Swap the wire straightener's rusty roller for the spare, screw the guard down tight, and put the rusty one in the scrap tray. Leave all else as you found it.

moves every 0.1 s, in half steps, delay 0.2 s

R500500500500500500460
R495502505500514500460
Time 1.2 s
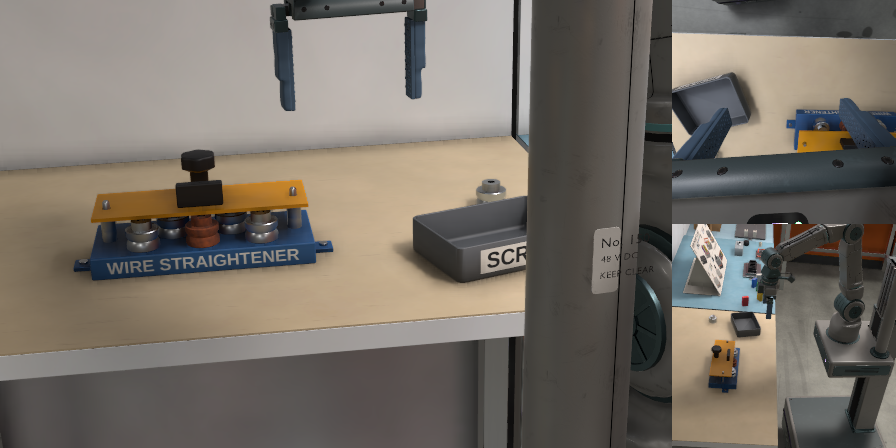C521 R500562506499600500403499476110e546482435

R488504514500534500462
R477506525500560500500
R466510536500582500500
R453514546502596500500
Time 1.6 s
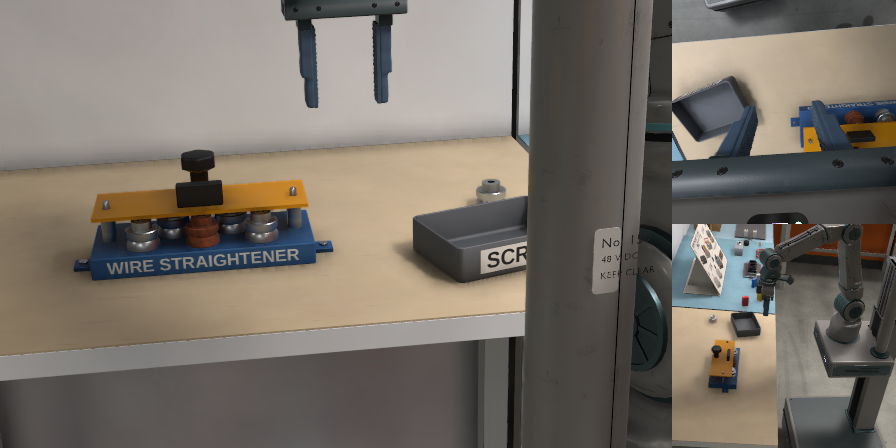C521 R497563509499600500400499498055e544482438

R444516553502600500500
R441516558502600500500
R439516560500600500500
R439518562500600500500
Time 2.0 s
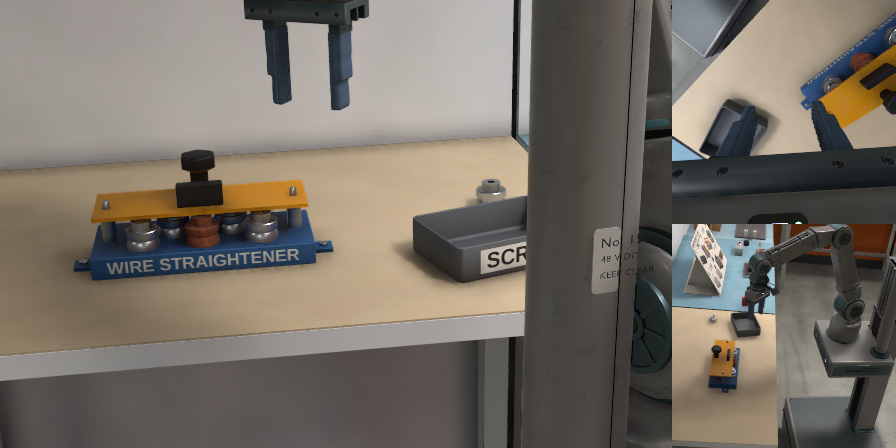C521 R486566519500600500422500562055e535487448

R439518560502600502500
R441520560502600502500
R441522558502600500500
R441528560502600500500
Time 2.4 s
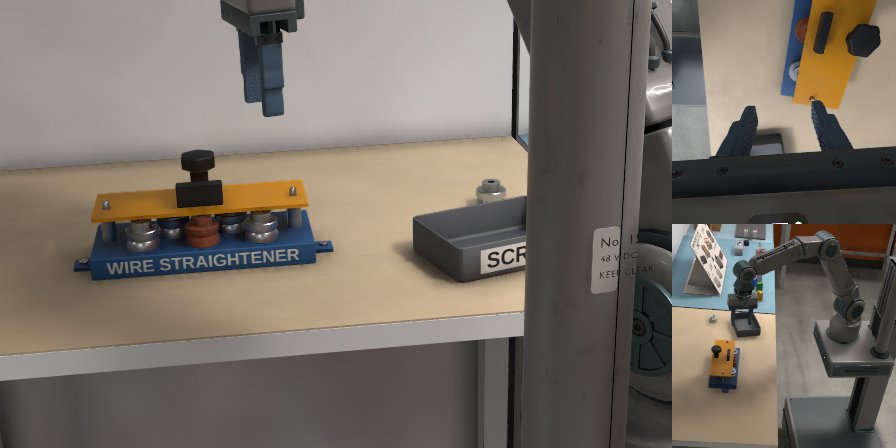C521 R474570531500600500481500598055e523496460

R442532556502600500500
R452534550502600502500
R459534541502600502500
R471528530502584502500
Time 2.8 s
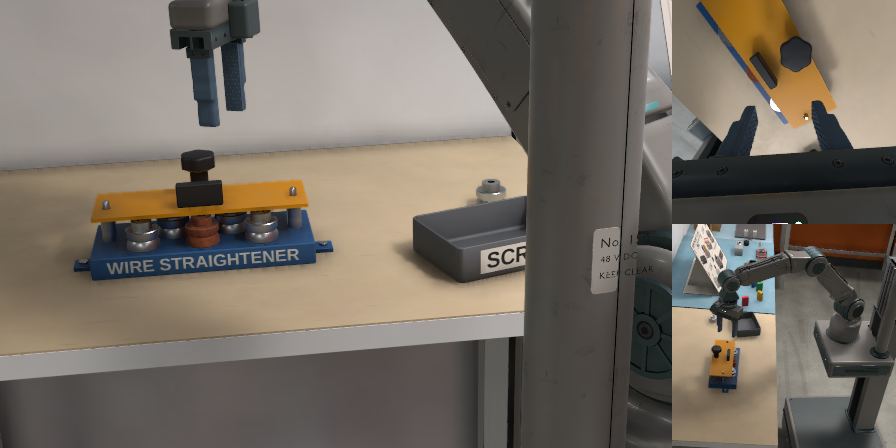C521 R462576543500600500549500587055e510510469

R484520516500558500500e458538501
R495514511500540500500e441540481
R493508507500528500500e440540475
R494502503502516500500e464524484
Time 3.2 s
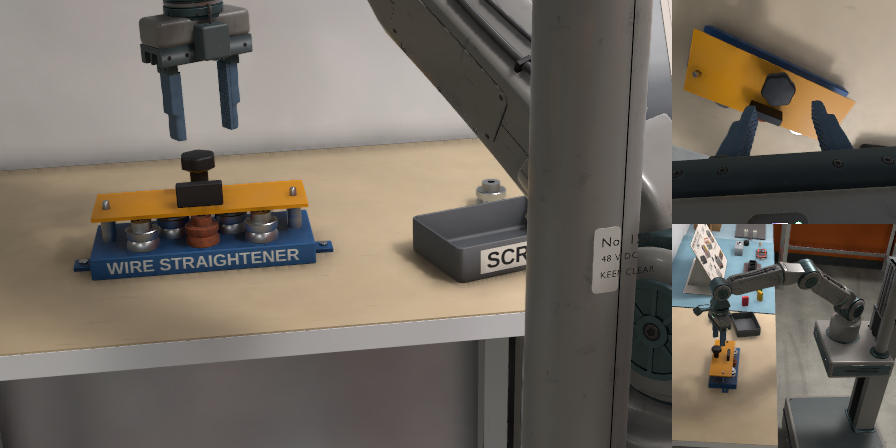C521 R458581547500600499583500555055e500519470

R500498502
hold
hold
hold
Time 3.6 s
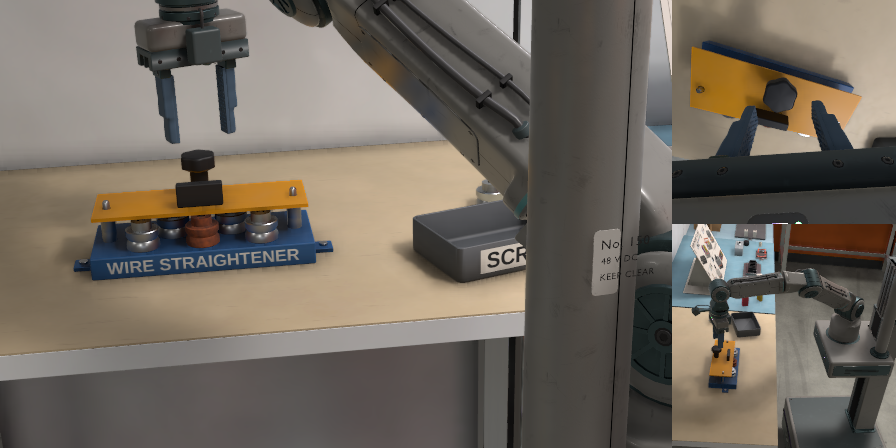C521 R457581548500600500587500549055e495522468

hold
hold
R502500500
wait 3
R494518503
R488536503
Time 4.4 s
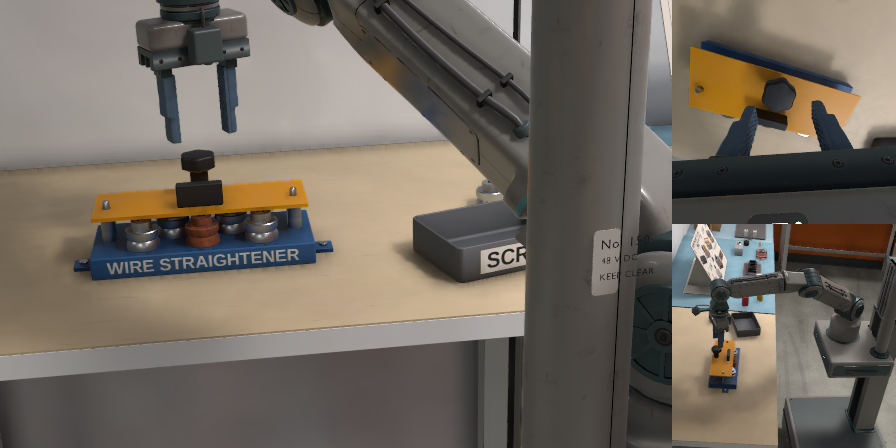C521 R458581548500600500587500549055e496522468

R490544503
R496538502
R500522500
hold
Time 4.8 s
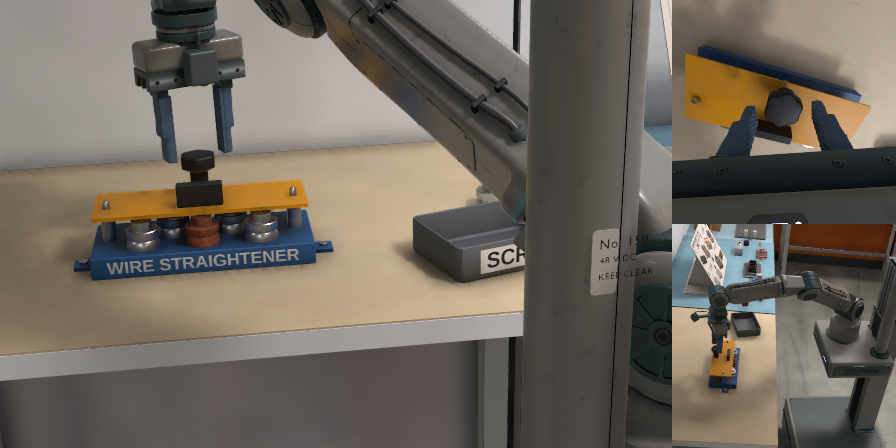C521 R456589548501600500587500549055e494525469

hold
hold
R500498500500468500470
R500500500498434500500
R502500500498406500500
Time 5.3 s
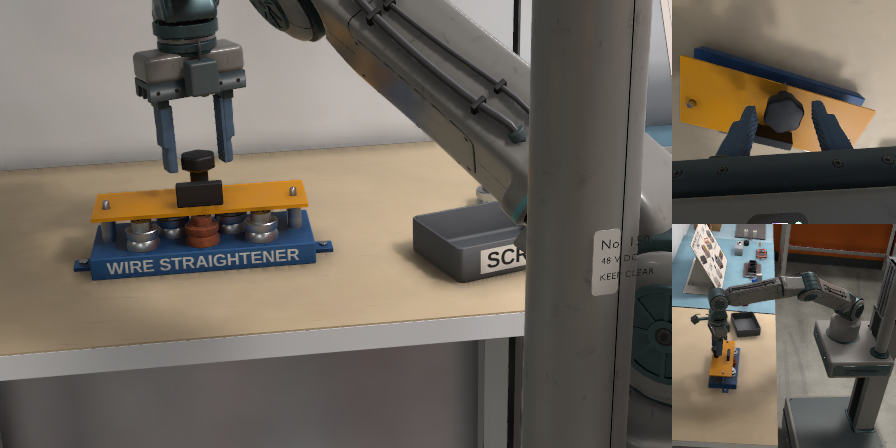C521 R456590548500600500586500550054e494525469

R500500500498392500500
R500500500498384500500
R500500498498382500500e511492509
R500500498496382500500
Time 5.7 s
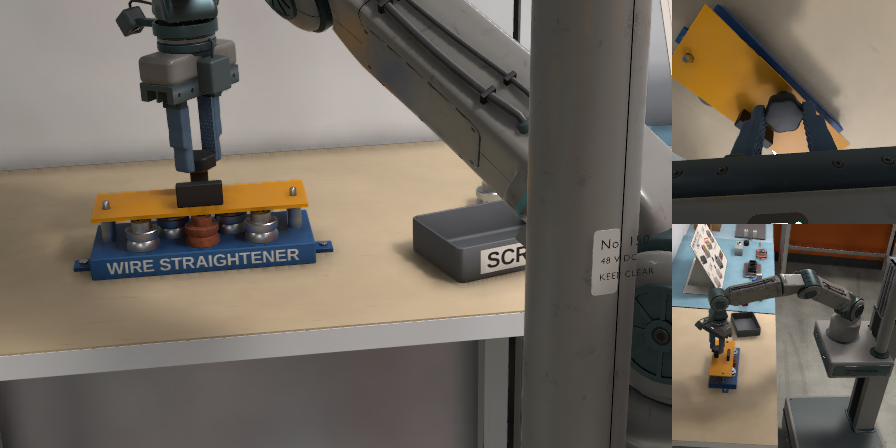C521 R456590548500600501535499594036e497523471

R500500498496382499500
R500500498496382499500
R500500498496382499500
R500500498496382497500
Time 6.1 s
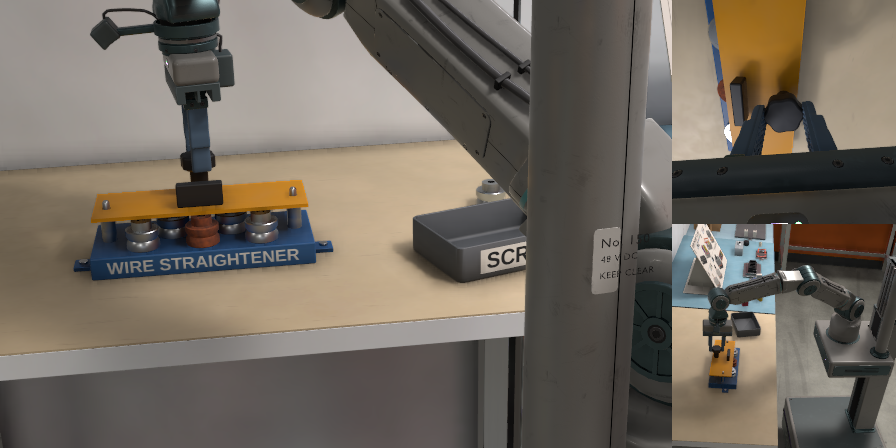C521 R456590549499600501454499589036e500521472

R501500496496382497500
R501500496498382496500
R501500496498382496500
R501500496497382494500
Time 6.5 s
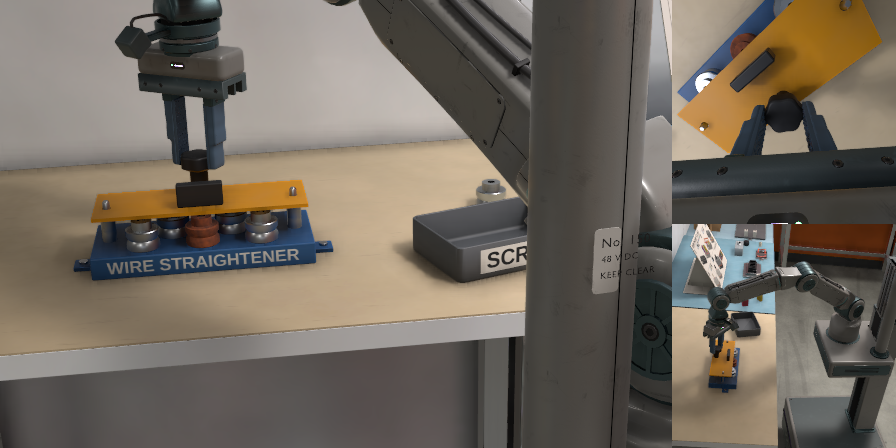C521 R456590549498600501403498526036e504519475

R501500496497382494500
R501500496499382494500
R503500496499382494500
R503500496501382494500
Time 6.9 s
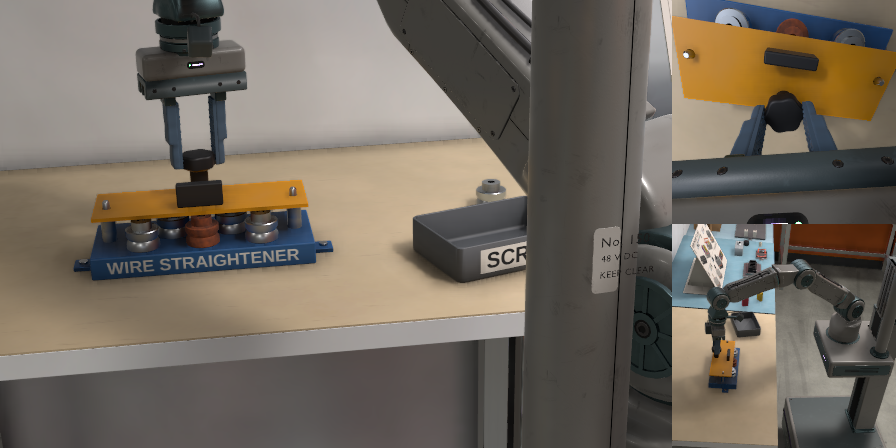C521 R456590549498600500416498446036e508519478

R503500496501382494500
R504500498501382496500e505502505
R504500498501382496500
R502500498504382498500
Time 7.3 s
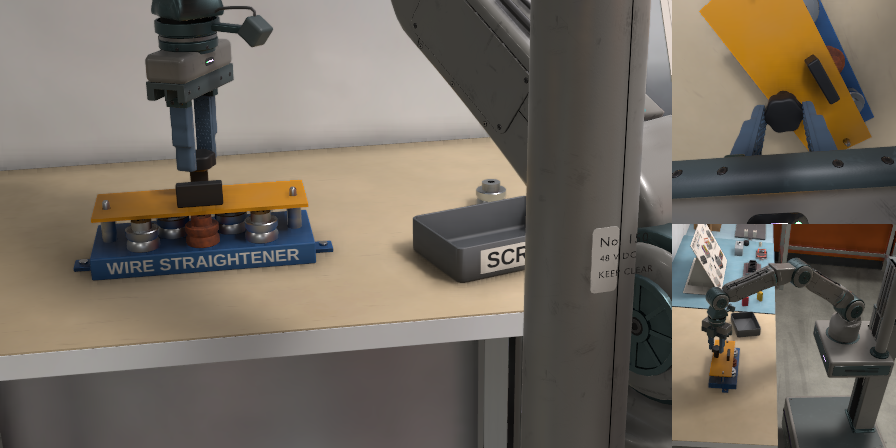C521 R456589548498600499484499401036e511520480

R502500498502382498500
R502500498502382500500
R502500498502382500500
R502500498502382500500
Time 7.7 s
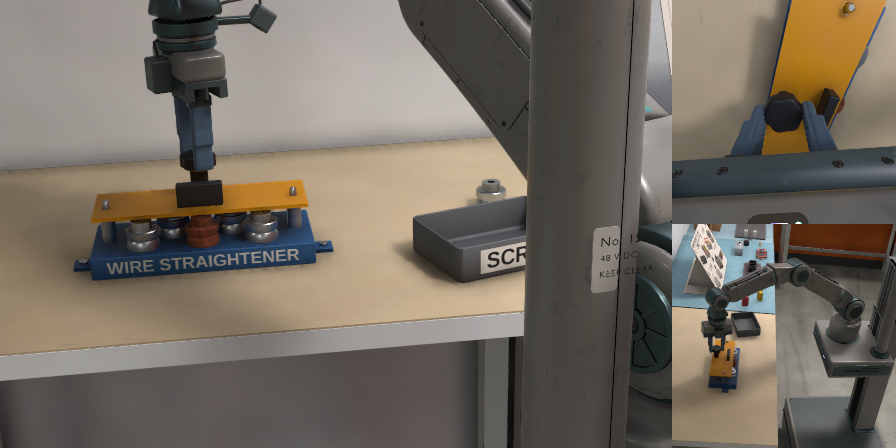C521 R456589548500600499562499422036e513521483

R500500498500382500500
R500500500500382500500
R500500500500388500500
R500500500500414500500
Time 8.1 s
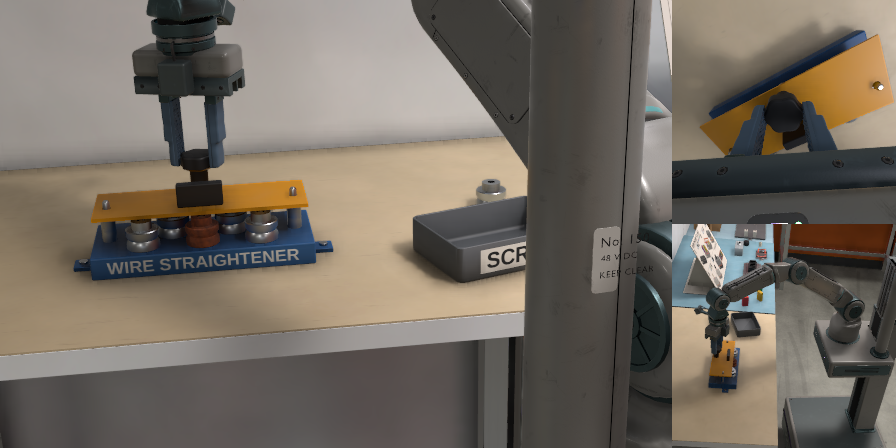C521 R456589548500600500600500494036e517521485

R500500500498444500500
R500500500498460500500
R500500500498464500500
R498500500498464500500
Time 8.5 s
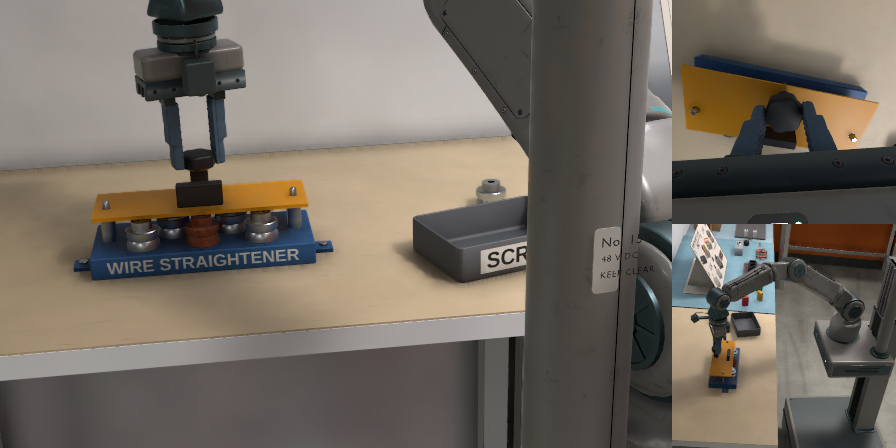C521 R456589548500600500588500547036e519522487

R498502498498464500500e516514518
R498500498498472500500e526520527
R498500498498486500500
hold
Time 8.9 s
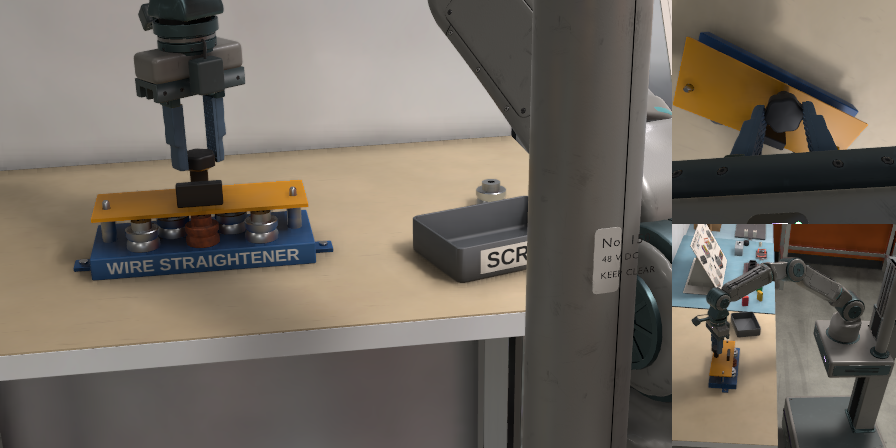C521 R456589548500600500574500568036e522523490

hold
R498500498500532500515
R498500498500566500500
R498500500500594500500
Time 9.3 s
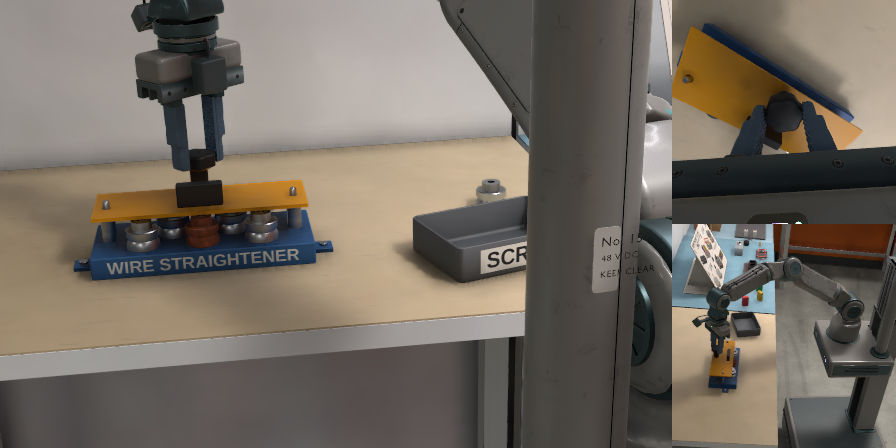C521 R456589548500600500572500569036e522524490

R502500502500610500500
R502500502500616502500
R500500498500618500500
R502500500500618500500
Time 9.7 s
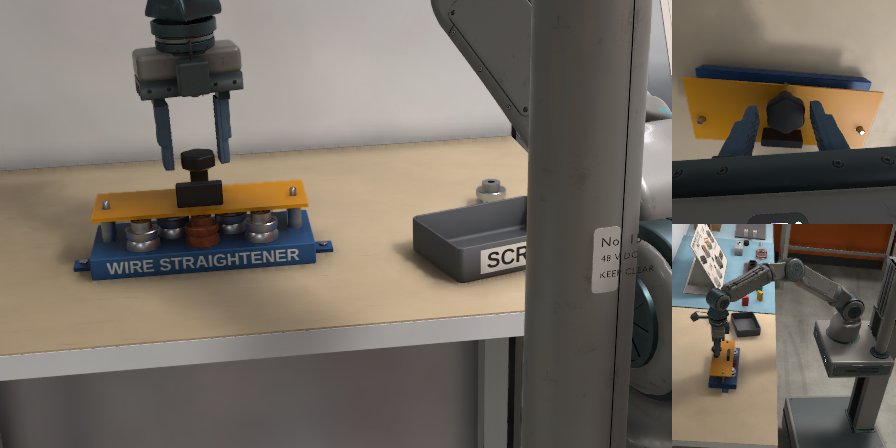C521 R456589548500600500600500509051e520522488

R500500500502618500500
R502500500502618500500
R500498500502618500500
R500498500500618500500
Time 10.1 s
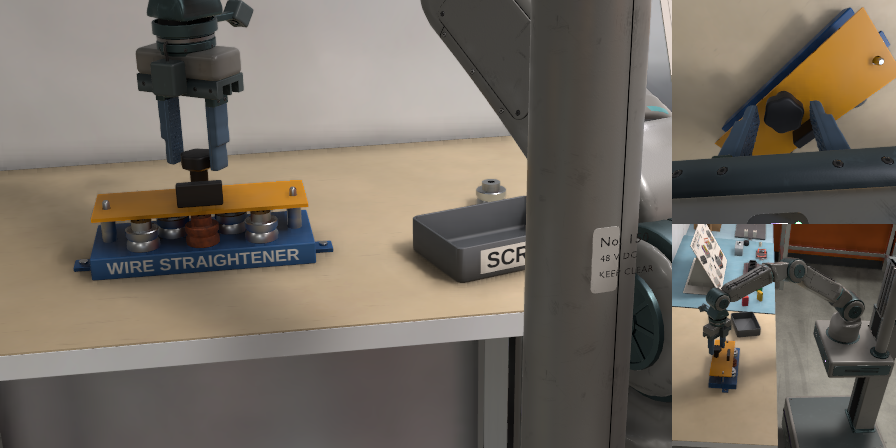C521 R456590548500600500573500432051e517521485

R502498500500618500500
R502500500500618500500
R500502500502618500500
R500500500502618500500
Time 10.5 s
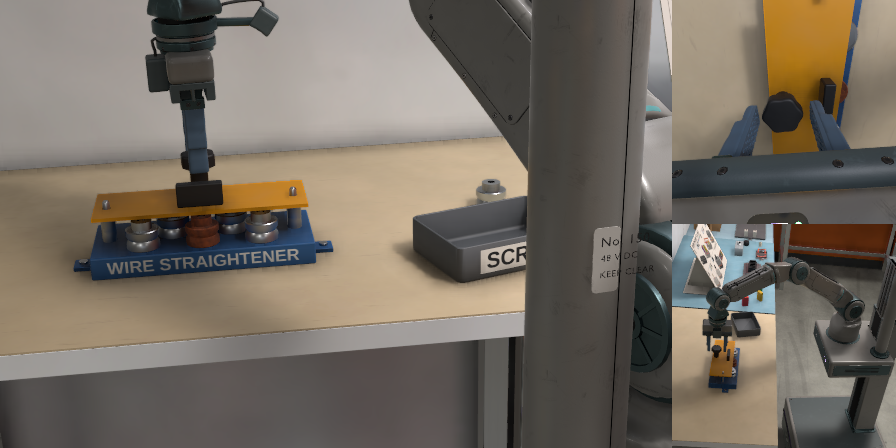C521 R456589548500600500499500400051e513520482

R500500500500618500500
R502498500500618502500
R502500500500618500500
R502500500502618500500
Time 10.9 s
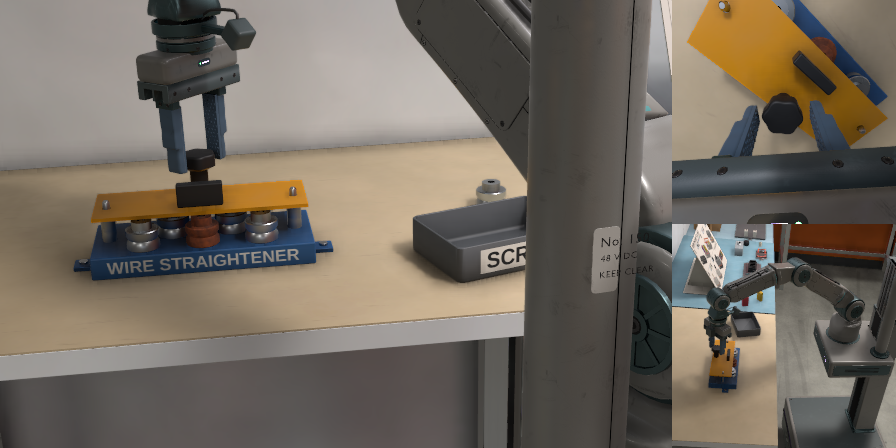C521 R456589548500600500425500434051e510520480

R498500500502618500500
R500500500502618500500
R500498500500618500500
R502500502500618500500
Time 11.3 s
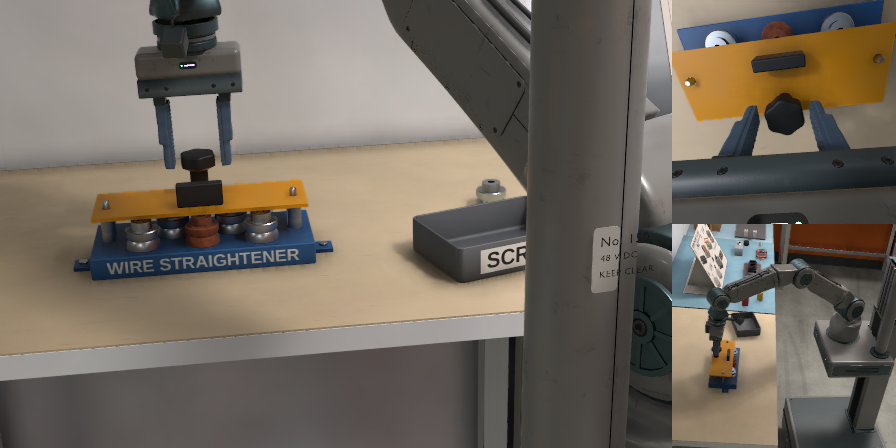C521 R456589548500600500401500512051e507520477

R502500500502618500500
R500500500502616500500
R500500500502616502500
R500502500500618502500
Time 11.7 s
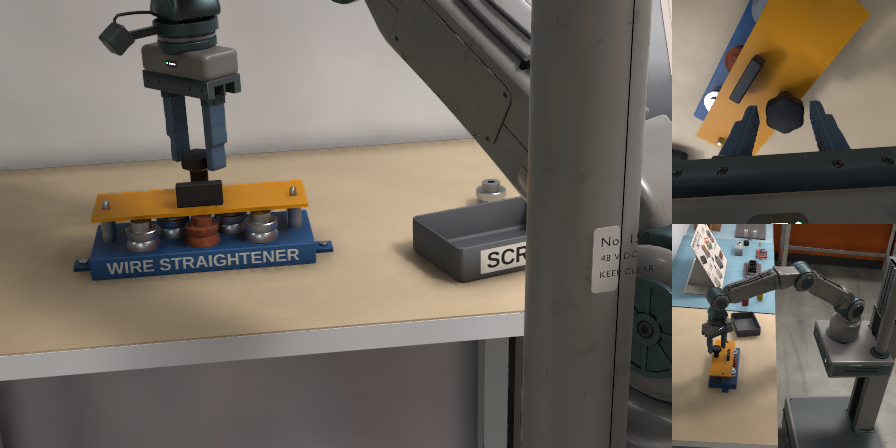C521 R456589548500600500442500581051e503520475

R502500500500618500500
R500498500502618500500
R500498502502614500500
R500500500500588500500
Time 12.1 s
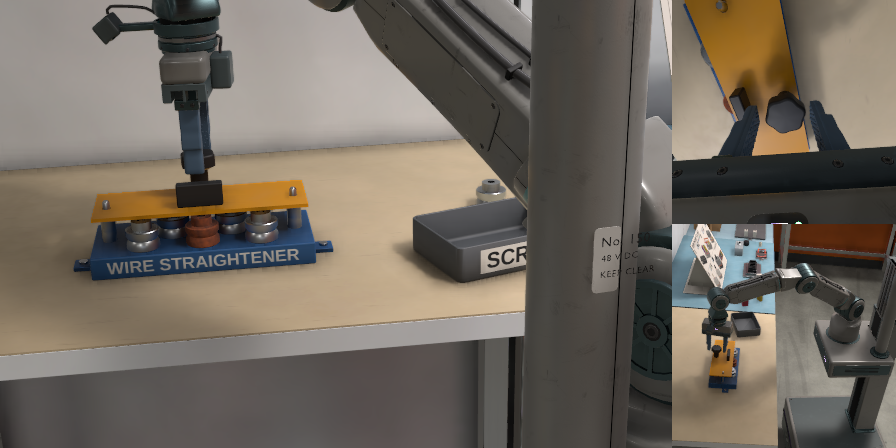C521 R456589548500600500521500598051e500521473

R502500500500560500500
R500500498500544500500
R500498498502540500500
R502502500500540500500
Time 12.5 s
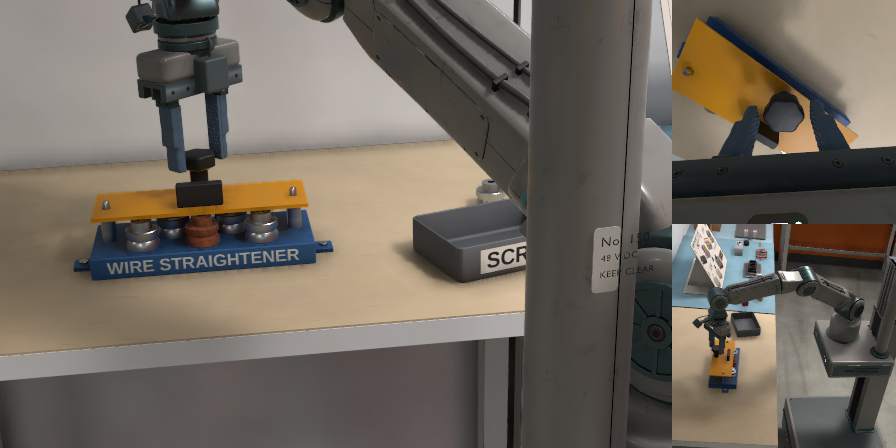C521 R456589548500600500571500571051e498522471

R502502502500534500500e474518487
R500498502500520500500
R496498499
hold
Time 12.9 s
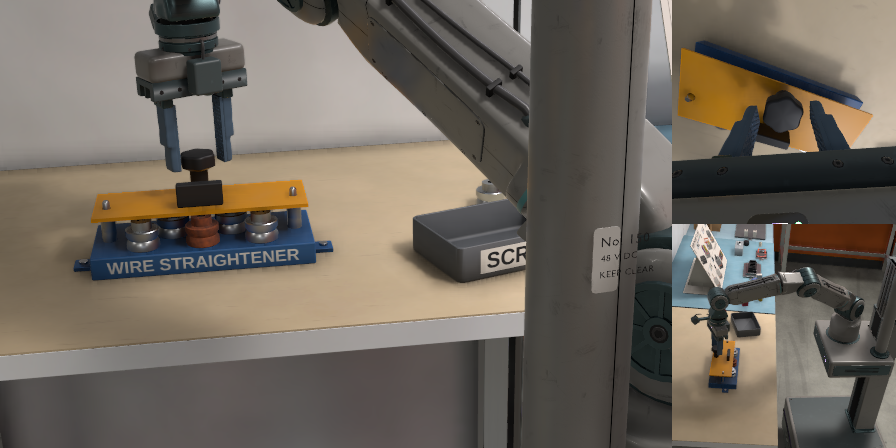C521 R456590548500600500586500550051e494525469

hold
R500500500500468500474
R500500500500436500500
R500498500500408500500
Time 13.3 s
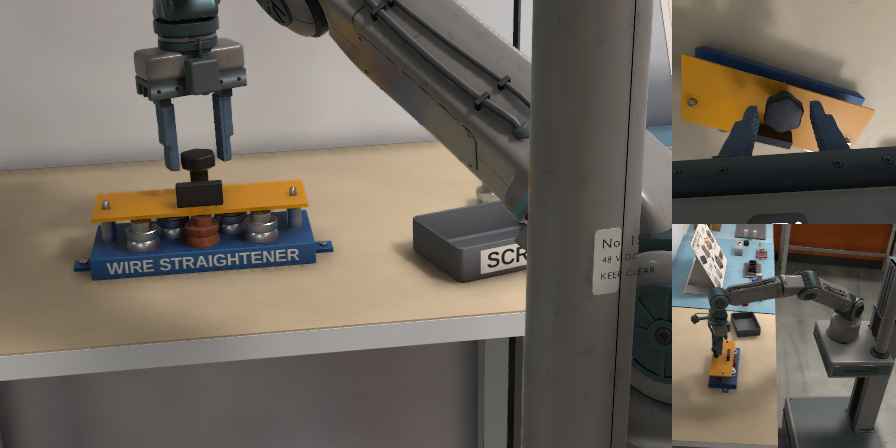C521 R456589548500600500586500551049e495524469

R500498500498392500500
R500498500498382500500
R500498500498382500500e511494507
R500498500498382500500
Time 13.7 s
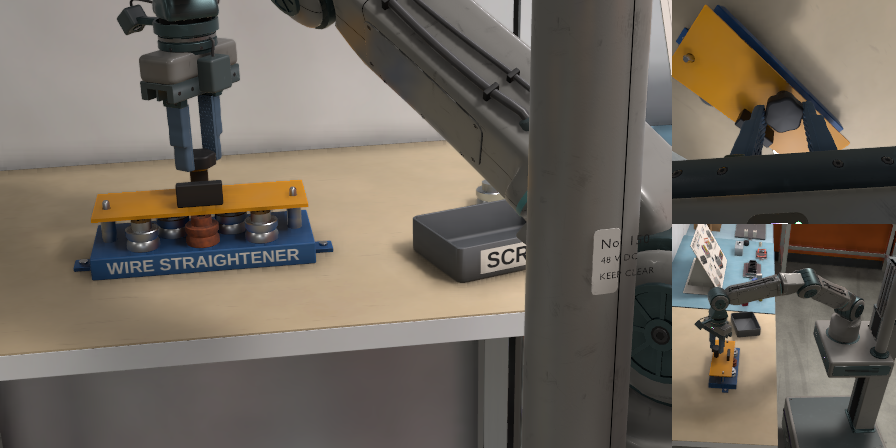C521 R456589548500600500545500589036e497523471

R500498498498382498500
R502498498498382498500
R502498498498382498500
R502498498496382499500
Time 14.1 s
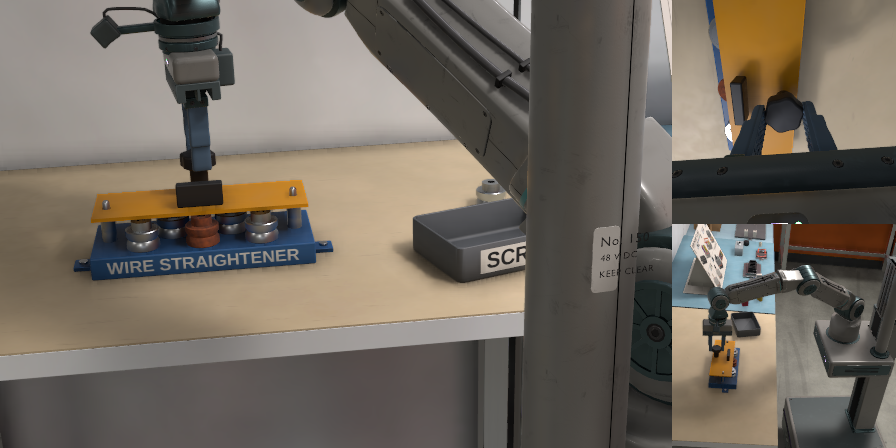C521 R456589549500600501455499589036e500521472

R501500496496382499500
R501500496496382497500
R503500496498382496500
R503500496498382496500
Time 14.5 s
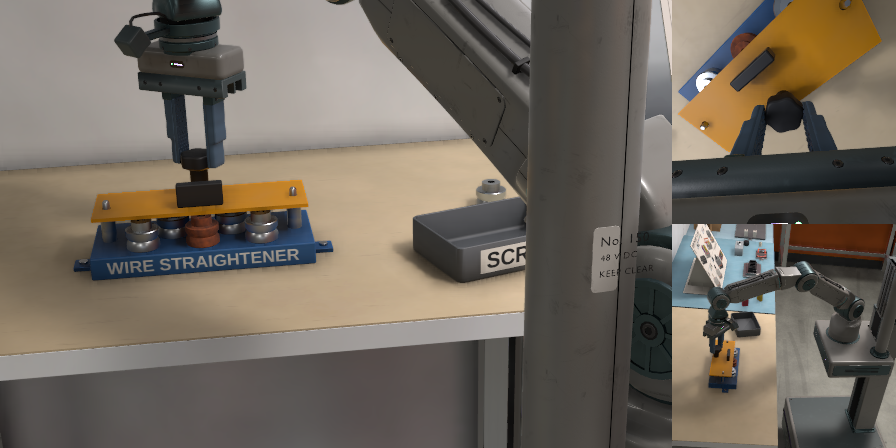C521 R456589549499600501404498526036e504519475

R505500495497382494500
R505500495497382494500
R505500495499382494500
R505500495499382494500
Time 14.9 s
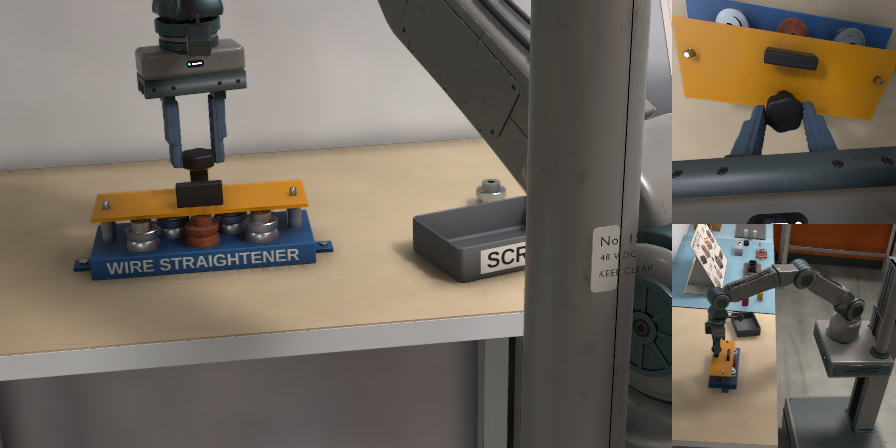C521 R456589549498600500416498446036e508519478

R506500497501382494500
R508500497501382496500
R508500497501382496500
R508500497501382496500
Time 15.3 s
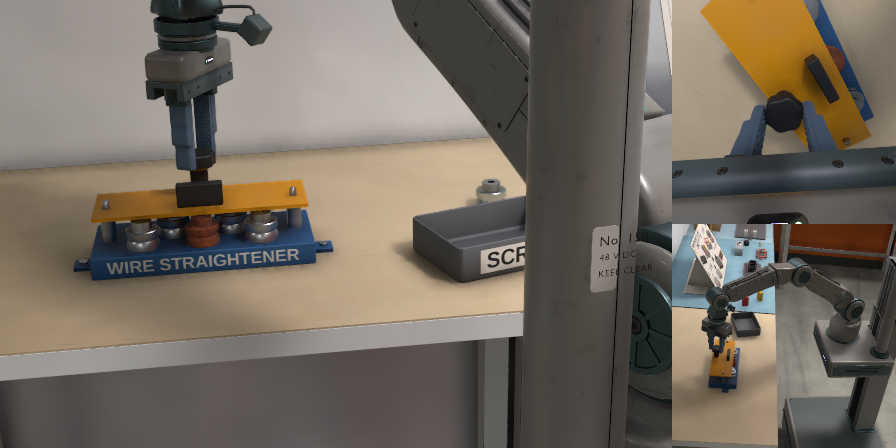C521 R455589548498600499484499401036e512520481

R506500499502382498500
R506500499502382498500
R506500499502382500500
R506500499500382500500
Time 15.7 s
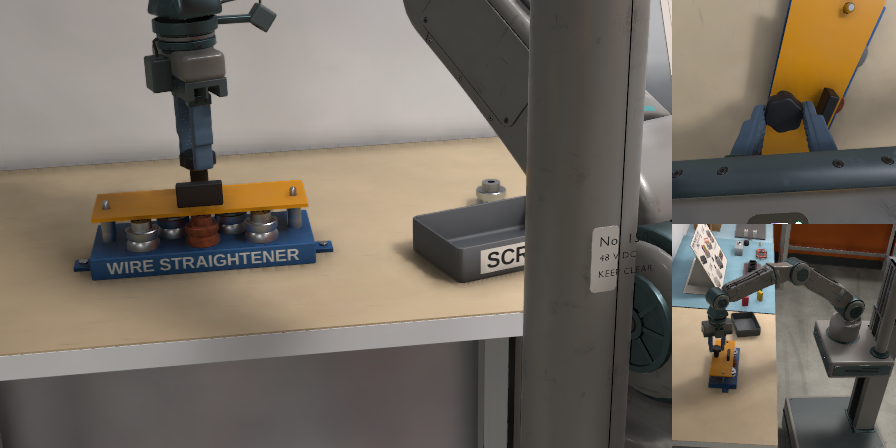C521 R456589548500600499562500422036e514521483

R506500501500382500500
R506500501500382500500
R504500501500388500500
R504500501500414500500
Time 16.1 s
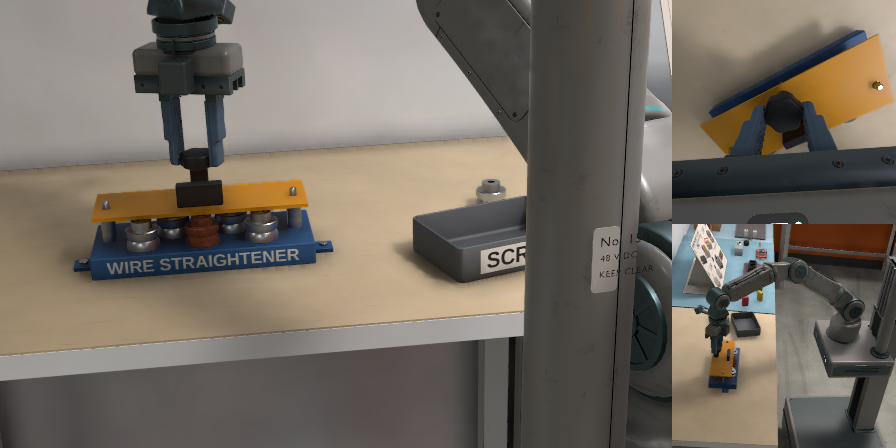C521 R456589548500600500600500494036e518521486

R504500501500442500500
R504500501500458500500
R504500501500464498500
R504500501500464498500
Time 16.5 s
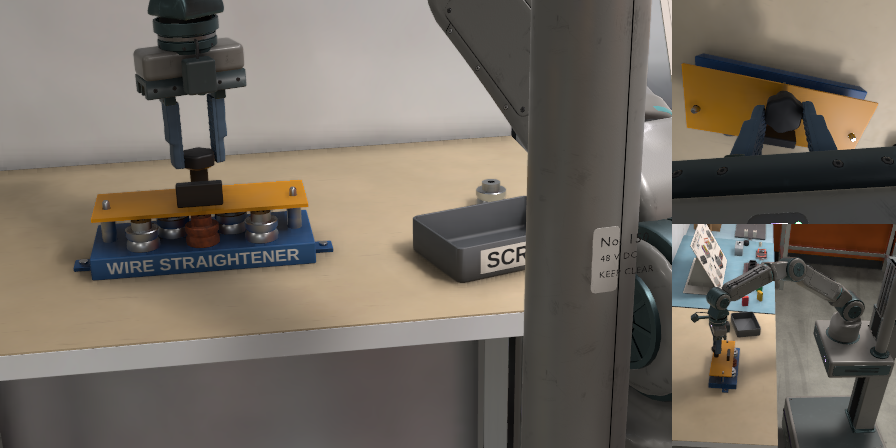C521 R456589548500600500589500545036e520521487

R504500500498464498500e516516518
R502500500500474500500e521516522
hold
hold
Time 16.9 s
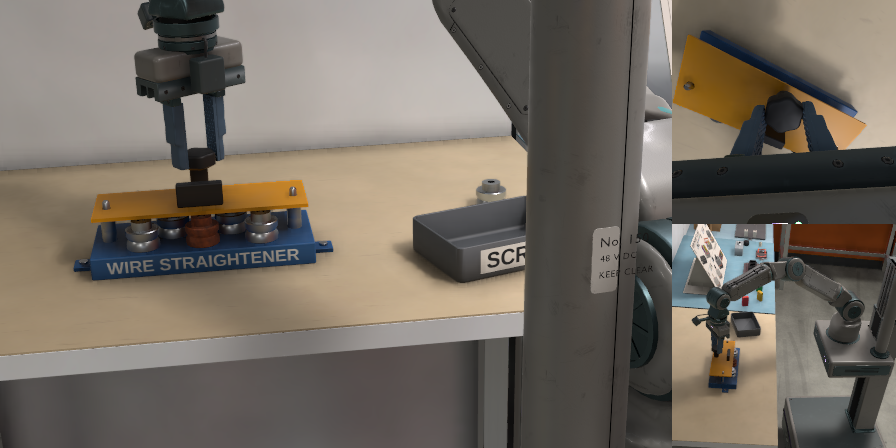C521 R456589548500600500573500569036e523524490

hold
R502500502500532500515
R502500502500566500500
R502500502500594500500
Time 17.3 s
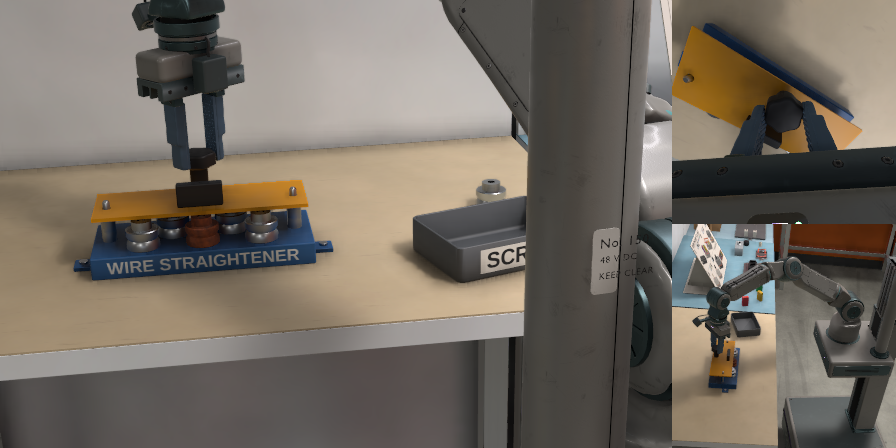C521 R456589548500600500572500569036e523524490

R502500502500610500500
R502500502500618500500
R502500502500620500500
R500498498502618500500
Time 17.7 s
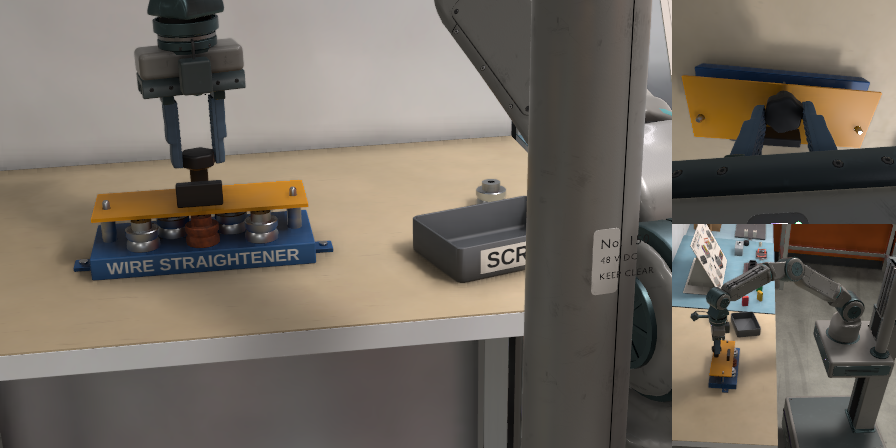C521 R456589548500600500600500509051e520523488

R500500498502618500500
R500500498500618500500
R500500500500618502500
R500500500502618500500
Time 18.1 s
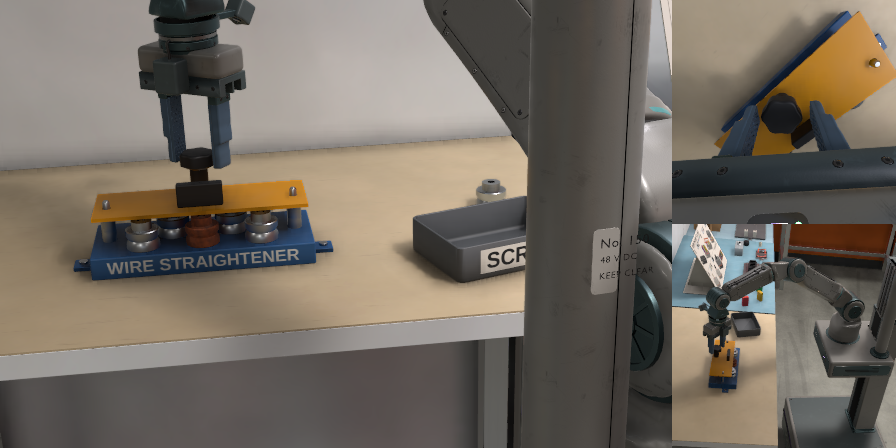C521 R457589548500600500573500432051e517521485

R500500498502618500500
R500500500500618500500
R500500500500618502500
R500500500500618500500
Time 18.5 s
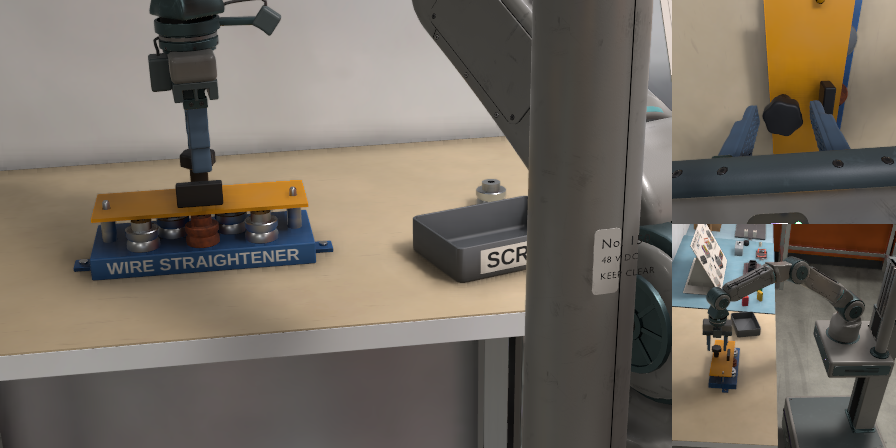C521 R456589548500600500499500400051e514520482

R500500498500618500500
R500500500502618500500
R500500500502618500500
R500498500500618500500
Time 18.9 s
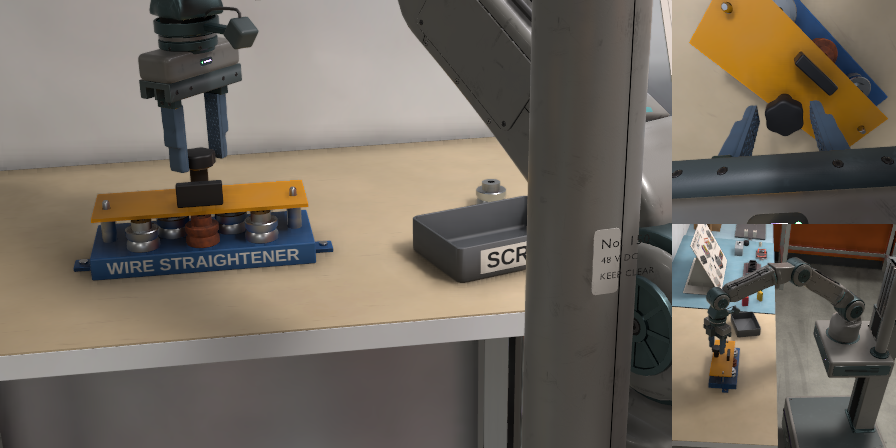C521 R456589548500600500425500434051e511519480

R500500500500618500500
R500500500502618500500
R500500498502618500500
R500500500502618502500
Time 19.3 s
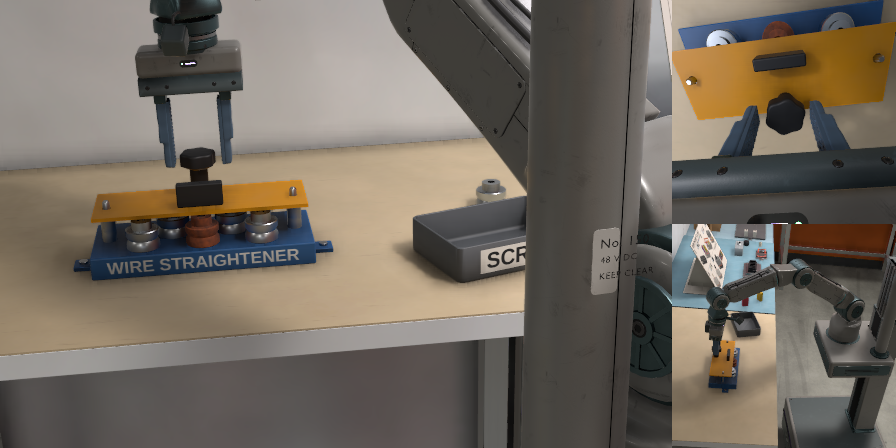C521 R456589548500600500401500511051e507520477

R500500500500618502500
R500500500500618500500
R500500500500618500500
R500500500502618500500
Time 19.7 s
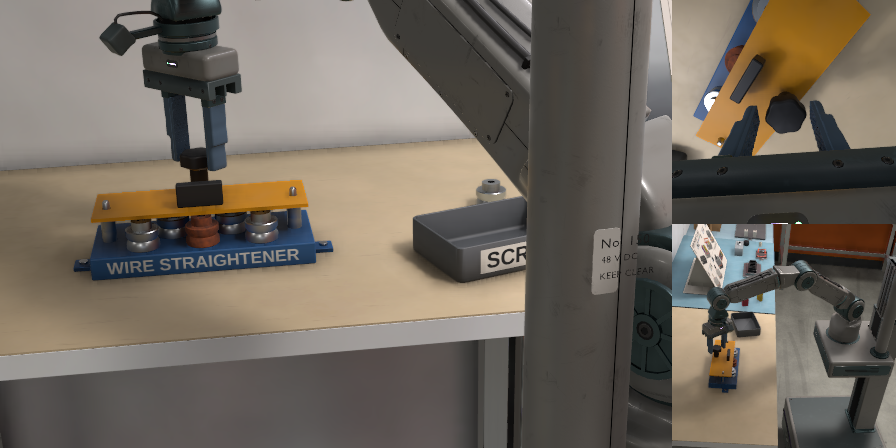C521 R456589548500600500442500581051e504520475

R500500500502618500500
R500500500502618500500
R500500500502612500500
R500500500500586500500
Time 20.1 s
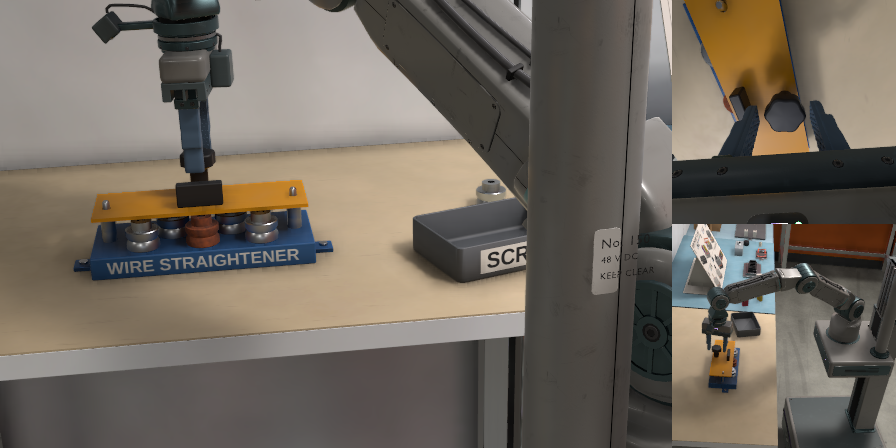C521 R456589548500600500521500598051e500522473

R500500500500558500500
R500500500500542500500
R500500498502538500500
R502500500500538500500
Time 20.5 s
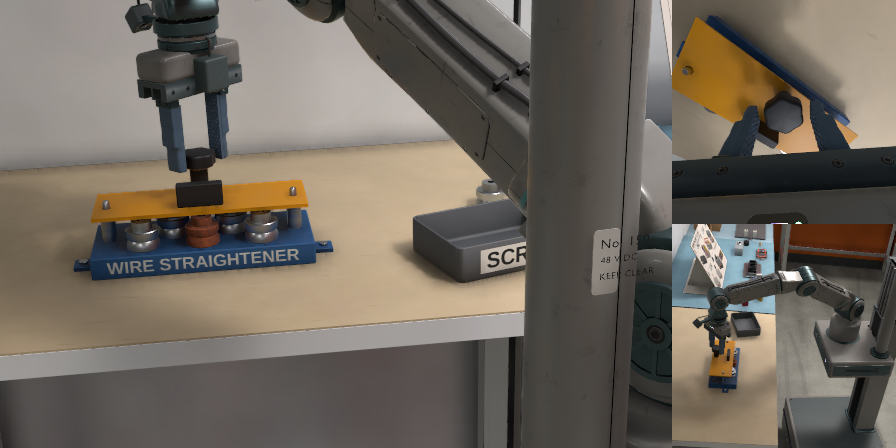C521 R456589548500600500570500571051e498523472

R502500502500536500500e476514487
R502498502500524500500e472516483
hold
hold
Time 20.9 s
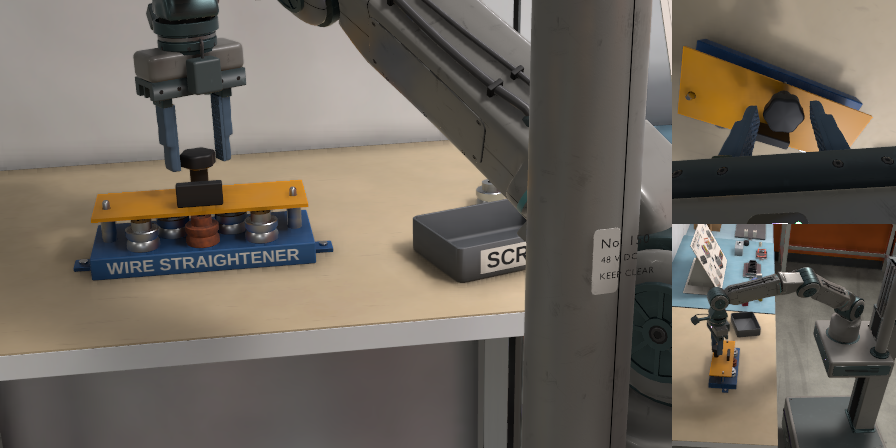C521 R456589548500600500586500551051e494525470

hold
R500500500500470500474
R500500500500436500500
R502500500500406500500
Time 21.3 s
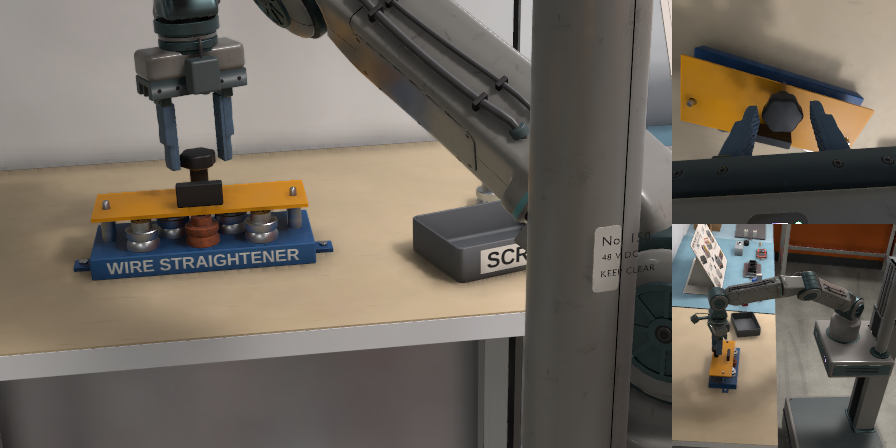C521 R456589548500600500586500551050e494525469

R500500500498392500500
R500500500498384500500
R500500500498382500500
R500500498498382500500
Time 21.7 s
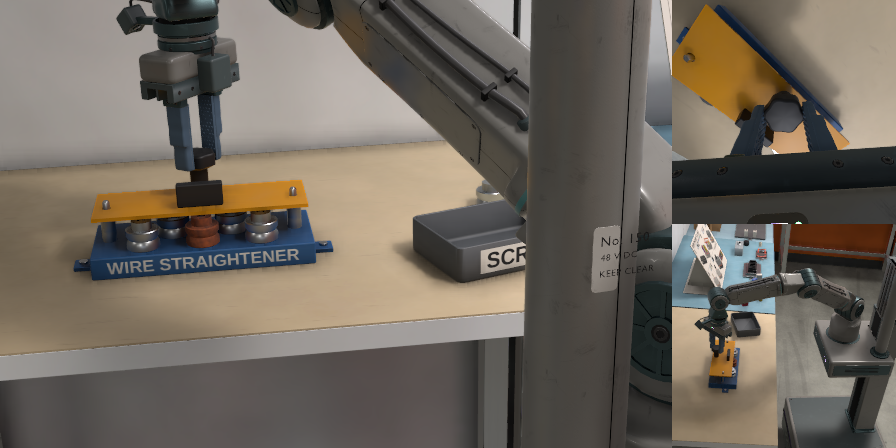C521 R456589548500600500536500593036e497523471

R500500498498382500500
R502500498498382498500
R502500498498382498500
R502500498498382498500
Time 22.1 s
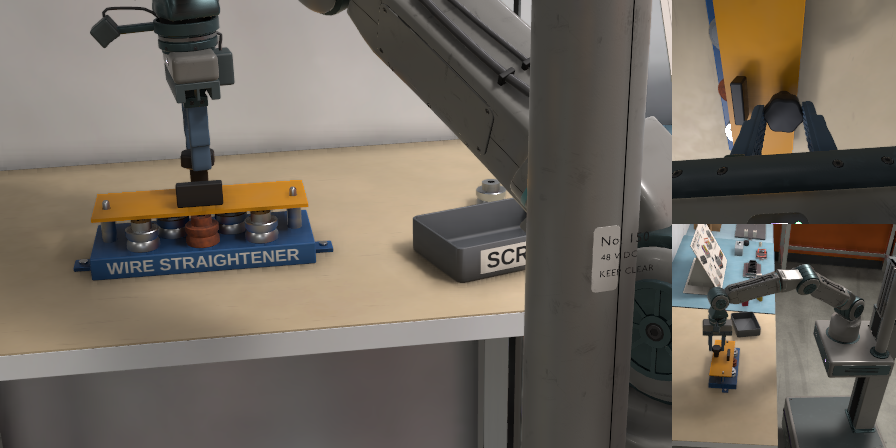C521 R456589549500600501455499589036e501521473

R501500496498382498500e509500511
R503500496498382496500
R503500496498382496500
R503500496498382496500
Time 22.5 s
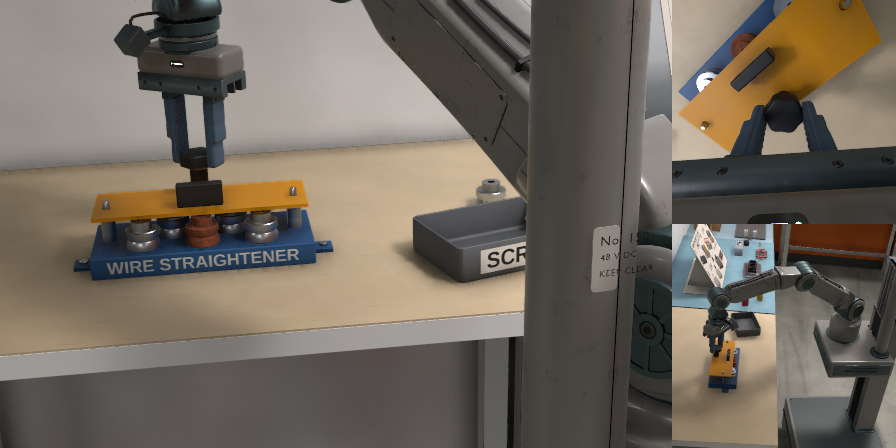C521 R456589549499600501404499526036e504519475

R503500496498382496500
R505500495498382496500
R505500495499382494500
R506500497499382494500
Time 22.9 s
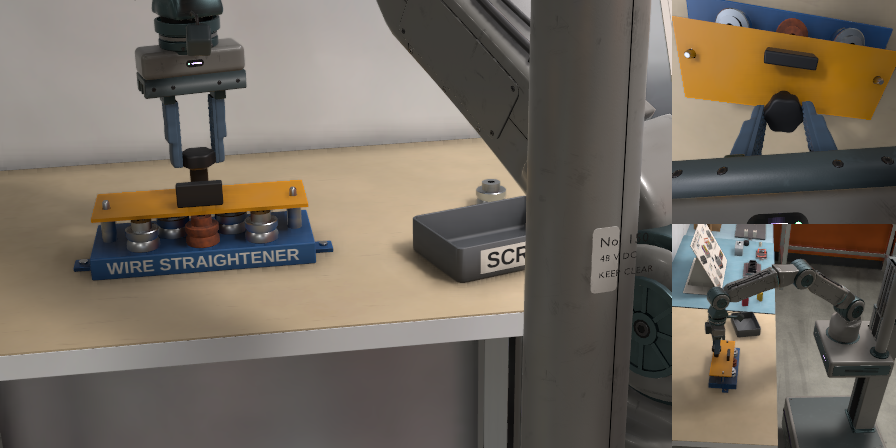C521 R456589549498600500416499446036e508519478

R506500497499382494500
R508500497501382496500
R508500497501382496500
R506500497502382498500
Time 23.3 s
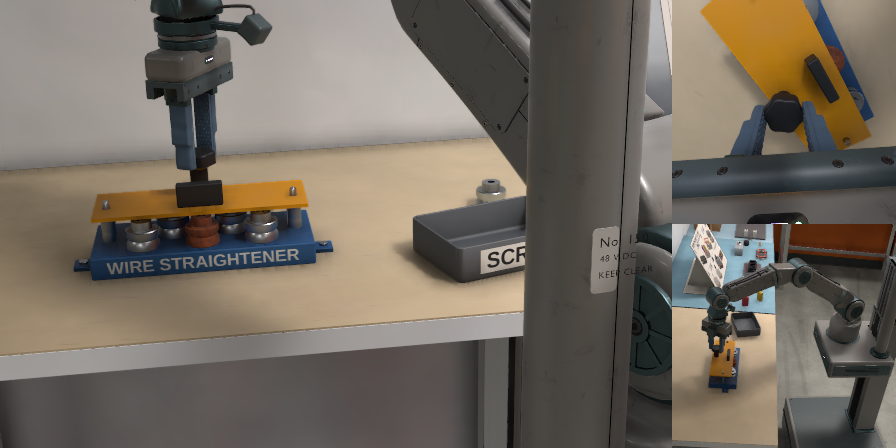C521 R455589548499600499483499401036e511520481

R506500499502382498500
R506500499502382498500
R506500499502382498500
R506500499502382500500
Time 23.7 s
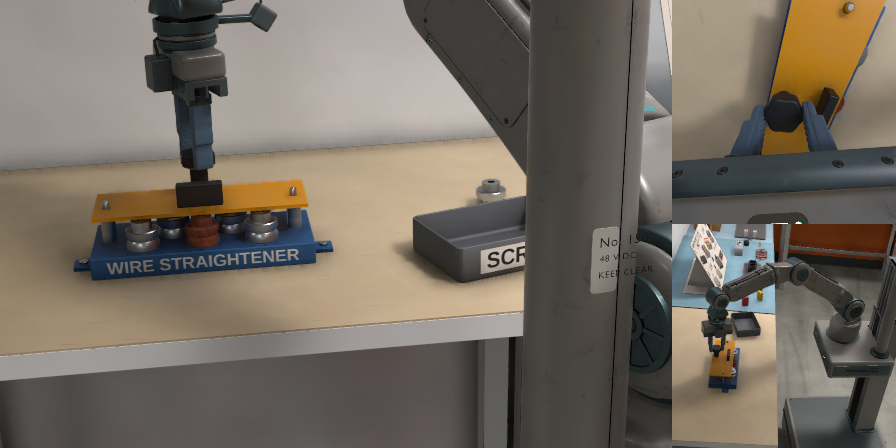C521 R456589548499600499562500422036e514520483

R506500499500382500500
R506500501500382500500
R504500501500388500500
R504500501500414500500
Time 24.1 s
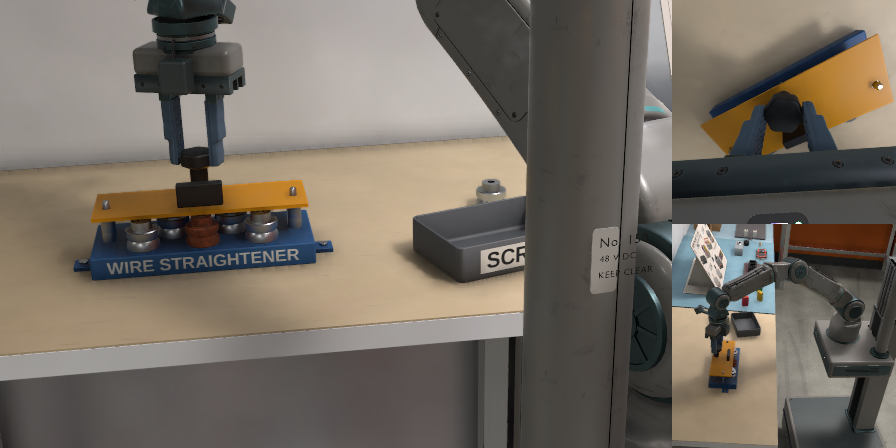C521 R456589548500600500600500494036e518521486

R504500501500442500500
R504500501500458500500
R504500501500462500500
R504500500500464498500
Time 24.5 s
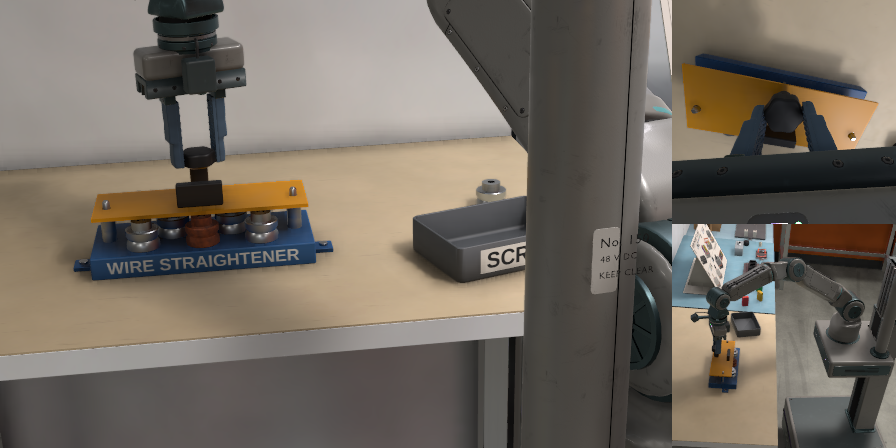C521 R456589548500600500588500548036e520522487

R504502500500464498500e516514518
R504500500500476500500e523516525
R504500501500490500500
hold
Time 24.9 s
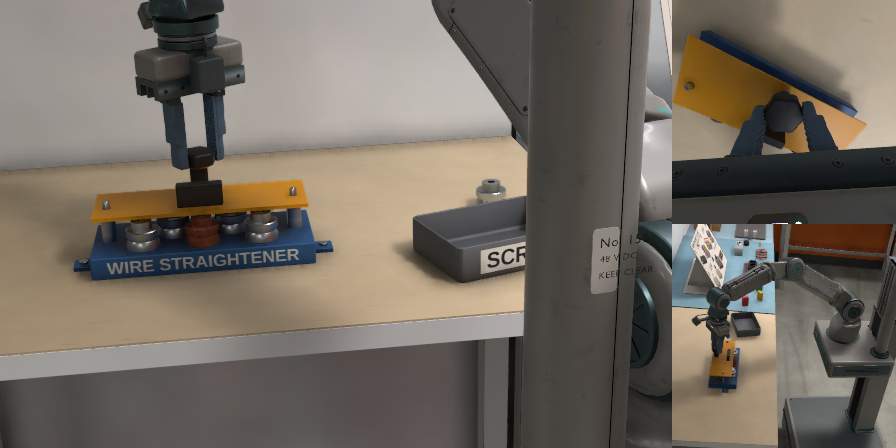C521 R456589548500600500572500569036e523524490

hold
R502500502500532500515
R502500500500566500500
R502500500500594500500
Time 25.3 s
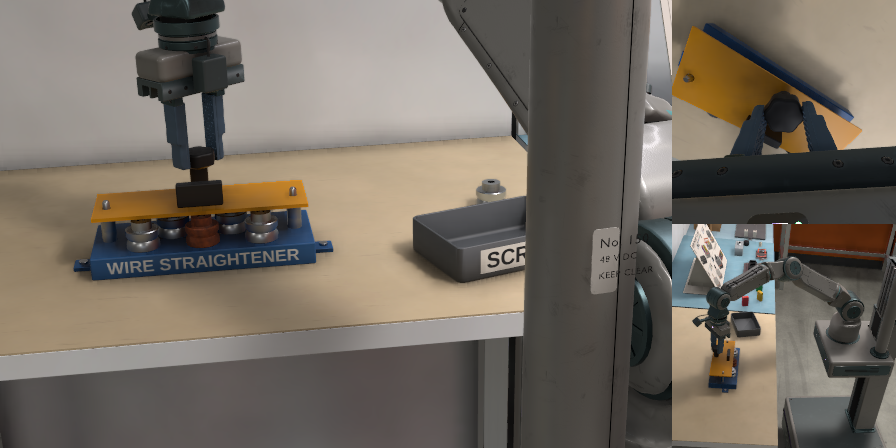C521 R456589548500600500572500570037e523524490

R500500498500608500500
R500500500500616500500
R500500500500618500500
R500500500502618500500
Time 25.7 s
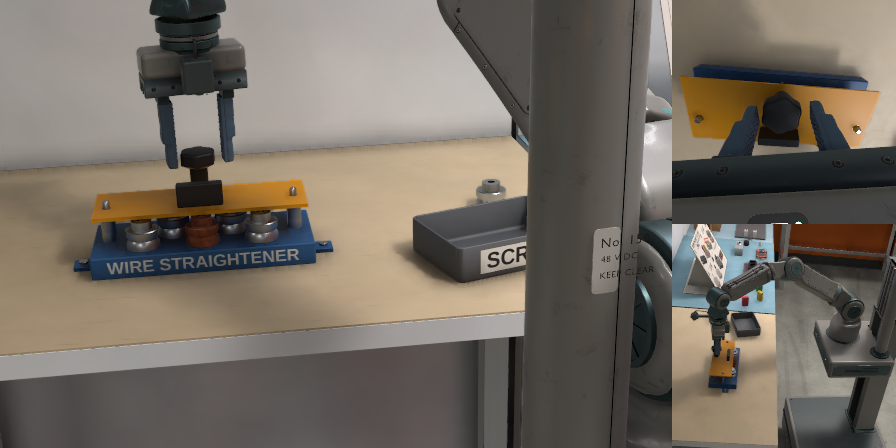C521 R457589548500600500600500509051e521522488

R500500500502618500500
R500498500500618500500
R500498500500618500500
R500500500502618500500
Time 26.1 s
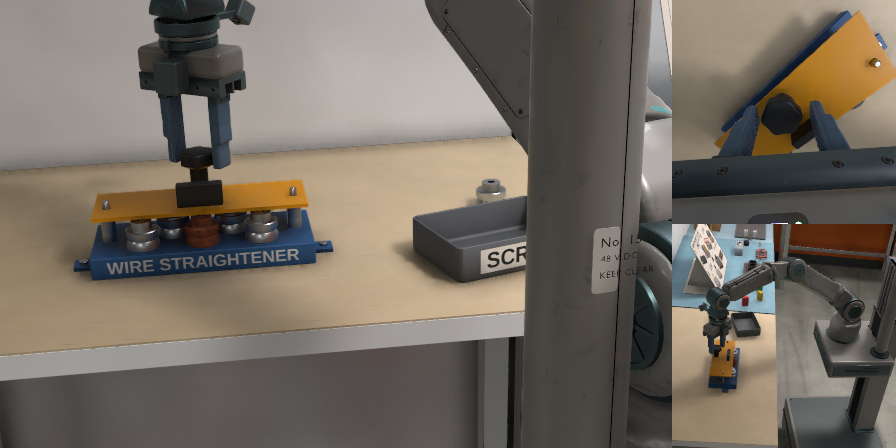C521 R457589548500600500573500432051e517521485

R500500498502618500500
R500500500500618500500
R500500500500618502500
R500500500500618500500
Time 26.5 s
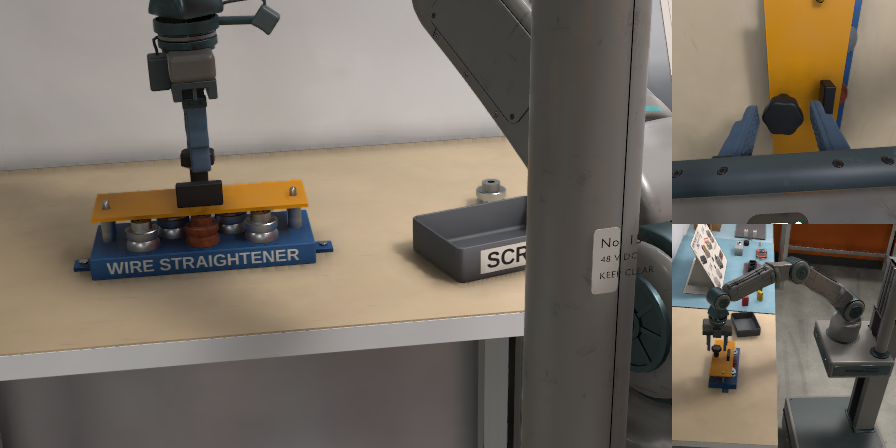C521 R456589548500600500499500400051e514520483

R500500498502618500500
R500500500502618500500
R502500500500618500500
R500498500500618502500
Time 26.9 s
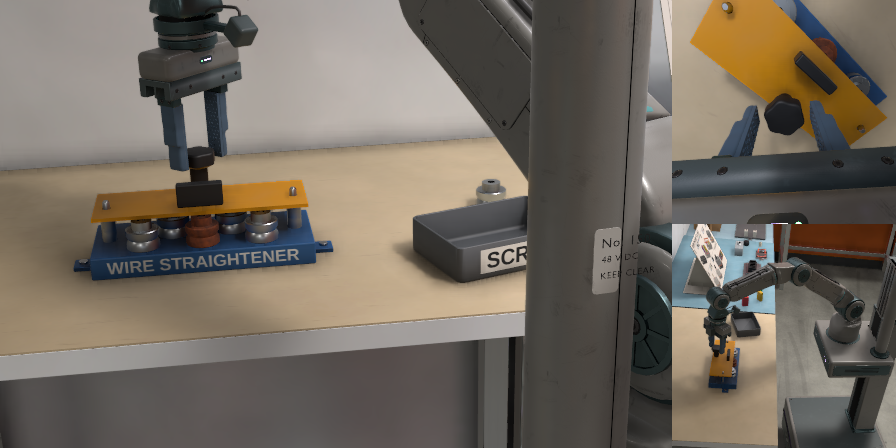C521 R456589548500600500425500434051e511519480

R500500500502618500500
R500500498502618500500
R500500500500618500500
R500500502500618502500
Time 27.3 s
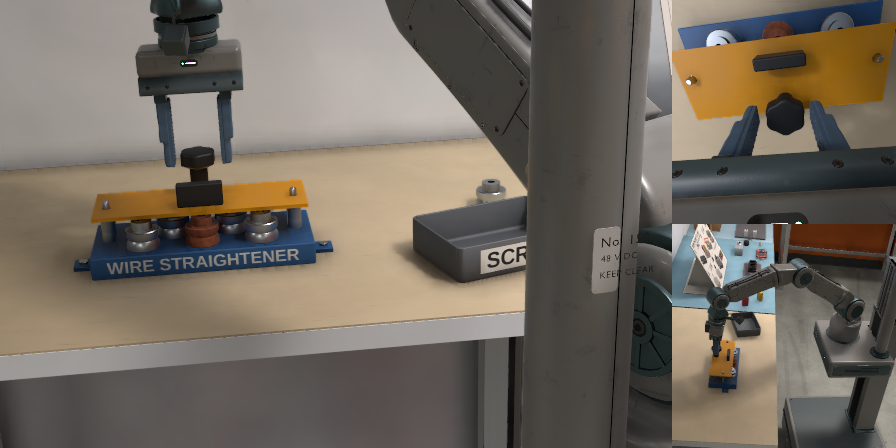C521 R456589548500600500401500511051e507519477

R500500500502618500500
R500500498502618500500
R500500498500618500500
R500500500500618502500
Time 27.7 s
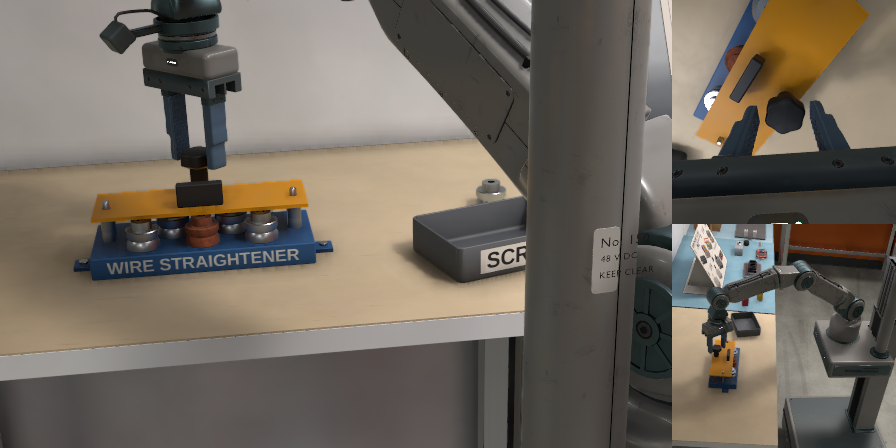C521 R456589548500600500442500581051e504520475

R500500502502618500500
R500500500502618500500
R500500500502612500500
R500498500500586500500
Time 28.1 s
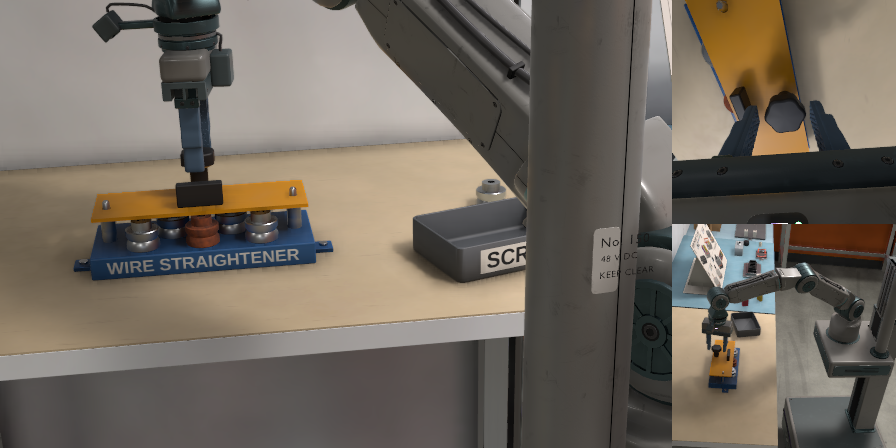C521 R456589548500600500521500598051e500521473

R500498500500558500500
R500500500500540500500
R500500498502536500500
R502500500500536500500
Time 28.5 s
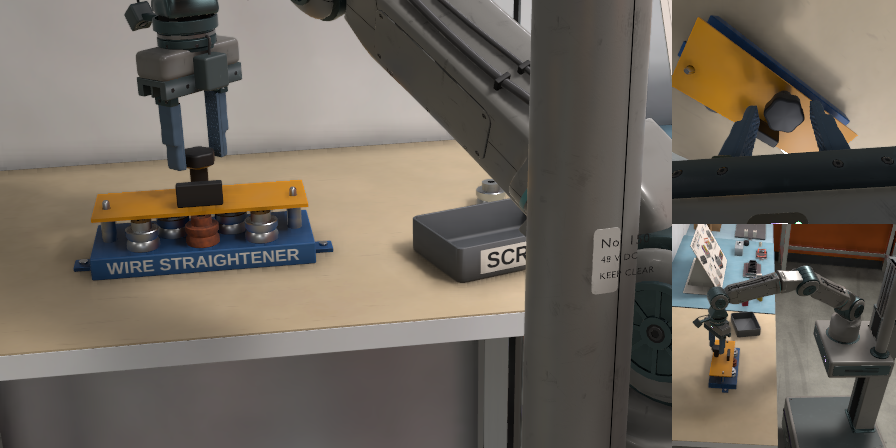C521 R456589548500600500570500572051e499522472

R502502502500538500500e476514487
R502500502500526500500e470518484
hold
R500498498500502500500
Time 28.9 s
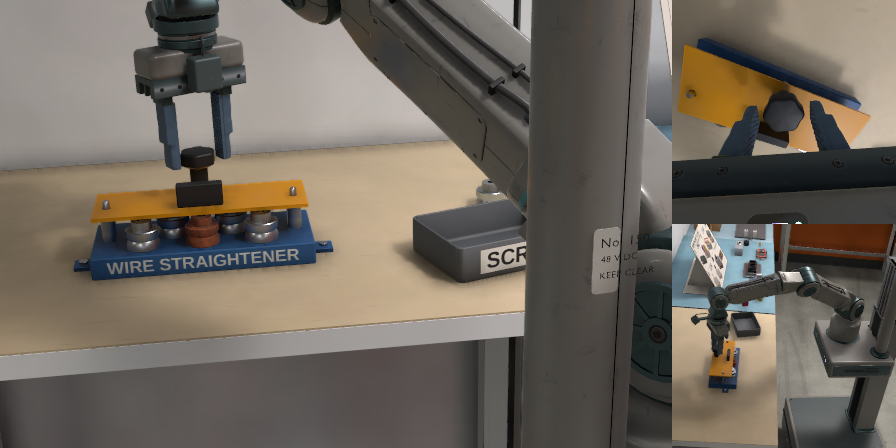C521 R456589548500600500586500551051e495524470

hold
hold
hold
hold
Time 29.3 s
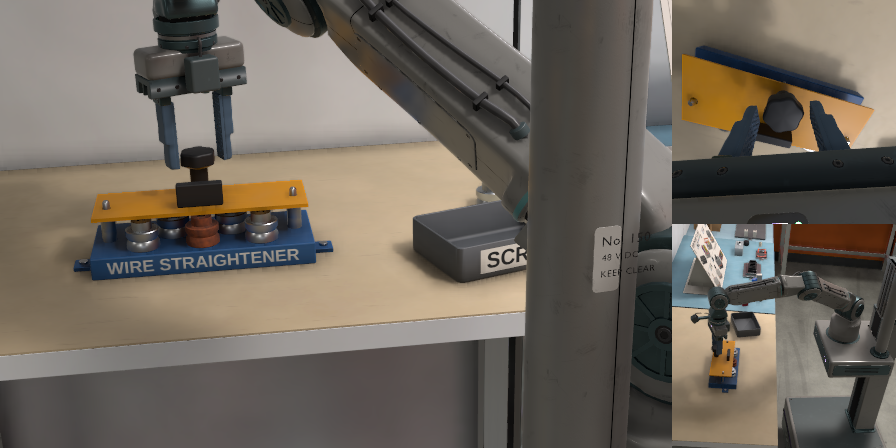C521 R456589548500600500587500549051e494525469

R500500500500468500474
R500500500500436500500
R502500502500408500500
R500500500500392500500
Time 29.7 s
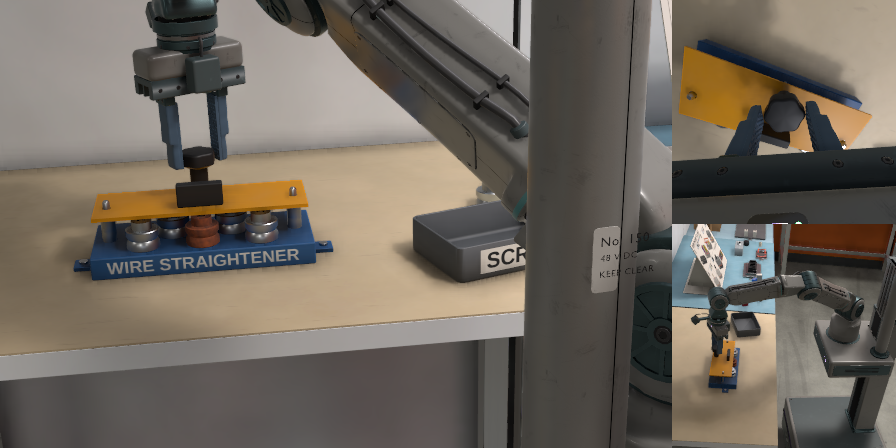C521 R456589548500600500575500567036e495524470

R500500500498384500500
R500500500498382500500
R500500498498382500500
R500500498498382498500
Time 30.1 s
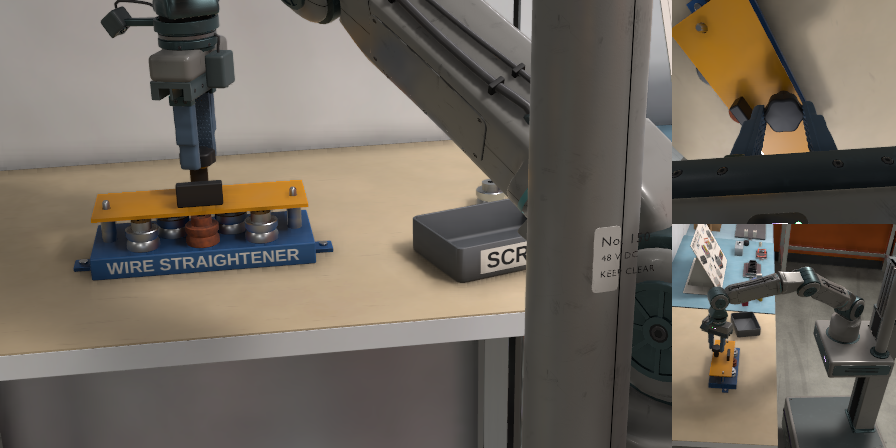C521 R456589548500600501505499600036e498522471

R500500498498382498500
R502500498498382498500e511498509
R502500498498382498500
R501500496498382498500
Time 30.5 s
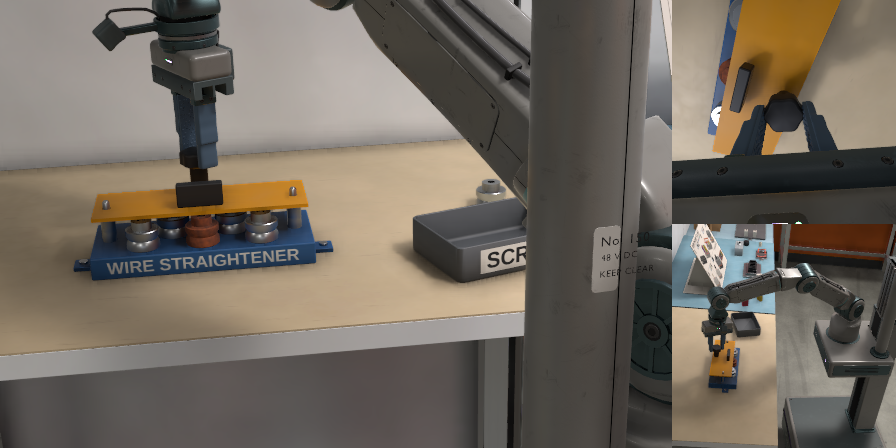C521 R456589549499600501430499571036e502520473

R501500496498380496500
R503500496498380496500
R503500496498382496500
R503500496498382496500
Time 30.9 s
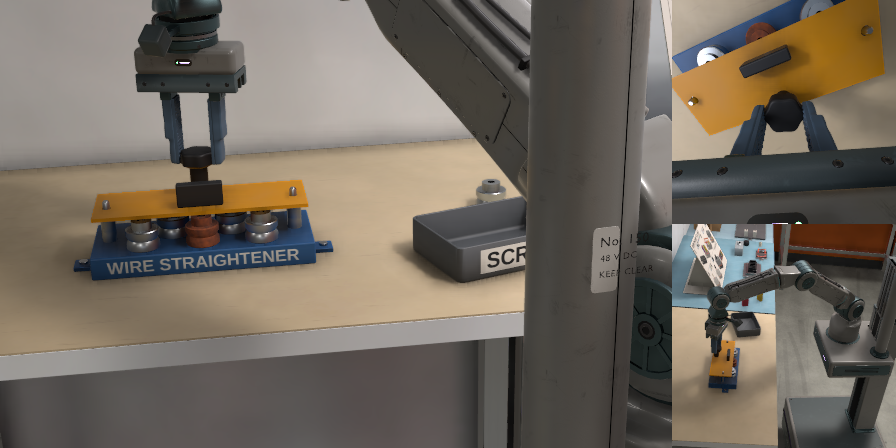C521 R456589549498600501400498495036e505519475

R505500495497382494500
R505500495499382494500
R505500495499382494500
R506500497500382496500
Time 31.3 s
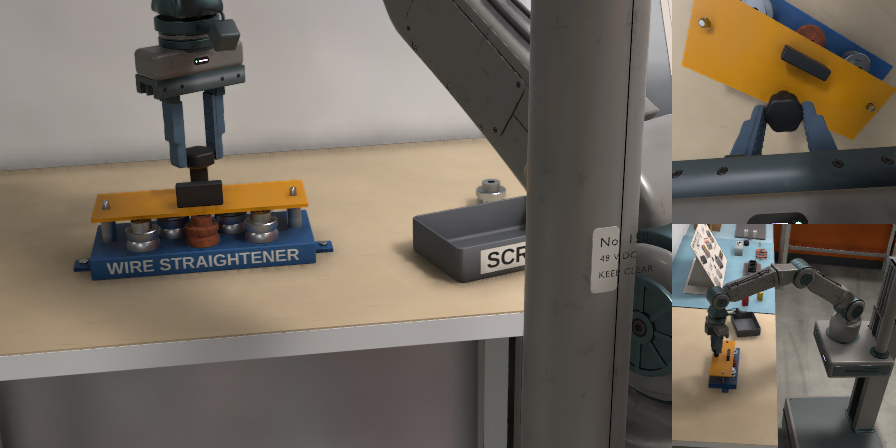C521 R456589549498600500437499422036e509519478

R508500497501382496500
R508500497501382496500
R508500497502382498500
R506498499502384498500
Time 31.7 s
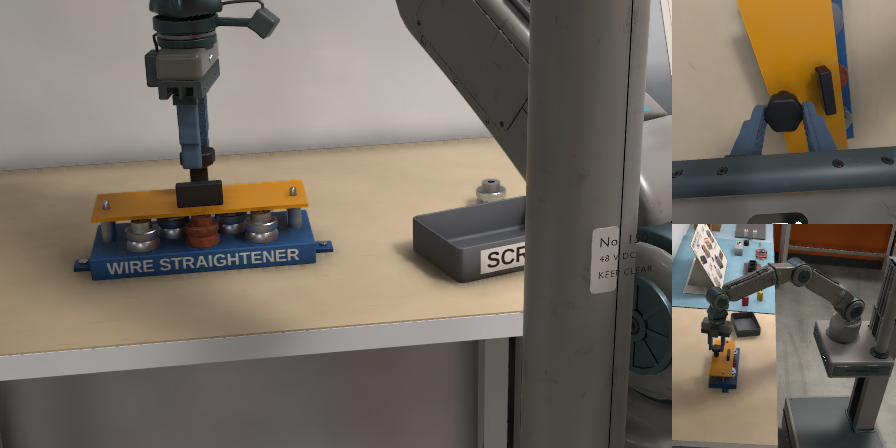C521 R455589548499600499515499401036e512520481

R506498499502384498500
R506498499502382498500
R506496499500382500500
R506496501500382500500
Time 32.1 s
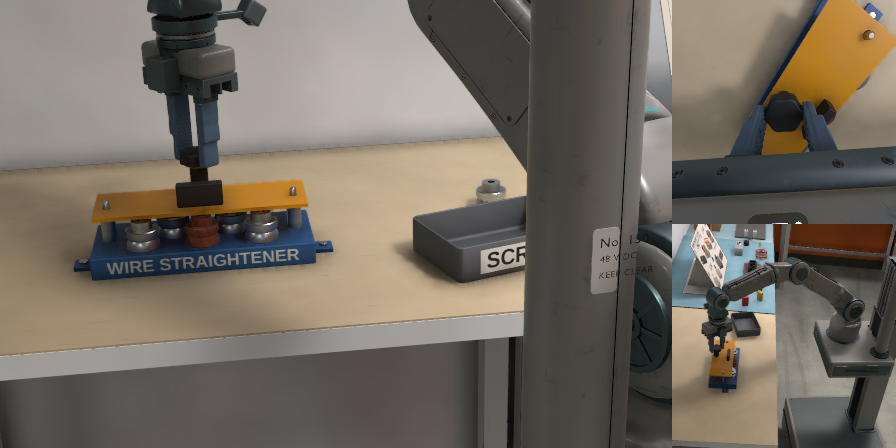C521 R456589548500600500583500445036e515520484

R506496501500382500500
R504496501500388500500
R504494501500414500500
R504494501500444500500
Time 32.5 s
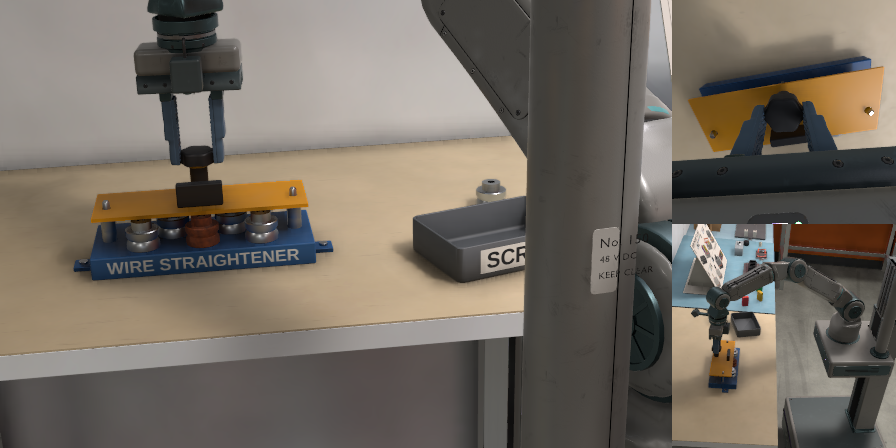C521 R456589548500600500597500524036e519521486

R504494501500462500500
R504494501500466500500
R504494501500466500500
R504496500500464498500e509508511
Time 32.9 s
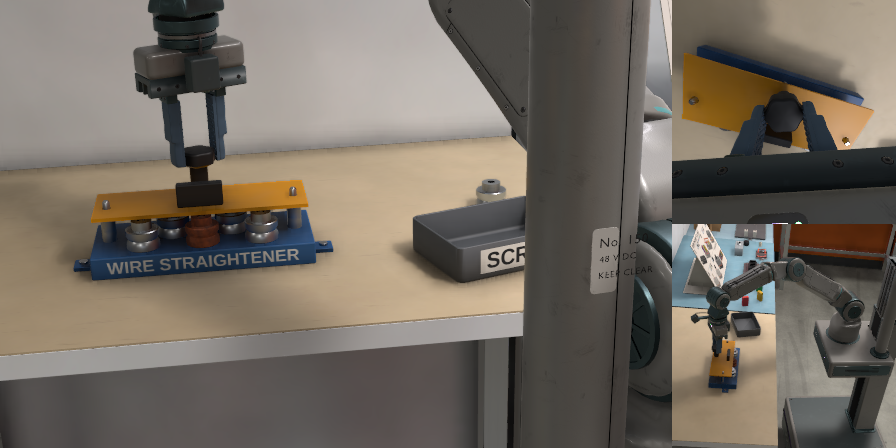C521 R456589548500600500583500555036e520522487

R502498500500472498500e521518522
R502500502500486500500
R502500502
R502500502500500500500
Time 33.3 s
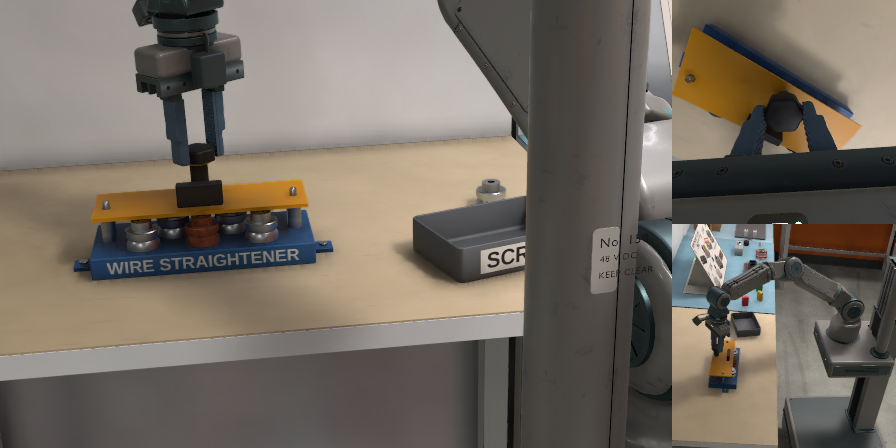C521 R456588548500600500571500570036e523524490

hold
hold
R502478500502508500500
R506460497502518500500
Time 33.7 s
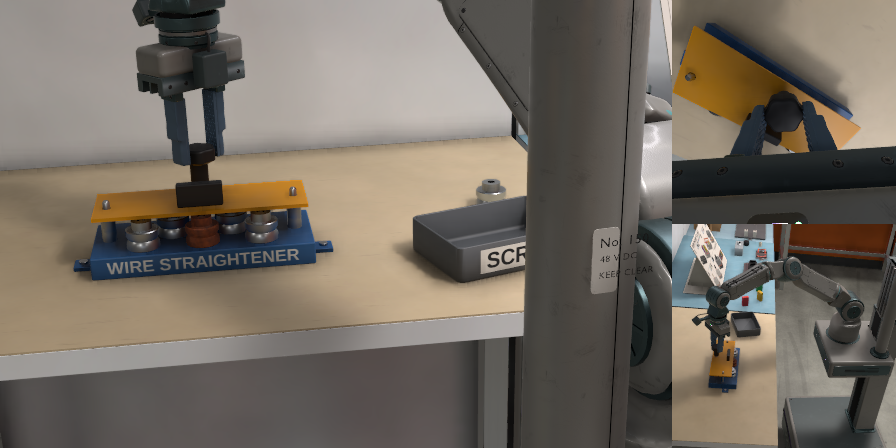C521 R456588548499600499571501570036e523524491

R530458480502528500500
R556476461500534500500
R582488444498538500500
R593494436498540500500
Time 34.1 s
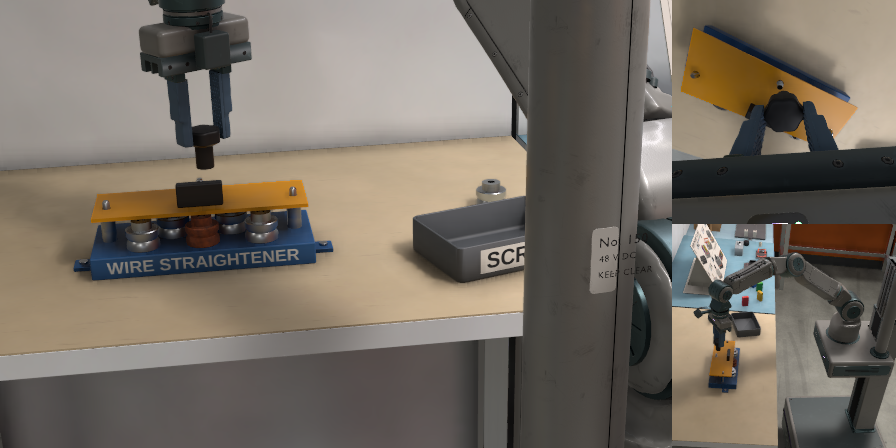C521 R462581545500600501582500557038e529516486

R596498432498540500500
R597500434500538500500
R597500434500538498500
R595500434498538498500
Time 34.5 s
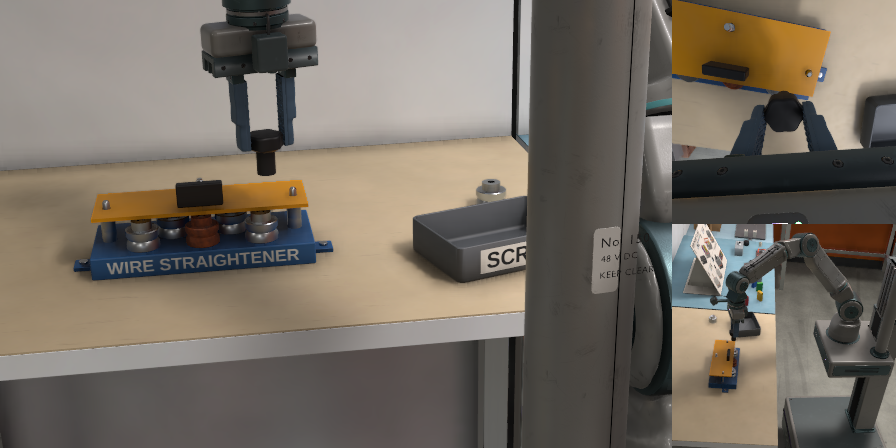C521 R481581532499600501595501532036e544499473

R589510437498538500500
R578526444500538500500
R554556463500538500500
R528584480500538498500
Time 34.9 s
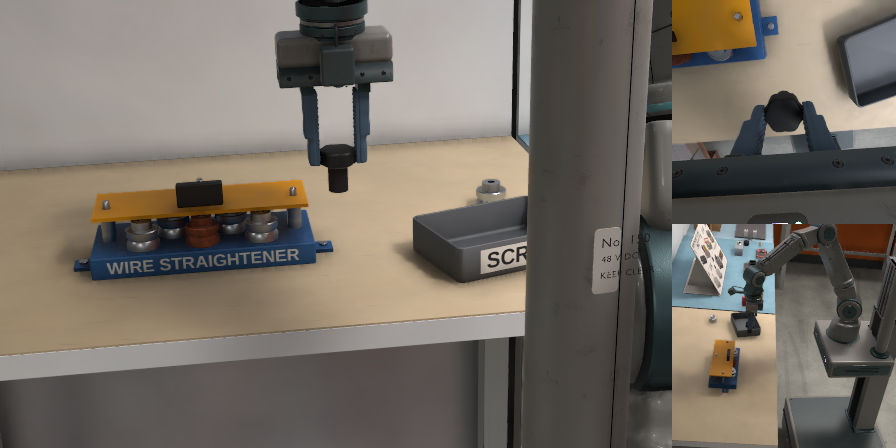C521 R499583519499600501600501505036e552489457

R509596495498538498500
R502586498500536500500
R500560500500530502500
R500536500500522500500
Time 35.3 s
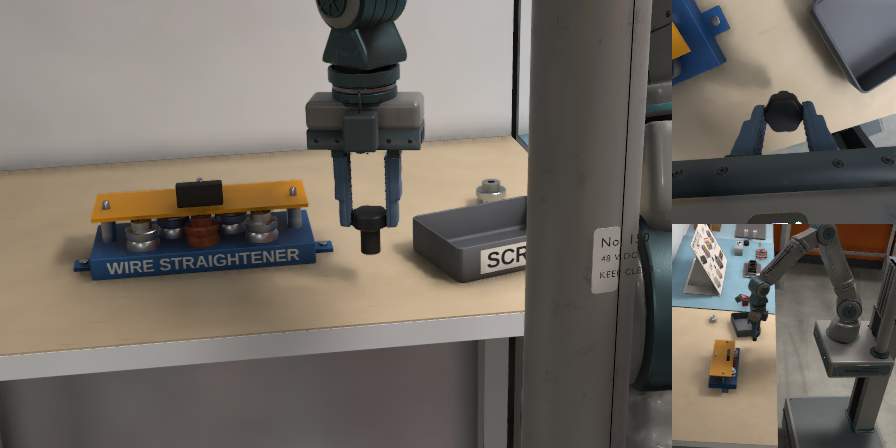C521 R503601516500600500597500478036e550491462

R500514500500514500500
hold
hold
R500500500
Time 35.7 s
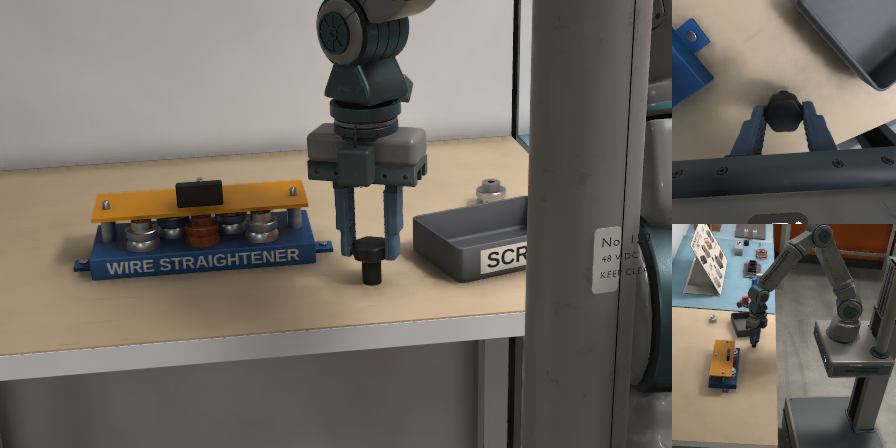C521 R503605516500600500594500467036e549492464

hold
hold
hold
R500500500500500500512
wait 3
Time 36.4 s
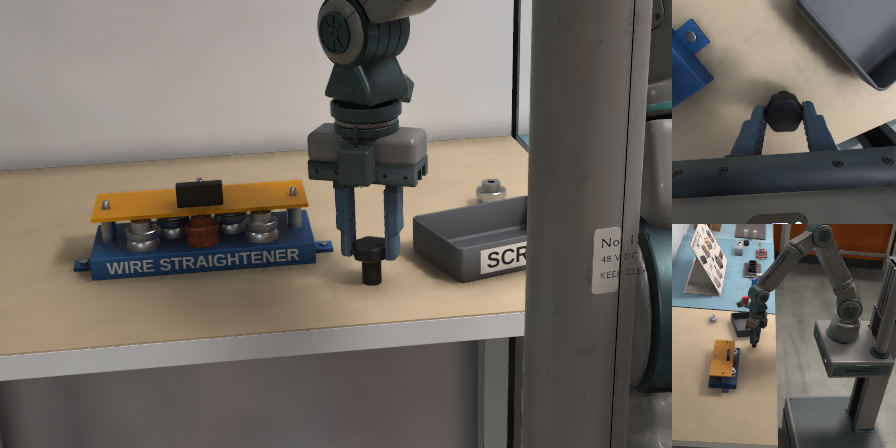C521 R503605516500600500594500467048e549492464

hold
R500490500500506500500
R500476500500514500500
R500456500502524500500
R498440500500534500500
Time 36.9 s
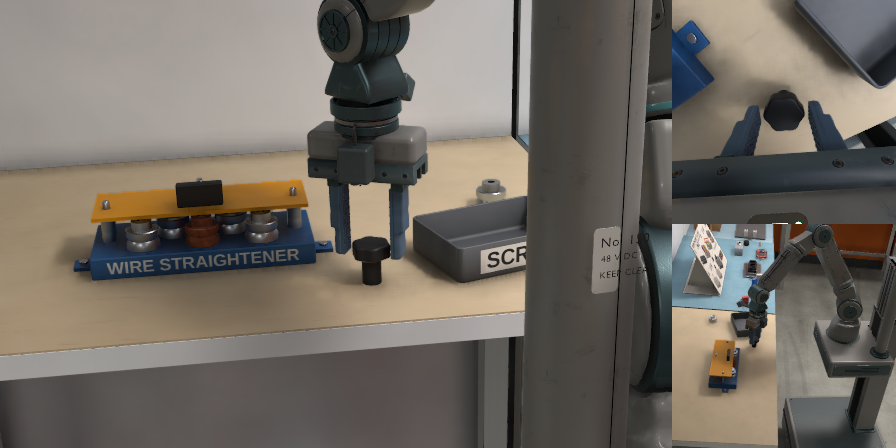C521 R503603516500600500593500463048e549492463

R485434506500538500500
R467442514500538500500
R449458525500538500500
R439472528500538500500
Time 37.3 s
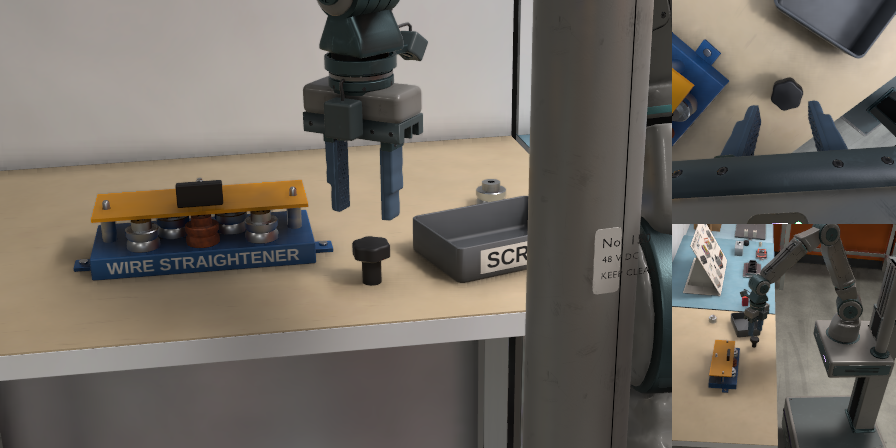C521 R500591518500600500581500441048e548489458

R432486533500538500500
R426494533500538500500
R424500536500538500500
R424502536500538500500
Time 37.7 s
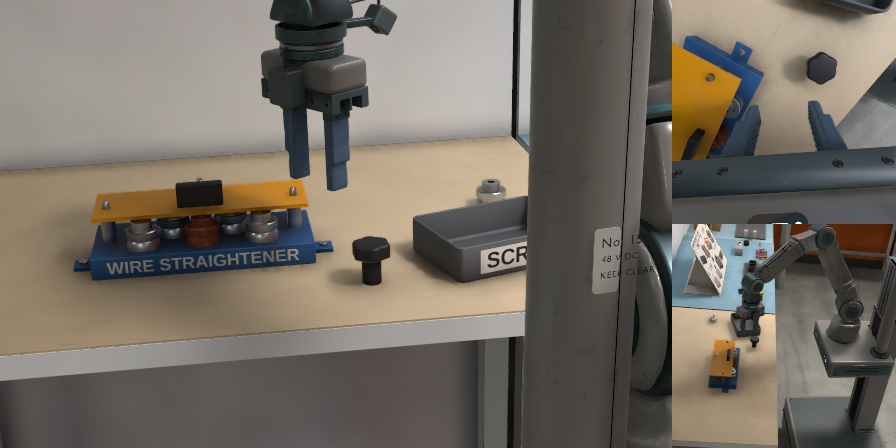C521 R486587524500600500562500421048e541493464

R424502534502538500500
R424500534502538500500
R428500533502538500500
R433500532500538502500
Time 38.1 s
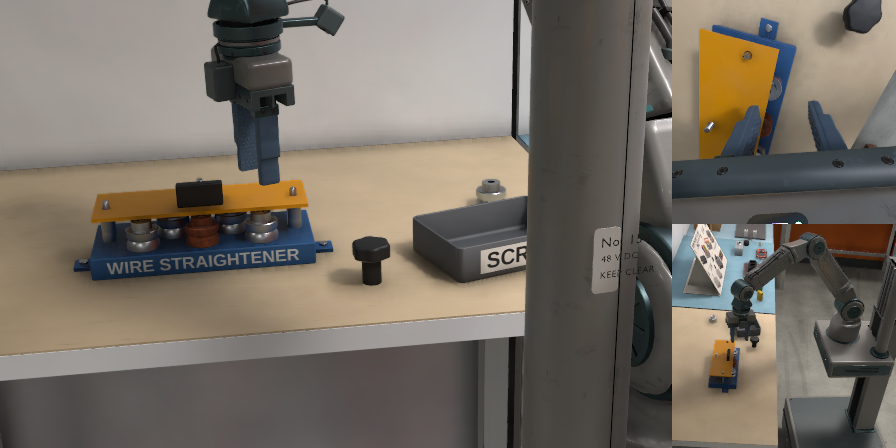C521 R471587531500600500538500408048e530501472

R447500525500534502500
R462500517500526500500
R479500509502516500500
hold
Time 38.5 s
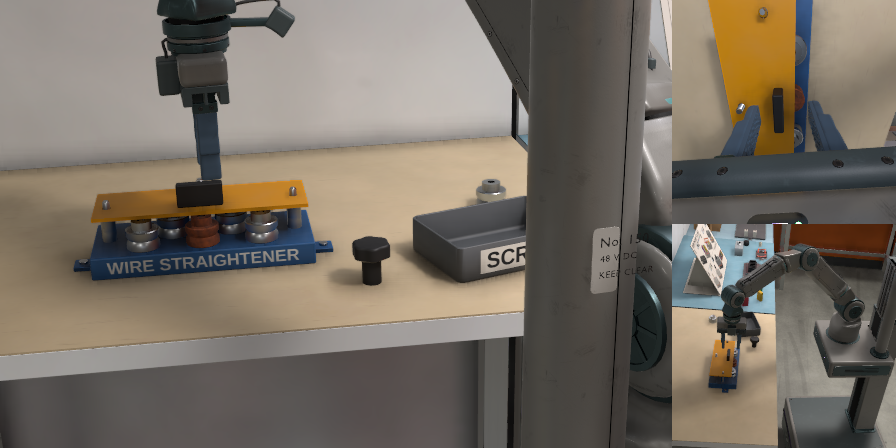C521 R459587536500600500515500401048e521509476

hold
hold
R498520500
R496538500
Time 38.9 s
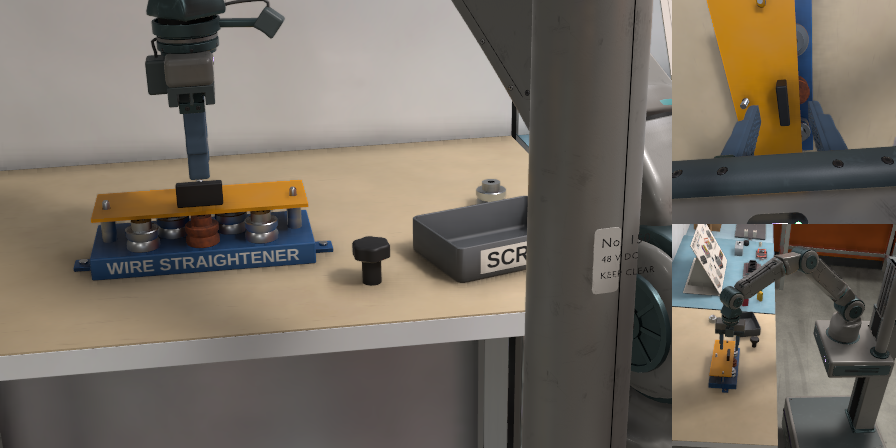C521 R458587536500600500512500401048e520510476

R496544500
R498534500
R500520500
hold
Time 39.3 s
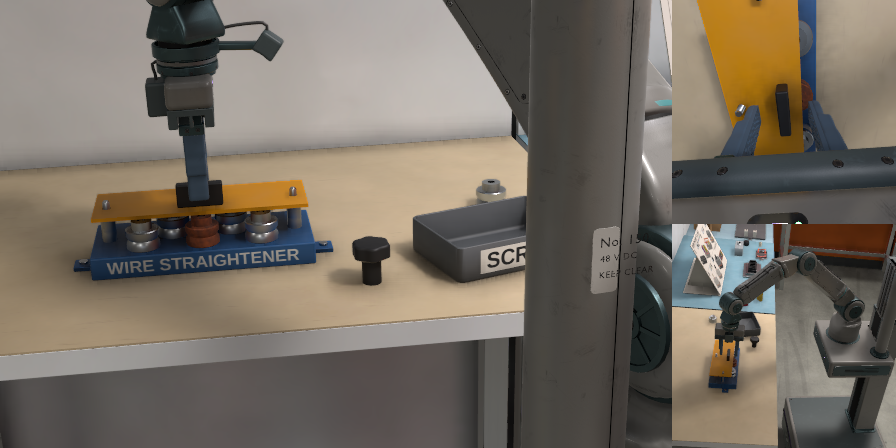C521 R457595536500600500513500401048e519512478

R500500500
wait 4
R498500500
hold
hold
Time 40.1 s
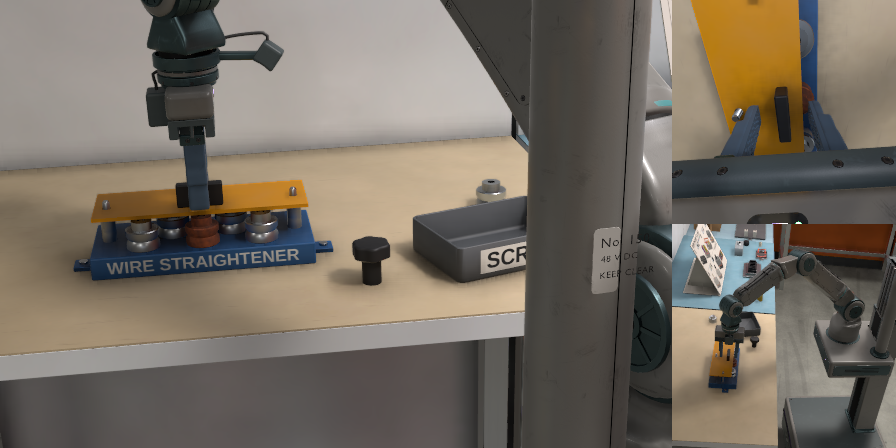C521 R457596536500600501513501401048e518512478

hold
R500498500498500500460
R500500500498500500460
R500500500500500500460
R502500500500500500488
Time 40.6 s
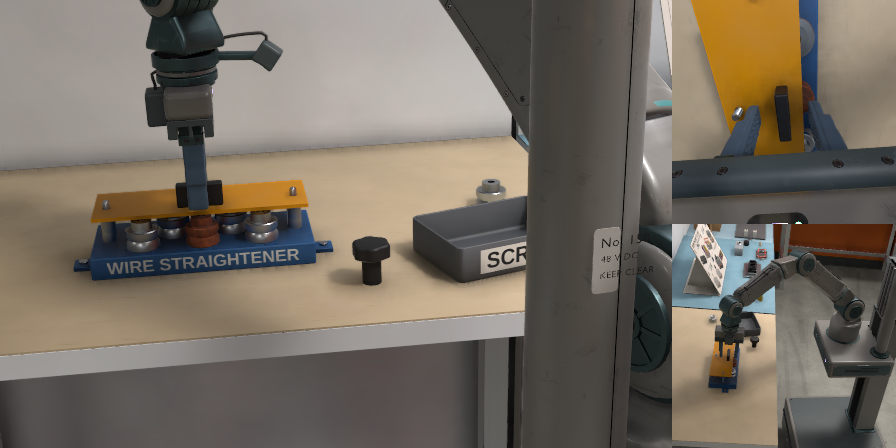C521 R457596537500600500513500401028e518512478

R502498500
R500484500
R500468500
R500454500
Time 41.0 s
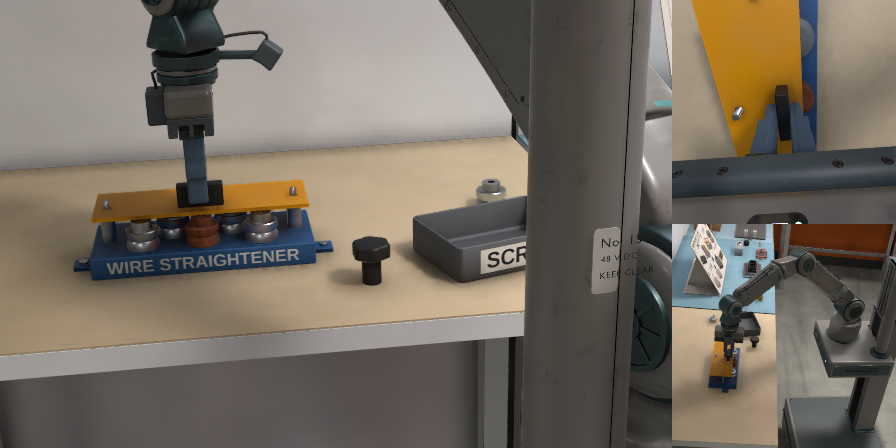C521 R457596537500600500513500401012e518512478

R501450494
R505464463
R509482426
R510492404
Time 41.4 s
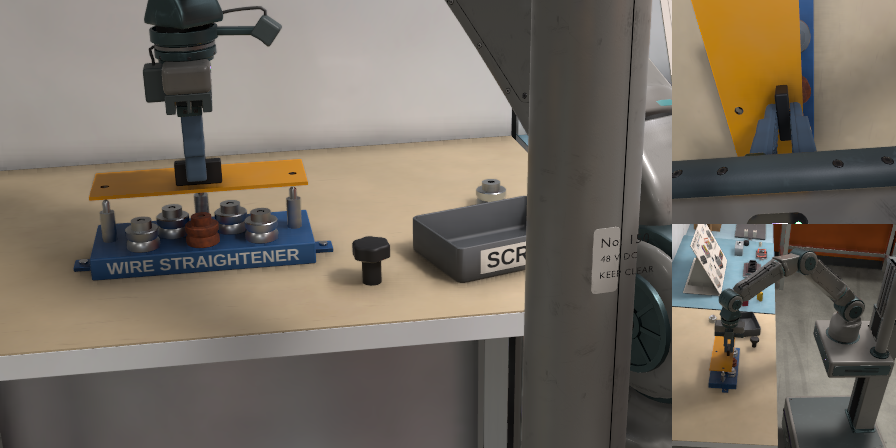C521 R457587536500600500512500401012e520508475

R512496400
R514498400
R514502402
R510520418
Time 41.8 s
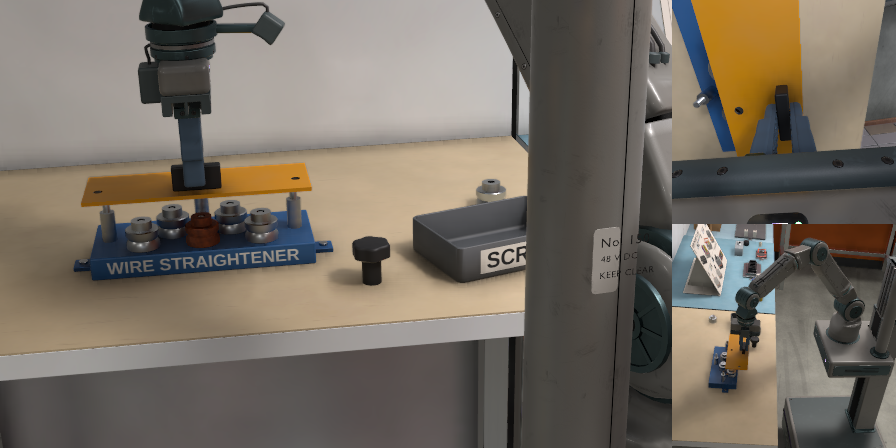C521 R459586517500600500513500401012e525497463

R507544441
R504572469
R502588488
R502584498
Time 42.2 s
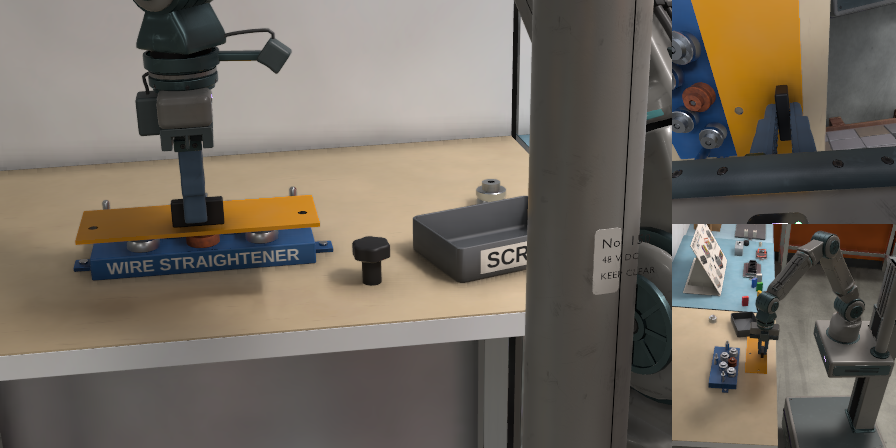C521 R461592501500600500513500401012e526494458

R500568500
R500542500
R500524500
R502510500
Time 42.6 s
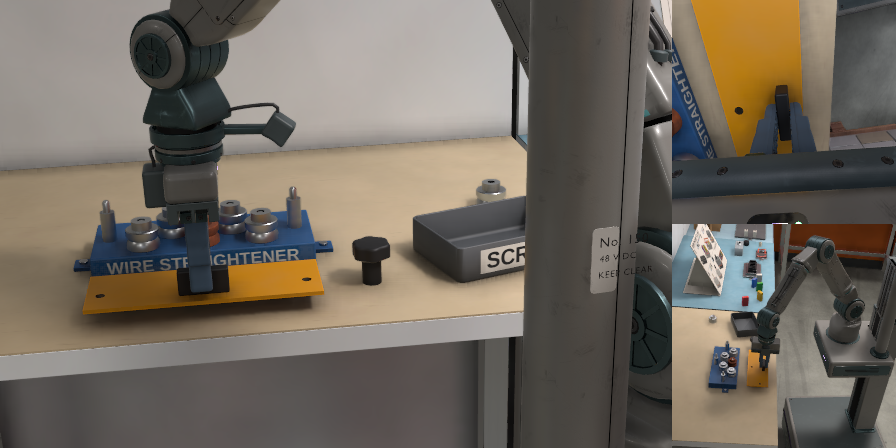C521 R461609501500600500512500401012e522499463

hold
hold
R500498500
hold
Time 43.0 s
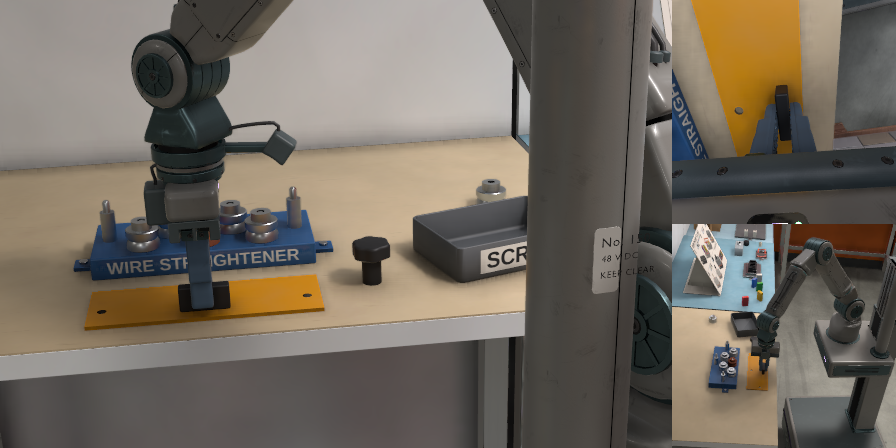C521 R461610501500600500512500401012e521499463

hold
hold
R500500500500500500526
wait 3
R500492500
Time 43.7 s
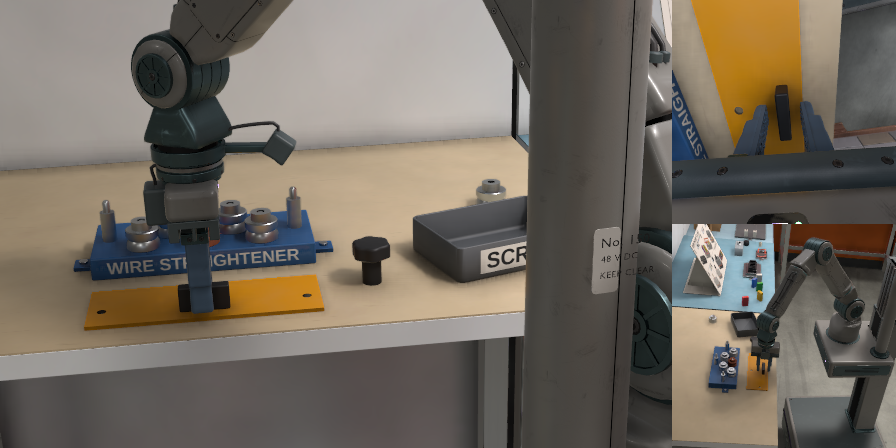C521 R461610501500600500512500401038e521499463

R502476502
R502454502
R502430500
R498418514
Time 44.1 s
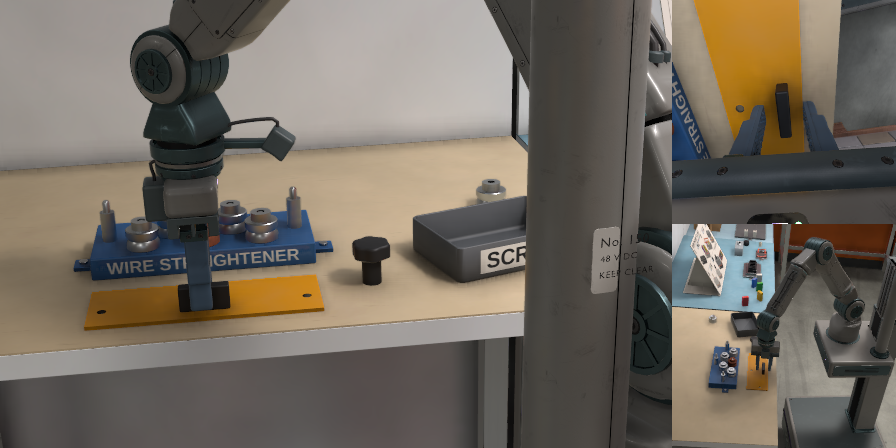C521 R462607501500600500512500401038e523497462

R494430547
R490454582
R488478600
R489492602
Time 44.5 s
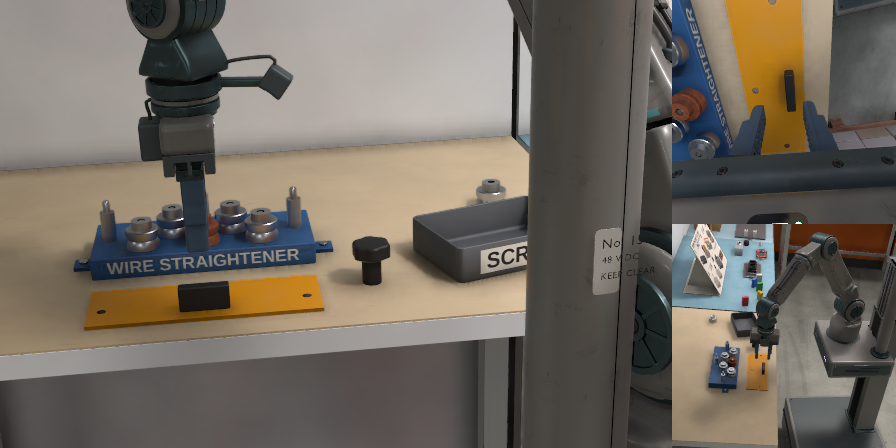C521 R461592507500600500512500401038e525497462

R488502598
R490512584
R493524553
R497528525
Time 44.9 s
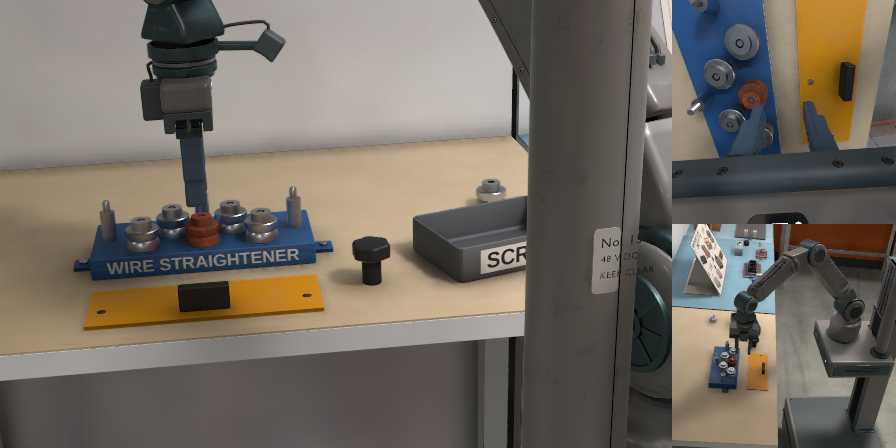C521 R458591527500600499512499401038e521507473

R499518508
hold
hold
hold
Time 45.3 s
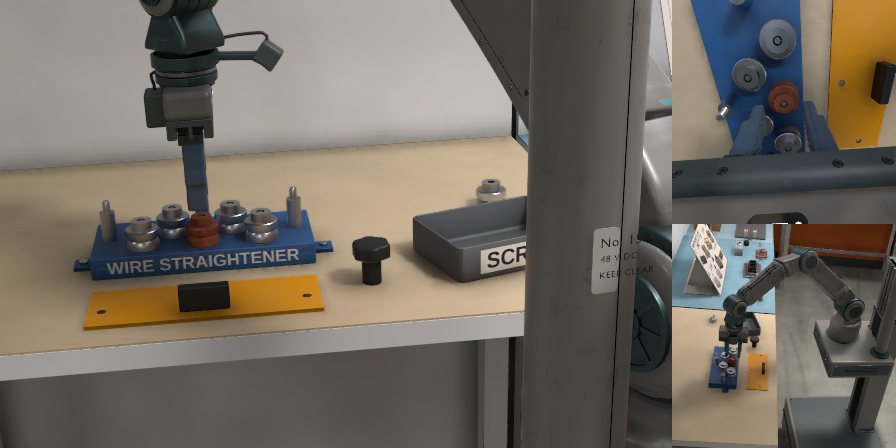C521 R458595533500600499512499401038e519510476

hold
R500512498
R500524498
R500530500
R500524500
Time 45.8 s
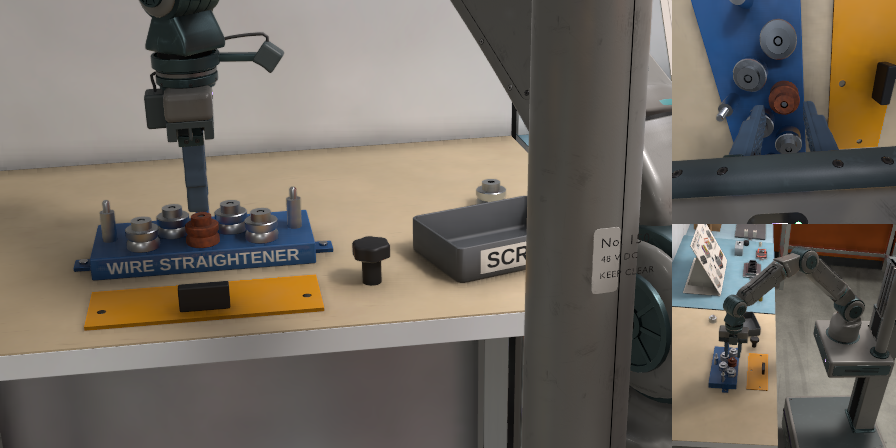C521 R458597532500600500512500401038e519510476

hold
hold
R500500500
hold
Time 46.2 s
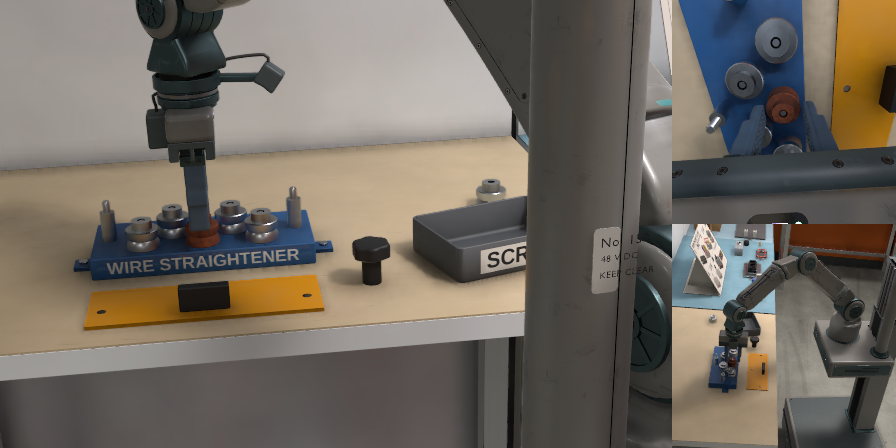C521 R458601532500600500512500401038e519511477

R500500500500500500462
hold
hold
hold
R500496500
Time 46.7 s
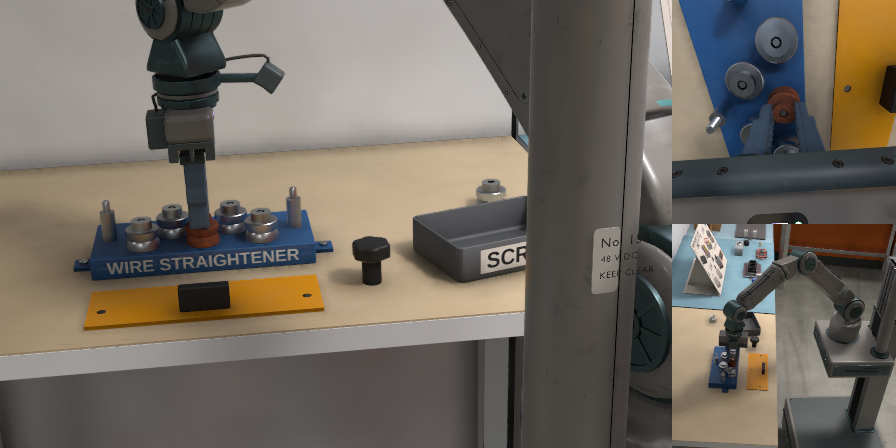C521 R457601532500600500512500401022e519511477

R500480500
R500458500
R500430500
R504418500
R524418499
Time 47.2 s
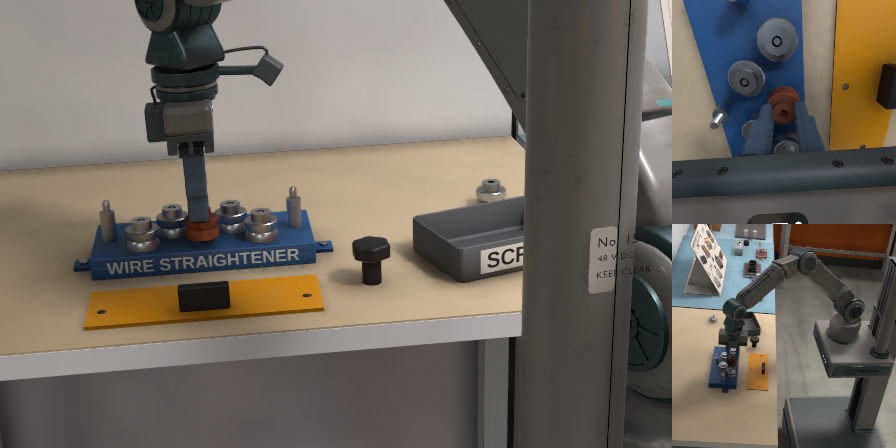C521 R457596532500600499512499401022e519510476

R552442496
R584486498500500500500
R606506497
R616504496
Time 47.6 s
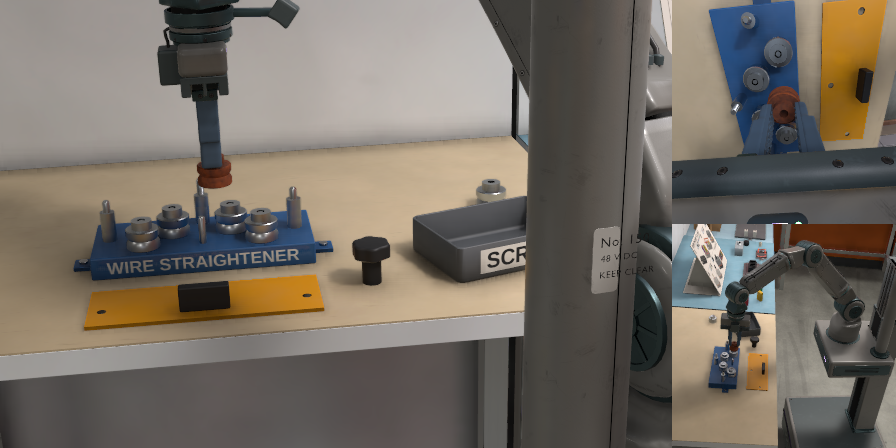C521 R467584532500600500513500401022e527502471

R616498496
R614500496
R614500496
R616498496
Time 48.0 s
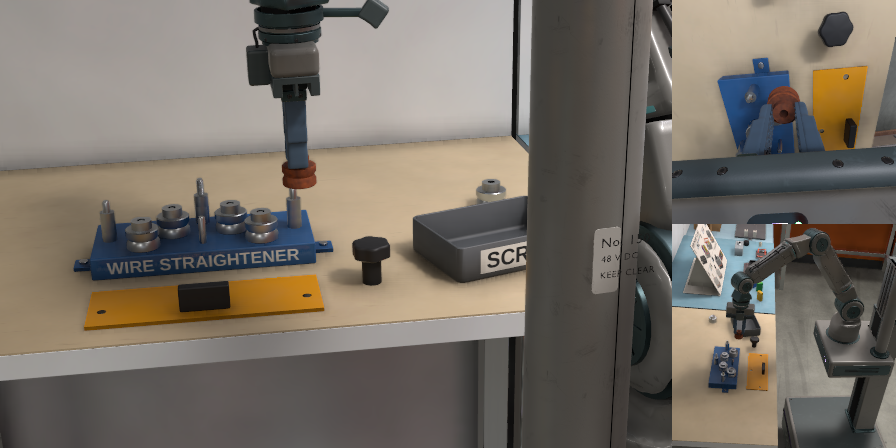C521 R490585532500600500513500401022e539494465

R616498496
R614498496
R614500496
R606510497
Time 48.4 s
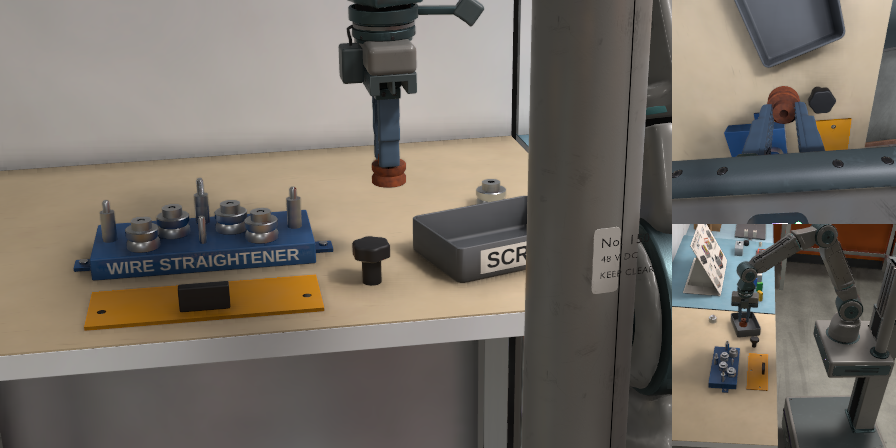C521 R514585531500600500513500401022e549489458

R593524499
R560538499
R530542498
R508530499
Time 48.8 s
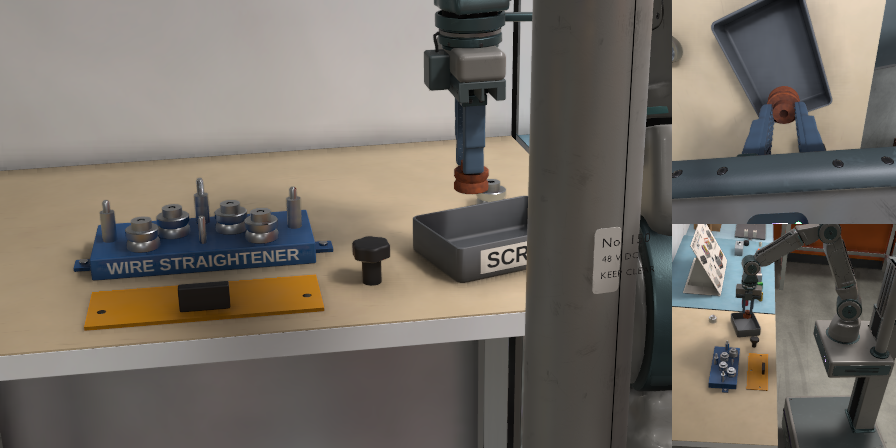C521 R533589531500600500513500401022e555488456

hold
hold
hold
R500518500
R500538500
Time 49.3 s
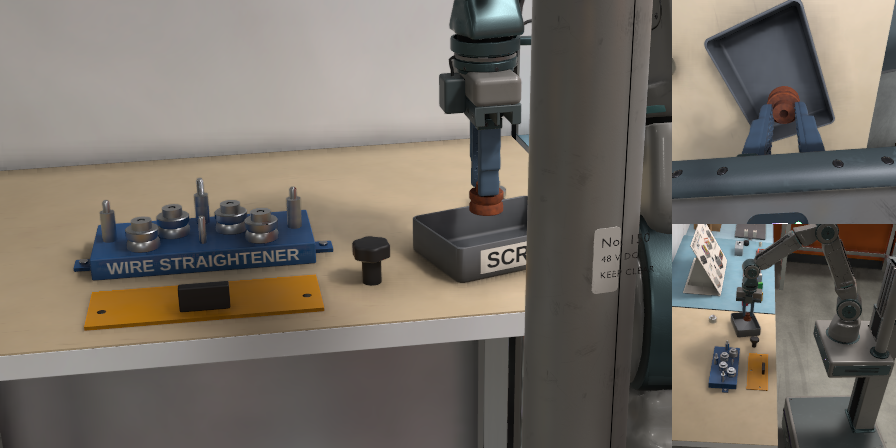C521 R534593530500600500513500401022e555489458

R500552500
R500552500
R500540498
R500526500
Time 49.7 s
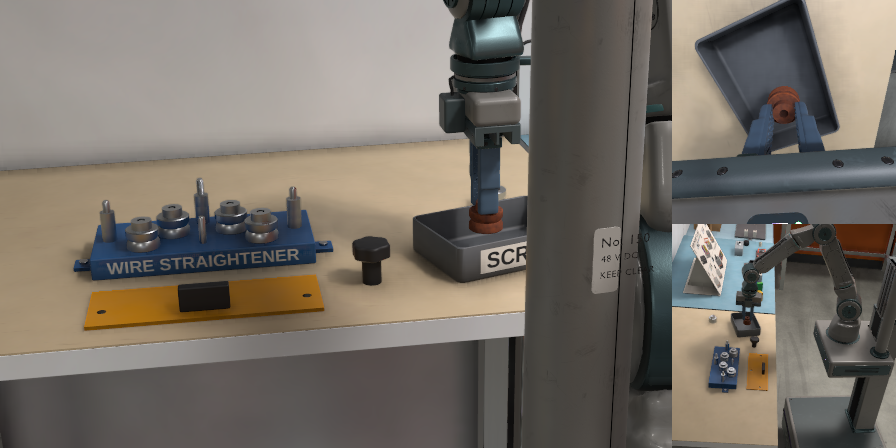C521 R534601531500600500512500401022e555491463

R500510500
hold
hold
R500500498500500500517
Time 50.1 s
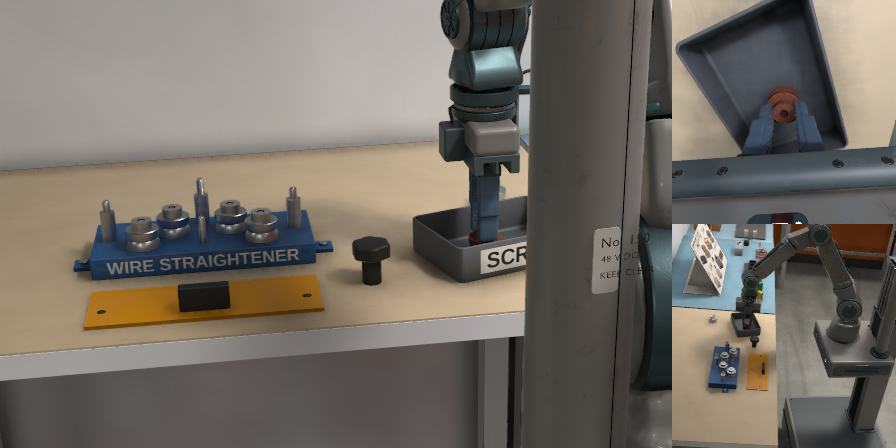C521 R534606531500600500513500401022e554492465

hold
hold
hold
R500488500
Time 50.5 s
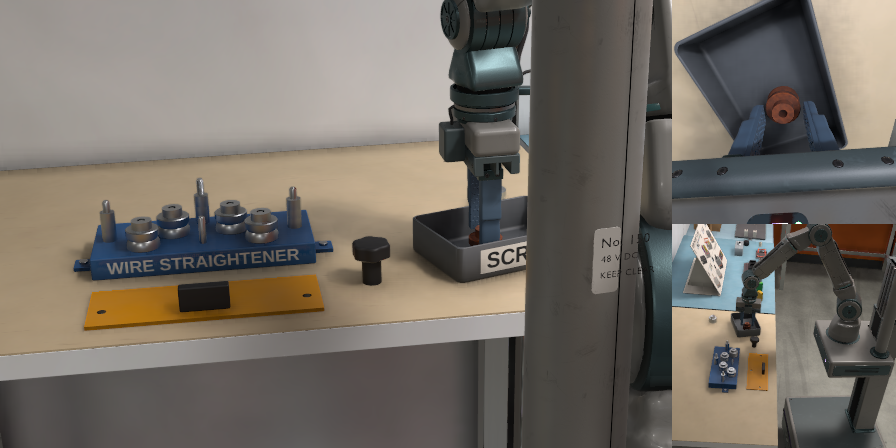C521 R534606530500600501513501401039e554492465

R500466500
R503452512
R506456530
R509472557
R515488587
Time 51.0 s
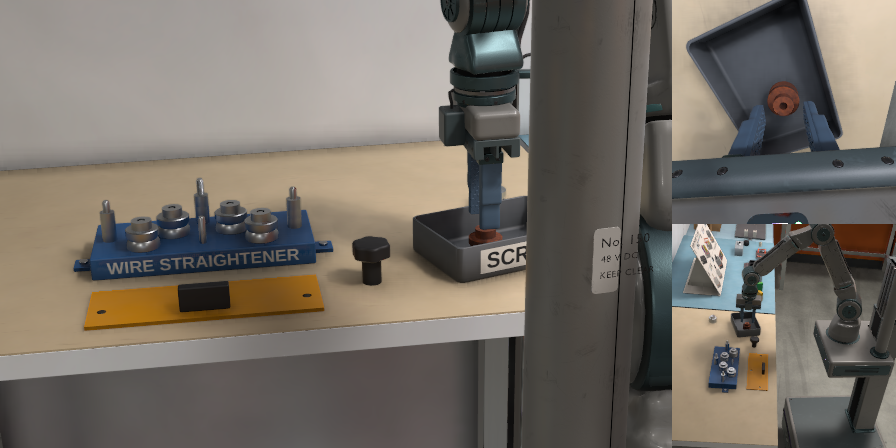C521 R534599532500600501513501401039e555491462

R519496606
R522502614
R520502610
R519504606500500500500
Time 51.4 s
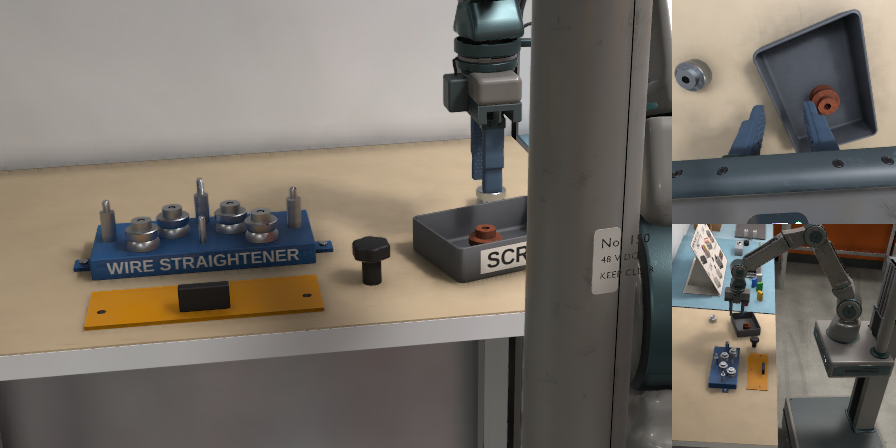C521 R537597550500600500513500401039e556500475

R515512585
R509528553
R503528524
R501516508
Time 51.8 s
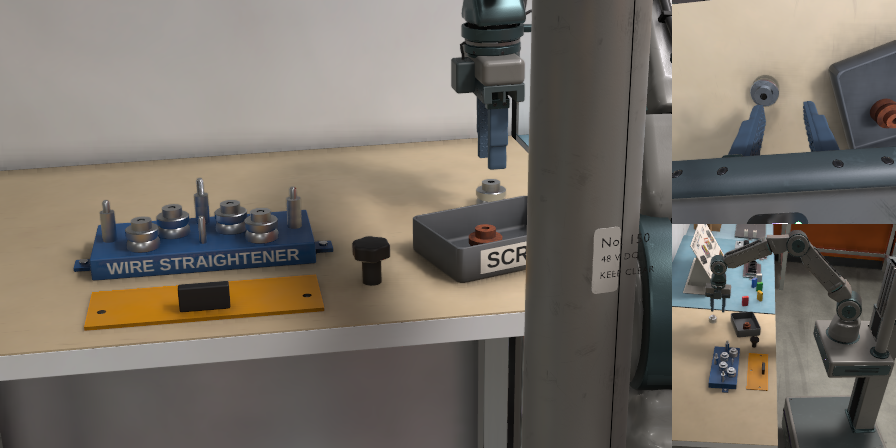C521 R540598569500600499513499401039e557512488

hold
hold
hold
R500512502
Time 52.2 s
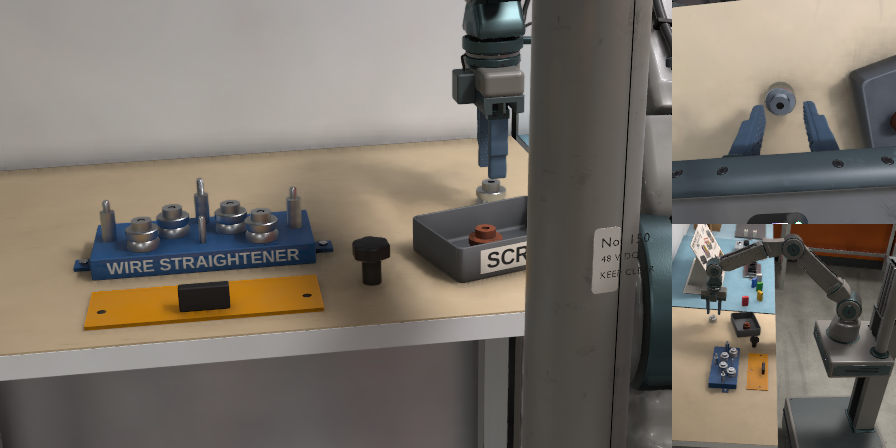C521 R541601571500600500513500401039e557513490

R499524504
R499530506
R499522504
R500512502
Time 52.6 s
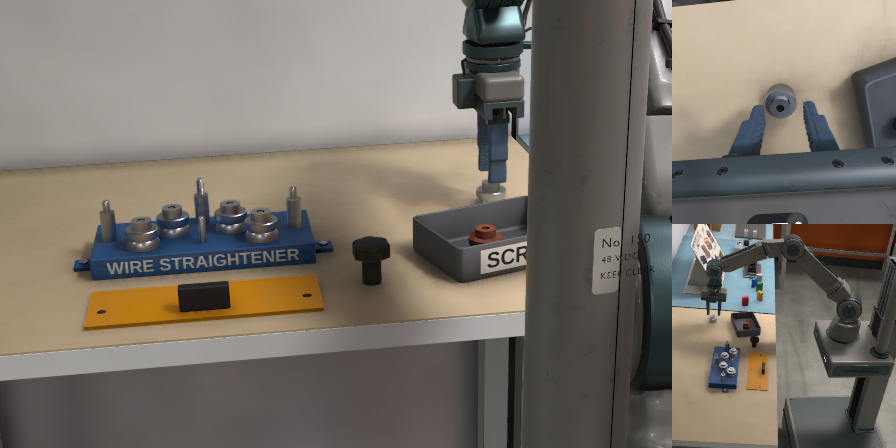C521 R540605572500600500513500401039e556515491

hold
hold
hold
R500498500500500500462
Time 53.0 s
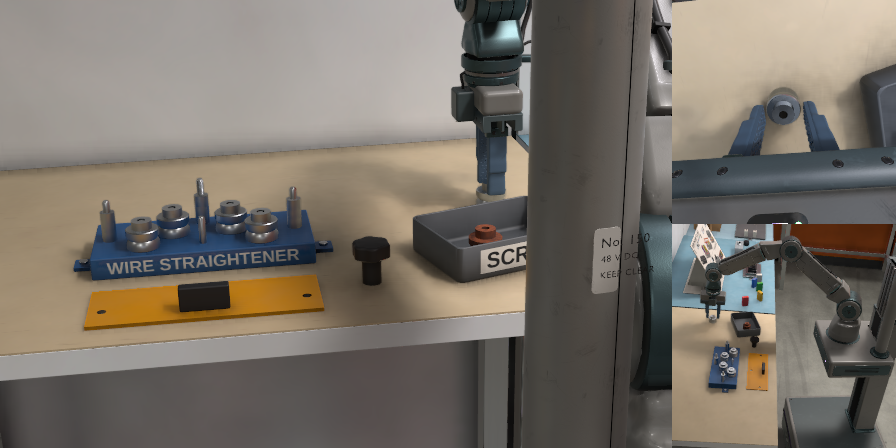C521 R540607572500600500513500401039e556516492

hold
hold
hold
R500486500
R500464500
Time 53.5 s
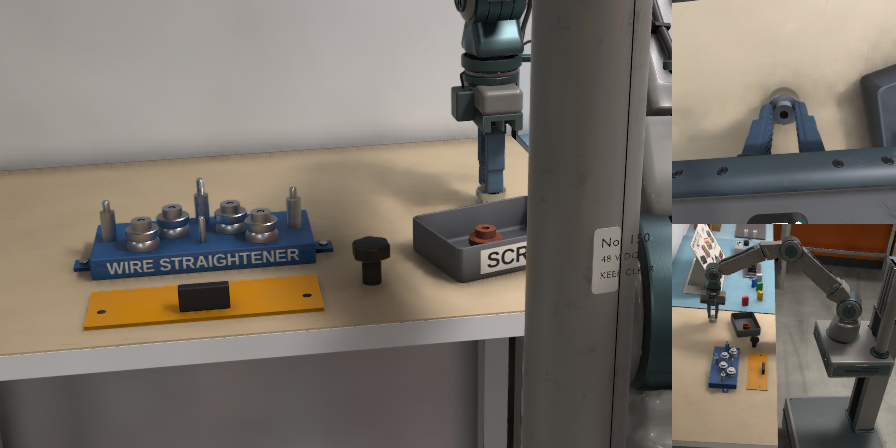C521 R540607572500600500513500401022e556516492

R496436499
R487412494
R468410486
R444426475
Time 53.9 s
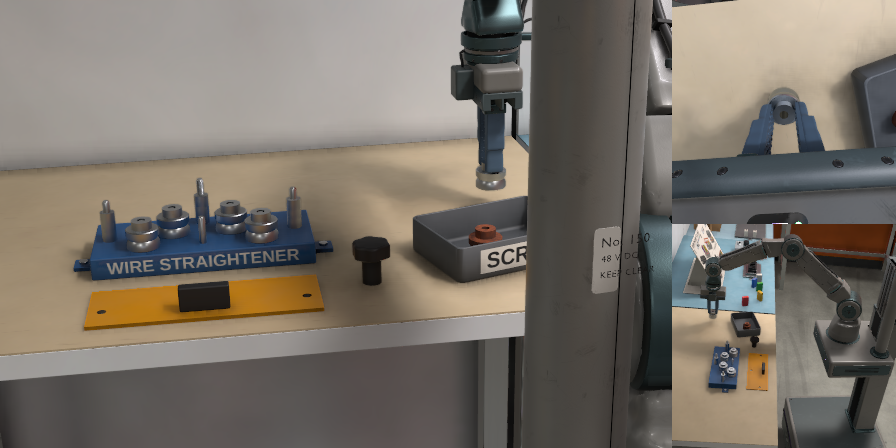C521 R539596572500600500513500401022e556512489

R423456463
R408478455
R399492452
R395498451
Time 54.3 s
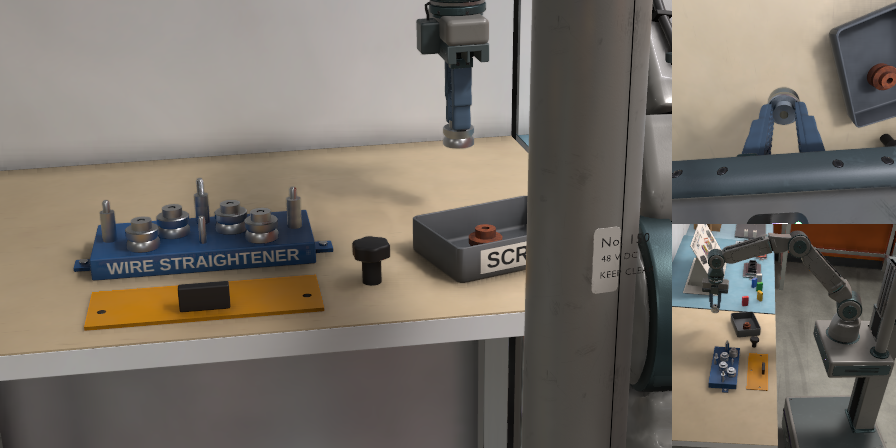C521 R525585565500600500513500401022e550506483

R395500451
R395500451
R397498450
R397498450
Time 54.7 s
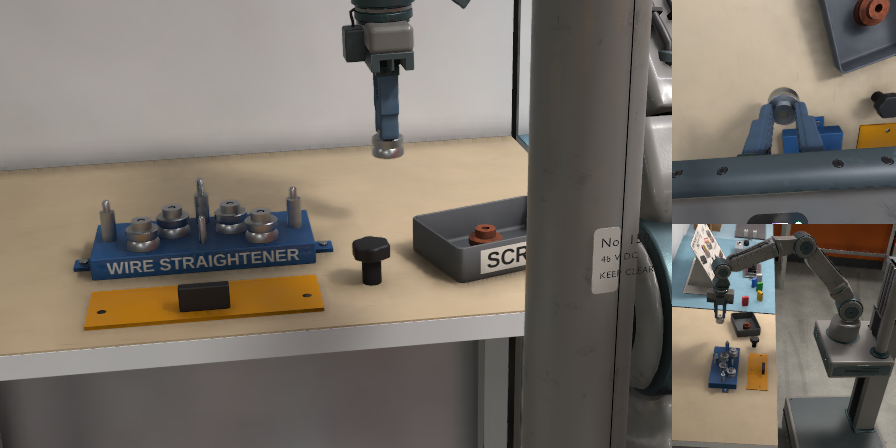C521 R504585554500600500513500401022e541503478

R397498450
R395500451
R395498453
R397498452
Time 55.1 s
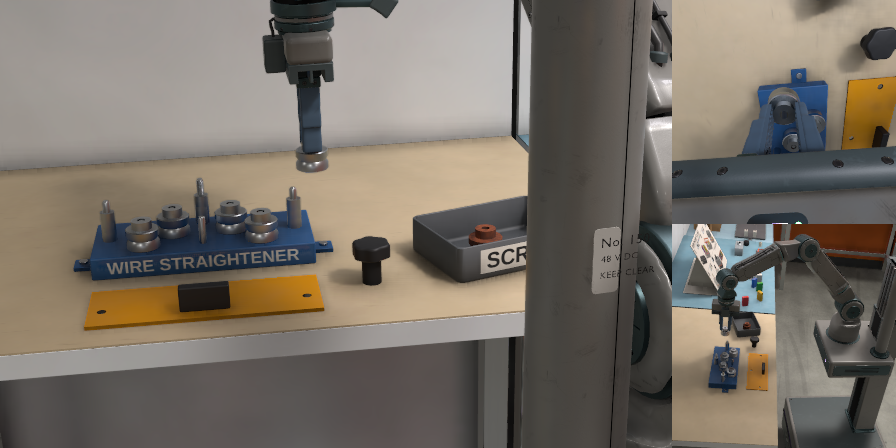C521 R482585544500600500513500401022e532503475

R404502454
R412510457
R436522468
R466536484
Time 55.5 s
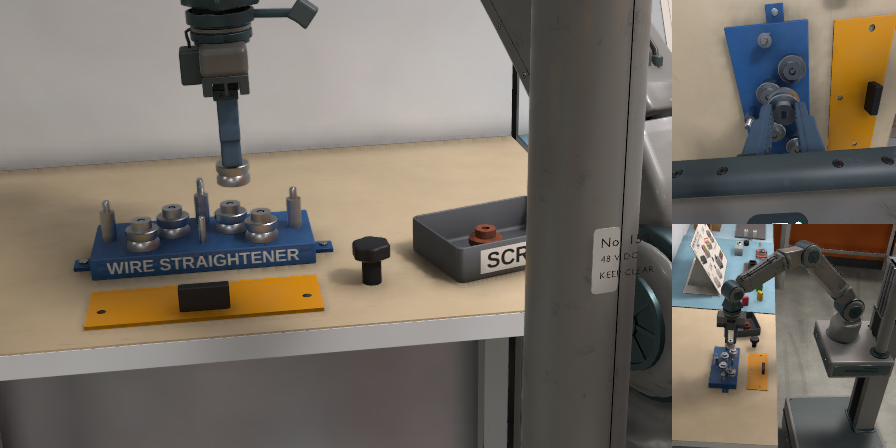C521 R462586534500600500513500401022e522506474

R489536495
R498518500
hold
hold
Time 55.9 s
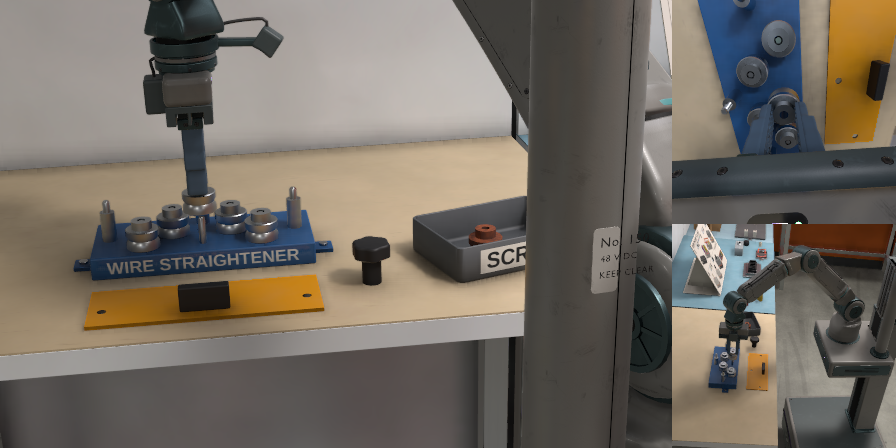C521 R458592532500600499513499401022e519508475

hold
R502500500
R502502500502500500500
R502506500
R500508500
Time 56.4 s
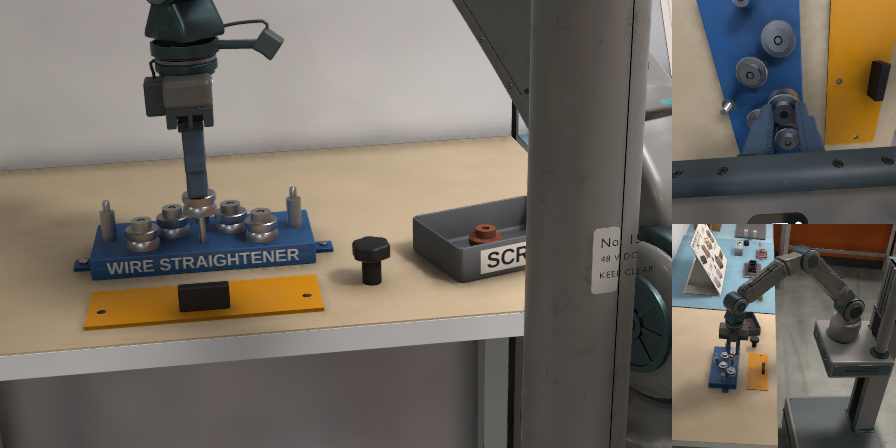C521 R458592532500600500513500401022e519508474

R500510500
R500510500
R502510500
R502510500
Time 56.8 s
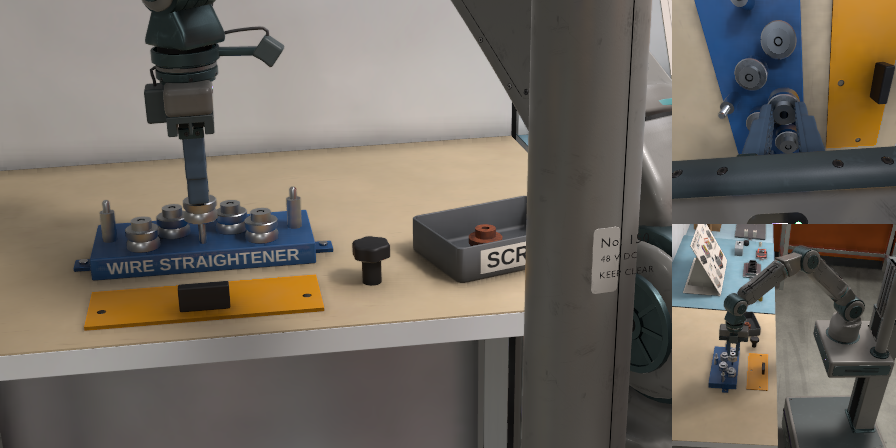C521 R458594532500600500513500401022e519509475

R500510500
R500510500
R500510500
R502510500
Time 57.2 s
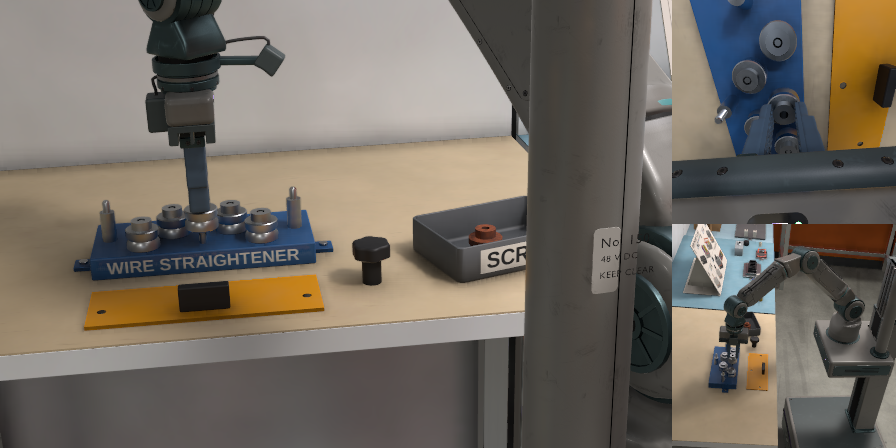C521 R458597532500600500513500401022e519509475

R502510500
R500508500
R500508500
R500510500
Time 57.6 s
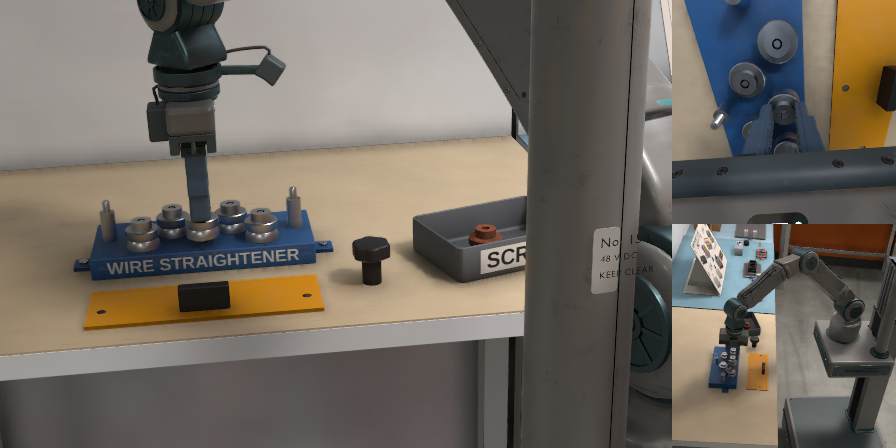C521 R458599532500600500513500401022e518510476

R500510500
R500506500
hold
hold
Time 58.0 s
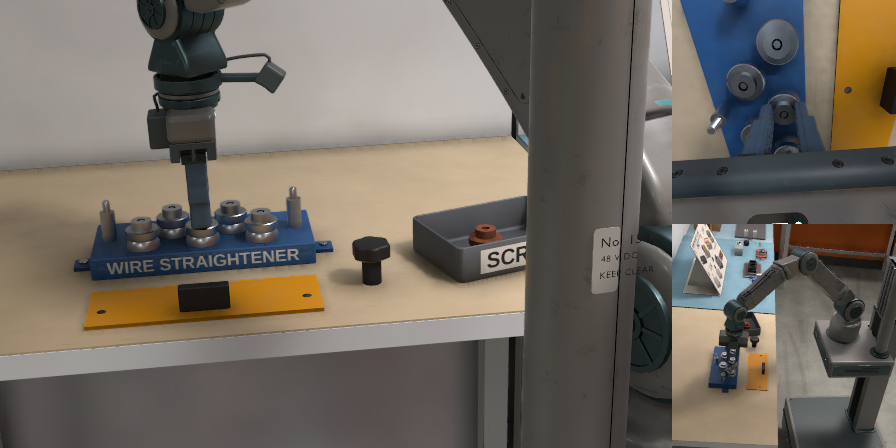C521 R458601532500600500513500401022e518510476

R500500500
hold
hold
hold
R500498500
hold
hold
hold
R500500500500500500515
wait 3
R502498500
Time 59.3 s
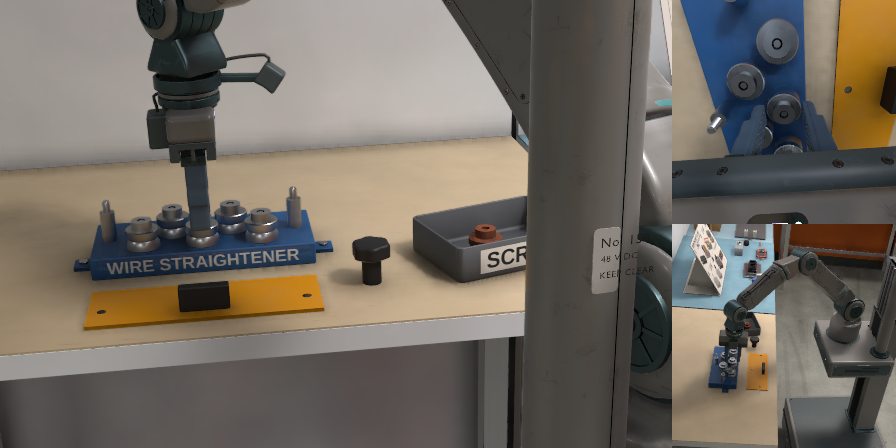C521 R458601532500600500513500401037e518511476

R502484500
R502466498
R502454484
R504452463
R508466435
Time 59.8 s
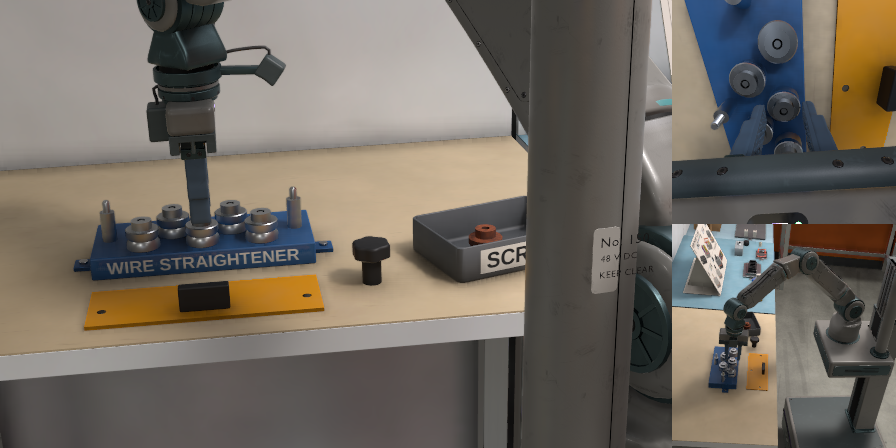C521 R458596532500600500513500401037e519508474

R509482412
R512498400
R510506402
R510526418
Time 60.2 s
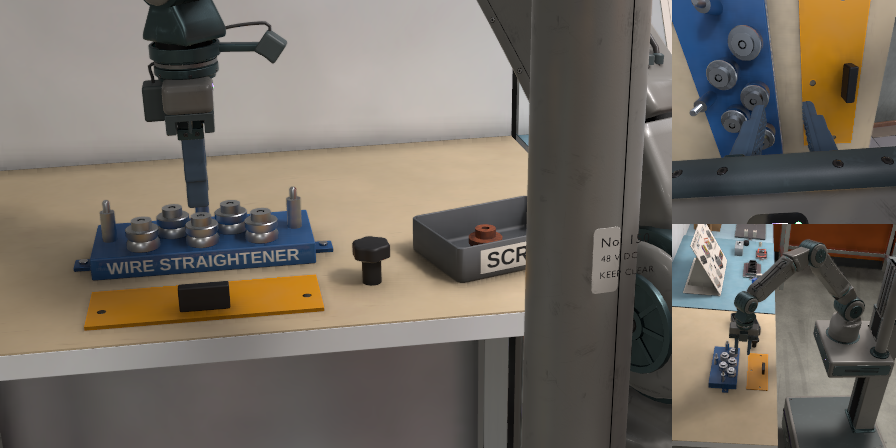C521 R460591518500600501513501401037e523498464

R508544437
R505552461
R502546482
R501528496
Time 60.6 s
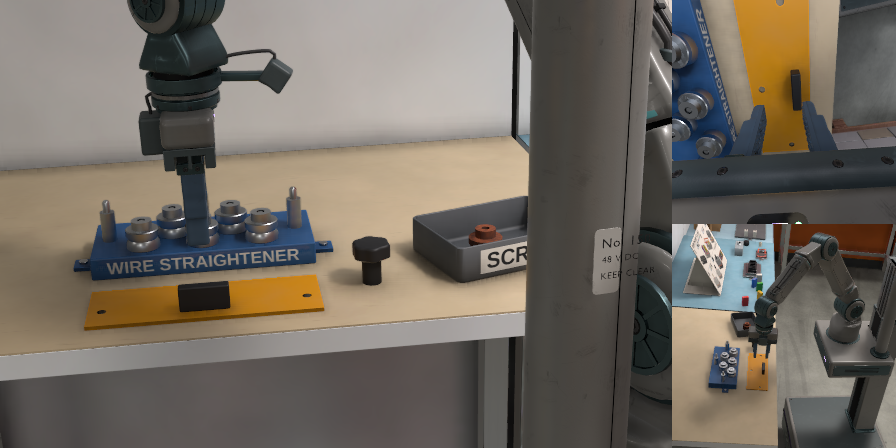C521 R461597502500600501513501401037e524495458

hold
R500500500
hold
R500502500
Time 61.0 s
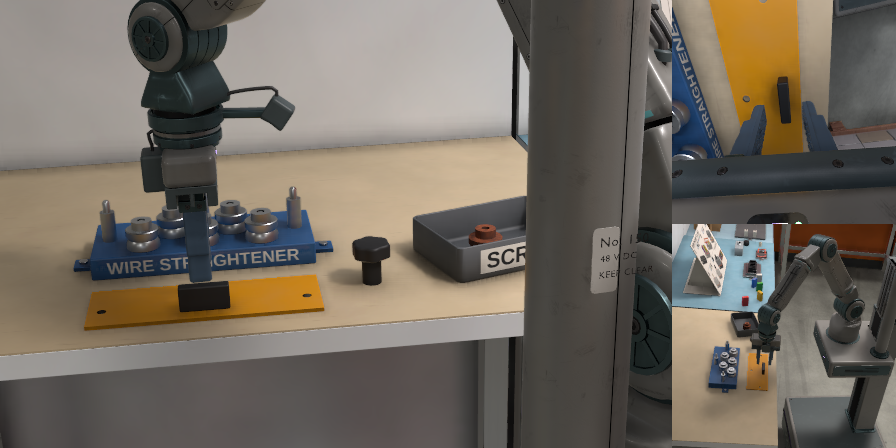C521 R462602501500600500513500401037e523496459

R500518500
R500536500
R500544500
R500536498
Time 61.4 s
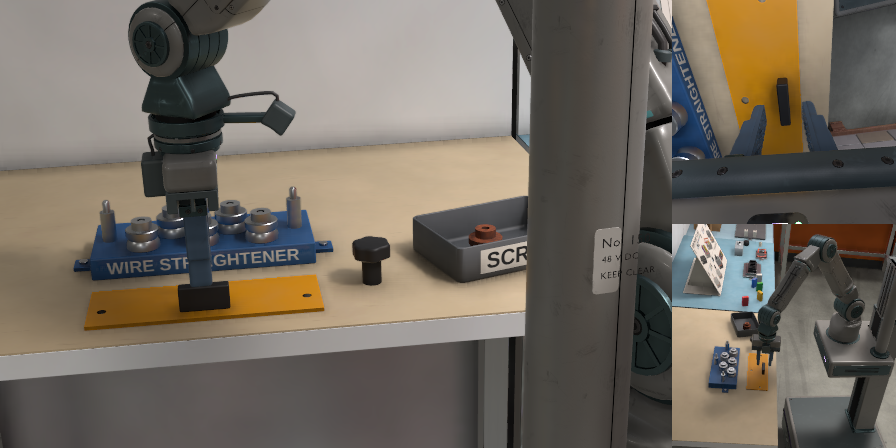C521 R462605501500600500513500401037e522497461

R500520498
hold
hold
hold
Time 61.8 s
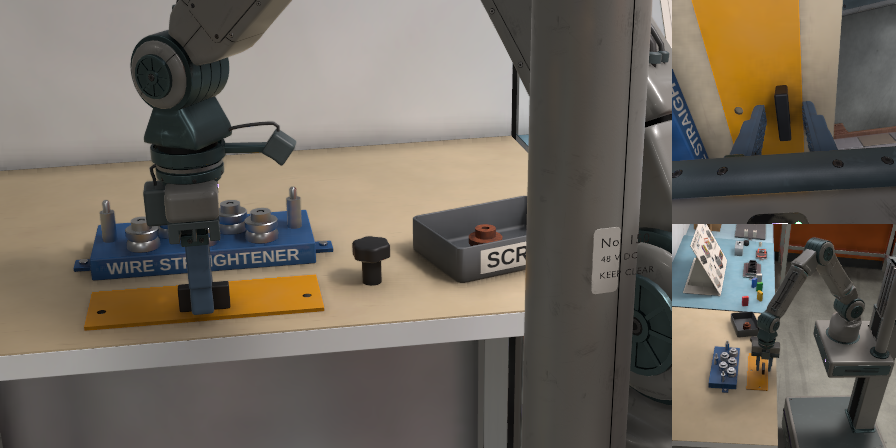C521 R461610501500600500513500401037e521499462

R500500500500502500464
hold
hold
hold
R500490500
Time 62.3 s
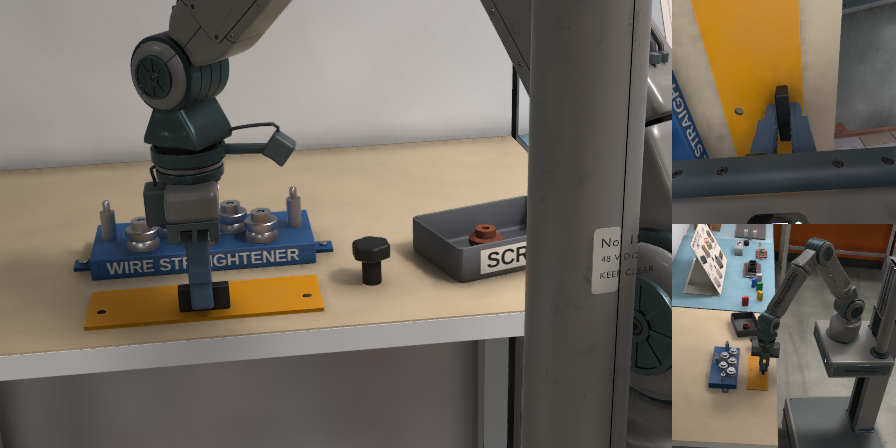C521 R461610501500600500512500401012e521499462

R500472500
R500446500
R502418500
R501408506
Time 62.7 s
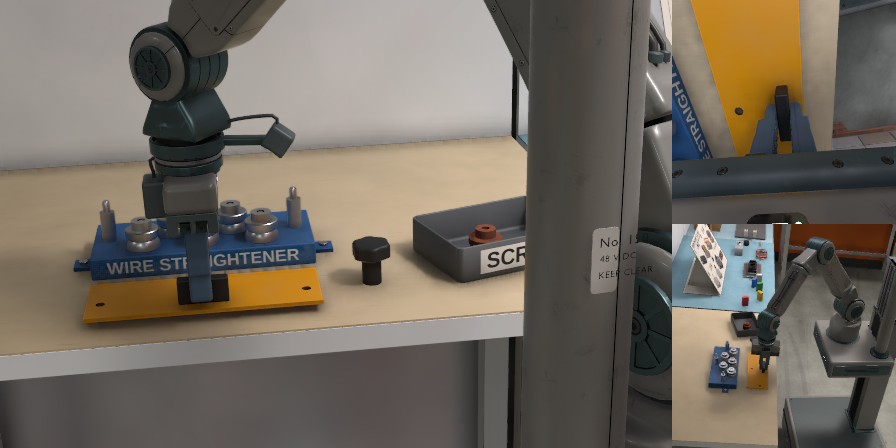C521 R461605501500600500512500401012e522497461

R498416516
R495442537
R492468565
R491490588
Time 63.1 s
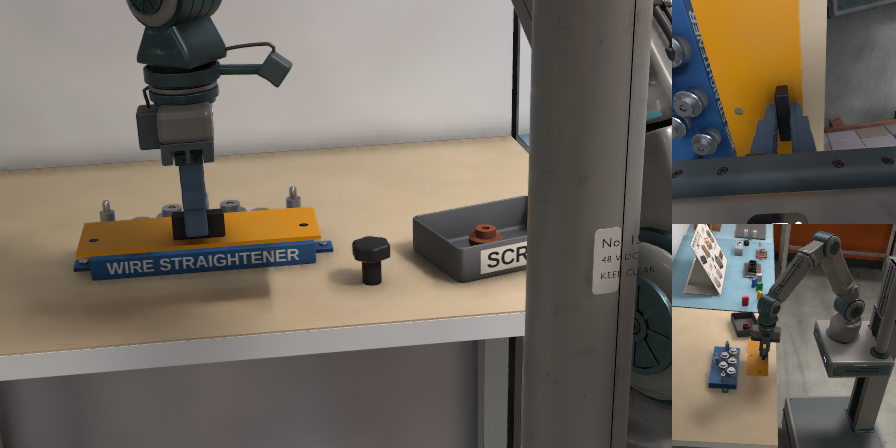C521 R461589504500600500512500401012e526494457

R488498600
R488500600
R488498598
R490502584
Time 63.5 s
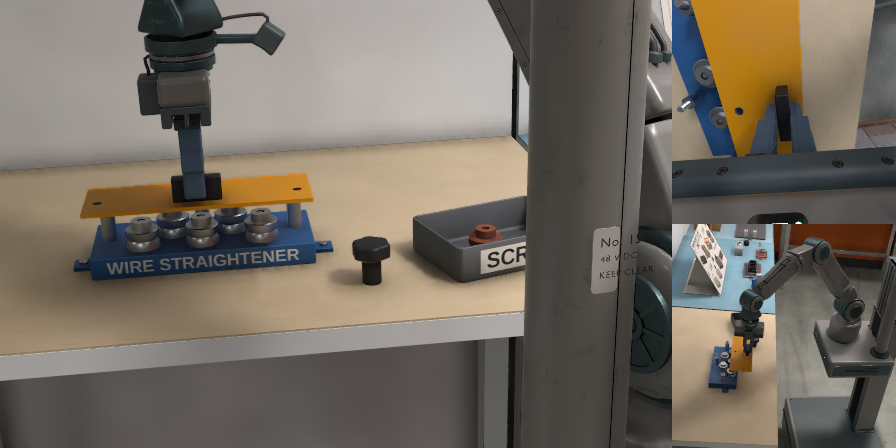C521 R459588523500600500512500401012e522502468

R493508559
R496510533
R499506512
R500500502
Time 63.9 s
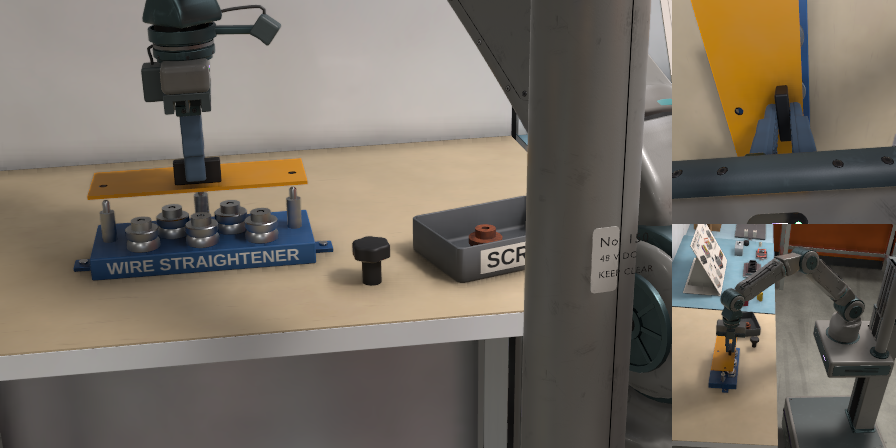C521 R457589536500600500512500401012e518510476

R500498498500498500500
hold
hold
R502500500
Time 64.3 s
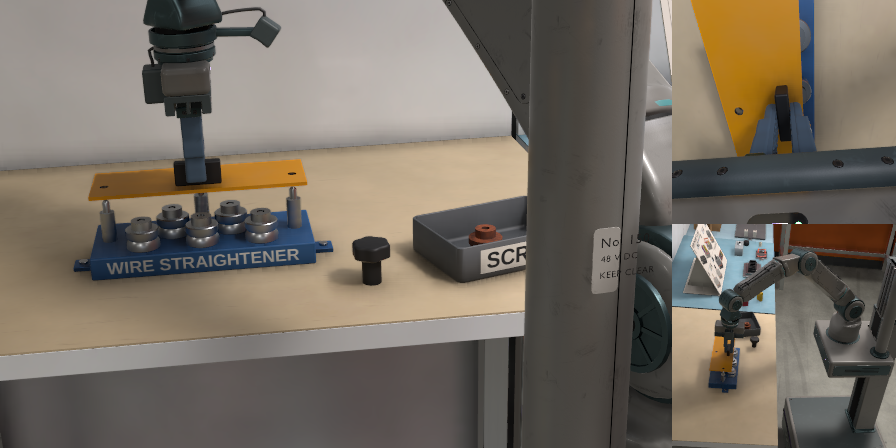C521 R457590537500600500513500401012e518511477

R502504500
R500508500
R500508498
R500508498
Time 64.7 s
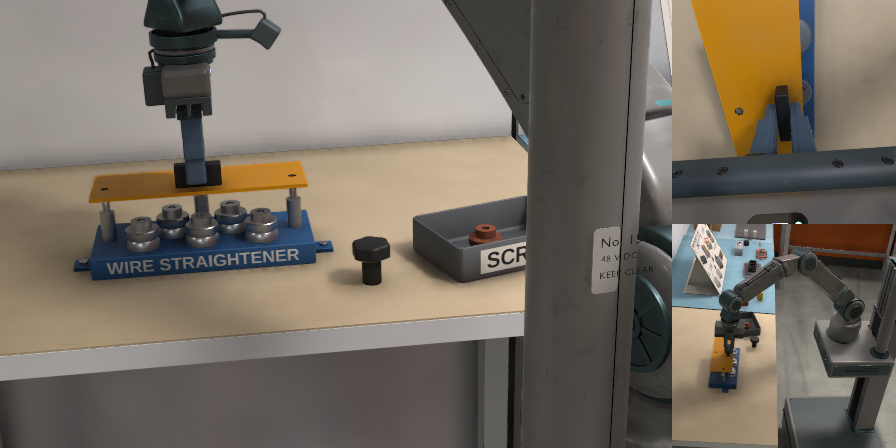C521 R457591537500600500513500401012e518511477

R502508500
R500508500
R500508500
R500508500
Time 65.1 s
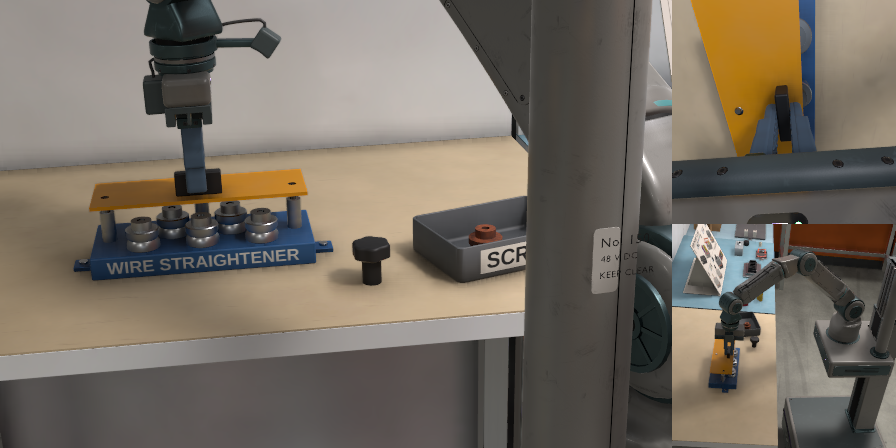C521 R457593536500600500513500401012e518512477

R500508500
R502508500
R502508500
R502506500
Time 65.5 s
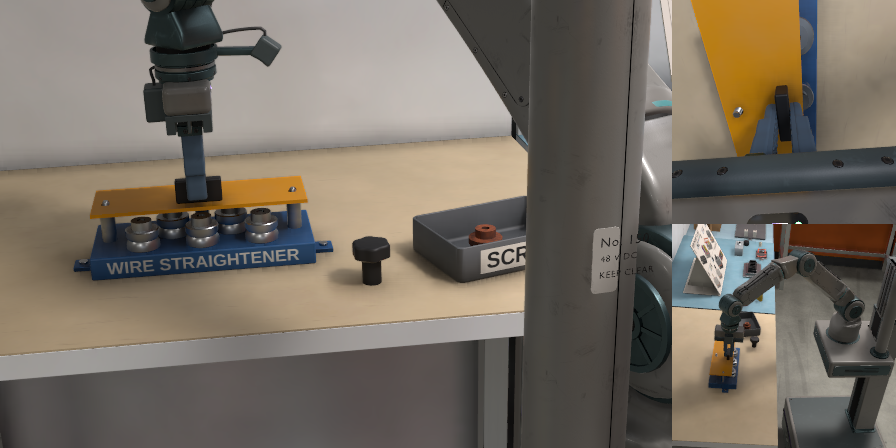C521 R457595536500600500513500401012e518512478

R500502500
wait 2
R500502500500500500540
R500502500500500500540
R500502500500500500538
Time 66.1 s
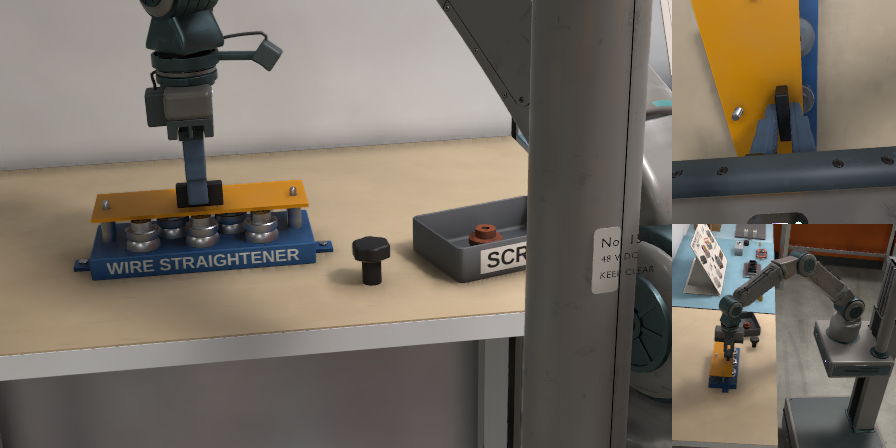C521 R457596536500600500513500401012e518512478

hold
R500492500500496500500
R500476500500488500500
R500460500500480500500
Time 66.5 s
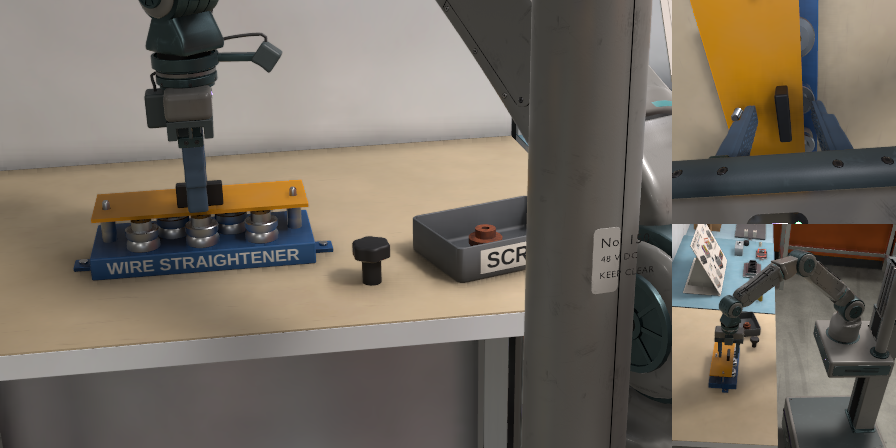C521 R457596536500600500513500401055e518512478

R502450500500470500500
R515456494500464500500
R546474480500462500500
R573490469498462500500
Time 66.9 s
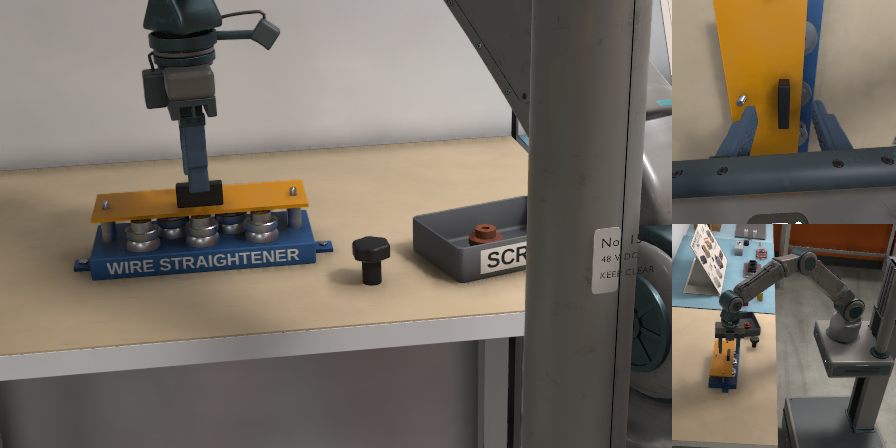C521 R457588536500600500529500404055e520510477

R584496463498462500500
R586500463500462500500
R586500461500462500500
R586500461500462500500
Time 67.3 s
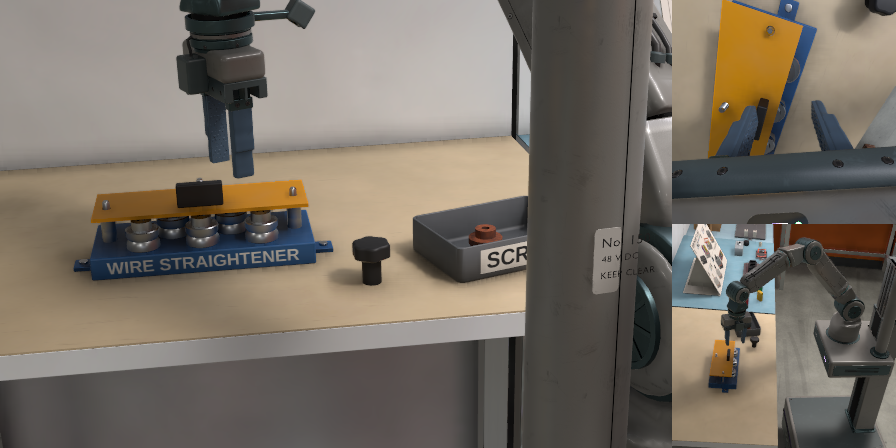C521 R471586530500600500554500416055e533499470

R586500463498462500500
R584502463498462498500
R580508464498462498500
R569524469500460500500
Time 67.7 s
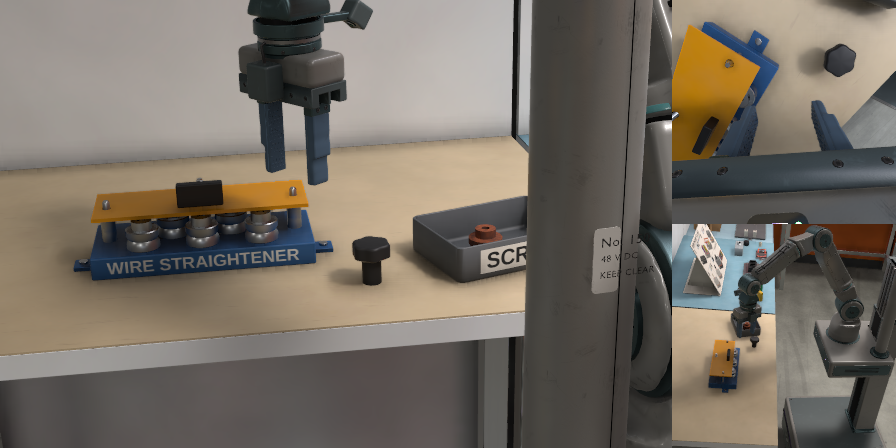C521 R487586524499600500572501431055e542493463

R552544477500462500500
R533554486500464500500
R515550492498472500500
R506534497500480500500
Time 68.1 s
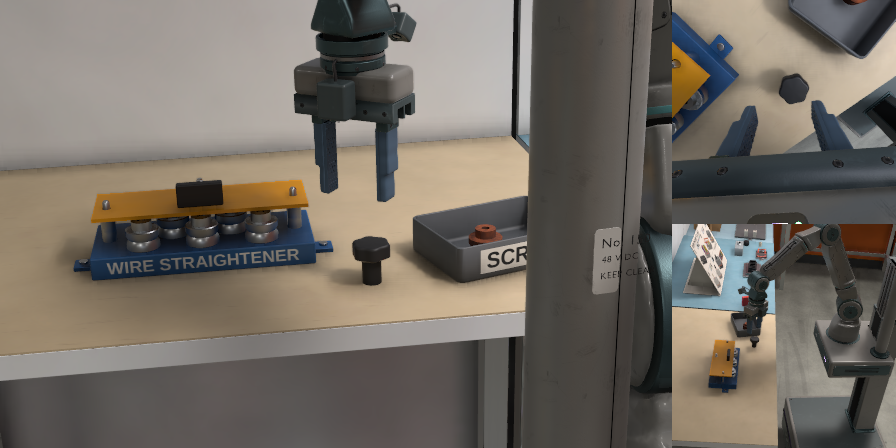C521 R502592517500600500590500456055e549489458

R500516500
R500504500
hold
hold
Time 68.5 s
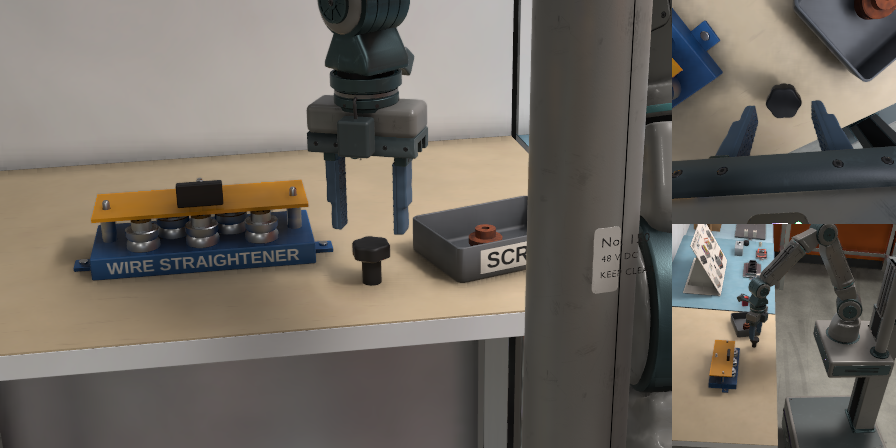C521 R503598516500600500595500467055e550490460

R500516500
R500532500
R500536500
R500528500
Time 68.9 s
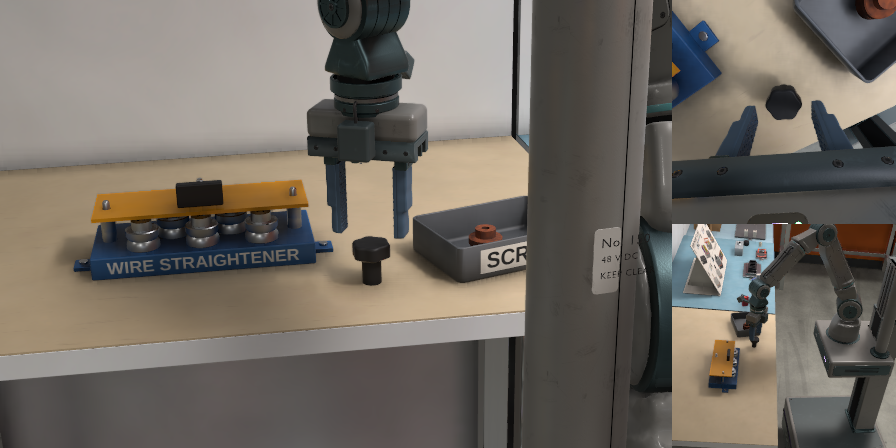C521 R503602517500600500594500467055e549491462

R500516498
R500506500
hold
hold
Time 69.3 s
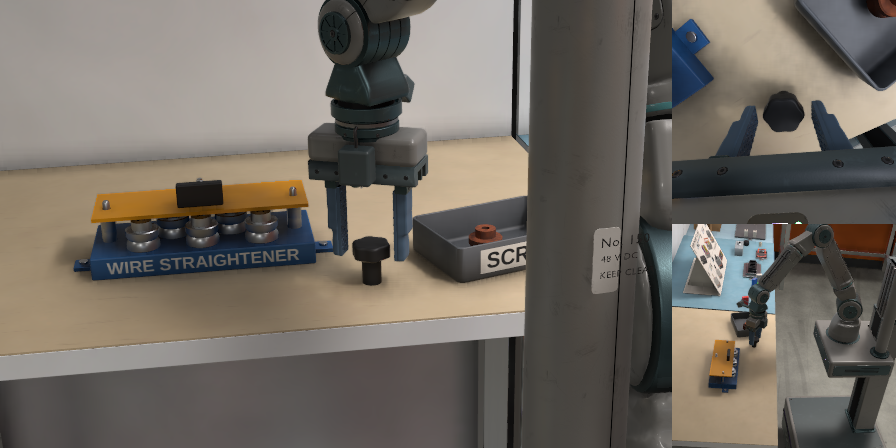C521 R503605517500600500594500467055e549492464

R500500500500500500471
hold
hold
hold
R500488500500494500500
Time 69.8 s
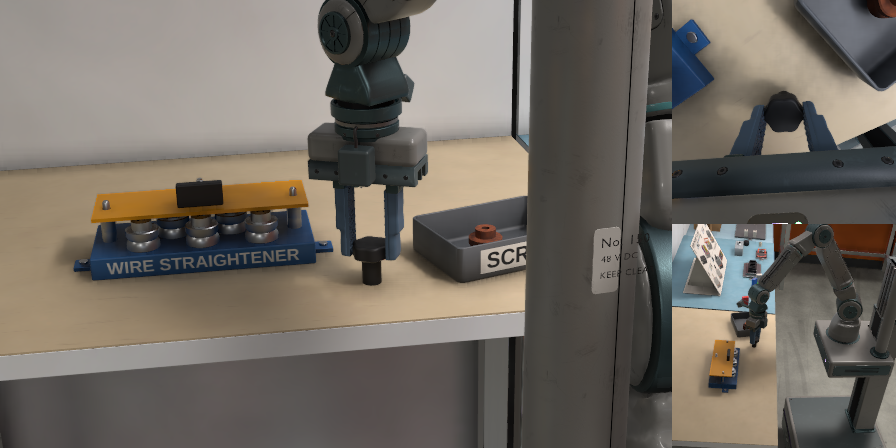C521 R503605517500600500594500467036e549492464

R500470500498486500500
R500444502500478500500
R498420502500470500500
R489410507500464498500
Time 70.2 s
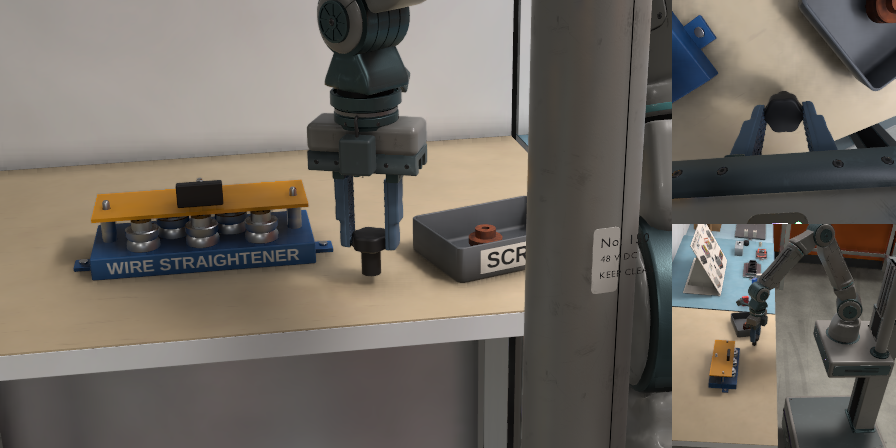C521 R503600517500600500597500475036e550491461

R476416517500462498500
R456438532498462500500
R437462544498462500500
R424484552500462500500
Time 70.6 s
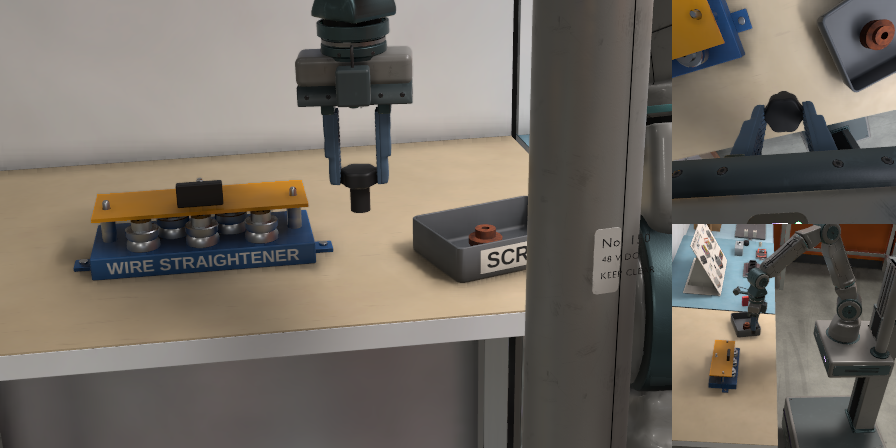C521 R498583520500600500600500501036e551489459

R416496557500462500500
R414498557500462500500
R413500559500462500500
R413502559502462502500
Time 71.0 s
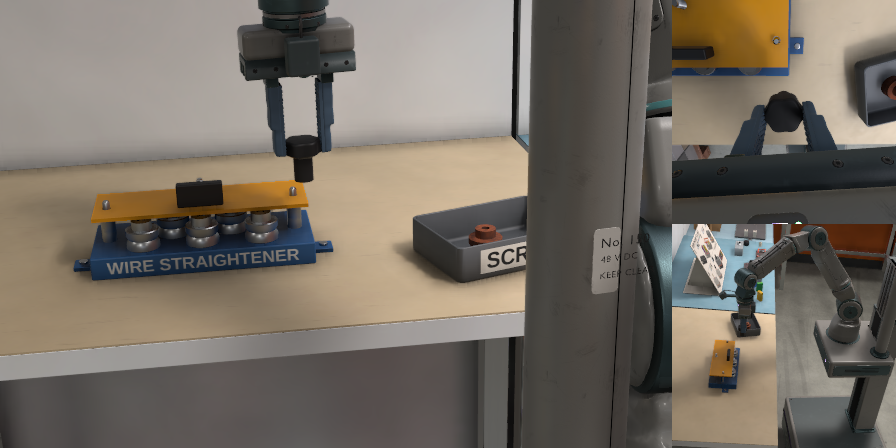C521 R482581531501600499596500529036e544499473

R415502559502462502500
R418500556502462500500
R424502552500462500500
R442512539500466500500
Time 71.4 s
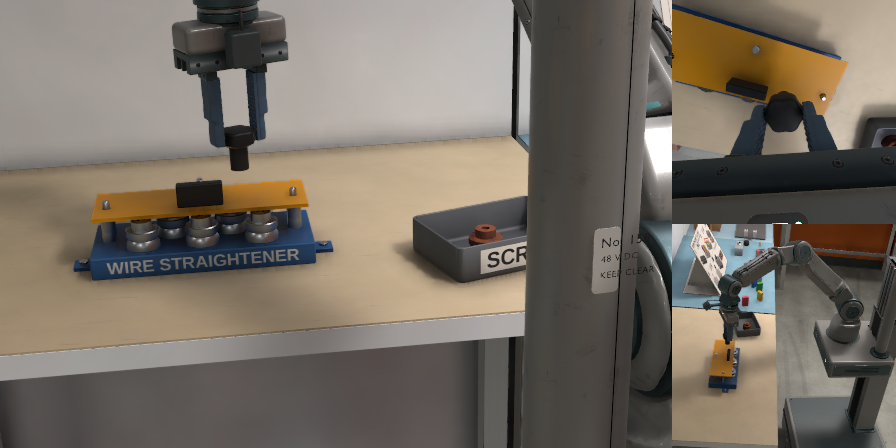C521 R464581543501600500585500553036e531514486

R468524522500472502500
R489524509502482502500
R498512502
R500502500500498500500
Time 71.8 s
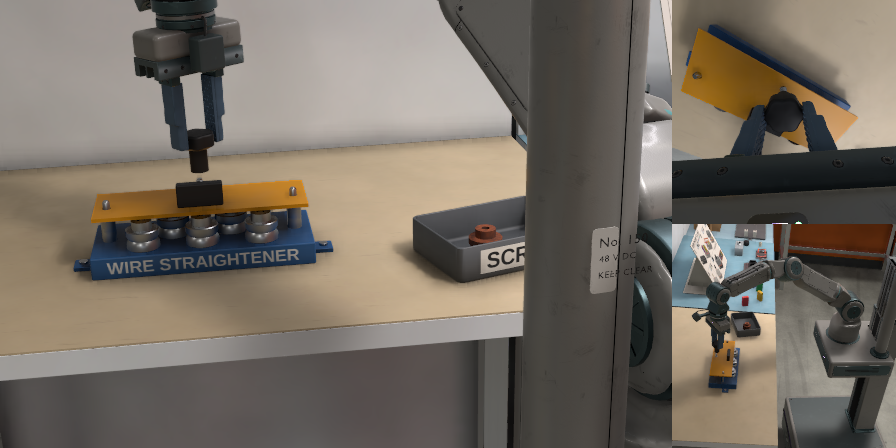C521 R456585548500600500572500569036e522524490

hold
hold
R500502500
R498506500
R498508500
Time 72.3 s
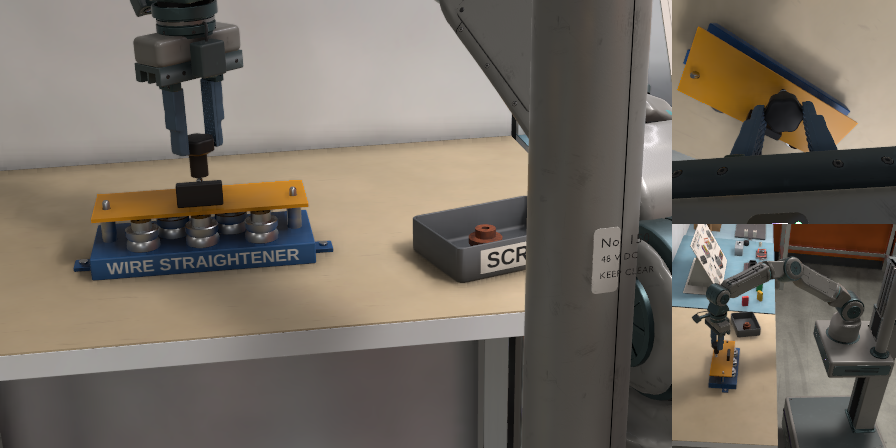C521 R456585548500600500571500570036e522524490

R500508500
R502508500
R502510500
R500510500
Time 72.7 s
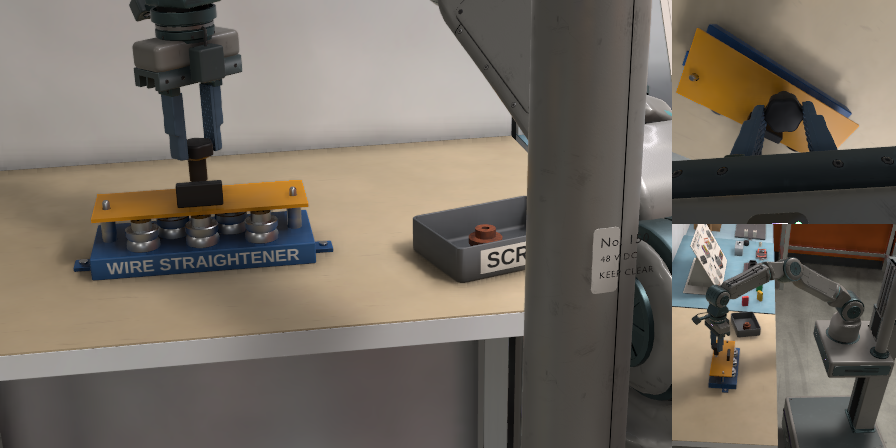C521 R456587548500600500571500570036e522524491

R500508500
R500506500
hold
hold
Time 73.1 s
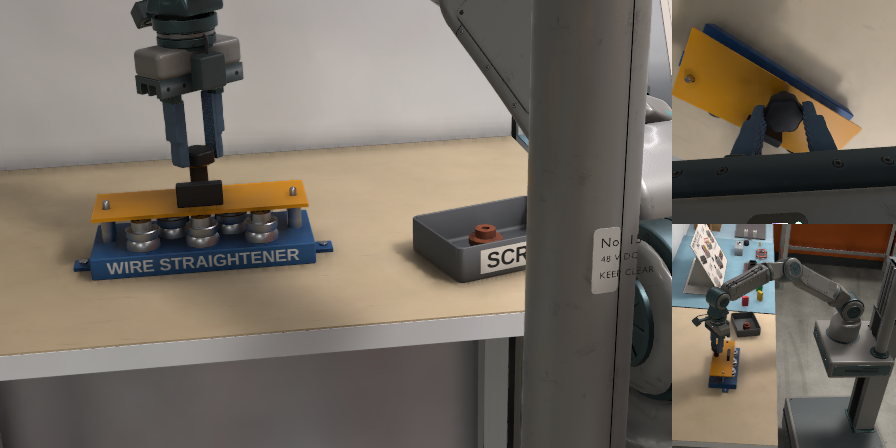C521 R456588548500600500571500570036e523525491

R500502500500530500500
R500504500502564500500
R500504500502594500500
R500504500502608500500
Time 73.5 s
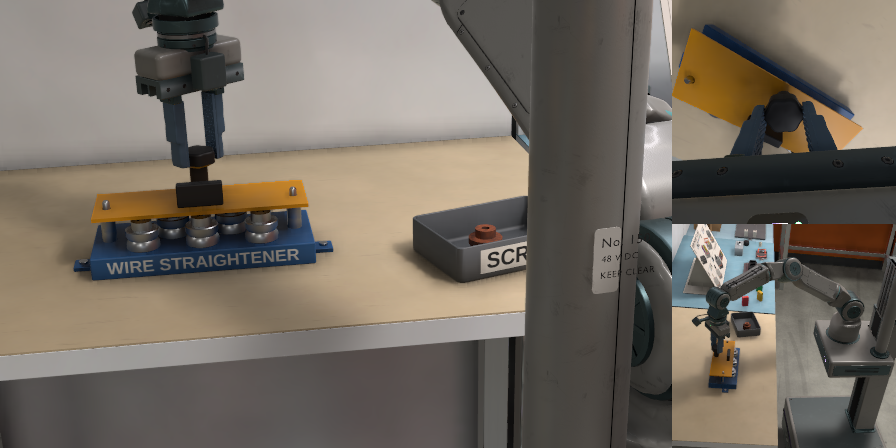C521 R456588548500600499580500560036e522524490

R500504500502616500500
R500504500502618500500
R500504500502620500500
R500504500502620500500
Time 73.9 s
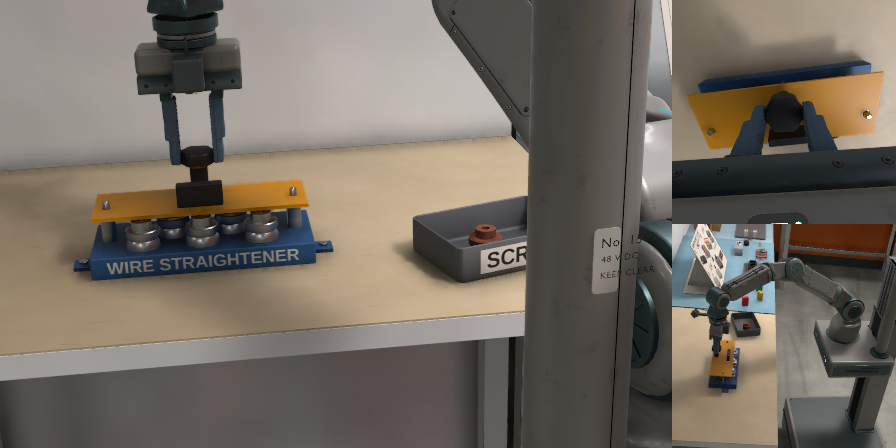C521 R456589548500600500599500489036e519522488

R502504500502620500500
R502504500502620500500
R502504500502620500500
R502504500502618500500
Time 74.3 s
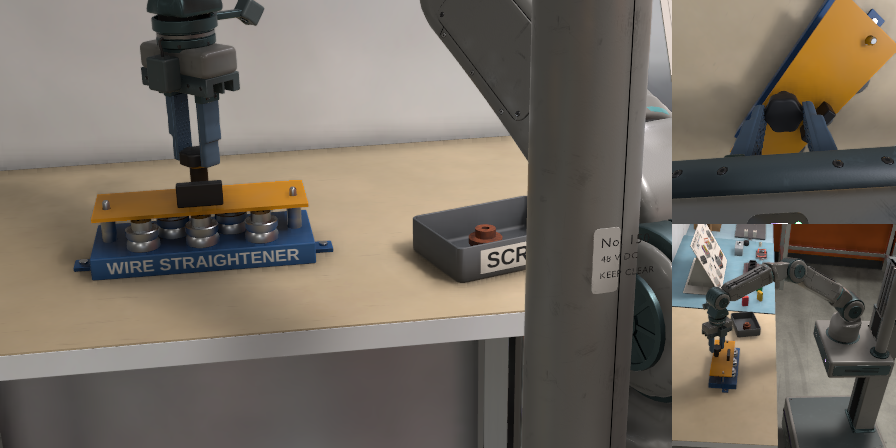C521 R456589548500600500558500419036e516521485

R502504498502618500500
R502504498502620500500
R502504498502620500500
R502504498502620498500
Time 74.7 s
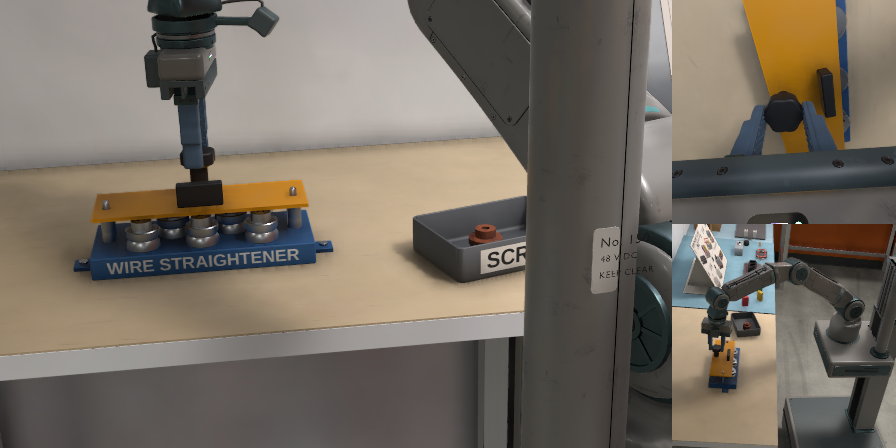C521 R456589548499600499479499402036e513520482

R502504498502618498500
R501504496502618498500
R501506496502620498500
R501506496502620498500
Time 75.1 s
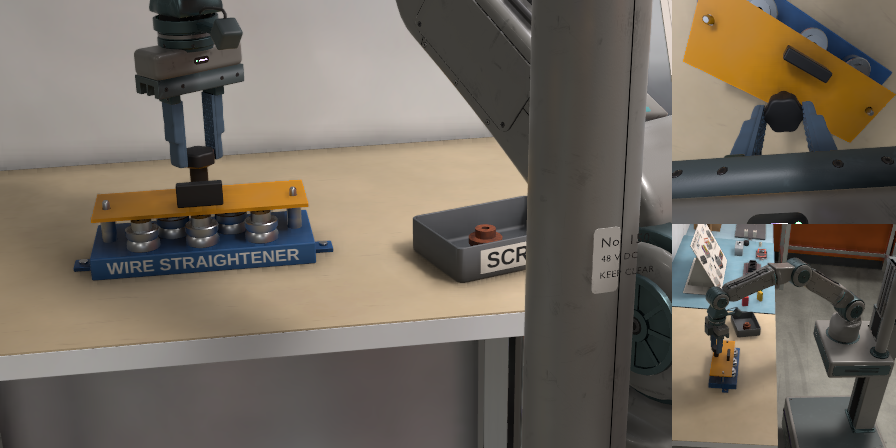C521 R456589549499600500413499450036e510520480

R500506496500618498500
R500506496500618498500
R500506496500620498500
R500506496500620498500
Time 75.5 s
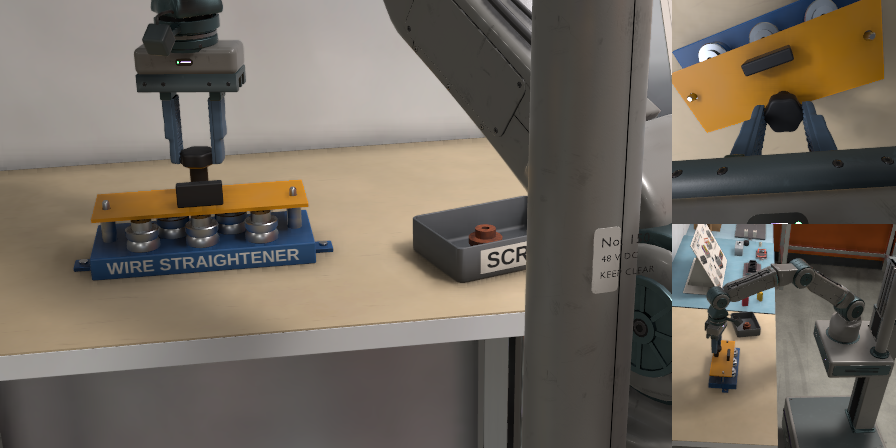C521 R456589549499600500405499531036e507520477

R498506496500620500500
R498506496500618500500
R498506496500618500500
R498506496500618500500
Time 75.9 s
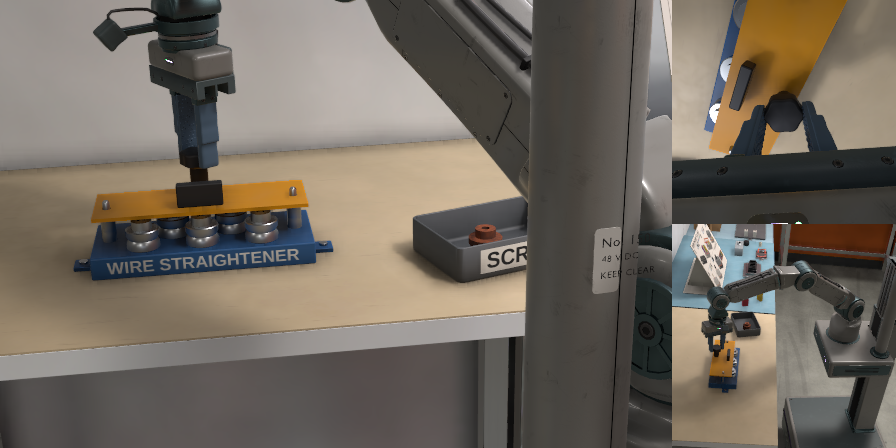C521 R456589549500600501460499592036e503520475

R496506499500620500500
R496506499500614500500
R496506499500586500500
R496506499500556500500
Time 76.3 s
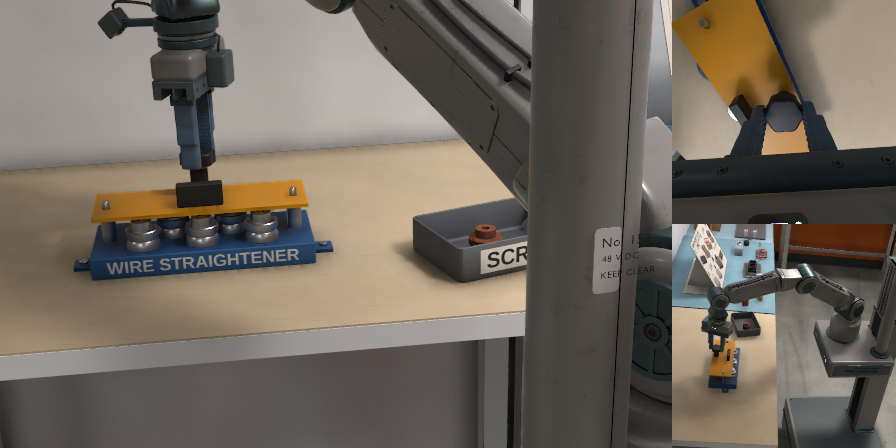C521 R456589548500600500531500595036e500522473

R496506499502540500500
R496506499502538500500
R496506499500536500500
R498508500500536500500e478512489
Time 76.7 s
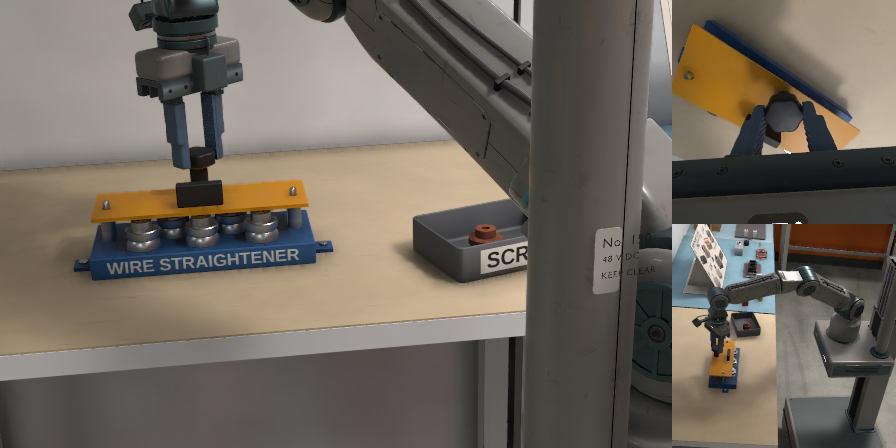C521 R456589548500600500573500568036e498523472

R498506500502530500500e465520480
hold
hold
hold
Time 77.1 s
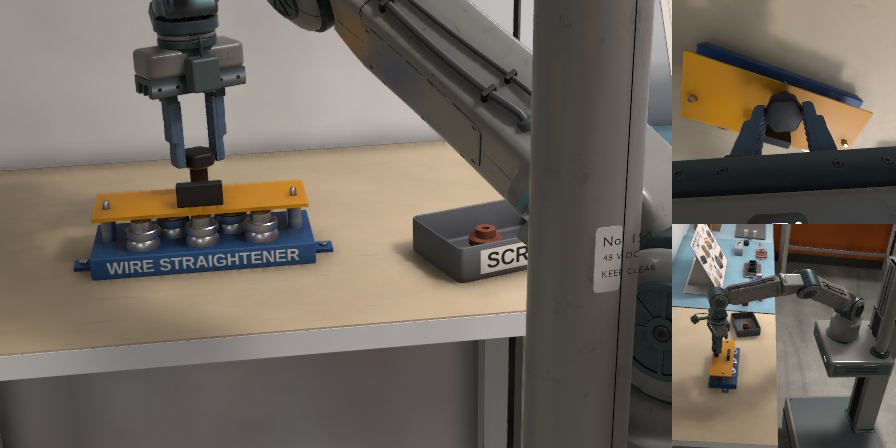C521 R456589548500600500587500550036e494525470

R500500500500500500500
hold
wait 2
R498502500500470500515
R498504500500436500500
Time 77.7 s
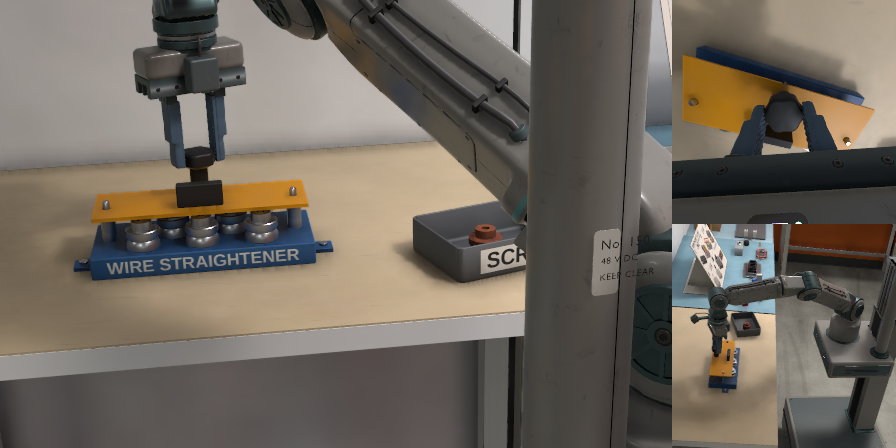C521 R456589548500600500587500549036e494525469

R500504500500406500500
R500502500500392500500
R500500500500384500500
R500500500500382500500
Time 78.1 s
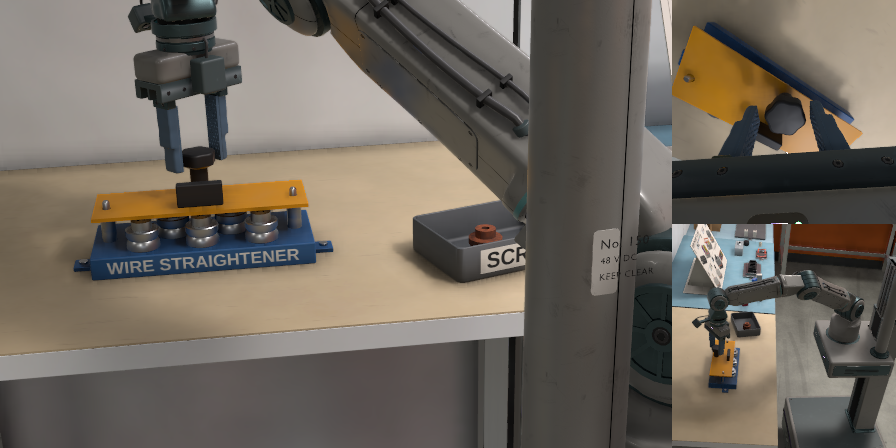C521 R455590548500600500554500584051e496524470

R502498500498382500500
R502498500498382498500
R500500500498382498500
R500500500500382500500
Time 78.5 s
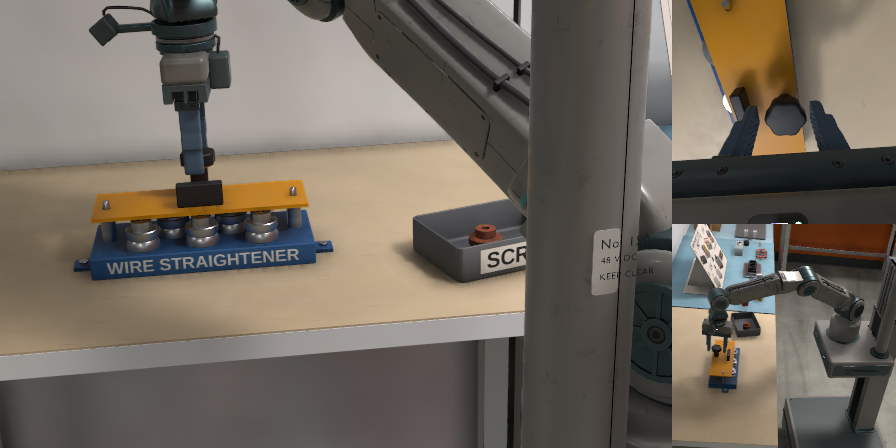C521 R456589548500600500474500597051e500522473

R500500500500382500500
R502498500498382500500
R500500500498382500500
R502500500498382500500
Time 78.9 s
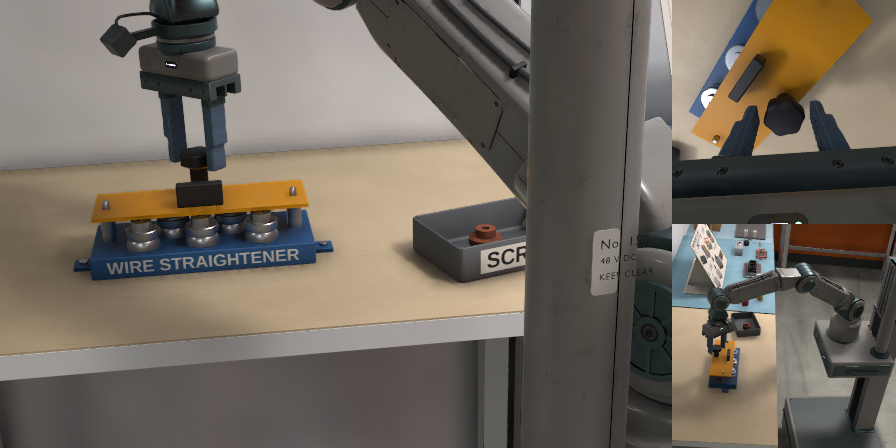C521 R456589548500600501411500545051e503521475

R502500500500382500500
R500500500500382500500e509498507
R500500500500382500500
R500498500500382498500
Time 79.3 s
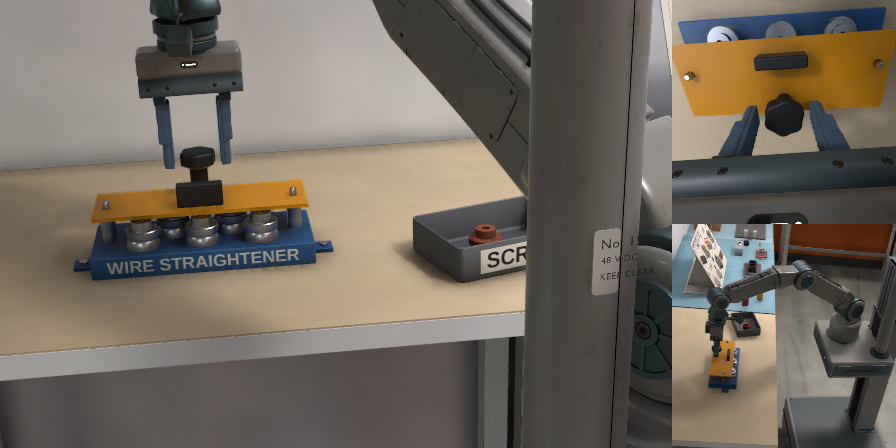C521 R456589548500600500407500464051e507520477

R502498500500382498500
R502498502498382500500
R500500500498382500500
R500500500498382500500
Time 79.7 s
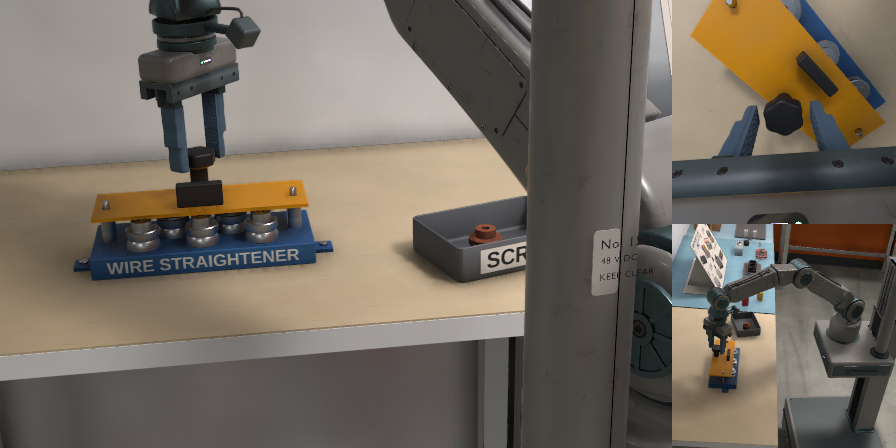C521 R456589548500600500464500407051e510520479

R500500498500382500500
R500500500500382500500
R500500500500382500500
R502500500500382498500
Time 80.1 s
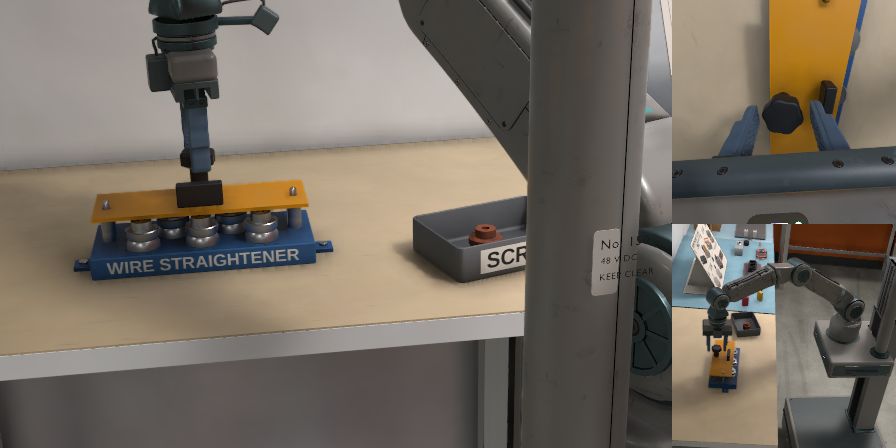C521 R456589548500600500545500411051e513520482

R502500500498382498500
R500500500498382500500
R500500502498384500500
R500498500500388500500
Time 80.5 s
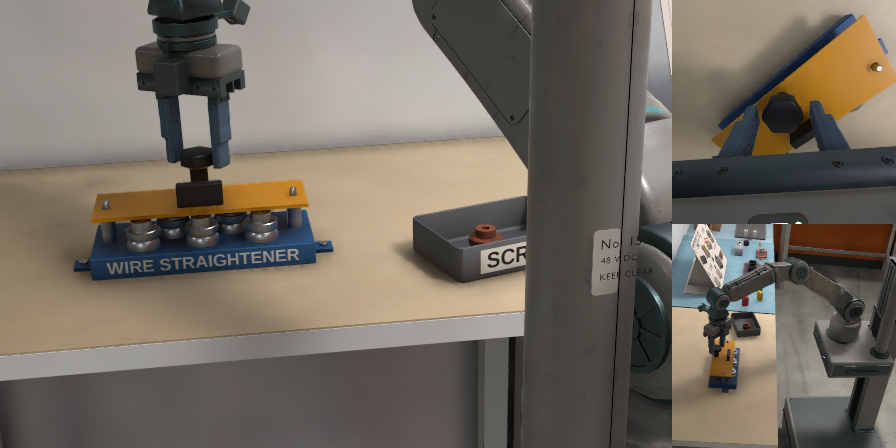C521 R456589548500600500596499474051e516521485

R500498500500414500500
R500500500500442500500
R500500500500458500500
R500500500500462500500
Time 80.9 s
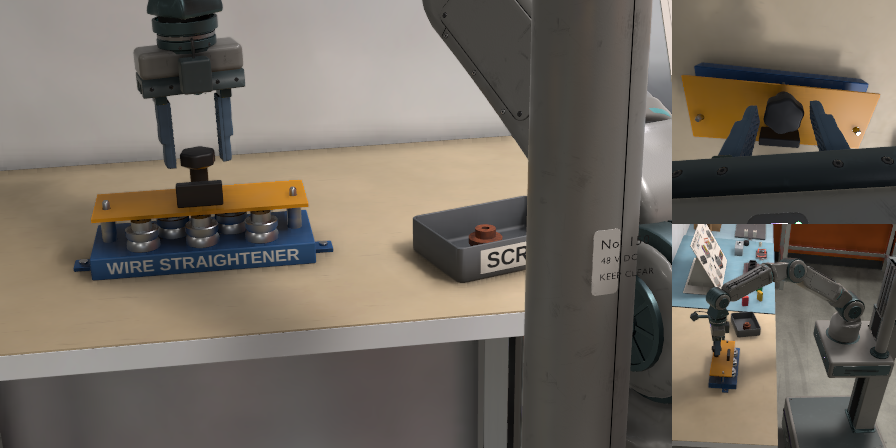C521 R456589548500600500591500541051e519522487

R502500500498464500500
R500502498498464500500e521514520
R500500498500474500500e525516523
R500498502
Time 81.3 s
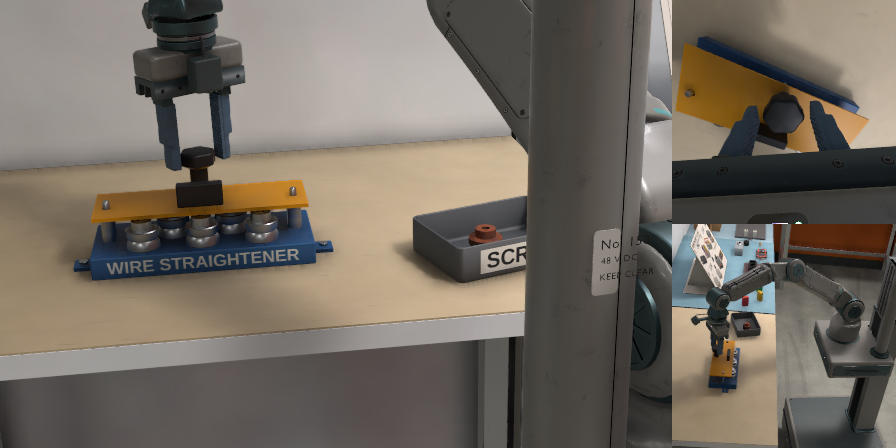C521 R456589548500600500577500564051e521524489

R500498500
hold
R500500500500502500474
R500500500500526500500
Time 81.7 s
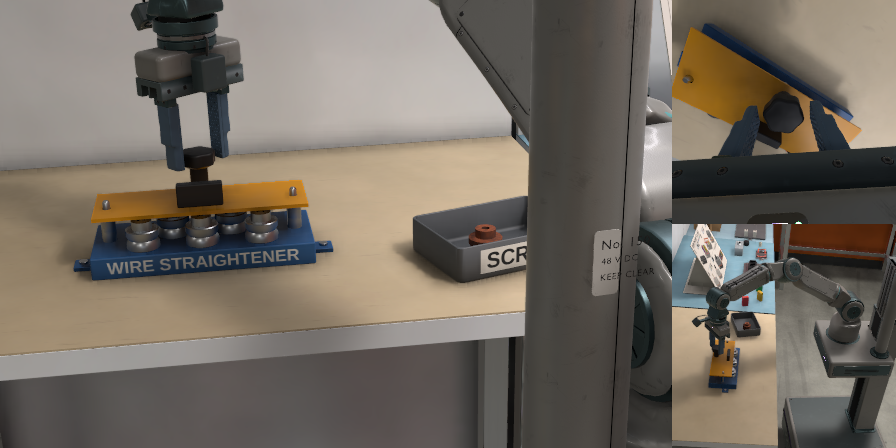C521 R456589548500600500571500570051e522525491

R500500500500556500500
R500500500500586502500
R500500500502606502500
R500500500502616500500
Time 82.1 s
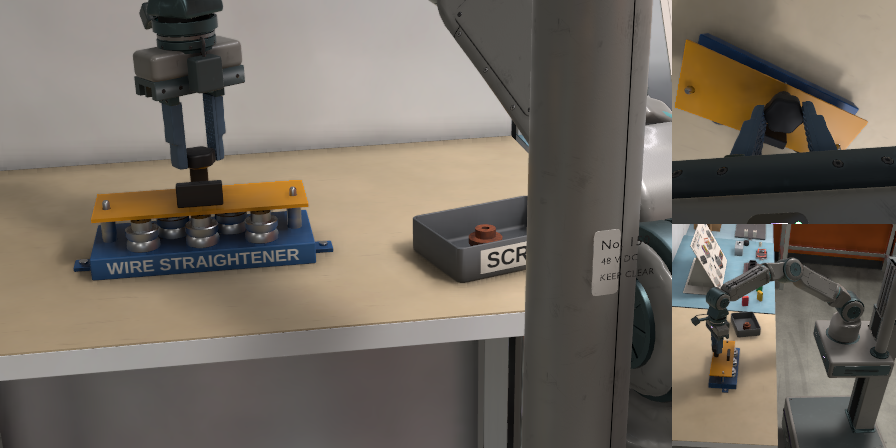C521 R456589548500600500587500550036e521524490

R500500500502618500500
R500500500502618500500
R500500500502618500500
R502500500502618500500
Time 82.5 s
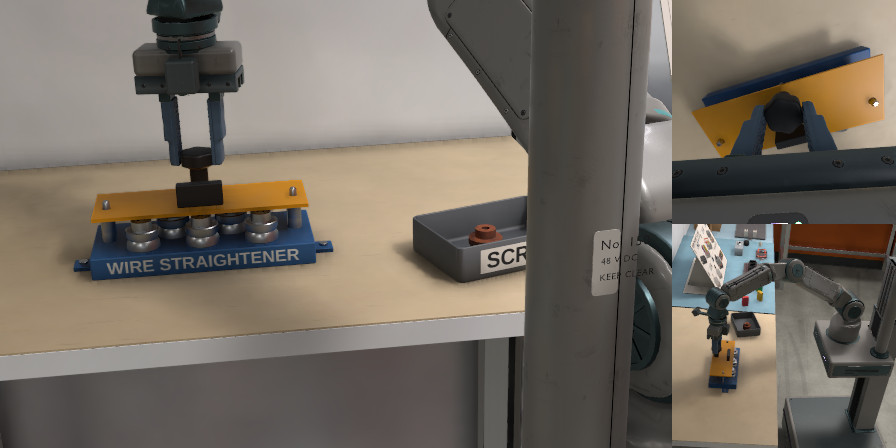C521 R456589548500600499596500471036e518523487

R502502500502618500500
R502502500502618500500
R502502500502618500500
R502502500502618500500
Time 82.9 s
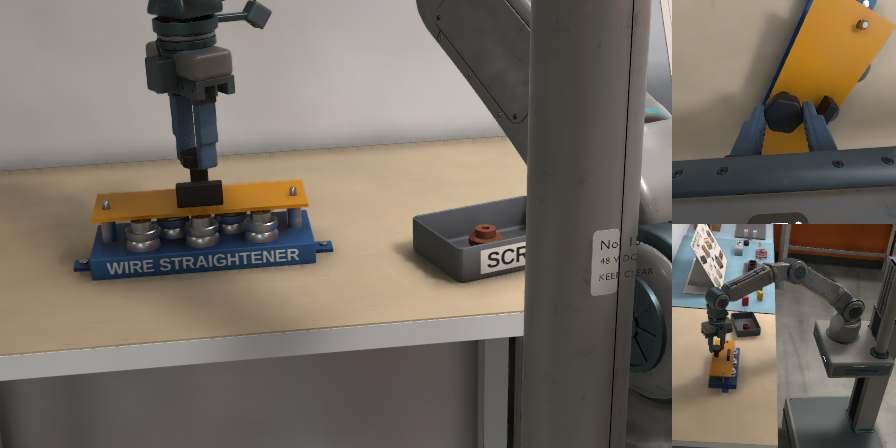C521 R456589548500600499543499410036e516521484

R502502498504618498500
R502502498504618498500
R502502498502618498500
R502502498502618498500
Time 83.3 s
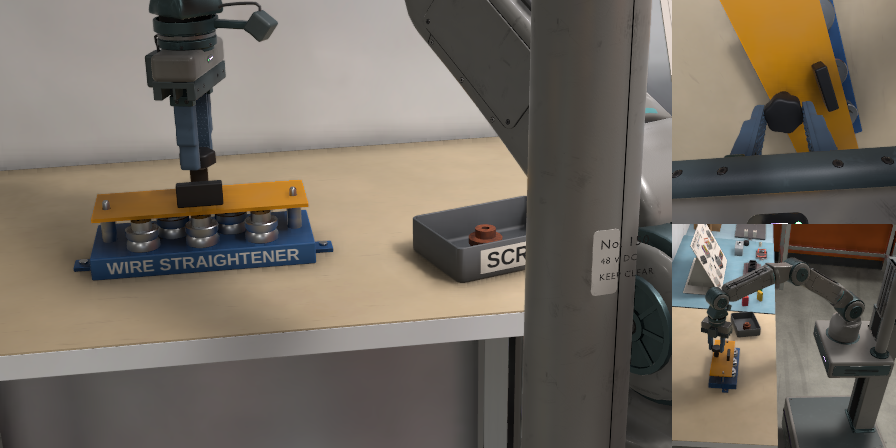C521 R456589549499600499462499408036e513520482

R502502498502618498500
R502502498501618496500
R502502498501618496500
R501502496501618496500
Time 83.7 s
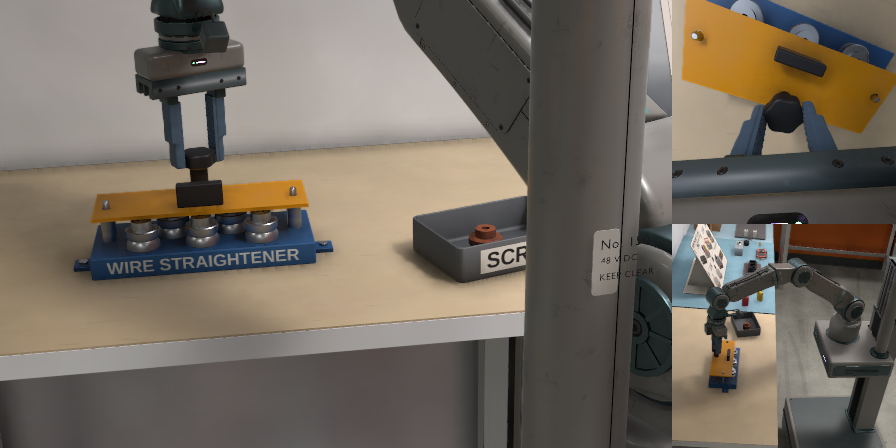C521 R456589549498600500406498466036e510520479

R500502496501618496500
R500502496500618498500
R500502496500618498500
R500502496500618498500
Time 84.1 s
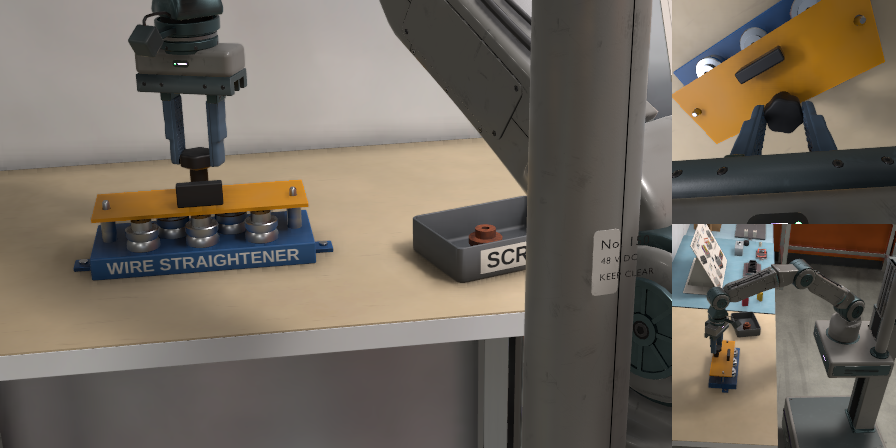C521 R456589549499600501412499547036e506520476

R500502498500618498500
R498502498500618498500
R498502498500616500500
R498502498500616500500
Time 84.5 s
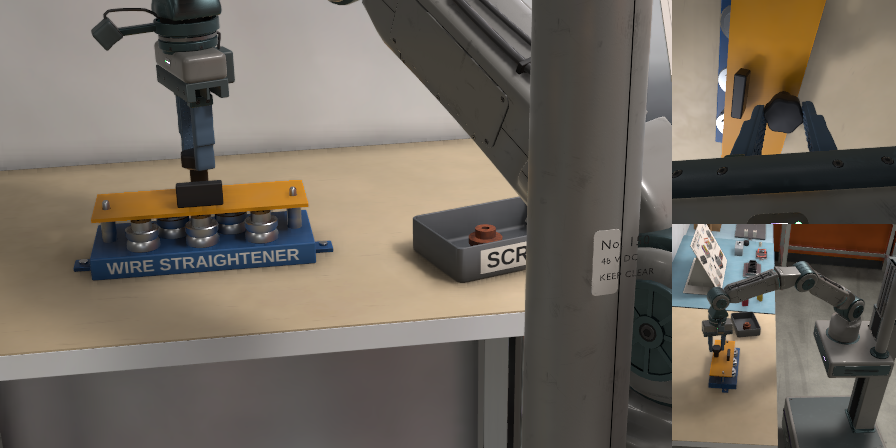C521 R456589548500600501476499597036e502521474

R498502498500616500500
R498502498500592500500
R498502498500562500500
R498502498500542500500
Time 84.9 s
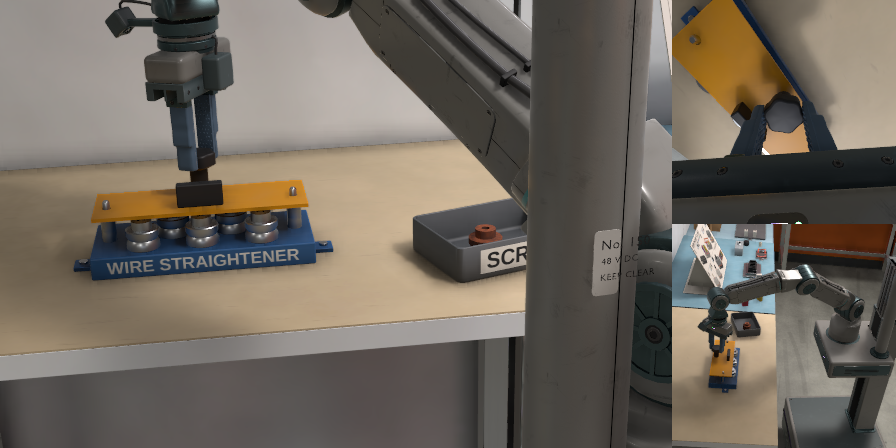C521 R456589548500600500554500584036e499522472

R498502498500536500500
R498502498500534500500
R498504498500534500500e485508492
R498502500500530500500e468520484
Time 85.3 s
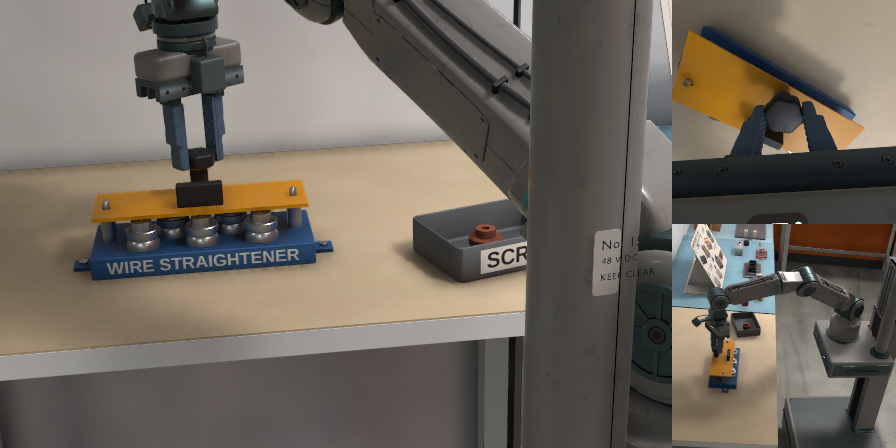C521 R456589548500600500577500564036e498523472

R498502500500518500500
hold
hold
R498502500500468500515
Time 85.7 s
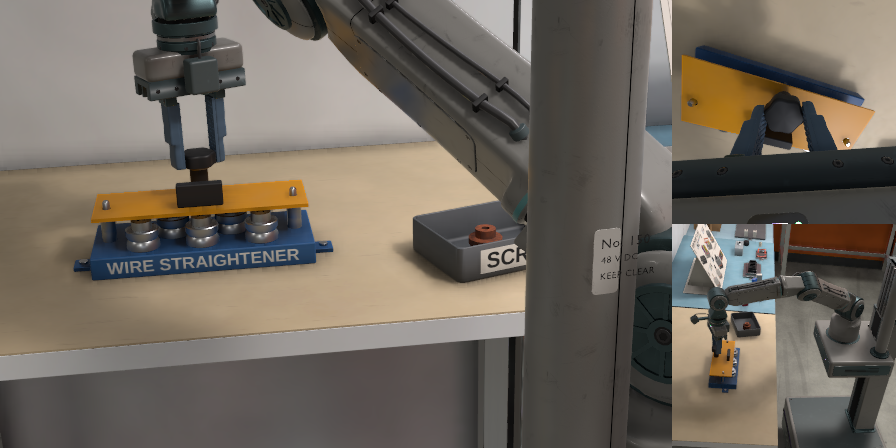C521 R456589548500600500587500549036e494525469

R498502500500434500500
R500500500500406500500
R502498500500392500500
R502500500498384500500
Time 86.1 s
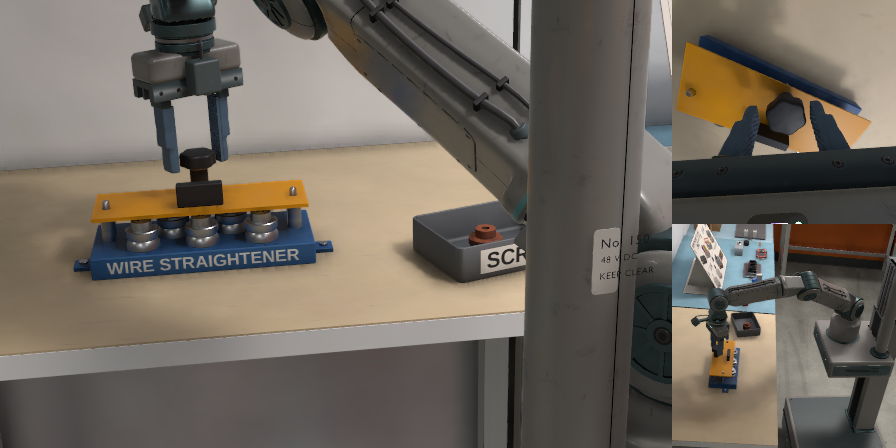C521 R455590548500600500569500572051e495524470

R502502500498382500500e513494508
R502500500498382500500
R500498500500382500500
R500498502500382500500
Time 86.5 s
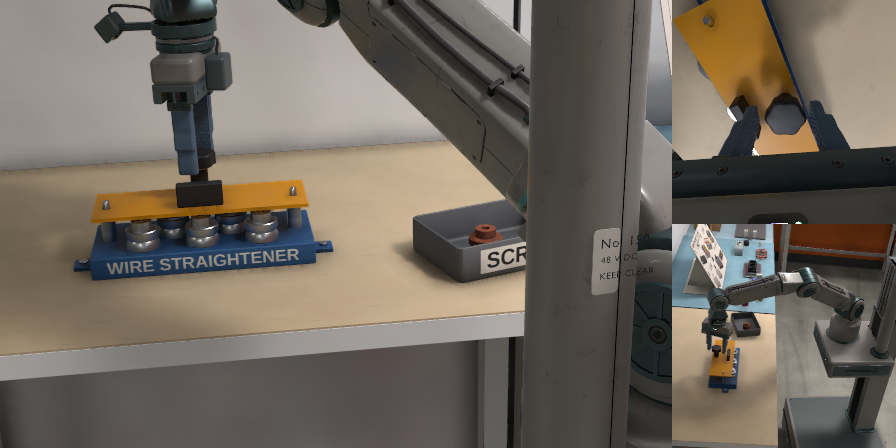C521 R456590548500600500495500600051e498523472

R500500500498382500500
R502500500498382500500
R502500500500382500500
R502500500500382500500
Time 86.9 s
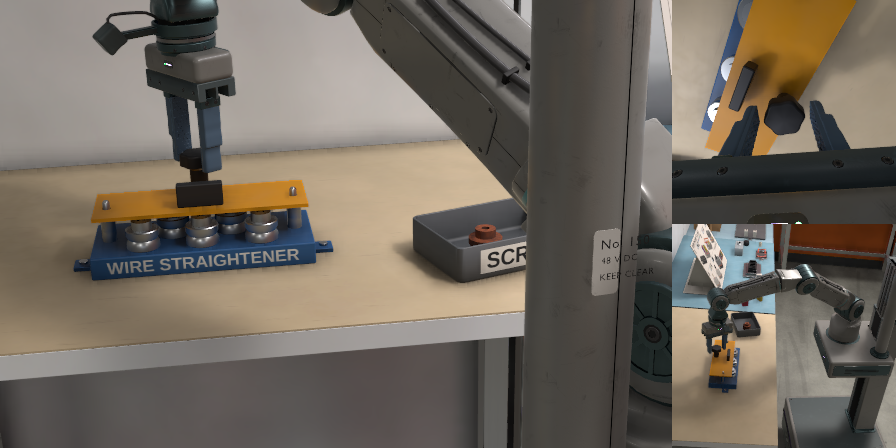C521 R456590548500600500422500563051e502521474

R500500500500382498500
R500500500498382498500
R500498500498382500500
R500500500498382500500
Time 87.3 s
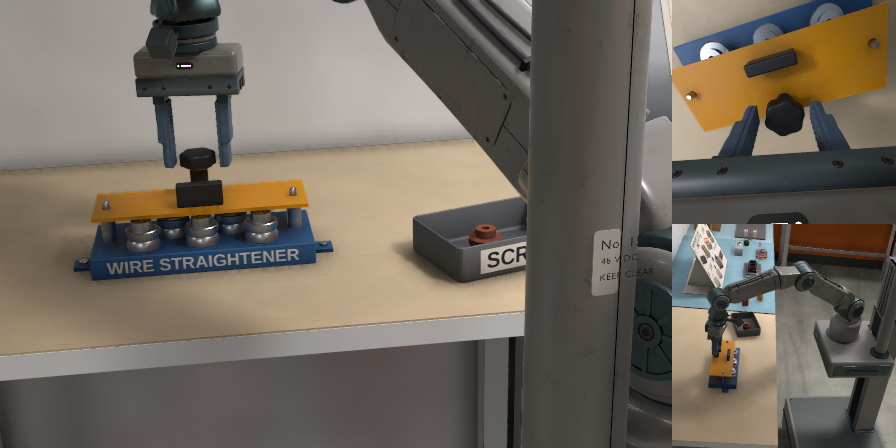C521 R456590548500600500401500485051e506520476

R500500500500382500500
R500500500500382500500
R502498500498382500500
R502500500498382500500e511502509
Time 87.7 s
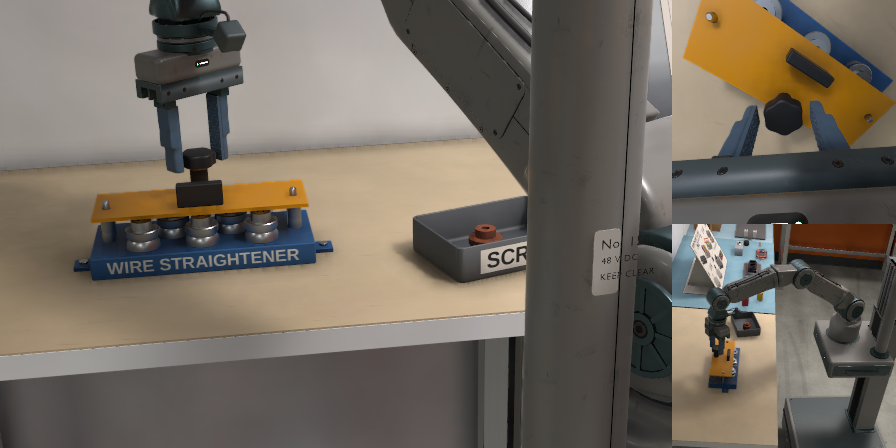C521 R456590548500600500445500416051e509520479

R500500500500382500500
R500500498500382500500
R500498500500382500500
R502500502500382498500
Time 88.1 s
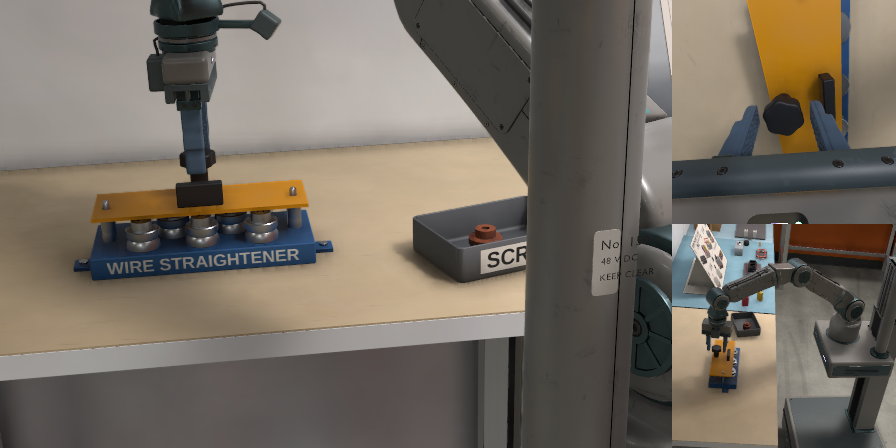C521 R456589548500600500525500403051e512520481

R500500500500382498500
R500500500498382500500
R500500500498382500500
R500500500498382500500
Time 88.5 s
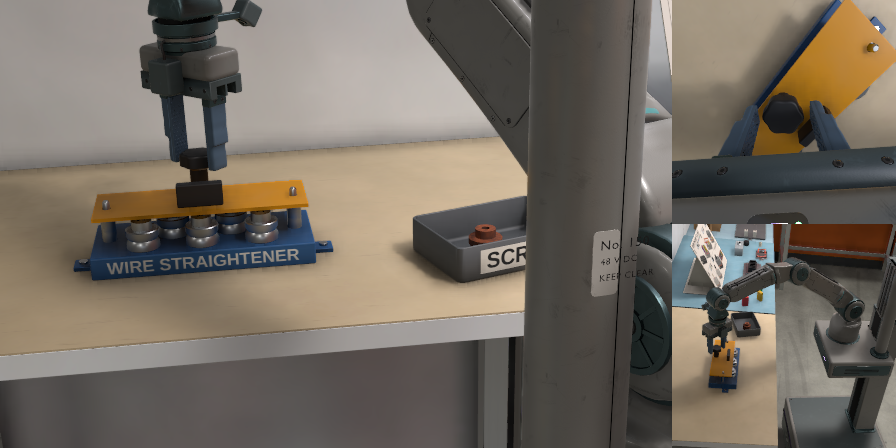C521 R456589548500600500589500454051e515521484

R500500500500388500500
R502500500500414500500
R502500500500444500500
R500500500500460500500
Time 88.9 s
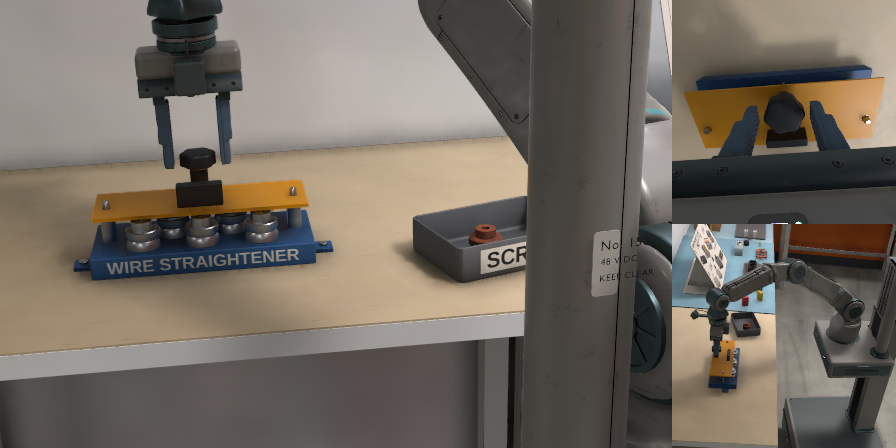C521 R456589548500600500595500532051e518522486

R500500500500464500500
R502500500500466500500
R500502498498464500500e516512518
R500500500500472500500e526518527
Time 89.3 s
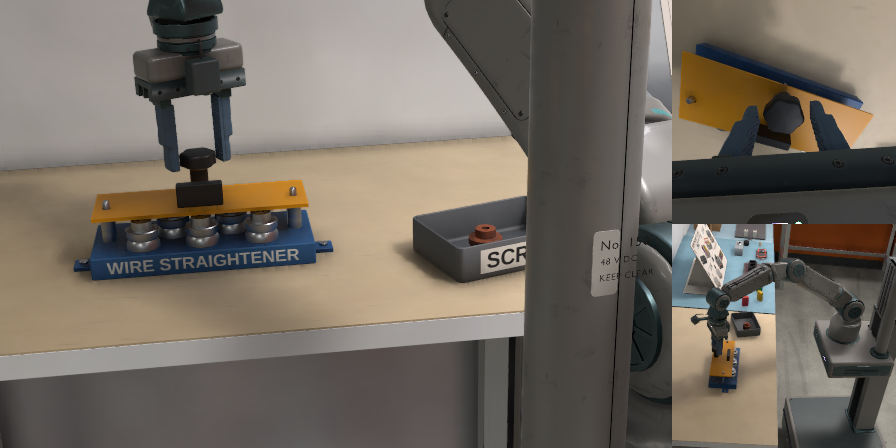C521 R456589548500600500581500558051e519522487

R500498502500486500500
hold
hold
hold
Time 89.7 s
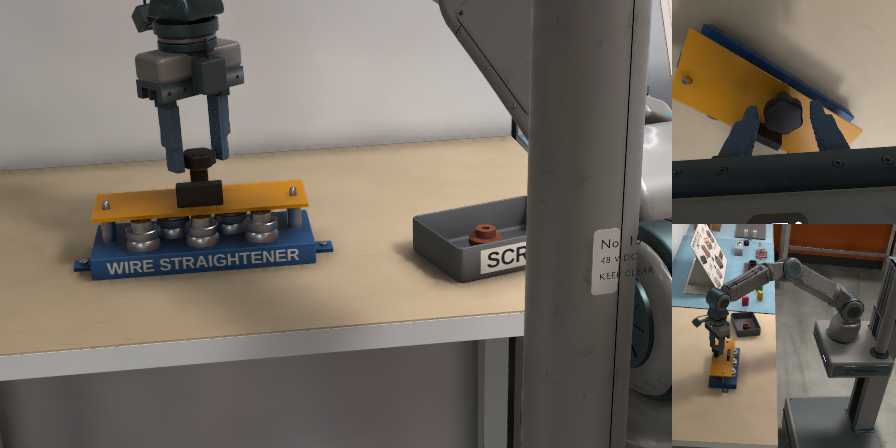C521 R456589548500600500571500570051e522525490

R502500502500532500474
R500500500500564500500
R500500500500594500500
R500500500502608500500
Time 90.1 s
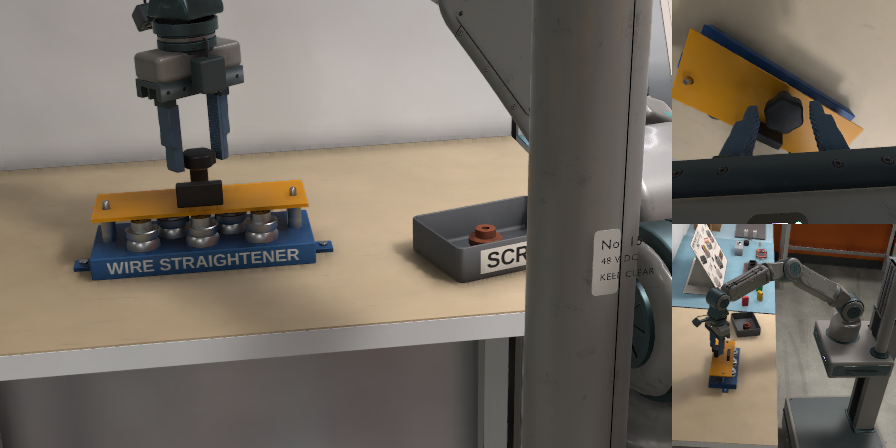C521 R456589548500600500580500560037e522524490

R500500500502616500500
R500500500502618502500
R500500500502618500500
R500500500502618500500
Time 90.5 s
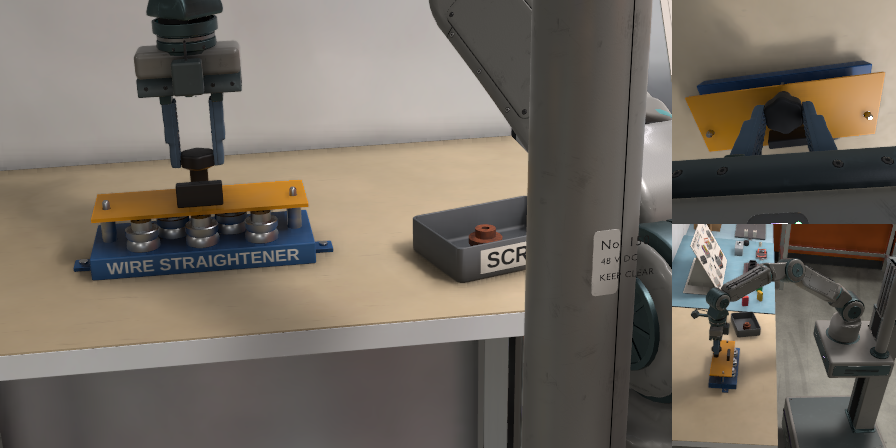C521 R456589548500600500599500488036e519522487

R502502500502618500500
R502502500502618500500
R502502500502618500500
R502502500502618500500
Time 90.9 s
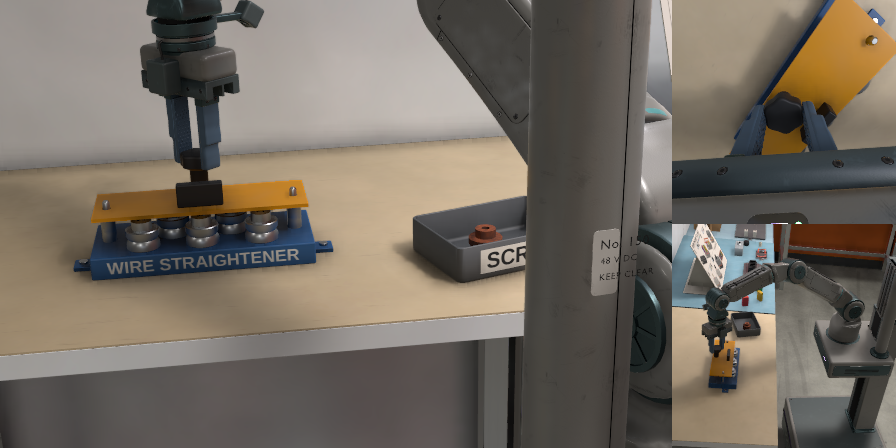C521 R456589548500600499558499418036e516522485

R502502500502618500500
R502502498504618500500
R502502498504618498500
R502502498504618498500
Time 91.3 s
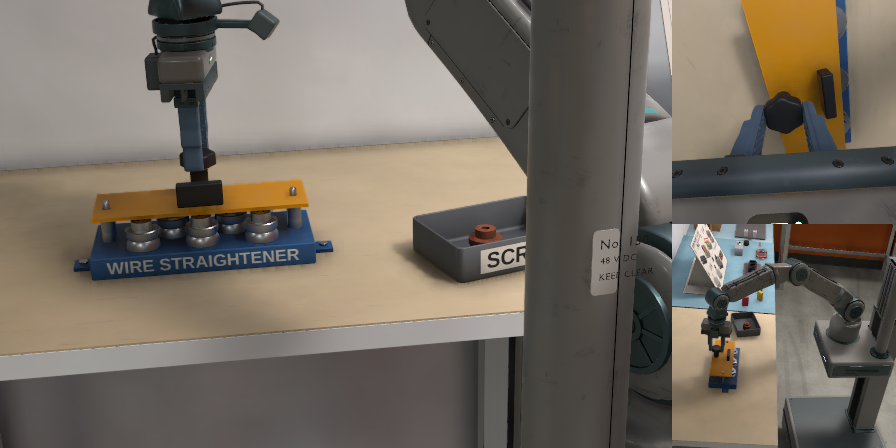C521 R456589548499600499478499402036e513521482

R502502498504618498500
R502502498502618498500
R502502498502618498500
R502502498501618496500
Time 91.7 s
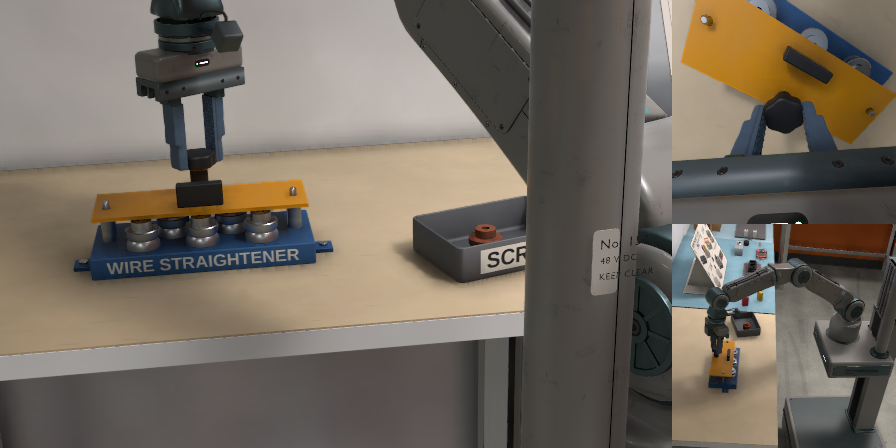C521 R456589549498600499413498451036e510520480

R501502496501618496500
R500502496500618496500
R500502496500618498500
R500502496500618498500
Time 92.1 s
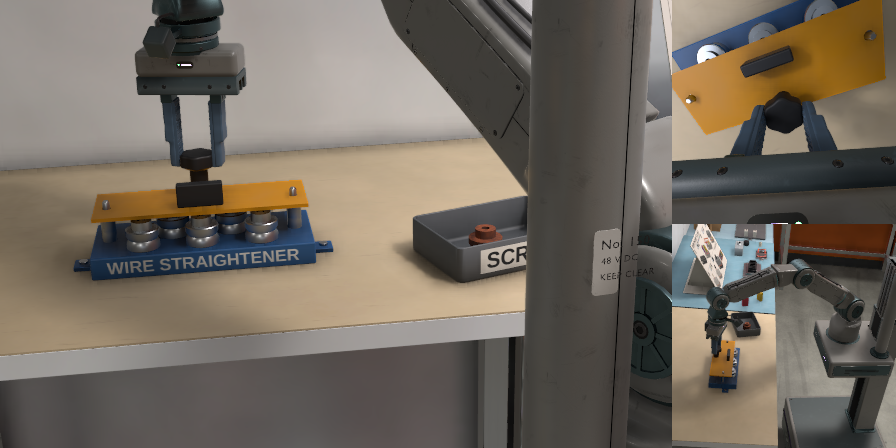C521 R456590549499600501405499532036e507520477

R500502496500618498500
R498502496500618498500
R498502496500616498500
R498502498500616500500
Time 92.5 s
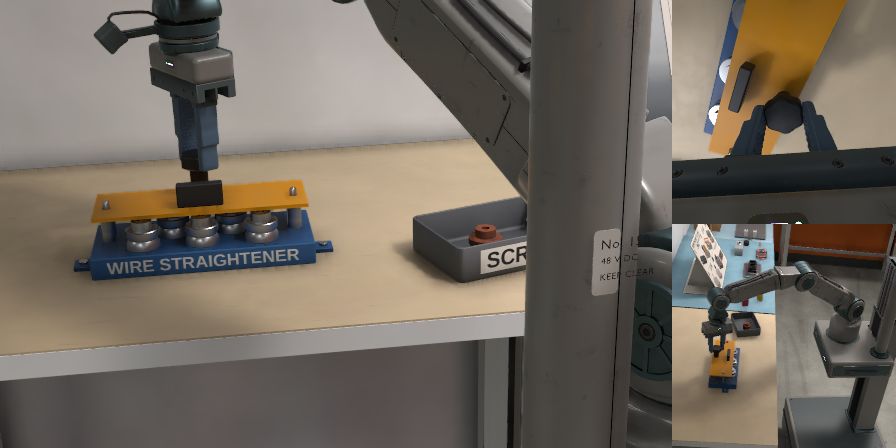C521 R456590549499600501460499592036e503521474

R498502498500618500500
R498502498500614500500
R498502498500586500500
R498502498500556500500
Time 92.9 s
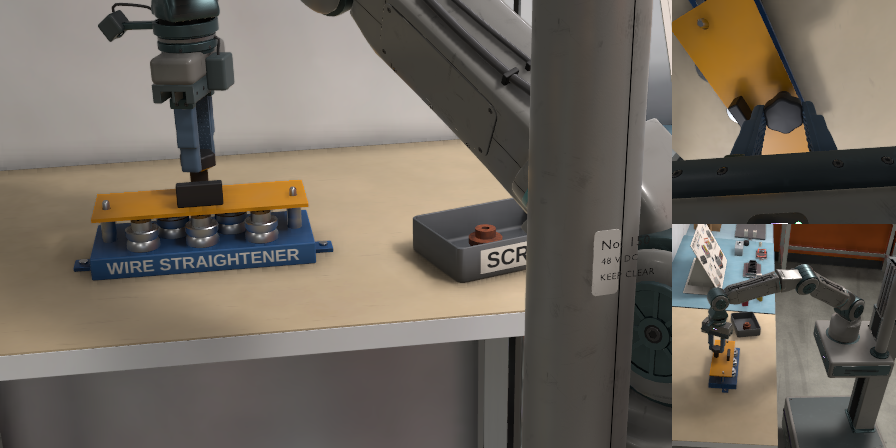C521 R456590548500600500541500591036e499522472

R498502498500540500500
R498502498500536500500
R498502498500534500500
R498504500500536500500e480512488
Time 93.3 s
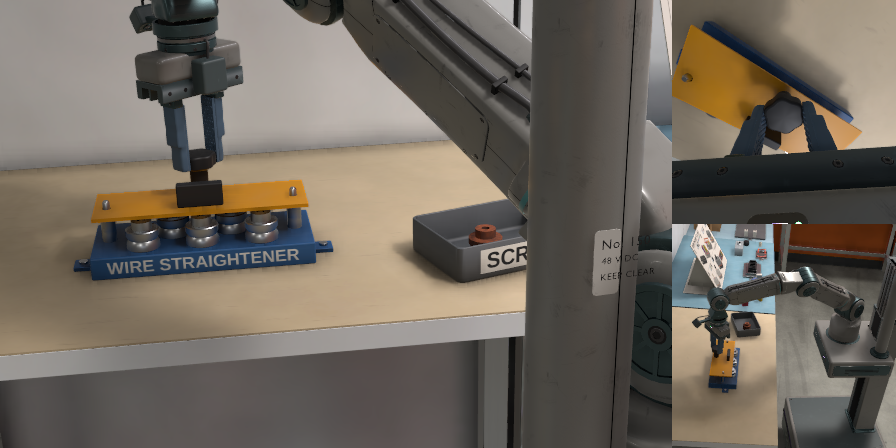C521 R456590548500600500574500567036e498523472

R498502500500528500500e470520482
hold
hold
hold
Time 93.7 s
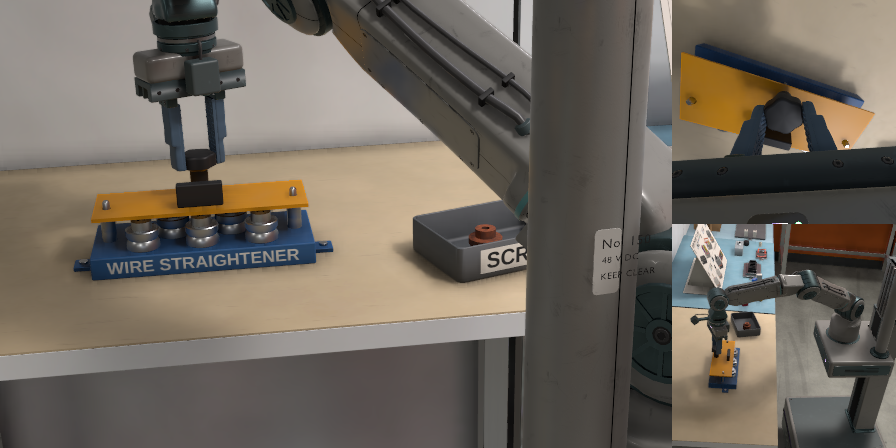C521 R456590548500600499587500549036e494526469

R498502500500468500515
R498502500500436500500
R500502500500406500500
R502498500500392500500
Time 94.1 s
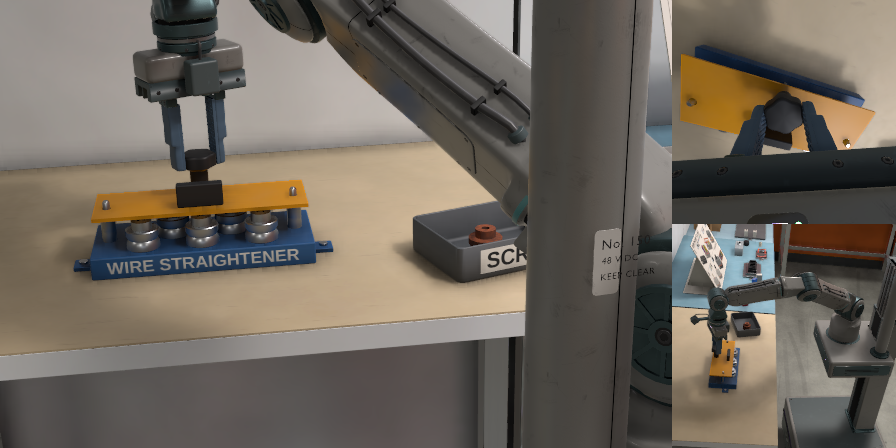C521 R455590548500600499579500561051e494525470

R502498500500384500500
R500500500498382500500
R500500500498382500500
R500498500498382500500
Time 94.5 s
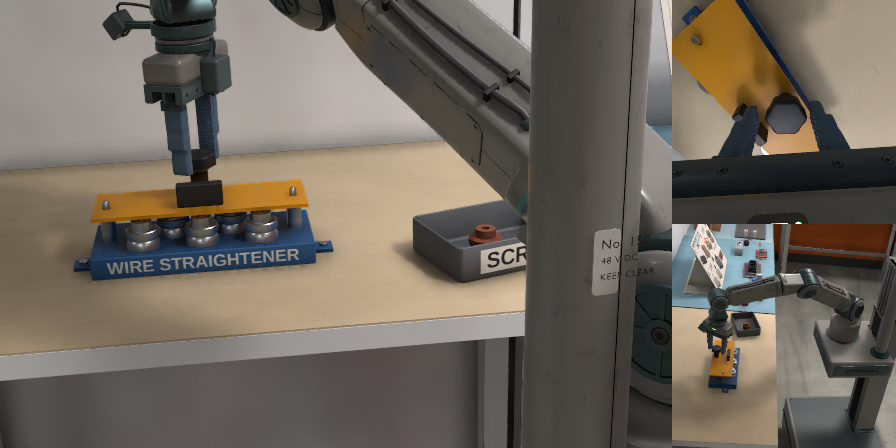C521 R455590548500600500516500599051e498523471

R502500500500382500500
R502500502500382500500
R500500500498382500500
R500498500498382500500e511498509
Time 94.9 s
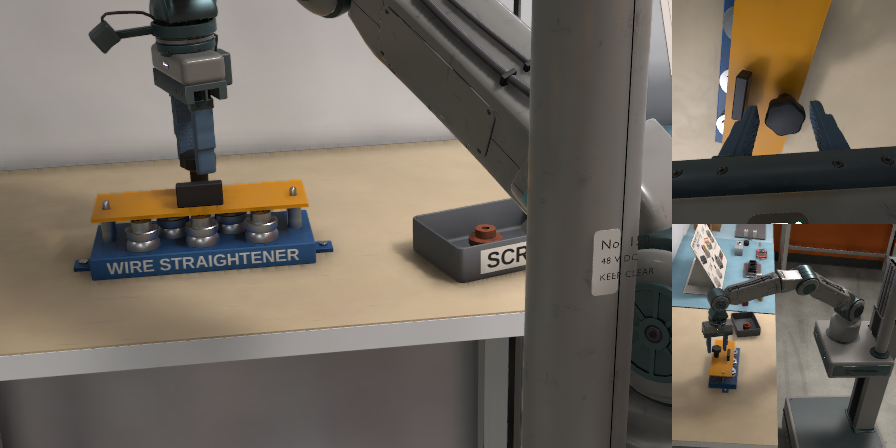C521 R456590548500600501437500578051e501521473

R500500500498382500500
R502500500500382500500
R502500500500382500500
R502500500500382498500
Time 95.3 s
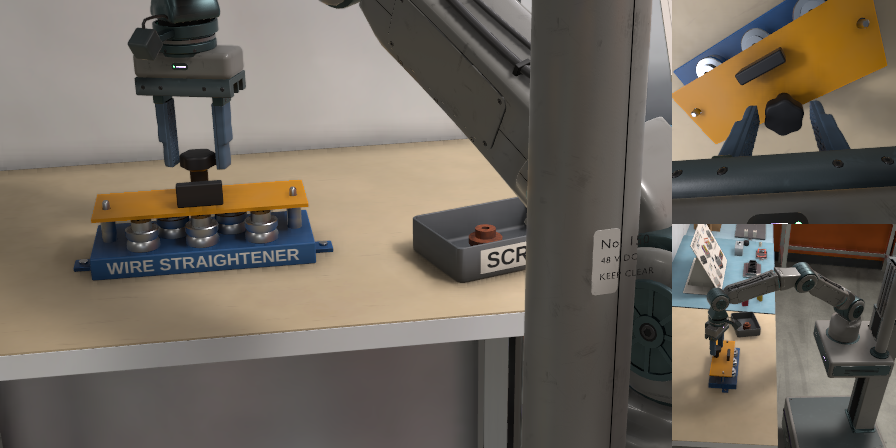C521 R456590548500600500400500505051e504520475

R500500500500382498500
R500500500498382500500
R500498500498382500500
R500498500500382500500
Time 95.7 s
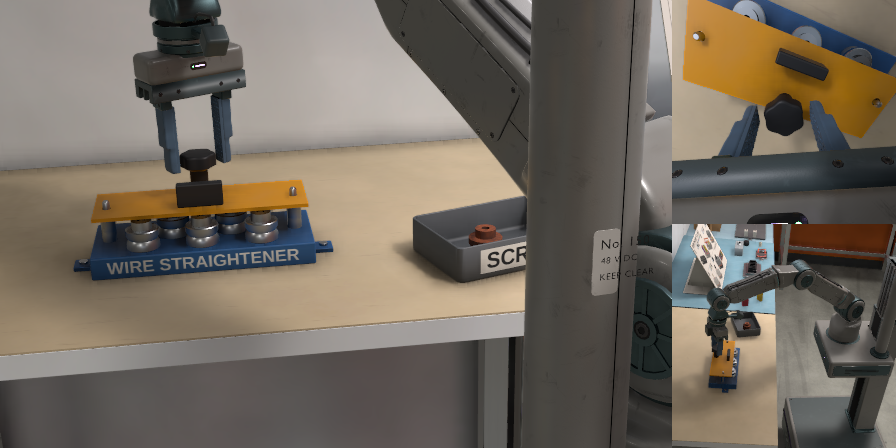C521 R456590548500600500429500430051e508520478

R500500500500382500500
R500500500498382500500
R502500502498382500500
R500500500500382500500
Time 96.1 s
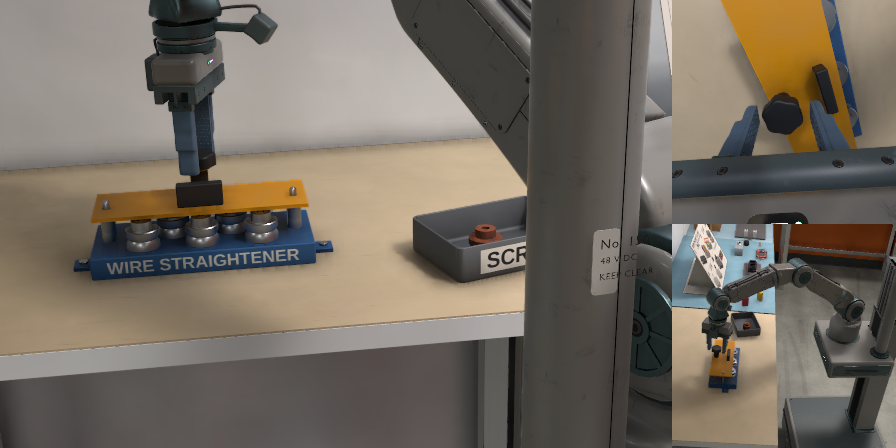C521 R456590548500600500505500400051e512520481

R502500498500382500500
R502500500500382500500
R500500500500382498500
R500500500500382498500
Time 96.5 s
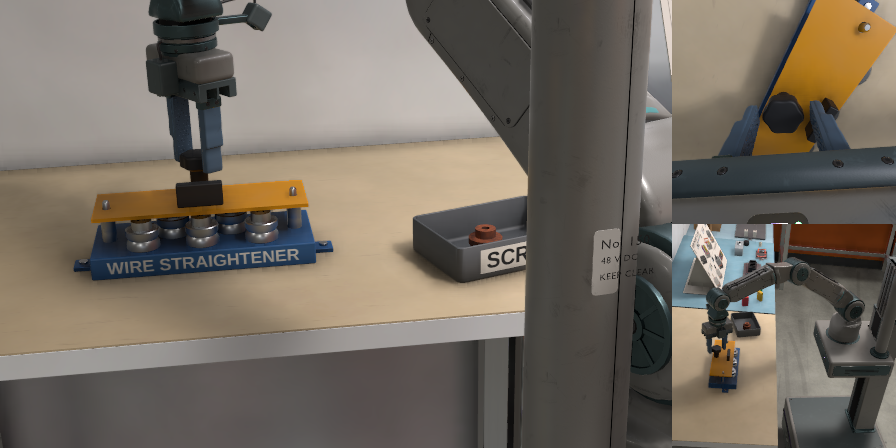C521 R456590548500600500577500437051e515521484

R500500500498382500500
R502500502498388500500
R500500500500416500500
R498500498500444500500
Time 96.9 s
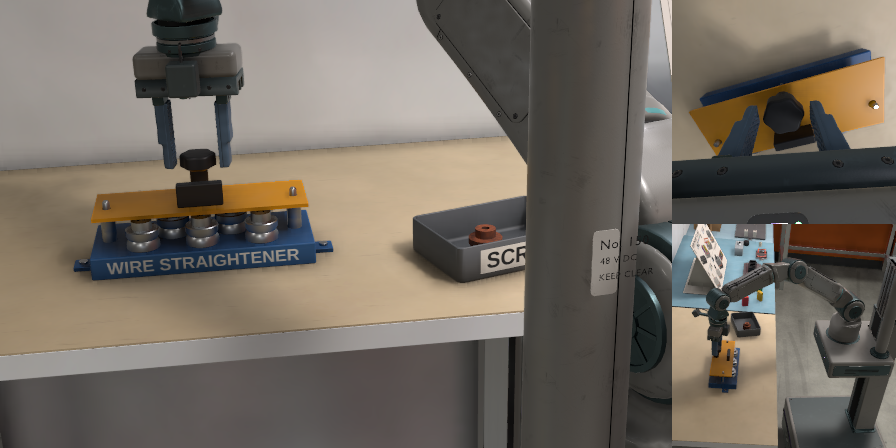C521 R456590548500600500599500515051e518522486

R500500498500460500500
R502500502500464500500
R502498500500464500500
R500502498498464500500e514512514
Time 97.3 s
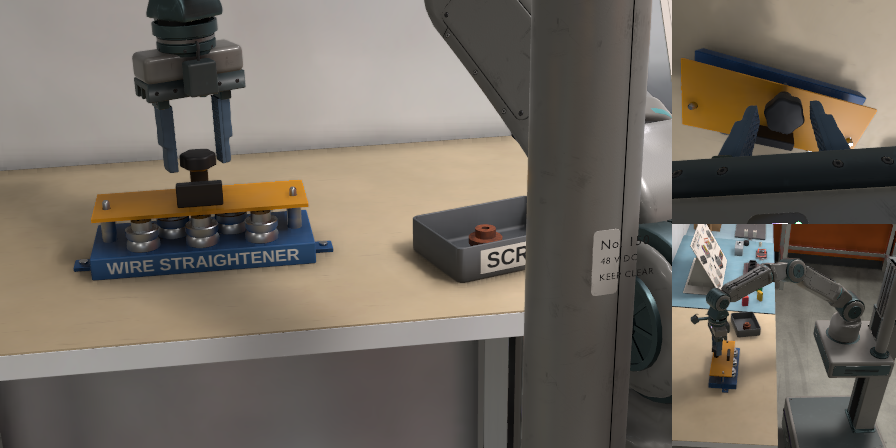C521 R456590548500600500585500553051e519522487

R500500498498472500500e523518523
R500500502
hold
hold
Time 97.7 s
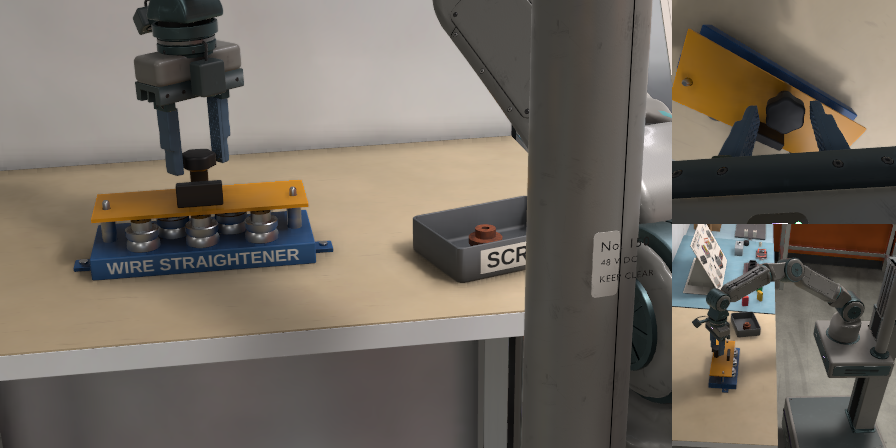C521 R456590548500600500571500570051e522525491

hold
R502498500502530500474
R500498500502562500500
R500500500500590500500
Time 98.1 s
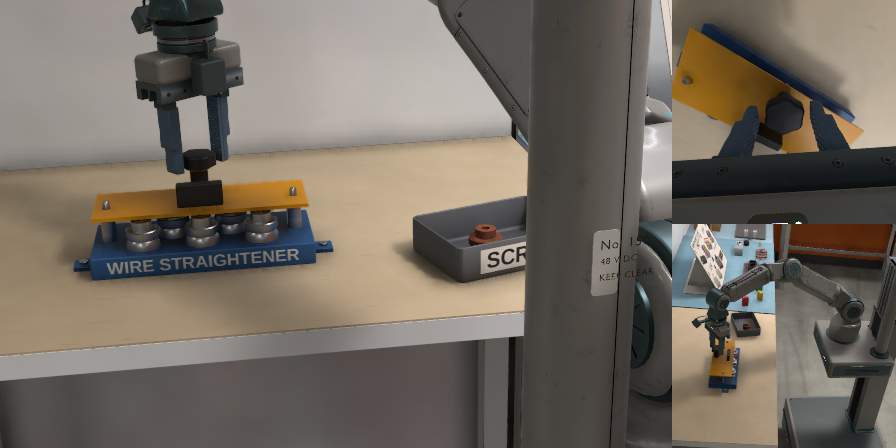C521 R456590548500600500572500569051e522525490

R500500500500604500500
R500500500502612500500
R500500500502612500500
R500500500502612500500
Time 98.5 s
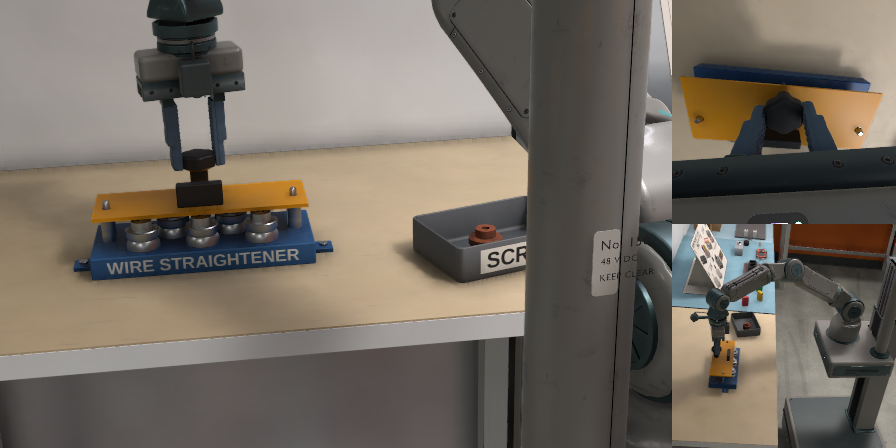C521 R456590548500600499599500511036e520523488

R502500500502614500500
R502500500502614500500
R502500500502614500500
R502500500502614500500
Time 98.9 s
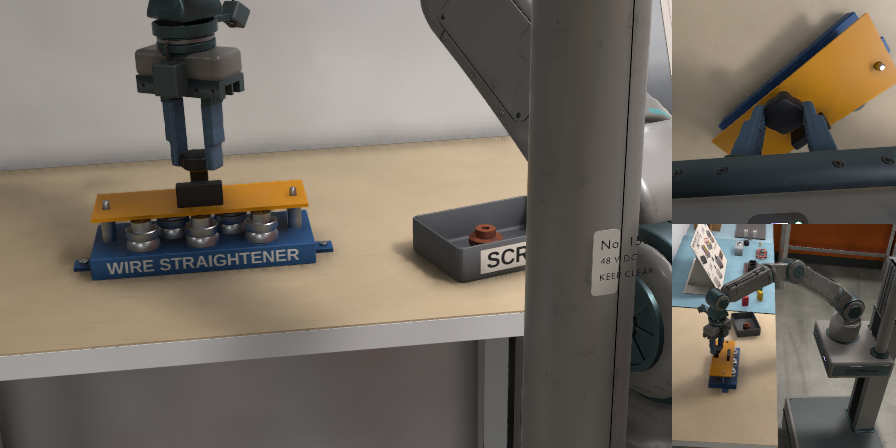C521 R456590548500600499577499436036e517522486

R502500500502614500500
R504500500504612500500
R504500500504612498500
R504500500504614498500
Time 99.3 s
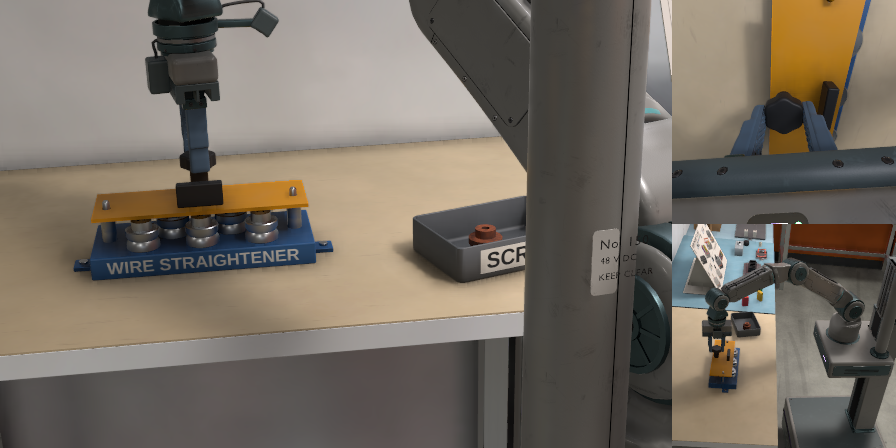C521 R456590548499600499508499400036e514521483

R504500498504614498500
R504500498504614498500
R504500498502614498500
R504500498501612496500
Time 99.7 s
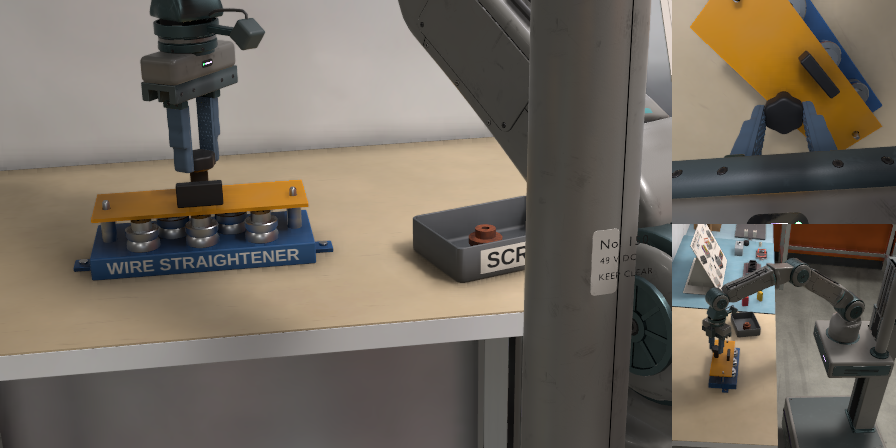C521 R456590549499600499434498425036e511520481

R504500498501612496500
R504500498501614496500
R501500496501614496500
R501500496501614496500
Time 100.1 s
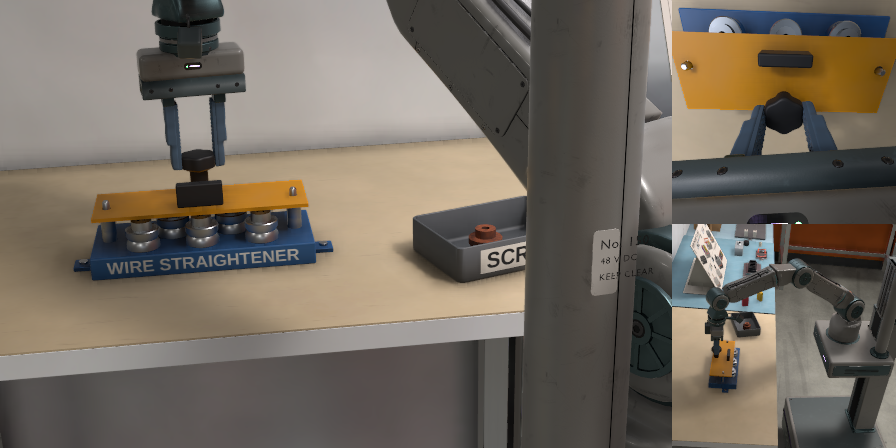C521 R456590549498600500400498495036e508520478

R501500496500612496500
R501500496500612496500
R502500498500612498500
R500500498500614498500
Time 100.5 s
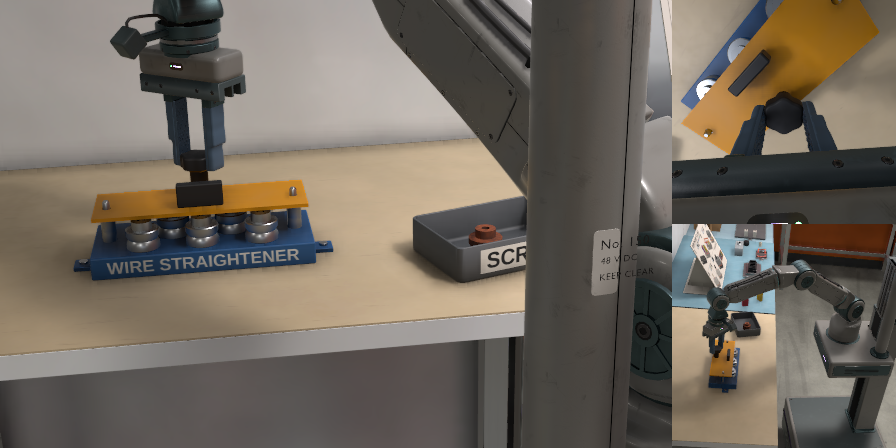C521 R456590549499600501421499561036e505520476

R500500498500614498500
R500500498500614498500
R500500498500608498500
R500500498500588500500
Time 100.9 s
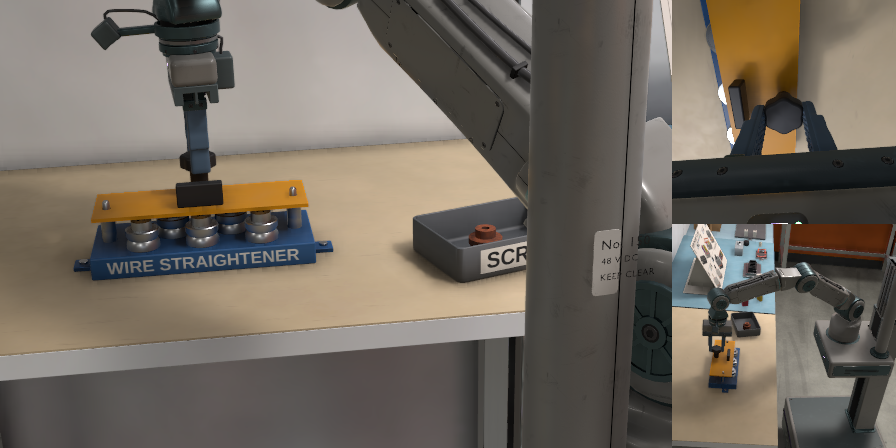C521 R456590548500600501499499600036e501521473

R500500498500566500500
R500500500500556500500
R500500500500554500500
R500500500500544500500
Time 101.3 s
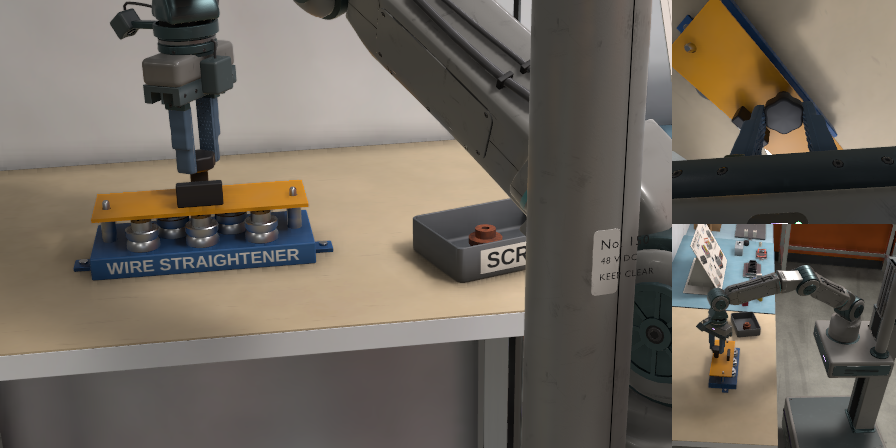C521 R456590548500600500552500586036e499522472

R500500500500490500500
hold
hold
hold
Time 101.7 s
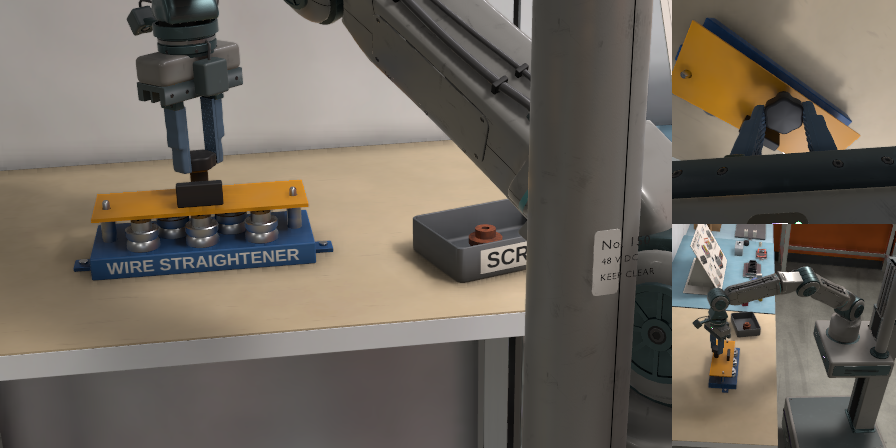C521 R456590548500600500561500579036e499522472

hold
R500500500500492500540
R500500500500492500540
R500500500500494500540
R500500500500496500534
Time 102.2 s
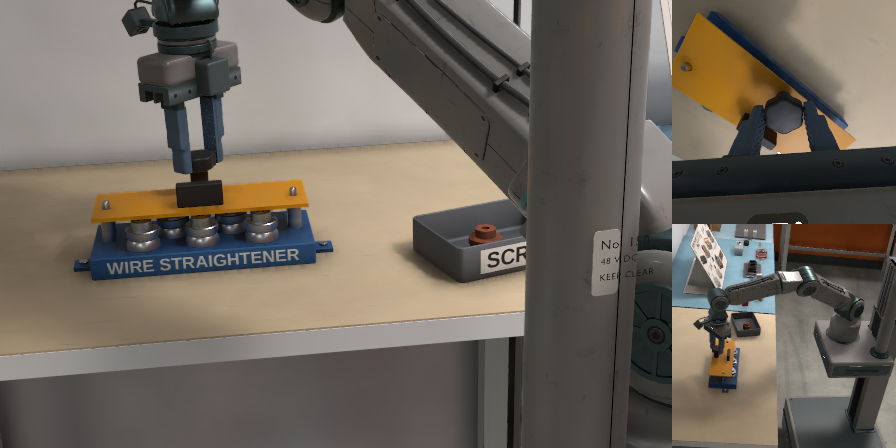C521 R456590548500600500560500580069e499522472

hold
hold
R502492500
R502470500
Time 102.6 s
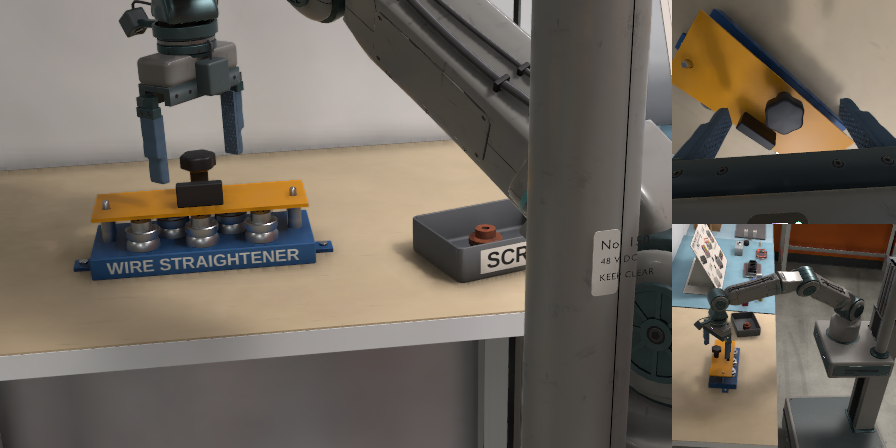C521 R456590548500600500558500582110e499522472

R500442500
R500414500
R500402500
R502414502
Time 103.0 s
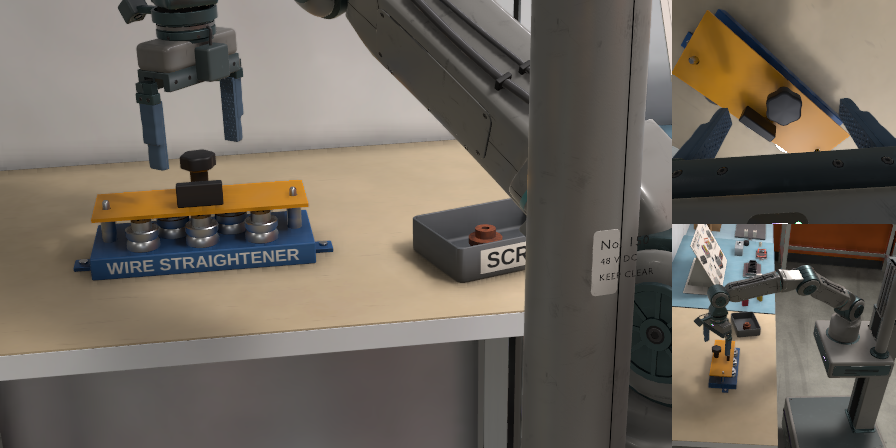C521 R456582548500600500558500582110e500521472

R502440500
R500472500
R500490500
hold
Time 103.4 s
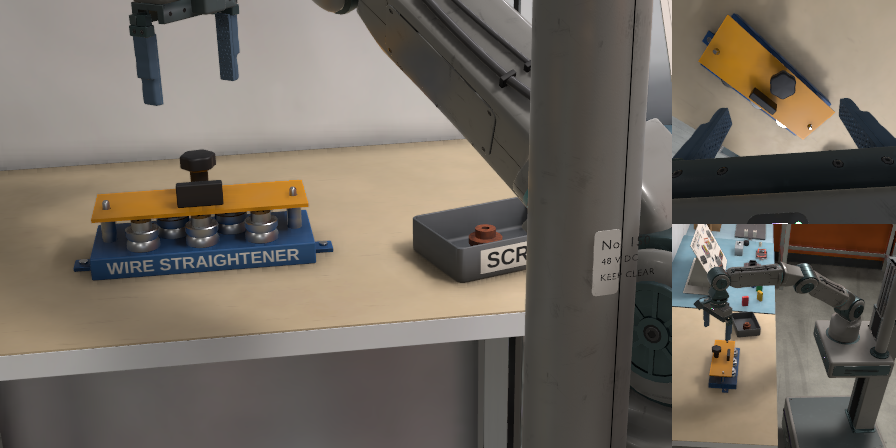C521 R456567548500600500558500582110e502522474

hold
hold
hold
hold
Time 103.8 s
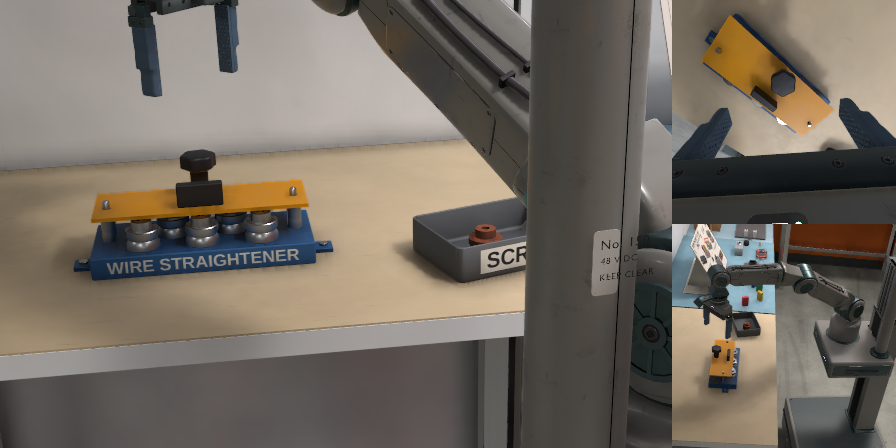C521 R456566548500600500558500582110e502522475

hold
hold
hold
hold
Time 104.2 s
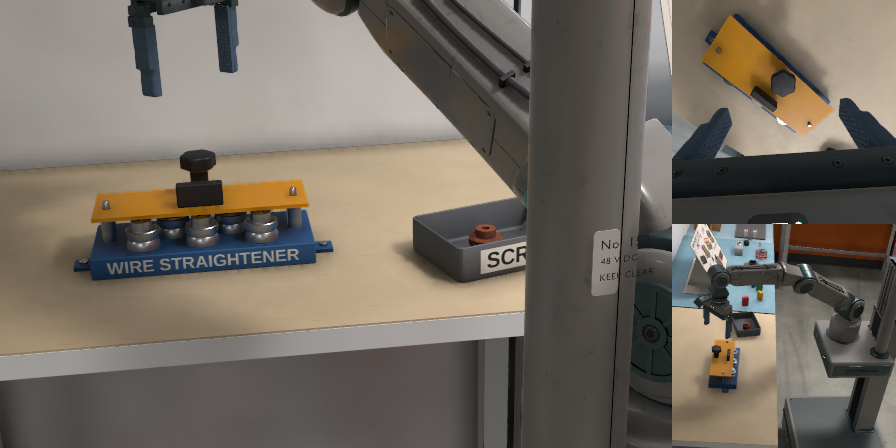C521 R456566548500600500558500582110e502522475

hold
hold
hold
hold
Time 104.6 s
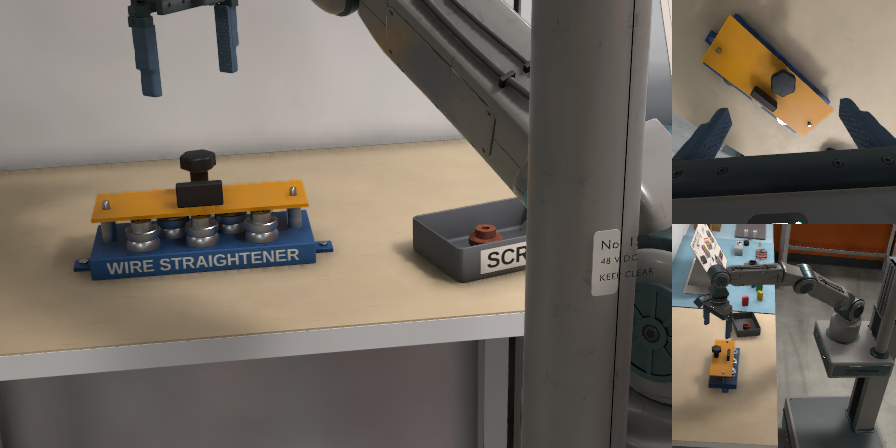C521 R456566548500600500558500582110e502522475

done
